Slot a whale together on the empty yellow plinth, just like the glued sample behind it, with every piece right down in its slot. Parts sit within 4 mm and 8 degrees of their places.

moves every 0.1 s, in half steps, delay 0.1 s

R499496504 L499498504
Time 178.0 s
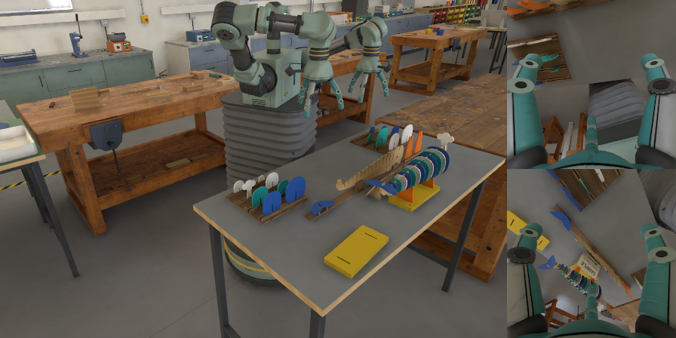C528 R550588519500600500549500587142t500418647i571541647m429541647e481523532 L611598585500600500451500413142t500582647i571459647m429459647e628548653

R499492504 L499492504
R499478504e506482499 L499478504e498482498
R499460504e506464499 L499460504e498466498
R499444504e506448499 L497444504e499450496
R497442504e505444497 L497442504e501446496
R497450504e505450495 L497452504e501454496
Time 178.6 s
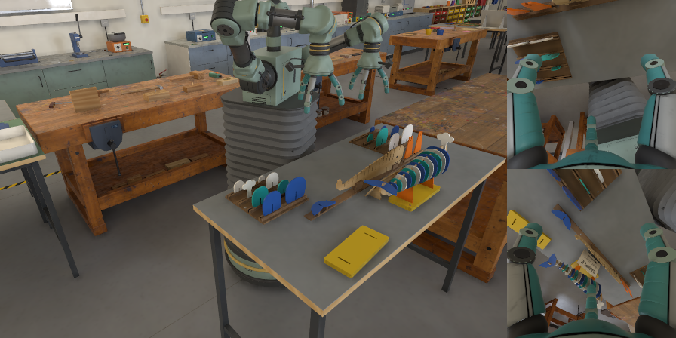C528 R550580519500600500549500587142t500418647i571541647m429541647e481516533 L611590585500600500451500413142t500582647i571459647m429459647e627541653

L500470502
hold
hold
hold
hold
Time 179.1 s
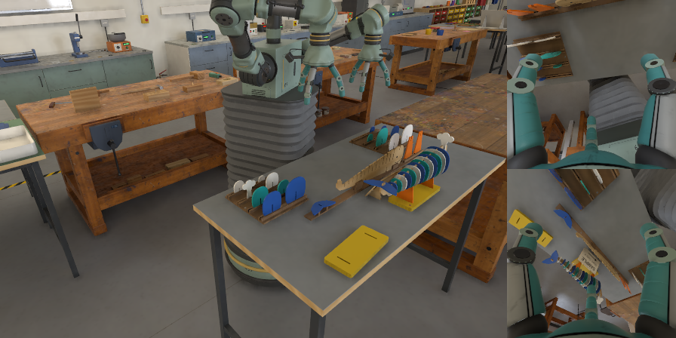C528 R550577519500600500549500587142t500418647i571541647m429541647e481512532 L611587585500600500451500413142t500582647i571459647m429459647e627538653

R499494504
hold
hold
R498496502
R492496498500500498500
R487496493501502496500
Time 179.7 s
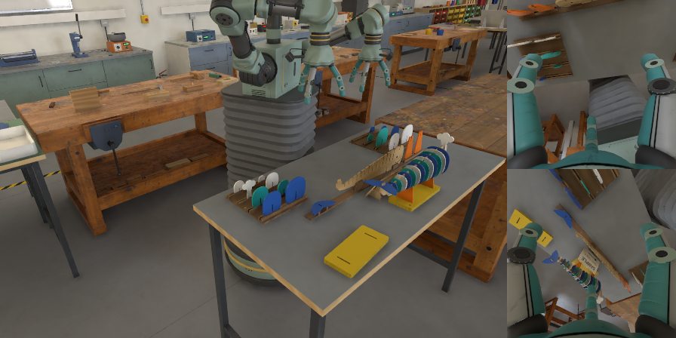C528 R550577519500600500549500587142t500418647i571541647m429541647e481512532 L611587585500600500451500413142t500582647i571459647m429459647e627538653

R482494488
R477494485499504494500e478506499
R470494479500504492500e471508502
R466494479502504490500e463512502
R460496475502504490500e457518501
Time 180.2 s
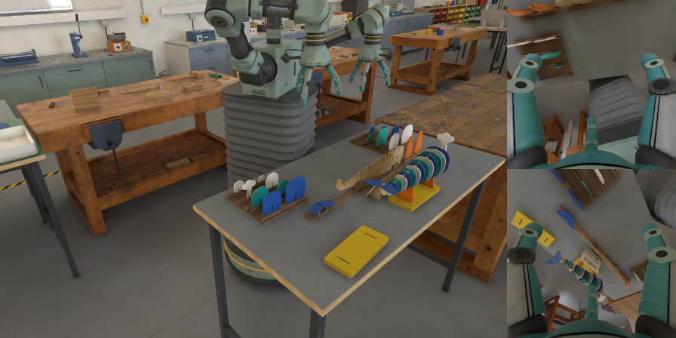C528 R546576515505600501551497586142t500418647i571541647m429541647e474514532 L611587585500600500451500413142t500582647i571459647m429459647e627538653

R455498472502504488500e453522500
R451502469503504486500e447526501
R449506469505504485500e443534498
R447510469505504485500e441540498
R447516469508502483500e442546496
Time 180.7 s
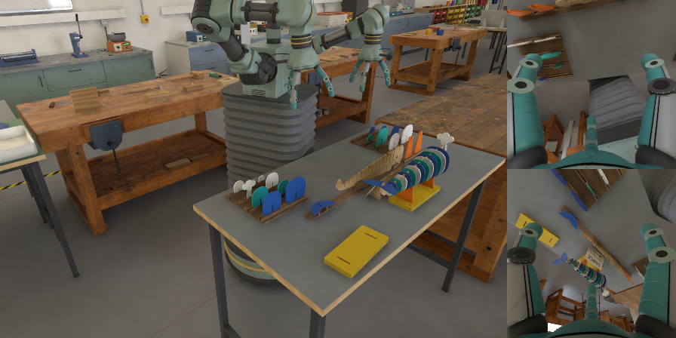C528 R537577509514599504552489584142t500418647i571541647m429541647e462520533 L611587585500600500451500413142t500582647i571459647m429459647e627538653

R447522470508500481500e440552496
R448528473508498479500
R454534476508498479500
R459542479508496479500
R467548481508494479500
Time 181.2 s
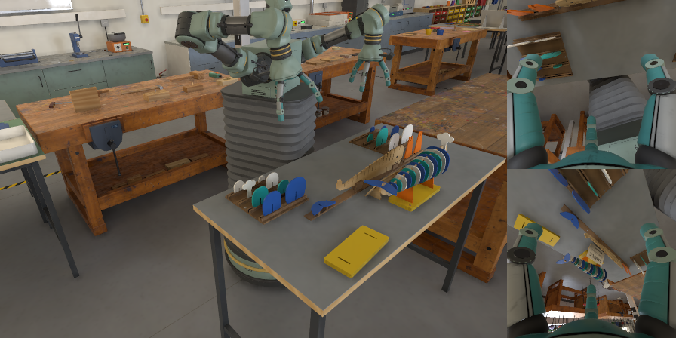C528 R528583503527596509550478584142t500418647i571541647m429541647e449532533 L611587585500600500451500413142t500582647i571459647m429459647e628538653

R477554485509490477500e462582484
R486556491511486478500e470590479
R497560495511484476500e476594477
R506562499509482475500e487592473
R518562504507478477500e496592471
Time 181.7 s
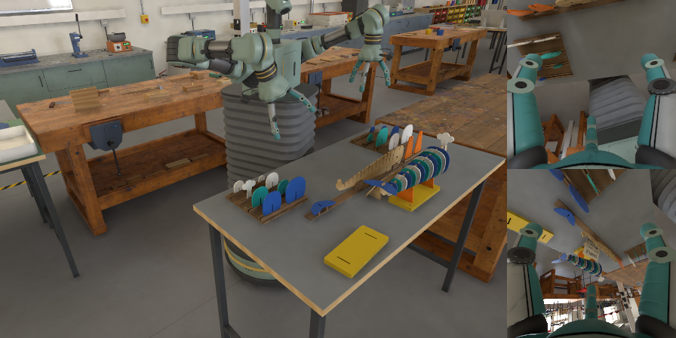C528 R525595501542589519537464585142t500418647i571541647m429541647e442549530 L611587585500600500451500413142t500582647i571459647m429459647e628538653

R531560509505476477500e507586469
R542558513505472478500e518584465
R552554517503470478500e528578463
R559548519501468478500e534572462
R565542522498468479500e541566462
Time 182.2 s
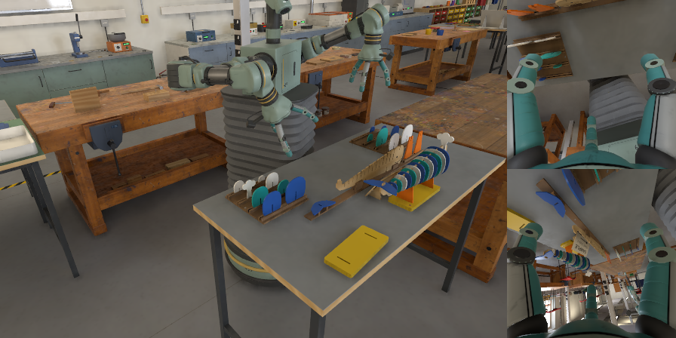C528 R533607503551581531515457589142t500418647i571541647m429541647e445565524 L611587585500600500451500413142t500582647i571459647m429459647e628538653

R568534525496466481500e547556461
R570528527493464482500e555542460
R572522527491464484500e559532461
R572516527489464485500e563522464
R570508527487464485500
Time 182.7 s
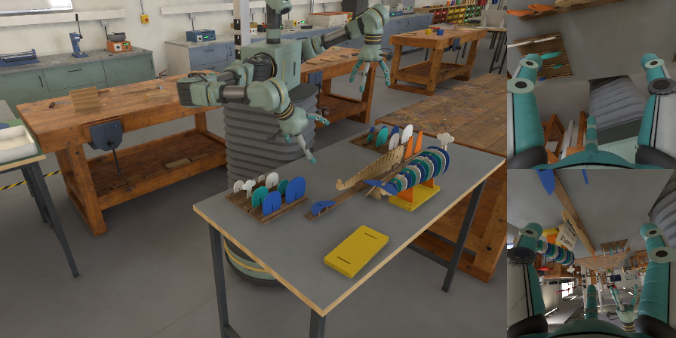C528 R547613507552576540488460591142t500418647i571541647m429541647e455573517 L611587585500600500451500413142t500582647i571459647m429459647e628538653

R566502526484466487500
R563498523482466488500e563502470
R557494520482468490500e558486475 Le499498494
R552490517481470492500e557478479
R546486514479472492500e553468480 Le497500495
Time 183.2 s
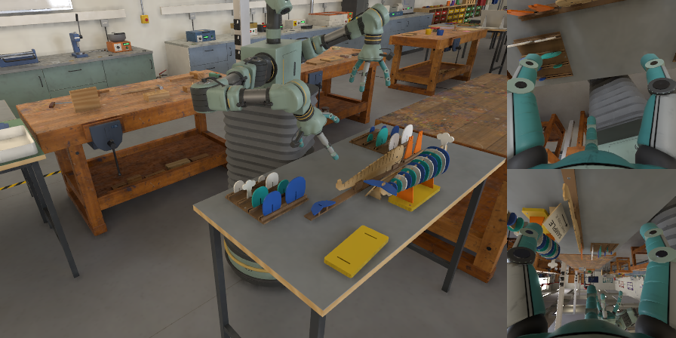C528 R558614511548576543467470589142t500418647i571541647m429541647e465573511 L611587585500600500451500413142t500582647i571459647m429459647e628537653

R545482511477470493500e552460484
R539480508475472495500e550460486
R532478505477476495500e541460490
R524478501478480497500e536460493
R519478498480482498500e529460496
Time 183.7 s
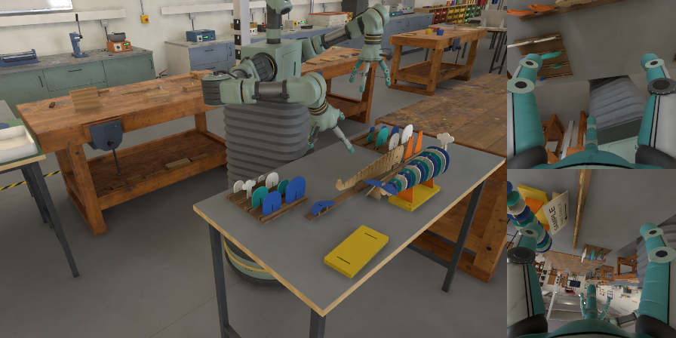C528 R566611512544581540449485585142t500418647i571541647m429541647e473567509 L612587585500600500451500413142t500582647i571459647m429459647e627537653

R515478497482484498500e527462497
R511480496482486498500e523464499
R509482496484488499500e520466500
R507482495486490499500e516468501
R505484497488492499500e514474501
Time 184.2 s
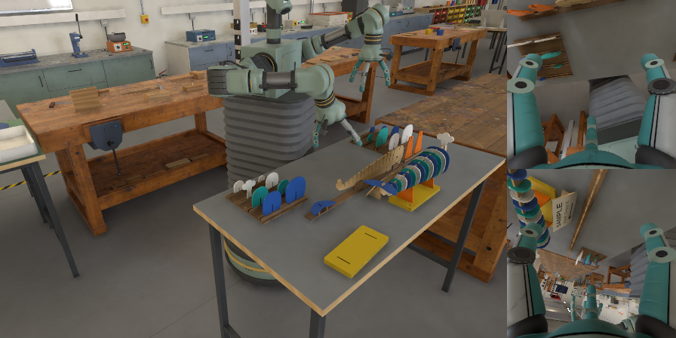C528 R569608510540585534440496580142t500418647i571541647m429541647e477560509 L611587585500600500451500413142t500582647i571459647m429459647e627537653

R503486496490494500500e514478501
R500488498492496500500e512482501
R500490500494496499500
hold
hold
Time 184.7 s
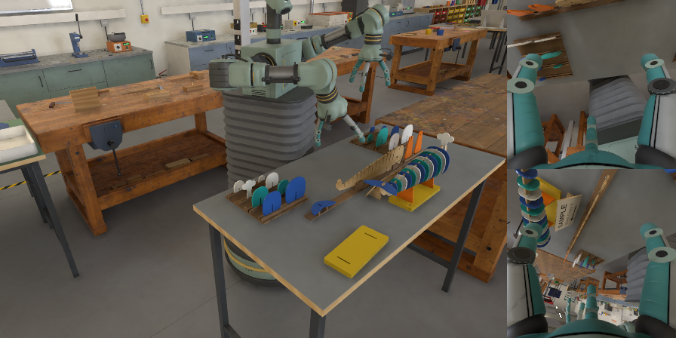C528 R570606509540586531437501578142t500418647i571541647m429541647e478557509 L611587585500600500451500413142t500582647i571459647m429459647e627537653

hold
hold
hold
R499496504
R499494506
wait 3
R497478504t500502500i499499500m501499500
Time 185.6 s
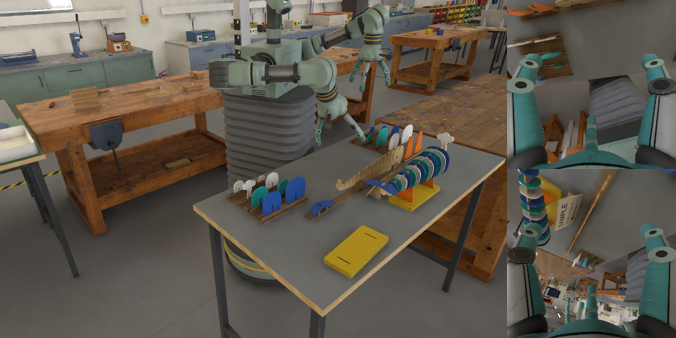C528 R570605510540586531437501578142t500418647i571541647m429541647e478557509 L611587585500600500451500413142t500582647i571459647m429459647e627537653

R498456502500502500500t500510500i492495500m508495500e506496499
R498416498500510500500t500512500i490494500m510494500e508492500
R502386492500518500500t500511500i491495500m509495500
R505372478500530500500t500507499i491495499m509495499
R508376463498538498500t500506500i491495500m509495500
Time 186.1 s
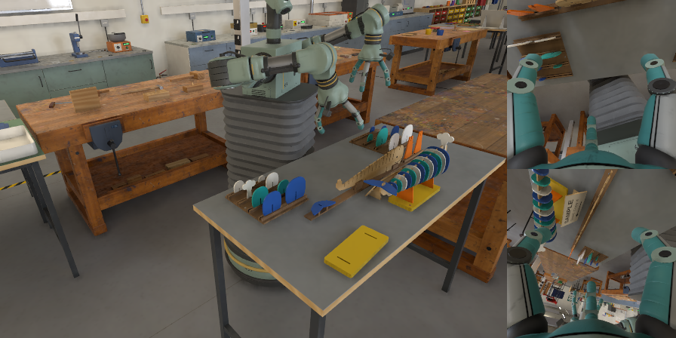C528 R570591508542586528444501583120t500432647i559534647m441534647e478554510 L611587585500600500451500413142t500582647i571459647m429459647e627537653

R512414441500546498500t500505500i491495500m509495500
R516460422501552496500t500506500i490494500m510494500
R520512406501560496500t500507500i490494500m510494500
R521552398499566496500t500508500i491495500m509495500
R517580397499570496500t500508500i496498500m504498500
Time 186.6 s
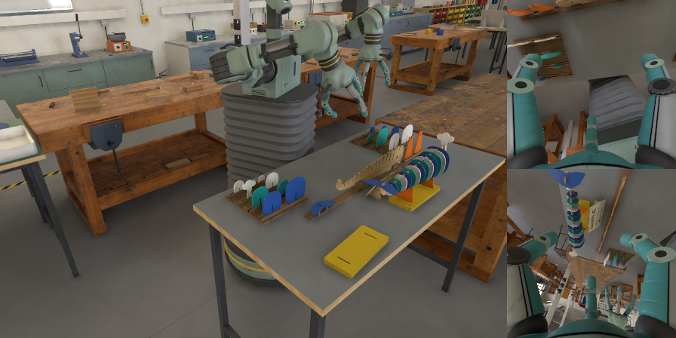C528 R574584492551585511477501597092t500442647i545526647m455526647e480552510 L611587585500600500451500413142t500582647i571459647m429459647e627537653

R513596407499572496500t500508500i497499500m503499500
R504610423499572496500t500497500
R500622441499572496500t500503500i489494499m511494499
R502630453499572496500t500501500i500499500m500499500
R511632457499572494500t500505500m499500500
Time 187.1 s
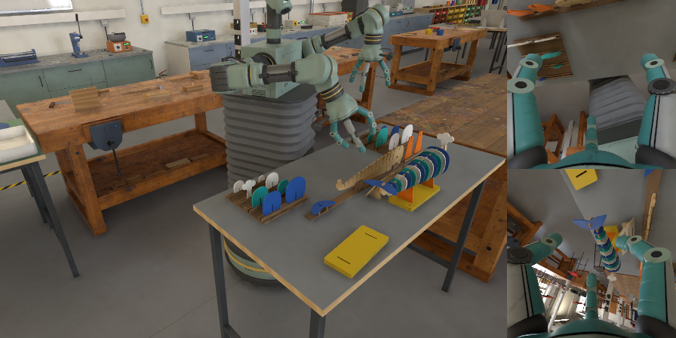C528 R575606475552584485525502597077t500447647i537522646m462522646e479561508 L611587585500600500451500413142t500582647i571459647m429459647e627537653

R524630456499572494500t500501500i502501500m498501500
R535630452499572494500t500503500i502502500m498502500
R546632446499568496500i501501500
R553634442499560496500
R553628442499546496500e622536491
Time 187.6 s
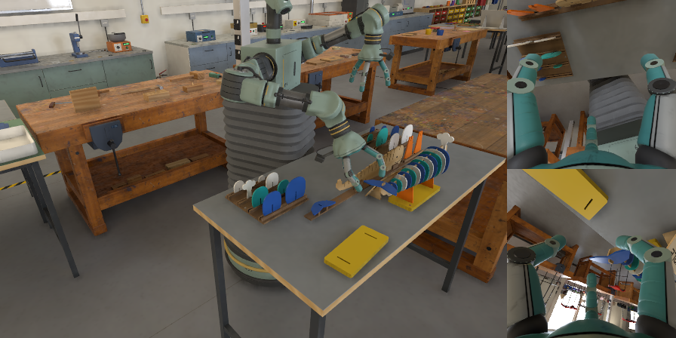C528 R582633463541583463567500575081t500451647i542524647m459524647e492566506 L611587585500600500451500413142t500582647i571459647m429459647e627537653

R550614445498532498500m499500500
R538588457
R529562469
R516534483
hold
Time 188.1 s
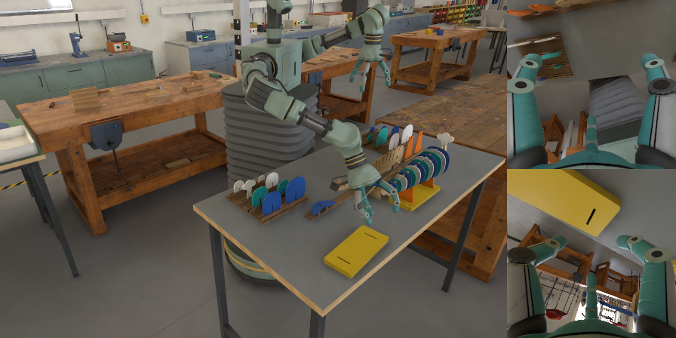C528 R589651454536583457576500565081t500451647i542524647m458524647e508573505 L611587585500600500451500413142t500582647i571459647m429459647e627537653

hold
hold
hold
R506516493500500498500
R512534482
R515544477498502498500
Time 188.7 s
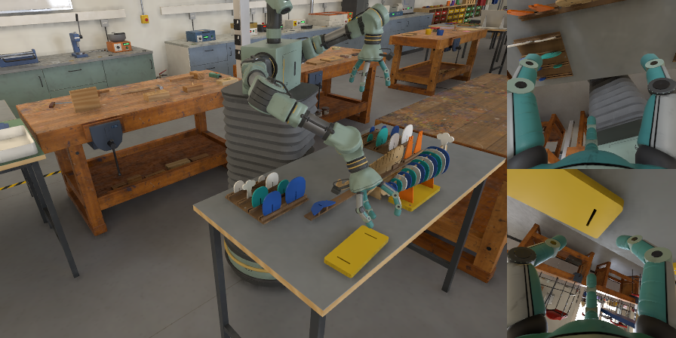C528 R590654453537582457576500565081t500451647i542524647m458524647e510575505 L611587585500600500451500413142t500582647i571459647m429459647e627537653

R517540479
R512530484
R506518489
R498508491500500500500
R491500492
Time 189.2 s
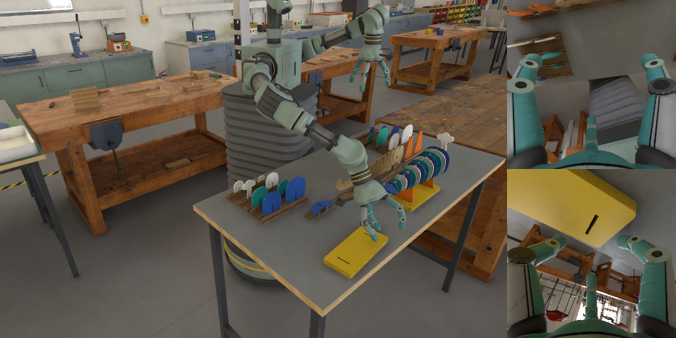C528 R593660449537582456577499564081t500451647i542524647m458524647e515580506 L611587585500600500451500413142t500582647i571459647m429459647e627537653

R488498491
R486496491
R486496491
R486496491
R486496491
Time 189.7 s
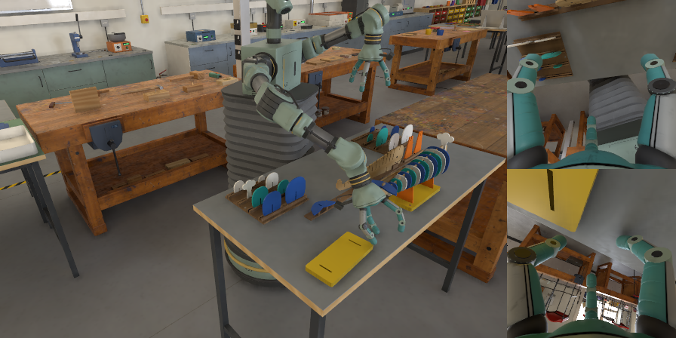C528 R591661446537582456577499564081t500451647i542524647m458524647e514581506 L611587585500600500451500413142t500582647i571459647m429459647e627537653

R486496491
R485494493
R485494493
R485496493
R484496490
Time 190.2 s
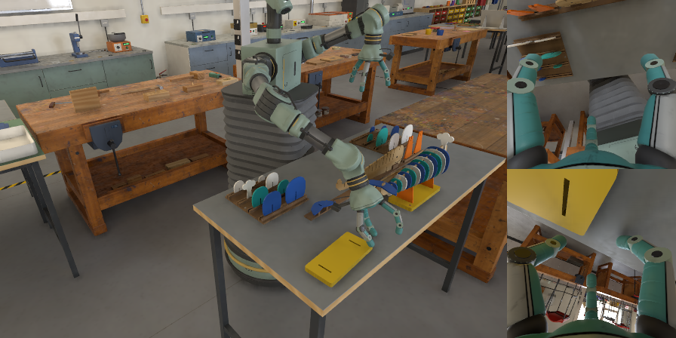C528 R588660444537582456577499564081t500451647i542524647m458524647e513581506 L611587585500600500451500413142t500582647i571459647m429459647e627537653

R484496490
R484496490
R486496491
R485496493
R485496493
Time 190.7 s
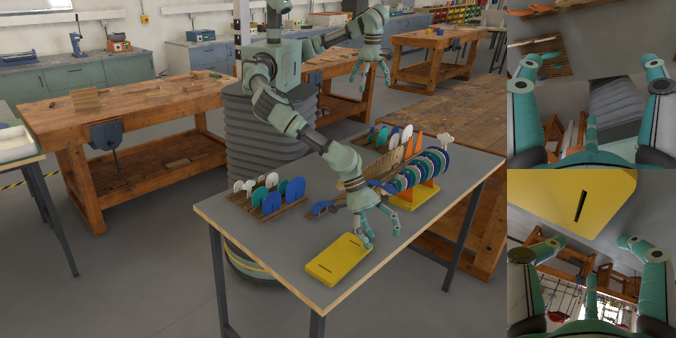C528 R585661441537582456577499564081t500451647i542524647m458524647e512582506 L611587585500600500451500413142t500582647i571459647m429459647e627537653

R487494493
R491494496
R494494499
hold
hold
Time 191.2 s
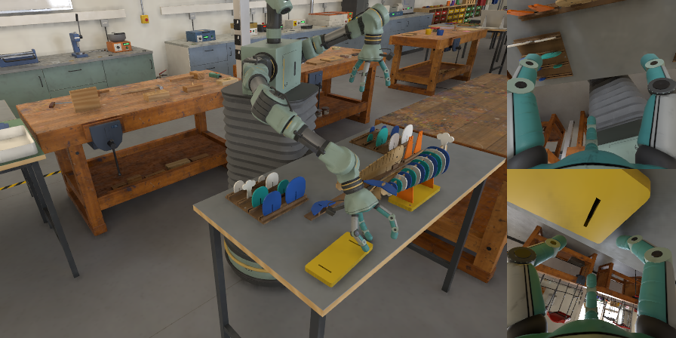C528 R583660439537582456577499564081t500451647i542524647m458524647e511582506 L611587585500600500451500413142t500582647i571459647m429459647e627537653

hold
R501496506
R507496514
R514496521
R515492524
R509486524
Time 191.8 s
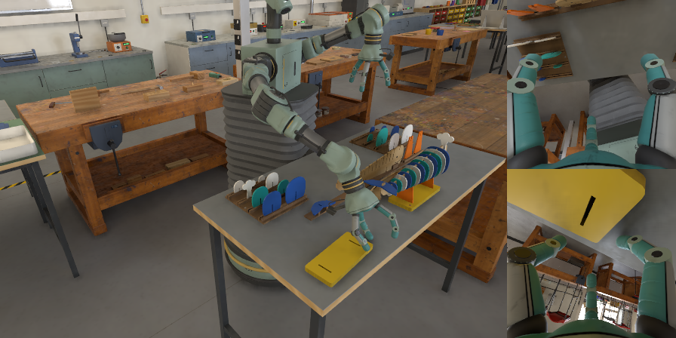C528 R585660442537582456577499564081t500451647i542524647m458524647e511582506 L611587585500600500451500413142t500582647i571459647m429459647e627537653

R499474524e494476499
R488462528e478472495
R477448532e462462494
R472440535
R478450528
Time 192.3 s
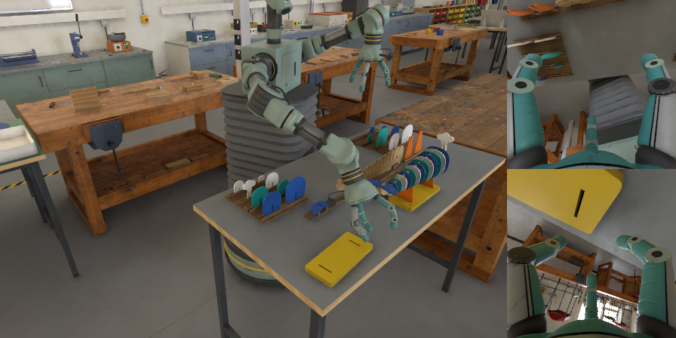C528 R583654446537582456577499564081t500451647i542524647m458524647e505575505 L611587585500600500451500413142t500582647i571459647m429459647e627537653

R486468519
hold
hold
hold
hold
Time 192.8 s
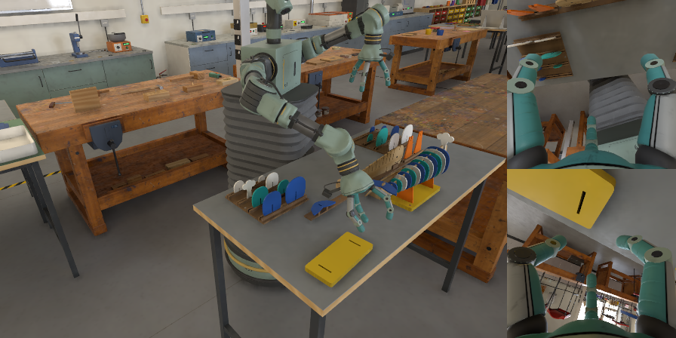C528 R582650448537582456577499564081t500451647i542524647m458524647e502573505 L612587585500600500451500413142t500582647i571459647m429459647e627537653

R499476504t500508500i493496500m507496500 L503512513500496502500t500492500i493504500m507504500
R501454506500498500500t500512500i490494500m510494500 L509530524499490504500t500488500i489506500m511506500
R508414512500496500500t500512500i490494500m510494500 L517550536498474510500t500489500i490506500m510506500
R516384522500492500500t500512500i489494500m511494500 L524560544499458516500t500491500i491505500m509505500
R532360541500486500500t500513500i489494500m511494500e497442504 L525564544497442522500t500494500i490506500m510506500
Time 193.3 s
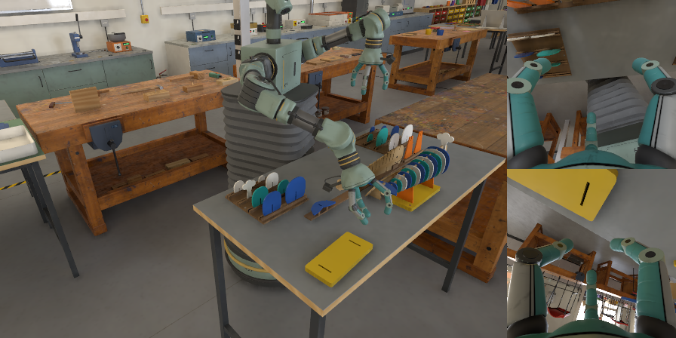C528 R583640449538582457576499565056t500464647i532518647m468518647e500569505 L613593589496600499461498408122t500569647i559466647m441466647e632543658

R550354562500480502500t500513500i489494500m511494500e511436506 L525564544497434526500t500495500i490506500m510506500
R572370587500472502500t500512500i489493500m511494500e529438508 L524562544498428528500t500495500i491505500m509505500
R588392604499464504500t500504499i496497499m504497499e545448509 L524562544498426528500t500493500i490506500m510505500
R600424619499458504500t500511496i486492494m514492494e559458510 L524560542498426528500t500492500i490506500m510506500
R608448627499452504500t500502499i497498499m503498499e571468511 L524562542498426528500t500492500i490506500m510506500e526602573
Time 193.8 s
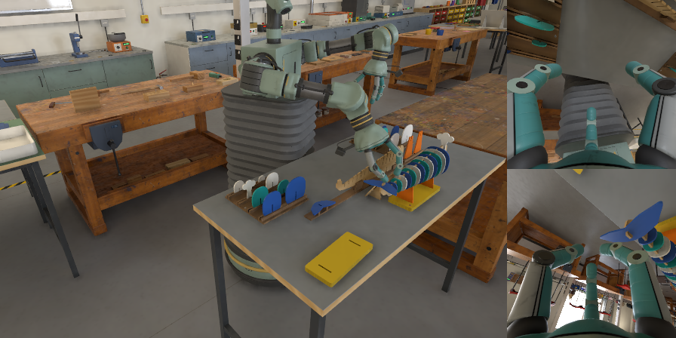C528 R599616467545583466559501581020t500482645i515509644m484509644e504558506 L619607597478597491514494401089t500558647i543475647m457475647e641560670

R611470634500448502500t500509496i489494495m511494495e579478512 L524560542498426528500t500492500i490506500m510506500
R612480638500448502500t500498502i503502503m497501503 L522562543498428528500t500492500i490506500m510506500
R607488643500446502500t500502500i497498499m503498499 L521562545499434526500t500491500i489506500m511506500
R604488646500446502500t500496503i505503503m495503503 L521564545497442522500t500490500i489506500m511506500
R598490649500446502500m497502502 L520558541499458516500t500488500i489506500m511506500
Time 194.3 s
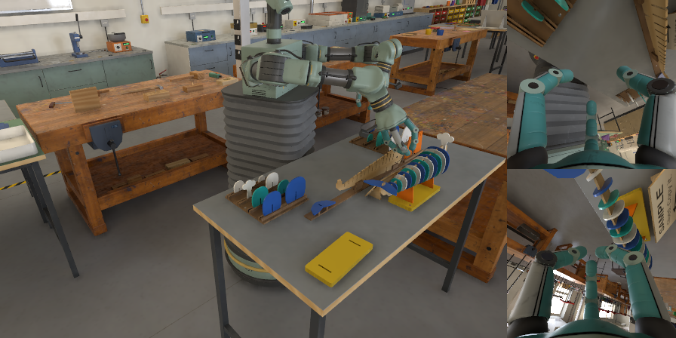C528 R619613491552583481531502595015t500484645i513507645m487507644e518554509 L623619604469592478554498416061t500546647i530483647m470482647e644579686

R593488652500446502500 L517550534498474510500t500488500i489506500m511507500
R588490655499446504500e595494534 L512532523t500487500i495503500m505503500
R584490656499446504500e598490541 L505516513500494502500t500487499i495503499m505503499
R579490660501446504500 Lt500487500i497502500m503502500
R573492660502448502500 Lt500497499i494504498m506503498
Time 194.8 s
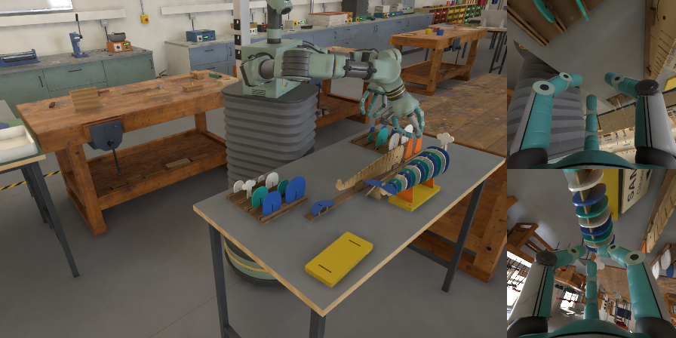C528 R639611525553585503490503600021t500481647i516509646m484509647e536552515 L625626608467591474564501423031t500525647i520489647m480489647e644585693

R568492663502448502500 Lt500492496i485509493m515509493
R566494665500448502500 Lt500498499i498501499m502501499
R565500667500448502500 Lt500490497i492504496m508504496
R568512665500448502500 Lt500502503i507496504m493496504
R570526662500452502500 Lt500502501i502499501m498499501
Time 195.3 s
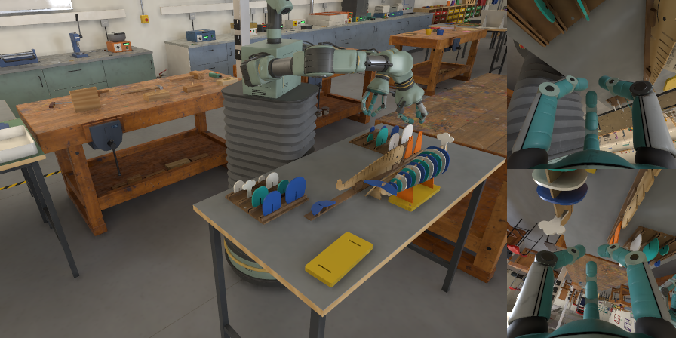C528 R652611554548586519460502591021t500481647i516509646m484509647e555553527 L625626608467591474564501423014t500518644i511493643m489493643e644585693

R574544656500458502500 Lt500503502i507496503m493496503
R576564645500466502500
R576582632500474500500
R569594608500482500500
R558596584500488500500
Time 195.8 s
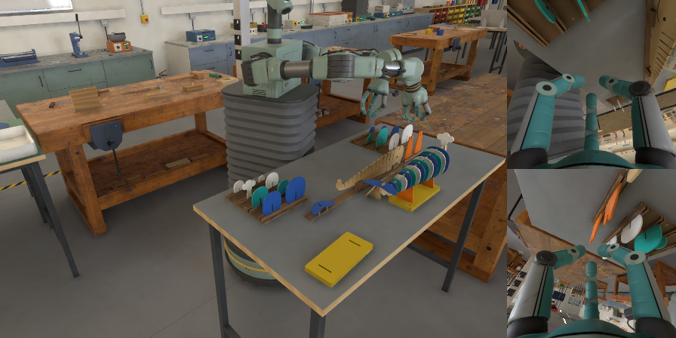C528 R669626584540587530439501579021t500481647i516509646m484509647e576564546 L626626608467591474564501423026t500521646i518490646m482489646e644585693

R544580554
R529560535
R515536517500500498500
hold
hold
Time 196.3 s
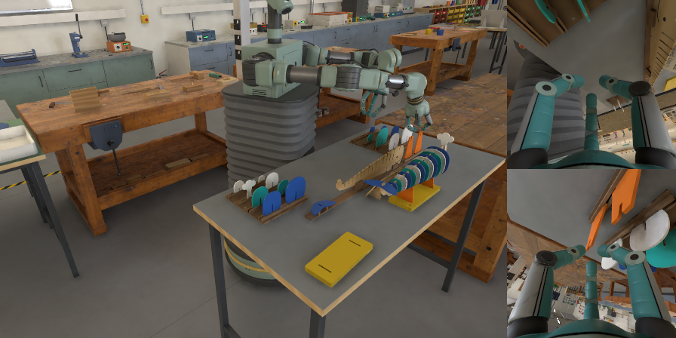C528 R674637590539587531437501578021t500481647i516509646m484509647e582574557 L625626609467591474564501423026t500521646i518490646m482489646e644585693

hold
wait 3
R493496496 L494496499
hold
hold
hold
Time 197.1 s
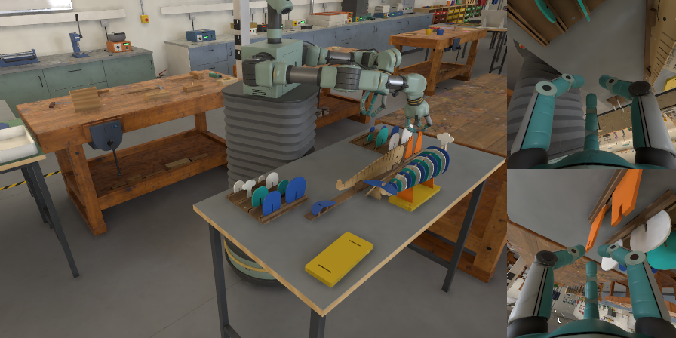C528 R674637590540587531437501578021t500481647i516509646m484509647e582574556 L625625608467591474564501423026t500521646i518490646m482489646e644585693

hold
R498516500500500498500
R500536502
R505550507
R510548510500500498500
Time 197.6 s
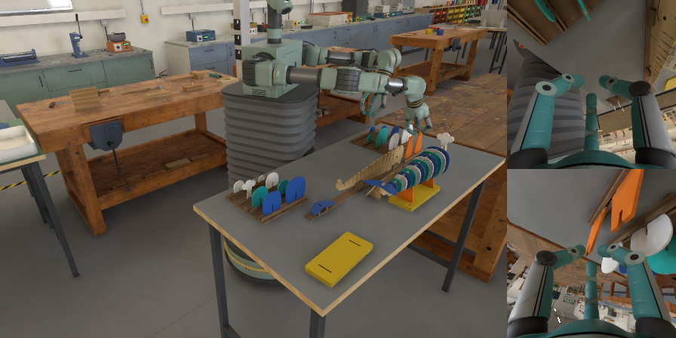C528 R675642590540586531437502578021t500481647i516509646m484509647e582577557 L625625608467591474564501423026t500521646i518490646m482489646e644585693

R510538510
R508524510
R503512507
hold
hold
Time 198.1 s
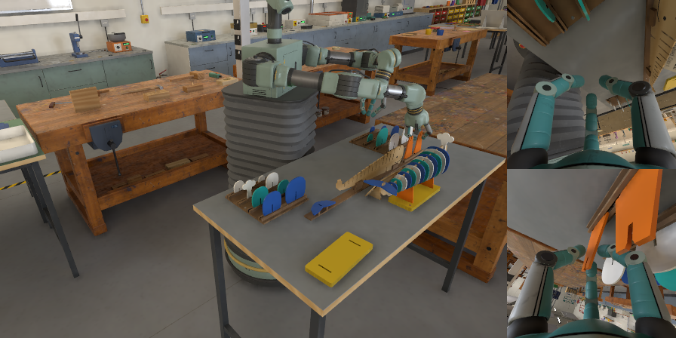C528 R677647592541586531437502578021t500481647i516509646m484509647e584582562 L625625608467591474564501423026t500521646i518490646m482489646e644585693

hold
R494500501t500504500i497498500m504498500
Rt500505500
R494502501t500505500i496498500m505497500
Rt500505500i496498500m505497500
Rt500505500i496498500m505497500
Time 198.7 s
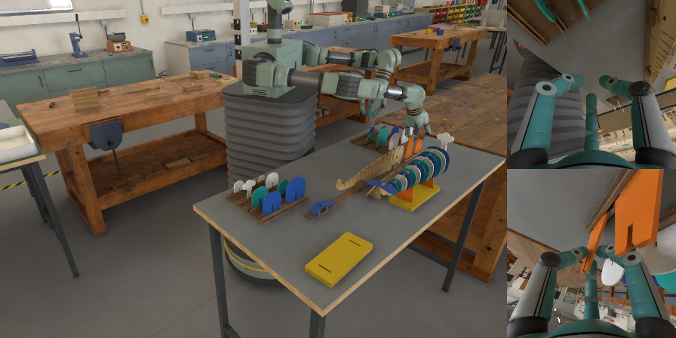C528 R677648592541586531437502578010t500488647i512507646m489507647e584582562 L625625608467591474564501423026t500521646i518490646m482489646e644585693

Rt500505500i496498500m505497500
Rt500500499i496498500m505497499
R494494501i500499500m506496499
R494486501t500504498i498498498m504497497
R496472499t500509497i494496496m507495495
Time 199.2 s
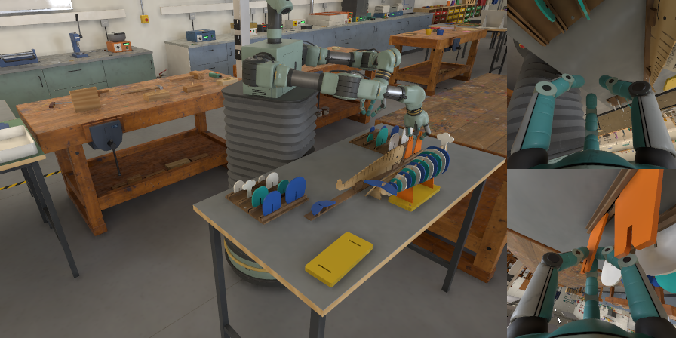C528 R677647592541586531437502578005t500487647i510506646m493505647e584582562 L625625608467591474564501423026t500521646i518490646m482489646e644585693

R496452499t500512496i490494494m510493493
R494430499t500511495m510492493
R491400494500502500500
R485372485500506500500
R477352464500510500500
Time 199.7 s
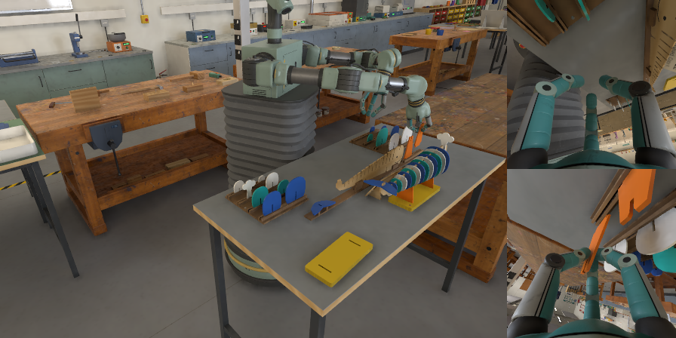C528 R677634591541586530438502578002t500490647i507505645m495505646e583573559 L625625608467591474564501423026t500521646i518490646m482489646e644585693

R467344444500514500500
R452356418500520500500
R440374396500526500500
R429402373500532500500
R423428359500536502500
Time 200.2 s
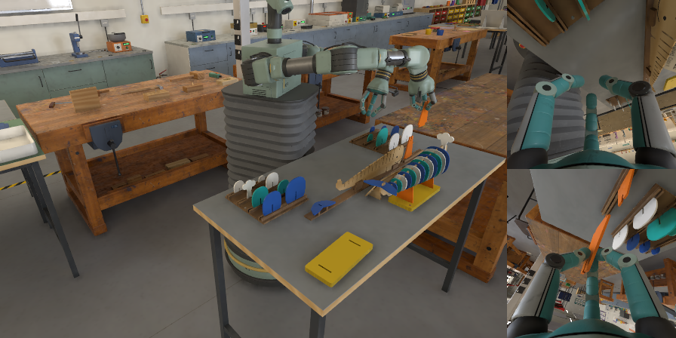C528 R667605572546586523452503588002t500490647i507505645m495505646e572554544 L625625608467591474564501423026t500521646i518490646m482489646e644585693

R419454350500540502500
R417474348500542502500e410466420
R416490345500544502500e406478423
R414498347500546500500
R412502347498546500500 L498496502
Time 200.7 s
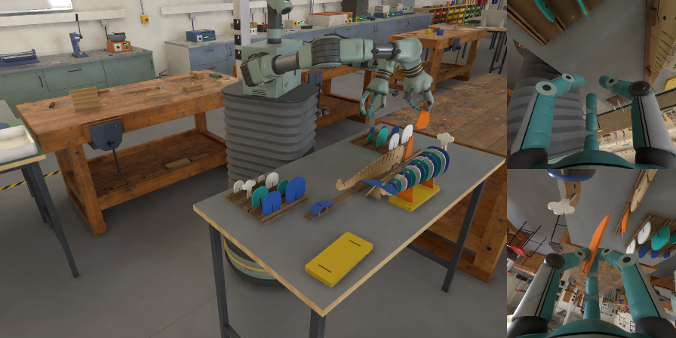C528 R651602542550586508480502598002t500490647i507505645m495505646e553547527 L625625608467591474564501423026t500521646i518490646m482489646e644585693

R409504348498546502500
R406506352498546502500
R404506353500546502500
R399506356498546502500t500511495m508491494
R397506358498546502500
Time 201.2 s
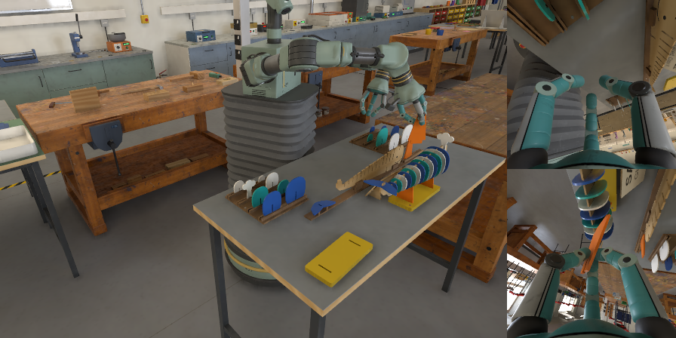C528 R634603514550587494508503600002t500490647i507505645m495505646e534546516 L625625608467591474564501423026t500521646i518490646m482489646e644585693

R392506361498546502500e415504468
R389506364500546500500e418506473
R387506368500546500500
R384506371498546500500
R382506373498546502500
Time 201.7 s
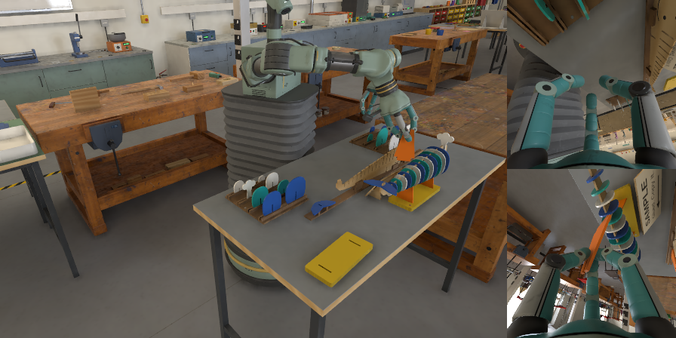C528 R610605484544586477541504591002t500490647i507506645m494505646e516548510 L625625608467591474564501423026t500521646i518490646m482489646e644585693

R379508377498546502500
R376514378498544502500
R376524380498542502500
R379540383498538502500
R385558388500532502500
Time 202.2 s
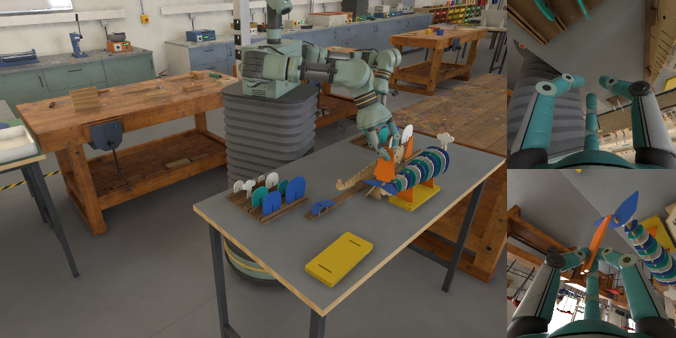C528 R588609462536587465563505577002t500490647i507506645m494505646e500553507 L625625608467591474564501423026t500521646i518490646m482489646e644585693

R397584399500526500500t499511494i493494496m507491495
R410606414500520500500
R433618439498514500500
R455618460498510500500t500510495i492494495m510492493
R475598481
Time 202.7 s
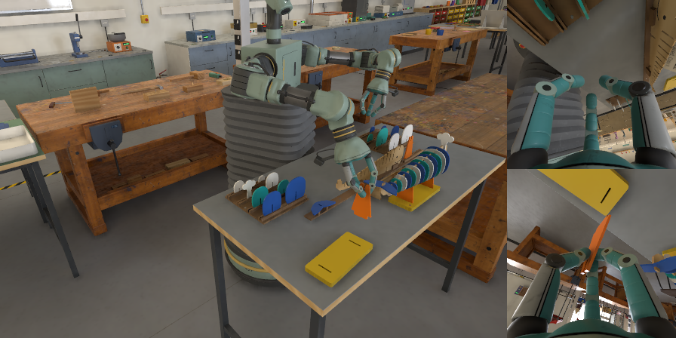C528 R572629445531587461573505568002t500491647i507506646m494506646e494564506 L625625608468591474564501423026t500521646i518490646m482489646e644585693

R487572493
R494540501
R497518504
hold
hold
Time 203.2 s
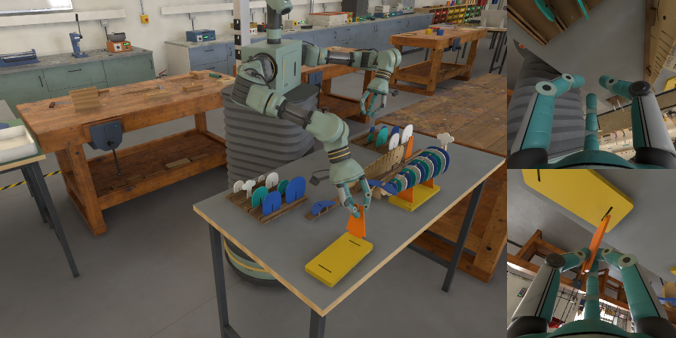C528 R570639444531586460574505567002t500491647i507506646m495506646e495568505 L625625608467591474564501423026t500521646i518490646m482489646e644585693

R499496504
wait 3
R501494506
R503494507
hold
hold
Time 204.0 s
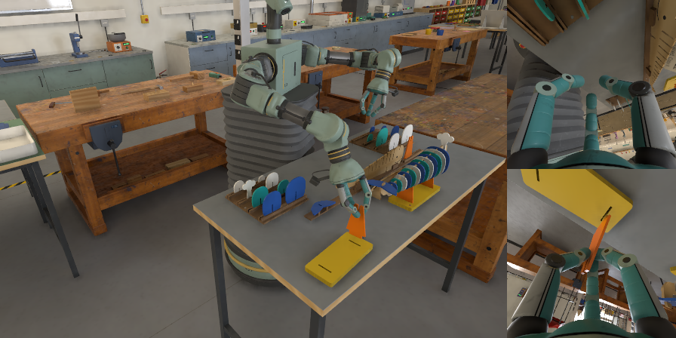C528 R570639444531586460574505567002t500491647i507506646m495506646e495568505 L625625608467591474564501423026t500521646i518490646m482489646e644585693

hold
R499498504
R499508504501500504500m508492494
R501518504501502506500
R501522504
R501522504
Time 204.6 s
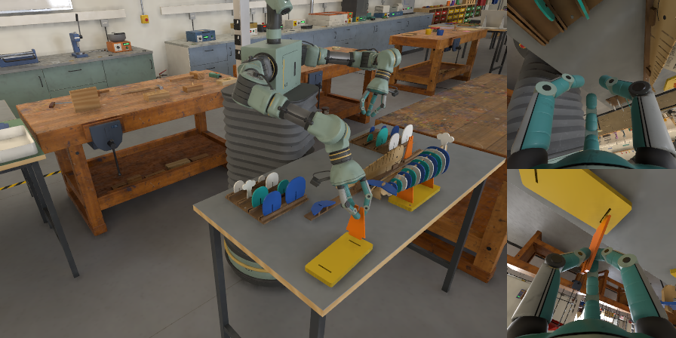C528 R571642444528587460574506567002t500491647i507506646m494506646e497569505 L625625608467591474564501423026t500521646i518490646m482489646e644585693

R499518504
R497516504
R497514504
R499512504
R499510504
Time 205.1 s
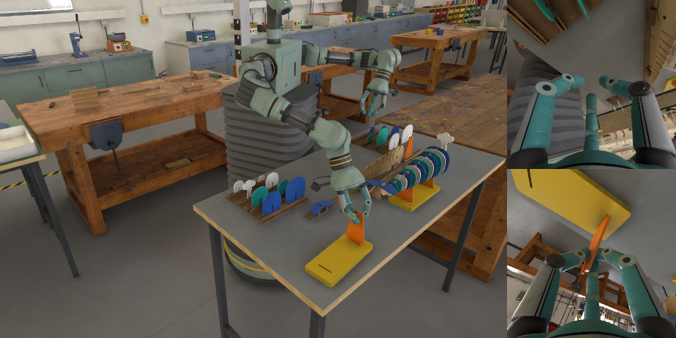C528 R571646444528587460575506566002t500491647i507506646m494506646e498571505 L625625608467591474564501423026t500521646i518490646m482489646e644585693

R499510504
R500510502
R500510502
R499506504
hold
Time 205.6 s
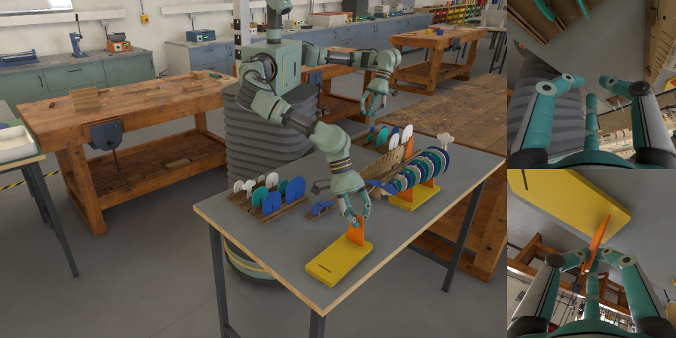C528 R571649444528587460575506566002t500491647i507506646m494506646e499572505 L625625608467591474564501423026t500521646i518490646m482489646e644585693

hold
hold
R498496502t500507496i494495496m506493495
R496496501t500502499i498498499m502498499
Rt500499500i501500500m499500500
R495494503t500498500i502501500m498501500
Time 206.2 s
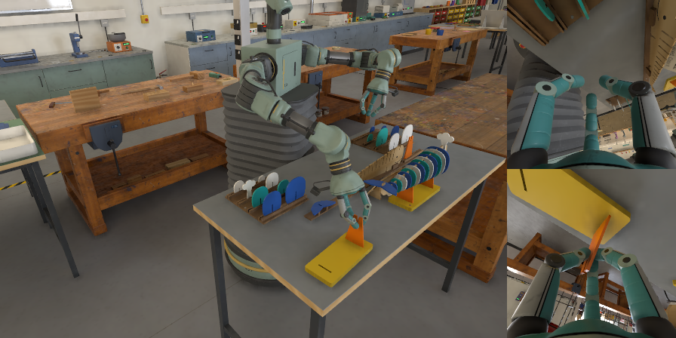C528 R571649444528587460575506566003t500489647i507506646m494506646e499572505 L625625608467591474564501423026t500521646i518490646m482489646e644585693

R494484507t500497500i503502500m497502500
R491472512t500497500i504502500m496502500
R485454521t500492499i508504500m491504500
R480436528500498500500t500494499i506502501m492503500
R479412532502496500500m494502500
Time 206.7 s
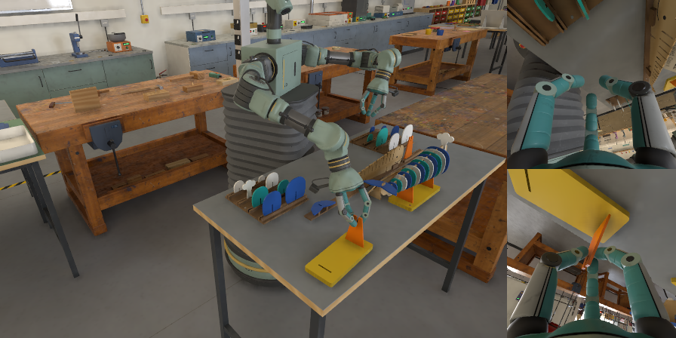C528 R569645446528587460575506566016t500483647i513509646m488509646e494570505 L625625608467591474564501423026t500521646i518490646m482489646e644585693

R480394535502494500500
R497396542500490500500i501500500m499500500
R517412555500486500500
R546436583500478500500
R569456608502470500500
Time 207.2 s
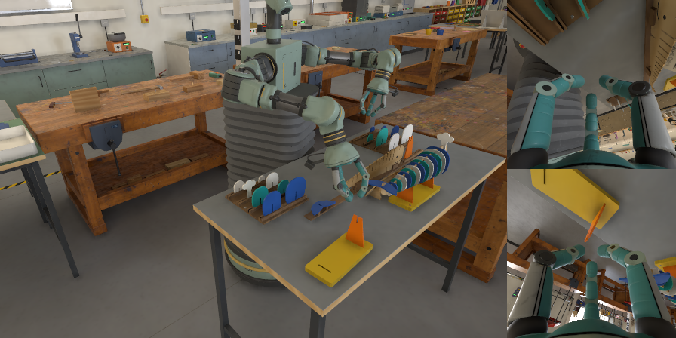C528 R569626455531588463569506572022t500480646i516509646m484510646e487564506 L625625608467591474564501423026t500521646i518490646m482489646e644585693

R587470633502458500500
R593480642502450500500
R594486646502444498500
R594488648502442498500e555482499
R594490648502442498500
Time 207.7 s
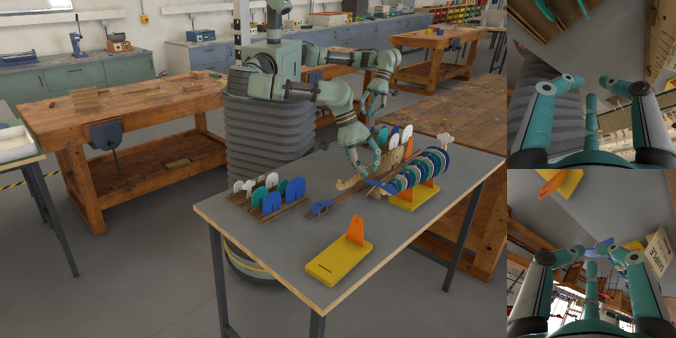C528 R586622479540588474546505588022t500481646i516509646m484510646e494562506 L625625608467591474564501423026t500521646i518490646m482489646e644585693

R596490649502442498500
R596490647502440498500
R596490647502440498500
R596488647502440498500e601482515
R596490647502440498500
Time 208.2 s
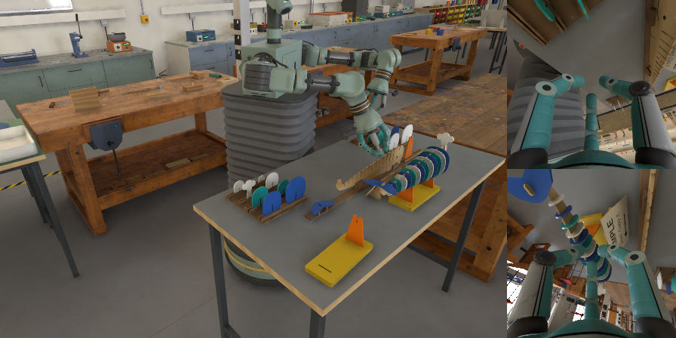C528 R607621510547588495504504600022t500480646i516509646m484510646e510558507 L625625608467591474564501423026t500521646i518490646m482489646e644585693

R598490647502440498500
R598492647502442498500
R598498647502442498500
R598502645502442498500
R600510646502444498500
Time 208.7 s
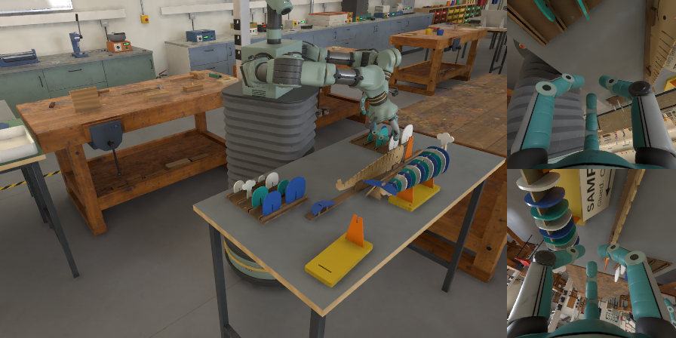C528 R625620536546588513468503595022t500480646i516509646m484510646e533557513 L625625608467591474564501423026t500521646i518490646m482489646e644585693

R600516646500450498500
R603528644501458496500
R602540640501466496500e633538587
R591556621502476498500
R578564598500484498500
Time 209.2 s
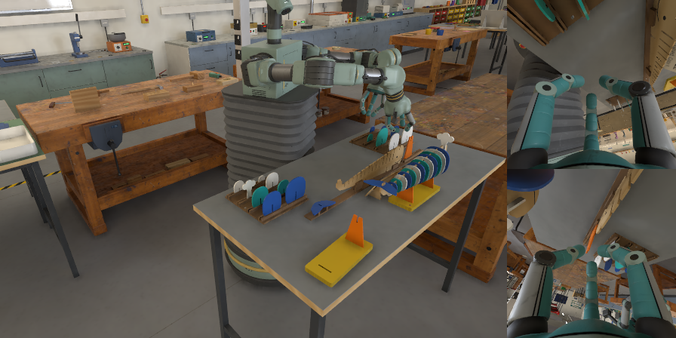C528 R648627567540587528439502579022t500480646i516509646m484510646e558563527 L625625608467591474564501423026t500521646i518490646m482489646e644585693

R555562567
R536550542
R518532522
hold
hold
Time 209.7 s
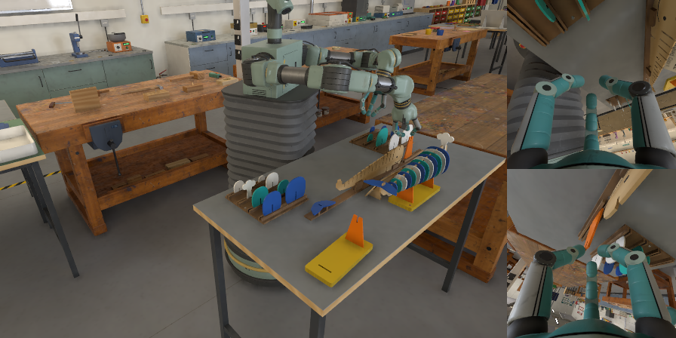C528 R656637576539587530436503577022t500480646i516509646m484510646e568570535 L625625608467591474564501423026t500521646i518490646m482489646e644585693

R498498500
hold
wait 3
R495498497
hold
hold
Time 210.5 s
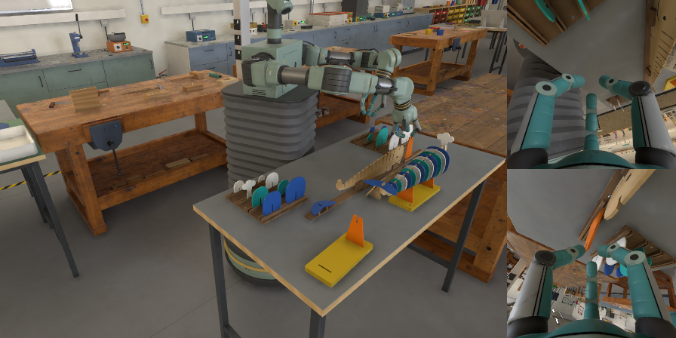C528 R656637576540587529437503577022t500480646i516509646m484510646e567570535 L625625608467591474564501423026t500521646i518490646m482489646e644585693

R496498499
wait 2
R507516506502500500500
R516532510
R521548517
R523548517
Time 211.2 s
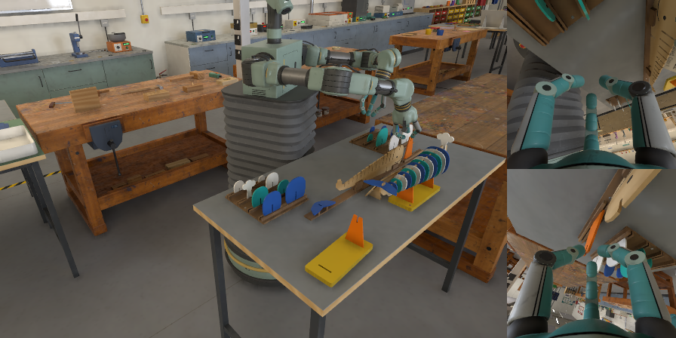C528 R658640576539587530437502577022t500480646i516509646m484510646e569574537 L625625608467591474564501423026t500521646i518490646m482489646e644585693

R517540516
R512528513500500500500
hold
hold
R498500502
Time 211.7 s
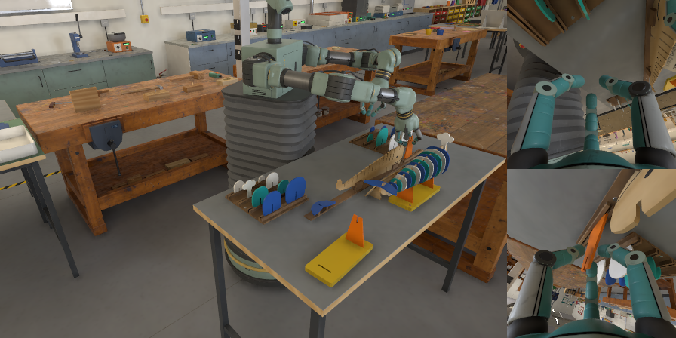C528 R661647579539587530436502577022t500480646i516509646m484510646e572578541 L625625608467591474564501423026t500521646i518490646m482489646e644585693

hold
hold
hold
R498498502t500505500i496498500m504497500
hold
R500500502i496498500
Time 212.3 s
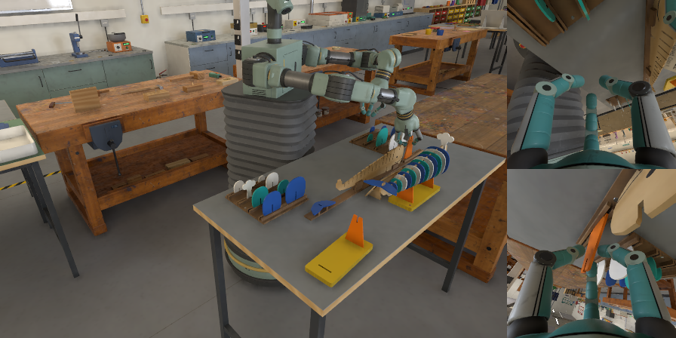C528 R661647579539587530436502577019t500483646i515509646m485509646e572578541 L625625608467591474564501423026t500521646i518490646m482489646e644585693

Rt500505500i496498500m504497500
R498498502t500505500i496498500m504498500
Ri496497500m504498500
Rt500501500i496497500m505497500
Rt500501499i499499499m501499499
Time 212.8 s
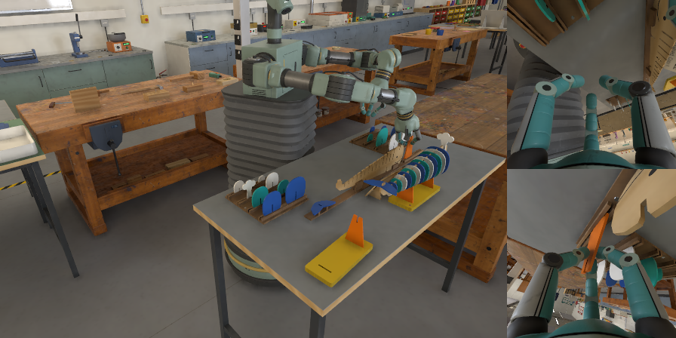C528 R662648579539587530436502577007t500488647i510506647m490506647e573578541 L625625608467591474564501423026t500521646i518490646m482489646e644585693

R496486501t500505498i496497497m505497497
R496474501t500509496i492495495m507495495
R496452501t500510495i491494494m509493494
R496432499m507493495
R491402496500502500500t500509495i493494495m507493495
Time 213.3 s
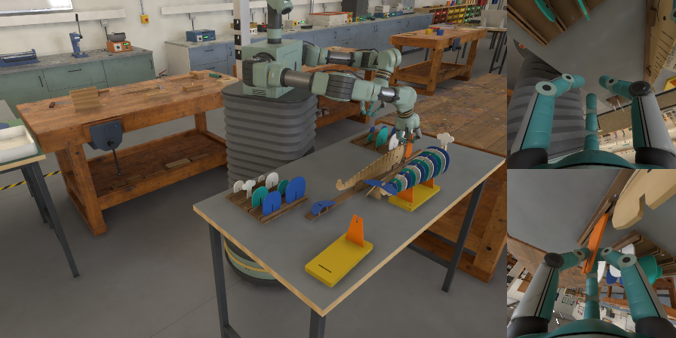C528 R662642579539587530436502577002t500490646i507505645m493505645e572575540 L625625608467591474564501423026t500521646i518490646m482489646e644585693

R484374490500504500500t500509496i494494496
R465354480500508500500
R445346468500512500500
R418358450500518500500
R395376435500522500500
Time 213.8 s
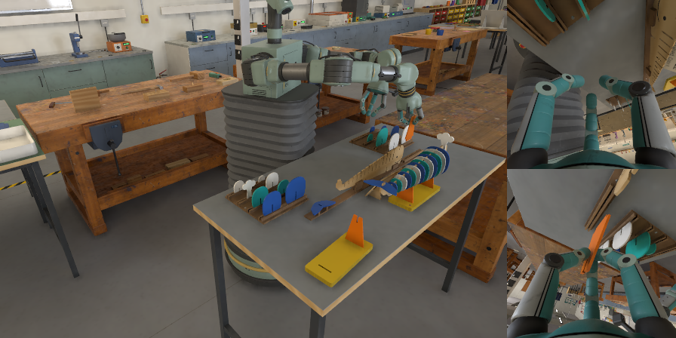C528 R655616575541587528441502581002t500490646i507505645m493505645e564557534 L625625608467591474564501423026t500521646i518490646m482489646e644585693

R376408421500528502500i495493496m506492495
R361438414500532502500
R354468408500536502500e359462423
R350490405500540502500
R353504402500542500500
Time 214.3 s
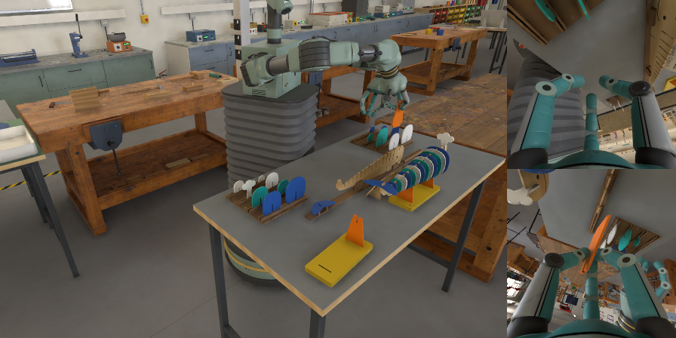C528 R632604560546587519458502591002t500490647i507505645m493505645e538546518 L625625608467591474564501423026t500521646i518490646m482489646e644585693

R356512398500542500500
R361514393500544500500t500510495m505492496
R366516386500544502500
R374516380500544502500e359530472
R382516373498542502500i496493497
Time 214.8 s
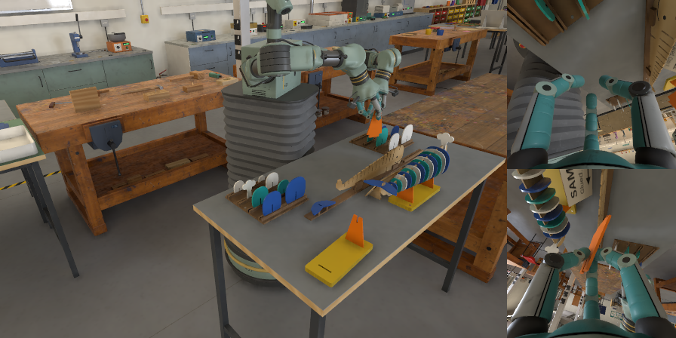C528 R602607535550587503489502599002t500490647i507505645m493505645e507550508 L625625608467591474564501423026t500521646i518490646m482489646e644585693

R389514368498542502500
R394514363498544502500
R401514359500544502500
R408514354500544502500
R415514351498544502500e423538508
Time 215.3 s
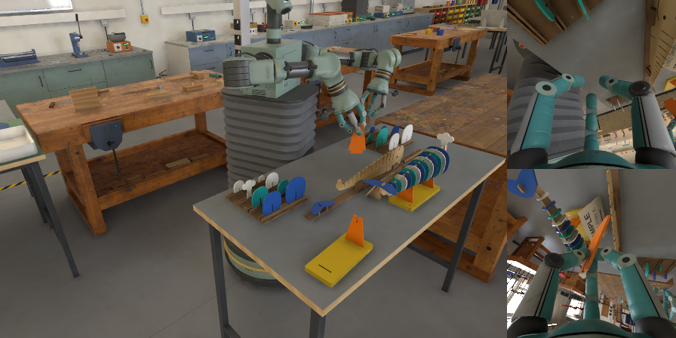C528 R583609511548587490516503599002t500490647i507505645m493505645e482560508 L625625608467591474564501423026t500521646i518490646m482489646e644585693

R419512348498544502500t500510494m504492496e443530509
R424512345498544502500e458524507
R429512342498544502500e473522504
R433512341498544500500e485514503
R437514340498544500500i497493497m503492497e502506498
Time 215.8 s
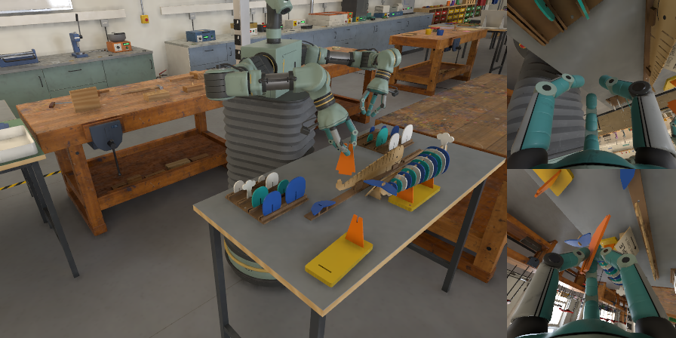C528 R566613476542587475546503588002t500489646i507504645m493504645e473565509 L625625608467591474564501423026t500521646i518490646m482489646e644585693

R437518340498542500500e513500497
R439522340498538502500
R439528340498532502500
R441536343496528501500
R444548349496524499500
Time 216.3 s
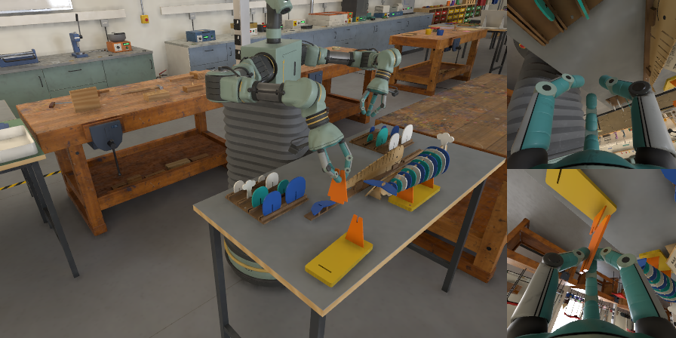C528 R554619444534587465567503574002t500489646i507504645m493504646e477565508 L625625608468591474564501423026t500521646i518490646m482489646e644585693

R448562358496518499500
R457576383498514500500
R467586411
R480580447
R489566473
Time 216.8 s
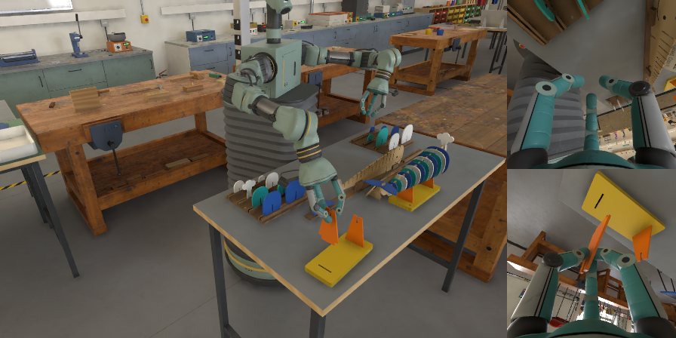C528 R545632422531587462573504568002t500489646i507504645m493504646e493571505 L625625608468591474564501423026t500521646i518490646m482489646e644585693

R496540491
hold
R499504504
R499498506498502500500
hold
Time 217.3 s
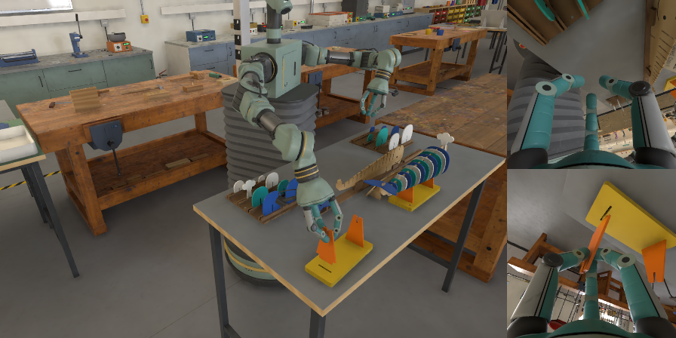C528 R545639419531587461574504568002t500489646i507504645m493504646e496575505 L625625608467591474564501423026t500521646i518490646m482489646e644585693

hold
hold
hold
R498506508499498504500
R500518510499496506500
R500522510
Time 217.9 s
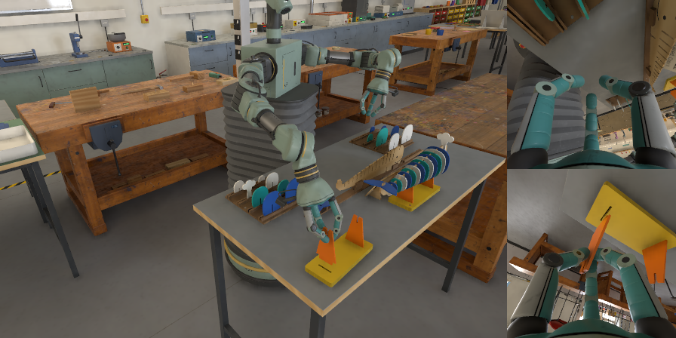C528 R544641419530587461574505568002t500489646i507504645m493504646e495575505 L625625608467591474564501423026t500521646i518490646m482489646e644585693

R500520508499498504500
R499516504
R499514504
R499514504
R499512506
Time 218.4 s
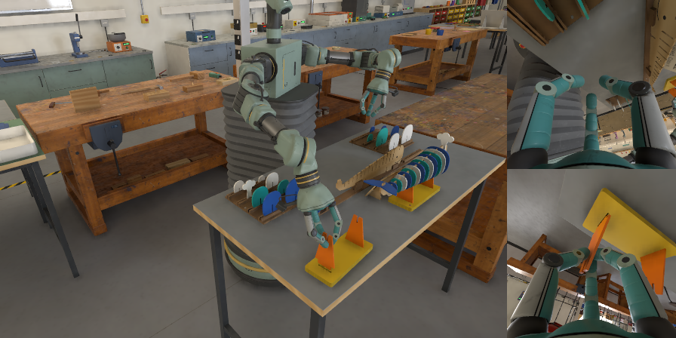C528 R544645420529587461573507568002t500489646i507504645m493504646e497577505 L625625608467591474564501423026t500521646i518490646m482489646e644585693

R499510506
R499510506
R499512506
R499510504
hold
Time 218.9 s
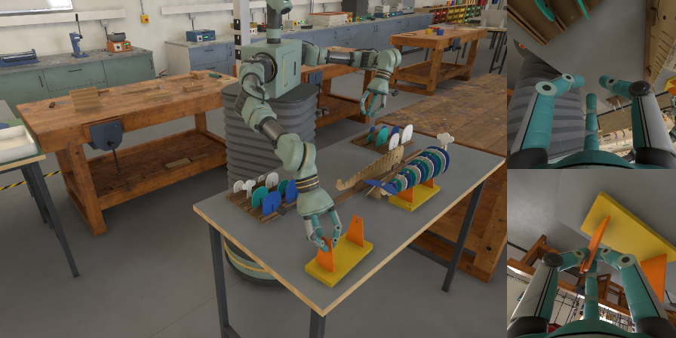C528 R545648420529587461573507568002t500489646i507504645m493504646e498579505 L625625608467591474564501423026t500521646i518490646m482489646e644585693

hold
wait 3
R499496506
R500494508
R500494510
hold
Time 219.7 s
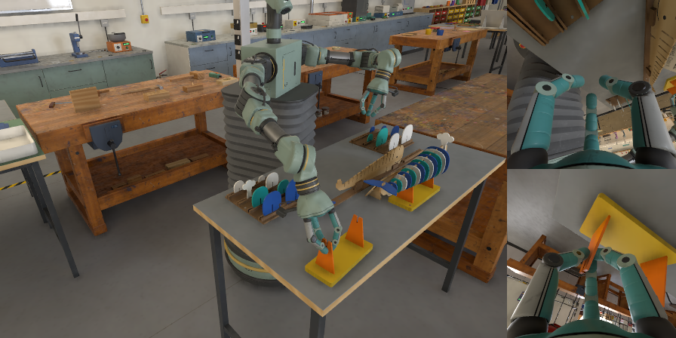C528 R545649420529587461573507568002t500489646i507504645m493504646e497579505 L625625608467591474564501423026t500521646i518490646m482489646e644585693

hold
hold
Rt500511494i497495497m504494497 L500498500
Rt500505498i499497499m502497499 L501498488
R497496504t500499500i501500500m499500500 L503498468
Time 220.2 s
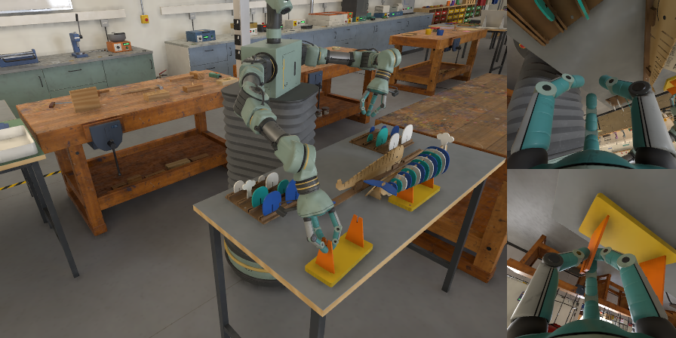C528 R545649420529587461573507568003t500489647i507505645m493504646e497579505 L625625607467591474564501423026t500521646i518490646m482489646e644585692

Rt500498500i501501500m498500500 L507498438
R495494503t500497500i503501500m497501500 L509498406
R494484507t500497500i504502500m496502500 L514500376
R491472512t500494499i507503500m493504500 L516500356
R485454521t500496500i506503501m494504501 L515504348498500500500
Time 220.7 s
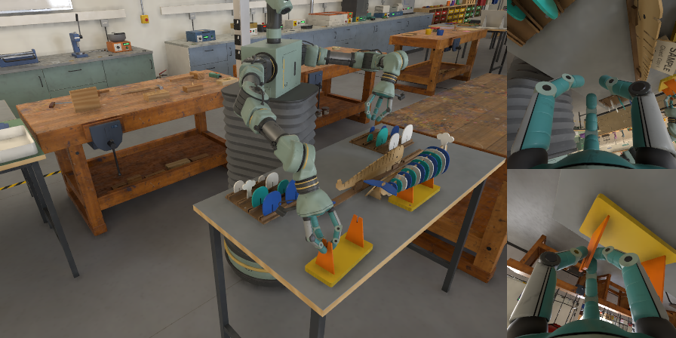C528 R544647421529587461573507568014t500483646i512507645m488507646e496578505 L628626586467591474564501423026t500521646i518490646m482489646e642583674

R480438528500498500500i505503501m495503501 L514508346
R477416534500496500500i503502501e446454505 L509516351
R479402534502492500500 L505522358
R485402542502490500500 L499536377
R496412550502486500500 L493546398498500498500
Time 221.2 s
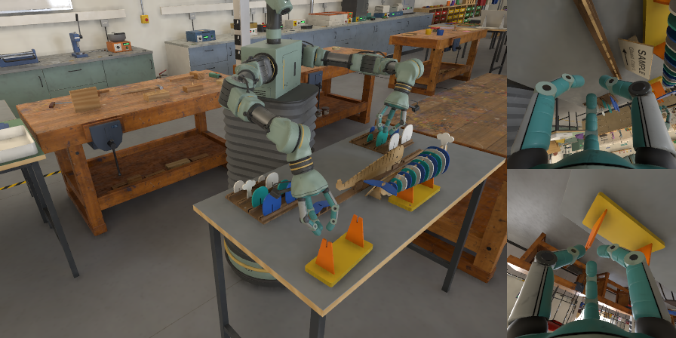C528 R541633425530588462571507571021t500481647i516509646m484509646e483569506 L629629559466591474563501423026t500521646i518490646m482489646e631581643

R510434580502478500500 L488550430
R521454613502466500500 L486546458
R528474641502454500500 L490530481
R529486653502444500500 L493516496
R529494655502436500500
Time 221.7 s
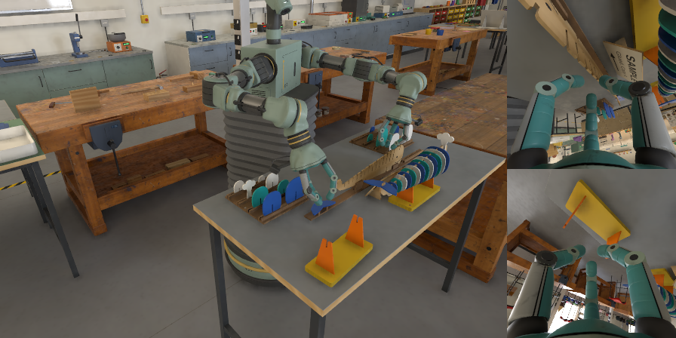C528 R545624449538588472549506587021t500481647i516509646m484509646e469571510 L627637549467591474563501423026t500521646i518490646m482489646e622584631

R530498651502432498500
R530500647504430499500 L497498504
R529500645504428499500
R529500645504428501500
R529498645504426501500
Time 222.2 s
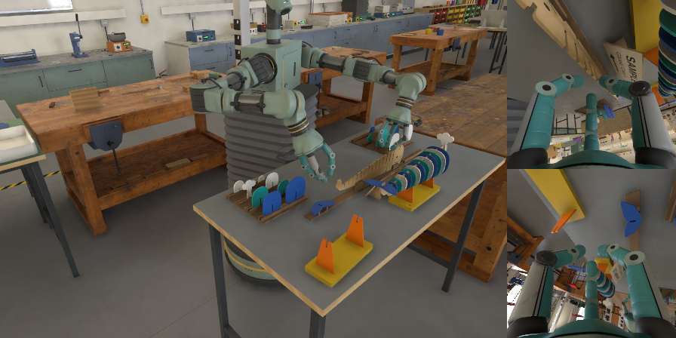C528 R551624475546588491509505599021t500481647i516509646m484509646e461575513 L627638549467591474563500423026t500521646i518490646m482489646e622584631

R531498643504428501500
R531498643504428501500
R531500643504428501500
R531500643504428501500e535478487
R531500643504428499500e544472485
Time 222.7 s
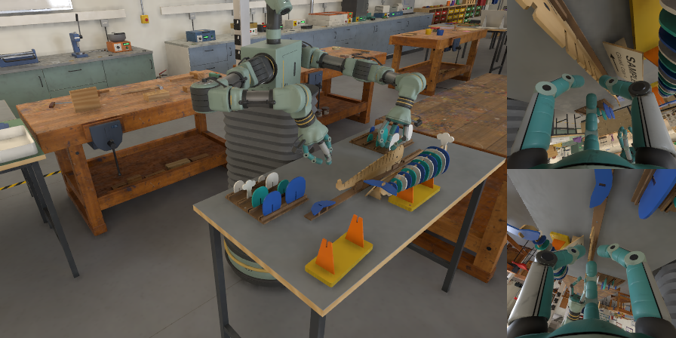C528 R558625506543589518456503590021t500481647i516509646m484509646e463574512 L627638549467591474563500423026t500521646i518490646m482489646e622584631

R531498643504428499500e555464483
R531498643504428499500
R531498643504428501500
R531498643504428501500
R531500643504428501500
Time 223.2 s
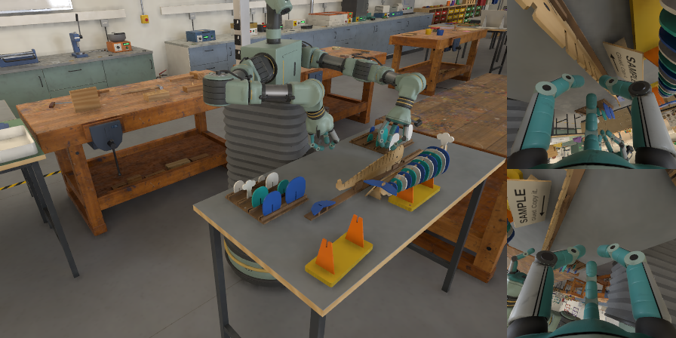C528 R564625532530588536422501562021t500481647i516509646m484509646e476566508 L627638549467591474563500423026t500521646i518490646m482489646e622584631

R533500646504430501500
R532500648504430501500
R535498654504432499500e649460499
R536500661504436499500
R537500667502446498500
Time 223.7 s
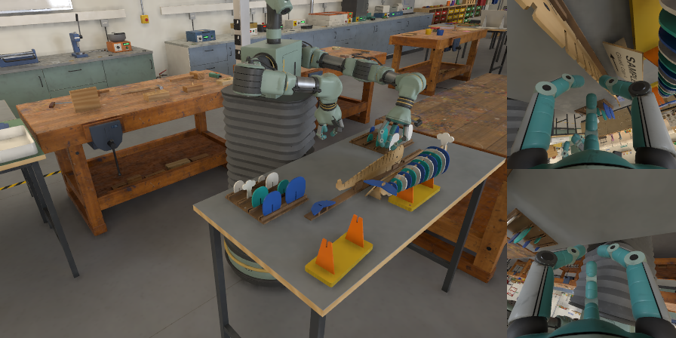C528 R571626561509587548402500519021t500481647i516509646m484509646e502558506 L627638549467591474563500423026t500521646i518490646m482489646e622584631

R536500671502454500500
R533500662502466500500
R529500645502476500500
R523498615
R515498585502494498500e579494535
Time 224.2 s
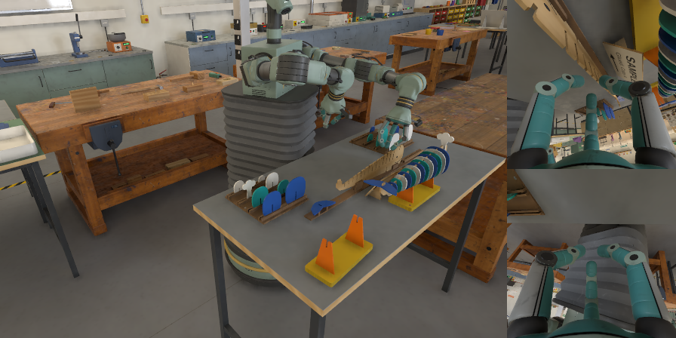C528 R578626593497587549400499495021t500481647i516509646m484509646e533555513 L627638549467591474563500423026t500521646i518490646m482489646e622584631

R509498553
R504498529
hold
hold
hold
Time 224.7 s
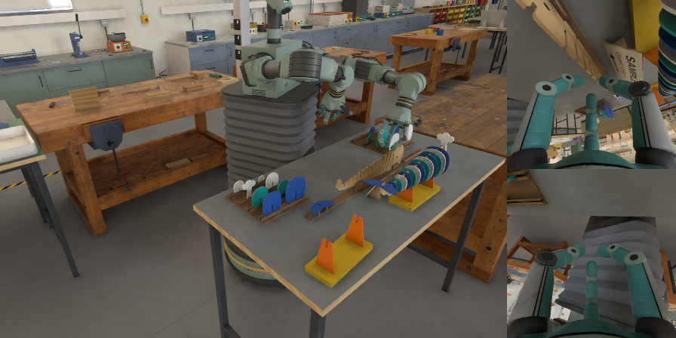C528 R579626598497586550400500494021t500481647i516509646m484509646e539554516 L627638549467591474563500423026t500521646i518490646m482489646e622584631

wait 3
R500500500 L498496510
hold
L498496510
hold
hold
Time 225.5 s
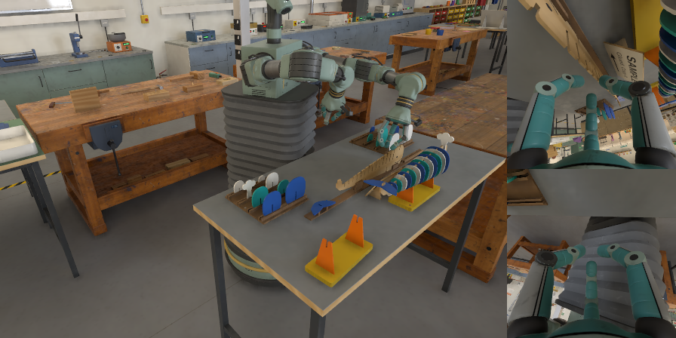C528 R579627597497586550400500494021t500481647i516509646m484509646e539554516 L627638550467591474563500423026t500521646i518490646m482489646e623584632

hold
L486522497
L475546491
L469568483
L469570481
L474558486
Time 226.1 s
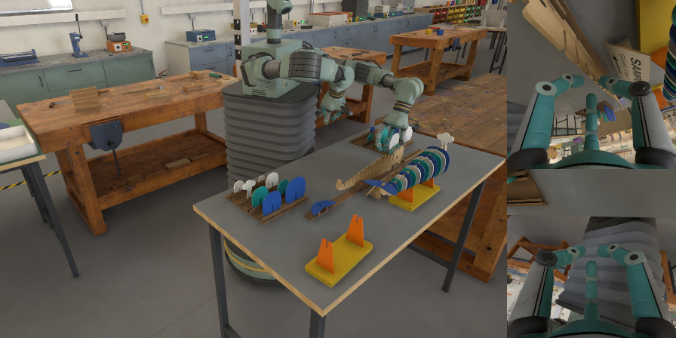C528 R579627597497586550400500494021t500481647i516509646m484509646e539554516 L624645548467591474563501423026t500521646i518490646m482489646e619589629

L481542492
L488522498498500500500
hold
L495500503
hold
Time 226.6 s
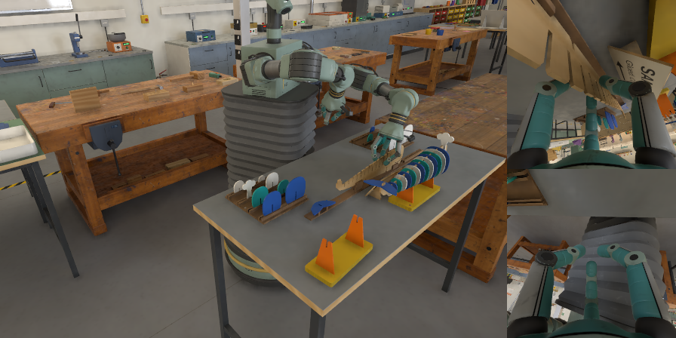C528 R579626597497586550400500494021t500481647i516509646m484509646e539554516 L622652545467591473563500423026t500521646i518490646m482489646e617592628

hold
hold
L497500504t500496500i497502500m503502500
L495502503
Lt500496500i496502500m504502500
Lt500496500i496502500m504502500
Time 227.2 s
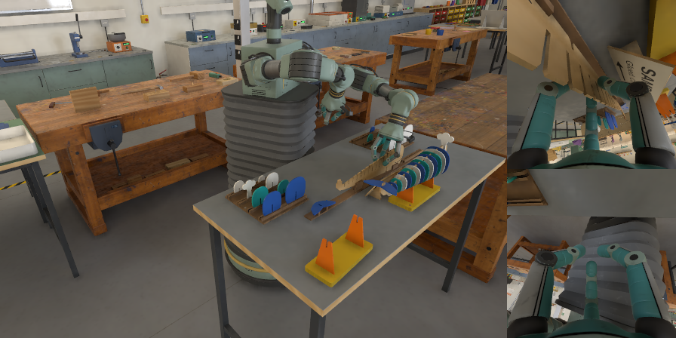C528 R579627597497586550400500494021t500481647i516509646m484509646e539554516 L621653545467591473563500423019t500517646i515491646m485491646e616592627

Lt500496500i496502500m504502500
Lt500496500i496502500m504502500
Lt500496500i496502500m504502500
Lt500496500i496502500m504502500
Lt500496500i496503500m504503500
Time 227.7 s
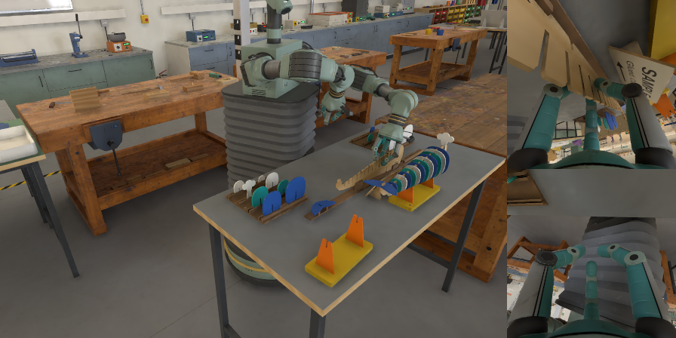C528 R579627597497586550400500494021t500481647i516509646m484509646e539554516 L621653545467591473563500423008t500512647i510494647m490493647e616592627

Lt500501500i496503500m504503500
L499484506t500501500i501500500m504503500
L497472505t500498499i499501499m501501499
L497450505t500490496i492505495m507505495
L499434506t500483492i483510489m514509490
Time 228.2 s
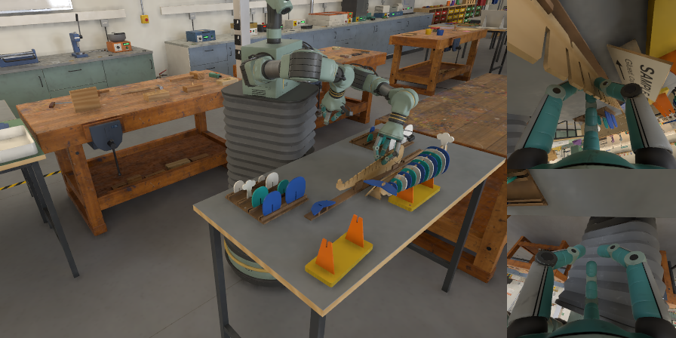C528 R579627597497586550400500494021t500481647i516509646m484509646e539554516 L621650545467591473563500423004t500512647i508495646m493495646e617591628

L505414515500498500500t500481490i479513485m519513486
R497498504 L516400530500496500500i482513486m518513486
L537394559500490500500e556458557
L558398586500484500500t500483490i482512486e569462588
L575410612500474500500
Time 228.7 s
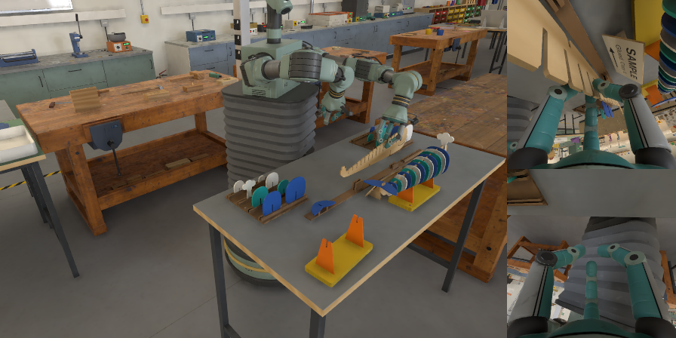C528 R579627597497586550400500494021t500481647i516509646m484509646e539554516 L626632551469591472567500425000t500510646i505495645m494495646e626583637

L584422624498464498500
L589434631498456498500
L591442633498452498500
L590446635498450498500
L590450635500450498500
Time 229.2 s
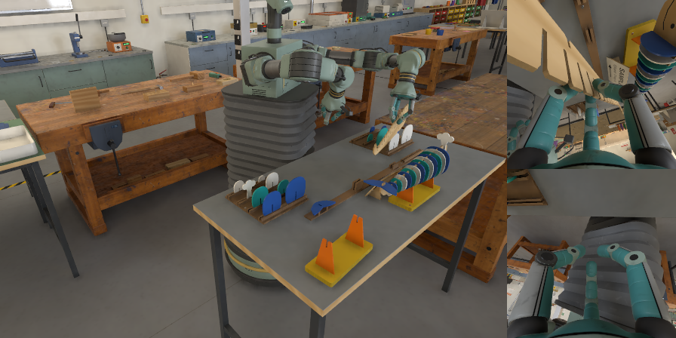C528 R579627597497586550400500494021t500481647i516509646m484509646e538554516 L646618578481591463587498450000t500510646i505495645m494495646e641578665

L590452635500448498500
L593454634500448498500
L593454634498448498500
L593454634498448498500
L593452634498450498500e497484604
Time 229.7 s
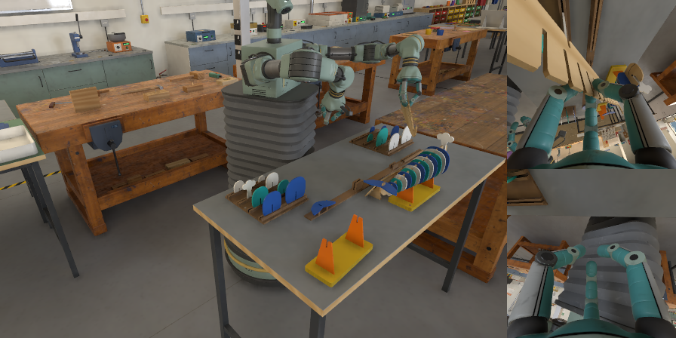C528 R579627597497586550400500494021t500481647i516509646m484509646e538554516 L666609604497591458599496484000t500510646i505495645m494495646e644575691

L591452631500450498500e493482591
L591452631500456498500m517513487e489482583
L589452629500462498500
L583456620500472498500
L572462605500482498500
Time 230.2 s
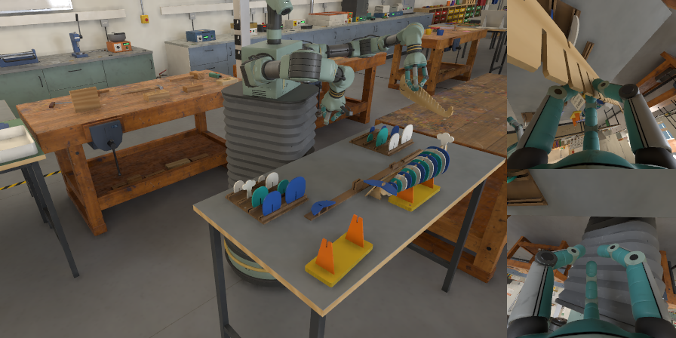C528 R579627598497587550400500494021t500481647i516509646m484509646e538555516 L684601629509590458599495511000t500510646i505495645m494496646e642571709

L555468581500490498500
L539478557
L522486533
hold
Lm516514487
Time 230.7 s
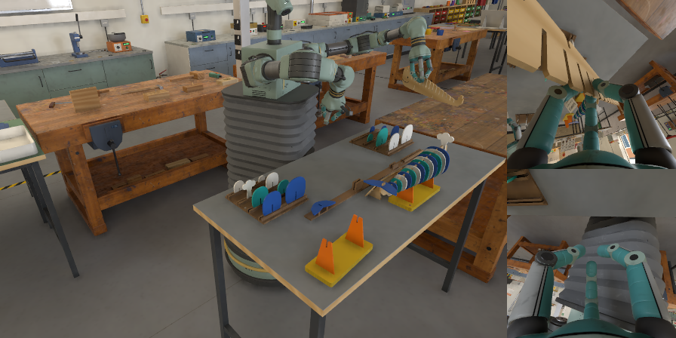C528 R579627598497587550400500494021t500481647i516509646m484509646e538555516 L691598639511590459599494514000t500510646i505495645m494496646e641568713

hold
hold
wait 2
L497496495
hold
L495496495
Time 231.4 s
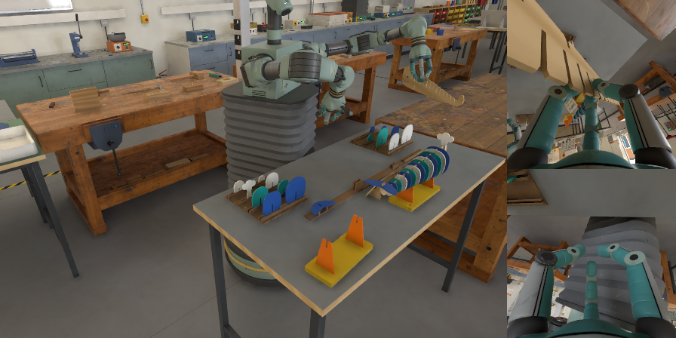C528 R579627598497587550400500494021t500481647i516509646m484509646e538555516 L691598638511590459599494514000t500510646i505495645m494496646e641568713

L496496497
hold
hold
B500499499
B500495493
B499488481
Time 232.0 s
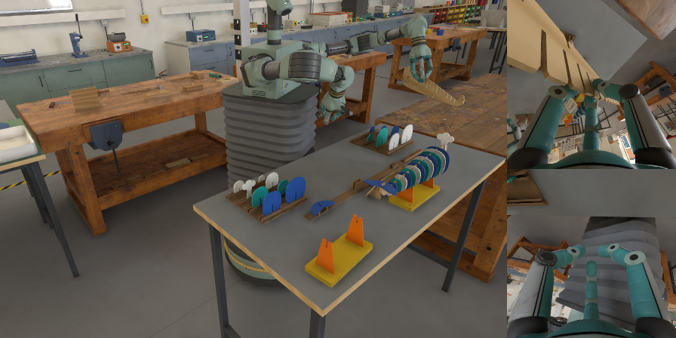C528 R579627597497587550400500495021t500481647i516509646m484509646e537555515 L691598637511590459599494513000t500510646i505495645m494496646e641568712

B498479467
B496470454
B495462444
B495456435
B494452427
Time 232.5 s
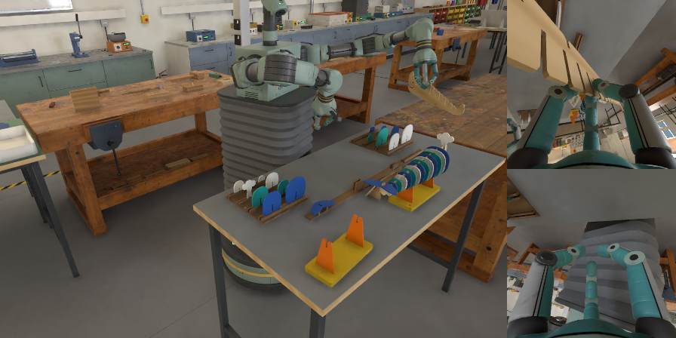C528 R559627574506586550401500512021t500481647i516509646m484509646e504555501 L676598595504590458600494496000t500510646i505495645m494496646e640568677

B493450422
B492448420
Lm515514487 B492448420
B492449422
B493452426
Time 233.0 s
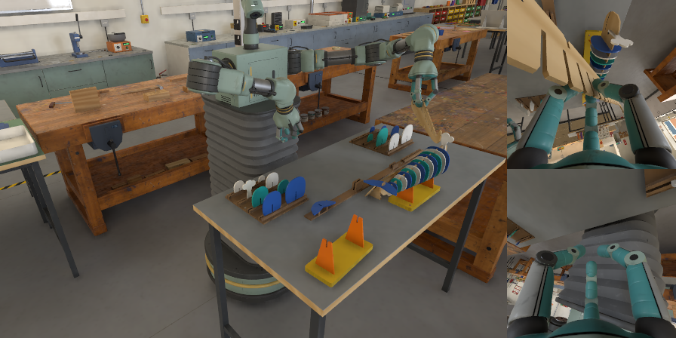C528 R519627546519586546408500539021t500481647i516509646m484509646e446555491 L638598533492591458595494469000t500510646i505495645m494496646e626568623

B495456433
B496463443
B497470454
B497478466
B498486479
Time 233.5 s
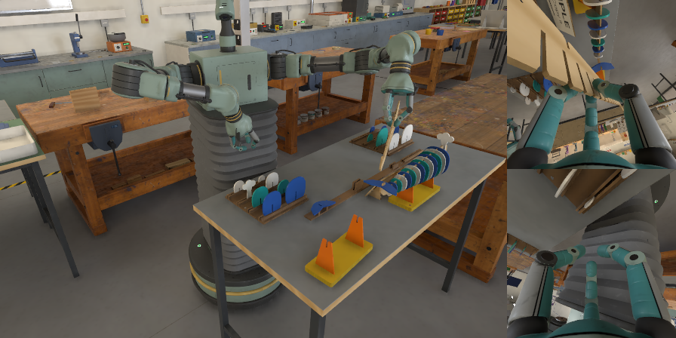C528 R489627534528586542417500555021t500481647i516509646m484509646e407555493 L603597499485591461588494452000t500510646i505495645m494496646e608568588

B500493489
Lt501483489m514514488 B504492486
B508482471
L493498494500500500500 B512471453
B515463440
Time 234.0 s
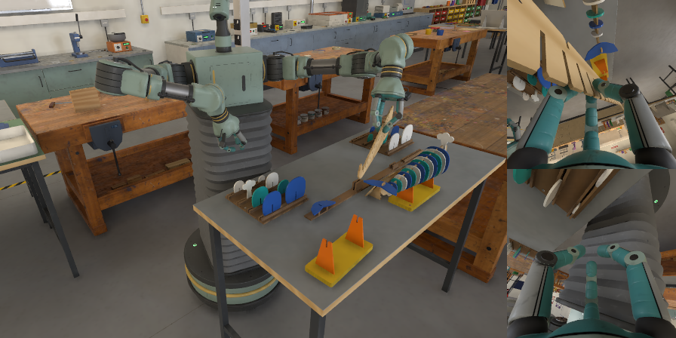C528 R480626530530587539421499561021t500481647i516509646m484509646e389555494 L592598486480590461584495445000t500510646i505496645m494496646e598568570

B517460435
B516461439
L506496511 B513469450
B508480466
B503492485
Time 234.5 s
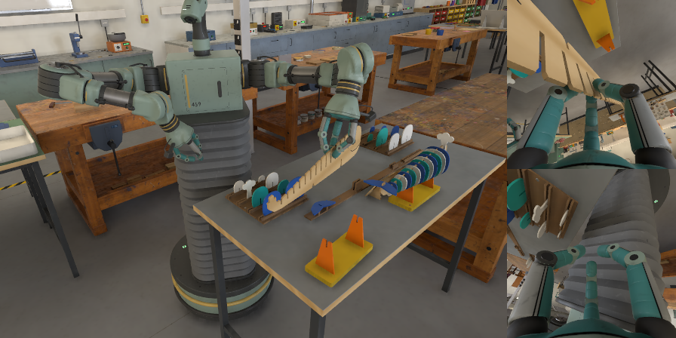C528 R445627514539586533435500576021t500481647i516509646m484509646e355554499 L544597449475591467571494430000t500510646i505496645m494496646e575568534

hold
Lt501482490
hold
hold
hold
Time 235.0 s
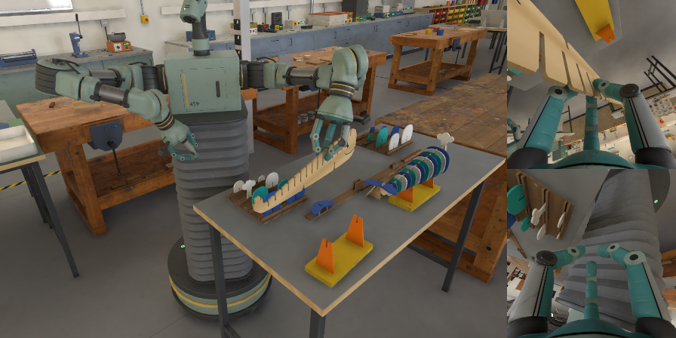C528 R445626515538587532436500577021t500481647i516509646m484509646e355555499 L545598449473590466570494429000t500510646i505496645m494497646e574568533

hold
hold
hold
hold
hold
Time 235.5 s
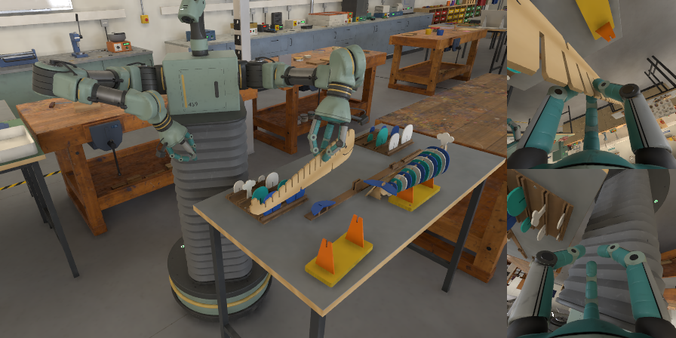C528 R445627515538587532436500577021t500481647i516509646m484509646e354555499 L544598449473590466570494429000t500510646i505496645m494497646e574568533

hold
R498496502 L498498502
R504484501 L507504495
R515470499 L521514488
R543460489 L540534474497502504500
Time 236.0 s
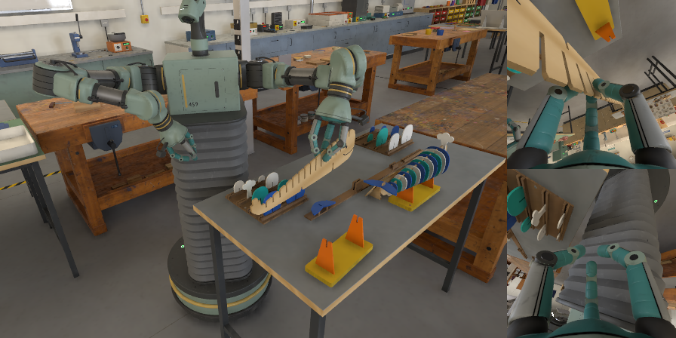C528 R445626514539586532436500577021t500481647i516509646m484509646e355554499 L544598448473590467570494429000t500510646i505496645m494497646e574568533

R576460477 L557552461497502505500
R611472466 L571576452496504509500
R637486459 L577592447494504509500
R652502456 L567598455494504509500t501482489m514513489
R657512455 L550592467t501482489
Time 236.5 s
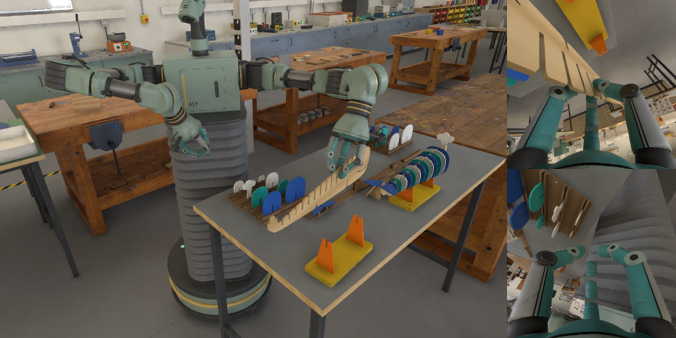C528 R463620508538587532436499577021t500481647i516509646m484509646e375552492 L556611439468588466569496427000t500510646i505496645m494497646e570575528

R657518455 L528574483t501482489
R654520457 L511554496498500502500t501482489
R656524457 L502530500t501482489
R656530459 L497512504t501482489
R655538463 Lt501482489
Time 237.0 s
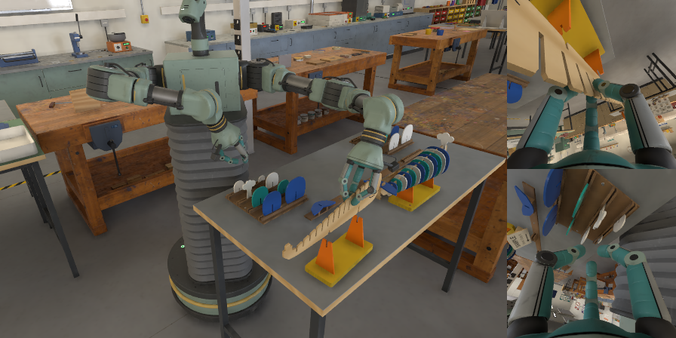C528 R494624499538587533436499577021t500481647i516509646m484509646e406559488 L562624435466587464568497427000t500510646i505496645m494497646e568580526

R647546470 Lt501482490
R628554482 Lt501482490
R603560495 Lt501482489i483512486
R571556505 Lt501482489
R541546509 Lt501482489
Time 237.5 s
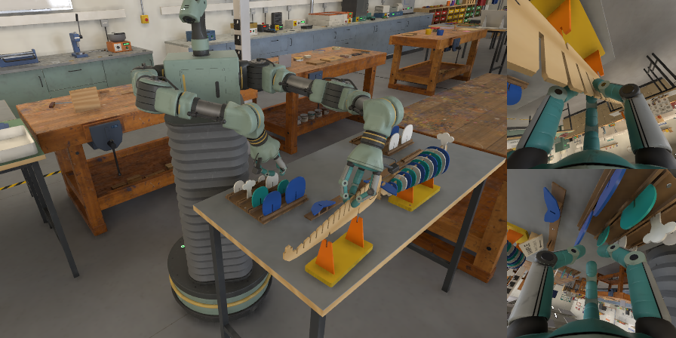C528 R521634494538586533436499577021t500481647i516509646m484509646e433570494 L562625435466587464568497427000t500510646i504496645m494497646e568580526

R519528508 Lt501482490
R505514507 Lt501482490
R499504504 Lt501482490
Lt501482490
Lt501482490
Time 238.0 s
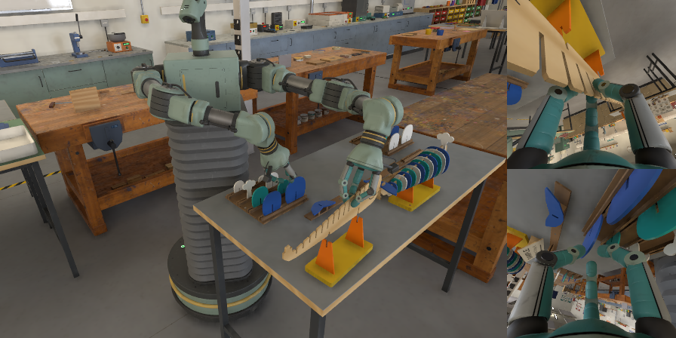C528 R525640495538587532436500577021t500481647i516509646m484509646e436573495 L561625435466587464568497427000t500510646i504496645m494497646e568580526

Lt501482489
Lt501482489m514513490
Lt501481489
R493496503 Lt501482490i483512487
R491496502 L495496505t501482489
Lt501482489
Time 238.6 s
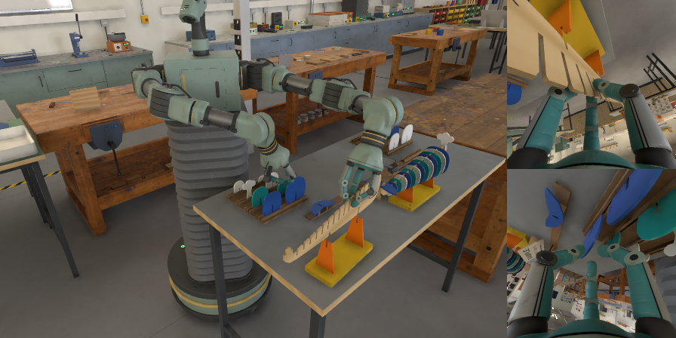C528 R525640495538587532436500577021t500481647i516509646m484509646e435573495 L561625435466587464568497427000t500510646i504496645m493497646e568580526

Lt501482489m514512489
Lt501482489
Lt501482489i483513486
Lt501482489i483512486
R499500506 L497498505498502498500t501482489
R506512509 L498500508495504497500t502482489
R511526515 L498502508491508494500t502482489
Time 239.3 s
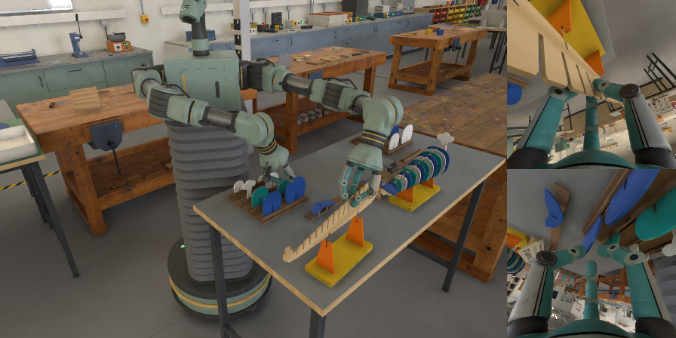C528 R525640495539587532436500577021t500481647i516509646m484509646e435573495 L561625436466587464567496426000t500510646i504496645m493497646e569581527

R515534517 L500506508t502482489
R515534517 L497510505t502482489
R511528517 L497514505t502482489
R506520511 L495512503t502482489
L495510503t502482489
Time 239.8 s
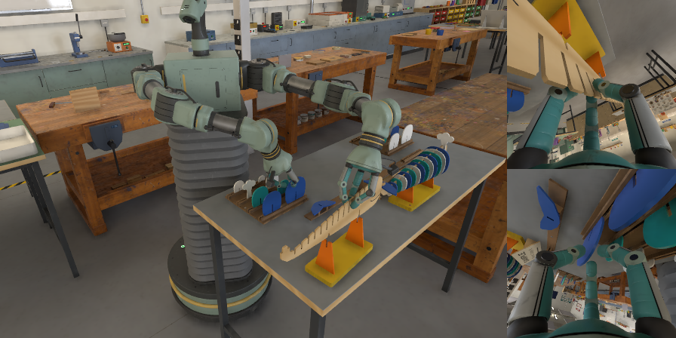C528 R528646498538587532436500577021t500481647i516509646m484509646e438578496 L562627436467586462565492425000t500510646i504496645m493497646e571583529

L495506503t502482489
Lt502482489
Lt502482489
Lt502482489
Lt502482490i483512487
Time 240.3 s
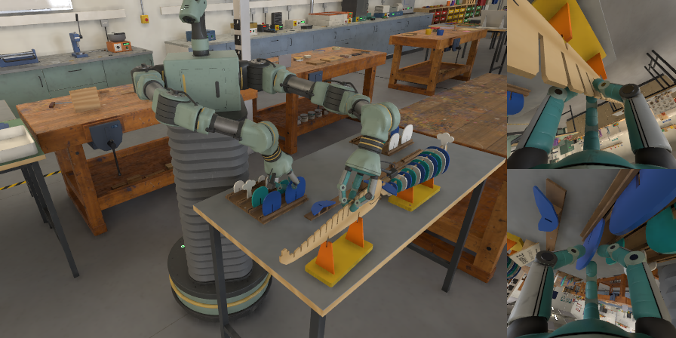C528 R528647498538587532436500577021t500481647i516509646m484509646e439578496 L561629436467586462565492425000t500510646i504496645m493497646e570584529

L497496504t502482490
Lt502482489
L497502504t502482489
L497508504t502482489
L497518504t502482489
L497524504t502482489
L497526504t502482489
L497526504t502482489
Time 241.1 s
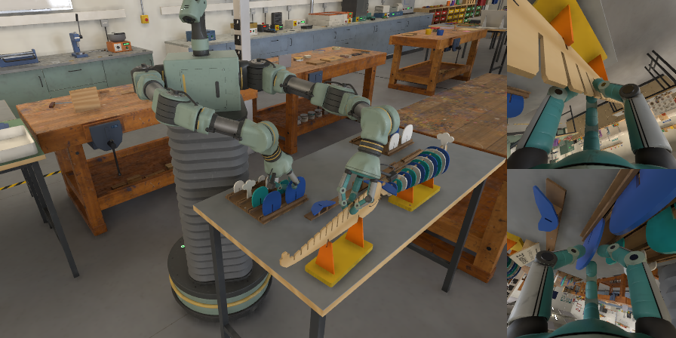C528 R528647498538587532436500577021t500481647i516509646m484509646e439578496 L562632436467586462565492425000t500510646i504496645m493497646e570586529

L497524504t502482489
L497522504t502482489
L495514503t502482489
Lt502482489
Lt502482489
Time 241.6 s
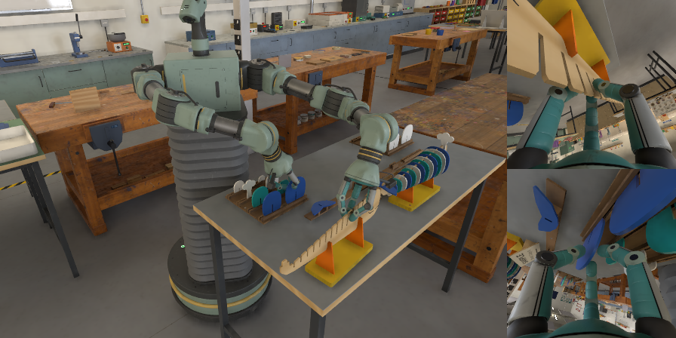C528 R528647498538587532436500577021t500481647i516509646m484509646e439578496 L562637436467586462565492425000t500510646i504496645m493497646e570588529

Lt502482489
L497496504t502482489
Lt502482489
Rt500506500i496498500m504498500 Lt501488494i488508492m509508494
R499500504 Lt500497499i497502499m502502499
Rt500506500i496498500m504497500 L498496502t500501500i501500500m499500500
R499500504t500506500i496497500m504497500 Lt500502500i502499500m498499500
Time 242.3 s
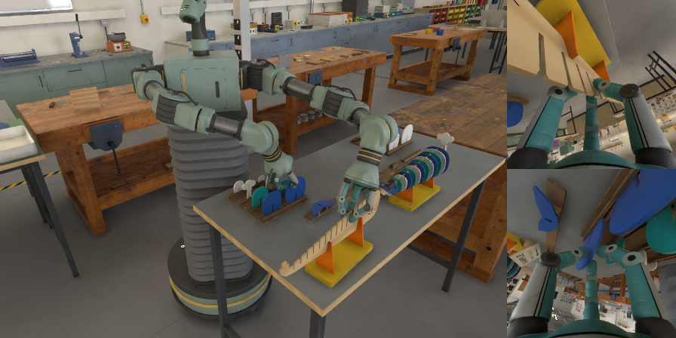C528 R528648498538587532436500577011t500487647i512507647m488507647e439578497 L562637436467586462565492425004t500512647i506495646m492496647e570588529

Rt500505500i496497500m504497500 L500492502t500503499i503499499m497499499
Ri496497500m505497500 L504482509t500505499i506497499m494497499
R497498504t500500499i500500499m505497499 L509468514t500511499i513494500m490494500
Ri501500499m506496499 L515450524t500508500i512495501
R497496504t500503499i498498499m503498499 L519432528500502498500m493496501
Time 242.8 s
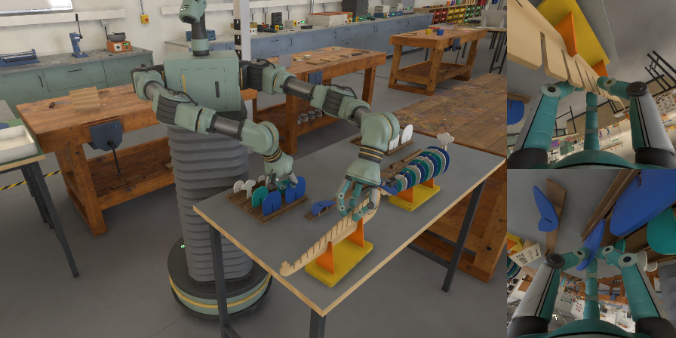C528 R528648498538587532436500577006t500488647i511506646m492505647e439579497 L564633438467586462565492425026t500522646i517489645m483490646e571586530

R497484504t500508497i494496497m505496497 L520408531504504493500i504499501
R498466502t500511495i489494495m508494494 L522398531507508485500
R496444501500502500500t500512494i489493493m510492492 L526402532510512480500m499499500
R493422494500508500500i490493495m510492493 L537422536514516474500
R487398483500522500500t500510495i492493495 L559446551518522465500
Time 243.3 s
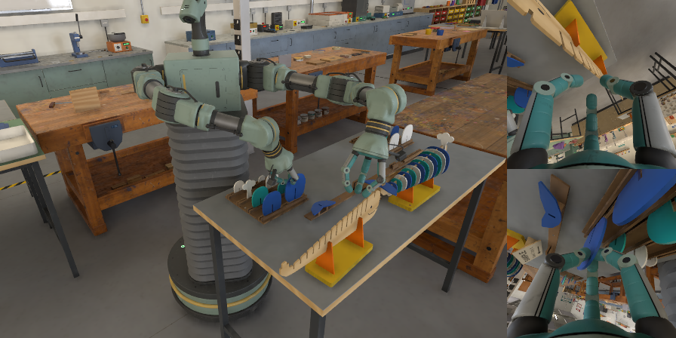C528 R528641498539587532437500578002t500490647i507506645m494505646e438574496 L569617443473591468560490421029t500523646i519489646m480489647e573575531

R482386468500538500500e463414490 L583468564522526455500
R477390452498556500500 L600484578525530448500
R473408443498568500500 L607494584528532445500
R470428437498574500500 L610500588528534443500
R469444432498576500500 L612504589528534443500
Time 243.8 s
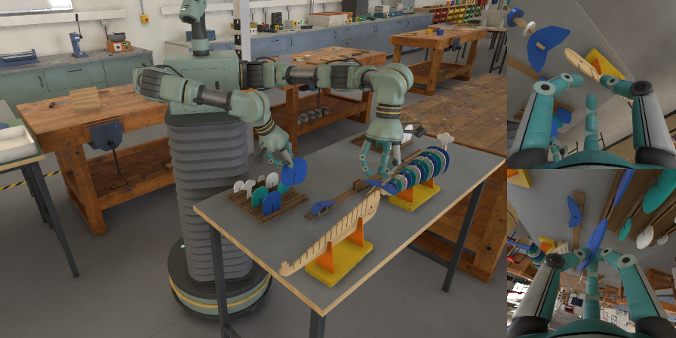C528 R525622488547587515468501595002t500490647i507506646m494505646e429556494 L589614457501599486539486409030t500523646i520489646m480488647e576565535

R468458428500576502500 L612506589528534443500
R470464428500576502500 L614506589528534443500
R468470426498578502500 L616506592528532445500
R466472428498578502500 L616506592527530448500
R462474427496578501500 L610506588521524457500
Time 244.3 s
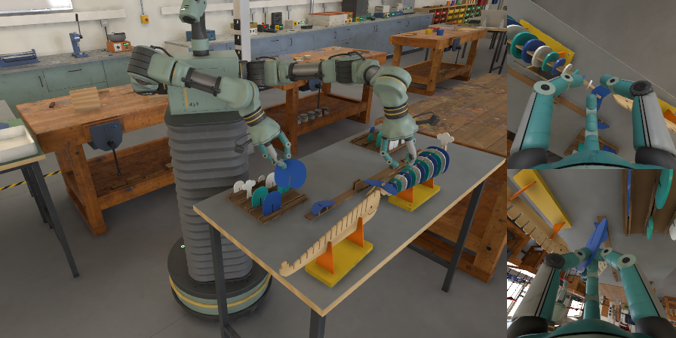C528 R518615471546588486525502597002t500490647i507505646m494505646e425544497 L616616476539592500511496401030t500523646i520489646m480488647e582563546

R458474428496576499500 L600504580514518470500
R453474431496578499500 L579502563510510484500
R451474432498578500500 L556500544504506491500
R448472436498578502500e522476521 L529498527
R446472438498578502500e519490514 L512498513500500498500
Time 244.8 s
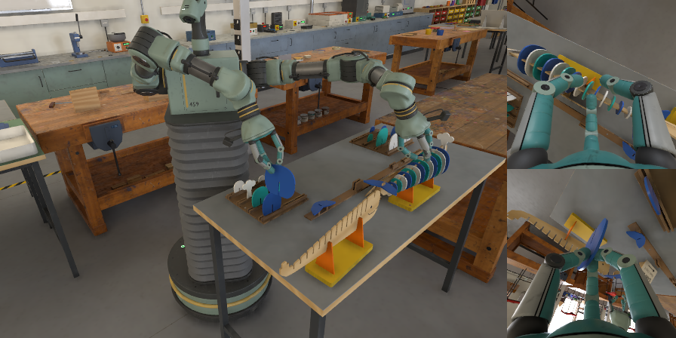C528 R509610456532587464570503571002t500490647i507505646m494505646e427534502 L630617487549587502504500400030t500523646i520489646m480488647e587564555

R443470439498576502500e517502506
R439470440498576502500e514510501
R432468437496576501500e513514499
R423466437496574501500e506518493
R414464435498562502500e494516489 L497496504
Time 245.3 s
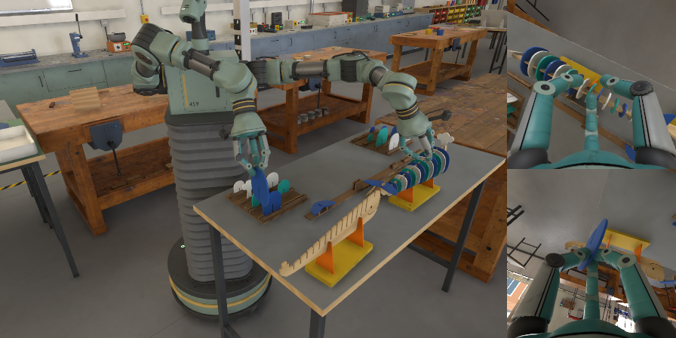C528 R497605444512587452595505532002t500490647i507505646m494505646e429534503 L630617486549587502505500400030t500523646i520489646m480488647e587564555

R413462439498548500500e485512485
R423468449498530500500e478506487
R442476463498516500500
R465484480
hold
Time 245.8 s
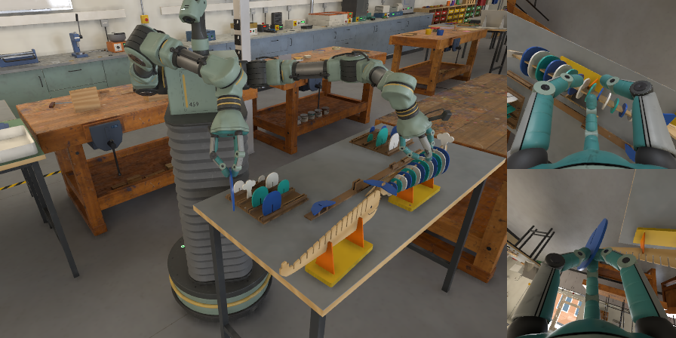C528 R483600434501586450599505510002t500490647i507505646m494505646e424534501 L630617487549587502505500400030t500523646i520489646m480488647e587564555

hold
hold
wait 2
R495498503500502500500
hold
L496494501
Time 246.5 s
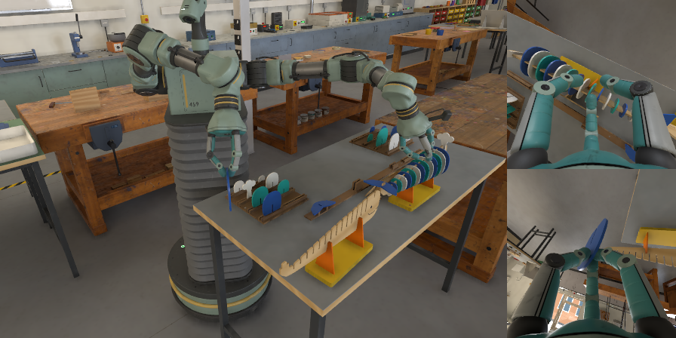C528 R483600434500586450599505509002t500490647i507505646m494505646e424534501 L630617487549587502505500400030t500523646i520489646m480488647e587564555

R497496504500500500500
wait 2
L498496502
B501500504
B502499515
B504498529
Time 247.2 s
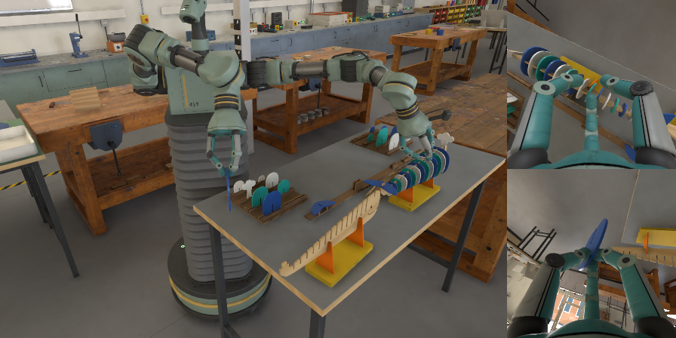C528 R485600434501587450599505511002t500490647i507505646m494505646e425534500 L631617489549587503506500400030t500523646i520489646m480488647e588564557

B505498542
B507497554
B508497564
B510496572
B510496577
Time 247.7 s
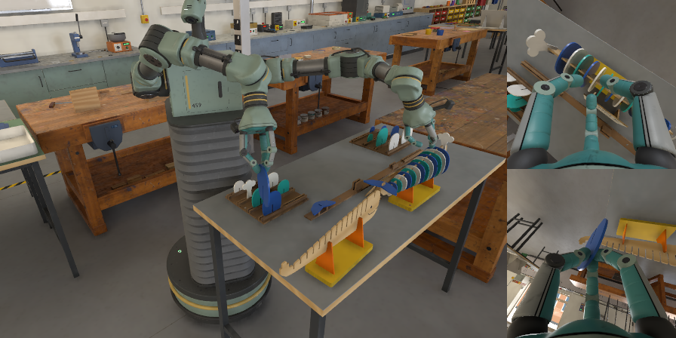C528 R516600441511587451595505530002t500490647i507505646m494505646e443534493 L648617523547587513526500403030t500523646i520489646m480488647e592564581

B510496579
R496498501 B510497579
B510496576
B510496571
B508497563
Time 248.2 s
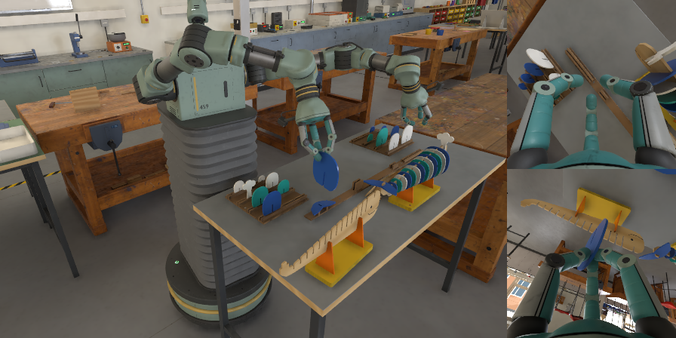C528 R554600459523587456583506555002t500490647i507505646m494505646e470534490 L659617574542587525551500414030t500523646i520489646m480488647e589564615

B507498553
B505498541
B504498527
B502499513
hold
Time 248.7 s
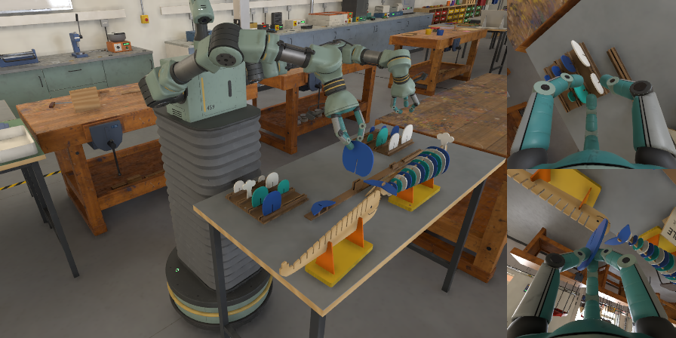C528 R570600471529586459576506565002t500490647i507505646m494505646e483534491 L659617599538587530562500421030t500523646i520489646m480488647e584564630

hold
hold
hold
R499494485 L497508514t500498500i499501500m502501500
R503490468 L501520527t500496500i497502500m504502500
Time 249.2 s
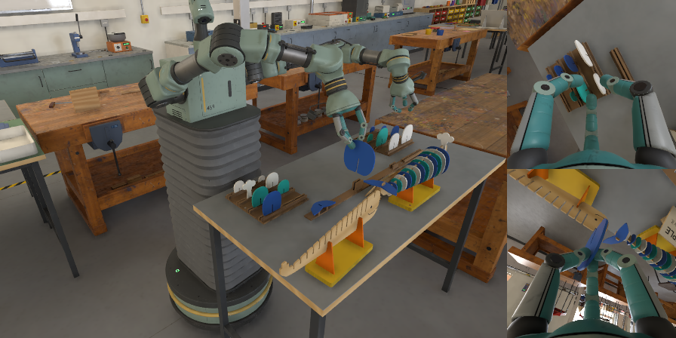C528 R570600471529587459576505565002t500490647i507505646m494505646e483534491 L659617599538587530562500421029t500523646i519489646m480489647e585564630

R507492438498498498500 L511550547500498500500t500496500
R511498420497498495500 L521574557t500498499i497502499m504502498
R509520418495496495500 L530594561500496498500t500499500i498501500m501501500
R508538432495498495500 L534594552t500498499i497501499m503502498
R503548456497498495500 L531580539t500495498i494503497m507504497
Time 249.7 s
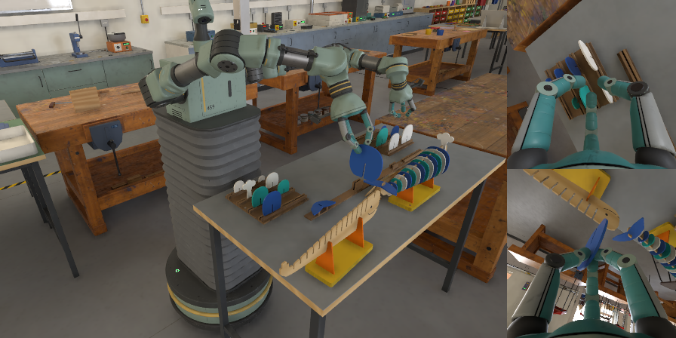C528 R572602457531585458575505566002t500490647i507505646m494505646e483541487 L664631609538587531563500422020t500519646i516491646m484491646e585572633

R501544478 L521558527t500500501i500500501m500500501
R495530493 L511532515t500499500i499501500m501501500
L502512509t500497499i496502498m503502498
Lt500501501i502499501m497499501
hold
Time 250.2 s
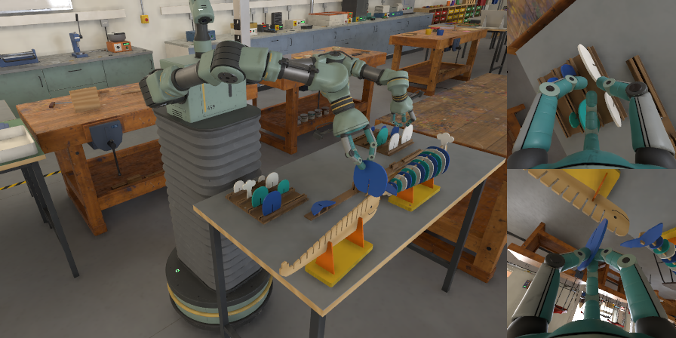C528 R573608455533584458574505567002t500490647i507505646m494505646e483544485 L667640612538587531563500422012t500515645i512493644m489493644e585576632

hold
hold
R496502499 L503510505502500500500
R496508501498500498500 L508524510
R496512501 L513536515
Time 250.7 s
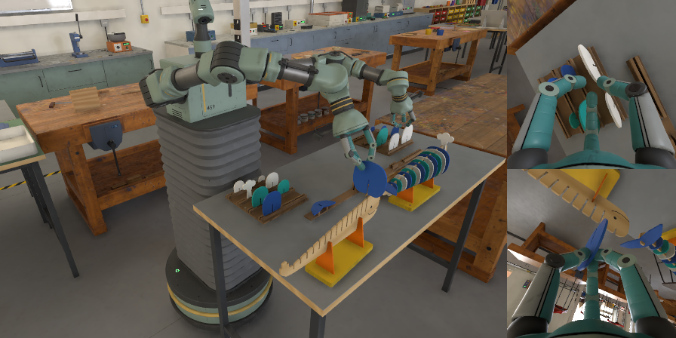C528 R573608455533584458574504567002t500490647i507505645m494505646e483545485 L668640613538587531563500422020t500518647i516491646m484491646e585577630

R496516501 L515538515
R496518501 L512530513
R496522501 L506520509
R494530501 L501510506
R494538499
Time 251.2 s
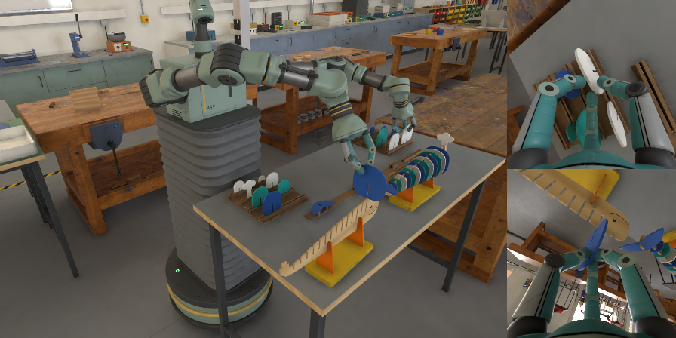C528 R573613455533584457574504567002t500490647i507505646m494505646e484546484 L671648615538587532563501422020t500518647i516491646m484491646e586580627

R496544501
R496548501
R498548502
R496550501e513546495
R496548501e512550492
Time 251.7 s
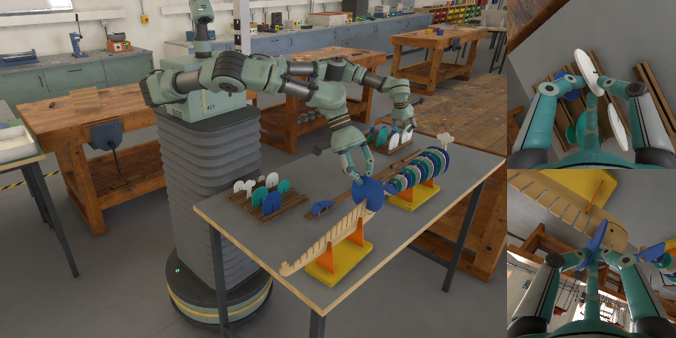C528 R573622455533584457574504567002t500490647i507505645m494505646e485552483 L671648615538587532563501422020t500518647i516491646m484491646e586581627

R496550501500500500500
R496548501
R496548501
R496538501
R496528501
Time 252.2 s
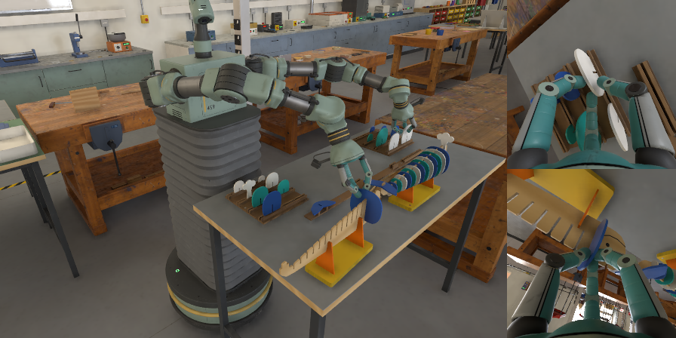C528 R573632455533584457574505567002t500490647i507505646m494505646e486559481 L671648615538587532563501422020t500518647i516491646m484491646e586581627

R496514501
hold
R496500501
hold
hold
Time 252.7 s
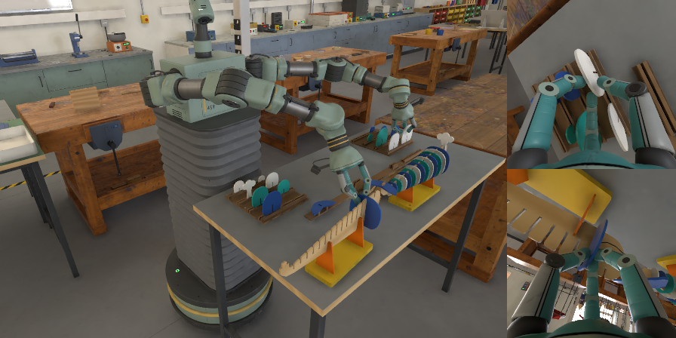C528 R573635455533584457574505567002t500490647i507505645m494505646e486561481 L671648616538587532563501422020t500518647i516491646m484491646e586581627

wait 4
Rt500505498i496497498m505496497 Lt500495500i496502500m504502500
R496498499t500501500i499500500m501500500 L498498502
R494498499t500498500i501501500m499501500 Lt500494500i496502500m504502500
Rt500497500i503501500m498501500 Lt500494500i496502500m504502500
R489488504t500496499i504501499m497501499 L496496499t500495500i496502500m504502500
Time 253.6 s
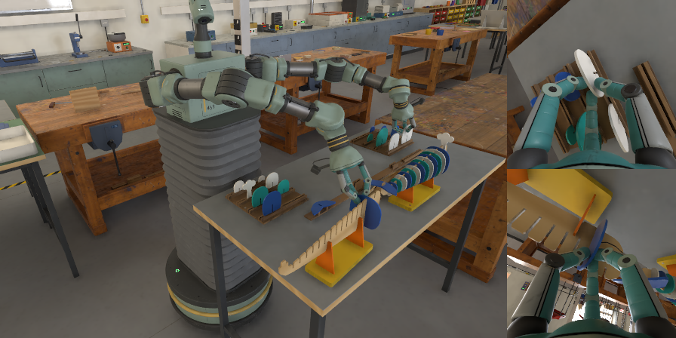C528 R573635455533584457574505567006t500487647i508507646m492507647e486561481 L671648616538587532563501422009t500511647i511493647m488493647e586581627

R485476511i502501500 Lt500499500i496503500m504502500
R475458521500498500500m497501500 Li495503500m500500499
R463448529500494500500 L494494501i495504499m499500499
R437446536500480500500i501500500m498501500e442446455 L494484501i494504499
R412450541500464500500i502500500m498500500 L494470501t500495498i496503497m504503499
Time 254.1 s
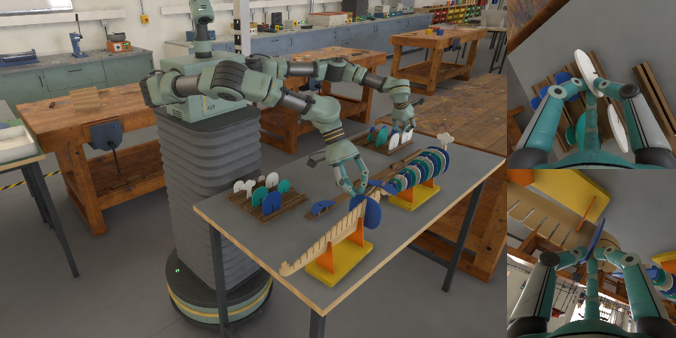C528 R568628458535584458572505569011t500485647i510508646m489508646e481552478 L671648616538587532563501422007t500512648i507495648m489493646e586581627

R396464538502446498500 L494450499t500491496i493505495m509505496
R393476535502434498500i502500501 L493430496t500488494i490507492m512507494
R398488530504428499500 L486402487
R402494529502424498500 L479380473500504500500t500490495i491508493m508506495
R405500525502424498500 L466364450500510500500
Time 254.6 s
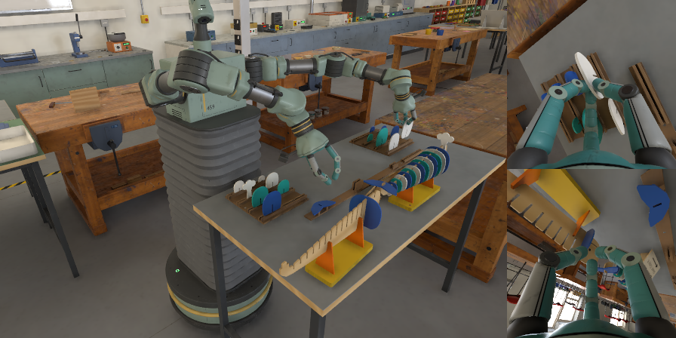C528 R548624466550584479533503594013t500485647i512508647m488508646e458545462 L670632613539587531562500422002t500510647i505495646m493495645e585574629

R405502523502424498500e389512446 L450362426500514500500i492508494
R406504521502424498500e393516453 L436372405500520500500
R404508519504424499500e400520461 L425386388500526500500
R406510517504424499500e403532463 L418404376498532500500
R406512517502424498500 L413418369498538500500
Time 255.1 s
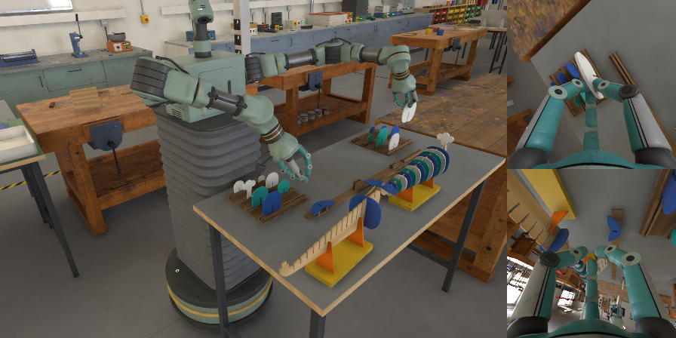C528 R531625471554584506487502599013t500485647i512508647m488508646e436548453 L659610595543587525551500414002t500510647i505495646m493495645e584562631

R406512519502424498500 L412432365498542500500
R404512521502426498500 L408440362500544500500
R399512524502434498500 L407450360498544500500
R397512523502444498500 L407456358498546502500
R410510522500462498500 L406464356498546502500
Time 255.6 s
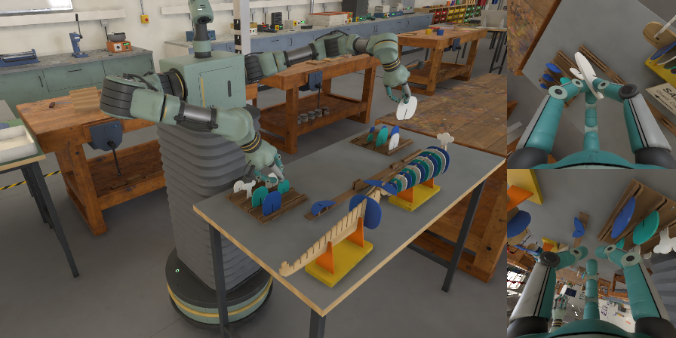C528 R510628476545583532441501581013t500485647i512508647m488508646e418557448 L640599565549587509520499402002t500510647i505495646m493495645e584555626

R429508518500478498500 L406468356498546502500i493509495m508507495
R455504511 L406474356498546500500
L406478356498546500500i491507494m509506495
L408482354498546500500
L408484354498548502500
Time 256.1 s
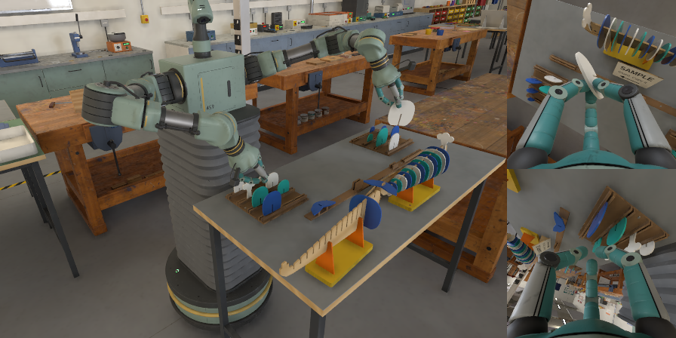C528 R503629477544583535436501577013t500485647i512508647m488508646e410559448 L623594538549587495492498400001t500510647i506495646m493495645e584550611

L408484354498548502500
L406484356498548502500
L406484356498546500500
L406486356496546499500
L406488354496546499500
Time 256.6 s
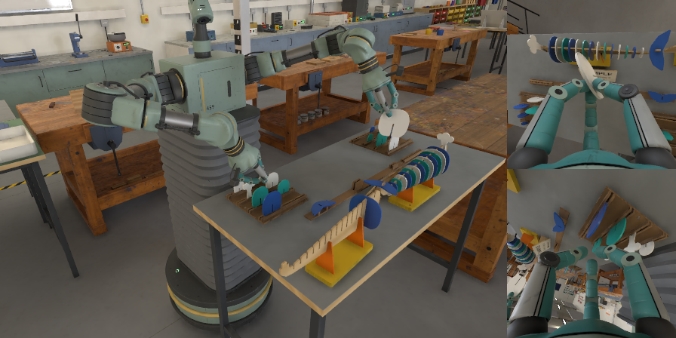C528 R503629477544583535436501577013t500485647i512508647m488508646e410559448 L605592509545587479461497408001t500510647i506495646m493495645e581548592

L408490354496546499500
L408492354498544500500
L408496354498542500500
L406504354498538502500
L408512354496532499500
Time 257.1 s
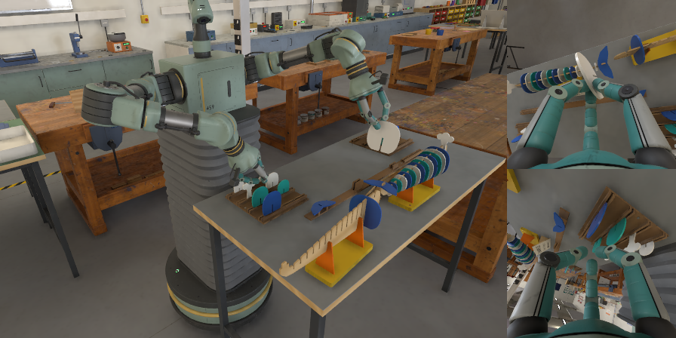C528 R503629477544583535436501577013t500485647i512508647m488508646e410559448 L587591479536587466436496423001t500510647i506495646m493495645e572548569

L409526358496526499500
L414542365498520500500
L427562389498514500500
L444576415498510500500
L467574450
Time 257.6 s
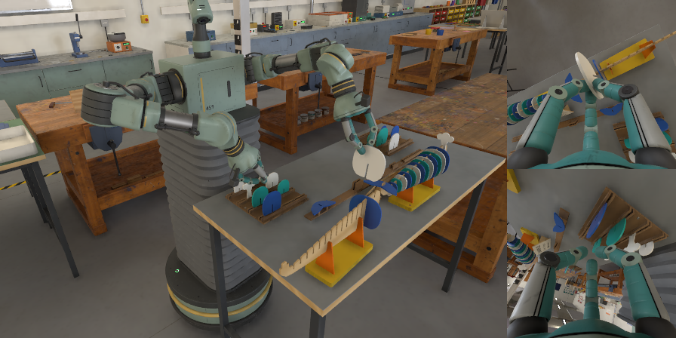C528 R503630477544583535436501577013t500485647i512508647m488508646e410559448 L570600453531586461426496433001t500510647i506495646m493495645e558555547

L484560478
L493538494
hold
hold
hold
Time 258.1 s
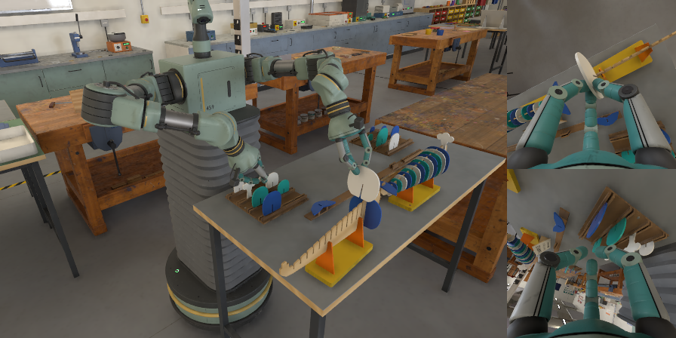C528 R503629477544583535436501577013t500485647i512508647m488508646e410559448 L568609450531586460425496434001t500510647i506495646m493495645e557561544

hold
hold
hold
L501496506
R501496504 L502498509
R503496507 L504498509
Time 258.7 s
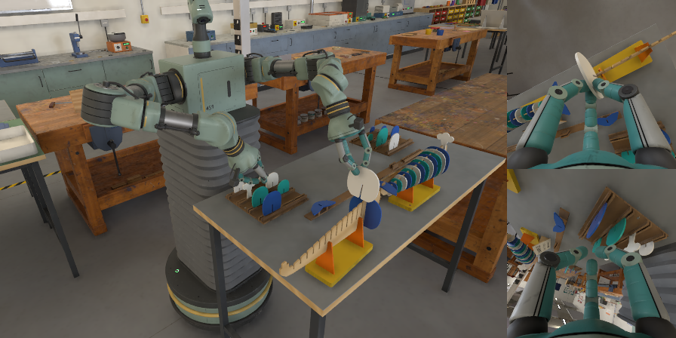C528 R503629477544583535436501577013t500485647i512508647m488508646e410559448 L568609450531586460425496434001t500510647i506495646m493495645e557561544

L504498509
hold
R501498504
hold
hold
L501502504493500496500
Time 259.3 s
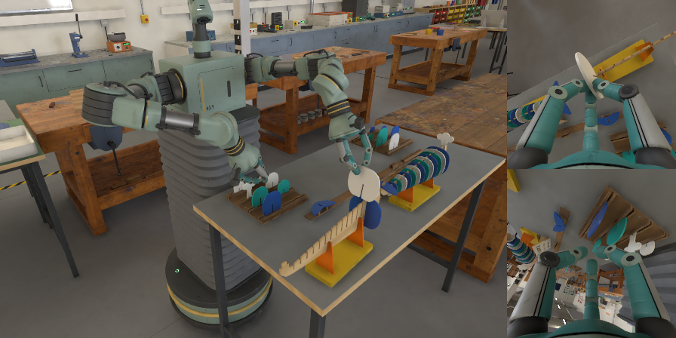C528 R503629478544583535436501577013t500485647i512508647m488508646e411559448 L569609450531586459425496434001t500510647i506495646m493495645e557561545

L501506504488498491500
L501512504
L501514504
L501516504496500499500
L499520504e503530496
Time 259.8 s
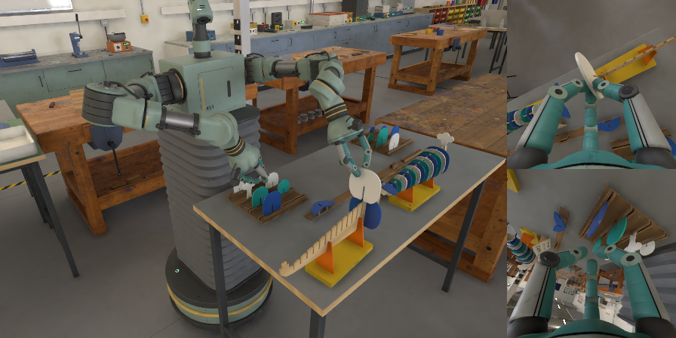C528 R503629478544583535436501577013t500485647i512508647m488508646e411559448 L569612450534583455426495433001t500510647i506495646m493495645e560563547

L499528504e502530498
L499538504e501536496
L499544504
L499546504
L499546504
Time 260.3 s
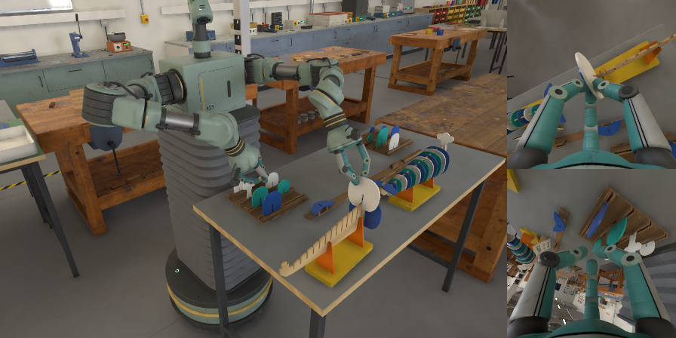C528 R503629478544583535436501577013t500485647i512508647m488508646e411559448 L569620450534583455426494433001t500510647i506495646m493495645e561569547

L499546504
L499546504
L499548504
L499546504
L499546504
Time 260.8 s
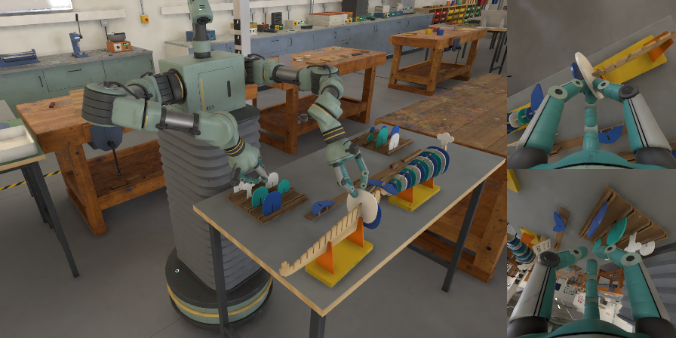C528 R503629478544583535436501577013t500485647i512508647m488508646e411559448 L569629450534583455425494434001t500510647i506495646m493495645e561575547

L501536504
L499528504
hold
L499506504
hold
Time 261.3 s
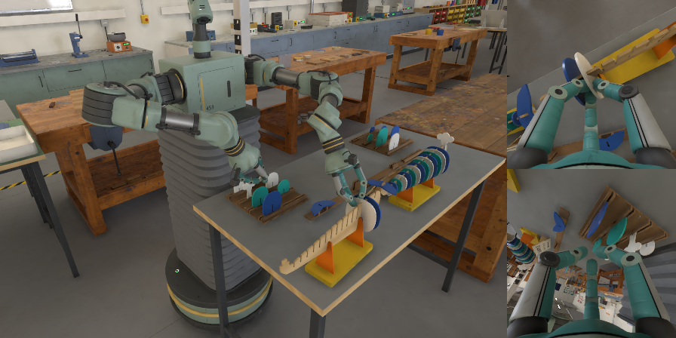C528 R503629478544583535436501577013t500485647i512508647m488508646e411559448 L569635450534582455426494434001t500510647i506495646m493495645e561578547

hold
hold
hold
hold
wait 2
L500498502
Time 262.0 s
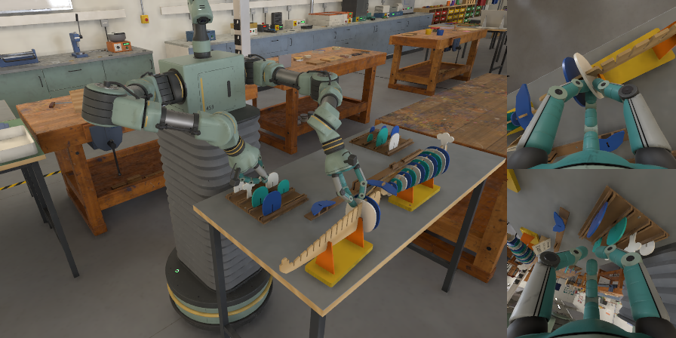C528 R503629478544583535436501577013t500485647i512508647m488508646e411559448 L569635450534582455426494434001t500510647i506495646m493495645e561578547

hold
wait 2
R496510499t500497500i503501500m496501500 Lt500493496i493506495m506505496
R491524494 L498498502t500498499i498502499m502502499
R491546494500500502500t500497500 Lt500501500i501500500m499500500
R495560497i502501500 L495496503t500502500i502499500m498499500
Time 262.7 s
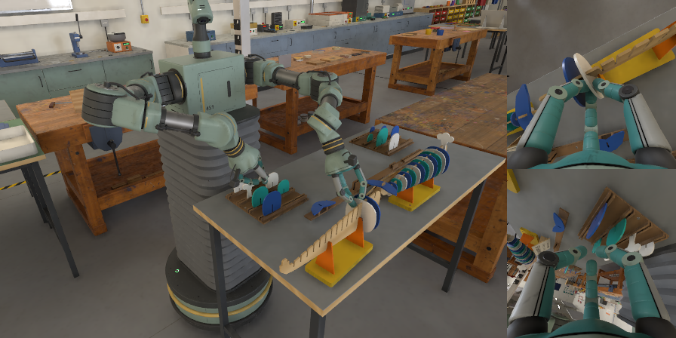C528 R503633477544583535436501577019t500482647i515509647m485508646e410561448 L569635450534582455425494434003t500512647i506495646m493495646e560578546

R501558504 L494488509t500503500i503498500m497498500
R508546510 L491476514t500503500i503498500
R508526512 L486460526i503499500
L483446541i503498500
R501502506 L493440572500496500500t500500499i503499500m499500500
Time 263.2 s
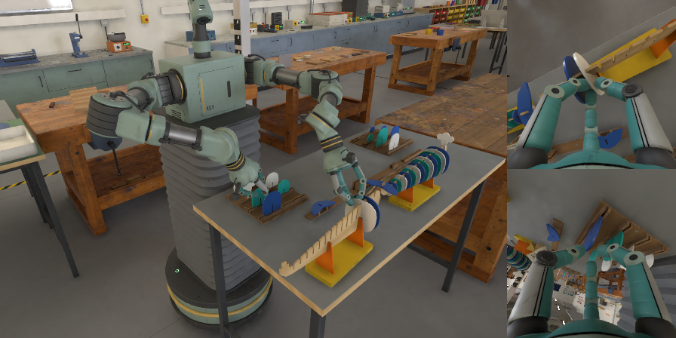C528 R503641477543583535436500577020t500482647i516509647m484509646e413566447 L567632452534582455425494434010t500515647i509493646m490493646e563575549

L507438604500492500500i503500500m498500500
L527448634500484500500
L542460652502476500500m498500501
L554476662502466500500
L560484664504460501500e552480605
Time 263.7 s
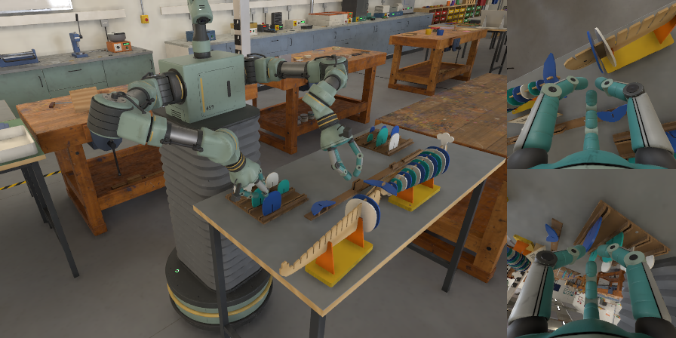C528 R503642477543583535436501577021t500482647i516509647m484509646e413566447 L571622474538582458432494427013t500515646i513492646m488493646e575565567

L564492661504452501500
L567496659504448501500
L567498657504444501500
L568500655504442501500
L570500656504442501500
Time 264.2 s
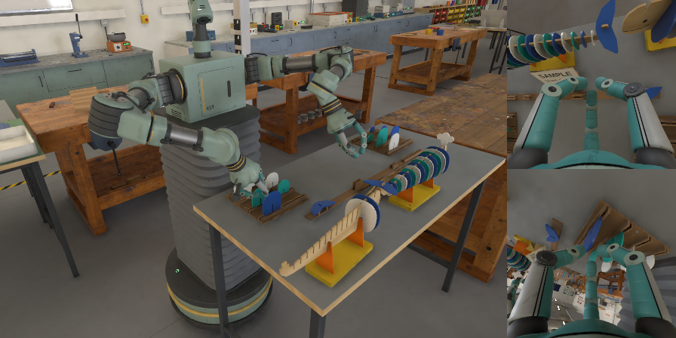C528 R503642477543583535436501577021t500482647i516509647m484509646e413566447 L586621508550583475462495408013t500515646i513492646m487493647e583562587

L570500656504442501500
L570500656504442501500
L568500653504442501500
L568500653504442501500
L568500653504442501500
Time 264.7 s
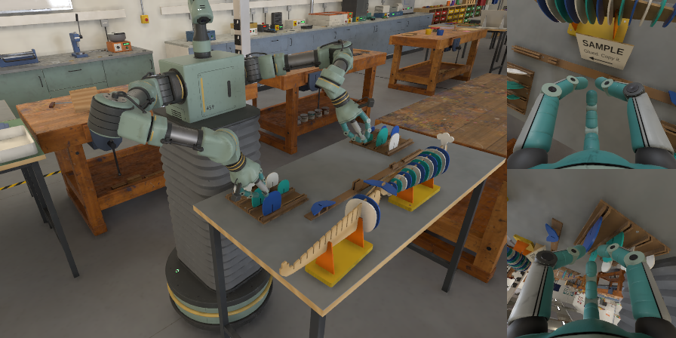C528 R503642478543583535436501577021t500482647i516509647m484509646e413566447 L599621536554584495496497400013t500515646i513492646m487493647e586561607

L568502653504444501500
L568506651504444501500
L570510652502444500500
L573514650502444500500
L575520651502448500500
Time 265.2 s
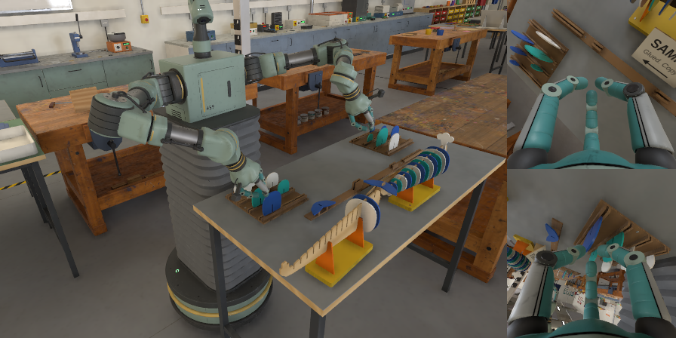C528 R504642478543583535436501577021t500482647i516509647m484509646e413566447 L613622566551584517534499406013t500515646i513492646m487493647e585563628

L575526651504454501500
L576536647504462501500
L577548641502468500500
L570558623502478498500
L563564601500486498500
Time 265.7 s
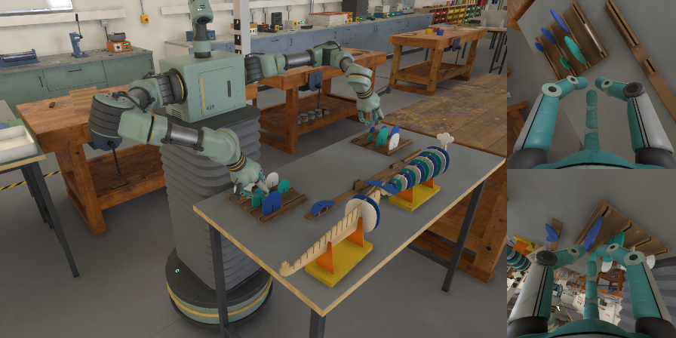C528 R504642478543583535436501577021t500482647i516509647m484509646e413566447 L630631598542584533561501421013t500515646i513492646m487493647e581569644

L547558569
L532548543
L516528520
hold
L500502502
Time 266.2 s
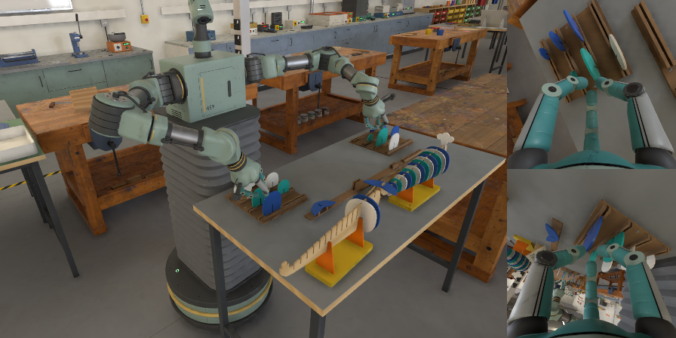C528 R504642478543583535436501577021t500482647i516509647m484509646e413566447 L637640607542584534563500422013t500515646i513492646m487493647e580573647

hold
hold
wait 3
R496498497 L494494499
R495498497
hold
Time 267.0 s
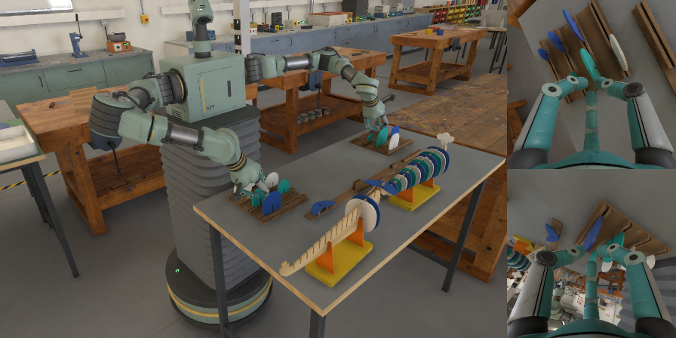C528 R503642477543583535436501577021t500482647i516509647m484509646e413566447 L637640607542584534563500422013t500515646i513492646m487493647e580574647

L496496499
hold
hold
R505512507 L503512505t500503500i503498500m497498500
R510526512502500500500e523510499 L509526508500498502500
R515536517 L514536513t500503500
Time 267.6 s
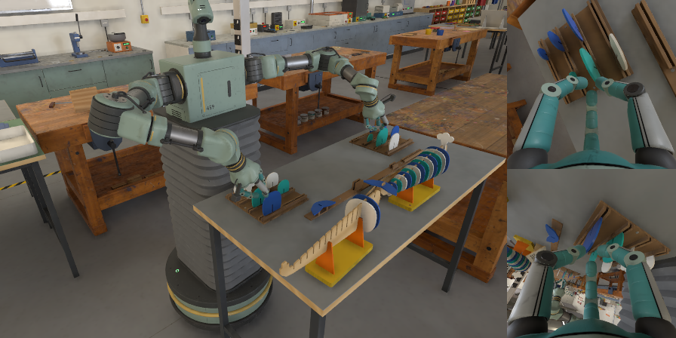C528 R504644478543583536436500577021t500482647i516509647m484509646e414567447 L638643607542584535563500423018t500517646i515491646m485492647e580574647

R517538518 L516538513
R515530515 L514530513i501500500
R510522512 L508522510
L505510507
R499504504 L499502504
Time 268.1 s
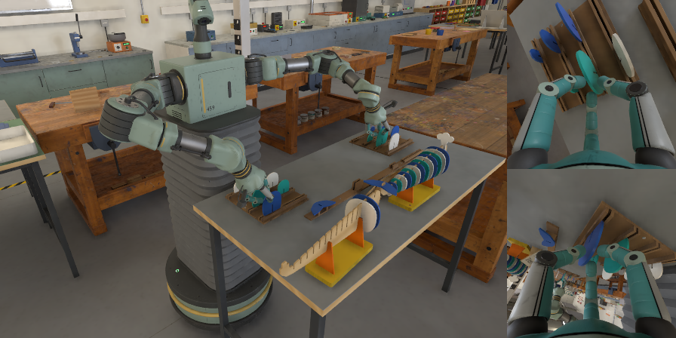C528 R507649481543583536436500577021t500482647i516509647m484509646e419569447 L640649609541584535564501423020t500518646i516491646m484491647e580577646

hold
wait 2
R498500502t500504500i496498500m503499500 L498498500t500496500i497502500m504502500
R500500502t500505500m504498500 L500498502i496502500m505502500
Rt500505500i496497500 Lt500496500i496502500m505502500
R500500500t500505500i495497500m504498500 Lt500496500i496502500m505503500
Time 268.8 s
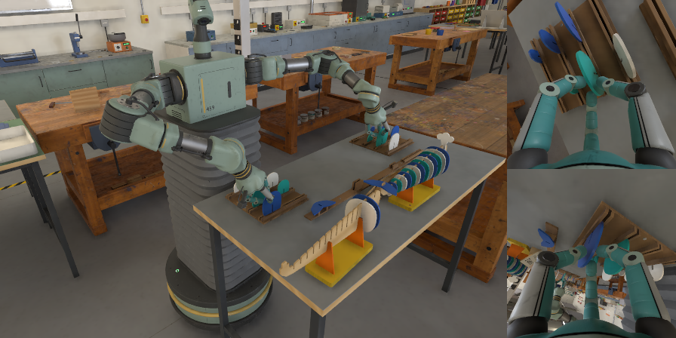C528 R507650481543583536436500577014t500485647i513508647m486508646e420569447 L640649610541584535564501423014t500515646i514492647m487493647e580577646

Rt500505500i495497500m504498500 L498498500t500496500i496502500m505503500
Rt500505500i495497500m504498500 Lt500496500i496503500m505503500
Rt500499500i500500499m504497500 Lt500501500i496503500m501501499
R498496502t500499499m505497500 L498494502t500501500i495503500
R498486502m505496499 L498484502i495503499
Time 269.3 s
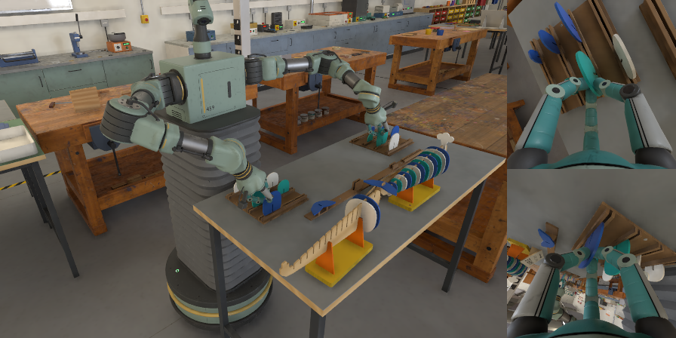C528 R508650481543583536436500577007t500487647i510506647m491506647e420570447 L641649610541584535564501423006t500513647i508495647m492495647e580577646

R498472502t500503499i498498499m502498499 L496470501t500496499i498502499m503503499
R496450497500502498500t500507498i494496498m504497497 L495450495t500492497i495503496m508505497
R498432491500506498500t500510496i490494495m507495494 L491434486t500490495i492506494m511507494e501476496
R504412472498520498500t500510495i490493494m509493493 L478416459500504500500t500490495i491507493m511507493e506464483
R510400453498538500500 L462408427500508500500i491507494m510507494
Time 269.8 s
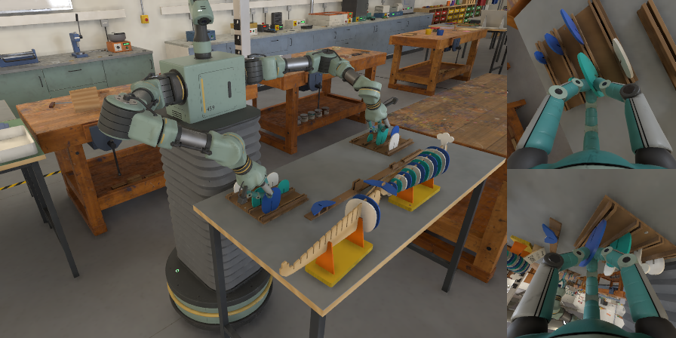C528 R508643480544583535438500578002t500489647i507505646m494505646e417564447 L640642609541584534564501423002t500511646i506496646m494496646e580574647

R514400442498554500500t500510495m509492494 L447410393500514500500
R515410436498566500500 L437418370500520500500
R515420436496572499500 L430430357500528500500m509507494
R518426434496574499500 L427438350500536500500
R518430434496576499500 L426448348498542500500
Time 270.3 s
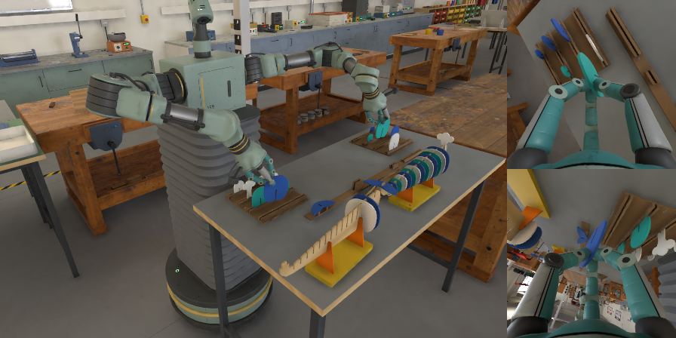C528 R511624466554583511476502597002t500490646i507505645m494505646e413551450 L628625583546585528551500414001t500511646i506496646m494496646e584566635

R520434433496576497500 L424452347498548500500
R521436431496578497500t500509496i492493495m508492495e529448518 L424456347498550502500
R521438431496578497500e539448520 L424456347498552502500
R521438429496578499500e548448522 L426456348498552502500
R523440429496576499500e558452524 L425456349498552502500m509508494
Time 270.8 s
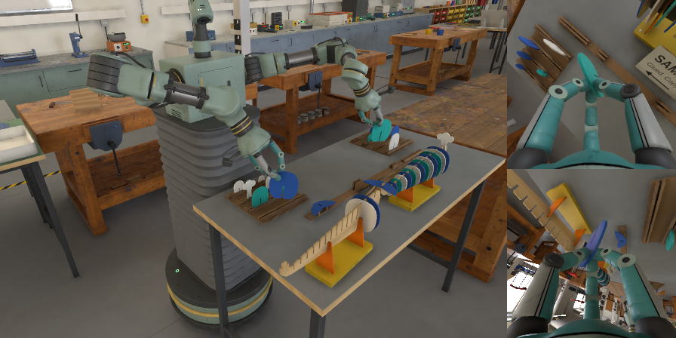C528 R515613453554583484523504597002t500489647i507505645m494504646e418540454 L615617555552585512524499403001t500511646i506496646m494496646e586559616

R524438425496576499500e566454528 L425456349496554499500
R526436424496574499500i493493495m507491494e570456529 L425456349496554499500i492508495
R525432419496564499500e568464528 L427458350496554501500
R525432419496552499500e560472525 L428456348498552502500
R521442429498534500500 L428458348498552502500
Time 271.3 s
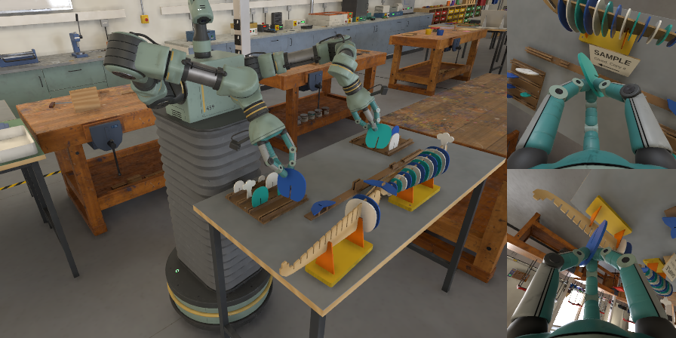C528 R521599435538582457568506573002t500489647i507504645m494504646e430532459 L600609522551585490484498401001t500512647i506497647m494496646e584555597

R515456446498520500500 L426456348496552499500
R507472467 L426458348496554499500
L426458348496554501500m508509494
L426460348496552501500
L426464346496550501500
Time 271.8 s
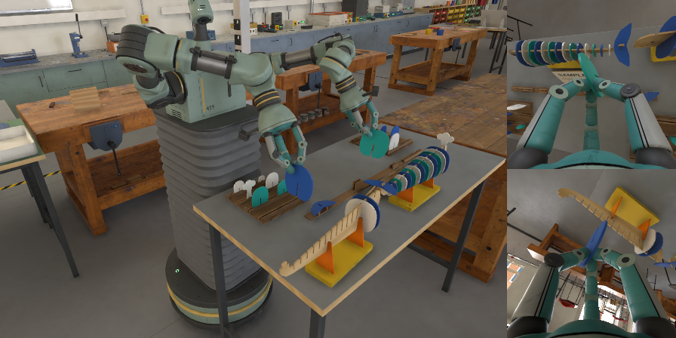C528 R523594427534582454574506566002t500489647i507504645m494504646e433530460 L585601490544585471450496413001t500512647i506497646m494497646e577552576

L426472346496546499500
Rt500510495i494492495m506492495 L426482344496542499500
L426496346498534500500
L429512350498526500500
L440538375498518500500
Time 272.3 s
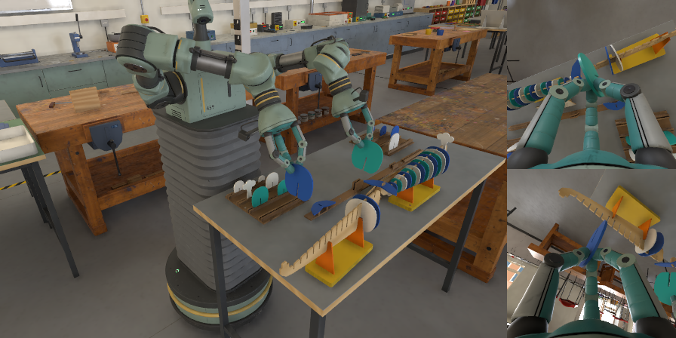C528 R522594427534582454575506566002t500489647i507504645m494504646e433530460 L572598462535585460430495429001t500512647i506497646m494497646e562554552

L452560406i493507495
L473564445496506499500
L487558475
L497536493
hold
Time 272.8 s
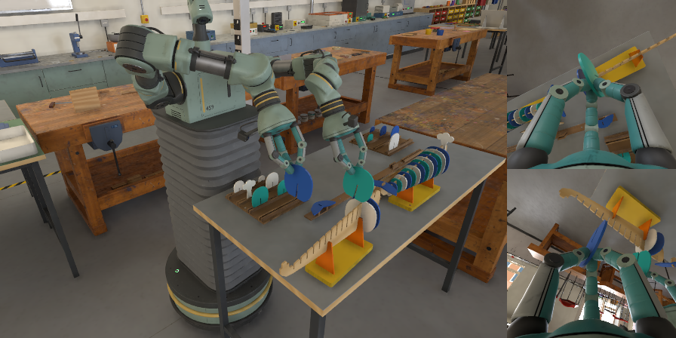C528 R522594427534582454574506566002t500489647i507504645m494504646e433530460 L564609446532584457425495434001t500512647i506497646m494497646e554562542

hold
Rm505491496 L497500504
hold
hold
Li494507495m508509494
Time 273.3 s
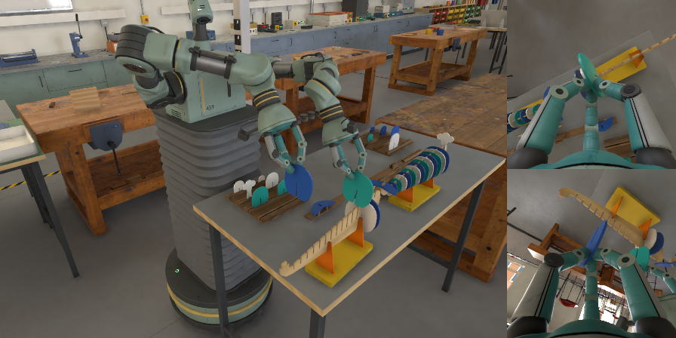C528 R522594427535582454574506566002t500489647i507504645m494504647e433530460 L564610445532584457425494434001t500512647i506497646m494497646e554563542

hold
R503496507i495492496m505492495 L505496507
L504496509
R503496507
hold
hold
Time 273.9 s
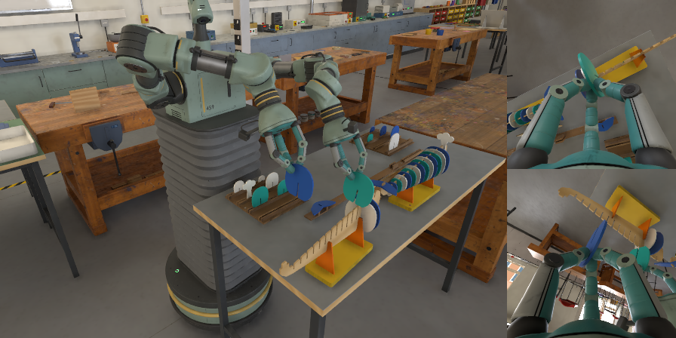C528 R523594428535582454574506566002t500489647i507504646m494504646e433530460 L565610446532584457425494434001t500512647i507497646m494497646e554563542

hold
L501502506495496493500
L500506510491494486500
L500512510491496486500
L500514508494498491500
L501518504
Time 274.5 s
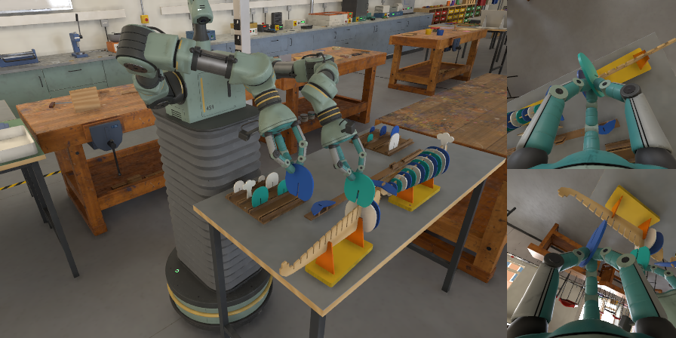C528 R523594428535582454574506566002t500489647i507504646m494504646e433530460 L565612447538580454427496432001t500512647i507497646m494497646e556563543

L499522504
L499532504
L499544504
Rt500511494 L499552504e499546494
L499554504
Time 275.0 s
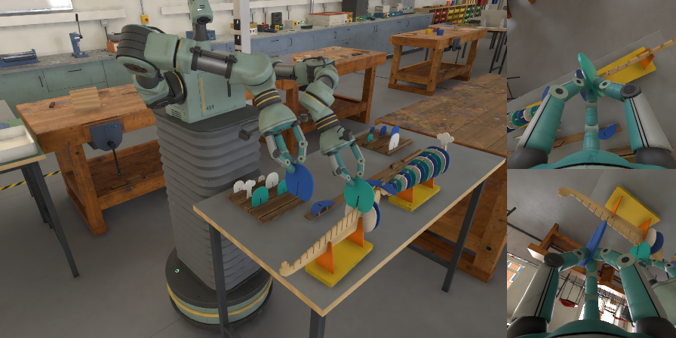C528 R523594428535582454574506566002t500489647i507504646m494504646e433530460 L565619447539580454427497432001t500512647i507497646m494497646e557568543

L499556504
L499556504
L499556504
L499554504
L499544504
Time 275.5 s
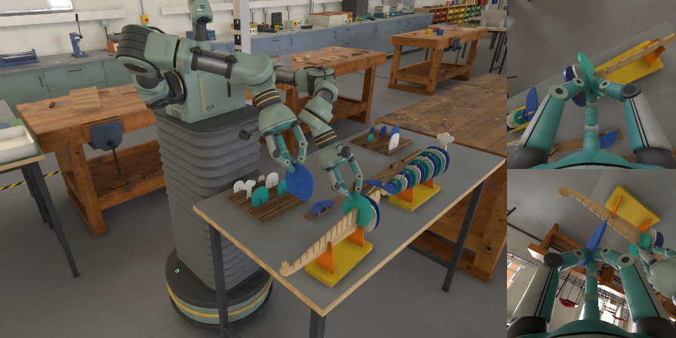C528 R523594428535582454574506566002t500489647i507504646m494504646e433530460 L565631447539580454427497432001t500512647i507497646m494497646e557576543

L499530504
L499516504t500489495i495507496m507509495
hold
hold
hold
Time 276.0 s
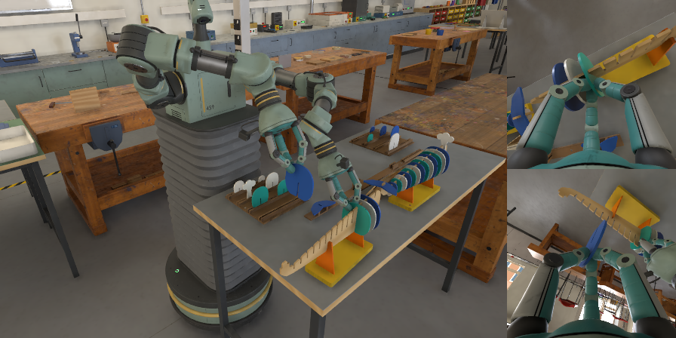C528 R523594428535582454574506566002t500489647i507504646m494504646e433530460 L565635447539580454427497432001t500512647i507497646m494497646e557578543

hold
hold
hold
L500500502
hold
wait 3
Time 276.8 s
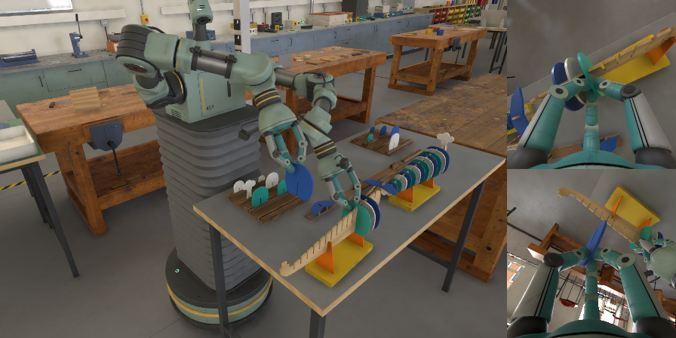C528 R523594428535582454574506566002t500489647i507504646m494504646e433530460 L565635447539580454427497432001t500512647i507497646m494497646e556579543

Lt500492496i496505497m505507496
L500498502t500497499i499502499m502502499
L498498502t500501500i501500500m499500500
Lt500502500i502499500m498499500
L494490507t500503500i503498500m497499500
R501498504 L491478514t500503500i504498500m496498500
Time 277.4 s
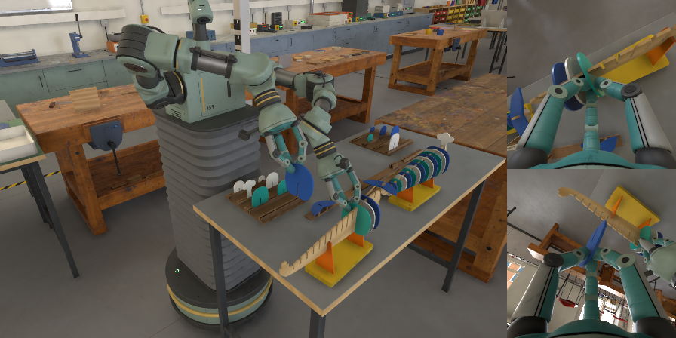C528 R523594428535582454574506566002t500489647i507504646m494504646e433530460 L565635446539580454427497432005t500515647i508496646m493496646e556578542

R512498509 L484460527
R529500516 L481448541500498500500t500500499i504498500m496498500
R557504528 L493442572500496500500t500498499i502498500m497498500
R586510538498500498500 L512442601500492500500
R612516550497500495500 L536452630500484500500
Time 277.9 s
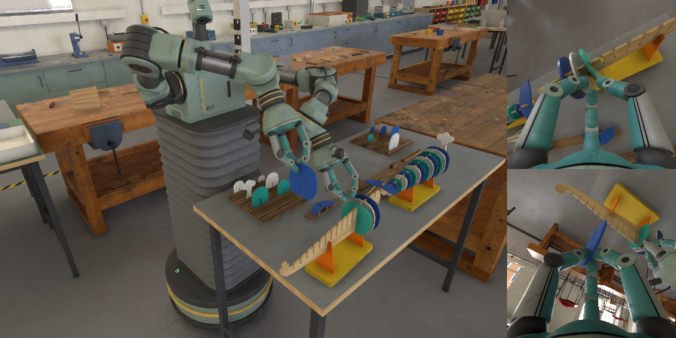C528 R530595430535582454574506566002t500489647i507504646m494504646e441531462 L563627456540580455428497431013t500515647i512493646m488494646e563571549

R629524556495502495500 L555464646500476500500
R633534558493502494500e633540548 L568478655502468502500
R625546555493502494500e628548551 L576488655502460502500
R601556546 L578494653504452503500
R575560534 L581498650504446501500e542490591
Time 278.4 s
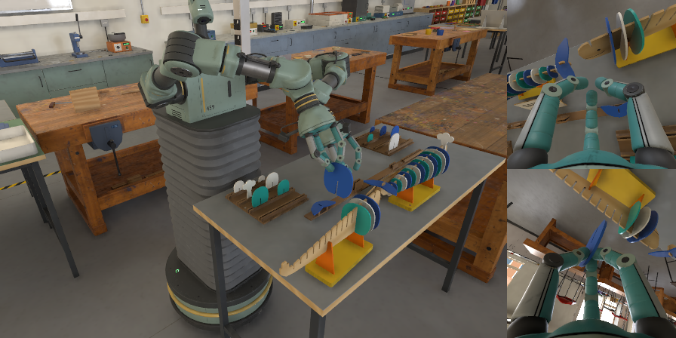C528 R555603440536579450575506565002t500489647i507504646m494504646e464538470 L576622485548580464444496417013t500515646i512493647m487493646e576564569

R545556520 L580500645504444501500
R522546511498498498500 L582502644504444501500
R507528504 L582502644502444500500e525480585
R500512502 L582502644502442500500e521476586
L582502646502442500500e517484583
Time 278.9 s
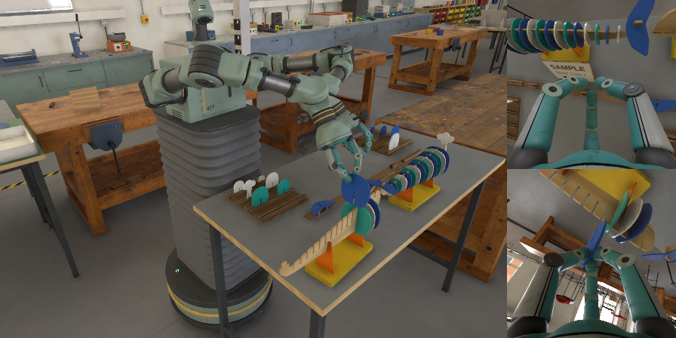C528 R561611442537578450575506566002t500489647i507504646m494504646e471544472 L592623511556581483474497403013t500515646i513493647m487493646e583560588

L582502644504442503500
L582502644504444503500
L583504642504444503500
L583504642502444500500
L583506642502444500500
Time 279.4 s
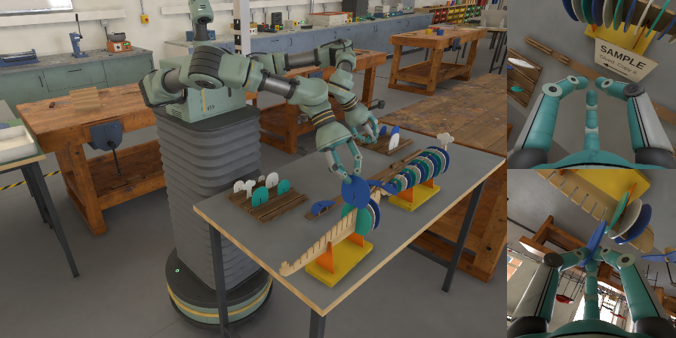C528 R561611443537578450575506566002t500489647i507504646m494504646e471544472 L609624540557582506513498401013t500515646i513493647m487493646e586560606

L585510642502444500500
L585516640502444500500
R496498501 L587522641502448500500
L589528641502454500500
L589538639502462500500
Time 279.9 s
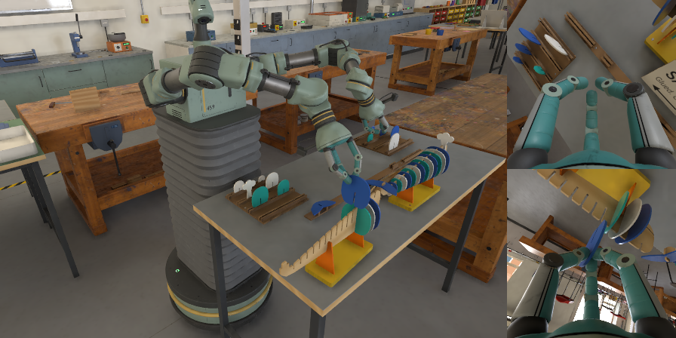C528 R561611443537578450575506566002t500489647i507504646m494504646e471544472 L626628568550582527549499413013t500515646i513493647m487493646e586563622

L589548633502470500500
L580558615502478498500
L568562594502486498500
L550556566
L533544540
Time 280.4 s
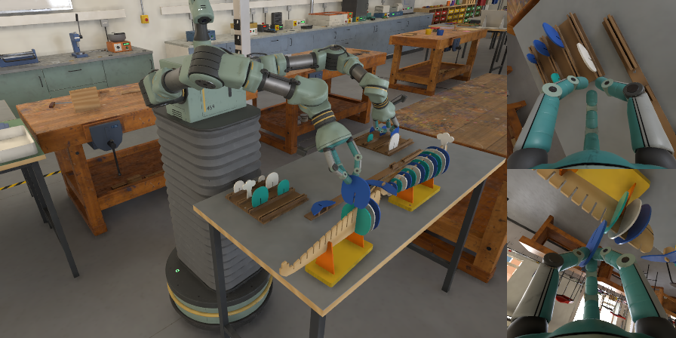C528 R561612443537578450575506566002t500489647i507504646m494504646e471544472 L643639592544582537564501423013t500515646i513493647m487493646e585571630

L518526520
L506512509
hold
hold
hold
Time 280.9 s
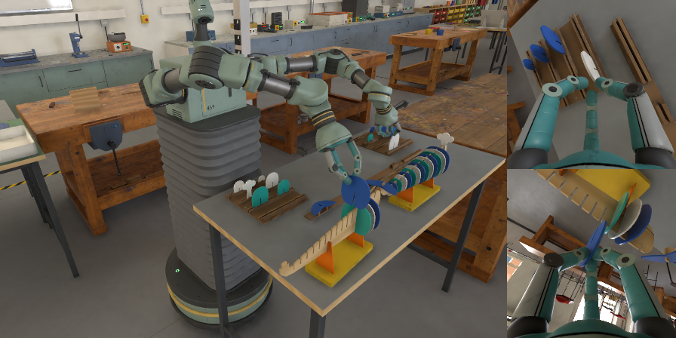C528 R561612443537578450575506566002t500489647i507504646m494504646e471544472 L647644595544582537564501423013t500515646i513493647m487493646e585573631

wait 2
R494498499 L494496499
R492498498 L493494496
hold
R494496499
hold
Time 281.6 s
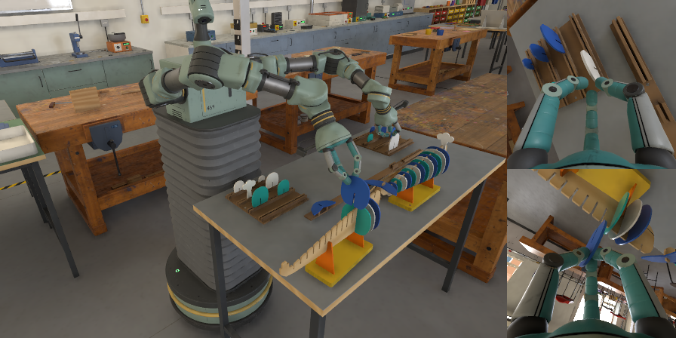C528 R561612442537578450575506566002t500489647i507504646m494504646e470544471 L646643595544582537564501423013t500515646i513493647m487493646e585573631

hold
R494502501498500498500 L503510507498500500500t500503500i503498500m497498500
R494508501499500496500 L508522512
R492514500e499524487 L513534517t500503500i503498500m497498500
R494516501e501528488 L515534517
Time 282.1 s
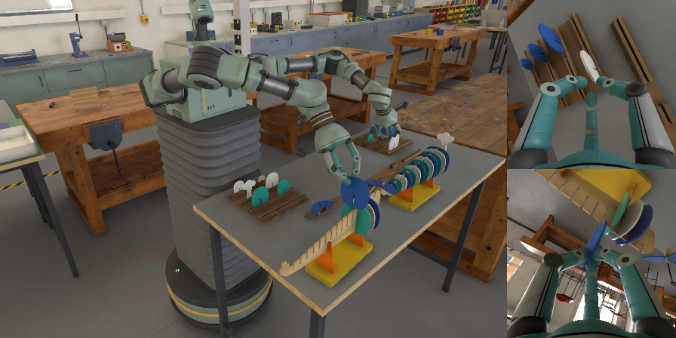C528 R560613442539577450575506566002t500489647i507504646m494504646e470545471 L648646596544582537564500423019t500518646i515491646m485492646e585575631

R496518499e504530491 L513528515
R496522499e507526495 L510518510
R496530499e511530496
R496540501e509536494
R496550501e512546492 L498498502
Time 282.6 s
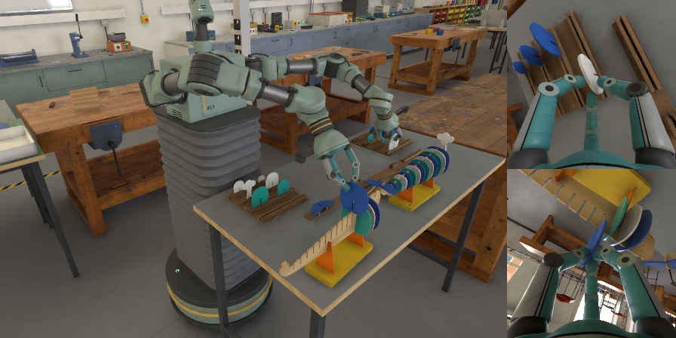C528 R560619442539577450575505566002t500489647i507504646m494504646e470550469 L650651598544582536564500423020t500518646i516491647m484491646e585577631

R496554501e510554490
R498554502e510554492
R498554500e511552494
R498552502e515546499
R496552501e513546499
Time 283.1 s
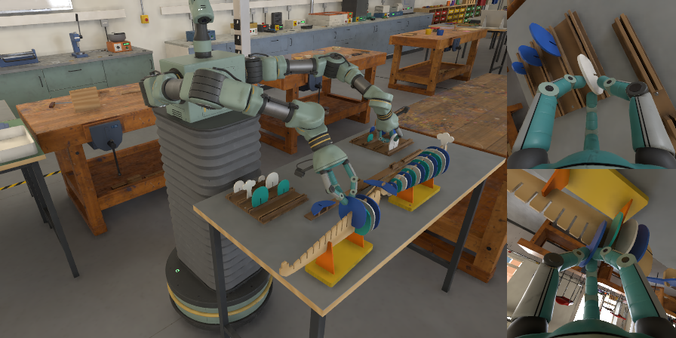C528 R561629442539577450575505566002t500489647i507504646m494504646e471558467 L650651598544582536564500423020t500518646i516491647m484491646e585577631

R496542501
R496530501
R496514499
hold
hold
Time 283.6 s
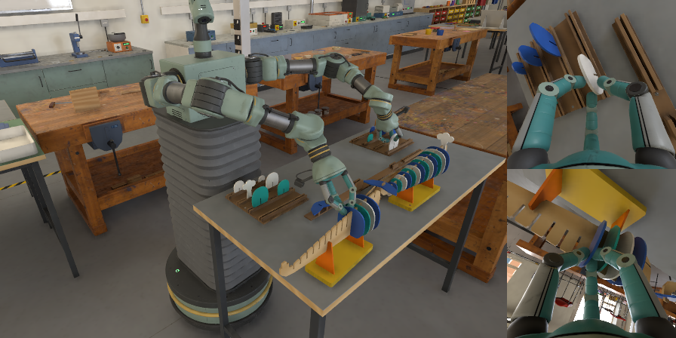C528 R561636442539577450575505566002t500489647i507504646m494504646e472563467 L650651598544582536564500423020t500518646i516491647m484491646e585577631

Rt500510495i491495494m510494493
hold
hold
hold
Rt500505498i496497498m505497497 L496498499t500495500i496502500m504502500
R494498499t500499500i500499500m500499500 L498500500
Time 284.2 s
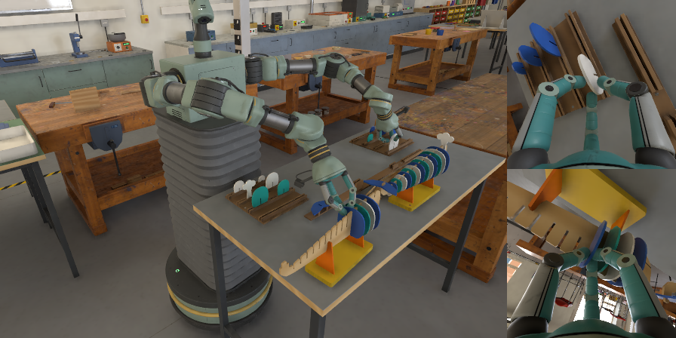C528 R560636442539577450575505566002t500489647i507505645m494505646e472563466 L650651598544582536564500423017t500516646i515492647m485492647e585577631

Rt500498500i501501500m499501500 Li496502500m504502500
R494496501t500497500i502501500m498501500 Lt500495500i496503500m504502500
R491488506t500497500i503501500m497501500 Lt500495500i496503500m504502500
R485478513i502501500 Li496503500m504502500
R475462523t500499500m498501500 Lt500501500i495503500m500501500
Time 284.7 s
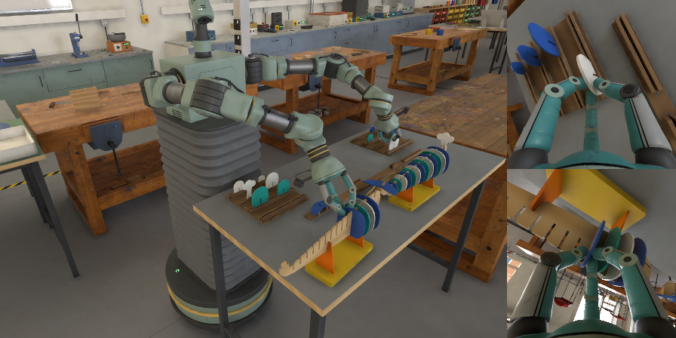C528 R559634443539577450575505566009t500484647i509506646m491506646e471562466 L650651598544582536564500423007t500511647i510494647m490494647e585577630

R462454535500498500500t500501500i501501500m498501500 L496494501t500497498i497502498m503502498
R435448548500486500500i502501500m498501500e443460470 L496484501t500493497i494504496m506505496
R408450556500474500500m498501500e410462453 L496470501t500489495i492506494m510506494
R387460560502456500500i502501501m498501500e378472438 L495448497i492507494m509507494
R378472556502442498500e362478438 L489430485500502500500m508507495
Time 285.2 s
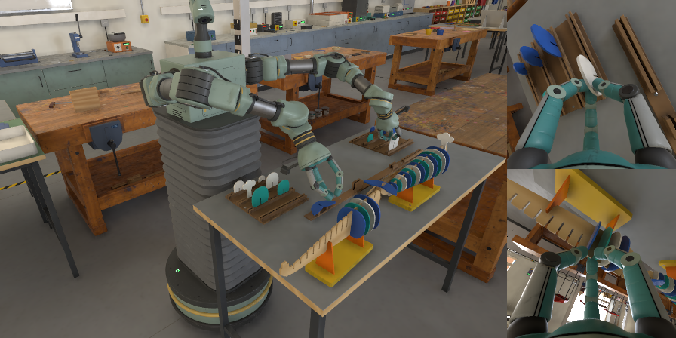C528 R548626452544577454567505574011t500486647i511507646m489507646e458554460 L650648598544582536564500423002t500510646i507494646m493494645e585576631

R379484550504432499500 L472414457500504500500
R384492547504426499500 L452406425500508500500m506507496
R387500544504426501500i501500500 L433410390500514500500i491506495m508506495
R387504542502424500500e357506472 L421420369500520500500
R387506540502424498500e364500484 L413432357500528500500
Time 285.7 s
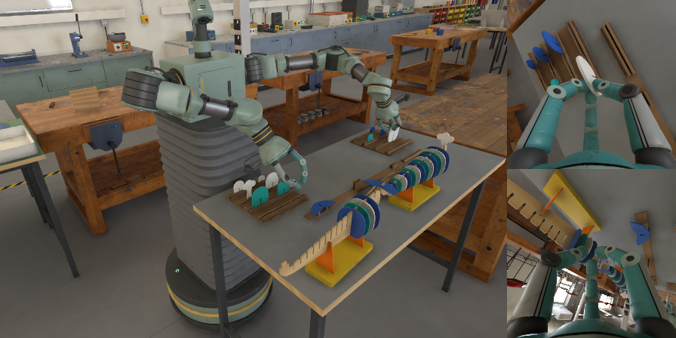C528 R525625462560578481526504597013t500486647i513507646m488508646e428553450 L641632583546582533559500419002t500510646i506495646m493495645e586568627

R389508540504426499500e371504491 L410442354498536500500
R395510541504428499500e382512496 L409450356498540500500
R399512542504430499500e398516501 L413456361498544500500
R405516543502432498500e411520504 L414460364498546500500
R409520544502432498500e420542502 L416460364498548500500
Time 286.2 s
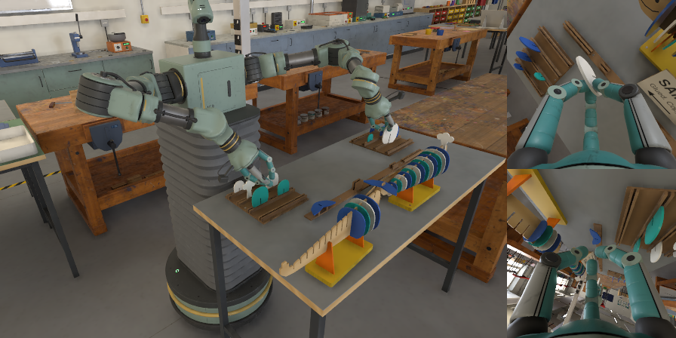C528 R503628471561578516473502596013t500486647i513507646m488508646e404555450 L623622552554582517532499405002t500510646i506495646m493495645e586561613

R416532552502434498500e435558499 L417462362498550500500
R419546563504436499500 L413458359498550500500i492507495
R439560569502446498500 L412458355498552502500
R465574568502458498500 L410460354498552502500
R492572560500474500500 L410458352498552502500
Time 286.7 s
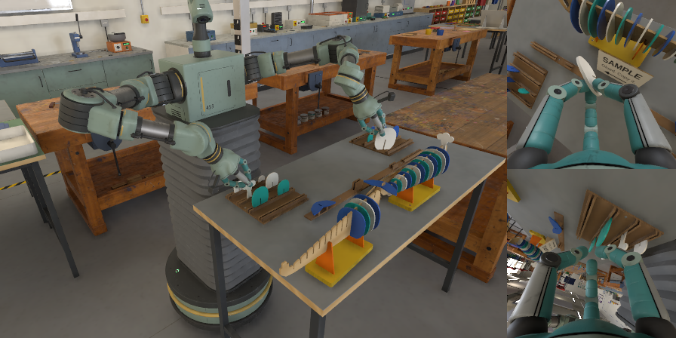C528 R491638484552577538440501580013t500486647i513507646m488508646e395565449 L606614523556582497498498400002t500510647i506495646m493495645e584555596

R511560545500486500500 L410458352498552500500
R514538530 L412458353498554500500
R511520517 L412458353496554499500
L410458354496554499500
L410458354496554499500
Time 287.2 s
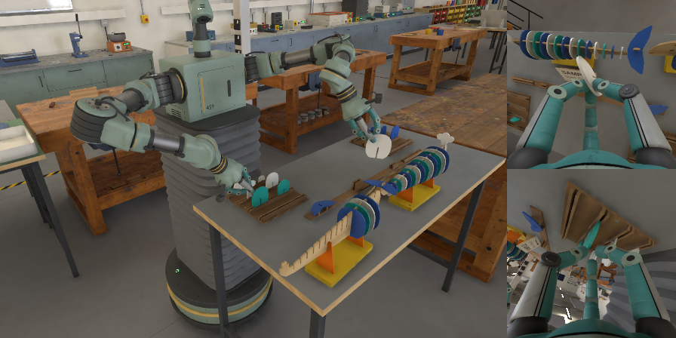C528 R493645488550577540437501577013t500486647i513507646m488508646e402569448 L588607492552582476462497407002t500510647i506495646m493495645e577552576

L410462352498552500500
L411466351498552502500
L411472349498548502500
L411478349496544501500
L411488351496536499500
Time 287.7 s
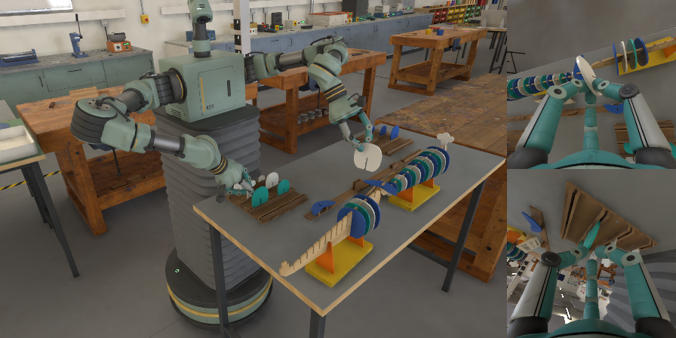C528 R493645488550577540437501577013t500486647i513507646m488508646e402569448 L570601462540582460434496425002t500510647i506495646m493495645e565552556

L410504352496530499500
L419528369498522500500
L435554392498514500500
L456564429498508500500i492508494m508507495
L477564463
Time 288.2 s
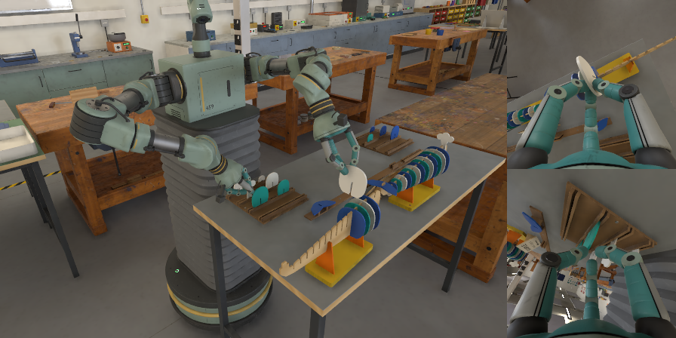C528 R492645488550576540437501577013t500486647i513507646m488508646e402569448 L557607439535582455425496433002t500510647i506495646m493495645e546560536

L492546488
L498526500
hold
hold
hold
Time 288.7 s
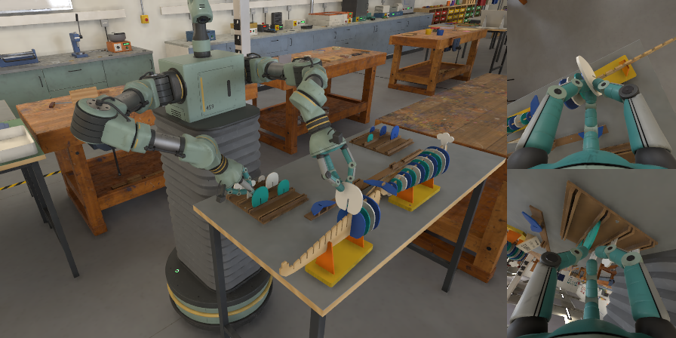C528 R493645488550577540437501577013t500486647i513507646m488508646e402569448 L555614437535582454425495434001t500510647i506495646m493495645e545564534

hold
R499498504 Li492506495m508506495
hold
R501498506 L503498507
R503498507 L504498509
hold
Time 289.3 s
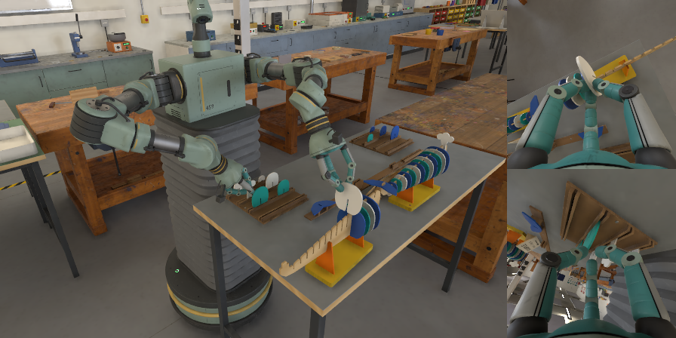C528 R493645488550577540437501577013t500486647i513507646m488508646e402569448 L556614437535582454425495434002t500510647i506495646m493495645e545564535

hold
hold
hold
R508510512t500497499i502501500m497501500 L503500507495500497500e507516504
R517522518t500496499i503502500m496501500 L502506509493502494500
R524532523 L502512509493502494500
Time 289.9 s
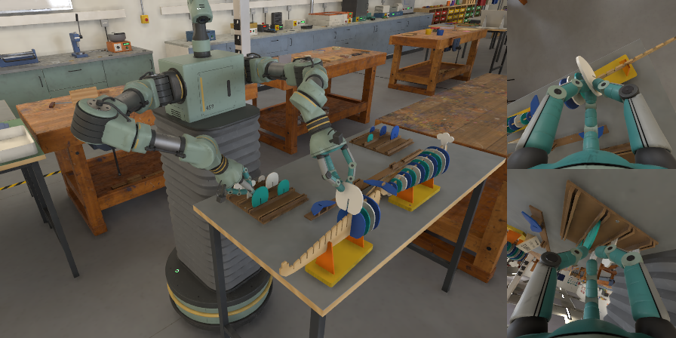C528 R493646489550576540437501577015t500484647i514508646m487508646e404570447 L556614438536581453425495434002t500510647i506495646m493495645e547565536

R526532524t500498500e538526494 L501514506
R518526520e531528498 L499516504
R513518515500500500500e523526499 L499520504
Re513514499 L497532505
R503502507 L499538506
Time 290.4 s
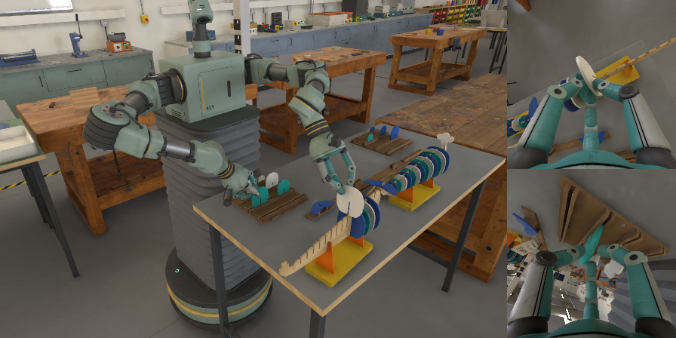C528 R497652492550577541437500577021t500482646i516509646m484509646e410574447 L556618438537579451424495435002t500510647i506495646m493495645e548568536

L501544506
R501500506 L501550504
L501550504
L499550504
L499550504
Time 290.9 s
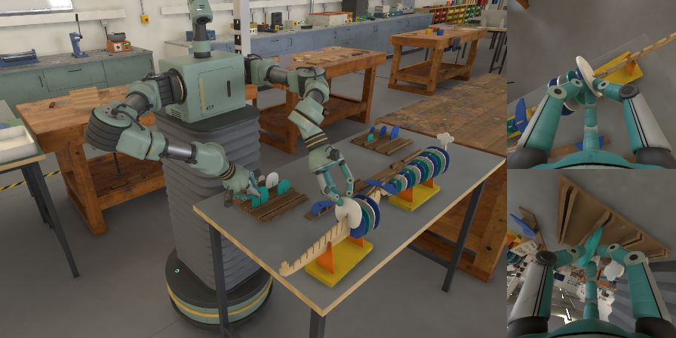C528 R498653492550577541437500577021t500482646i516509646m484509646e410574447 L557627438537579451424495435002t500510647i506495646m493495645e548574536

L499550504
L499540504
L499528504
L499514504
hold
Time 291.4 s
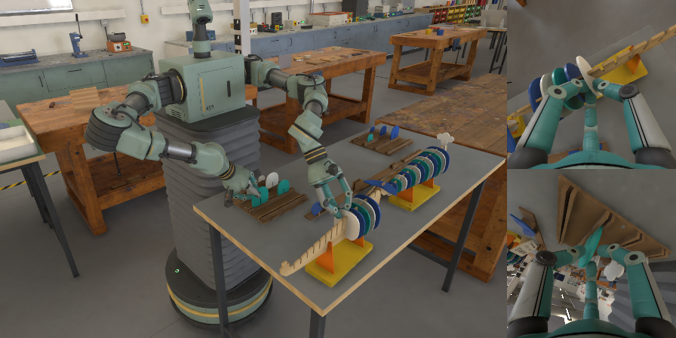C528 R498653492550577541437500577021t500482646i516509646m484509646e410574447 L556636438537579451424495435002t500510647i506495646m493495645e548579536

hold
hold
hold
hold
L501498504i493507494
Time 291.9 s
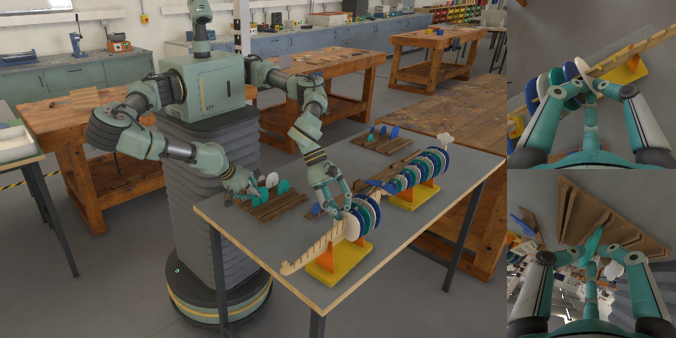C528 R498653492550577541437500577021t500482646i516509646m484509646e410574447 L556637438537579451424495435002t500510647i506495645m493495645e548579536

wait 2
R501498504t500504500i496498500m504498500 Lt500494497i495505497m505504497
R501500504 L500498502t500499499i499501499m501501499
Rt500505500i496498500 L498498502t500501500i501499500m499499500
Rt500505500i496497500m504498500 L498496502t500502500i502499500m498499500
Rt500504500i496497500m504498500 L492488507t500503500i503498500m497498500
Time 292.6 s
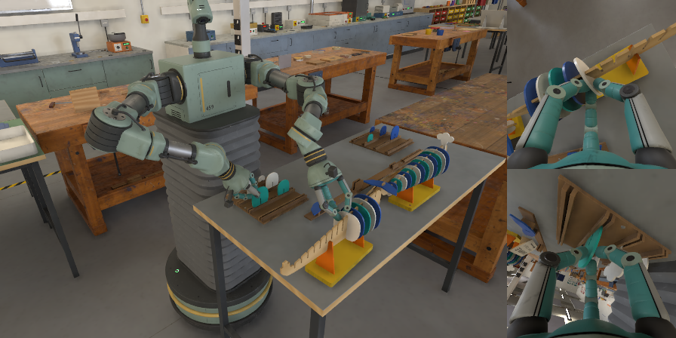C528 R498653492550577541437500577011t500487646i512507647m488507646e411574447 L556637438537579451424495435005t500512647i507494646m492494645e547579536

Rt500504500i496497500m504498500 L488476516m498499500
Rt500499500i495497500m504498500 L484460529i502499500
R501494504t500499500i495497500m499500500 L484448546i502499500m499500500
R501484504t500504498i496497497m503498498 L496442577498496500500i503500501m498500501
R501470504t500508497i493496495m507496496 L514446611500494500500
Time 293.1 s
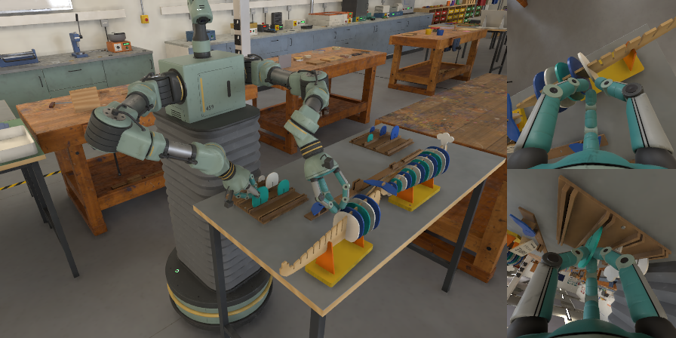C528 R498652492550577541437500577005t500487647i507505647m491505647e411574447 L554630444537579451424495435010t500515647i510492646m490493645e553573540

R504450501500502500500t500511495i490494492m511494493 L540458641500488500500m498499501
R509430496500504500500m510494494 L559472657502482500500
R528412473500516500500 L574488665502476498500i501500500
R545402450498530500500m508494495 L580498664502470498500m499500500
R564408430498548502500i492493495 L585504661502462498500e566492606
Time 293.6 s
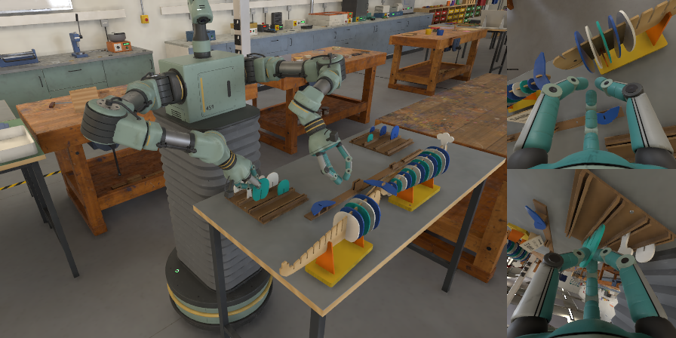C528 R502638487554577535445501583001t500489646i506505645m493505645e408567447 L567625475544578457434496425013t500515647i512493646m488493646e571564560

R572422421498562502500 L587508659502456498500e556496602
R576438418498570500500 L588512657503452496500e547498596
R577448416498574500500 L590512658503450496500e541492596
R577454416498576500500 L588512655503450496500e533480595
R578456418498578500500 L588510655503448496500e527476594
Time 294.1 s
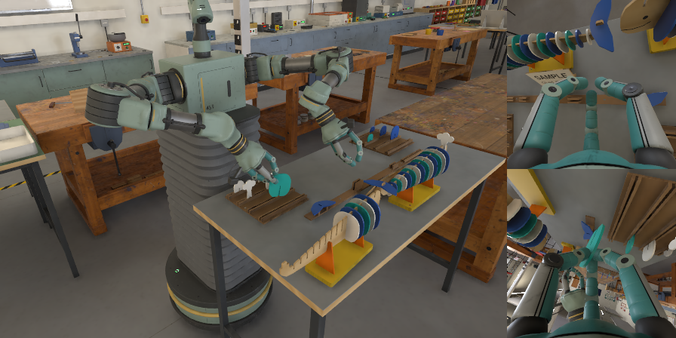C528 R518627469563578506488501599002t500489646i506505646m493505645e415559448 L585628506557578474462497408013t500515647i512493646m487493646e581562580

R578456418496578499500 L588510655503450496500e523482595
R580454421496578497500 L588510655503448496500e522492599
R580450421496578497500 L588512655501450496500e519502602
R581448423496578499500 L588512655501450496500
R581444425496576499500e619462537 L588512655503450496500
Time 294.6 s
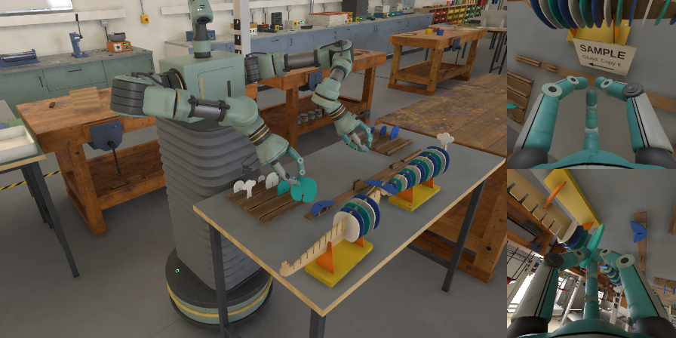C528 R532619453559577476535503594002t500489646i506505646m493505645e431554450 L601630534564577493491498400013t500515647i512493646m487493646e585560601

R583442427496574499500e625462547 L588510653503450496500
R585440428496566499500e622468552 L588510653503448496500
R582446431498556500500e616482553 L586510653503450496500
R570474441498540500500e599506543 L586510653503450496500
R555506454498526500500e577522532 L586510653501450496500
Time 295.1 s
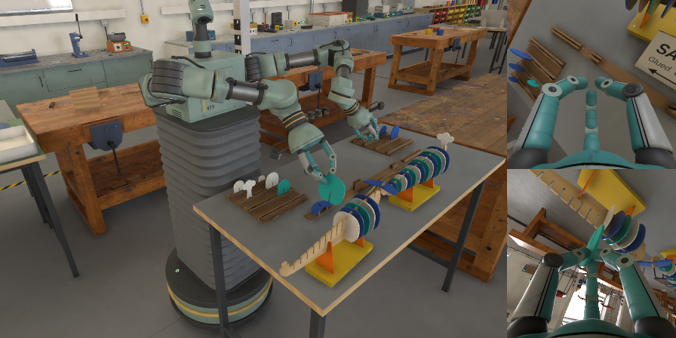C528 R549609437542577452572504569002t500489646i506505646m493505645e454548459 L621633568563576519529500404013t500515647i512493646m487493646e586563621

R533534470498514500500 L586510653501452496500
R514542482 L586510653501454496500
R504532493 L588512653503458496500
L588516653503464496500
R498504502 L591522652502470498500
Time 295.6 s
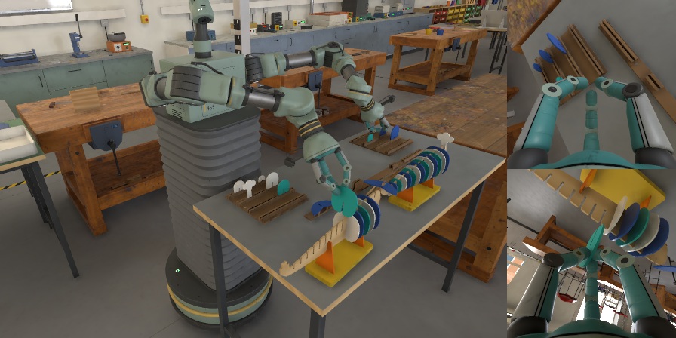C528 R552615434539577449575505566002t500489646i506505646m493505645e460553461 L638636595557574536554500416013t500515647i512493646m487493646e583568638

L590528648500476498500
Rt500510495i493493495m507494495 L585536632500484498500
L575544612500490498500
L557544579
L540536551500498498500
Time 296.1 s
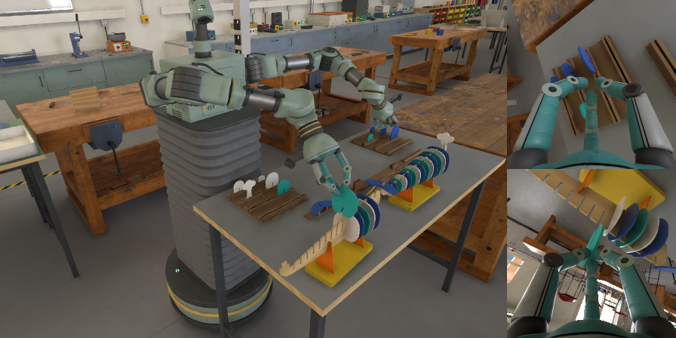C528 R553615434540577449575505566001t500489646i506505646m493505645e460553461 L655645621552574543563500423013t500515647i512493646m487493646e581574645

L523522527
hold
hold
hold
hold
hold
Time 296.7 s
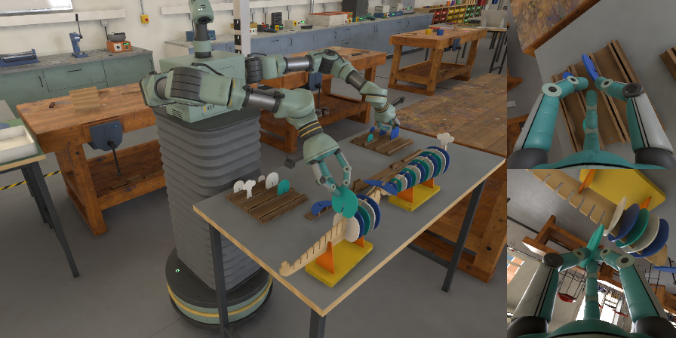C528 R553615434540577449575505566001t500489646i506505646m493505645e460553461 L658647624552574543563500423013t500515647i512493646m487493646e581576645

L496496499
R494496499 L493496496
hold
L493494496
hold
R496498499
hold
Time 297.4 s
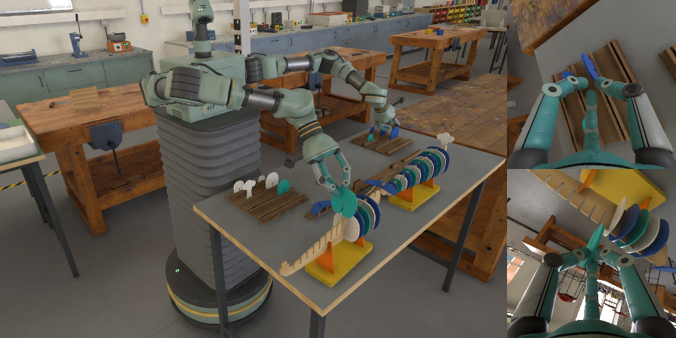C528 R552615434540577449575505566001t500489646i506505646m493505645e460553461 L657647623552574543563500423013t500515647i512493646m487493646e581575645

hold
R492504498495500493500t501510495m506494496 L503510507t500504500i504498500m497498500
R490510500491500486500 L509522514
R490516500491500486500 L516532520
R494518501 L518530520
R496520501 L517524518
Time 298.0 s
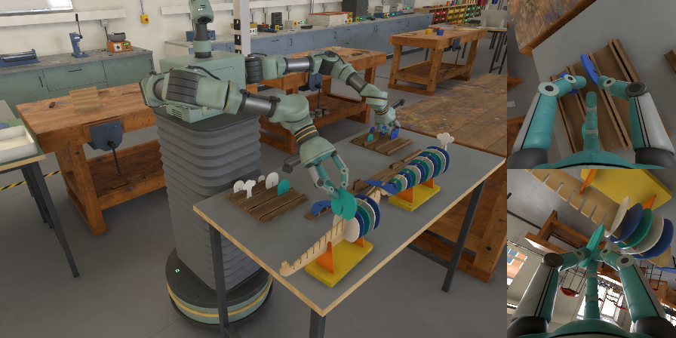C528 R552618434544572446575503566002t500489646i506505646m493505645e457555459 L660651626552574543564500423020t500518647i516491646m485491646e581577644

R498522502 L512518513
R496530501
R496536501
R496544499
R498546500
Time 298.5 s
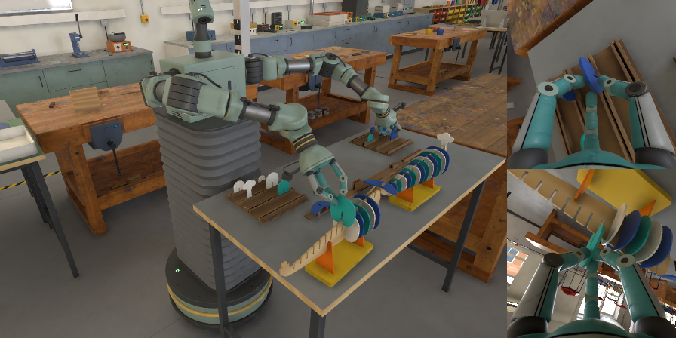C528 R552624434544571446575503566002t500489646i506505646m493505645e458559458 L661654627552574543563500423021t500518647i516491646m485491646e582579643

R498548500
R498546502t501511494i494493495
R498546502e514532503 L498496502
R498544502
R498538500
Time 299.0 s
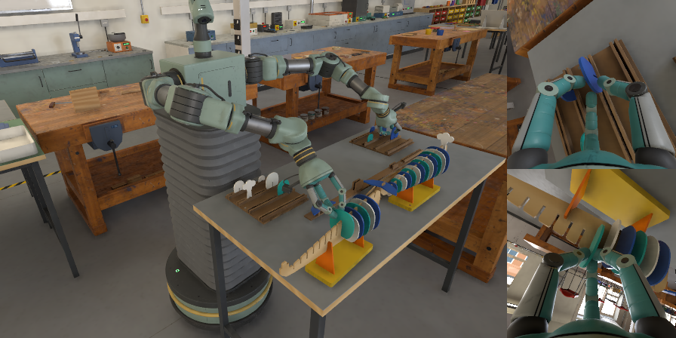C528 R552634434544571446575503566001t500490646i506505646m493505645e460566458 L662654627552574543563500423021t500518647i516491646m485491646e582579643

R496528501
hold
R496506501
hold
hold
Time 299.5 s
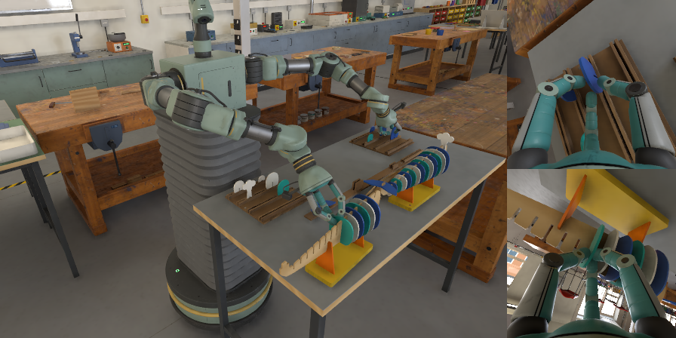C528 R552638434545571446575503566001t500490646i506505646m493505645e460568458 L662654627552574543563500423021t500518647i516491646m485491646e582579643

hold
hold
R496498499t500505497i497496498m503497498 L498496500t500494500i496502500m504502500
Rt500501500i499500500m501500500 L500496500
R494498499t500499500i501501500m499501500 Lt500494500i496502500m504502500
R494496499t500497500i503501500m497501500 Lt500494500i496503500m504503500
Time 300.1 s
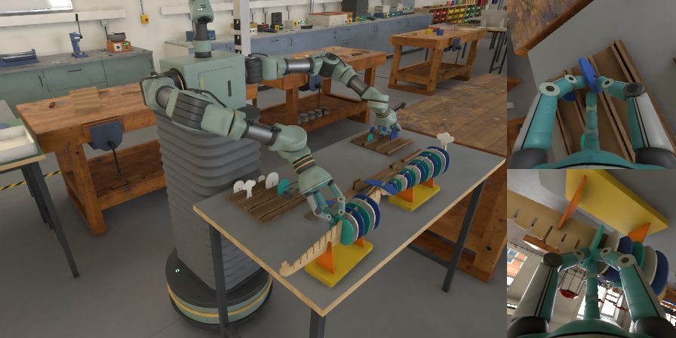C528 R552638434545571446575503566003t500488647i506505646m493505646e460568458 L662654627552574543563500423013t500514647i513492646m487492647e582579642

R491490504m497501500 Lt500494500i496503500m504503500
R485480513i502501500 Lt500496500i496503500m504503500
R477466524 Lt500500499i495503500m500500499
R466456536500498500500 Li495504499m499500499
R448446554500488500500i502501500m499500500e458448487 L496486501i494504499
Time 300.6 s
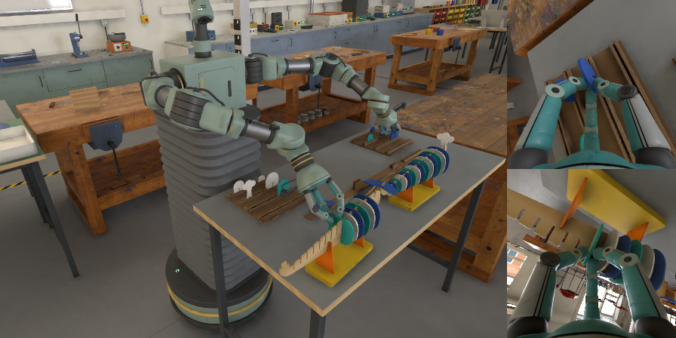C528 R549635436544571446575503566009t500486646i509506646m490507646e458565457 L662654627552574543563500423007t500511648i509494648m490493647e582579643

R430442573502476502500i503501500m498500500e437442481 L496472501t500494498i497502498m504503499
R415446584501458504500m498500501e408462469 L495450497t500490496i494504495m508505496
R408452587503446507500i502500501e391476465 L488434487t500487494i491507493m512507494
R411460584502436509500m499501501 L474418458500502500500i491508493m510507494
R416466580502430509500 L456410427500504500500i492509494
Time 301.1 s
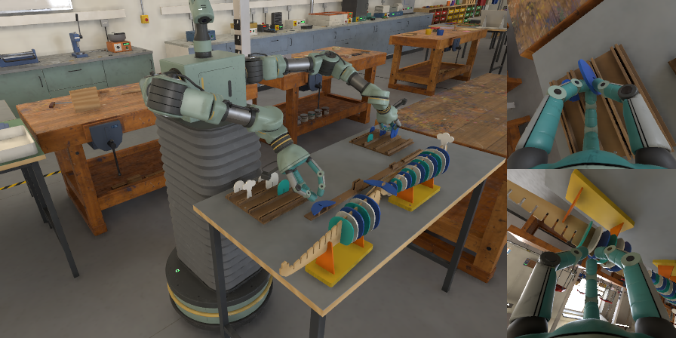C528 R536625450554573457559504581012t500486646i512507646m488507647e440557452 L661647626552574542563499423002t500509647i506494646m493494646e581576645

R420470577502428509500 L437414393500510500500t500490495m507508495
R420474577502426509500e400478489 L423424371500514500500
R421474575502426509500e405476494 L415438358500518500500i491507494m509507495
R420478577504426509500e416470501 L410448352500522500500
R420480577504428509500e423470504 L409458350500528500500
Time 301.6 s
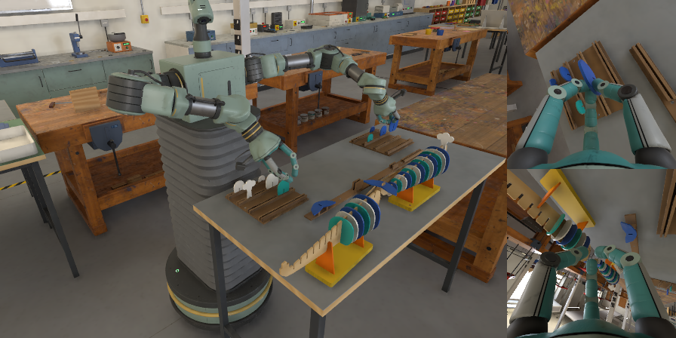C528 R521620467563577487514506599012t500486646i512507647m488507647e420552449 L649633604556574538557499418002t500509647i506494646m493494646e582569640

R422480578504428509500e433472506 L407462348500534500500
R422480578503428507500e441478508 L407464348500538502500
R422478578503428507500 L407464350498542502500
R420478581503430507500 L407464350498542502500
R415478586505432507500 L407466350498544502500e508466406
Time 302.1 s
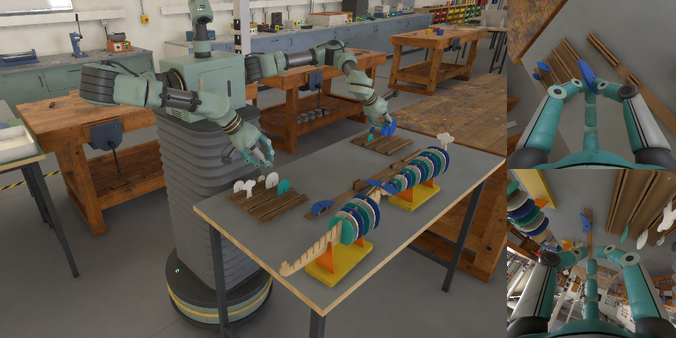C528 R506617483557580518466503594012t500486646i512507647m488507647e407548451 L631626574563574523535499406002t500509647i506494646m494494646e585562626

R414478588503444507500 L409466350498544500500
R419480585503456505500 L409466350498544500500
R432482570 L409466350498544500500
R450486553502486502500 L409466350498544502500
R469492532 L409466350500544502500
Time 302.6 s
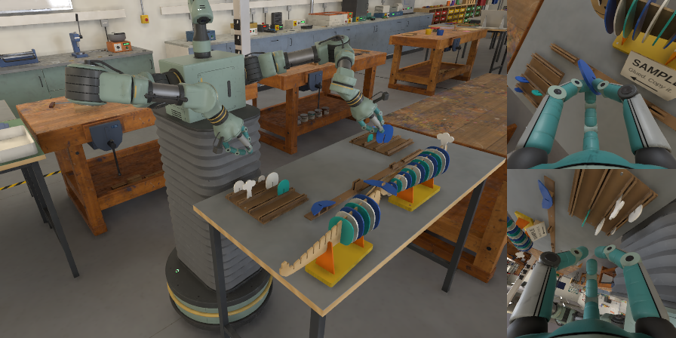C528 R489613500545582536438500578012t500486646i512507647m488507647e400548452 L611619540567574501503498400002t500509647i506494646m494494646e585556606

L411466351500544502500
R494498507500498500500 L411466349498544500500
L411466351498544500500
L411466349498544500500
L411464351498544502500
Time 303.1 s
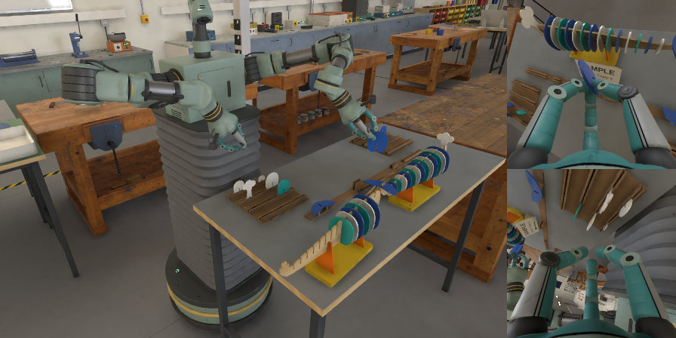C528 R488613502544582537436500577012t500486646i512507647m488507647e399548452 L596613512565574483477498403002t500509647i506494646m494494646e580552585

L411466351498544502500
L411466351498546502500
L411466351498546500500
L411468351496544499500
L411470351496542499500
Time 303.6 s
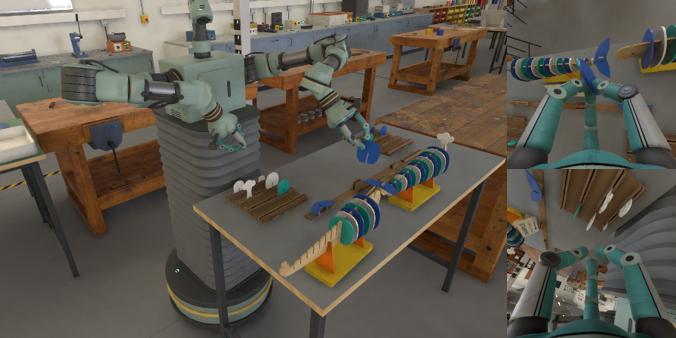C528 R488613502544582537436500577012t500486646i512507647m488507647e399548452 L576607479555575462446497416002t500509647i506494646m494494646e571552565

L411474351496538501500
L411482349498534502500
L411490349498528502500
L411504349498524500500
L416522356498518500500
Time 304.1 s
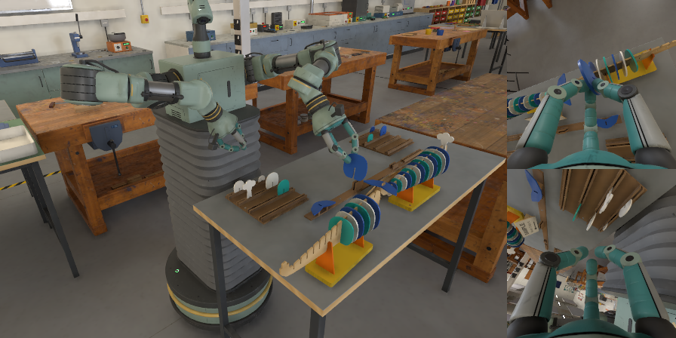C528 R488613502544582537436500577012t500486646i512507647m488507647e399548452 L558604448545575451429496430002t500509647i506494646m494494646e554555544

L427546379498514500500i491508494m508508494
L444564408
L466568446
L483560474
L495538493
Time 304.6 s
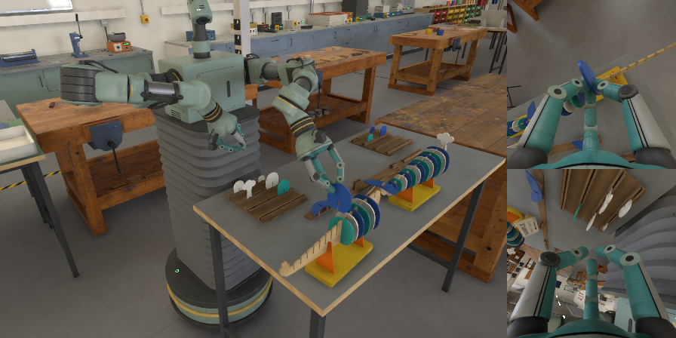C528 R487613501544582537436500577012t500486646i512507647m488507647e399548452 L547615429541575448425496434001t500510647i506494646m494495646e537567530

hold
L501504504
hold
hold
hold
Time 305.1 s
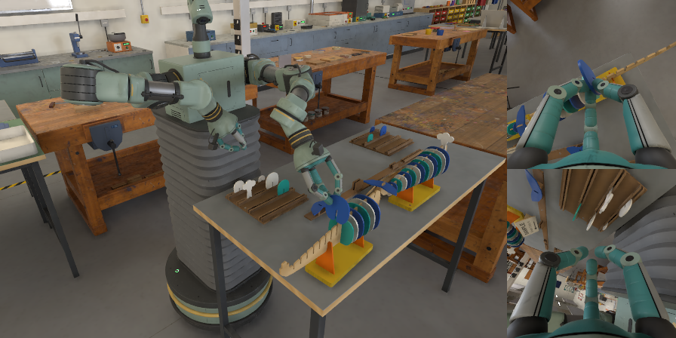C528 R488613502544582537436500577012t500486646i512507647m488507647e399548452 L547618429542574447425496434001t500510647i506494646m494495646e536569529

hold
hold
R501498504 L502498509
R503498507 L504498509
hold
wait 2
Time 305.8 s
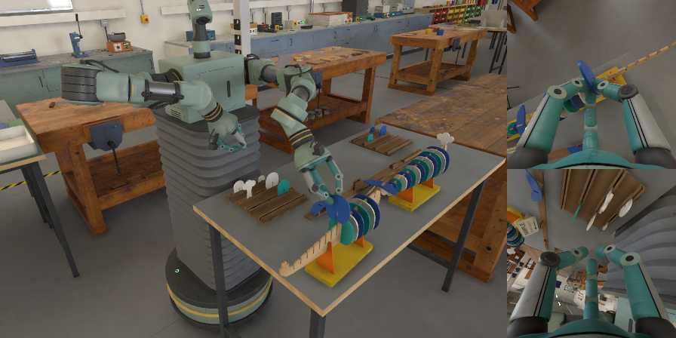C528 R488613502544582537436500577012t500486646i512507647m488507647e400548452 L548618429542574447425496434001t500510647i506494646m494495646e537569530

hold
L499500506496502497500
L499504506493504494500
L501510506
L501514506i492509494
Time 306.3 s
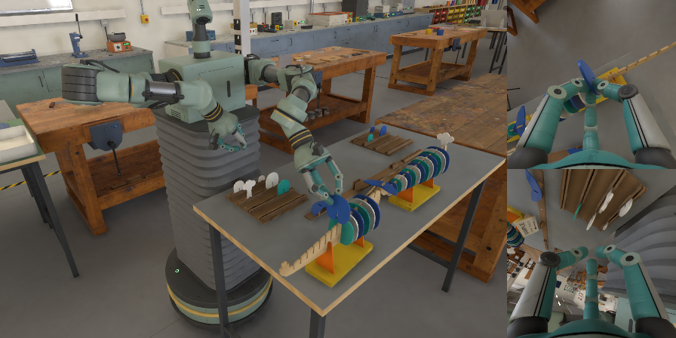C528 R488613502544582537436500577012t500486646i512507647m488507647e400548452 L547619429542572445424495436001t500510647i506494646m494495646e539569531

L501516504
L499520504
L499526504i490507494m508506495
L499534504
L499540506
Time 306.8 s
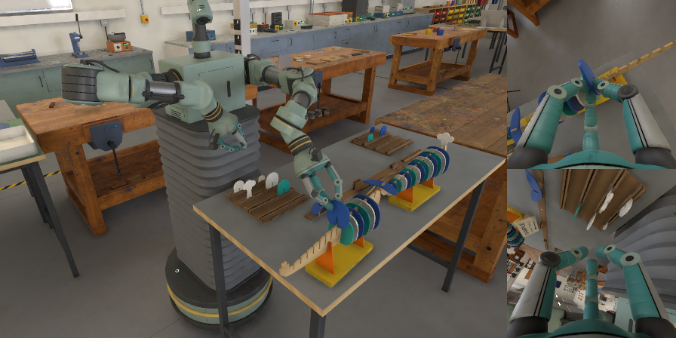C528 R488613502544582537436500577012t500486646i512507647m488507647e400548452 L548625429542572445424496436002t500510647i506494646m494494646e539572531

L499542504
L499542504
L499544504
L499544504
L499542504
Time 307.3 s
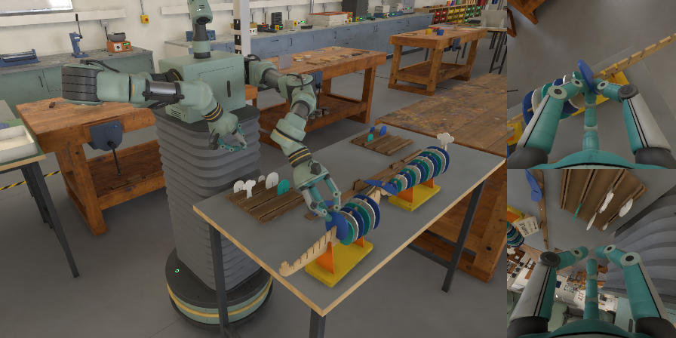C528 R488613502544582537436500577012t500486646i512507647m488507647e400548452 L547633429542572445424495436002t500510647i506494646m494494646e539578530

L499534504
L499524506
L499514506
hold
hold
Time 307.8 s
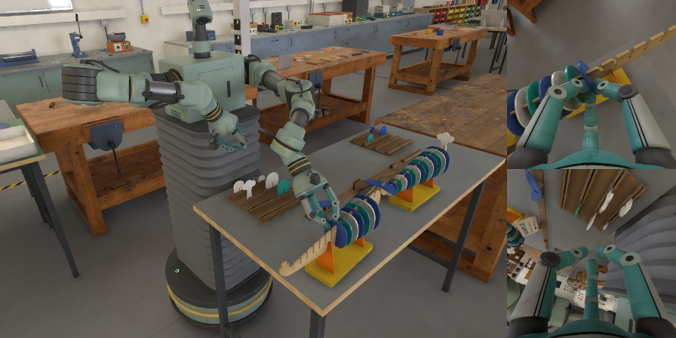C528 R488613502544582537436500577012t500486646i512507647m488507647e400548452 L547638430543571444424496436001t500510647i506494646m494494646e538581530

hold
R508510512t500496500i504502500m496502500e521496498 L500498502t500492496i493506495m506505496
R518526522 Lt500497499i498502499m502502499e491514494
R533552538i503502500 L498498502t500501500i501500500m499500500
R549578549 L497496504t500502500i502499500m498499500
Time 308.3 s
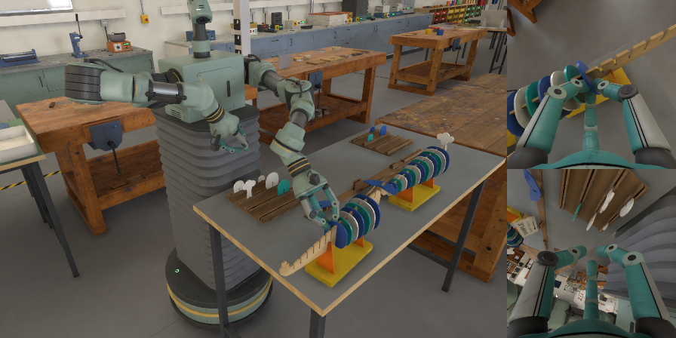C528 R490616504544582537436500577019t500482646i515509647m485509647e405547452 L547638429543572445424496436003t500511648i506494647m493494646e538582530

R561602562 L494490509t500503500i503498500m497498500
R566616567 L488480516t500503500i504498500
R562614564500500500500 L484464529e520456510
R556602557 L480454547t500502499i503499500m498500500
R544578544 L493446582500498500500i502500500m498500500
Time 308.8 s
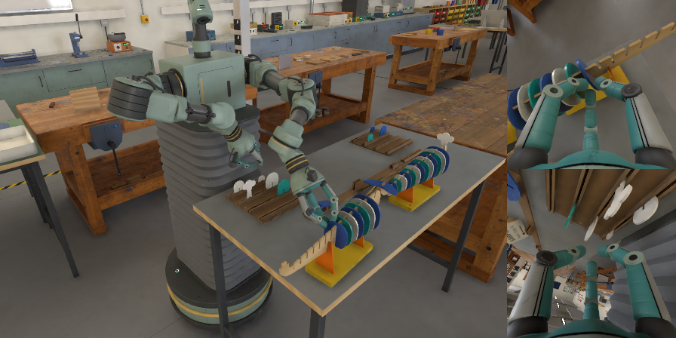C528 R503639516543582537436499577020t500482646i516509647m484509647e431560449 L545633433542571444423495436011t500515647i511492646m490493646e541577531

R532556533e560558506 L508448616500494500500t500500499i502501500
R518532520e534532505 L535456644502490502500m498500501
L554468661502486502500
L571482666501480504500
L580492666501476504500
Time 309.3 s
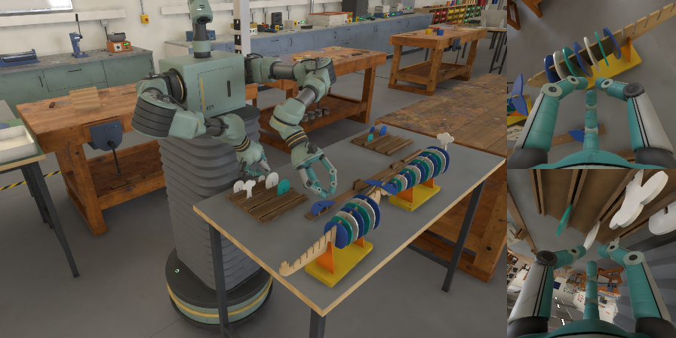C528 R507645519544582537436500577020t500482646i516509647m484509647e438568449 L551627458545572447428495431013t500515646i512493646m487493647e560564547

L584498663503470507500
L587502661503466507500
L589502662503462507500
L589504660503458507500
L589504660503456507500
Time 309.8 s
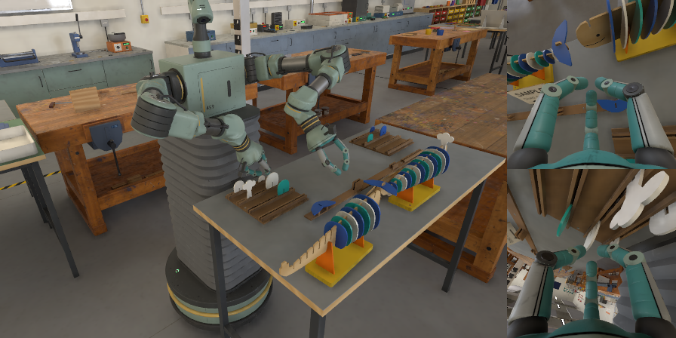C528 R507645519544582537436500577020t500482646i516509647m484509647e438568449 L569627490553574458445492417013t500515646i512493646m487493647e575559569

L590504658502456509500
L590506658502456509500
L590504658503454507500
L588504657503454507500
L588504657503456507500
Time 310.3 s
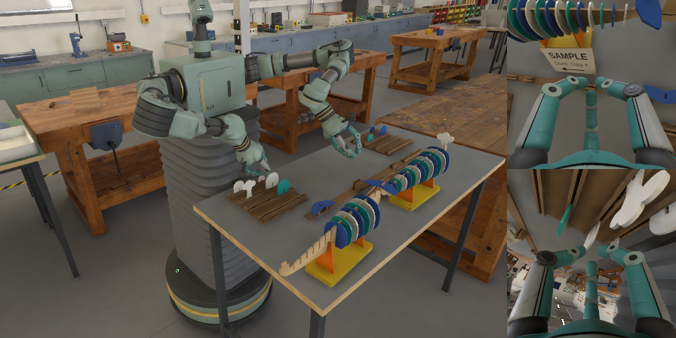C528 R507645519544582537436500577020t500482646i516509647m484509647e438568449 L589629524559578478476491403013t500515646i512493646m487493647e584559593

L588504655503456507500
L588504657502456509500
L588504655502456509500
L588504655502456509500
L588504655503456507500
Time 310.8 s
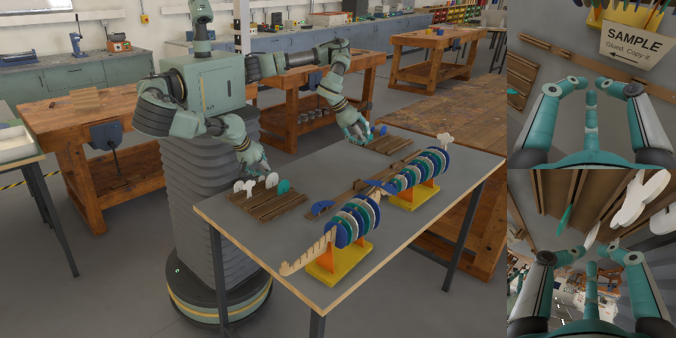C528 R507645519544582537436500577020t500482646i516509647m484509647e438568449 L607630555558582497506492400013t500515646i512493646m487493647e586562621

L588504655503456507500
L586502655503456507500
L588502655503456507500
L588504655503456507500
L588504655503456507500
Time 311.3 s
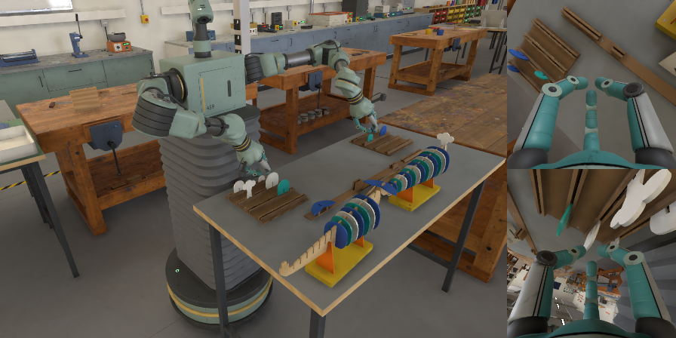C528 R507645519544582537436500577020t500482646i516509647m484509647e438568449 L626632586552584514535494407013t500515646i512493646m487493647e581567643

L588504655503458507500
L588502657503462505500
L588502657501466504500
L588502657501470504500
L588502657502476502500
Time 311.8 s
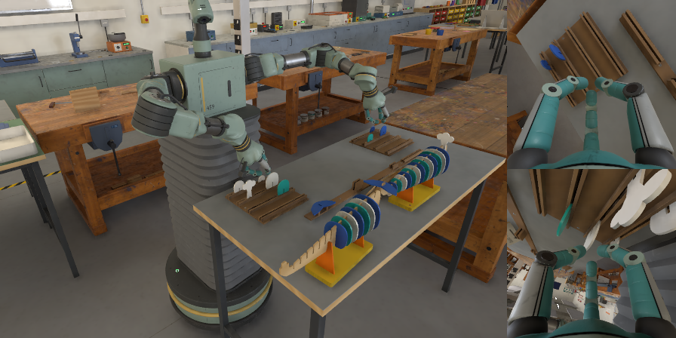C528 R507645519544582537436500577020t500482646i516509647m484509647e438568449 L642633614544586526556497417013t500515646i512493646m487493647e576571656

L586502655502480502500
L578502645502486500500
L569502629
L553500599
L536498571500498498500
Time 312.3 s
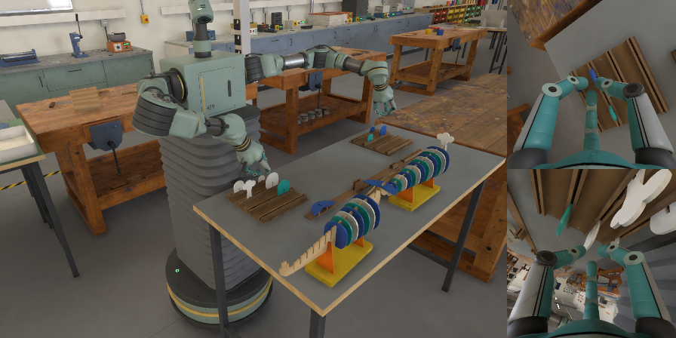C528 R507645519544582537436500577020t500482646i516509647m484509647e438568449 L659635643539587531564499423013t500515646i512493646m487493647e574574659

L520496541
hold
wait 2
R498498502
hold
hold
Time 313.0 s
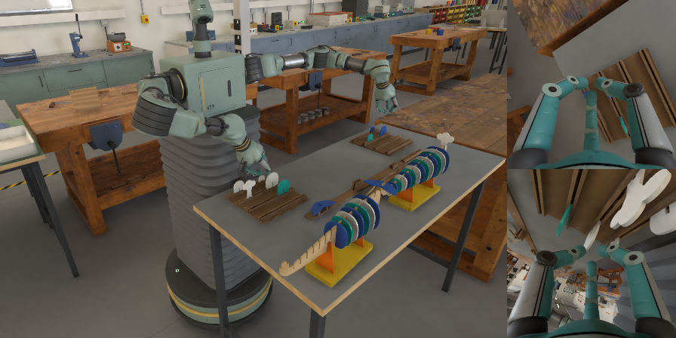C528 R507645519544582537436500577020t500482646i516509647m484509647e438568449 L661635647540586531564498423013t500515646i512493646m487493647e574574659

hold
R496498499 L494496499
R494498499 L491496496
hold
R494498499
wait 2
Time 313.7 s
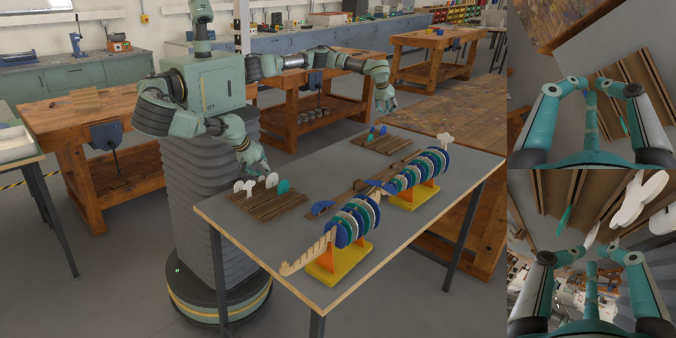C528 R506645519544582537436500577020t500482646i516509647m484509647e438568449 L660635646540586531564498423013t500515646i512493646m487493647e574574659

hold
R505512507
R512524513
R517536518
R519536518
R514530513
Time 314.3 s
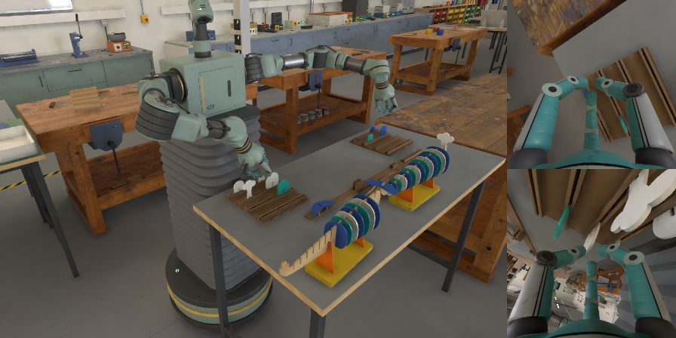C528 R509650521544582537436500577020t500482646i516509647m484509647e441573450 L660635646540586531564498423013t500515646i512493646m487493647e574574659

R510522510
L496494499
R501504504
hold
hold
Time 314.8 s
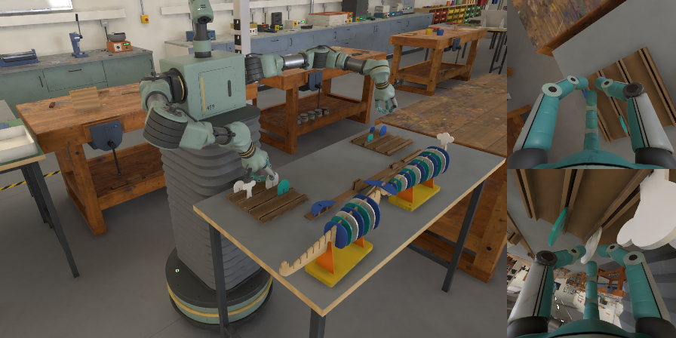C528 R511653522544582537436500577020t500482646i516509647m484509647e443577451 L660635646540586531564498423013t500515646i512493646m487493647e574574659

hold
R498500502t500504500i496498500m504498500
Ri495497500m504497500
R498500502t500505500m504497500
Rt500505500i495497500m505497500
Rt500504500i495497500m505497500
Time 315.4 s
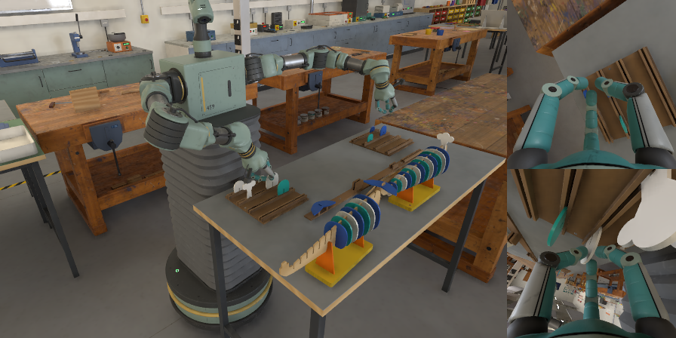C528 R511653522544582537436500577011t500486646i511507647m488507647e444577451 L660635646540586531564498423013t500515646i512493646m487493647e574574659

R498498502t500505500i495497500m505497500
Rt500499500i499499499m505497499
R498496502m506496499
R498486502t500504498i495496497m505497497e507480504
R498472500t500510496i491494495m506496495e504468503 Le502492490
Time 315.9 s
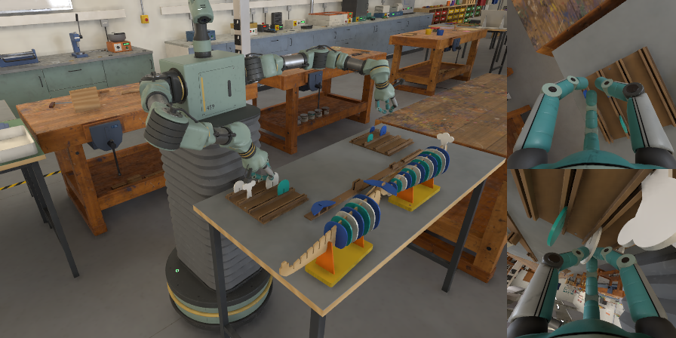C528 R511653522544582537436500577004t500487647i508505647m494504647e444577451 L660635646540586531564498423013t500515646i512493646m487493647e574574659

R498450498t500513494i487492493m508494493e502450502
R500430492500502500500t500511495e492434500
R506406473500510500500i490492494e479416502
R515390450498518500500m508493495e465400503
R525384421498532500500e449402502
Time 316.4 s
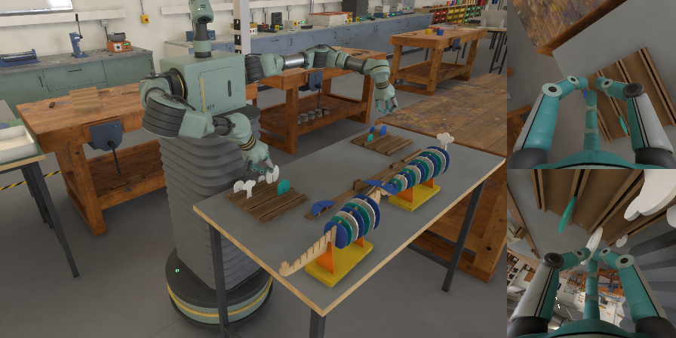C528 R512641520545582535438500579001t500489647i506505646m494505646e441563451 L660635646540586531564498423013t500515646i512493646m487493647e574573659

R531388400498544500500e442416502
R536402385498558500500e448434503
R540416380498564500500e460448506
R540428378498568500500i491491493e474458507
R542436376498570500500e488464510
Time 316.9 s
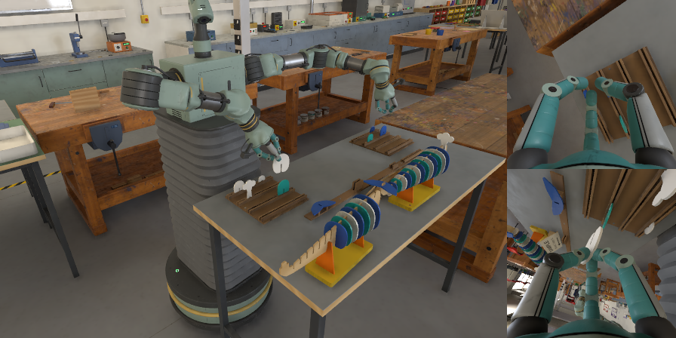C528 R520621497554583515472501596001t500489647i506505646m493504646e431550452 L660635646540586531564498423013t500515646i512493646m487493647e574573659

R543442374496570499500e500468510
R543446372496570499500e512470513
R544450370496570499500e523472515
R544452368496572499500i492491494m507492495e533474517
R546458369496572499500e545478520
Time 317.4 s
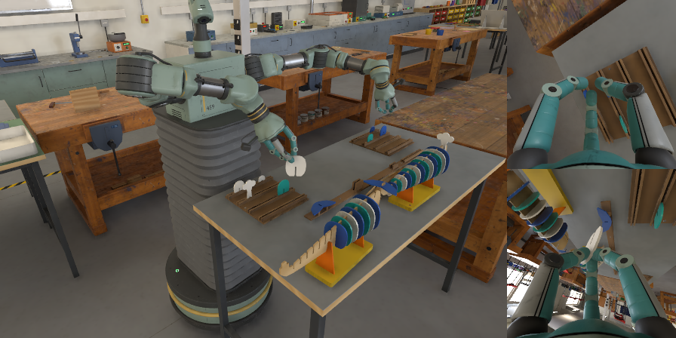C528 R528611473555583490515503599001t500489647i506504646m493504646e432543454 L660635646540586531564498423013t500515646i512493646m487493647e574573659

R546462367496570499500e555482522
R547468365496570499500
R548476361496568499500
R548490359496562499500
R548510361496552499500
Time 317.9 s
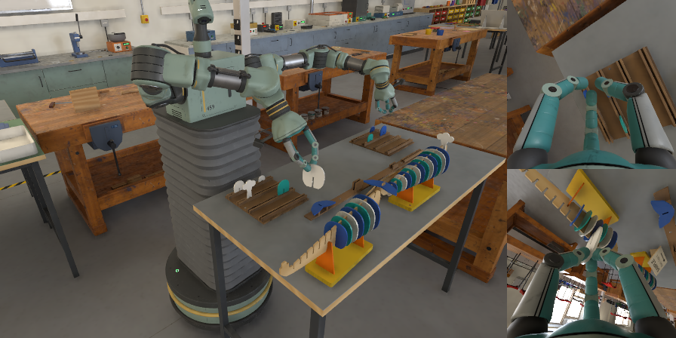C528 R537605445544582464558504581001t500489647i506504646m493504646e444542458 L660635646540586531564498423013t500515646i512493646m487493647e574573659

R539536381498536500500i492490494
R529558410498524500500
R515564446m506493496
R506556473
R500536490
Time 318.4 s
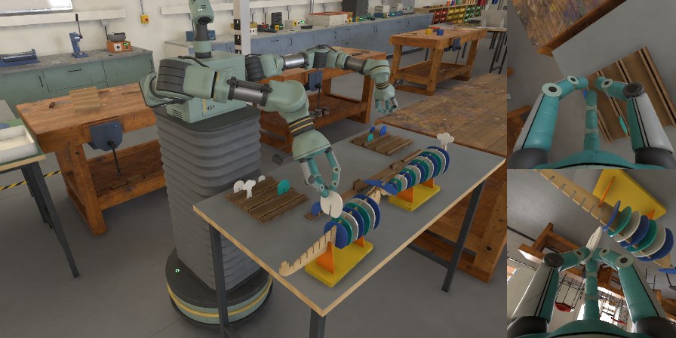C528 R544614425535582455575505566001t500489647i506504646m493504646e454551458 L660635646540586531564498423013t500515646i512493646m487493647e574573659

hold
hold
hold
hold
R496506501499498496500i493490494m505493496
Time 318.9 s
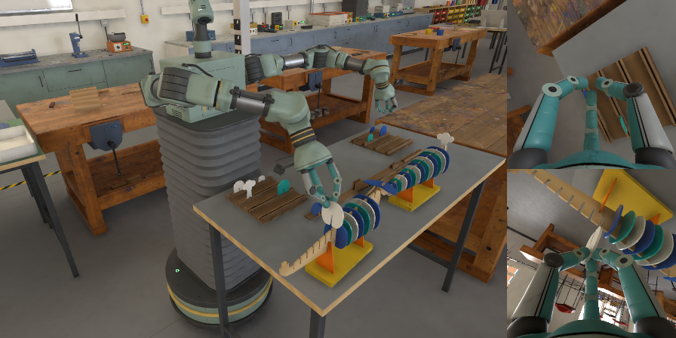C528 R544617424535582454575505566001t500489647i506504646m493504646e454553458 L660635646540586531564498423013t500515646i512493646m487493647e574573659

R493510503498496491500e491510492
R493516503e493512492
R493516503e499510496
R495518503
R498522502
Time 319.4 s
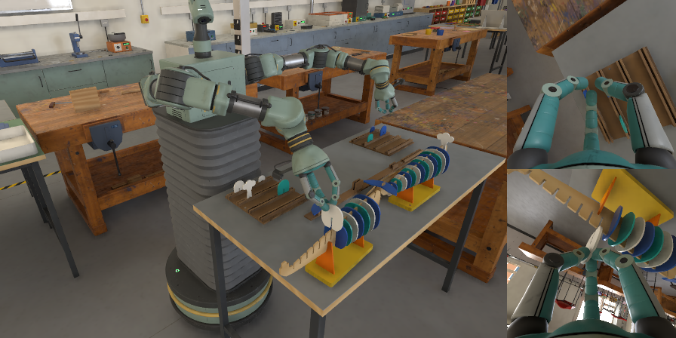C528 R544620425538580454574503567001t500489647i506504646m493504646e453554457 L660634646540586531564498423013t500515646i512493646m487493647e574573659

R498530502
R498536500
R498540502
R498542502
R496544501
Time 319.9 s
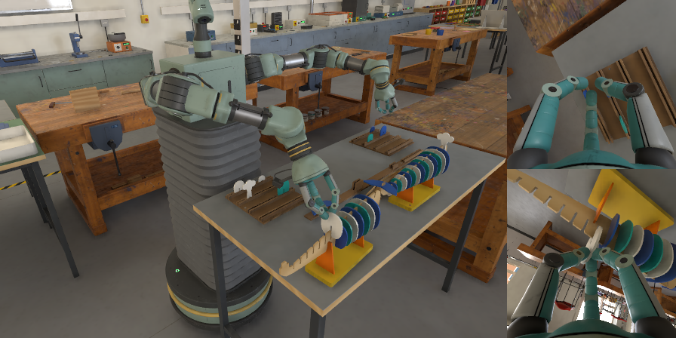C528 R544628425538580454574503568001t500489647i506504646m493504646e454559456 L660635646540586531564498423013t500515646i512493646m487493647e574573659

R496544499
R496536501
R498526502
R498514502
hold
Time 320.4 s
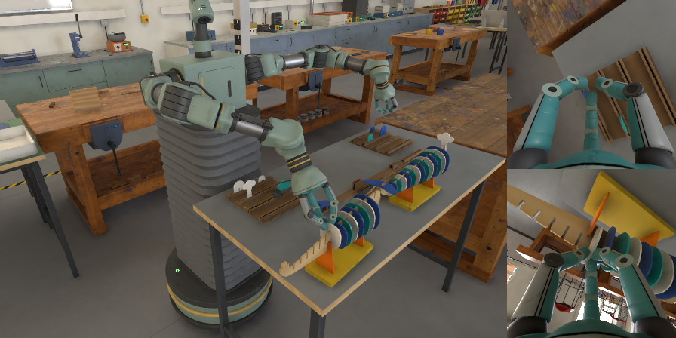C528 R544634425538580454574503567001t500489647i506504646m493504646e454563456 L660635646540586531564498423013t500515646i512493646m487493647e574573659

hold
hold
hold
Rt500506497i497495497m502496498 L484492490t500504500i503498500m497498500
R494498499t500500499i499500500m501500500 L468488477
Rt500498500i501501500m499501500 L447484458
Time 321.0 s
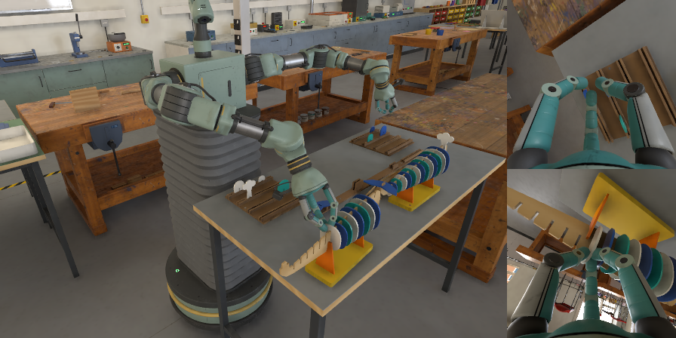C528 R544635425538580454574503568003t500487647i507504647m493504647e454564456 L658634644540586531564498423019t500518646i515491646m485491647e573573660

R492496498t500498500i503501500m497501500 L432488445t500501500i502499500
R491486504t500497500i504502500m496502500 L433502447
R485476511t500497500m496502500 L446520456
R479462522 L472546478
R470454535500496500500t500500499e476460497 L495564497
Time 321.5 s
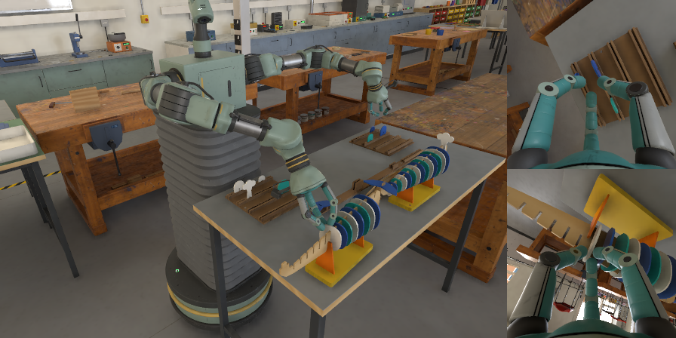C528 R542632426539580454574503568011t500483647i510506647m489506647e453561455 L648636636540586531564498423021t500519646i516491646m484491647e571575663

R456448562500488500500i502501500m498501500e458450493 L508566510
R443448588502476500500t500502500e441446490 L513554515
R435458607502458502500t500501500i502501500e424456484 L508532510
R432470612502444502500e420468483 L503512505500500500500
R436484611502434502500e422482484
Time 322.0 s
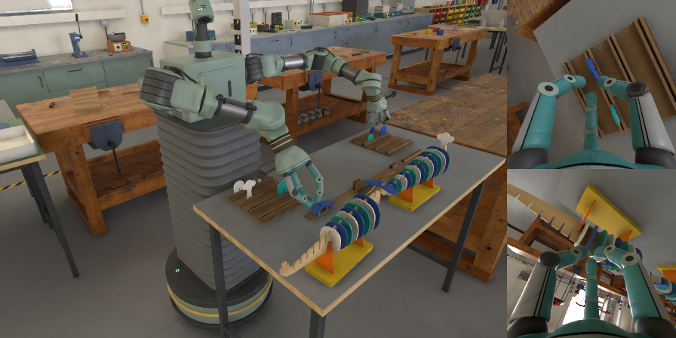C528 R533624442546580462560504580013t500485647i512507647m487507647e440552453 L650647638539586531564498423021t500519646i516490646m484491647e573575661

R441494608504430503500e428492485
R443502607504428503500e435496488
R447504605504426503500e443502490
R447508605504426503500e451504492
R449510606504426503500e462504494
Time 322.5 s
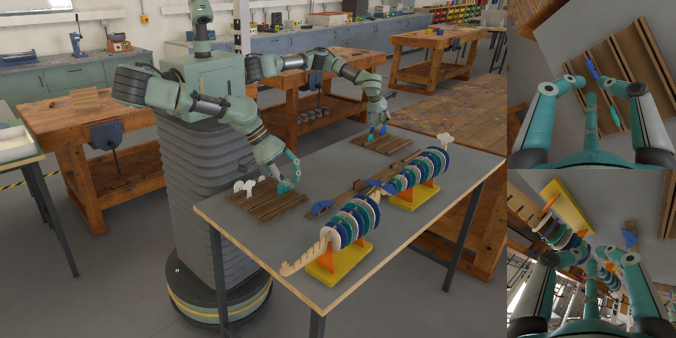C528 R522624466557582492511503599014t500485647i513507647m487507647e427550451 L650647638539586531564499423021t500519646i516490646m484491647e573575660

R452512604504428503500
R454516605502428502500
R460524604502428502500
R466532605502428502500
R473546611504430503500e543520501
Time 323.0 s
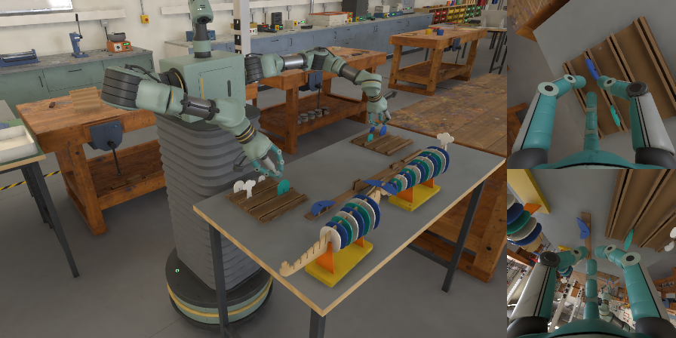C528 R514629488552583520462502593014t500485647i513507647m487507647e423552450 L650647638539586531564499423021t500519646i516490646m484491647e573575660

R483558613504434503500
R497572604502448502500
R510578588502462502500
R517570563
R516554540
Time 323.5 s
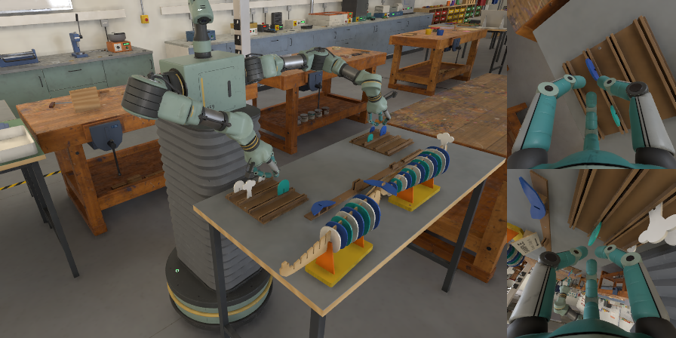C528 R515642505542584535437500578014t500485647i513507647m487507647e437559451 L651647638539586531564499423021t500519646i516490646m484491647e573576660

R510532520
hold
hold
hold
hold
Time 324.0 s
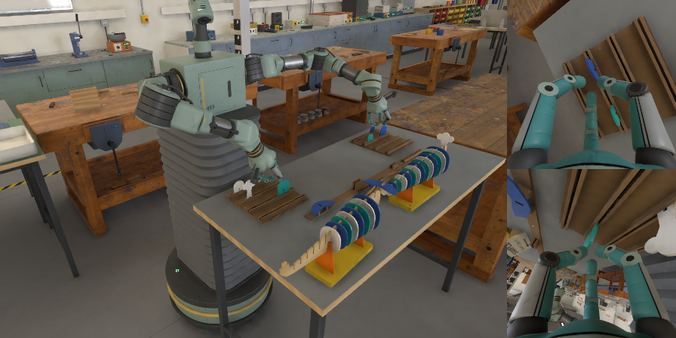C528 R516646508542583535436500577014t500485647i513507647m487507647e441563451 L650647638539586531564499423021t500519646i516490646m484491647e573576660

R507512508t500497500i503502500m497502500 L503512507
R514524513 L510526510500502500500
R517536518t500497500e537530508 L515536515
R519538516e535530507 L517538516
R513532515 L512530513500500500500
R508522510 L506522509
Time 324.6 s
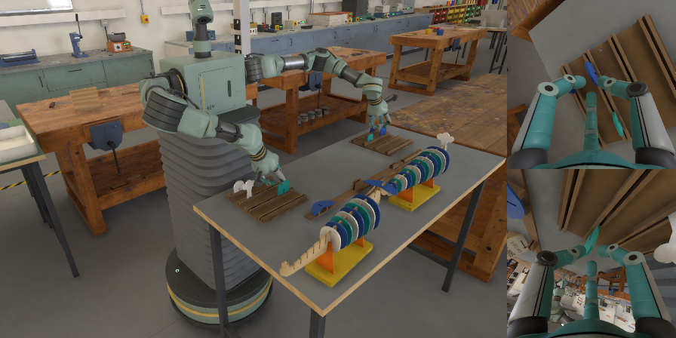C528 R520652510542583536436499577020t500482647i516509647m484509647e446568452 L653653640539587531563499423021t500519646i516490646m484491647e575576658

R503512507 L503510505
hold
hold
hold
hold
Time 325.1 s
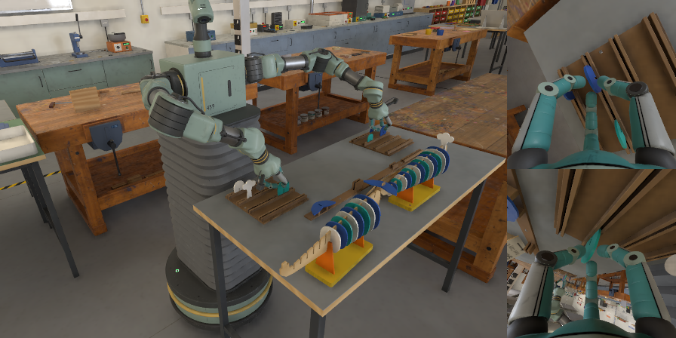C528 R521654511542583535436500577020t500482647i516509647m484509647e447569452 L654655641539587531564499423021t500518646i516490646m484491647e575576656

R498498502t500505500i495497500m505497500 L498498502t500495500i496502500m505503500
R498500502
Rt500505500 L498498502t500495500i496503500
Rt500505500i495497500m505497500 Lt500495500i496503500m505503499
Rt500505500i495497500m505497500 Lt500495500i496503500m505503499
Rt500505500i495497500m505497500 Lt500495500i496502500m505503500
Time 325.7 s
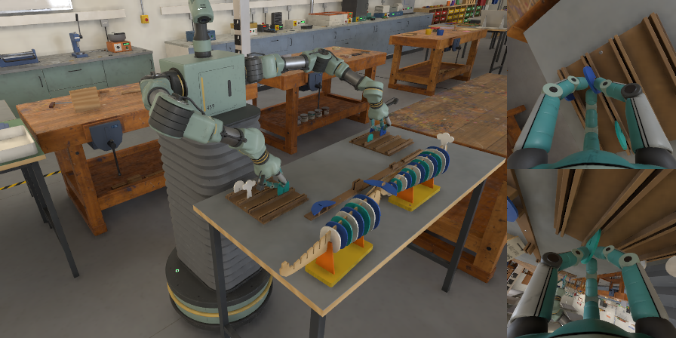C528 R521654511542583535436500577006t500489647i509506648m491506648e448570452 L654655641539587531563499423007t500511647i511494647m491494647e575576656

Rt500500499i500499499m506496499 Lt500501500i495503500m500501500
R498496500t500503498i496497497m504497497 Li495503499
R498486502t500507496i492494495m507495495 L498484500i494504499
R498470500t500511495i489493494m509494494 L496470499t500495498i498502498m504503498
R499448496t500511495i489493494m509493494 L495448495t500491497i496504497m509505496
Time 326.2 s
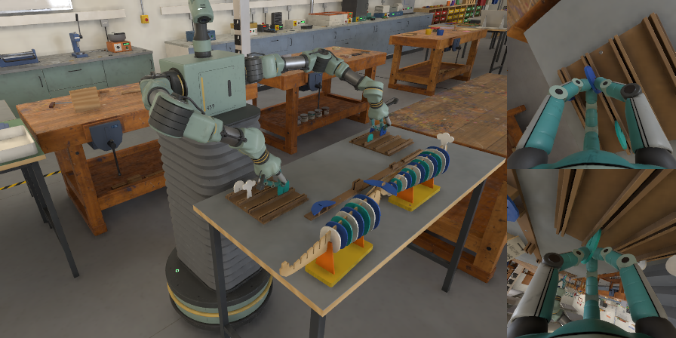C528 R521653511542583535436500577002t500489647i507505646m494505647e447569452 L655654641539587531564499423005t500513647i506496647m491495647e575576657

R499430485500504498500i489493493m510493493e487442503 L493432486t500488494i493505494m512507493
R507408457498514500500e469428500 L482416457500504500500t500489495i491507494
R514396425498526500500e453424498 L473408423500508500500m509508494
R519394398498542500500e445430499 L463408386500514500500i491507494
R523404382498556500500e445438499 L455418362500520500500
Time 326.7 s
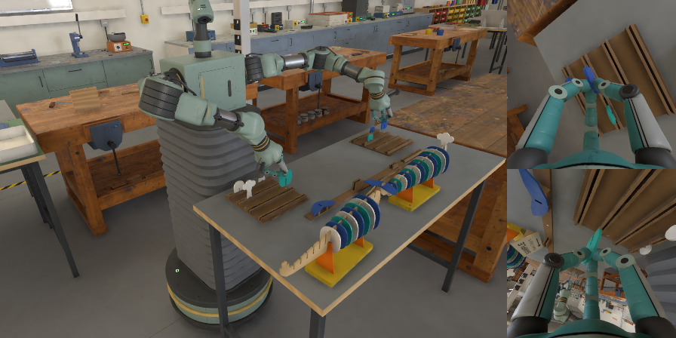C528 R523636501546584529445501584001t500489647i506505646m494505646e441556452 L651640631540587529561499421001t500511647i506495646m494495646e574573658

R523416378498566500500e458446504 L450430349500528500500
R524426376498572500500e472450508 L447440344498534500500
R526432377498576502500e484460509 L445448341498540500500
R526438377496576501500e496464511 L444452339498542500500
R526438377496576501500e505466513 L444454339498542500500i492508494m508509494
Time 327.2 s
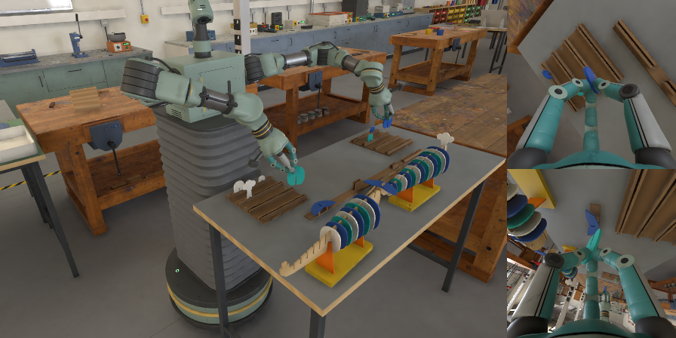C528 R528622476554584504490501600001t500489647i506505646m494505646e434546453 L642628600546587519541498409001t500511647i506495646m494495646e579567649

R526442375496576499500e517464518 L444456337498542500500
R527444373496576499500 L444456337498542500500
R527446373496576499500 L446456338498544500500
R527450371496576499500 L446456339498544502500
R530456367496574499500 L446456339498544502500
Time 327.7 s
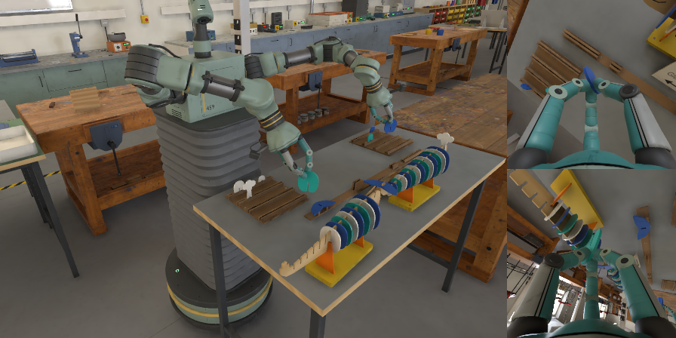C528 R534611447547584473545504589001t500489647i506505646m494505646e438540457 L630619564550587502510497401001t500511647i506496646m494496646e583561633

R531472361496568501500 L444456339498544502500
R531490359496560501500e579522521 L444456337498544500500
R525520379496546501500e573540513 L446456338496542499500i493507495m507510494
R518546404496530499500e560552504 L446456338496540499500
R508558440498516500500 L444456337496534499500
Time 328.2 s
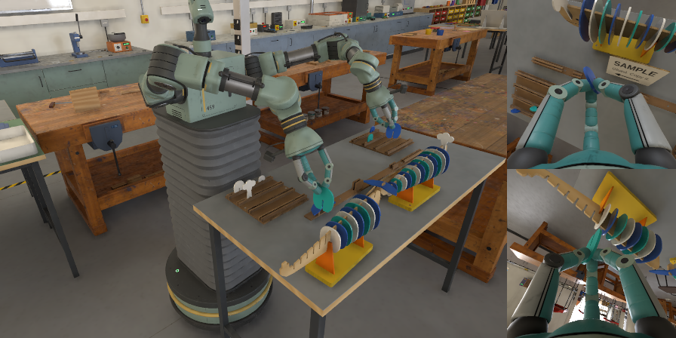C528 R540612422534584457573506568001t500489647i506505646m494505646e451543460 L620611532548587487482495402001t500511647i506496646m493496646e585555612

R502556470i491492494 L446456339498528500500i490506494m511506494
R498538489 L449458352498520500500
L454464370498514500500
L464470400
Ri490493493 L474480429
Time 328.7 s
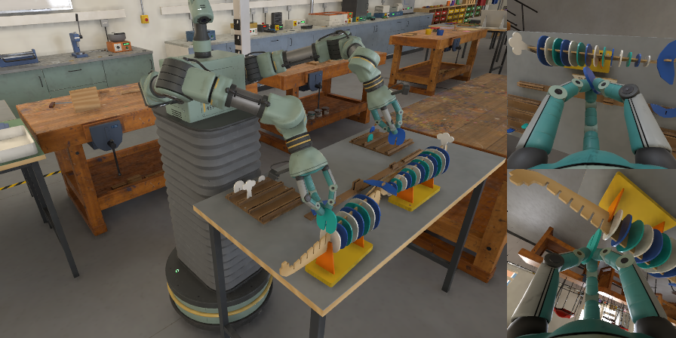C528 R540619419533584456574506567001t500489647i506505646m494505646e454549459 L611604505546587481470495405001t500511647i506495646m494495646e581550588

L484486460
hold
hold
hold
hold
hold
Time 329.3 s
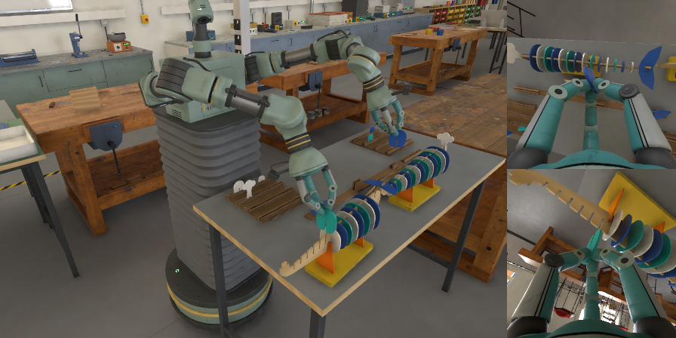C528 R540619420533584456574506567001t500489647i506505646m494505646e454549459 L610603501546586480470494405001t500511647i506495646m494495646e579550583

hold
L499498504
hold
hold
Lt500491495m510508493
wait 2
R497502504499500496500
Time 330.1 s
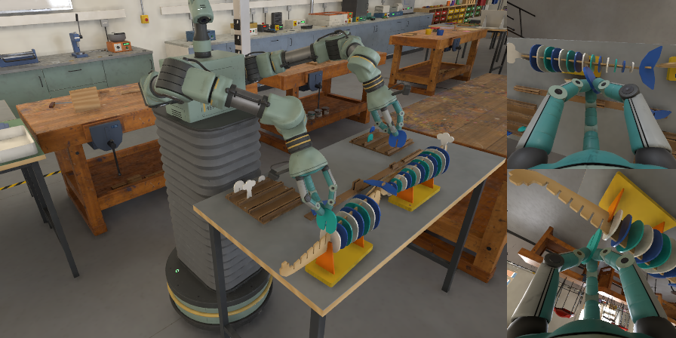C528 R540619420533584456574506567001t500489647i506505646m494505646e454549459 L610604501546586480470494405001t500511647i506495646m494495646e579550584

R497508505500500492500
R495514505
R495516503
R496518501500498498500
R498524502
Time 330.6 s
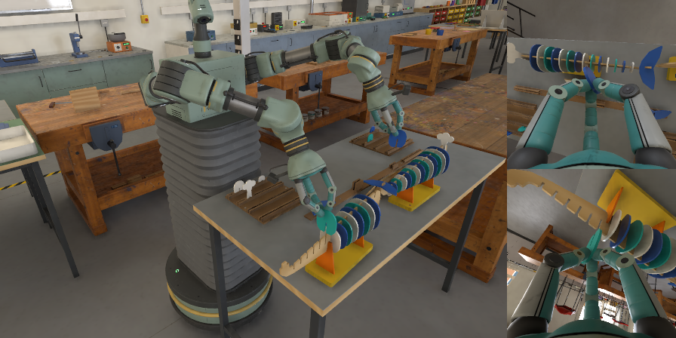C528 R540621420536582456574503567001t500489647i506505646m494505646e452550458 L610603501546586480470494405001t500511647i506495646m494496646e579550584

R498532502
R499542504
R497550504
R497552504
R498542502e508546493
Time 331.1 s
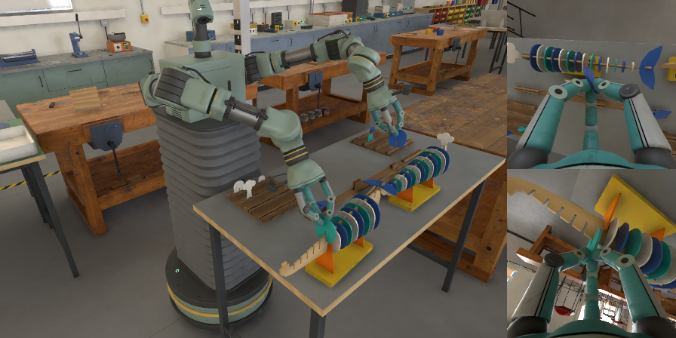C528 R540629420536583457574503568001t500489647i506505646m494505646e453555457 L610604501546586480470494405001t500511647i506495646m494496646e579550584

R498530502e505538495
R498516502e503534495
Re504518499 L498496502
hold
hold
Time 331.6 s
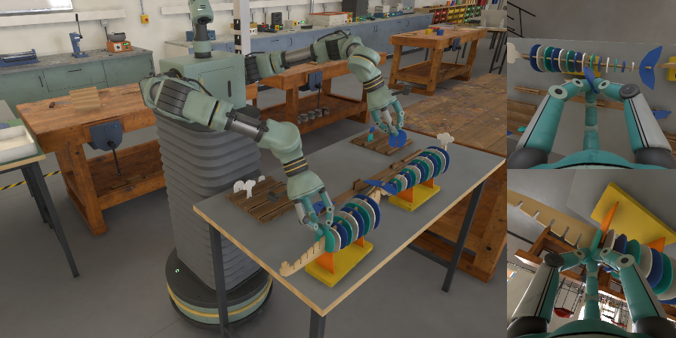C528 R540635420536582457574503568001t500489647i506505646m494505646e453560456 L610603501546586480470494405001t500511647i506495646m494496646e579550584

hold
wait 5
R498496502t500505498i495496497m505496497
Rt500501500i499500500m501500500
R496496501t500499500i501501500m499501500
R496494501t500497500i502501500m498501500
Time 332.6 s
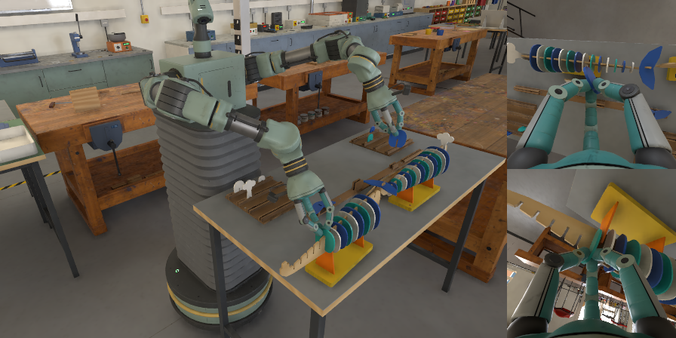C528 R540634420536582457574503568004t500488647i507506647m493506647e453560456 L610603501546586480470494405001t500511647i506495646m494496646e579550584

R491488504t500496499i503501499m497501499
R488478510
R482466517t500499500i502501500m498501500
R479454524i502501500m497501500
R473436529t500501500i503501501
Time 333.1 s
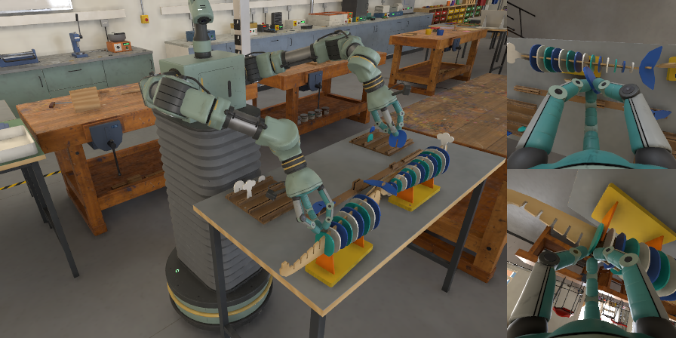C528 R538631421536582457574503568010t500485647i509507646m490507646e450556455 L610604501546586480470494405001t500511647i506495646m494496646e579550584

R473416533
R476404528m498500501
R483404521
R491420512i501500500
R498440508
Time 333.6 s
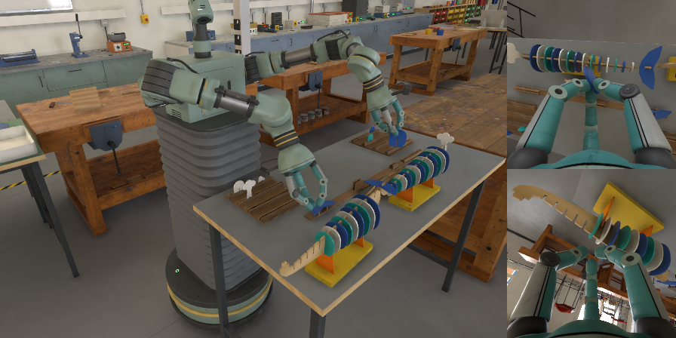C528 R534614426537582456574503568013t500485647i512508647m487507647e445545456 L610603501546586480470494405001t500511647i506495646m494496646e579550584

R501462504
hold
hold
R498496502 Lt500491496m510509493
hold
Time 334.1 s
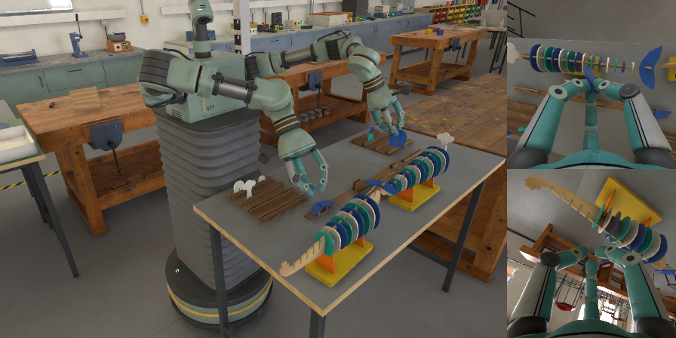C528 R535609427536582457574503568013t500485647i513508647m487507647e444543457 L610604501546586480470494405001t500511647i506496646m494496646e579550584

hold
Lt500490495m510506494 B499499496
B498497482
B495495464
B493492447
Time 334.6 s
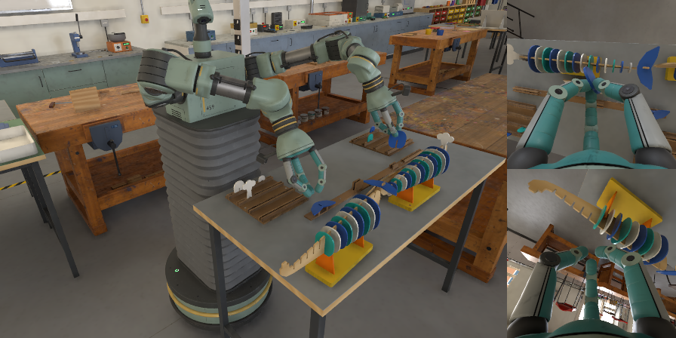C528 R527609423534583455577504564013t500485647i513508647m487507647e437543458 L606604494545587478465494406001t500511647i506496646m494495646e578550577

B492491438
B492490436
B492491442
L503500505500500500500 B494493455
B497497474
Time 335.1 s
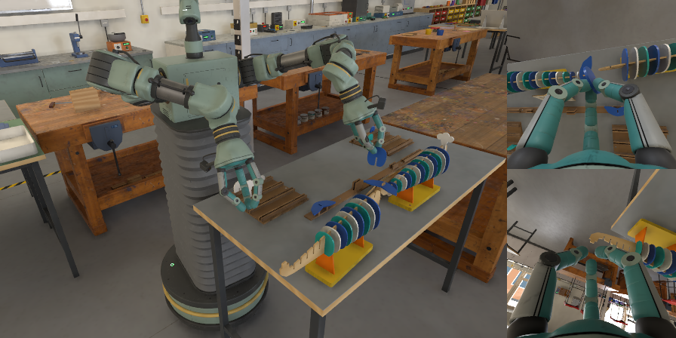C528 R485609410525582449588503547013t500485647i513508647m487507647e406543463 L577603463540586470447495415001t500511647i506496646m494495646e568550551

B499498486
B499497481
B499494465
B498492449
B498490439
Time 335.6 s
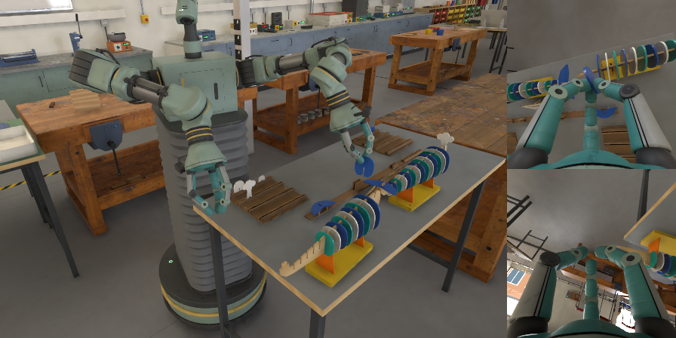C528 R467609407518583447593504538013t500485647i513508647m487507647e392543467 L564604450536587465438494421001t500511647i506496646m494495646e562550538

L488492499 B498490436
B498491441
B498493454
B499495472
hold
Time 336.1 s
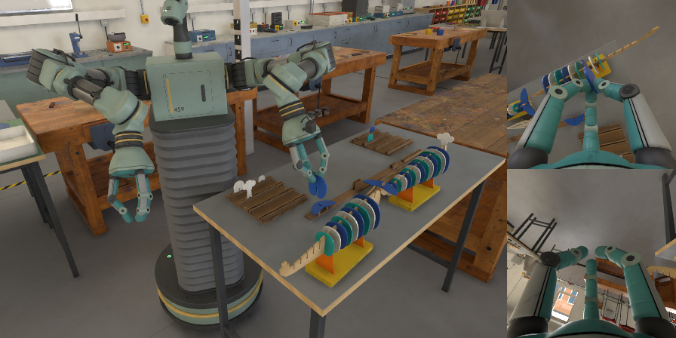C528 R429609404510582444598503521013t500485647i513508647m487507647e367543477 L532603430530586460426495433001t500511647i506496646m494495646e548550516

hold
hold
hold
hold
hold
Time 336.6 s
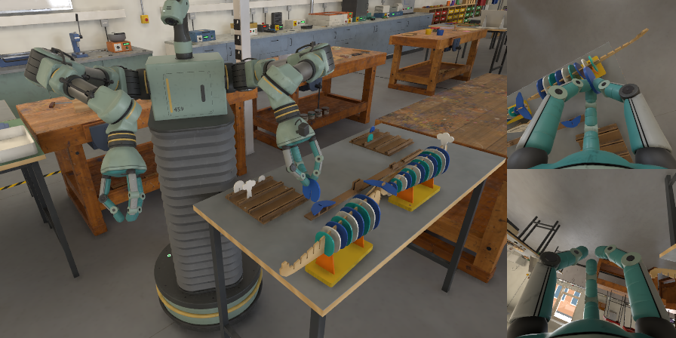C528 R429609404509582444598503520013t500485647i513508647m487507647e367543477 L532604429530586459425495434001t500511647i506496646m494495646e547550516

L502502490
L510510473
L517528450500498500500
L522546435
L519564437500496500500
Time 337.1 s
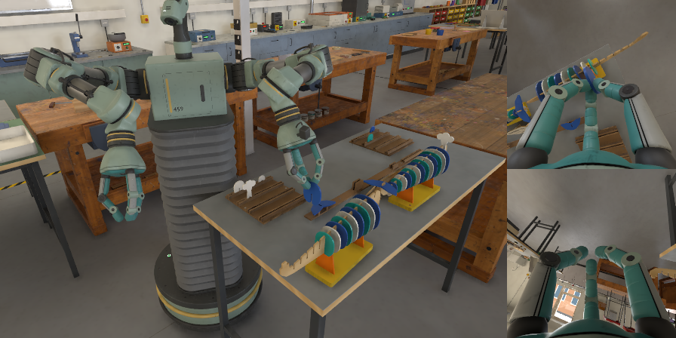C528 R429609404509582444598503520013t500485647i513508647m487507647e367543477 L534607422530587460426495433001t500511647i506496646m494495646e544553512

L517576448
L510570469
L505554487
L502532498
hold
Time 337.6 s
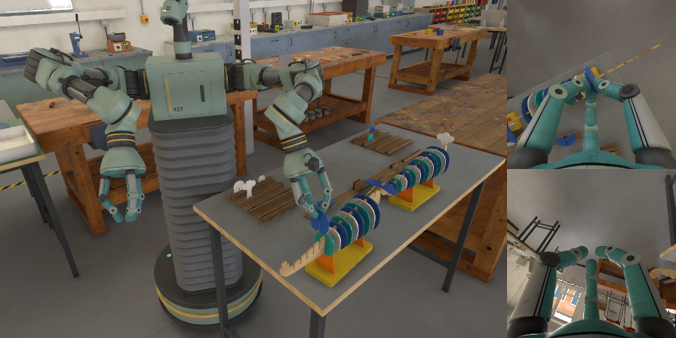C528 R429610404509582444598503520013t500485647i513508647m487507647e367543477 L536619415530587460426495432001t500511647i506496646m494495646e540562506

hold
hold
hold
L500502502
L502508502
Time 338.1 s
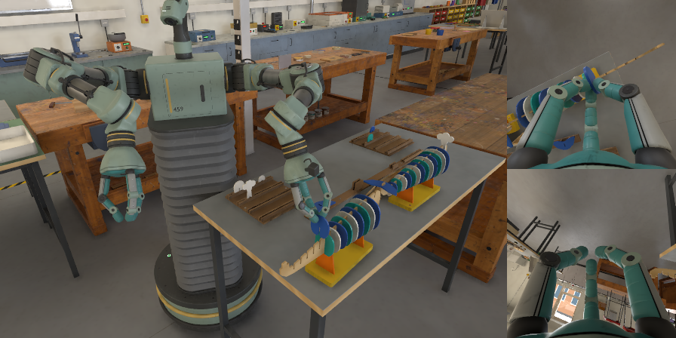C528 R429609404509582444598503520013t500485647i513508647m487507647e367543477 L536621415530587460426495433001t500511647i506496646m494495646e540563506

L502512502500498502500
L499516504
L499518504
L499522504
L499528504
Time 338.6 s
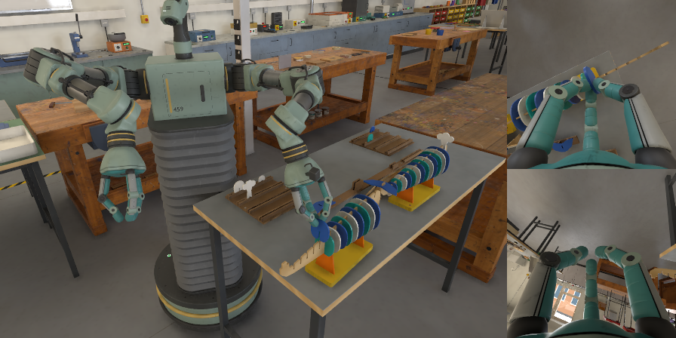C528 R429609404509582444598503520013t500485647i513508647m487507647e367543477 L536625415530587460427494432001t500511647i506496646m494495646e540565506

L499536504
L499542504
L499544504
L500536502
L500526502
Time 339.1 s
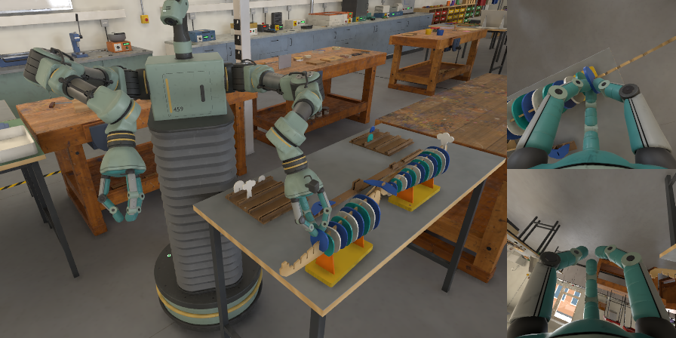C528 R429609404509582444598503520013t500485647i513508647m487507647e367543477 L537633415530587460427494432001t500511647i506496646m494495646e540570506

hold
hold
hold
hold
L497498504t500495498i495503497m505504497
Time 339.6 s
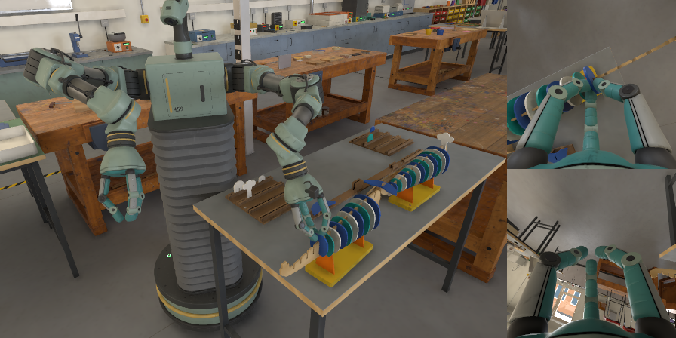C528 R429609404509582444598503520013t500485647i513508647m487507647e367543477 L536635415530587460427494432001t500511647i506496646m494495646e540571506

L498498502t500501500i499500500m501500500
L496498501t500502500i501499500m499499500
L496496501t500503500i502499500m498499500
L494488507t500503500i504498500m497498500
L491474512
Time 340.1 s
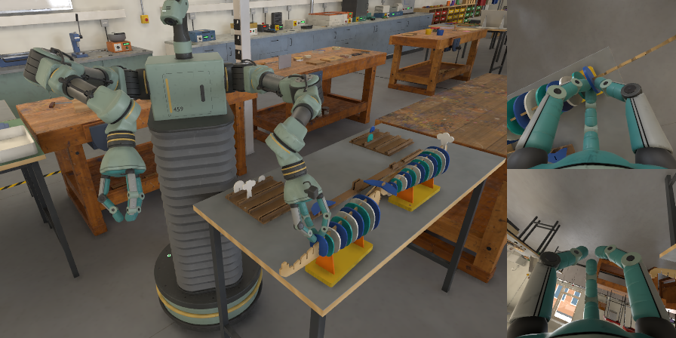C528 R429609404509582444598503520013t500485647i513508647m487507647e367543477 L536634415530587460427494432008t500515647i509494646m491494647e540571505

L485458523t500501500m498499500
L474446535
L456442562500492500500i502499500m498499500
L437442587500484500500t500499499m498499500
L419454612502470500500m498500500
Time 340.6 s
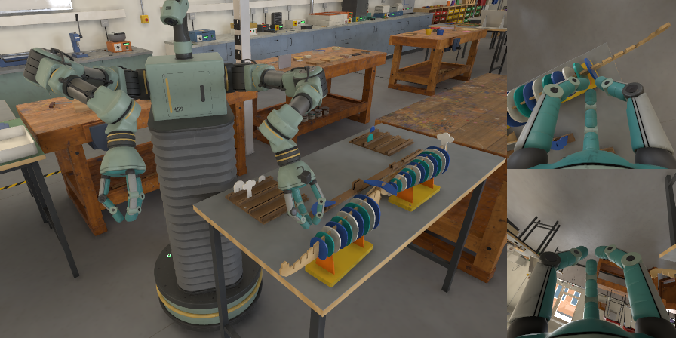C528 R429609404509582444598503520013t500485647i513508647m487507647e367543477 L529625425532587461430494429012t500515647i511493646m489492647e543563509

L410466626502458502500i501500500m498500500
L407482630504444503500i501500500
L410492628504436503500
L413500625504432503500
L415506623504430503500
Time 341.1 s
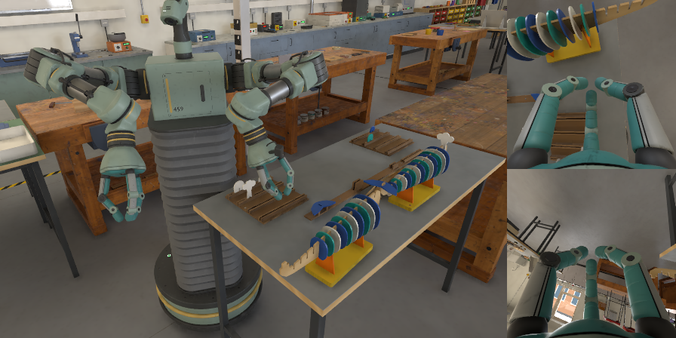C528 R429609404509582444598503520013t500485647i513508647m487507647e367543477 L512622450542588476461493408013t500515646i512492646m487492647e540554509

L413508621503430505500
L413510621505430505500
L415512623505430505500
L417514624505430503500e461534469
L419516624505428503500e465548470
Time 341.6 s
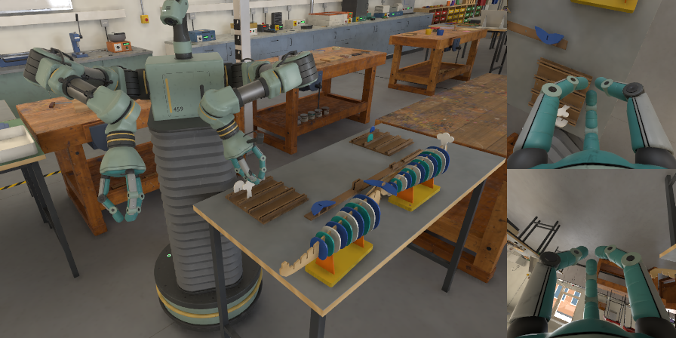C528 R429609404509582444598503520013t500485647i513508647m487507647e367543477 L497624472545589496503494400013t500515646i512492646m487492647e532555504

L421520622504430503500e469564471
L423526623503430505500
L427536626503432505500
L434550631503438505500e483604482
L444564631504446503500e486614491
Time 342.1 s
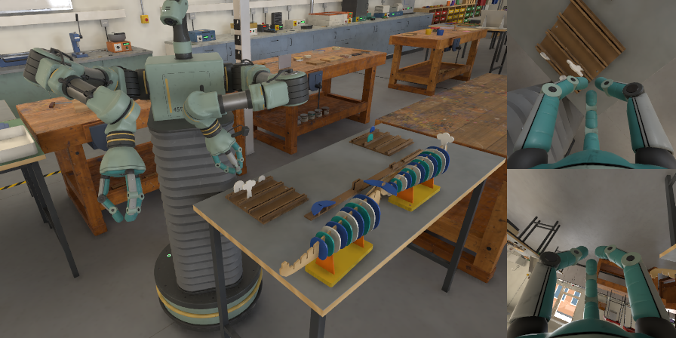C528 R428609404509582444598503520013t500485647i513508647m487507647e367543477 L481632499538590519551497414013t500515646i512492646m487492647e527571499

L463576617504460503500e494614501
L482582594502474500500
L499574565502486500500
L508558540
L508536520
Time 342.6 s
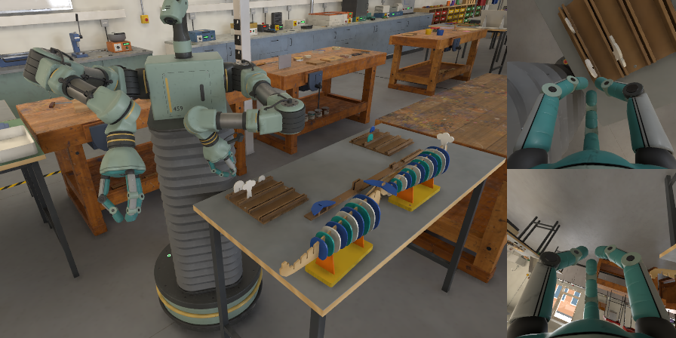C528 R428610404509582444598503520013t500485647i513508647m487507647e367543477 L478646515534590526563498423013t500515646i512492646m487492647e527589500

hold
hold
hold
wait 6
L507512504500498502500t500504500i503498500m497498500
L513528507499498504500
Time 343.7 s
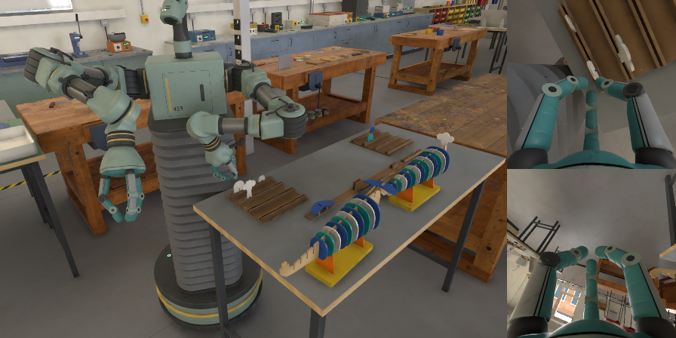C528 R428609404509582444598503520013t500485647i513508647m487507647e367543477 L478648515534590526564499423014t500515646i513492646m487492647e528592500

L516540510
L516542513
L514534511i501500500
L510524510
hold
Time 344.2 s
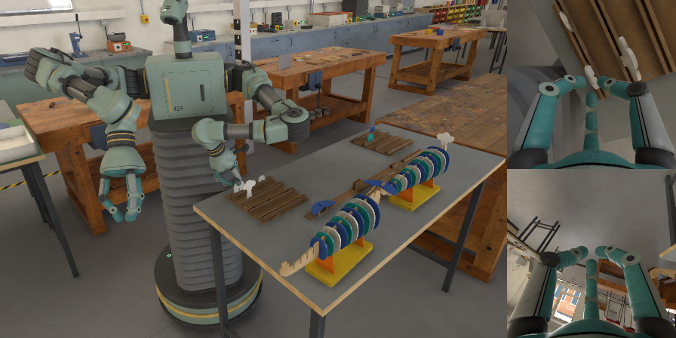C528 R429609404509582444598503520013t500485647i513508647m487507647e367543477 L481656517532591527564500423020t500518646i516491646m484491647e532597503

L503504505
hold
hold
hold
L501500504t500496500i496502500m504503500
L501502504
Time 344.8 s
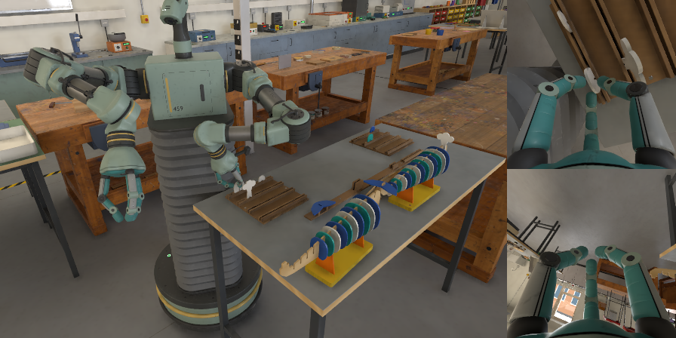C528 R428609404509582444598503520013t500485647i513508647m487507647e367543477 L482656517532591526564500423017t500517646i515492647m486492647e532597504

Lt500496500i496502500m504503500
Lt500496500i496503500m505503500
Lt500496500i496503500m505503500
Lt500496500i496503500m505503500
Lt500501500i495503500m505503499
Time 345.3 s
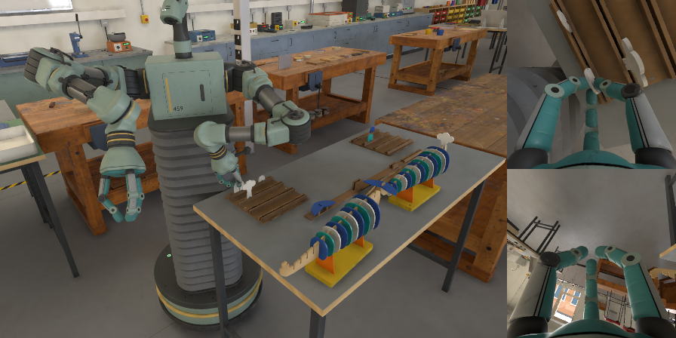C528 R428609404509582444598503520013t500485647i513508647m487507647e367543477 L482657517532591526564500423006t500512647i510495647m491495648e532597504

L500496502t500499499i498501499m502502498
L500486502t500495498i495503497m505504497
L500472502t500491496i492505494m509505494
L500452502t500490495i490506493m511507493
L502432498500502500500t500491496i491506494
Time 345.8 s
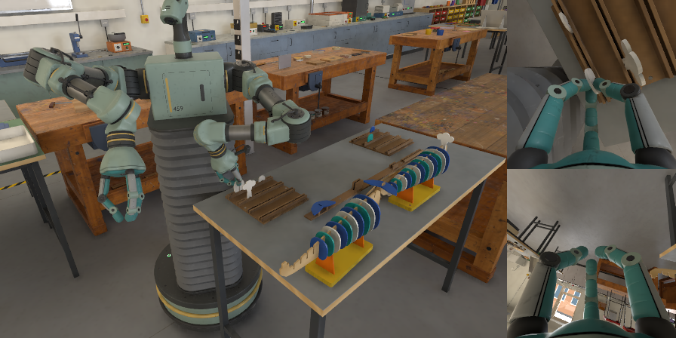C528 R429609404509582444598503520013t500485647i513508647m487507647e367543477 L482653517532591526564500423002t500511646i507496645m494496646e532595503

L507406485500506500500
L517382467500514500500
L529370441498524500500
L542372419498536500500
L550386400498546500500
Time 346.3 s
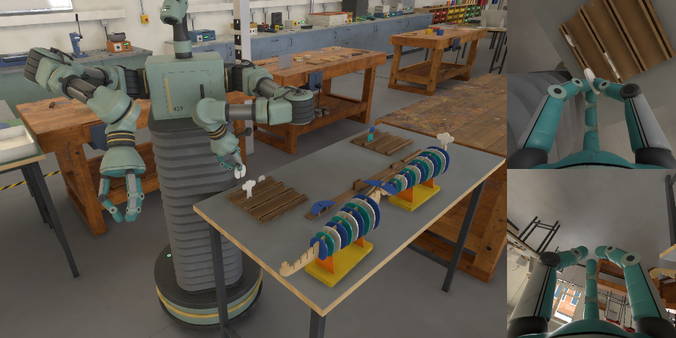C528 R428609404509582444598503520013t500485647i513508647m487507647e367543477 L485633509535591522555499417001t500511646i506496645m494496646e534575502

L556402387498556500500
L560420380498560500500
L563432374498564500500e514406532
L566444371498566500500
L569452367496566499500
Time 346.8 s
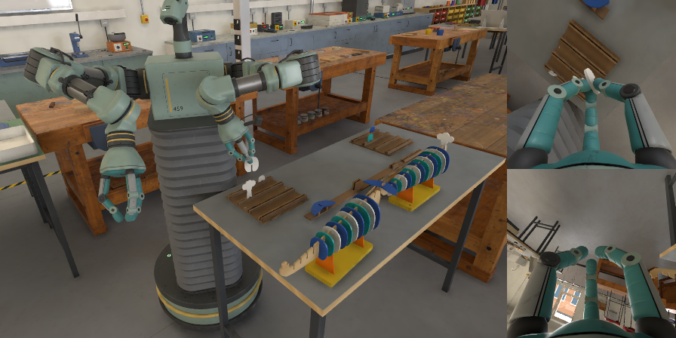C528 R428610404509582444598503520013t500485647i513508647m487507647e367543477 L497617485540591506519499402001t500511646i506496645m494496646e537552507

L569458365496566499500
L569464363496566499500
L569470363496566499500
L572474362496566499500
L572480362496566501500
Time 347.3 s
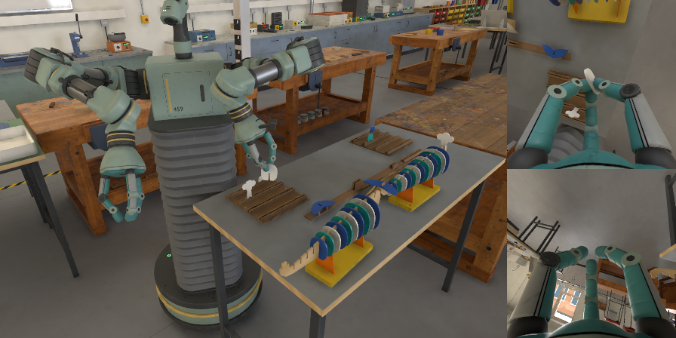C528 R429609404509582444598503520013t500485647i513508647m487507647e367543477 L512610454538591485470497405001t500511646i506496645m494496646e539546511

L572484362496566501500
L572492360496566501500
L573500358496562499500t500491495i492505495
L570514359496554499500
L567530365496544499500
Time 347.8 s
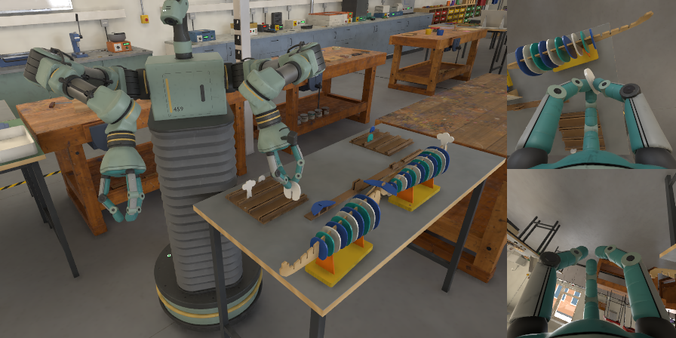C528 R429609404509582444598503520013t500485647i513508647m487507647e367543477 L526609425528591471435496424001t500511646i506495646m494495646e538551508

L554552387496532499500
L543570413496520499500
L526572446496512499500
L512564474
L502544492
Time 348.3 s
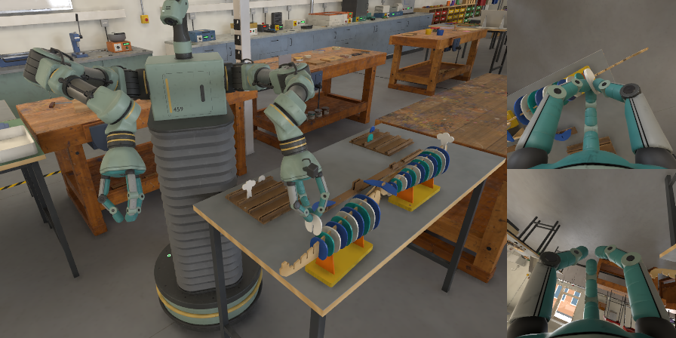C528 R429610404509582444598503520013t500485647i513508647m487507647e367543477 L533621410525591466426495433001t500511646i506495646m494495646e530563501

hold
hold
hold
hold
hold
hold
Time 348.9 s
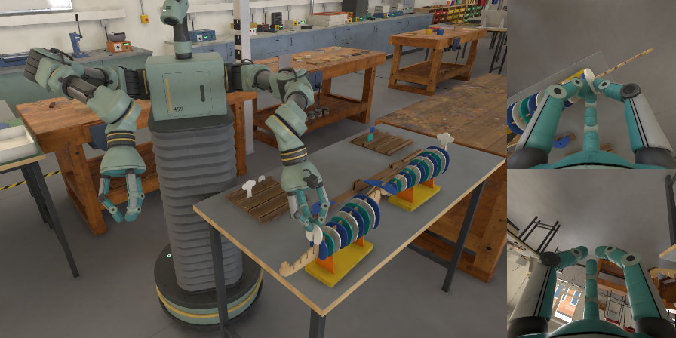C528 R429609404509582444598503520013t500485647i513508647m487507647e367543477 L533623410524591466426495433001t500511646i506495646m494495646e530565500

hold
L499496506i493505496
L498496508
hold
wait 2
L499502504500498500500
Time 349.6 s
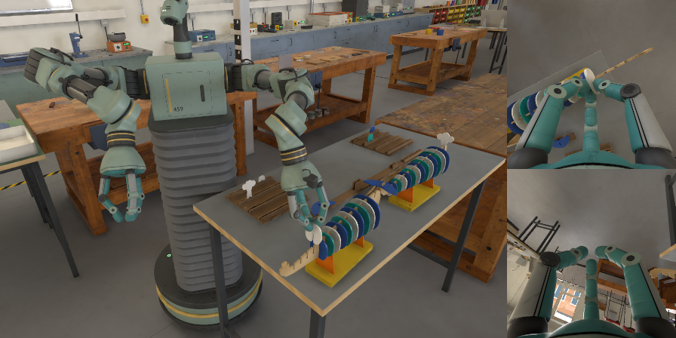C528 R429609404509582444598503520013t500485647i513508647m487507647e367543477 L532623410524591466426495433001t500511646i507495646m494495646e530565501

L499506506502496498500
L499512506
L499514506
L499518504
L499520504
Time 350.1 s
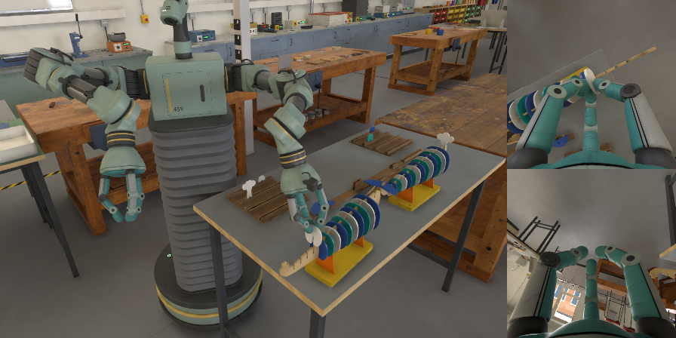C528 R429609404509582444598503520013t500485647i513508647m487507647e367543477 L532626411526591467427496432001t500511646i507495646m494495646e529566500

L499526504
L499528504
L499532504
L499532504
L499528504
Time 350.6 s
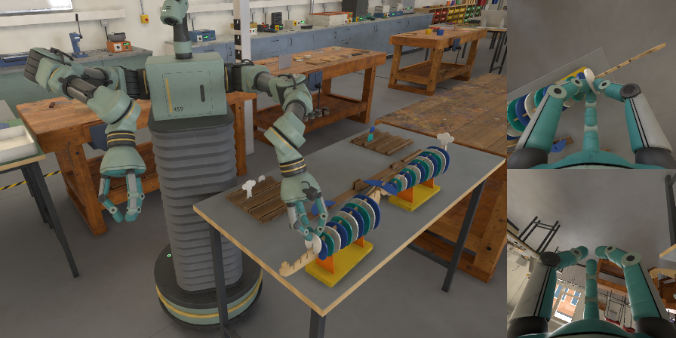C528 R429609404509582444598503520013t500485647i513508647m487507647e367543477 L533632410526591467427496431001t500511646i507495646m494495646e529570500

L499522504
hold
L499506506
hold
hold
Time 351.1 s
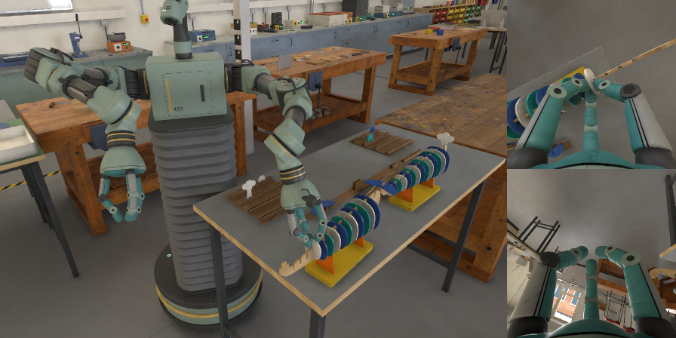C528 R429609404509582444598503520013t500485647i513508647m487507647e367543477 L533635410526591467427496432001t500511646i507495646m494495646e529572500

L499498504t500493497i495504497m507505496
L497498504t500498499i498501499m503502499
Lt500501500i501500500m499500500
L495496503t500502500i502499500m498499500
L494488507t500503500i503498500m497499500
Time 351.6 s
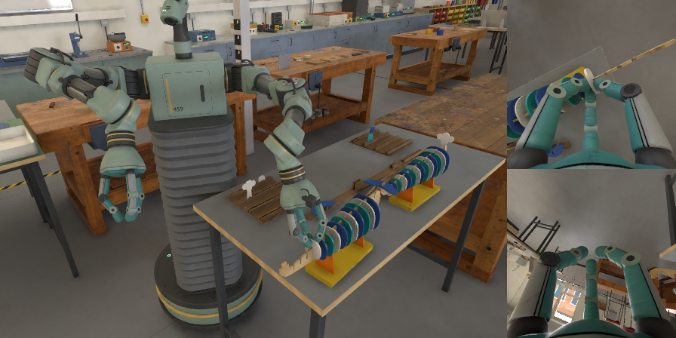C528 R429609404509582444598503520013t500485647i513508647m487507647e367543477 L532635410526591467427496432005t500513647i508495646m493495646e529572499

L492476511
L490460516m498499500
L491446523t500499500
L504430529i501500500m498499500
L524418534t500499500i502500500m497499500
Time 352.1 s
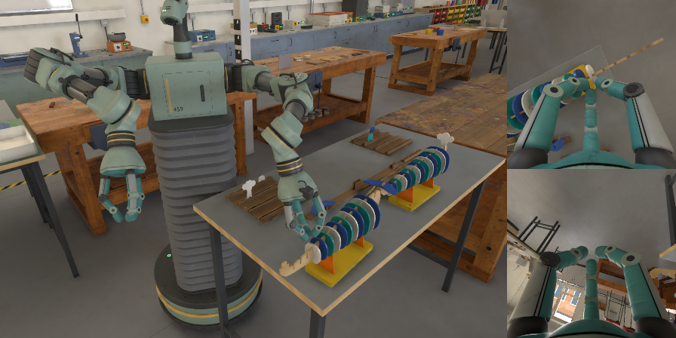C528 R429609404509582444598503520013t500485647i513508647m487507647e367543477 L531627413526591467427496432009t500514647i510493646m490493646e532567501

L556410536
L584412538500500500500t500501500
L597424535
L596438530m499500500
L577456522
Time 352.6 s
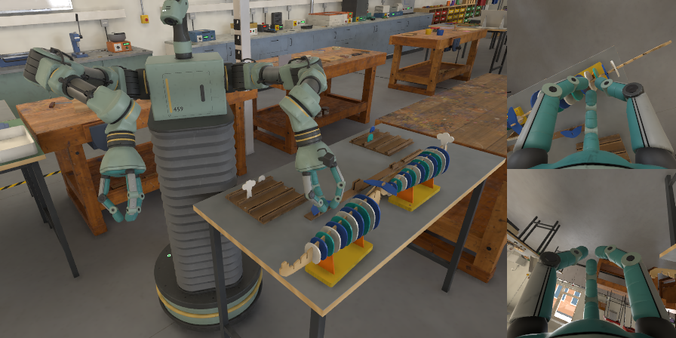C528 R429609404509582444598503520013t500485647i513508647m487507647e367543477 L546613419526591467427496432012t500515647i512493646m488492646e542558509

L558470516
L532482511
L515490507
hold
hold
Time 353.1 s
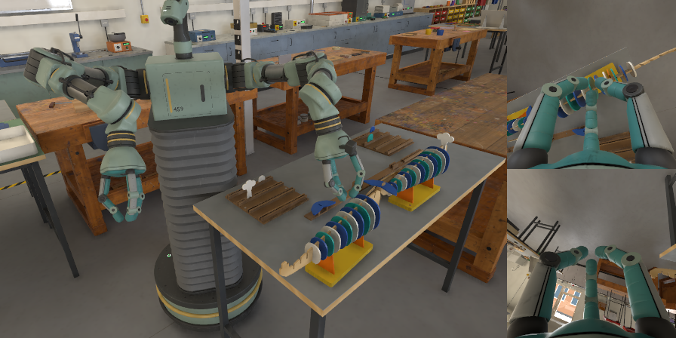C528 R429609404509582444598503520013t500485647i513508647m487507647e367543477 L553609421526591467427496432013t500515646i512493646m488493646e544556511

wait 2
B500503506
B499508515
B499514527
B498519539
B497525550
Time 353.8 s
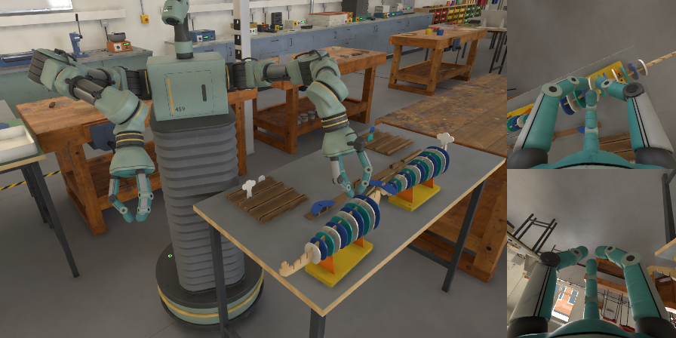C528 R445610405513582445596503527013t500485647i513508647m487507647e379543474 L568609430529591469432496427013t500515647i512493646m488493646e554556520

B496530559
B496534567
B495536574
B494538579
B493540582
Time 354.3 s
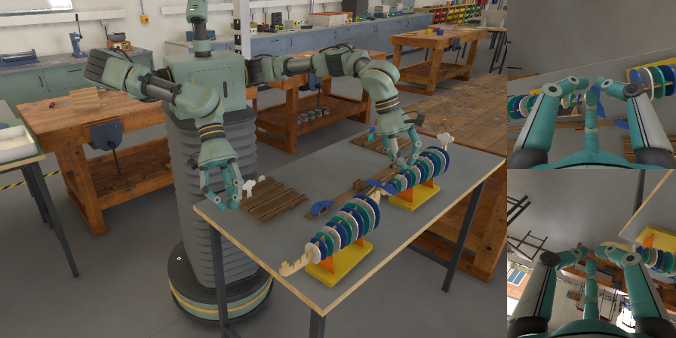C528 R497610417524583449588503547013t500485647i513508647m487507647e423543470 L612609468534591476449496414013t500515647i512493646m488493646e581556558

B494541583
B494541583
B494541582
B494539578
B495536572
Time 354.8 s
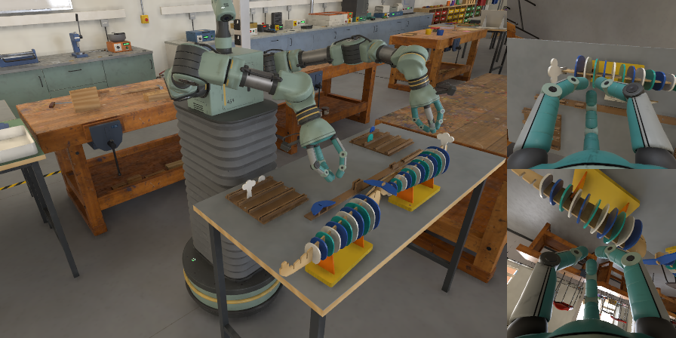C528 R567609456539583459569503572013t500485647i513508647m487507647e474543480 L660609540540591487479496402013t500515647i512493646m488493646e601556610

B496532565
B496528557
B497523548
B498518537
B499512525
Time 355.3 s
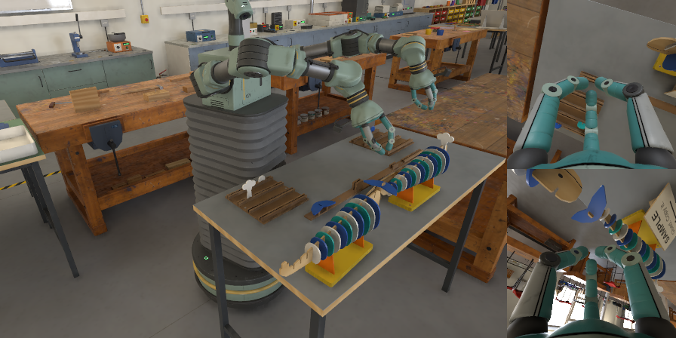C528 R601609488546582467554504584013t500485647i513508647m487507647e506543494 L676609589542591495498496400013t500515647i512493646m488493646e605556646

B499507513
B501504509
L495496497 B504507518
B508513534
B512520551
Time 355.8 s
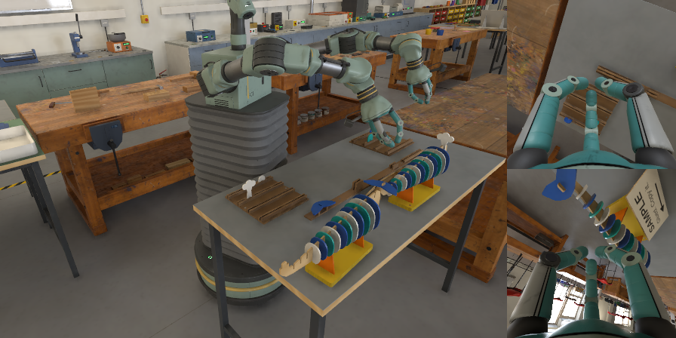C528 R609609496548582470549503587013t500485647i513508647m487507647e518543500 L679608601542591498504496400013t500515647i512493646m488493646e606556657

B514526563
B515529570
B515529570
B514526565
B512522555
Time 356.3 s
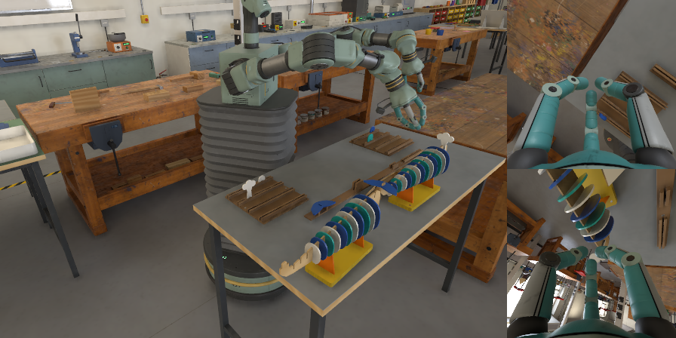C528 R651610544554583483526504597013t500485647i513508647m487507647e557543521 L692610663541591508528496404013t500515647i512493646m488493646e606556695

B509516541
B505509524
hold
hold
hold
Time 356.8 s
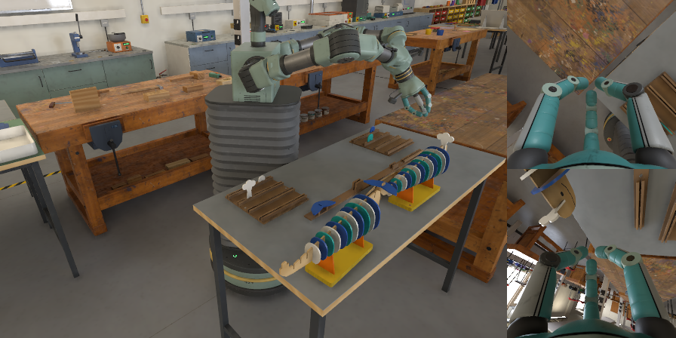C528 R660609560555582487518503598013t500485647i513508647m487507647e569543529 L692609682540591511536496407013t500515647i512493646m488493646e604556707

hold
hold
hold
hold
hold
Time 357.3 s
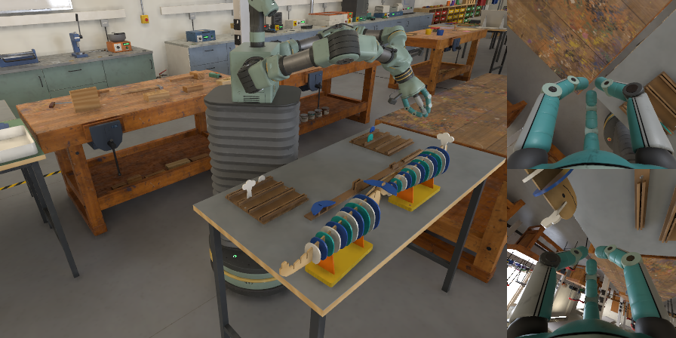C528 R660610560555583487518503598013t500485647i513508647m487507647e569543530 L692609681540591511536496407013t500515647i512493646m488493646e604556707

hold
hold
hold
hold
hold
B496499503
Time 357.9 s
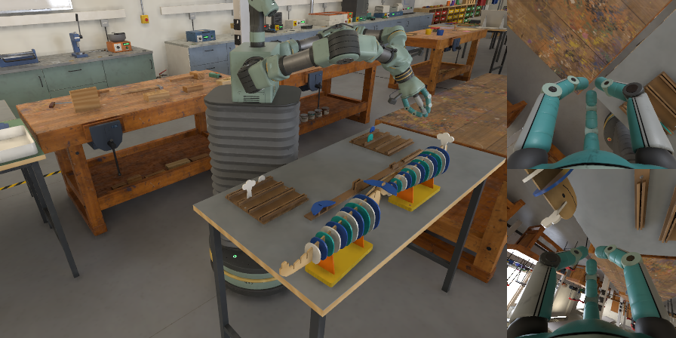C528 R660609559555582487518503598013t500485647i513508647m487507647e569543530 L692609681540591511536496407013t500515647i512493646m488493646e604556707

B492497506
B492497506
hold
hold
hold
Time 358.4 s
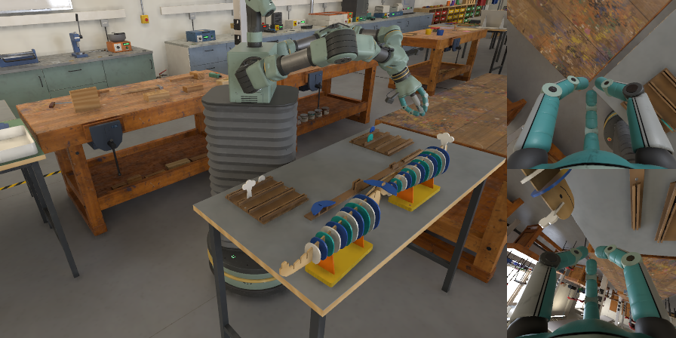C528 R657609561556582488517503598013t500485647i513508647m487507647e568543530 L687608683541591512537496407013t500515647i512493646m488493646e601556708

hold
hold
hold
hold
hold
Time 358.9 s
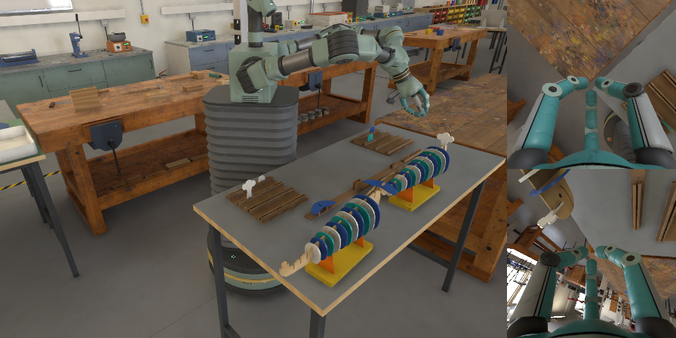C528 R658609561555582488517503598013t500485647i513508647m487507647e568543530 L688609683540591512537496407013t500515647i512493646m488493646e601556708

hold
hold
hold
hold
hold
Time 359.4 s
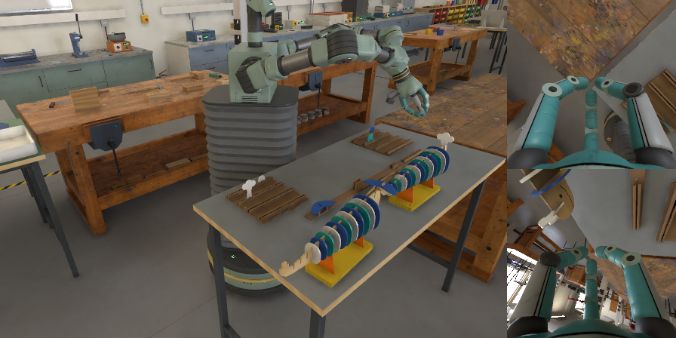C528 R658610561555582488517503599013t500485647i513508647m487507647e568543530 L688609683540591512537496407013t500515647i512493646m488493646e601556708

B499499498
B496495489
B491489476
B489486469
B491488475
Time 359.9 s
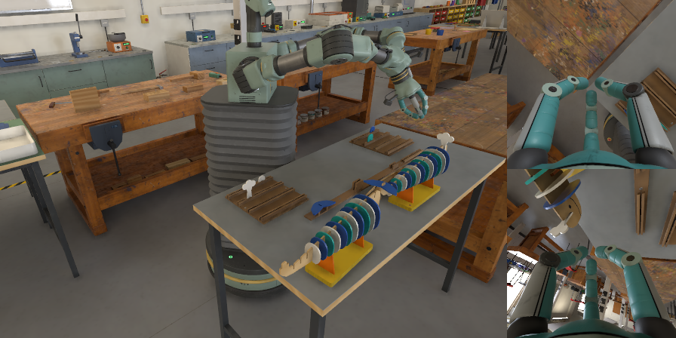C528 R651610550554583485522504597013t500485647i513508647m487507647e559543523 L688610670540591509532496405013t500515647i512493646m488493646e601556699

hold
hold
hold
hold
hold
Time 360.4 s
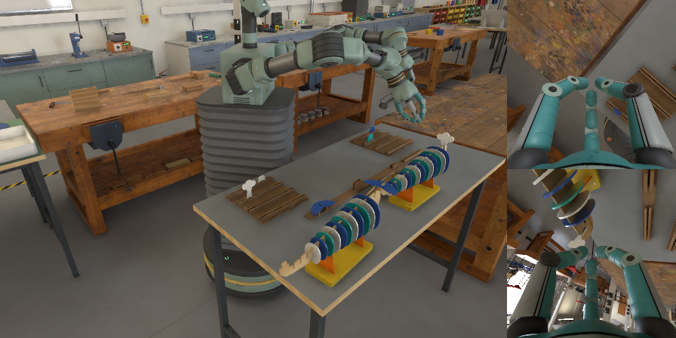C528 R649610546554583484524504597013t500485647i513508647m487507647e556543521 L688610665540591509530496405013t500515647i512493646m488493646e601557695

hold
hold
hold
hold
hold
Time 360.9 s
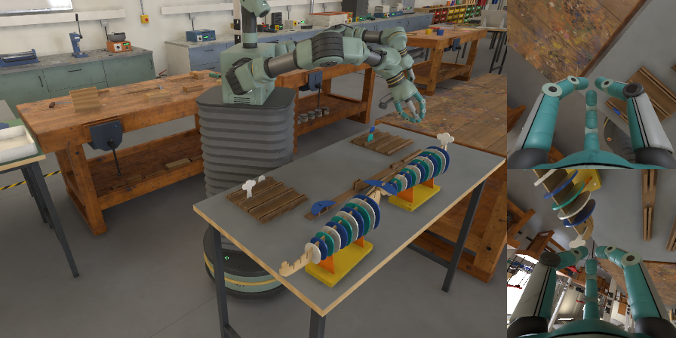C528 R647609544554582484524503597013t500485647i513508647m487507647e555543521 L687609664541591509530496405013t500515647i512493646m488493646e601556695

hold
hold
L494496499
R496498501t500497500i503501500m497502500
R493502513t500496500i503502500
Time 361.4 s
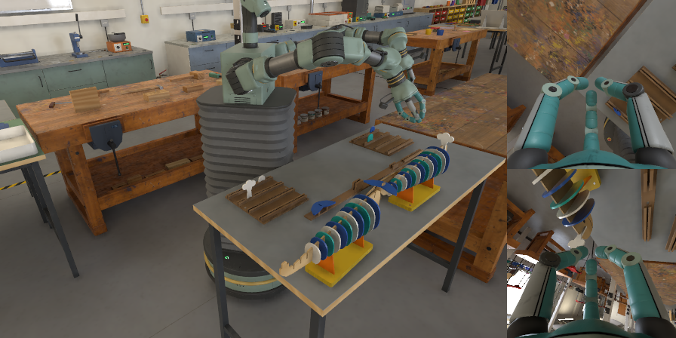C528 R648609545554582484524503597014t500485647i513508647m487507647e555543521 L687609664541591509530496405013t500515647i512493646m488493646e601556695

R489510532500498500500
R481522563500492502500
R472532594499484504500
R463540619498470508500
R460544633499456512500
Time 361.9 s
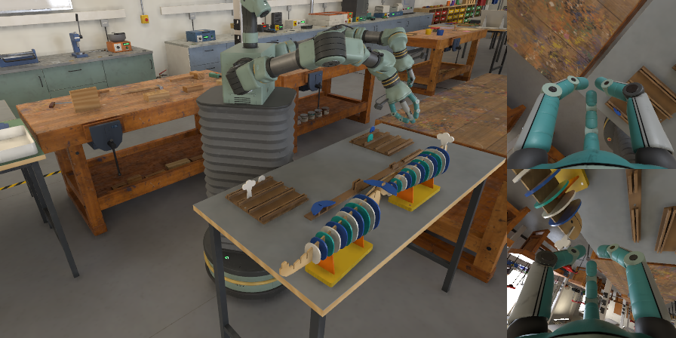C528 R644614558554583487517504598020t500482647i516509647m484509647e558544524 L687609664541591509530496405013t500515647i512493646m488493646e601556695

R459548638499446516500e534520542
R458548640499440516500e537524547
R459548638499438516500e538528551
R459550638498436518500e540534555
R461552639498436518500
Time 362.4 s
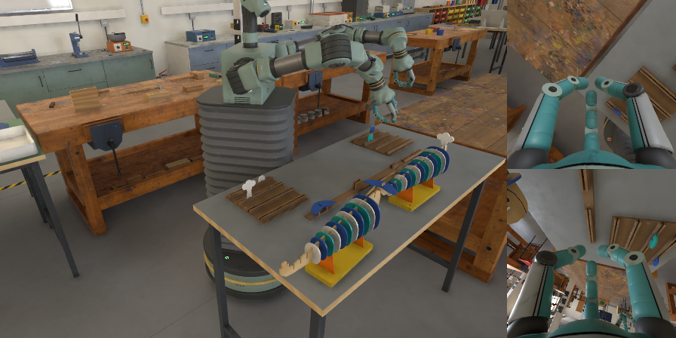C528 R636625588544590507474505596021t500482647i516509647m484509647e565547533 L687609664541591509530496405013t500515647i512493646m488493646e601556695

R463554637498438518500
R467562636499440516500
R470570633501446515500
R477578618500458510500
R487580600500470508500
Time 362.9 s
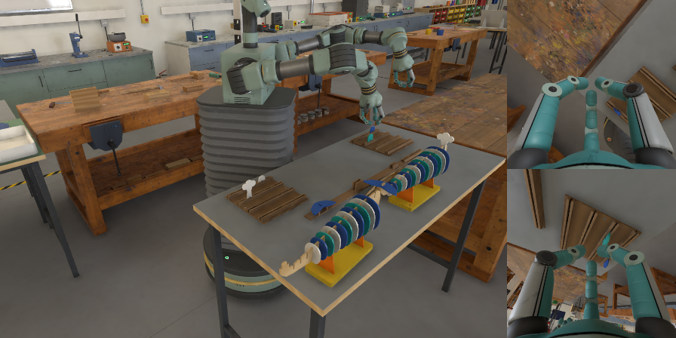C528 R631638613530593520442501581021t500482647i516509647m484509647e574558548 L687609664541591509530496405013t500515647i512493646m488493646e601556695

R496570569
R502556541
R503536517
hold
hold
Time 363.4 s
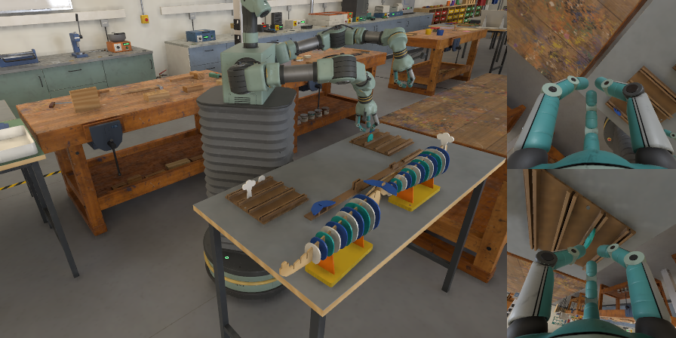C528 R631649622527594522436500577021t500482647i516509647m484509647e577567556 L687609664541591509530496405013t500515647i512493646m488493646e601556695

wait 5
R496498497
hold
hold
R502512500
R507526504
R511540506500498500500
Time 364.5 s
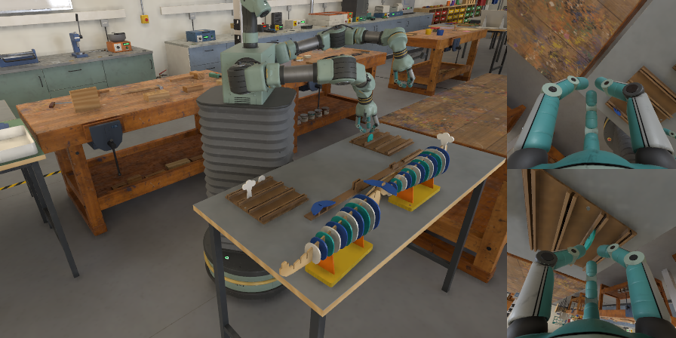C528 R632650622527594522436500577021t500482647i516509647m484509647e577568557 L687609664541591509530496405013t500515647i512493646m488493646e601556695

R511540508
R509534508
R505524505
hold
hold
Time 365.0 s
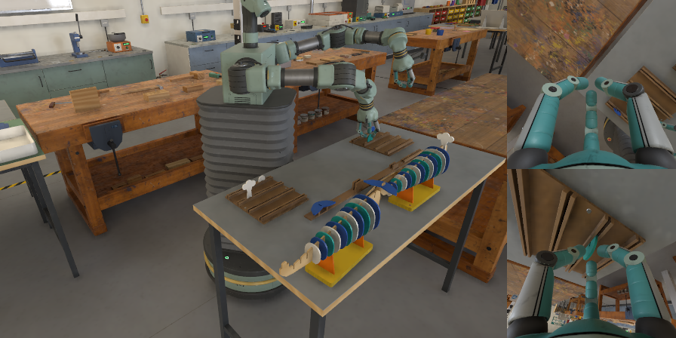C528 R634657624526594522436500577021t500482647i516509647m484509647e578574560 L687609664541591509530496405013t500515647i512493646m488493646e601556695

hold
hold
R498500500t500505500i496497500m505497500
R498500502
R498500502t500505500i496497500m505497500
Rt500505500i495497500m506497499
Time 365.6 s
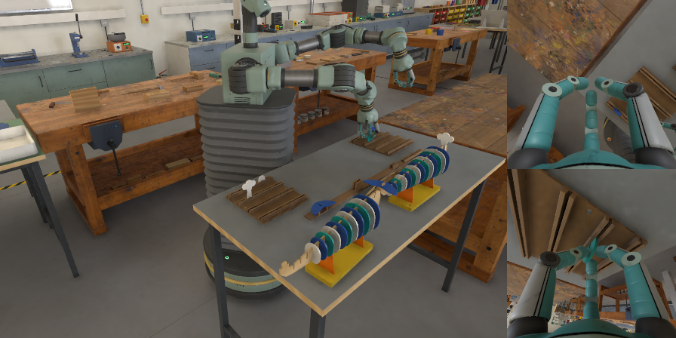C528 R634658624526594522436500576011t500487647i512507647m489506647e578575560 L687609664541591509530496405013t500515647i512493646m488493646e601556695

Rt500505500i495497500m505497500
Rt500505500m505497500
Rt500500499i495497499m500499499
Ri494496499
R496488499t500506497i495497497m506496496
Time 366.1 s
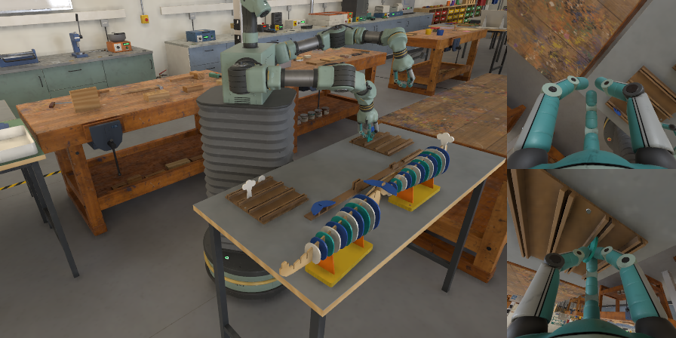C528 R634658624526594522436500577005t500487647i507505647m491505647e578575560 L687609664541591509530496405013t500515647i512493646m488493646e601556695

R496474497t500510496i494496495m510494495
R495452495t500513495i490493492m513492493
R491436486t500511495
R476422458500502500500i489492493
R463414425500504500500e476424421
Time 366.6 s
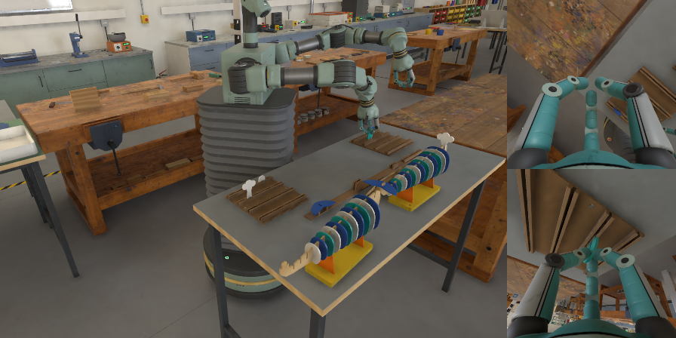C528 R633648621527594522436500577001t500490647i506505646m494505646e577568557 L687609665541591509530496405013t500515647i512493646m488493646e601556695

R446418389500508500500i490493493e462420390
R433428363500512500500e447426370
R423444349500518500500
R421454342500522502500
R419462340500526502500i491493494
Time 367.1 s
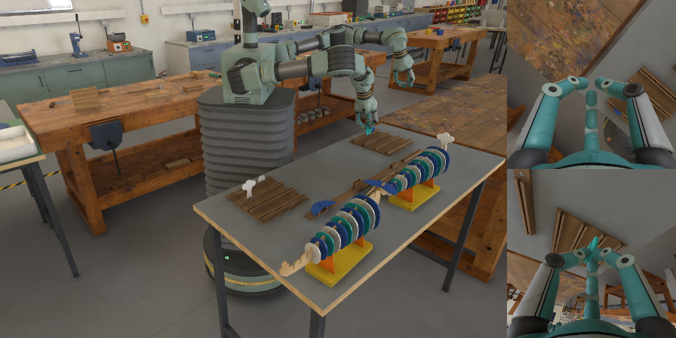C528 R620636594529594519444501583001t500490647i506505646m494505646e567554532 L687609664541591509530496405013t500515647i512493646m488493646e601556695

R419468338498530502500
R418470338498534502500e399472379
R419472340498536502500e393476388
R419472340498538502500e385480394
R419472342498540502500e378488401
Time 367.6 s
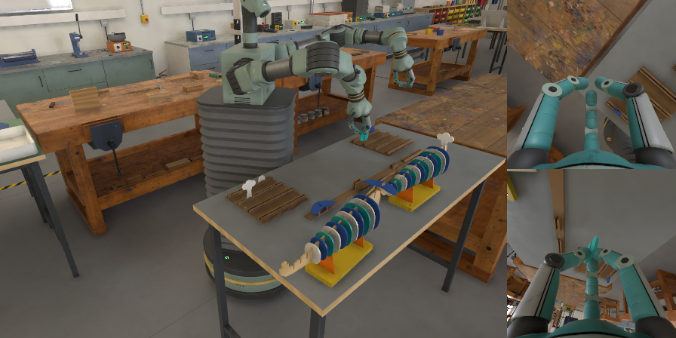C528 R604630562532594511465501594001t500490647i506505646m494505646e546548508 L687609664541591509530496405013t500515647i512493646m488493646e601556695

R421472342498542502500e371502404
R421472342498542502500e364520408
R421472342498542502500e359540413
R421470340498540500500e354546425
R421470342498540502500e358550438
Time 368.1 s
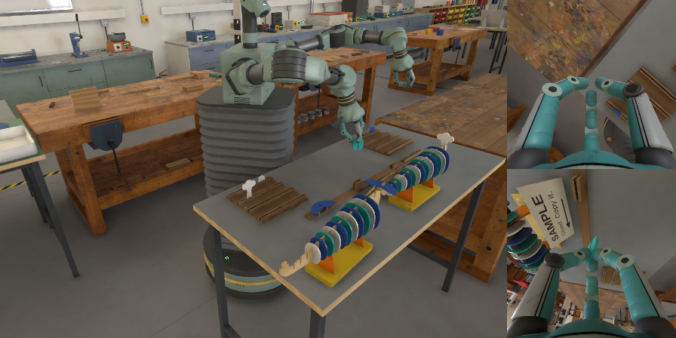C528 R589625530534594501493502600001t500490647i506505646m494505646e517552489 L687609664541591509530496405013t500515647i512493646m488493646e601556695

R421470340498540502500e361554451
R421470342498542502500
R423470341496542501500
R423470343496542501500t501511495i492494495
R423470343496542501500
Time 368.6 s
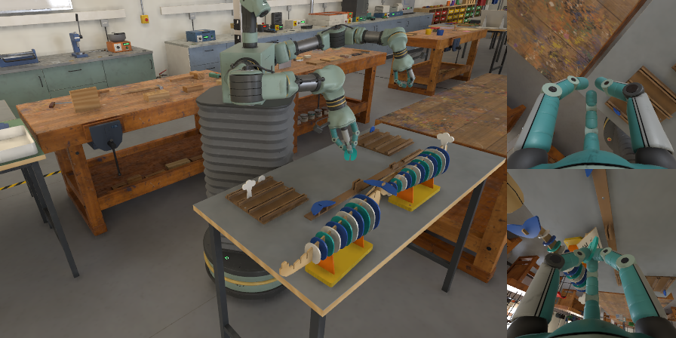C528 R575620502532594491518503598001t500490647i506505646m494505646e490563482 L687609664541591509530496405013t500515647i512493646m488493646e601556695

R423470341496542501500
R423470341498542502500
R423470341498542502500
R423470341498540502500
R423468341496540501500t501511494m510491493
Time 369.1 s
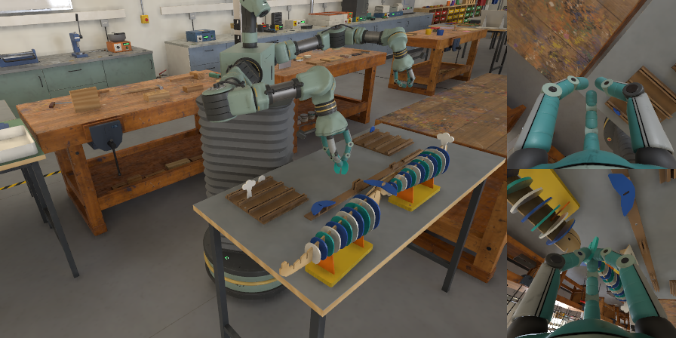C528 R558614467528594481547504588001t500490647i507505646m494505646e473573482 L687609664541591509530496405013t500515647i512493646m488493646e601556695

R423470341496540501500t501511494
R421472338496538501500t501511494
R421478338496534501500t501511494
R421484338496530501500t501511494
R421492338496526501500t501511494
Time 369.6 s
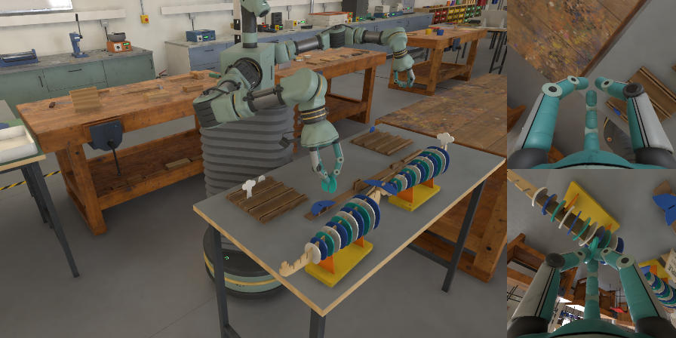C528 R544611438523594475565505576001t500490647i507505646m494505646e469575483 L687609664541591509530496405013t500515647i512493646m488493646e601556695

R423506341496522501500t501511494
R426522346496516501500t501511494
R437544370496512501500t501511494i492494495
R450560400t501511494
R468564436t501511494
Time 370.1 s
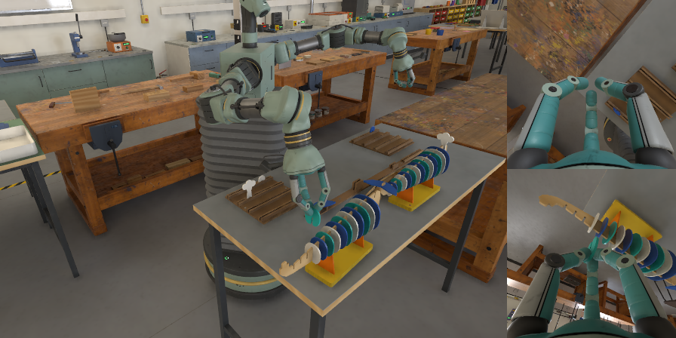C528 R530619409519594472573505568001t500490647i507505646m494505646e475572482 L687609664541591509530496405013t500515647i512493646m488493646e601556695

R483554466t501511494
R495534487t501511494
Rt501511494
Rt501511494
Rt501511494
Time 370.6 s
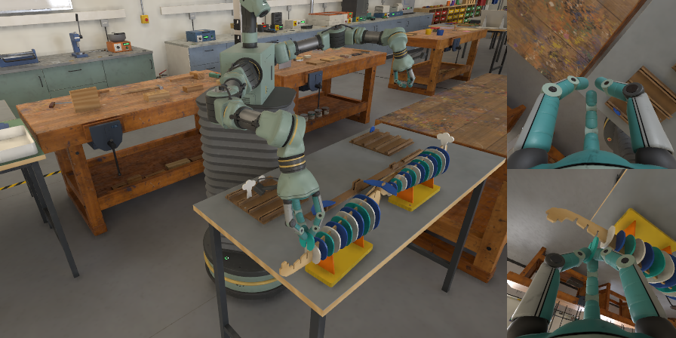C528 R528625405519594471573506568001t500490647i507505646m494505646e478573481 L687609664541591509530496405013t500515647i512493646m488493646e601556695

Rt501511494
Rt501511494
R497496504t501511494
Rt501511494
R498496508t501511494
R498494508t501511494
R498494508t501511494
Rt501511494
Rt501511494
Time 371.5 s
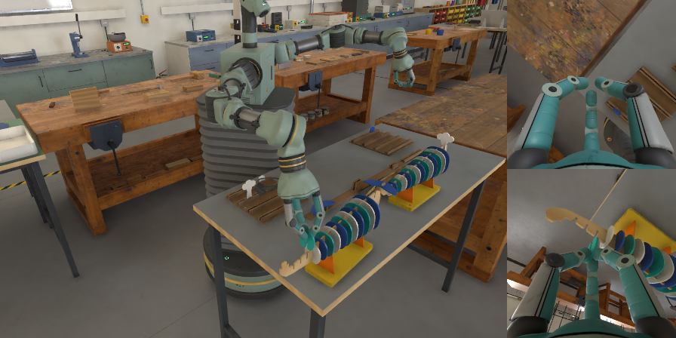C528 R528625406519594471573507568001t500490647i507505646m494505646e477573481 L687609664541591509530496405013t500515647i512493646m488493646e601556695

Rt501511494
Rt501511494
R499498504502502498500t501511495i492494496
R499502504505502495500t501511495
R500508502505502495500t501511494i492494495
R498512502t501511494
R498514502t501511494
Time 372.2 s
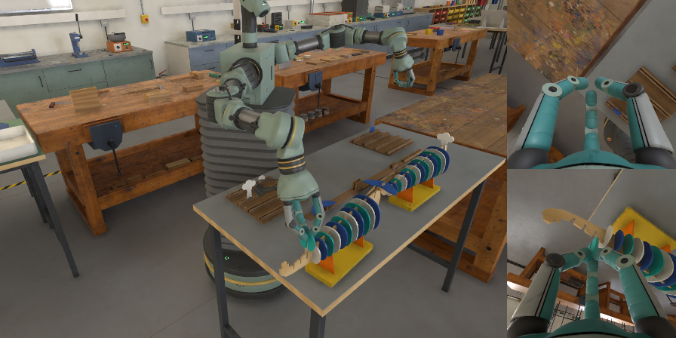C528 R529627406521594473574503567001t500490647i507505647m494505646e478573481 L687609664541591509530496405013t500515647i512493646m488493646e601556695

R497516504500500498500t501511494
R497522504t501511494
R497530504t501511494
R497534504t501511494
R499530504t501511494
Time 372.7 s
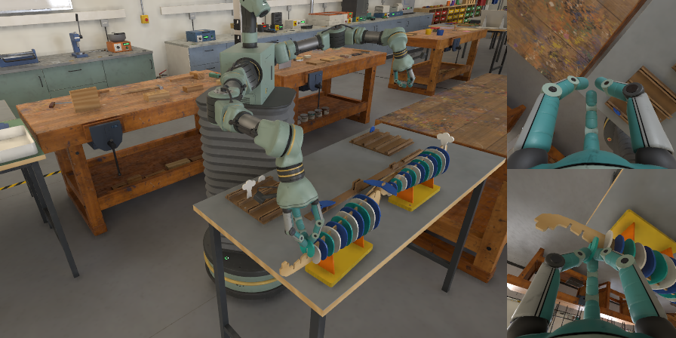C528 R528633406521594473574502567001t500490647i507505647m494505646e478574481 L687609664541591509530496405013t500515647i512493646m488493646e601556695

R499522504t501511494
Rt501511494
Rt501511494
Rt501511494
Rt501511494
Rt501511494
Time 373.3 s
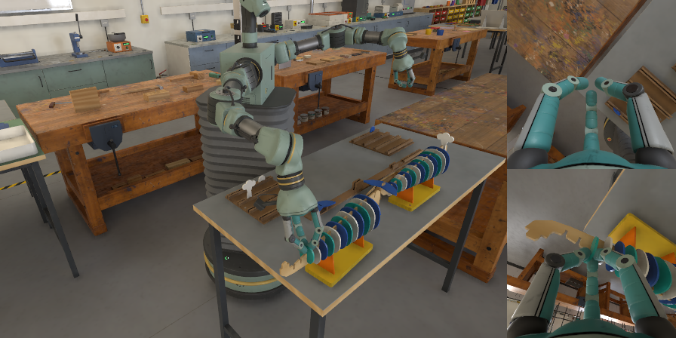C528 R529636406521594473574503567001t500490647i507505647m494505646e478575481 L687609664541591509530496405013t500515647i512493646m487492646e601556695

Rt501509495i494495496m509492494 Lt500503500i503498500m497499500
Rt500504499i497498499m504497498 L488504499t500504500i504498500m497498500
R497496504t500499500i501500500m499500500 L475512495
R495496503t500498500i502501500m498501500 L450528487500494502500
R495494503t500497499i503502499m497502499 L424544480497488504500
R493486505t500497500i504502500m496502500 L399560473496480507500
R492474509t500497500 L382572467496472511500
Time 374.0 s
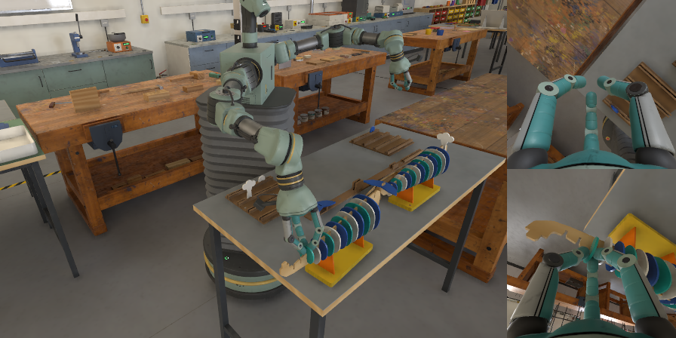C528 R528636405521594473574502567007t500487647i509507646m492507646e478575481 L679614661540591510533496406020t500519647i516491646m485491646e600557701

R491456514t500499500m497501501 L375580464493466515500
R490442516i502500500m498500500 L373586463492462517500
R503420517m498500500 L378594466492462517500
R519398514 L386600470493464515500
R543392507 L408602479495470513500
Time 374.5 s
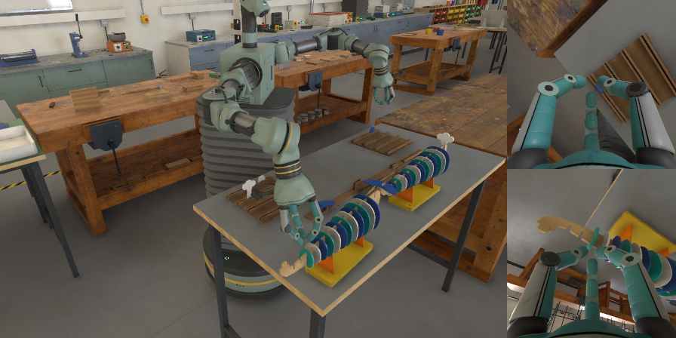C528 R528624408521594473574502567013t500485647i512508647m488508646e475574482 L653633654527595514556496418020t500519647i516491646m485491646e600563705

R562400499 L433600488496478509500
R564424495 L462584496
R557446493 L484564501
R535468497 L495538503
hold
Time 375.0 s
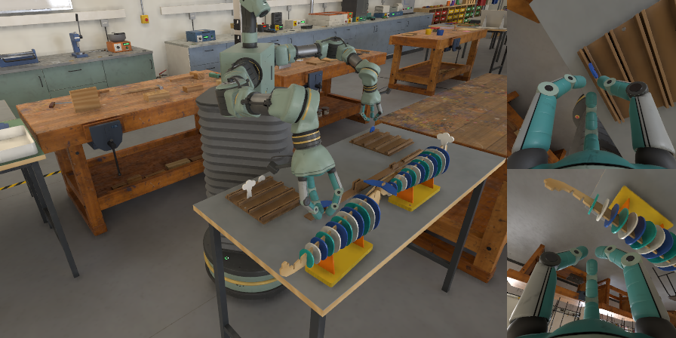C528 R539610407521594473574502567013t500485647i512508647m488508646e489566481 L644649652522596515564498423020t500519647i516491646m485491646e601572704

hold
hold
R499494504
hold
hold
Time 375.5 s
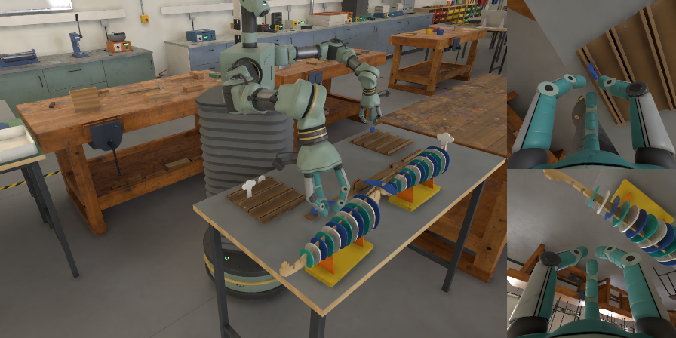C528 R540609406521594473574502567013t500485647i512508647m488508646e491565481 L644650652522596515564498423020t500519647i516491646m485491646e601573704

hold
R497496504
L499498504
L501498504
hold
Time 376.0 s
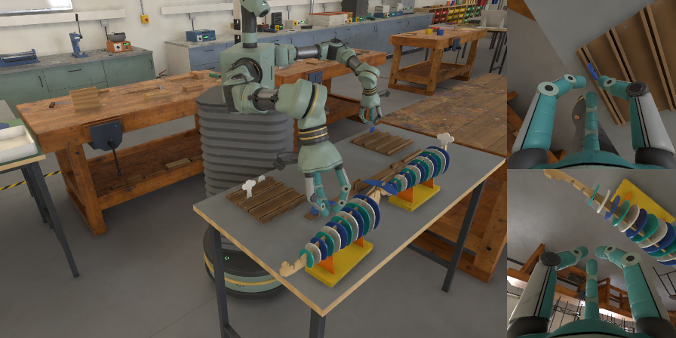C528 R540609406521594473574502567013t500485647i512508647m488508646e491565481 L645650652522596515564498423020t500519647i516491646m485491646e601573704

hold
hold
hold
L500514502
L502530502
L505542505
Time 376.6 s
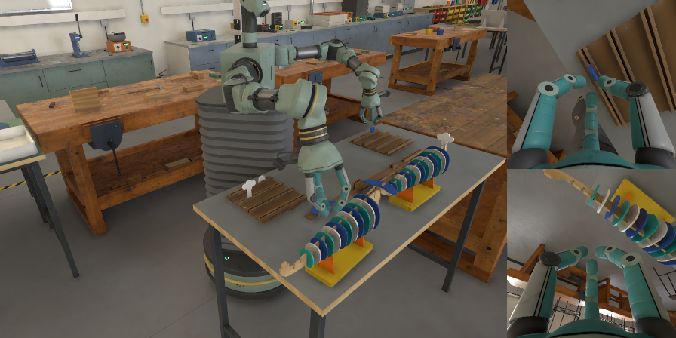C528 R540609406521594473574502567013t500485647i512508647m488508646e491565481 L645653653522596515564498423020t500519647i516491646m485491646e601574704

L507542508
L507534508
L505524507
L501514504
L499506504
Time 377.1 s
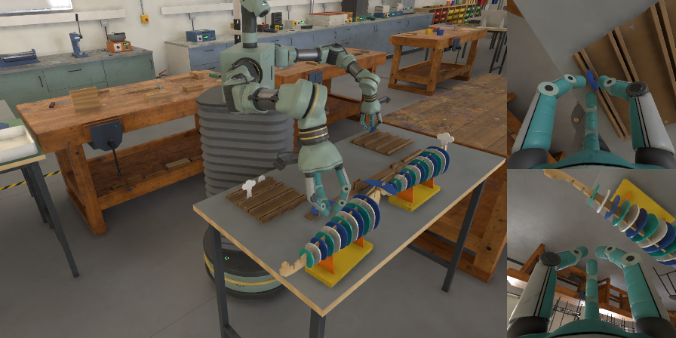C528 R540609406521594473574503567013t500485647i512508647m488508646e491565481 L646659653521596515564498423020t500519647i516491646m485491646e601578703

hold
hold
L500500502t500496500i497501500m503502500
L502500502t500495500
Lt500495500i497502500m504502500
Lt500495500i497502500m504502500
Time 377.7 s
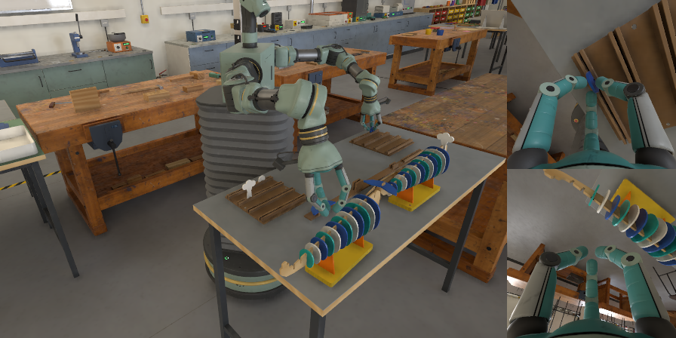C528 R540609406521594473574502567013t500485647i512508647m488508646e491565481 L647660653522596515564498423014t500514647i514492646m487492646e602579703

Lt500495500i497502500m504502500
L497498504t500495500i496502500m504503500
Lt500500499i496502500m504503500
Lt500498499i499501499m502502499
L498488502t500494497i496503497m505504496
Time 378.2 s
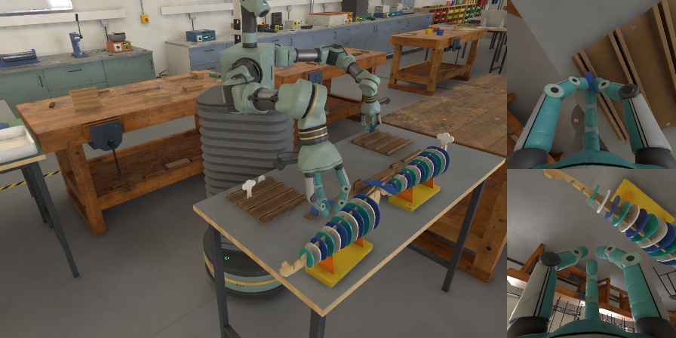C528 R540609406521594473574502567013t500485647i512508647m488508646e491565481 L647660654522596515564498423006t500512647i510494646m491494647e601579703

L500472502t500490496i493505495m508505494
L501450504t500490495i492506495m509506494
L504432509m507507495
L515408524498504500500
L533386540498510500500i495506496m505507496
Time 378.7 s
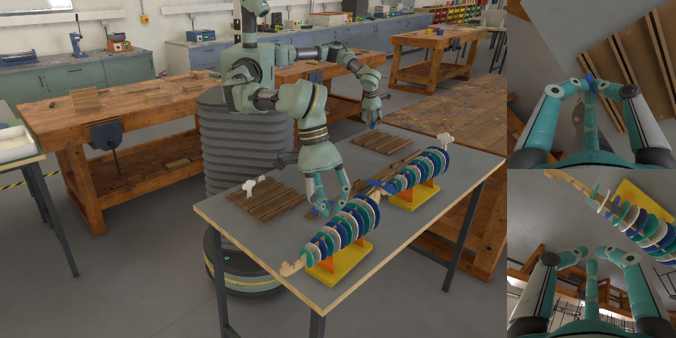C528 R540609406521594473574502567013t500485647i512508647m488508646e491565481 L648651654522596515564497423002t500510646i508494645m494494645e601573705

L551370560496514499500
L562366574496518499500
L572366585496520499500
L575372589496522499500
L572384585496518499500i496507497m504508496
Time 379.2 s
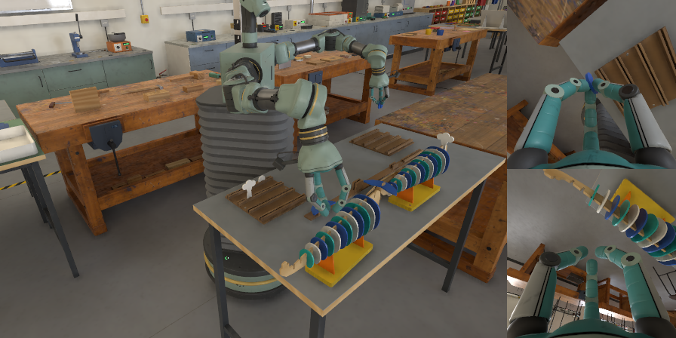C528 R540609406521594473574502567013t500485647i512508647m488508646e491565481 L661623669524597509553495415002t500510646i508494645m494494645e597560712

L564402577498514498500
L549424559
L536446544500506498500
L519466526
hold
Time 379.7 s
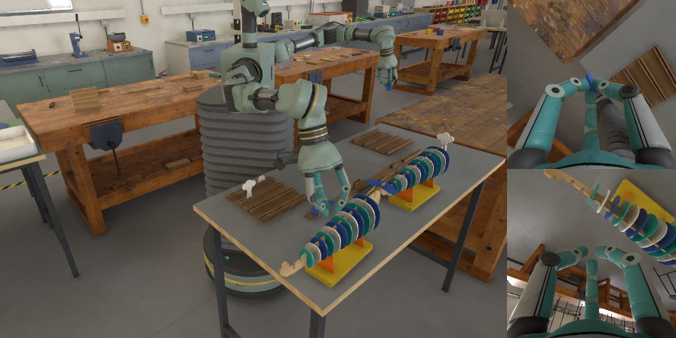C528 R540609406521594473574502567013t500485647i512508647m488508646e491565481 L670611679525597507549494413002t500510646i508495645m494495645e595554713

hold
hold
Lt500490495i497507497m503508497
hold
B499499496
B497494483
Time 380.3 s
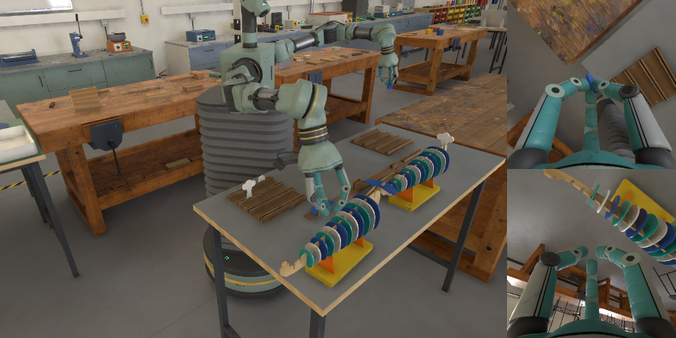C528 R540609406521594473574503567013t500485647i512508647m488508646e490565481 L670610679525597507548494413002t500510646i508495645m493495645e595554712

B493488466
B489483449
B485479438
B484477431
B484477432
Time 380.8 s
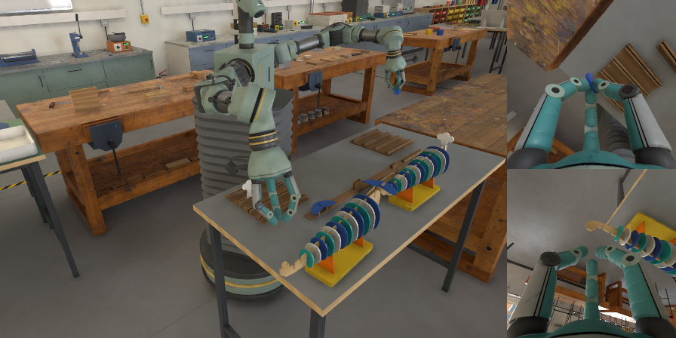C528 R491609394516594470585503553013t500485647i512508647m488508646e456565477 L669610639526597503532494405002t500510646i508495645m493495645e601554686

B486479437
Li498507497m502508497 B489483449
B493488465
B496494483
B499496489
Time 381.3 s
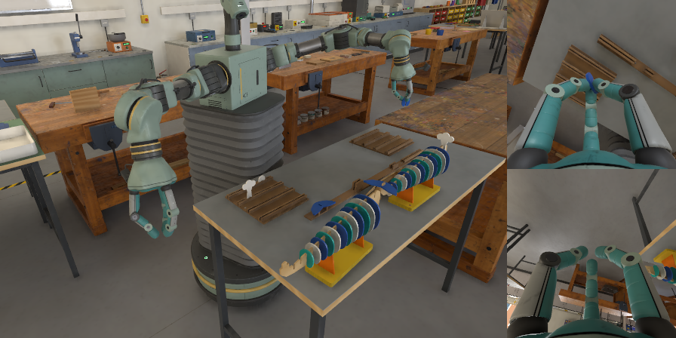C528 R447609391511594468592502539013t500485647i512508647m488508646e426565478 L661610605526597499516494402003t500510646i508495645m493495645e602554661

B500494483
B500487469
B499481455
B499476443
B498472434
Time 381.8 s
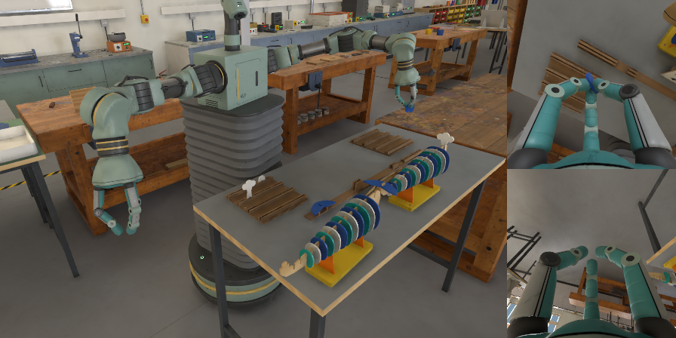C528 R416609391507594466596503527013t500485647i512508647m488508646e405565480 L655610576525597495504494400003t500510646i508495645m493495645e602554640

B498469427
B498468422
B498468420
B497468422
Lt500489494i498507498 B497469426
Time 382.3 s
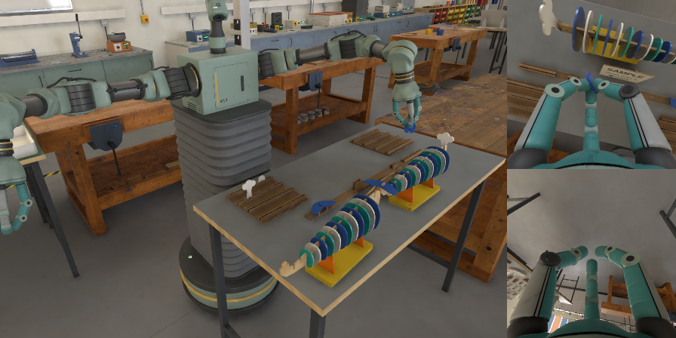C528 R346609402498594466600502500013t500485647i512508647m488508646e360565492 L626610517523597489477494403003t500510646i508495645m493495645e593554592

B498472432
L501498504 B499476441
B499480452
B499485465
B500492479
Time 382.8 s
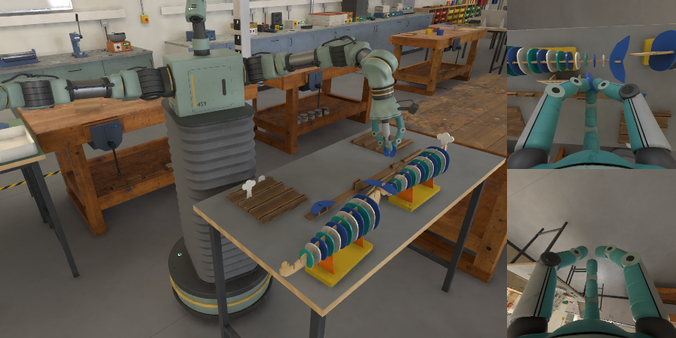C528 R299609423491594467598502480013t500485647i512508647m488508646e330565508 L596610480521597484459494409003t500510646i508495645m493495645e579554561

B501496490
B503495487
B506490472
B509485455
L487494495500500500500 B512479441
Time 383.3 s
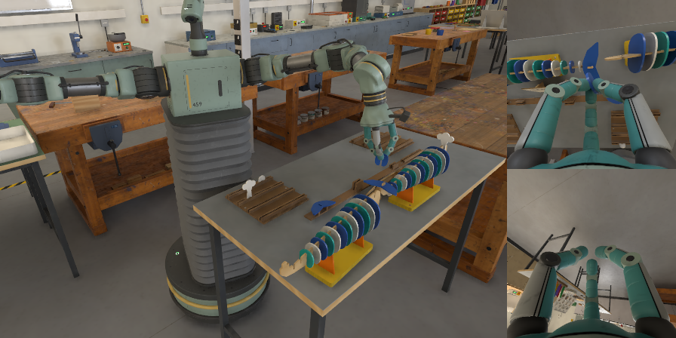C528 R283608433488594468596503472013t500485647i512508647m488508646e320565514 L584611465519597482451493413003t500510646i508495645m493495645e572554546

B514475433
B515474428
B514475430
B513477436
B510481447
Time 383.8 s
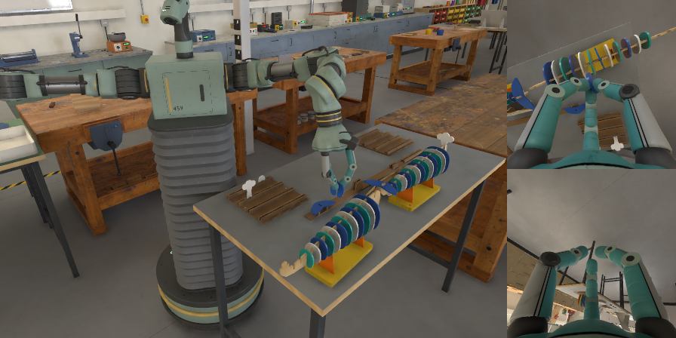C528 R238610466481594472586502450013t500485647i512508647m488508646e295565537 L537610424514597479432494427003t500510646i508495645m493495645e547554507

B507486462
B504493479
hold
hold
hold
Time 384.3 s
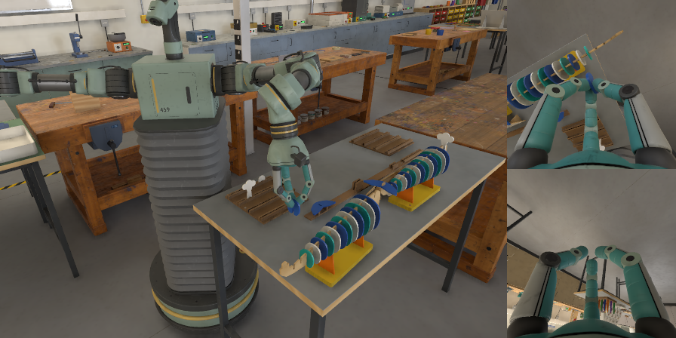C528 R226609479479594473583502444013t500485647i512508647m488508646e288565545 L522610415513597477426494432003t500510646i508495645m493495645e538554496

hold
hold
hold
hold
hold
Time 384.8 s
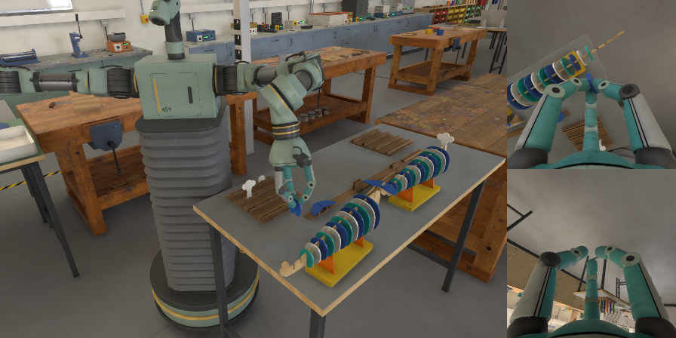C528 R227609479479594473583502444013t500485647i512508647m488508646e289565544 L522610415512597477426494432003t500510646i508495645m493495645e538554496

hold
hold
hold
hold
L502504488
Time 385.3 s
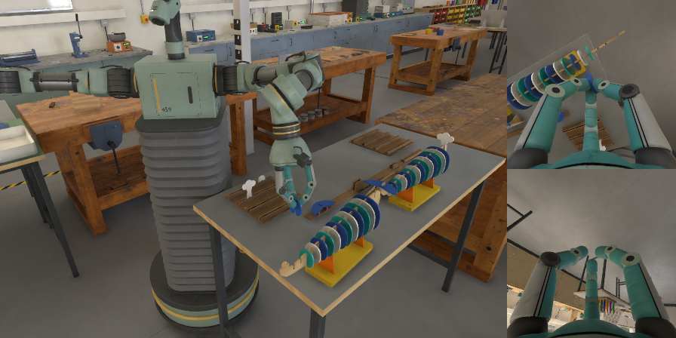C528 R227609479479594473583502444013t500485647i512508647m488508646e289565544 L523610415512597477427494432003t500510646i508495645m493495645e538554496

L506512473
L509530449498498500500
L510548431496498499500
L510566433494498499500
L509578447495498497500
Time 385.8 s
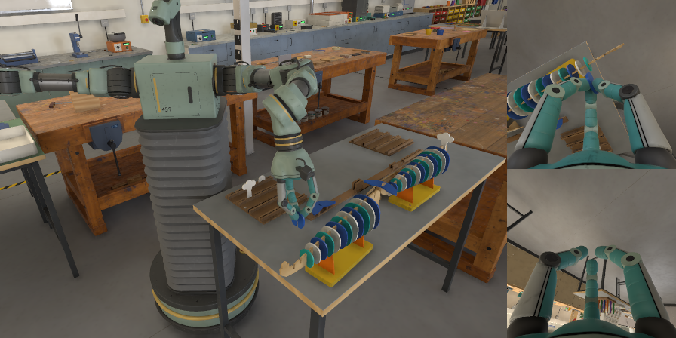C528 R227609479479594473583503444013t500485647i512508647m488508646e289565544 L524618404513596476427493432003t500510646i508495645m493495645e529560489

L507572469
L505558487
L503534496
L504516503
hold
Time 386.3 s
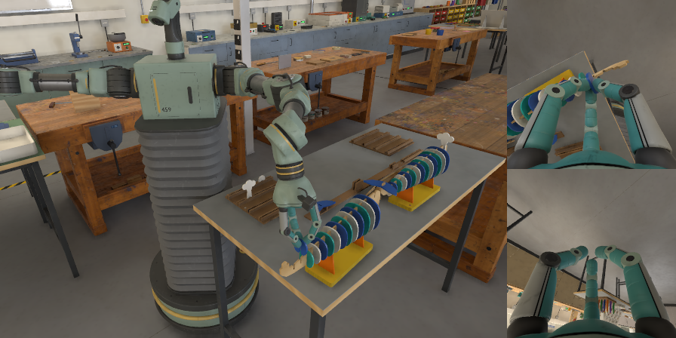C528 R227609479479594473583502444013t500485647i512508647m488508646e289565544 L525628401514596475428493431003t500510646i508495645m493495645e525567486

hold
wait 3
Li498507497m501507498
L501498506
hold
hold
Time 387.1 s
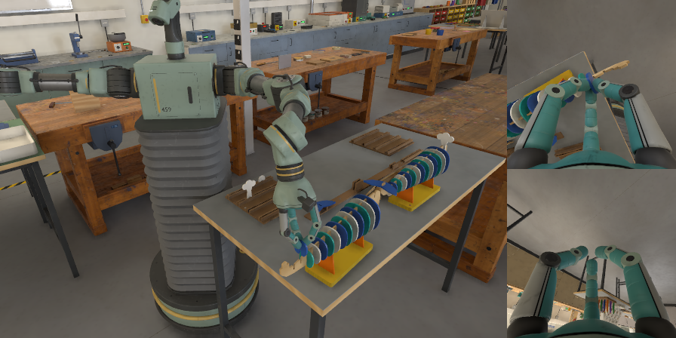C528 R227609479479594473583502444013t500485647i512508647m488508646e289565544 L525628401514596475428493432003t500510646i508495645m493495645e526567486

hold
hold
L502504502500498502500
L502508502
L502514502
L502516502
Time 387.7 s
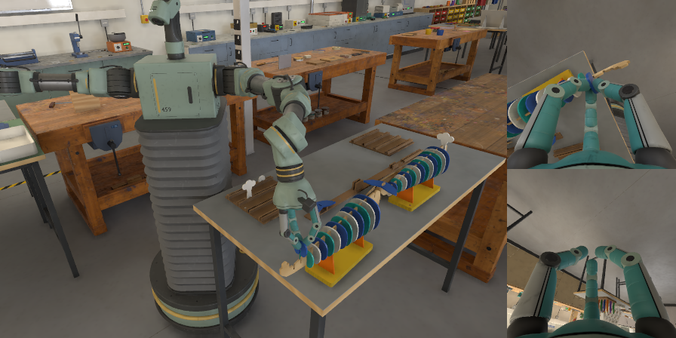C528 R227609479479594473583502444013t500485647i512508647m488508646e289565544 L525630401514596475428492431003t500510646i508495645m493495645e526568486

L501518504
L501520504
L503522505
L503526505
L503524505
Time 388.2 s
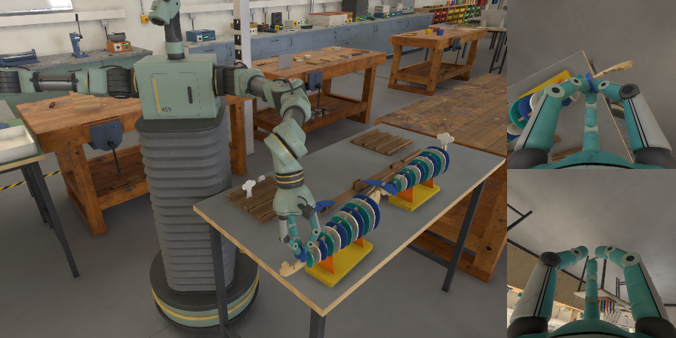C528 R227609479479594473583502444013t500485647i512508647m488508646e289565544 L525634401514596475428492431003t500510646i508495645m493495645e526570486

L501520504
L502512502
hold
hold
hold
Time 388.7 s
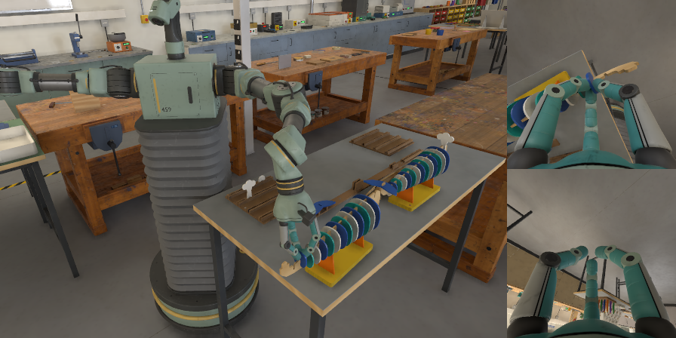C528 R227609479479594473583502444013t500485647i512508647m488508646e289565544 L525637401514596475428492431003t500510646i508495645m493495645e526572486

hold
Lt500494497i499503499m501504499
L500498502t500499500i499500500m501500500
Lt500502500i501499500m499499500
L498496502t500503500i503499500m497499500
L499486506
L498476510
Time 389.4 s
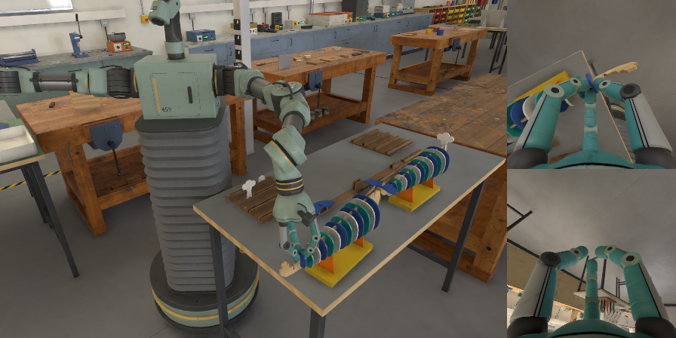C528 R227609479479594473583502444013t500485647i512508647m488508646e289565544 L524637401514596475428492431007t500513647i509494645m492494645e525572486

L497460514
L495448515m498499501
L492426519t500501500i501500501
L492408521i501499501m498499501
L494398519m498500500
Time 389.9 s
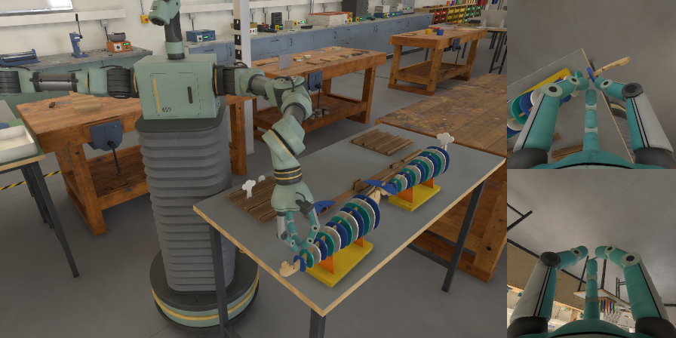C528 R227609479479594473583503444013t500485647i512508647m488508646e289565544 L523628403514596475428492431011t500514647i511494646m489493646e528565488

L497400514
L500418510i501500500m499500500
L503438507
L503462505
hold
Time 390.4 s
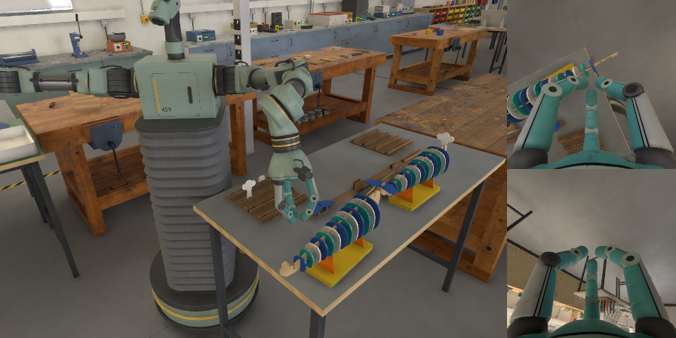C528 R227609479479594473583502444013t500485647i512508647m488508646e289565544 L522611405514596475428492431013t500515647i512493646m488493646e528556489

hold
hold
hold
hold
B500500505
B500500513
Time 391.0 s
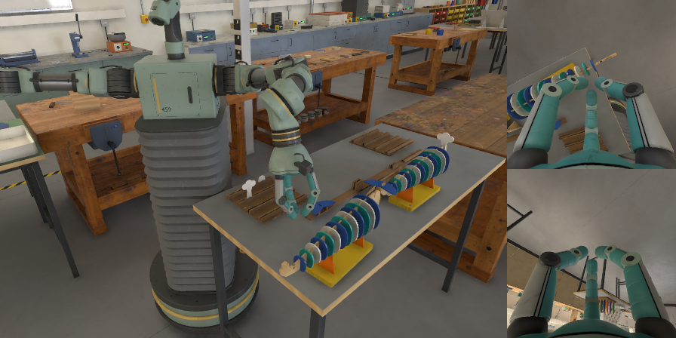C528 R227609478479594473583502444013t500485647i512508647m488508646e289565544 L523610405514596475428492431013t500515647i513493646m488493646e528556490

B500500524
B501501533
B501501542
B501501551
B500500559
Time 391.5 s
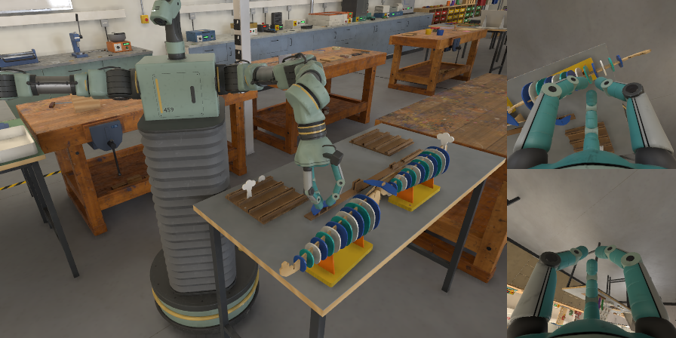C528 R242609453483594471589502455013t500485647i512508647m488508646e295565526 L545610418517596477438492422013t500515647i513493646m488493646e539556502

B500501566
B501501572
B501501578
B501501582
B501501584
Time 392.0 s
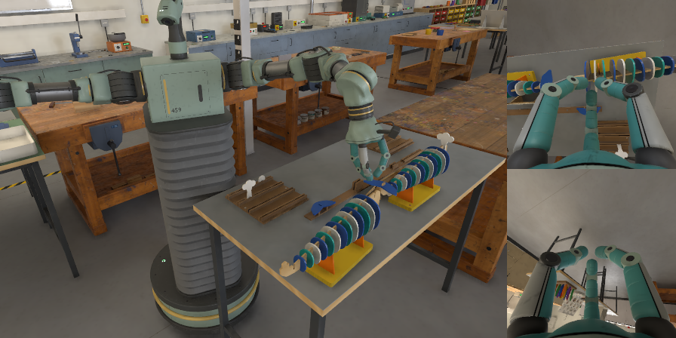C528 R281609408491594467598502480013t500485647i512508647m488508646e313565492 L583610453522596482460492409013t500515647i513493646m488493646e555556533

B501501585
B501501586
L499496506 B501501586
B501501584
B501501580
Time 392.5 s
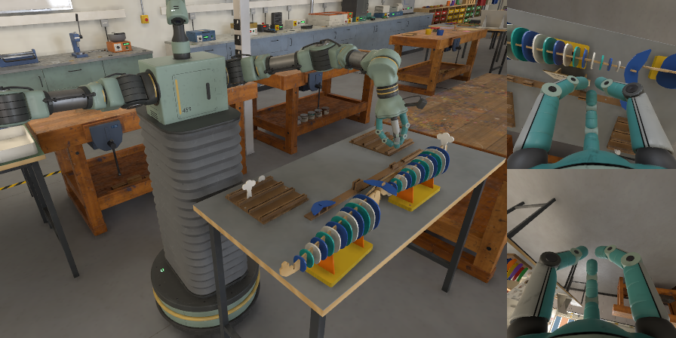C528 R346609368502594466599503513013t500485647i512508647m488508646e345565460 L616610509527596490492492401013t500515647i513493646m488493646e564556572

B501501575
B501501570
B501501564
B501501557
B500501548
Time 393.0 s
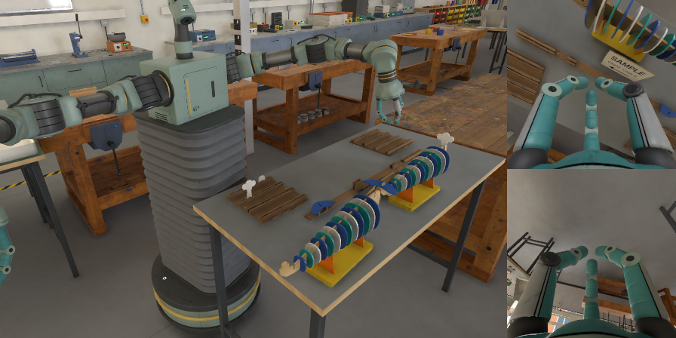C528 R398609354510594467594503535013t500485647i512508647m488508646e377565443 L628610553528596497515492402013t500515647i513493646m488493646e562556604

B500501539
B500500530
B500500521
B500500510
hold
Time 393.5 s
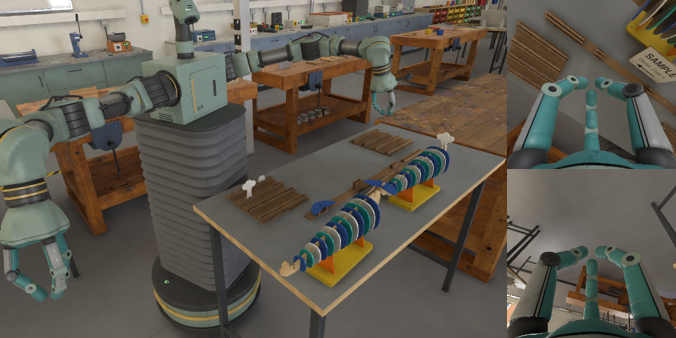C528 R416609352512594468590503543013t500485647i512508647m488508646e390565438 L629610569528596499523492403013t500515647i513493646m488493646e559555617

hold
hold
hold
R503478513t500496500i503501500m496501500
R510464522
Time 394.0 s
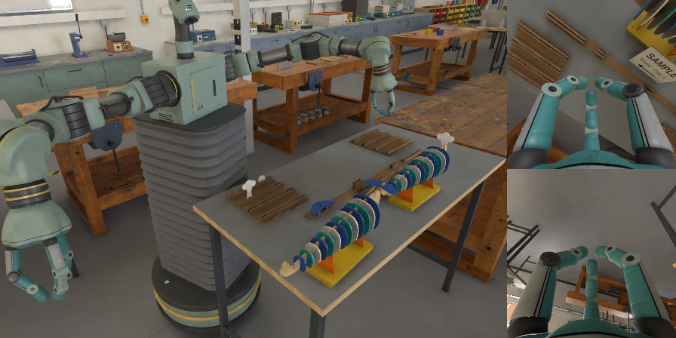C528 R416608352512594468590502543016t500484647i513508647m486508646e390565438 L629610569528596499523492403013t500515647i513493646m488493646e559556617

R523454548500498500500
R536454571500496500500i502501500
R552460601500490502500
R569470627500486502500
R579482647502478502500
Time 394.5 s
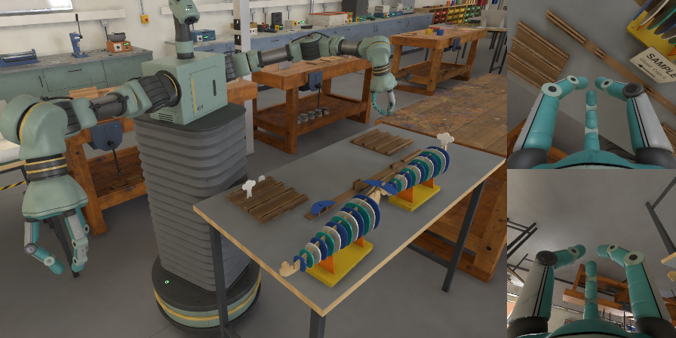C528 R425601368513594468588504547021t500481647i516509647m484509646e380567441 L629610569528596499523492403013t500515647i513493646m488493646e559556617

R585494659502472502500
R586500663504464503500
R586504663503458505500
R584506663505452505500
R582506662505448505500
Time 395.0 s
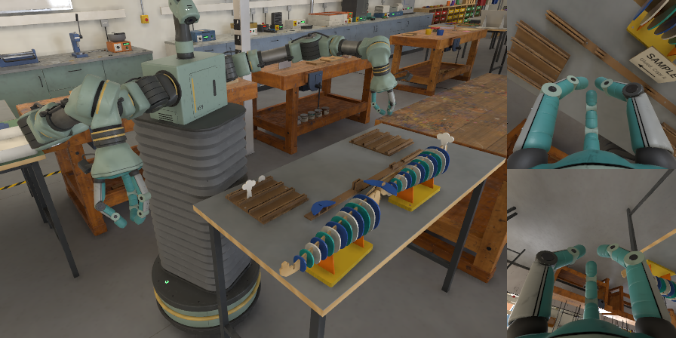C528 R443601399518595473573506568021t500481647i516509647m484509646e373572444 L629610569528596499523492403013t500515647i513493646m488493646e559556616

R580506664505446505500
R578506665505444505500
R576506665503444505500
R573506667505444505500e544462487
R571504668505444505500e559456482
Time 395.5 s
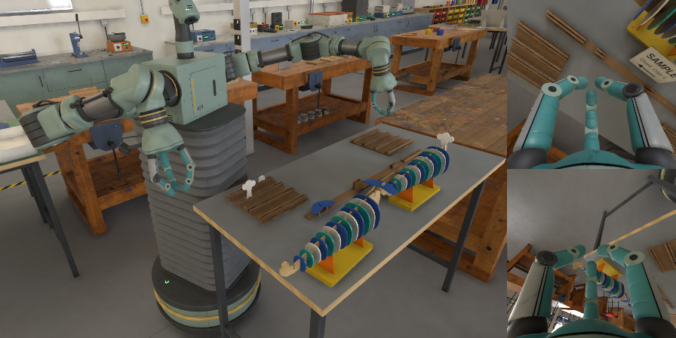C528 R458603431523596482543507590021t500481647i516509647m484509646e377569442 L629610569528596499523492403013t500515647i513493646m488493646e559556616

R569504668505444507500e568446479
R567504669503444507500
R567504669503444505500
R564504671505444505500
R562506672505444505500
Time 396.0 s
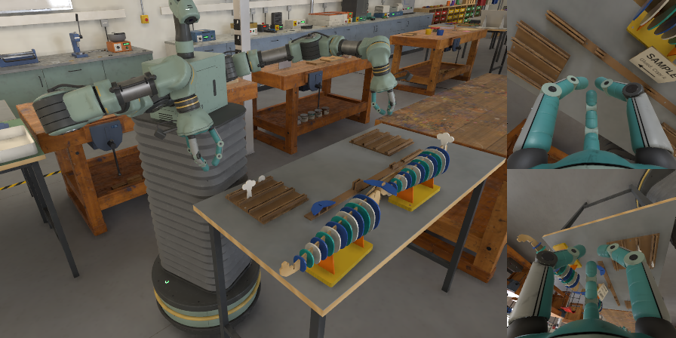C528 R472604463523597491508507599021t500481647i516509647m484509646e393559438 L629610569528596499523492403013t500515647i513493646m488493646e559555616

R562508672505444507500e653444493
R562510672505444505500e668444507
R562514672505444505500e682452520
R562524672505444505500e692464532
R560538670505446507500e701480546
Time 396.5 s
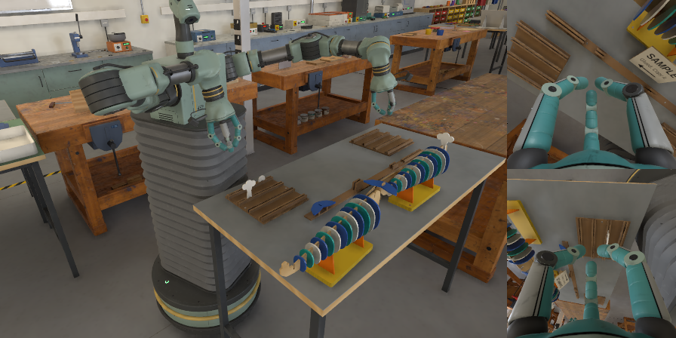C528 R484607496521598501470506595021t500481647i516509647m484509646e425548440 L629610569528596499523492403013t500515647i513493646m488493646e559555616

R561552666505448505500
R559570657505452505500
R559590649505456505500
R556612632505464503500
R550632615504472503500
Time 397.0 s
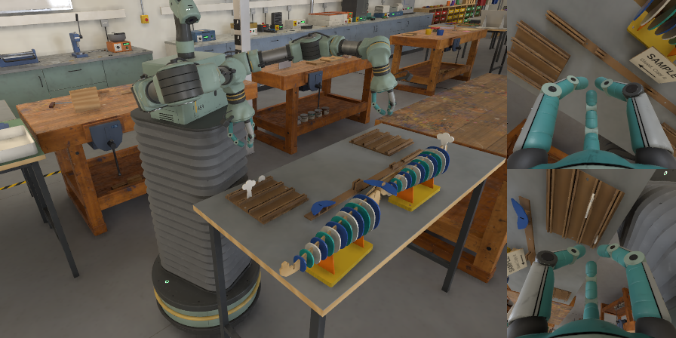C528 R496623525515598508443502582021t500481647i516509647m484509646e463552453 L629610569528596499523492403013t500515647i513493646m488493646e559555617

R543640589504480501500e611604566
R533640566502486500500e583606554
R524620542502490500500e552590535
R515594526e530574521
R507562514e516548512
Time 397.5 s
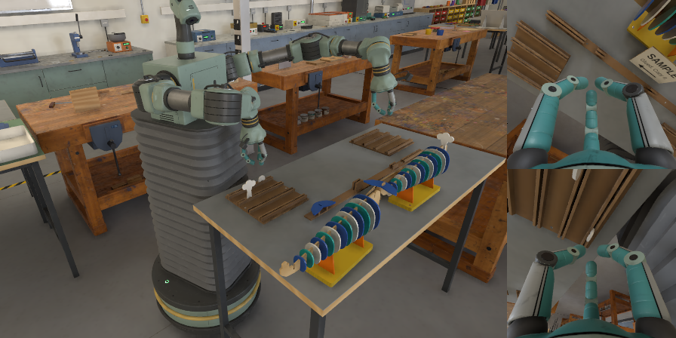C528 R502646535514599510437501577021t500481647i516509647m484509646e480570463 L629610569528596499523492403013t500515647i513493646m488493646e559555617

hold
hold
hold
R498500500
hold
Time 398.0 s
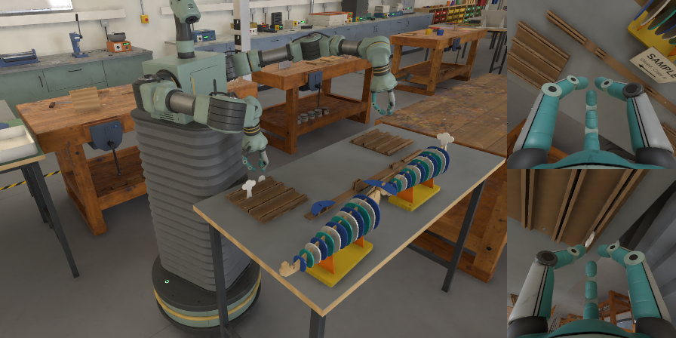C528 R503651536514599510436501577021t500481647i516509647m484509646e481573464 L629610569528596499523492403013t500515647i513493646m488493646e559555617

R498502500
R498514498
R500530498500502498500
R502542498
R504546501
R504538503
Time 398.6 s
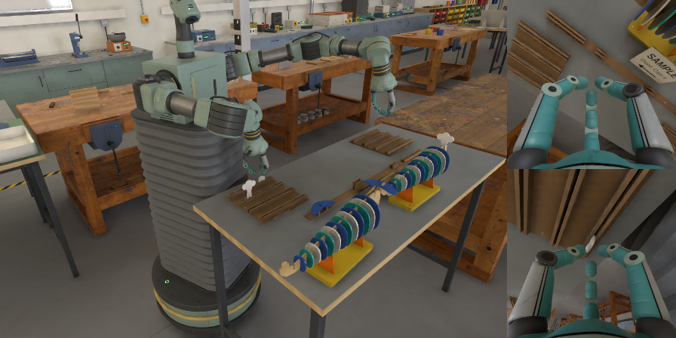C528 R504656536514598511437501578021t500481647i516509647m484509646e481578464 L629610569528596499523492403013t500515647i513493646m488493646e559555617

R502528502500500500500
R500514502
hold
hold
hold
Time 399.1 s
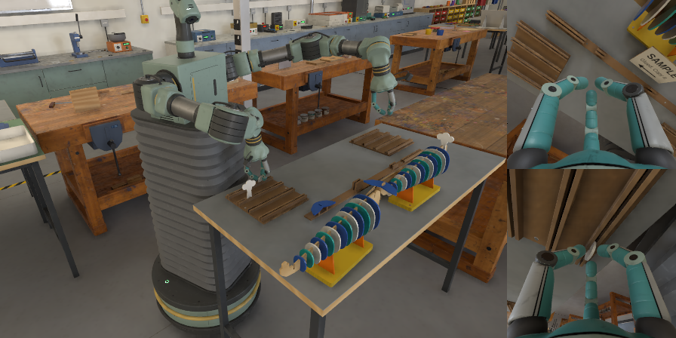C528 R504660536514598511437501578021t500481647i516509647m484509646e482581465 L629610569528596499523492403013t500515647i513493646m488493646e559555617

hold
hold
R496498497
R497500495
hold
hold
R496498499
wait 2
R498498502t500506500i495497500m504498500
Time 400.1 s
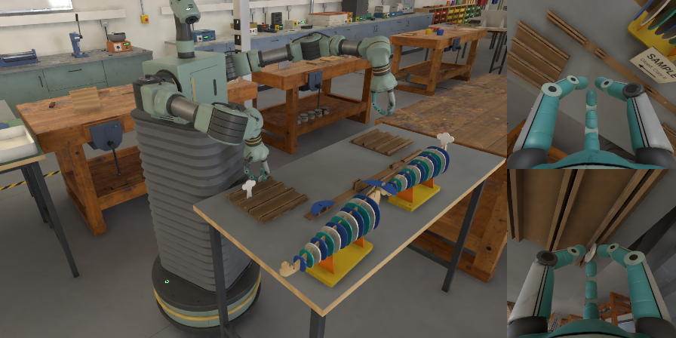C528 R504661536514598511437501578021t500481647i516509647m484509646e481581465 L629610569528596499523492403013t500515647i513493646m488493646e559555617

hold
R497498504t500506500m504498500
Rt500506500i495497500m504498500
Rt500506500i495497500m504498500
Rt500501499m504498500
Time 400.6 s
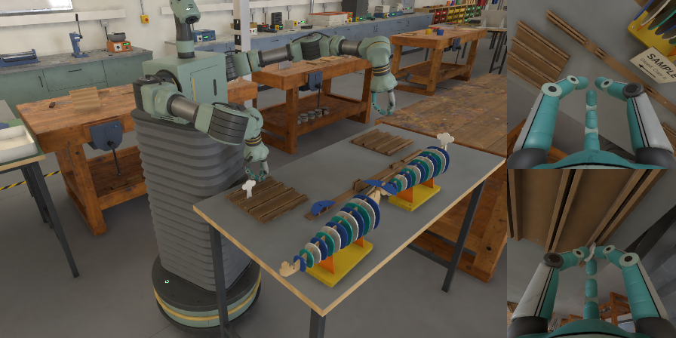C528 R504661536514598511437501578008t500489648i510506647m489507647e481581465 L629610569528596499523492403013t500515647i513493646m488493646e559555617

Rt500500499i500500499m505497500
R498496500m505496500
R498486500m505496499
R498470498t500504498i496497498m503498498
R497450493t500508496i491494496m506496495
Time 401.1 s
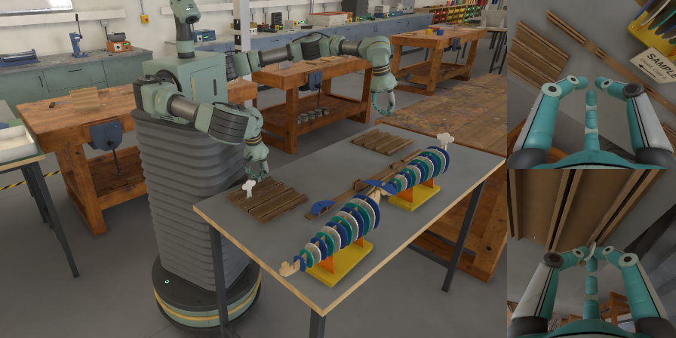C528 R504659536514598511437501578005t500488647i510506646m493505648e481580465 L629610569528596499523492403013t500515647i513493646m488493646e559555617

R500432482500502500500t500511495i488492494m509494493
R503416447500506500500m509493493e458430458
R508406412500514500500t500510495
R514408374500524500500i492494495
R515416352500534500500m508493494
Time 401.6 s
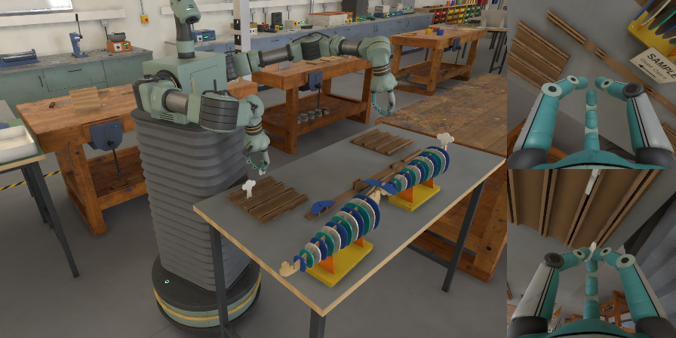C528 R506642522515598509444501583001t500489647i506505646m494505646e472567456 L629610569528596499523492403013t500515647i513493646m488493646e559555617

R517430340498546500500i492493495
R518440336498554502500
R518448334498560502500
R518454334498564502500e406472460
R518456334496564499500e417478468
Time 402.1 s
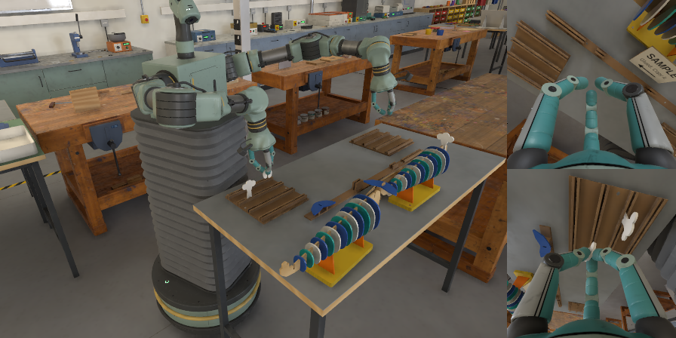C528 R510631489517599502478501598001t500489647i506505646m494505646e449560443 L629610569528596499523492403013t500515647i513493646m488493646e559555617

R518456334496564499500m508492495e431480477
R518456334496564499500
R518456334496564501500
R518456334496564501500
R520456335496564501500
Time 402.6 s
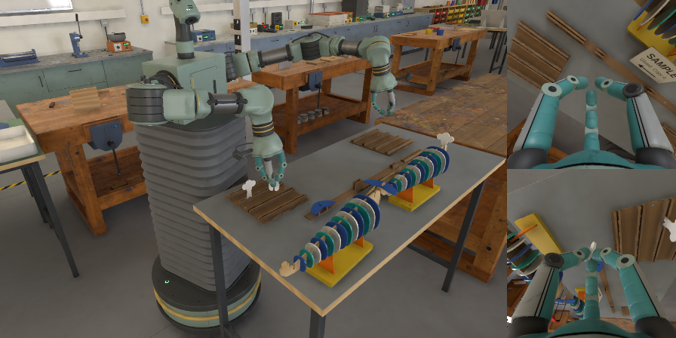C528 R514623456515599493522503598001t500489647i506505646m494504646e438557440 L629610569528596499523492403013t500515647i513493646m488493646e559555617

R520460335496564499500i493492495m507491494
R520464335496564499500
R521470333496562499500
R521476331496558499500
R519490339498550500500
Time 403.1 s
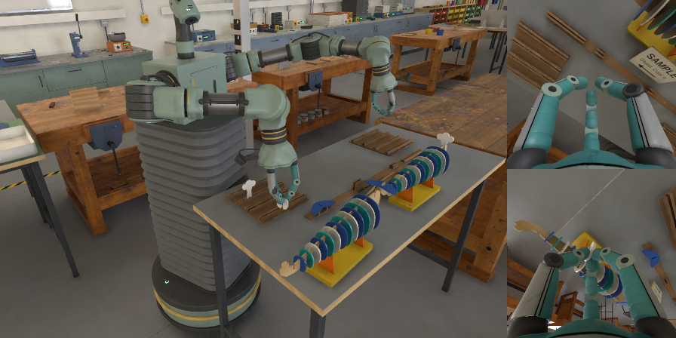C528 R517618426511599487557504582001t500489647i506504646m494504646e440556441 L629610569528596499523492403013t500515647i513493646m488493646e559555617

R517504348498540502500
R513524368498528502500
R513546390496518499500
R509562420496512499500
R504564454
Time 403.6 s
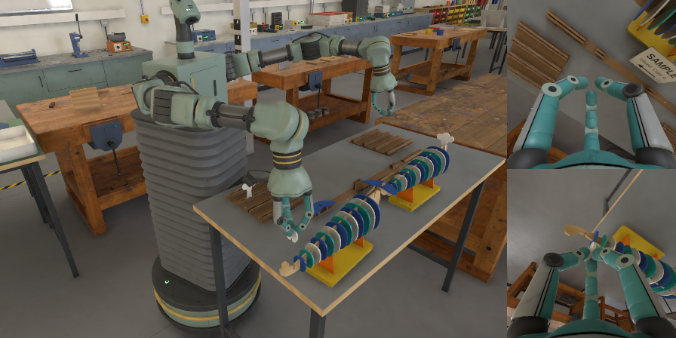C528 R521624398508599485573505568001t500489647i506504646m494504646e455563445 L629610569528596499523492403013t500515647i513493646m488493646e559555617

R500550480
R499530496
hold
Ri494492495m506492495
hold
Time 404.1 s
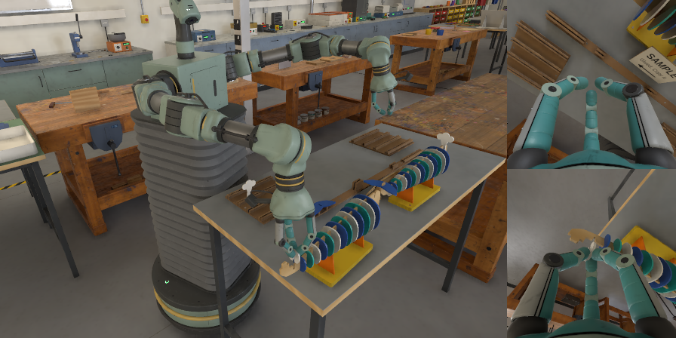C528 R521630396508598484573506568001t500489647i506504646m493504646e458568446 L629610569528596499523492403013t500515647i513493646m488493646e559555617

hold
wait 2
R496496507
R496496509
hold
hold
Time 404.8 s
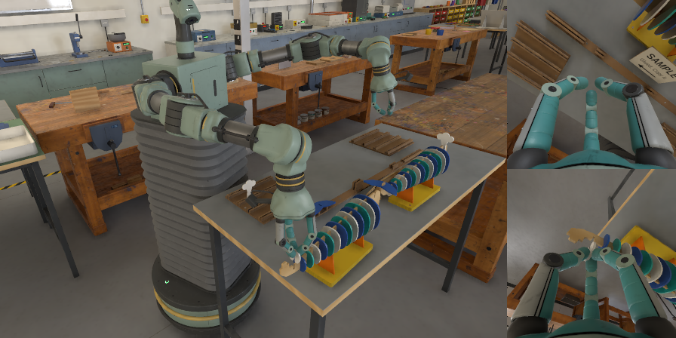C528 R521630397508598484573506568001t500489647i506504646m493504646e457567446 L629610569528596499523492403013t500515647i513493646m488493646e559555617

Rt499510495i495492496
hold
hold
R493502505498498498500
R491506504
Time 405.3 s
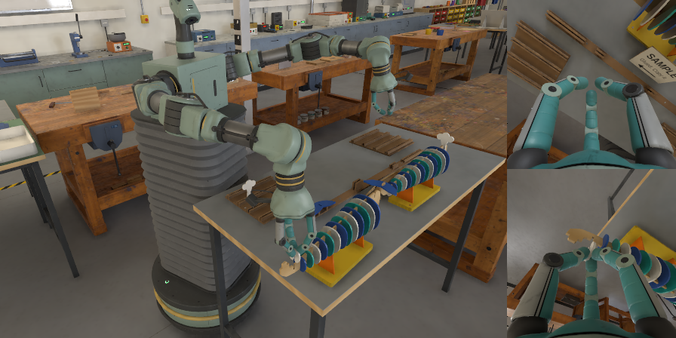C528 R521630397508598484573506568001t500489647i507504646m493504646e457567446 L629610569528596499523492403013t500515647i513493646m488493646e559555617

R491512504
R493514503
R495516503
R497518504
R497518504
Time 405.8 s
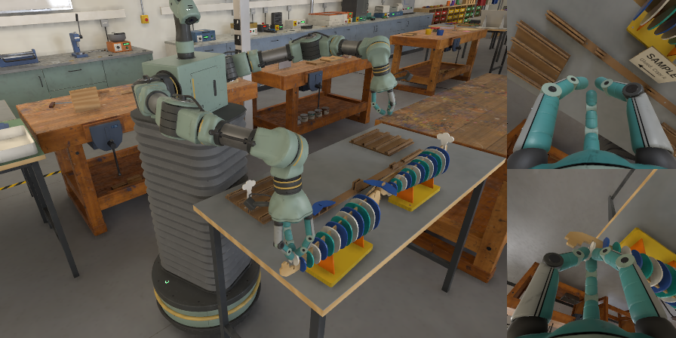C528 R520633397509598483573505569001t500489647i507504646m493504646e455569445 L629610569528596499523492403013t500515647i513493646m488493646e559555617

R497518504
R497516504
R497514504
R497510504
hold
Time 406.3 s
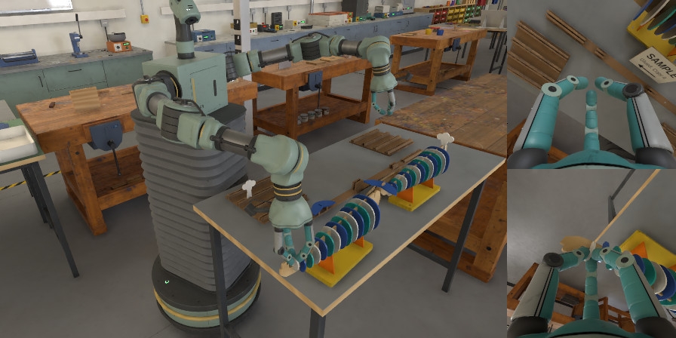C528 R521637397509598483573505569001t500489647i507504646m493504646e455571445 L629610569528596499523492403013t500515647i513493646m488493646e559555617

hold
hold
R495498503t499508496i496494497m505494496
R493498503t500503499i499498499m502498499
R494498501t500499500i501500500m499500500
R494496501t500498500i502501500m498501500
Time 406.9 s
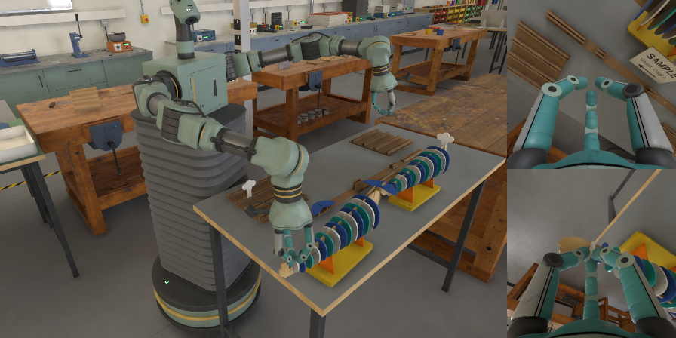C528 R520637397509598483573505568002t500488647i507504646m493504646e455571445 L629610569528596499523492403013t500515647i513493646m488493646e559555617

R493488503t500496500i503501500m497501500
R493476505t500496500i503501500m497501500
R490460508t500496500i503501500m497501500
R490446510
R491424514m498501500
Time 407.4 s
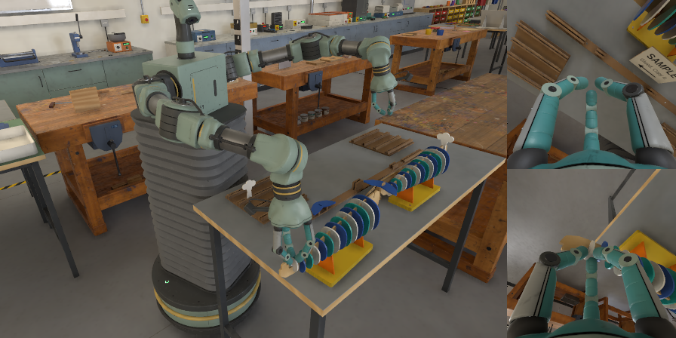C528 R520633397509598483573505568011t500484647i510506646m490506646e453568444 L629610569528596499523492403013t500515647i513493646m488493646e559555617

R492404517t500501500i502501500m498501500
R493394515t500502500
R495398513
R496416509
R499438506
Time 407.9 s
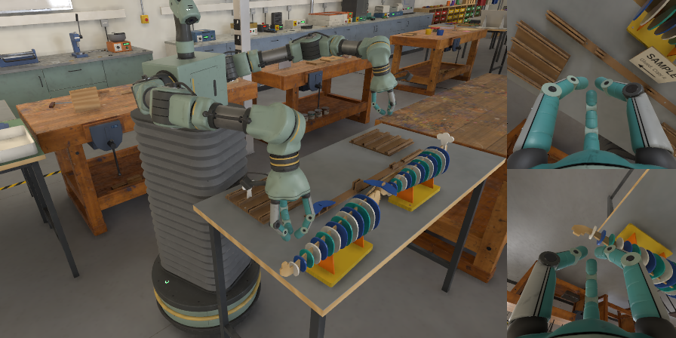C528 R519616399509598483573505568012t500485647i512507646m488507646e451558445 L629610569528596499523492403013t500515647i513493646m488493646e559555617

R499462506
R499480504
hold
hold
hold
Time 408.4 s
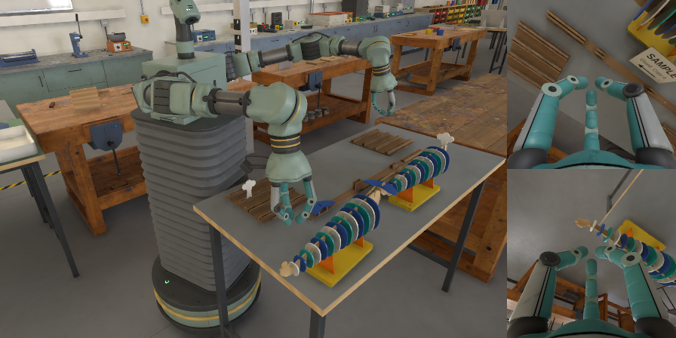C528 R519610400509598483573505568013t500485647i512507646m488507646e453555446 L629610569528596499523492403013t500515647i513493646m488493646e559555617

B500500499
B501500490
B501499473
B502499455
B503499442
B504499436
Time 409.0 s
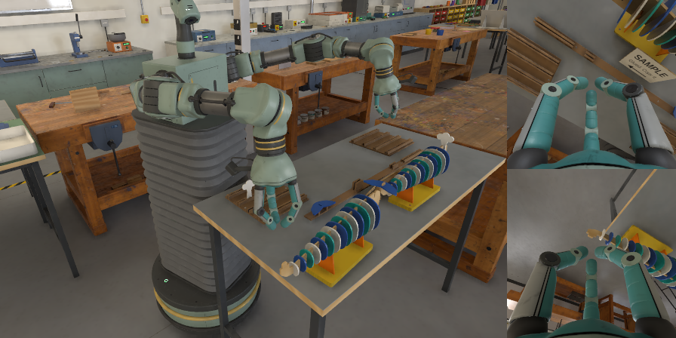C528 R504610392507598482578506562013t500485647i512507646m488507646e438555444 L628610552528596496514492401013t500515647i513493646m488493646e563555602

B503498439
B503498449
B502499466
B501500484
hold
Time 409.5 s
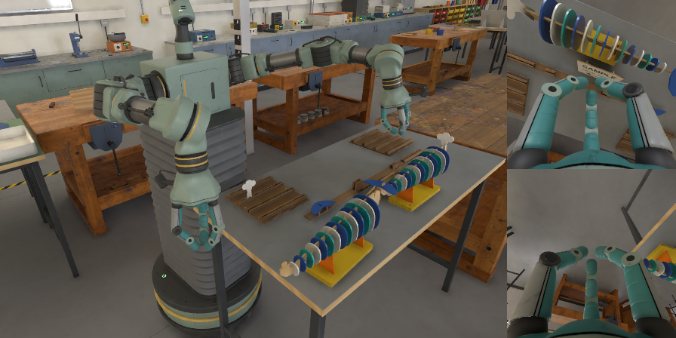C528 R470610381504598482588505547013t500485647i512507646m488507646e418555443 L621610516527596492497493400013t500515647i513493646m488493646e566555580

hold
hold
hold
hold
hold
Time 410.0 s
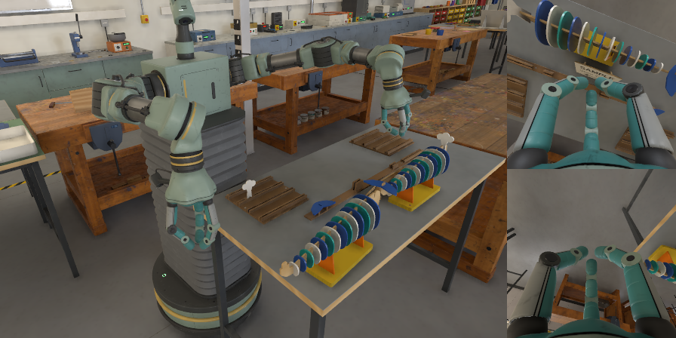C528 R471610381504598482588505547013t500485647i512507646m488507646e419556443 L621610516527596492497492400013t500515647i513493646m488493646e566555581

hold
hold
L481500502t500504500i503498501m496498501
L460502498
L424504492500498498500t500503500m497498500
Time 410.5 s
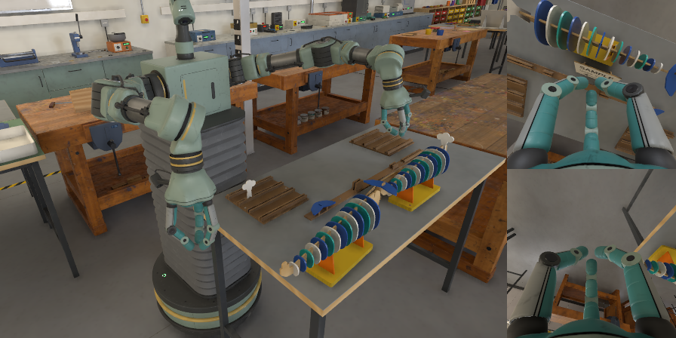C528 R471610381504598482588505547013t500485647i512507646m488507646e418555443 L619610516527596492497492400018t500517647i514492647m485492647e566555582

L392506488500494498500
L361510483503490496500i501499500
L343512479503484496500
L331514477505478495500
L329514477506474493500
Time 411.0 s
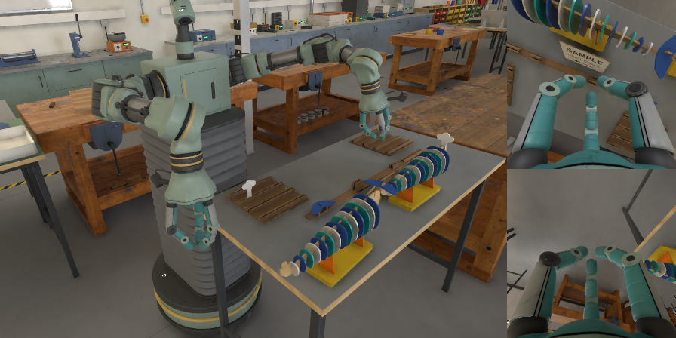C528 R471610381504598481588505547013t500485647i512507646m488507646e419555443 L594612512530595495504493400020t500518647i516491647m484491646e566552586

L327516476508470493500
L329516478508468491500
L329516478508468491500
L329514478508466491500
L329514477508466491500
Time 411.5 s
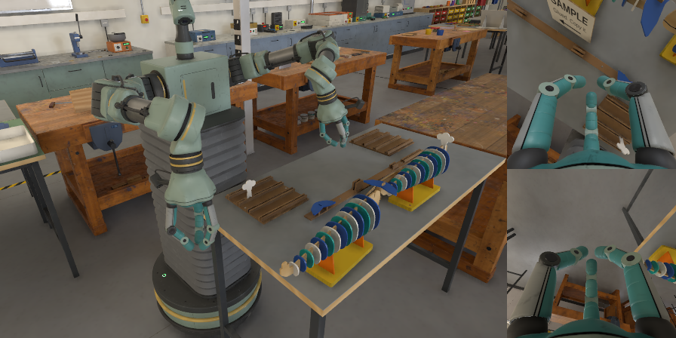C528 R471610381504598482588505547013t500485647i512507646m488507646e419556443 L564615508535593505522497403021t500518647i516491647m484491646e560548571

L329516478508466491500
L329516478506468491500
L331520479506468491500
L330522481506468491500
L332526481508468491500
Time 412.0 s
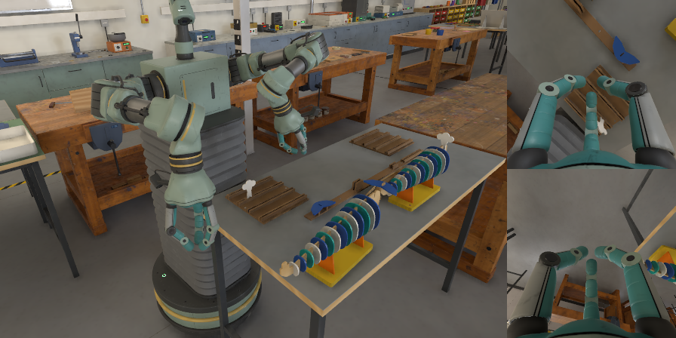C528 R471610381504598482588505547013t500485647i512507646m488507646e419556443 L530619504539590518543499410021t500518647i516491647m484491646e545548547

L332532483508468493500e395548388
L335540486506472493500e393558398
L346554492503476495500
L363566500503482495500
L398576511
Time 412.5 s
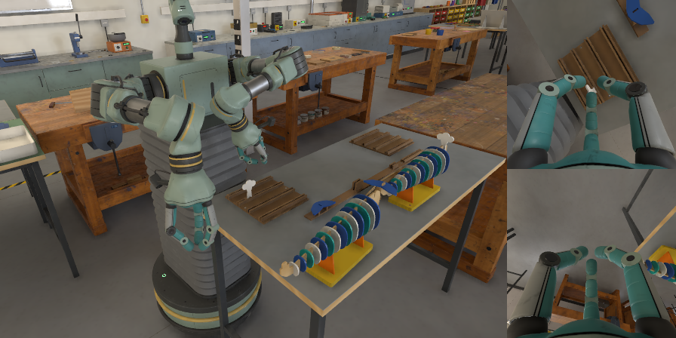C528 R471610381504598482588505547013t500485647i512507646m488507646e419556443 L495629501539587530561500421021t500518647i516491647m484491646e524559527

L435582517502494498500
L473572521500496500500
L498558520
L507534516
hold
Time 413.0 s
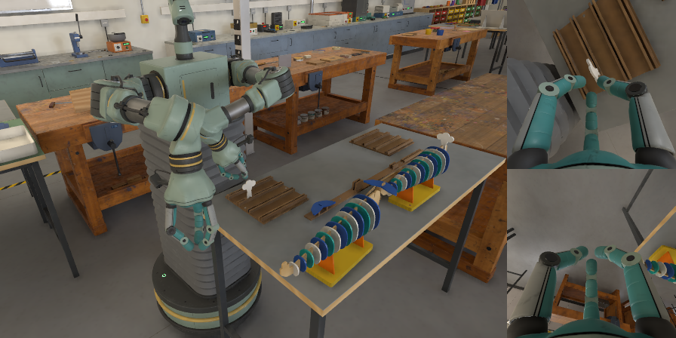C528 R471610381504598482588505547013t500485647i512507646m488507646e419555443 L488642504539586532564500423021t500518647i516491647m484491646e520571524

hold
hold
hold
hold
hold
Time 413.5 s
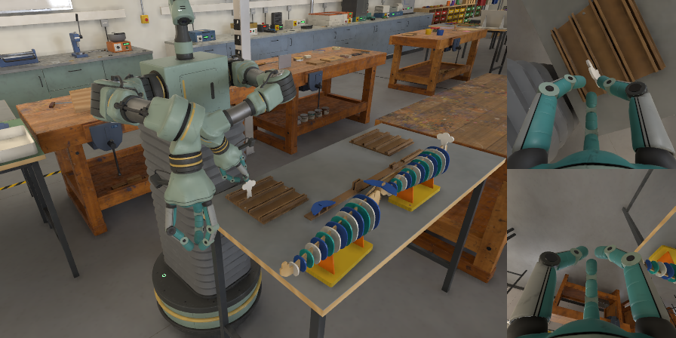C528 R471610381504598482588505547013t500485647i512507646m488507646e419555443 L488643504539587532564500423021t500518647i516491647m484491646e521571524

hold
L502498502
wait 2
L509512506
L514526511
L519538516
L519538518
L517532516
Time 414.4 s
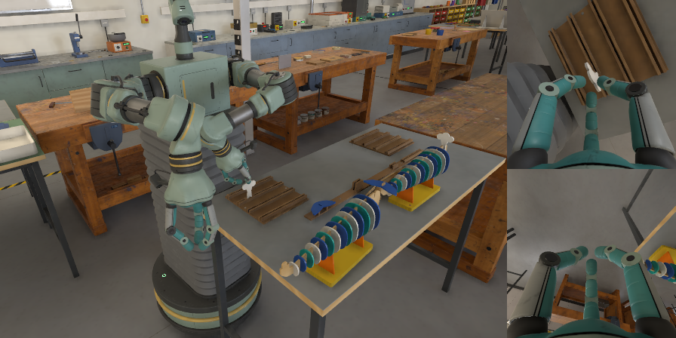C528 R471610381504598482588505547013t500485647i512507646m488507646e419556443 L491648505539587532564500423021t500518647i516491647m484491646e523575525

L512522513
L506512509
hold
hold
hold
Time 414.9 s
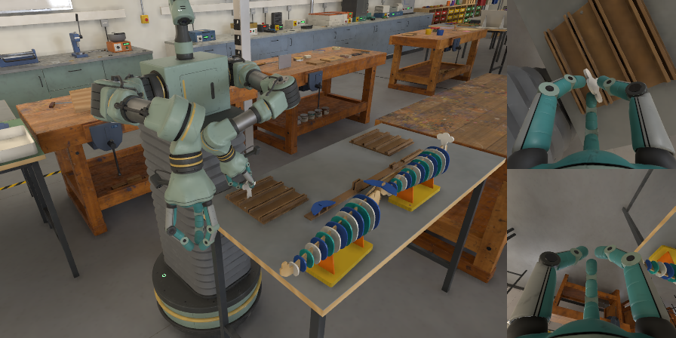C528 R471610381504598482588505547013t500485647i512507646m488507646e419555443 L492651507539587532564500423021t500518647i516491647m484491646e524577526

L501500504t500495500i496503500m503502500
L501502504i495503500m504502500
Lt500495500m504502500
Lt500495500i495503500m504503500
Lt500495500i495503500m504503500
Lt500494500i495503500m504503500
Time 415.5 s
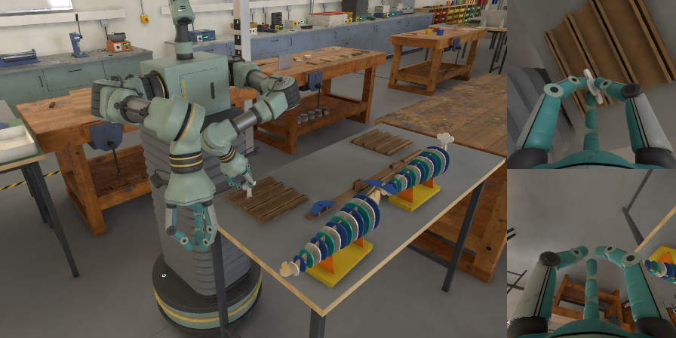C528 R471610381504598482588505547013t500485647i512507646m488507646e419556443 L493652507539587532564500423008t500512647i510494648m489493647e524577526

Lt500500499i499501499m505503500
Lm505503500
L499486504m506504499
L499472504t500494498i495503498m503502498
L502450502t500490497i491505496m505504496
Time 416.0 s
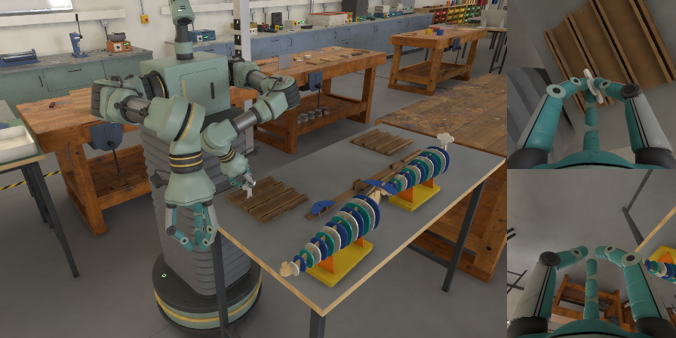C528 R471610381504598482588505547013t500485647i512507646m488507646e419556443 L492651507539587532564500423005t500513647i509494647m493495648e524576526

L509430498500502500500t500487495i488508493m508506493e507452506
L527406489500510500500m509508493e514428513
L550386478500518502500
L577380465498532500500t500490495i491509494
L597384455498544500500
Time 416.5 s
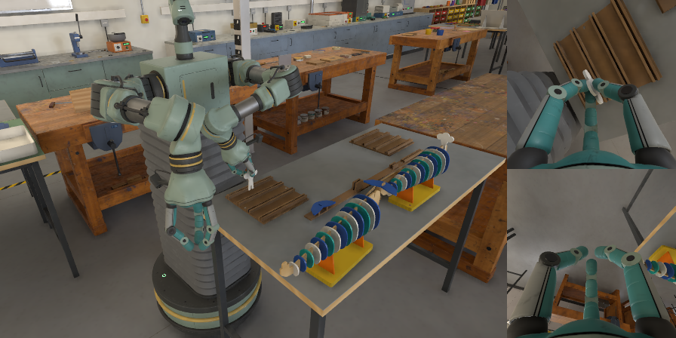C528 R471610381504598482588505547013t500485647i512507646m488507646e419556443 L499633503540587528557500418001t500510647i506495646m494495647e528561529

L611398450498556500500
L616410445498564500500
L620422443498568500500
L623430442496570499500
L624436442496572499500
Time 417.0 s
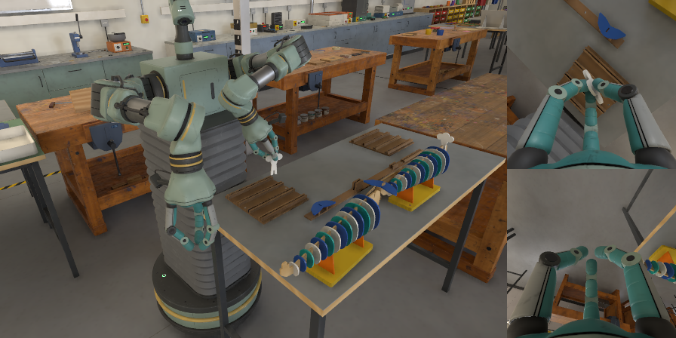C528 R471610381504598482588505547013t500485647i512507646m488507646e419556443 L521616491548587508519499402001t500510647i506495646m494495647e535544540

L626440443496572499500i492510494m508509494
L629444441496572499500e558494563
L629448441496570499500e559510559
L631452440496570501500
L631456440496570499500
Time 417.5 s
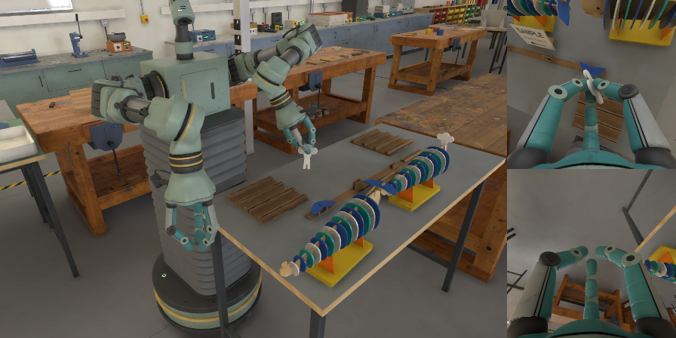C528 R471610381504598482588505547013t500485647i512507646m488507646e419555443 L544606479546587486476497403001t500510647i506495646m493495646e546541552

L635462438496570499500
L638468437496568499500
L641484433496560499500
L638502435496550499500
L616530445496536499500
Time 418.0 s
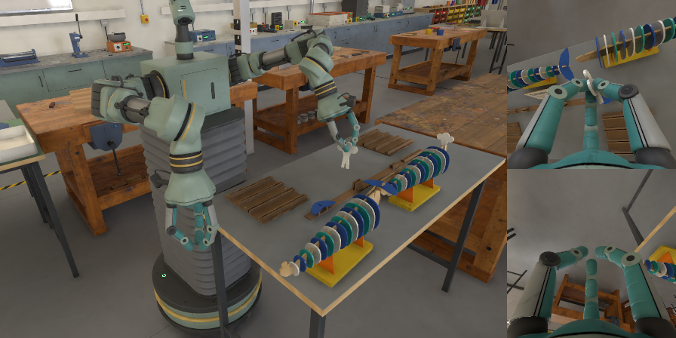C528 R471610381504598481588505547013t500485647i512507646m488507646e419556443 L570600465535587466436495423001t500510647i506495646m493495646e552549556

L588554459496524499500i492511494m507508495
L552562476498514500500
L526558491
L508536500i489507493m510507493
L502518502
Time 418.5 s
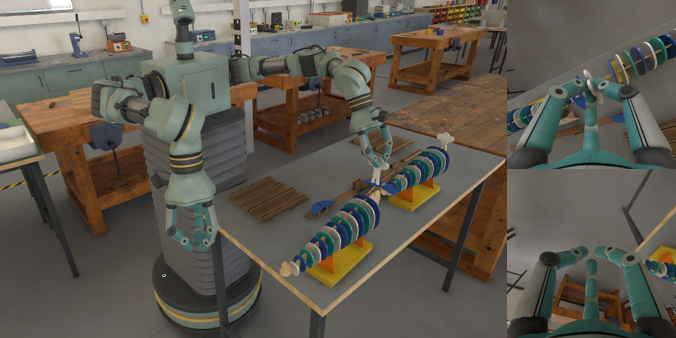C528 R471610381504598482588505547013t500485647i512507646m488507646e418555443 L585611458529587461426495433001t500510647i506496646m493495647e551559551

hold
hold
hold
hold
hold
L497498505
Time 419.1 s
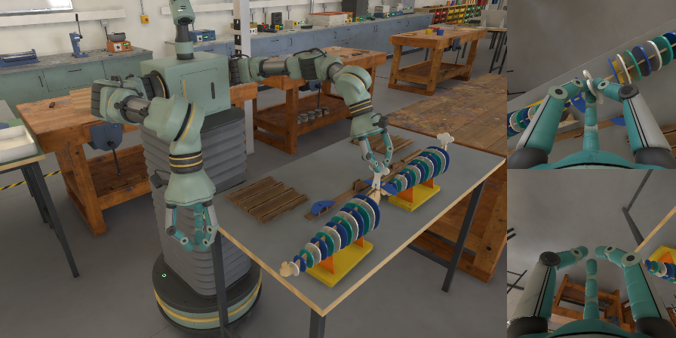C528 R471610381504598482588505547013t500485647i512507646m488507646e418555443 L585612457530587460426495433001t500510647i506495646m494495646e551560550

L494498507
hold
hold
hold
Li491508493
hold
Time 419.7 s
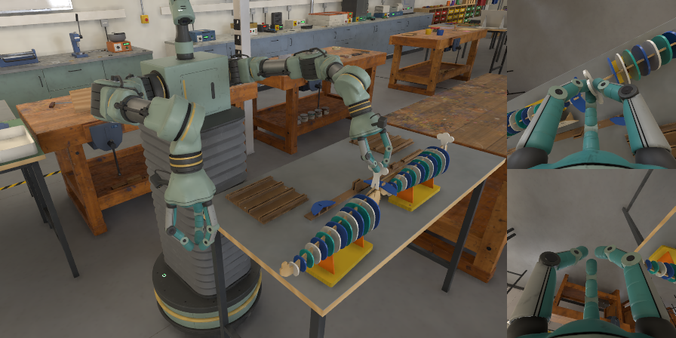C528 R471610381504598482588505547013t500485647i512507646m488507646e418555443 L585612458530587460426495433001t500510647i506495646m494495646e552560551

hold
L499502504498502498500
L499506506497504495500
L499512506
L501514506
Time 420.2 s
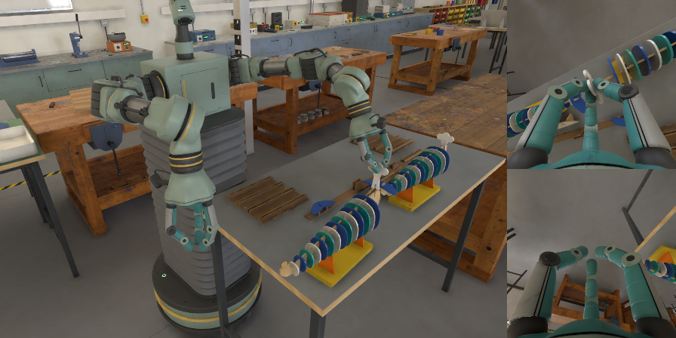C528 R471610381504598482588505547013t500485647i512507646m488507646e418555443 L585613458531586459425496434001t500510647i506495646m494495646e553561552

L501518504
L499520504
L499524504
L497528504
L499532506
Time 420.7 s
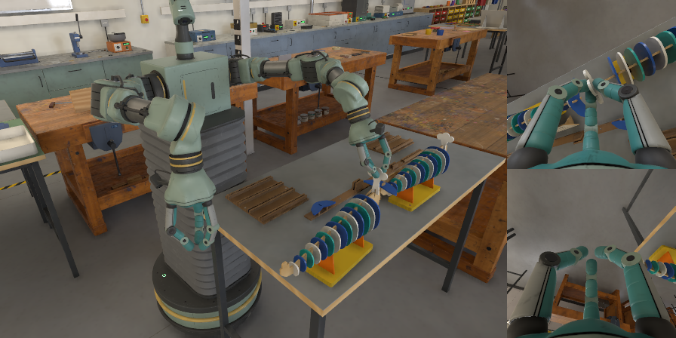C528 R471610381504598482588505547013t500485647i512507646m488507646e418555443 L585617458531586459425496435001t500510647i506495646m494495646e553563552

L499532506
L499526504
L499522504
hold
Li491509494
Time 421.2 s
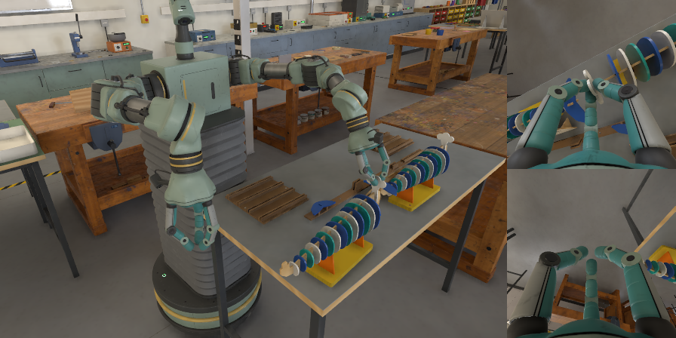C528 R471610381504598482588505547013t500485647i512507646m488507646e418555443 L585623458531586459425496435001t500510647i506495646m494495646e554566552

hold
hold
L497498504t500492496i493507495m507506495
Lt500497499i498502499m502502499
Lt500501500i501500500m499500500
L495496503t500502500i502499500m498499500
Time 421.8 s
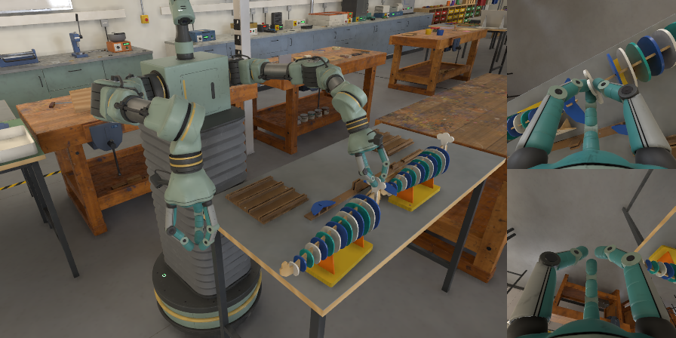C528 R471610381504598482588505547013t500485647i512507646m488507646e418555443 L585623458531586459425496435002t500511648i507495647m493495647e554567552

L492488507t500503500i503499500m497499500
L489478512t500504500i504498500m496498500
L488464520t500507499i508496500m492496500
L484452525t500505499i507497500m493497500
L479432530t500502499m495498500
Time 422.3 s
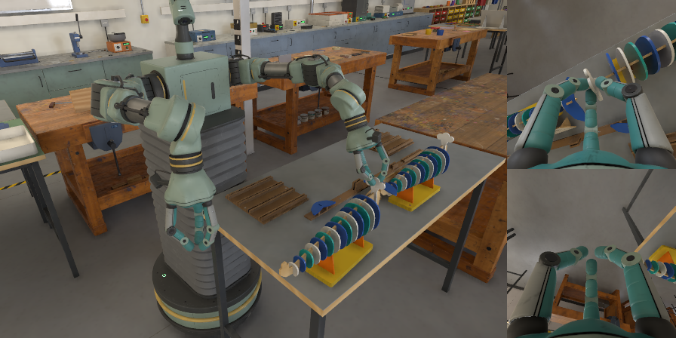C528 R471610381504598482588505547013t500485647i512507646m488507646e418555443 L583620459531586459424496435015t500518647i512492646m488492646e555563554

L477414534
L480402528
L487402522
L493418513
L500438508
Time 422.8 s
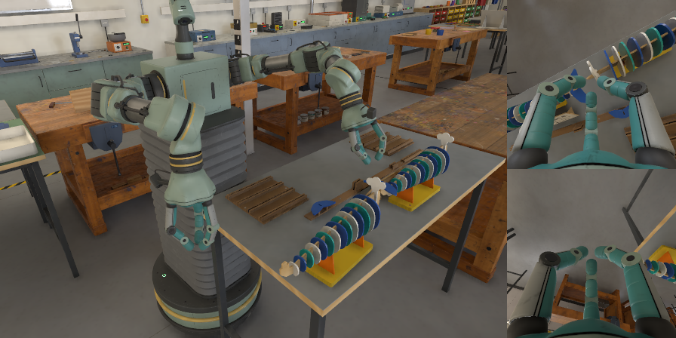C528 R471610381504598482588505547013t500485647i512507646m488507646e418555443 L580604464531586459425496435021t500518647i516491647m484491647e555552559

L501464504
L501482504
hold
hold
hold
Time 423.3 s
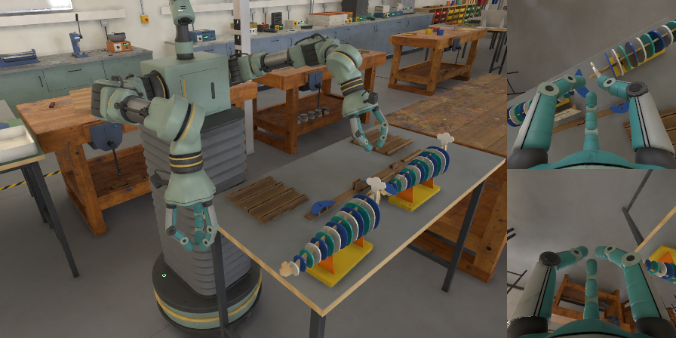C528 R471610381504598482588505547013t500485647i512507646m488507646e419556443 L580598464531586459425496435021t500518647i516491647m484491647e555550559

hold
hold
hold
L501498504
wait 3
B500500501
B499500510
B498500525
B497500543
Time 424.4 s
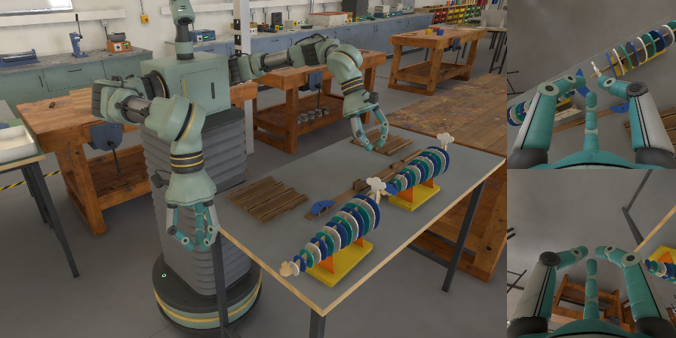C528 R474610382504598482587505549013t500485647i512507646m488507646e422556443 L582598466532586459426496433021t500518647i516491647m484491647e555550563

B496500557
B495500566
L499496504500500500500 B495500567
B495500562
B496500552
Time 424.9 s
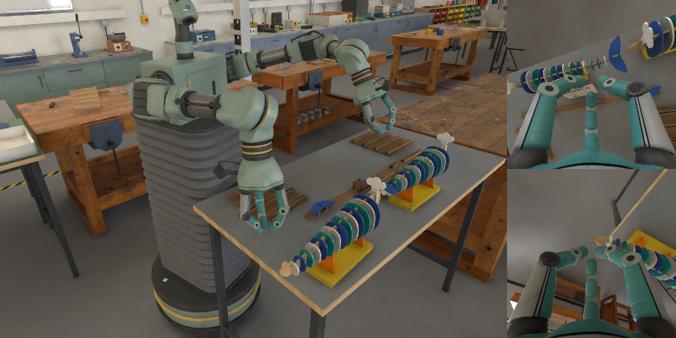C528 R516610398508598483574505567013t500485647i512507646m488507646e450555445 L602598506540586468443495418021t500518647i516491647m484491647e553550591

B497500536
B499500518
B500500513
B500500524
B500500542
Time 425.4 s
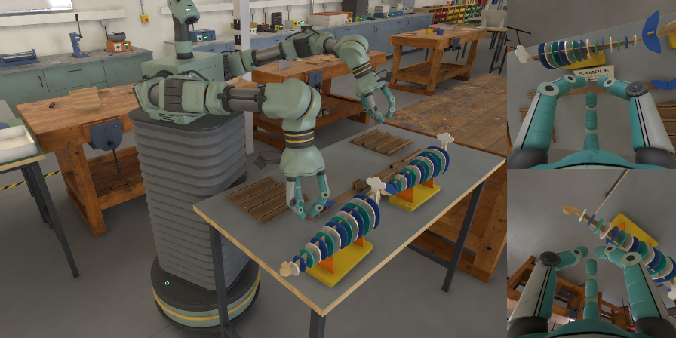C528 R529610406510598484568505573013t500485647i512507646m488507646e462556448 L606598519542586471450496413021t500518647i516491647m484491647e550550602

B499500556
B499500565
L498498508 B499500567
B500499562
B499499551
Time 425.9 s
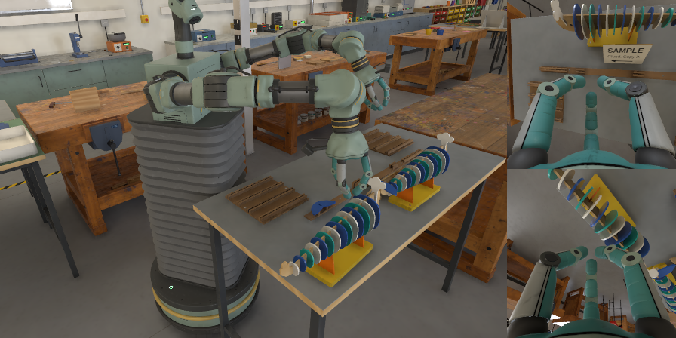C528 R566610433513598486549506587013t500485647i512507646m488507646e489555458 L615598562548586482471496404021t500518647i516491647m484491647e542550628

B499500535
hold
hold
hold
hold
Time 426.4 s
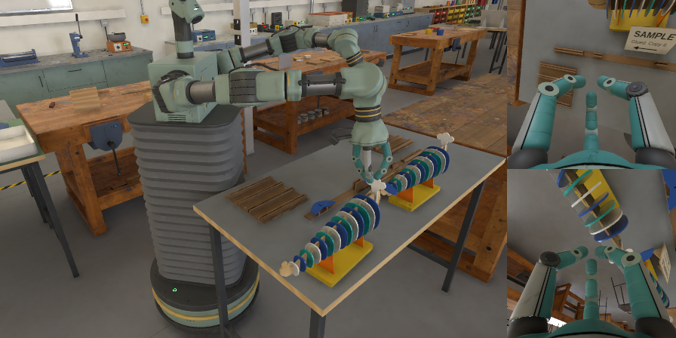C528 R574610442514598487544505590013t500485647i512507646m488507646e496555461 L615598573549586485477496403021t500518647i516491647m484491647e538550635

hold
hold
hold
R488500518t500491500i508504500m492505500
R480504535500496500500t500483500i515509500m485509500
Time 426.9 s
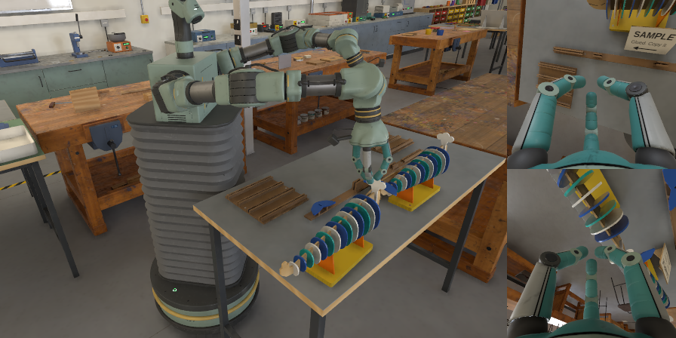C528 R574610442514598487544505590015t500484647i513508646m487508646e495555461 L615598573549586485477496403021t500518647i516491647m484491647e538550634

R466512564500486502500t500479500i519511500m481511500
R455520589501472504500
R448526603500456508500
R447532607502442511500
R448536603502434511500
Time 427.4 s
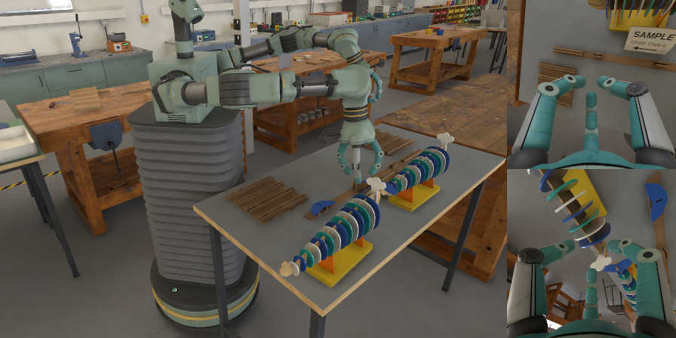C528 R567615457513599490525507597057t500463647i532518646m468518646e488555455 L615598572549586485477496403021t500518647i516491647m484491647e538550634

R450540600503430513500
R453546596503430513500
R454552593503430513500
R457562587503430513500
R458570583503428513500
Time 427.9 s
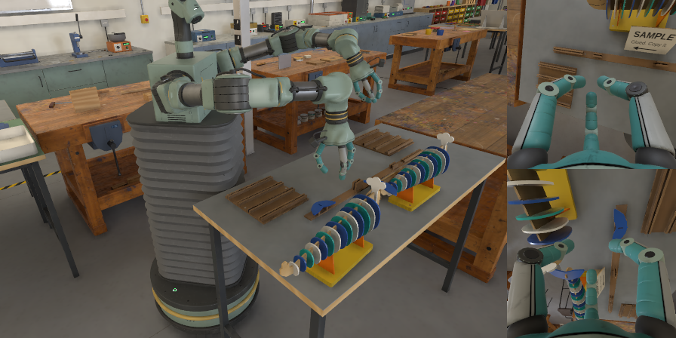C528 R559623474509600496482505598058t500463647i532519646m468519646e487558453 L615598573549586485477496403021t500518647i516491647m484491647e538550634

R464582576503430513500
R468594567502434511500
R475602552502446509500
R482602537501460506500
R487588522
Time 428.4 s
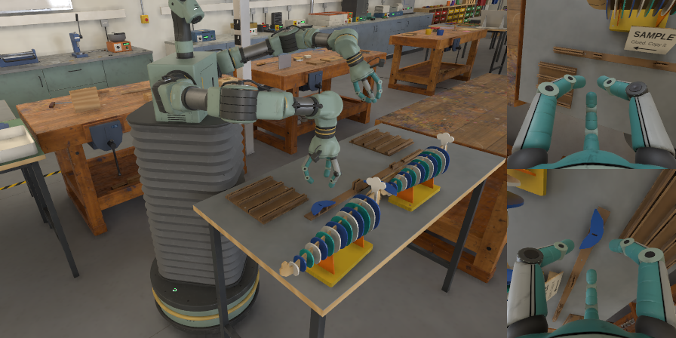C528 R552641488502600500441501581058t500463647i532519646m468519646e491566455 L615598573549586485477496403021t500518647i516491647m484491647e538550634

R494566511
R497538505500496500500
hold
hold
hold
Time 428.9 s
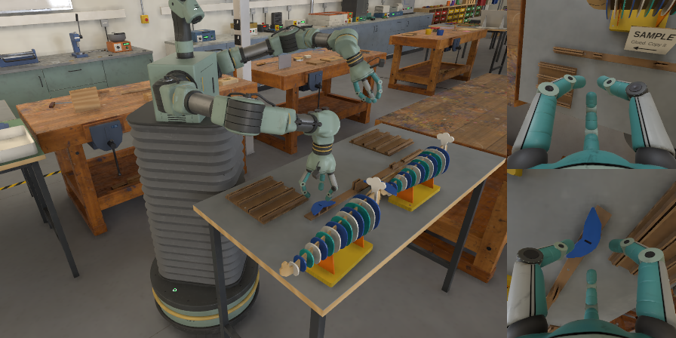C528 R552652490500600500435500576058t500463647i532519646m468519646e493572456 L615598573549586485477496403021t500518647i516491647m484491647e538550634

R498498502
hold
hold
hold
R498496500
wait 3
R500514500
R502530500500502500500
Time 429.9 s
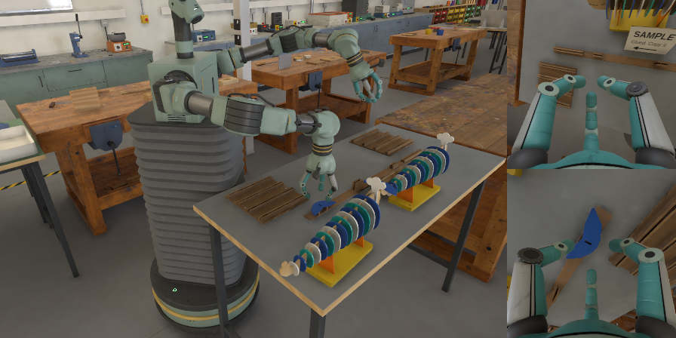C528 R552653489500600500435500576058t500463647i532519646m468519646e493572456 L615598573549586485477496403021t500518647i516491647m484491647e538550634

R502544500
R500544502
R498538502
R498526502
R498514502
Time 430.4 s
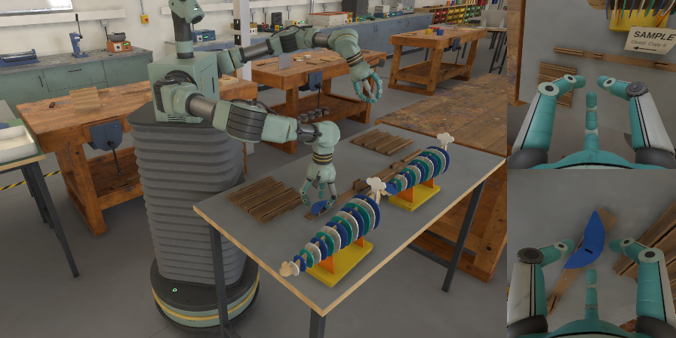C528 R552661489500600500436500577058t500463647i532519646m468519646e494577456 L615598573549586485477496403021t500518647i516491647m484491647e538550634

hold
hold
hold
R498500502t500504500i497498500m503498500
R497502504t500505500m504498500
Rt500505500i496498500m504498500
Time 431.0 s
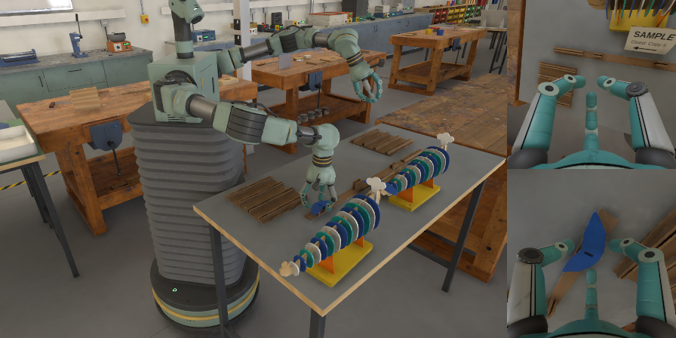C528 R552662489500600500436500577052t500467647i530517646m471517646e494578457 L615598573549586485477496403021t500518647i516491647m484491647e538550634

Rt500505500i496498500m504498500
Rt500505500m504498500
Rt500505500i497498500m504498500
Rt500505500i501500500m504498500
Rt500505500m499500500
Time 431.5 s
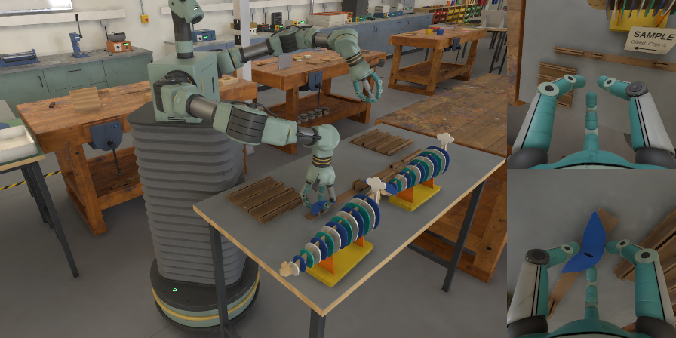C528 R552662489500600500436500577043t500473647i527516646m475515647e494578457 L615598573549586485477496403021t500518647i516491647m484491647e538550634

Rt500505500m499500500
Rt500501500m500499500
Rt500503499i494497499m507495498
Rt500507497i489493497m513492496
Rt500510496i485491495m516491494
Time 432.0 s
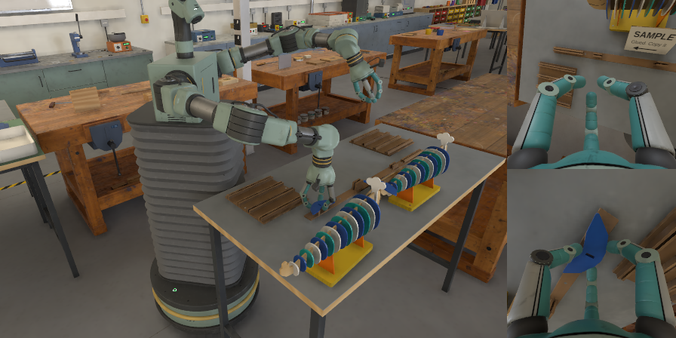C528 R552662489500600500436500577038t500476647i525515646m477515646e494578457 L615598573549586485477496403021t500518647i516491647m484491647e538550634

Rt500510495i488492495m514491494
Rt500511495i490493496m511491494
R498494500
R498484502m510490495
R498468500
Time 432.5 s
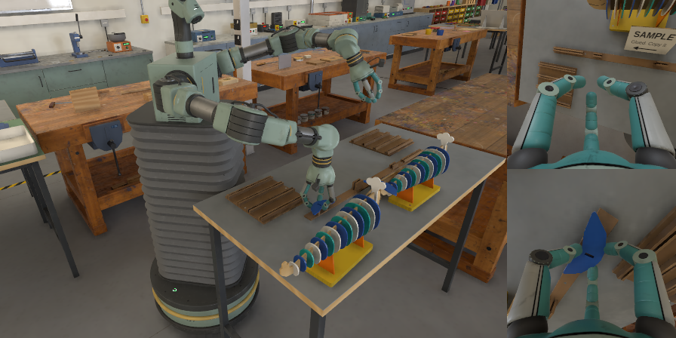C528 R552662489500600500436500577036t500476646i524515646m478515646e494578457 L615598573549586485477496403021t500518647i516491647m484491647e538550634

R495448493500502500500
R490430480500506500500
R482410451500516500500
R472396421500528500500t500510496i491493496m510489495e449442461
R464394397500544500500e434440454
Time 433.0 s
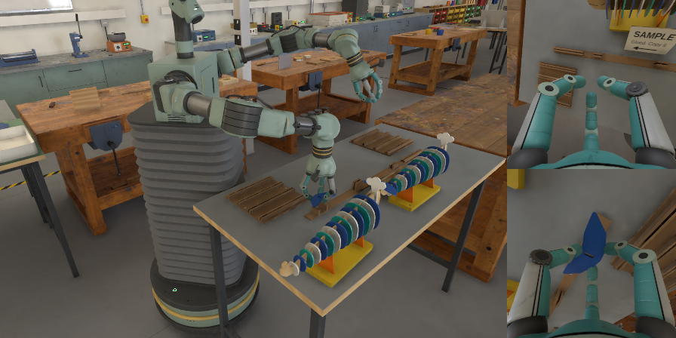C528 R550649483500600500441500581036t500476646i524515646m478514646e489570452 L615598573549586485477496403021t500518647i516491647m484491647e538550634

R461402384500558500500
R458412379500568500500
R458420377500572500500i492493497m510490495
R458426377500574500500
R459428375500574500500
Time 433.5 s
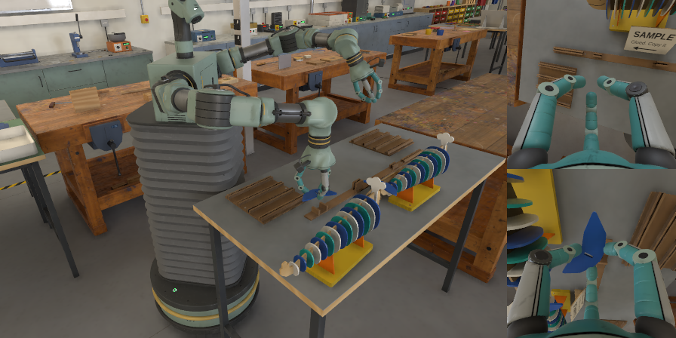C528 R543632459501600500481500598036t500476646i524514645m477514646e473562443 L615598572549586485477496403021t500518647i516491647m484491647e538550634

R459430375500574500500
R459432375500574500500i492493497m509489496
R459434375500574500500
R457438373500574500500
R456442368500574500500
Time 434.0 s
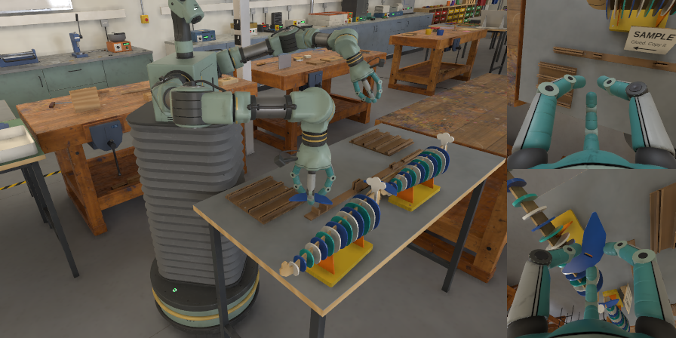C528 R535619434502600500532499595037t500475646i524514645m477513646e463559439 L615598572549586485477496403021t500518647i516491647m484491647e539550634

R455448366500572502500
R453462362498564502500i494493497m510490494
R455480366498554502500
R461510384498540500500
R468538409498526500500
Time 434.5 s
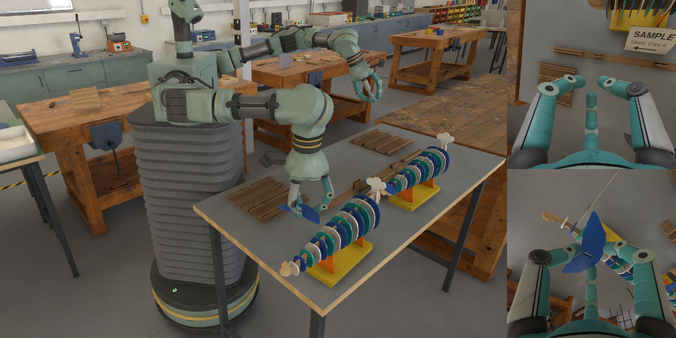C528 R525614405501600500569499572037t500475646i524513645m477513645e462558439 L615598572549586485477496403021t500518647i516491647m484491647e539550634

R479554445498514500500
R487552473t500512495m509490495
R493536492
hold
hold
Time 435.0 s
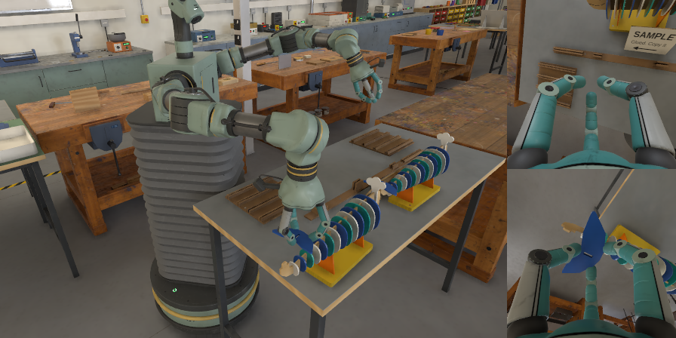C528 R524622399501600500572499569037t500475646i524513645m477513645e463563438 L615598572549586485477496403021t500518647i516491647m484491647e539550635

hold
hold
Ri495494498m508489496
hold
hold
R497494505
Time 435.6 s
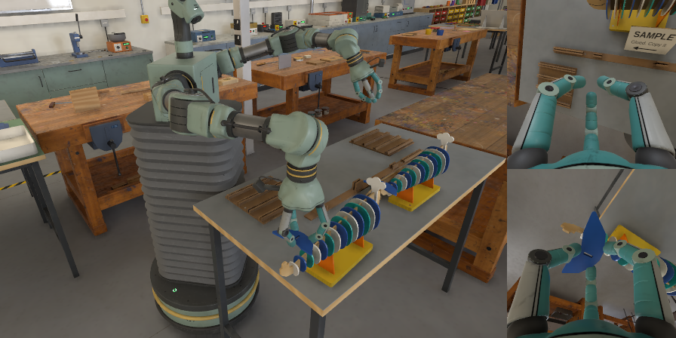C528 R524622399501600500572499569037t500475646i525513646m477512646e463563438 L615598572549586485477496403021t500518647i516491647m484491647e539550635

hold
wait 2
R491502496500502500500
R482508486
R467518471500502502500
R459526461500502502500
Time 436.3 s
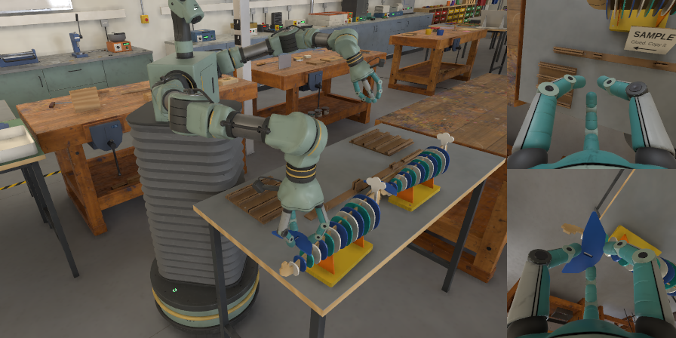C528 R522623398501600500573499569037t500475646i525513646m477512646e462564438 L615598573549586485477496403021t500518647i516491647m484491647e539550635

R459534461
R467536471500502502500
R479536483
R489530494t499513495i496493498m509490495
R494520501
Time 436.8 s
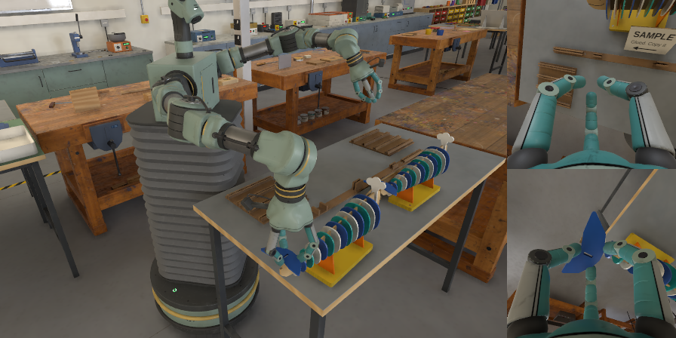C528 R516631391500600500574500568037t500475646i525513646m477512646e462568437 L615598572549586485477496403021t500518647i516491647m484491647e539550635

hold
R495500505
R494498507
R494498507
R494498507
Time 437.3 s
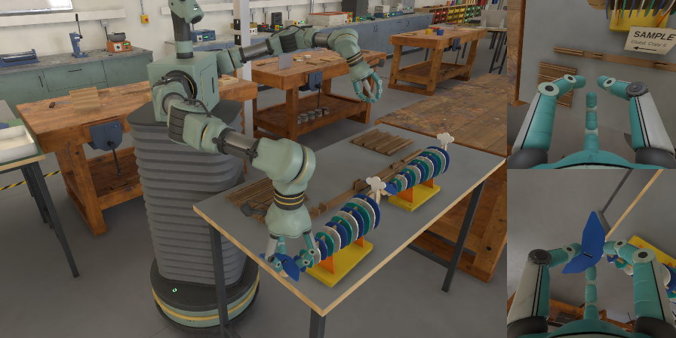C528 R516633391500600500574501568037t500475646i525513646m477512646e461569437 L615598573549586485477496403021t500518647i516491647m484491647e539550635

R492498507
hold
R497500505
R500502502
R502506500
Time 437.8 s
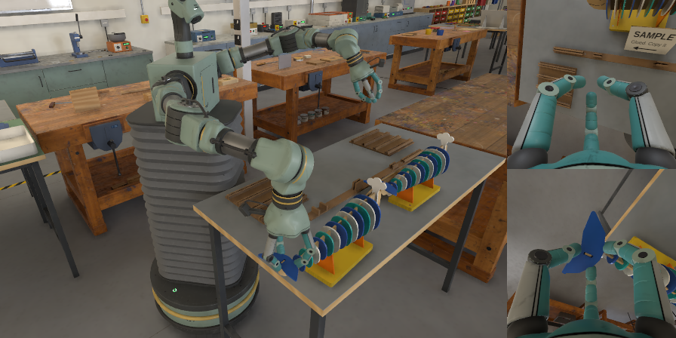C528 R516633391500600500574501568037t500475646i525513646m477512646e460569436 L615598572549586485477496403021t500518647i516491647m484491647e539550634

R500508502
R499506504
hold
hold
hold
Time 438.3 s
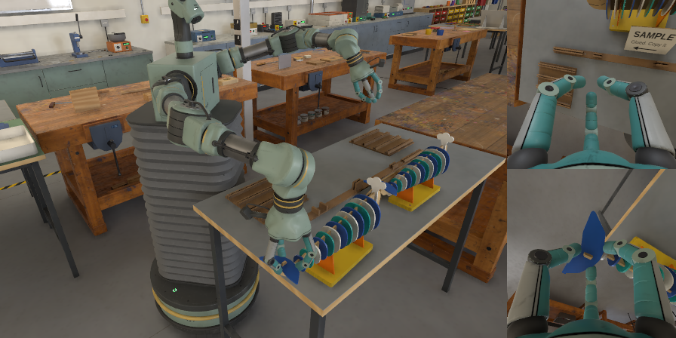C528 R516635391500600500574501568037t500475646i525513646m477512646e461570437 L615598572549586485477496403021t500518647i516491647m484491647e539550635

R495496503t499510496i497496498m507492497
Rt500503499i499498499m502497499
Rt500499500i501500500m499500500
R495496503t500498500i502501500m498501500
Rt500497500i503502500m497501500
Rt500496500i504502500m496502500
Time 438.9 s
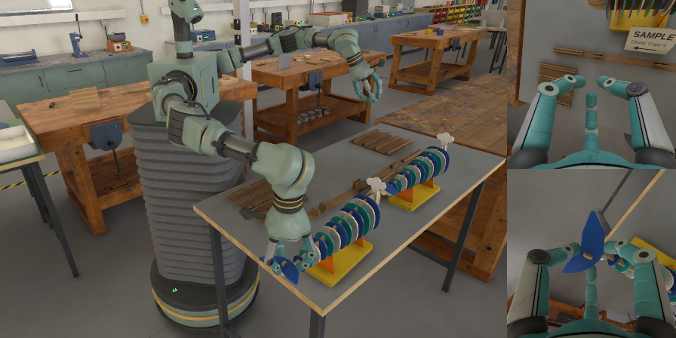C528 R516635391500600500574501568042t500472647i527514646m475514646e461570437 L615598573549586485477496403021t500518647i516491647m484491647e539550635

Rt500494500i504503501m495503501
Ri501502501m497502501
R497496504
R497494504m499501500
R497484504
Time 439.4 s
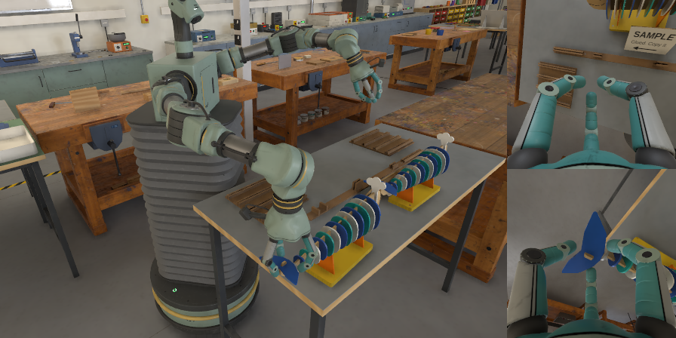C528 R516635391500600500574501568051t500466647i530517647m471516647e461570437 L615598572549586485477496403021t500518647i516491647m484491647e539550635

R497470504
R497452505
R498436508
R500412520
R504394538
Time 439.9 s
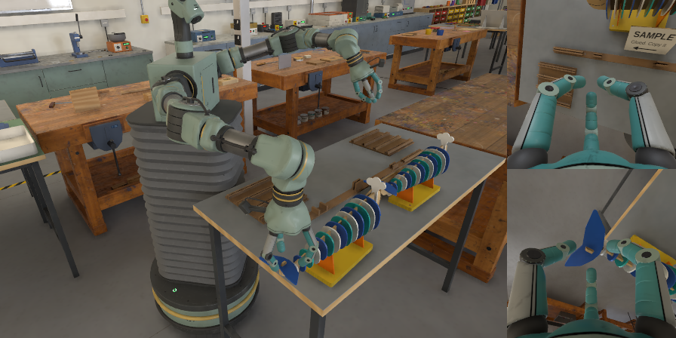C528 R516626391500600500574500568052t500466647i529517647m470517647e461565437 L615598572549586485477496403021t500518647i516491647m484491647e539550635

R507390555
R509400565
R507424563e491456506
R506448550e499468506
R503470533
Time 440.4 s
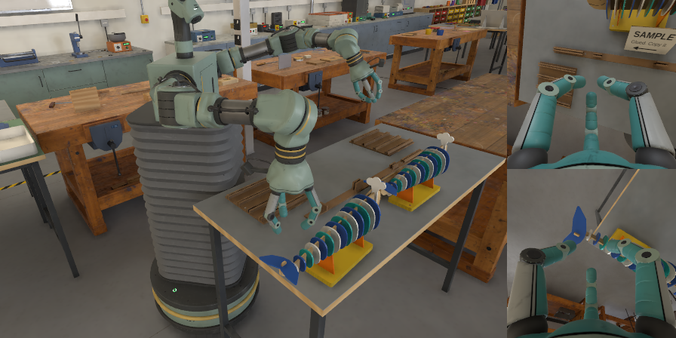C528 R518609402500600499574501568052t500466647i529517647m470517647e456556437 L615598573549586485477496403021t500518647i516491647m484491647e539550635

R500484518
hold
hold
hold
hold
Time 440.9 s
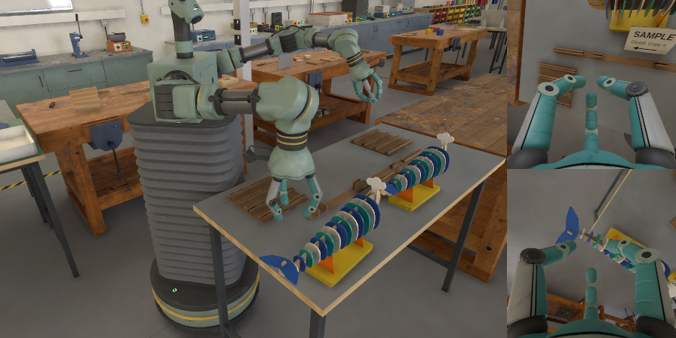C528 R518607404500600500574501568052t500466647i529517647m470517647e456555437 L615598572549586485477496403021t500518647i516491647m484491647e539550634

hold
hold
hold
hold
hold
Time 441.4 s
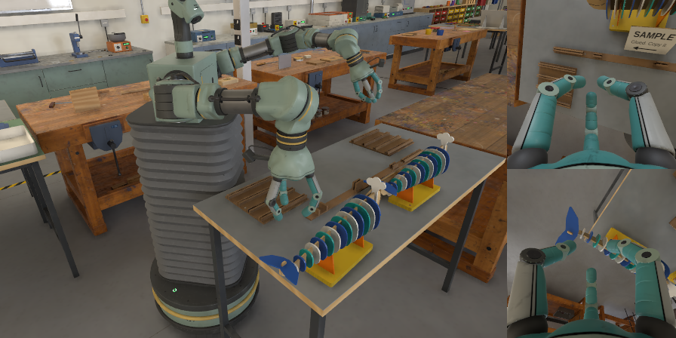C528 R518607404500600500574501568052t500466647i529517647m470517647e456555437 L615598572549586485477496403021t500518647i516491647m484491647e539550634

done
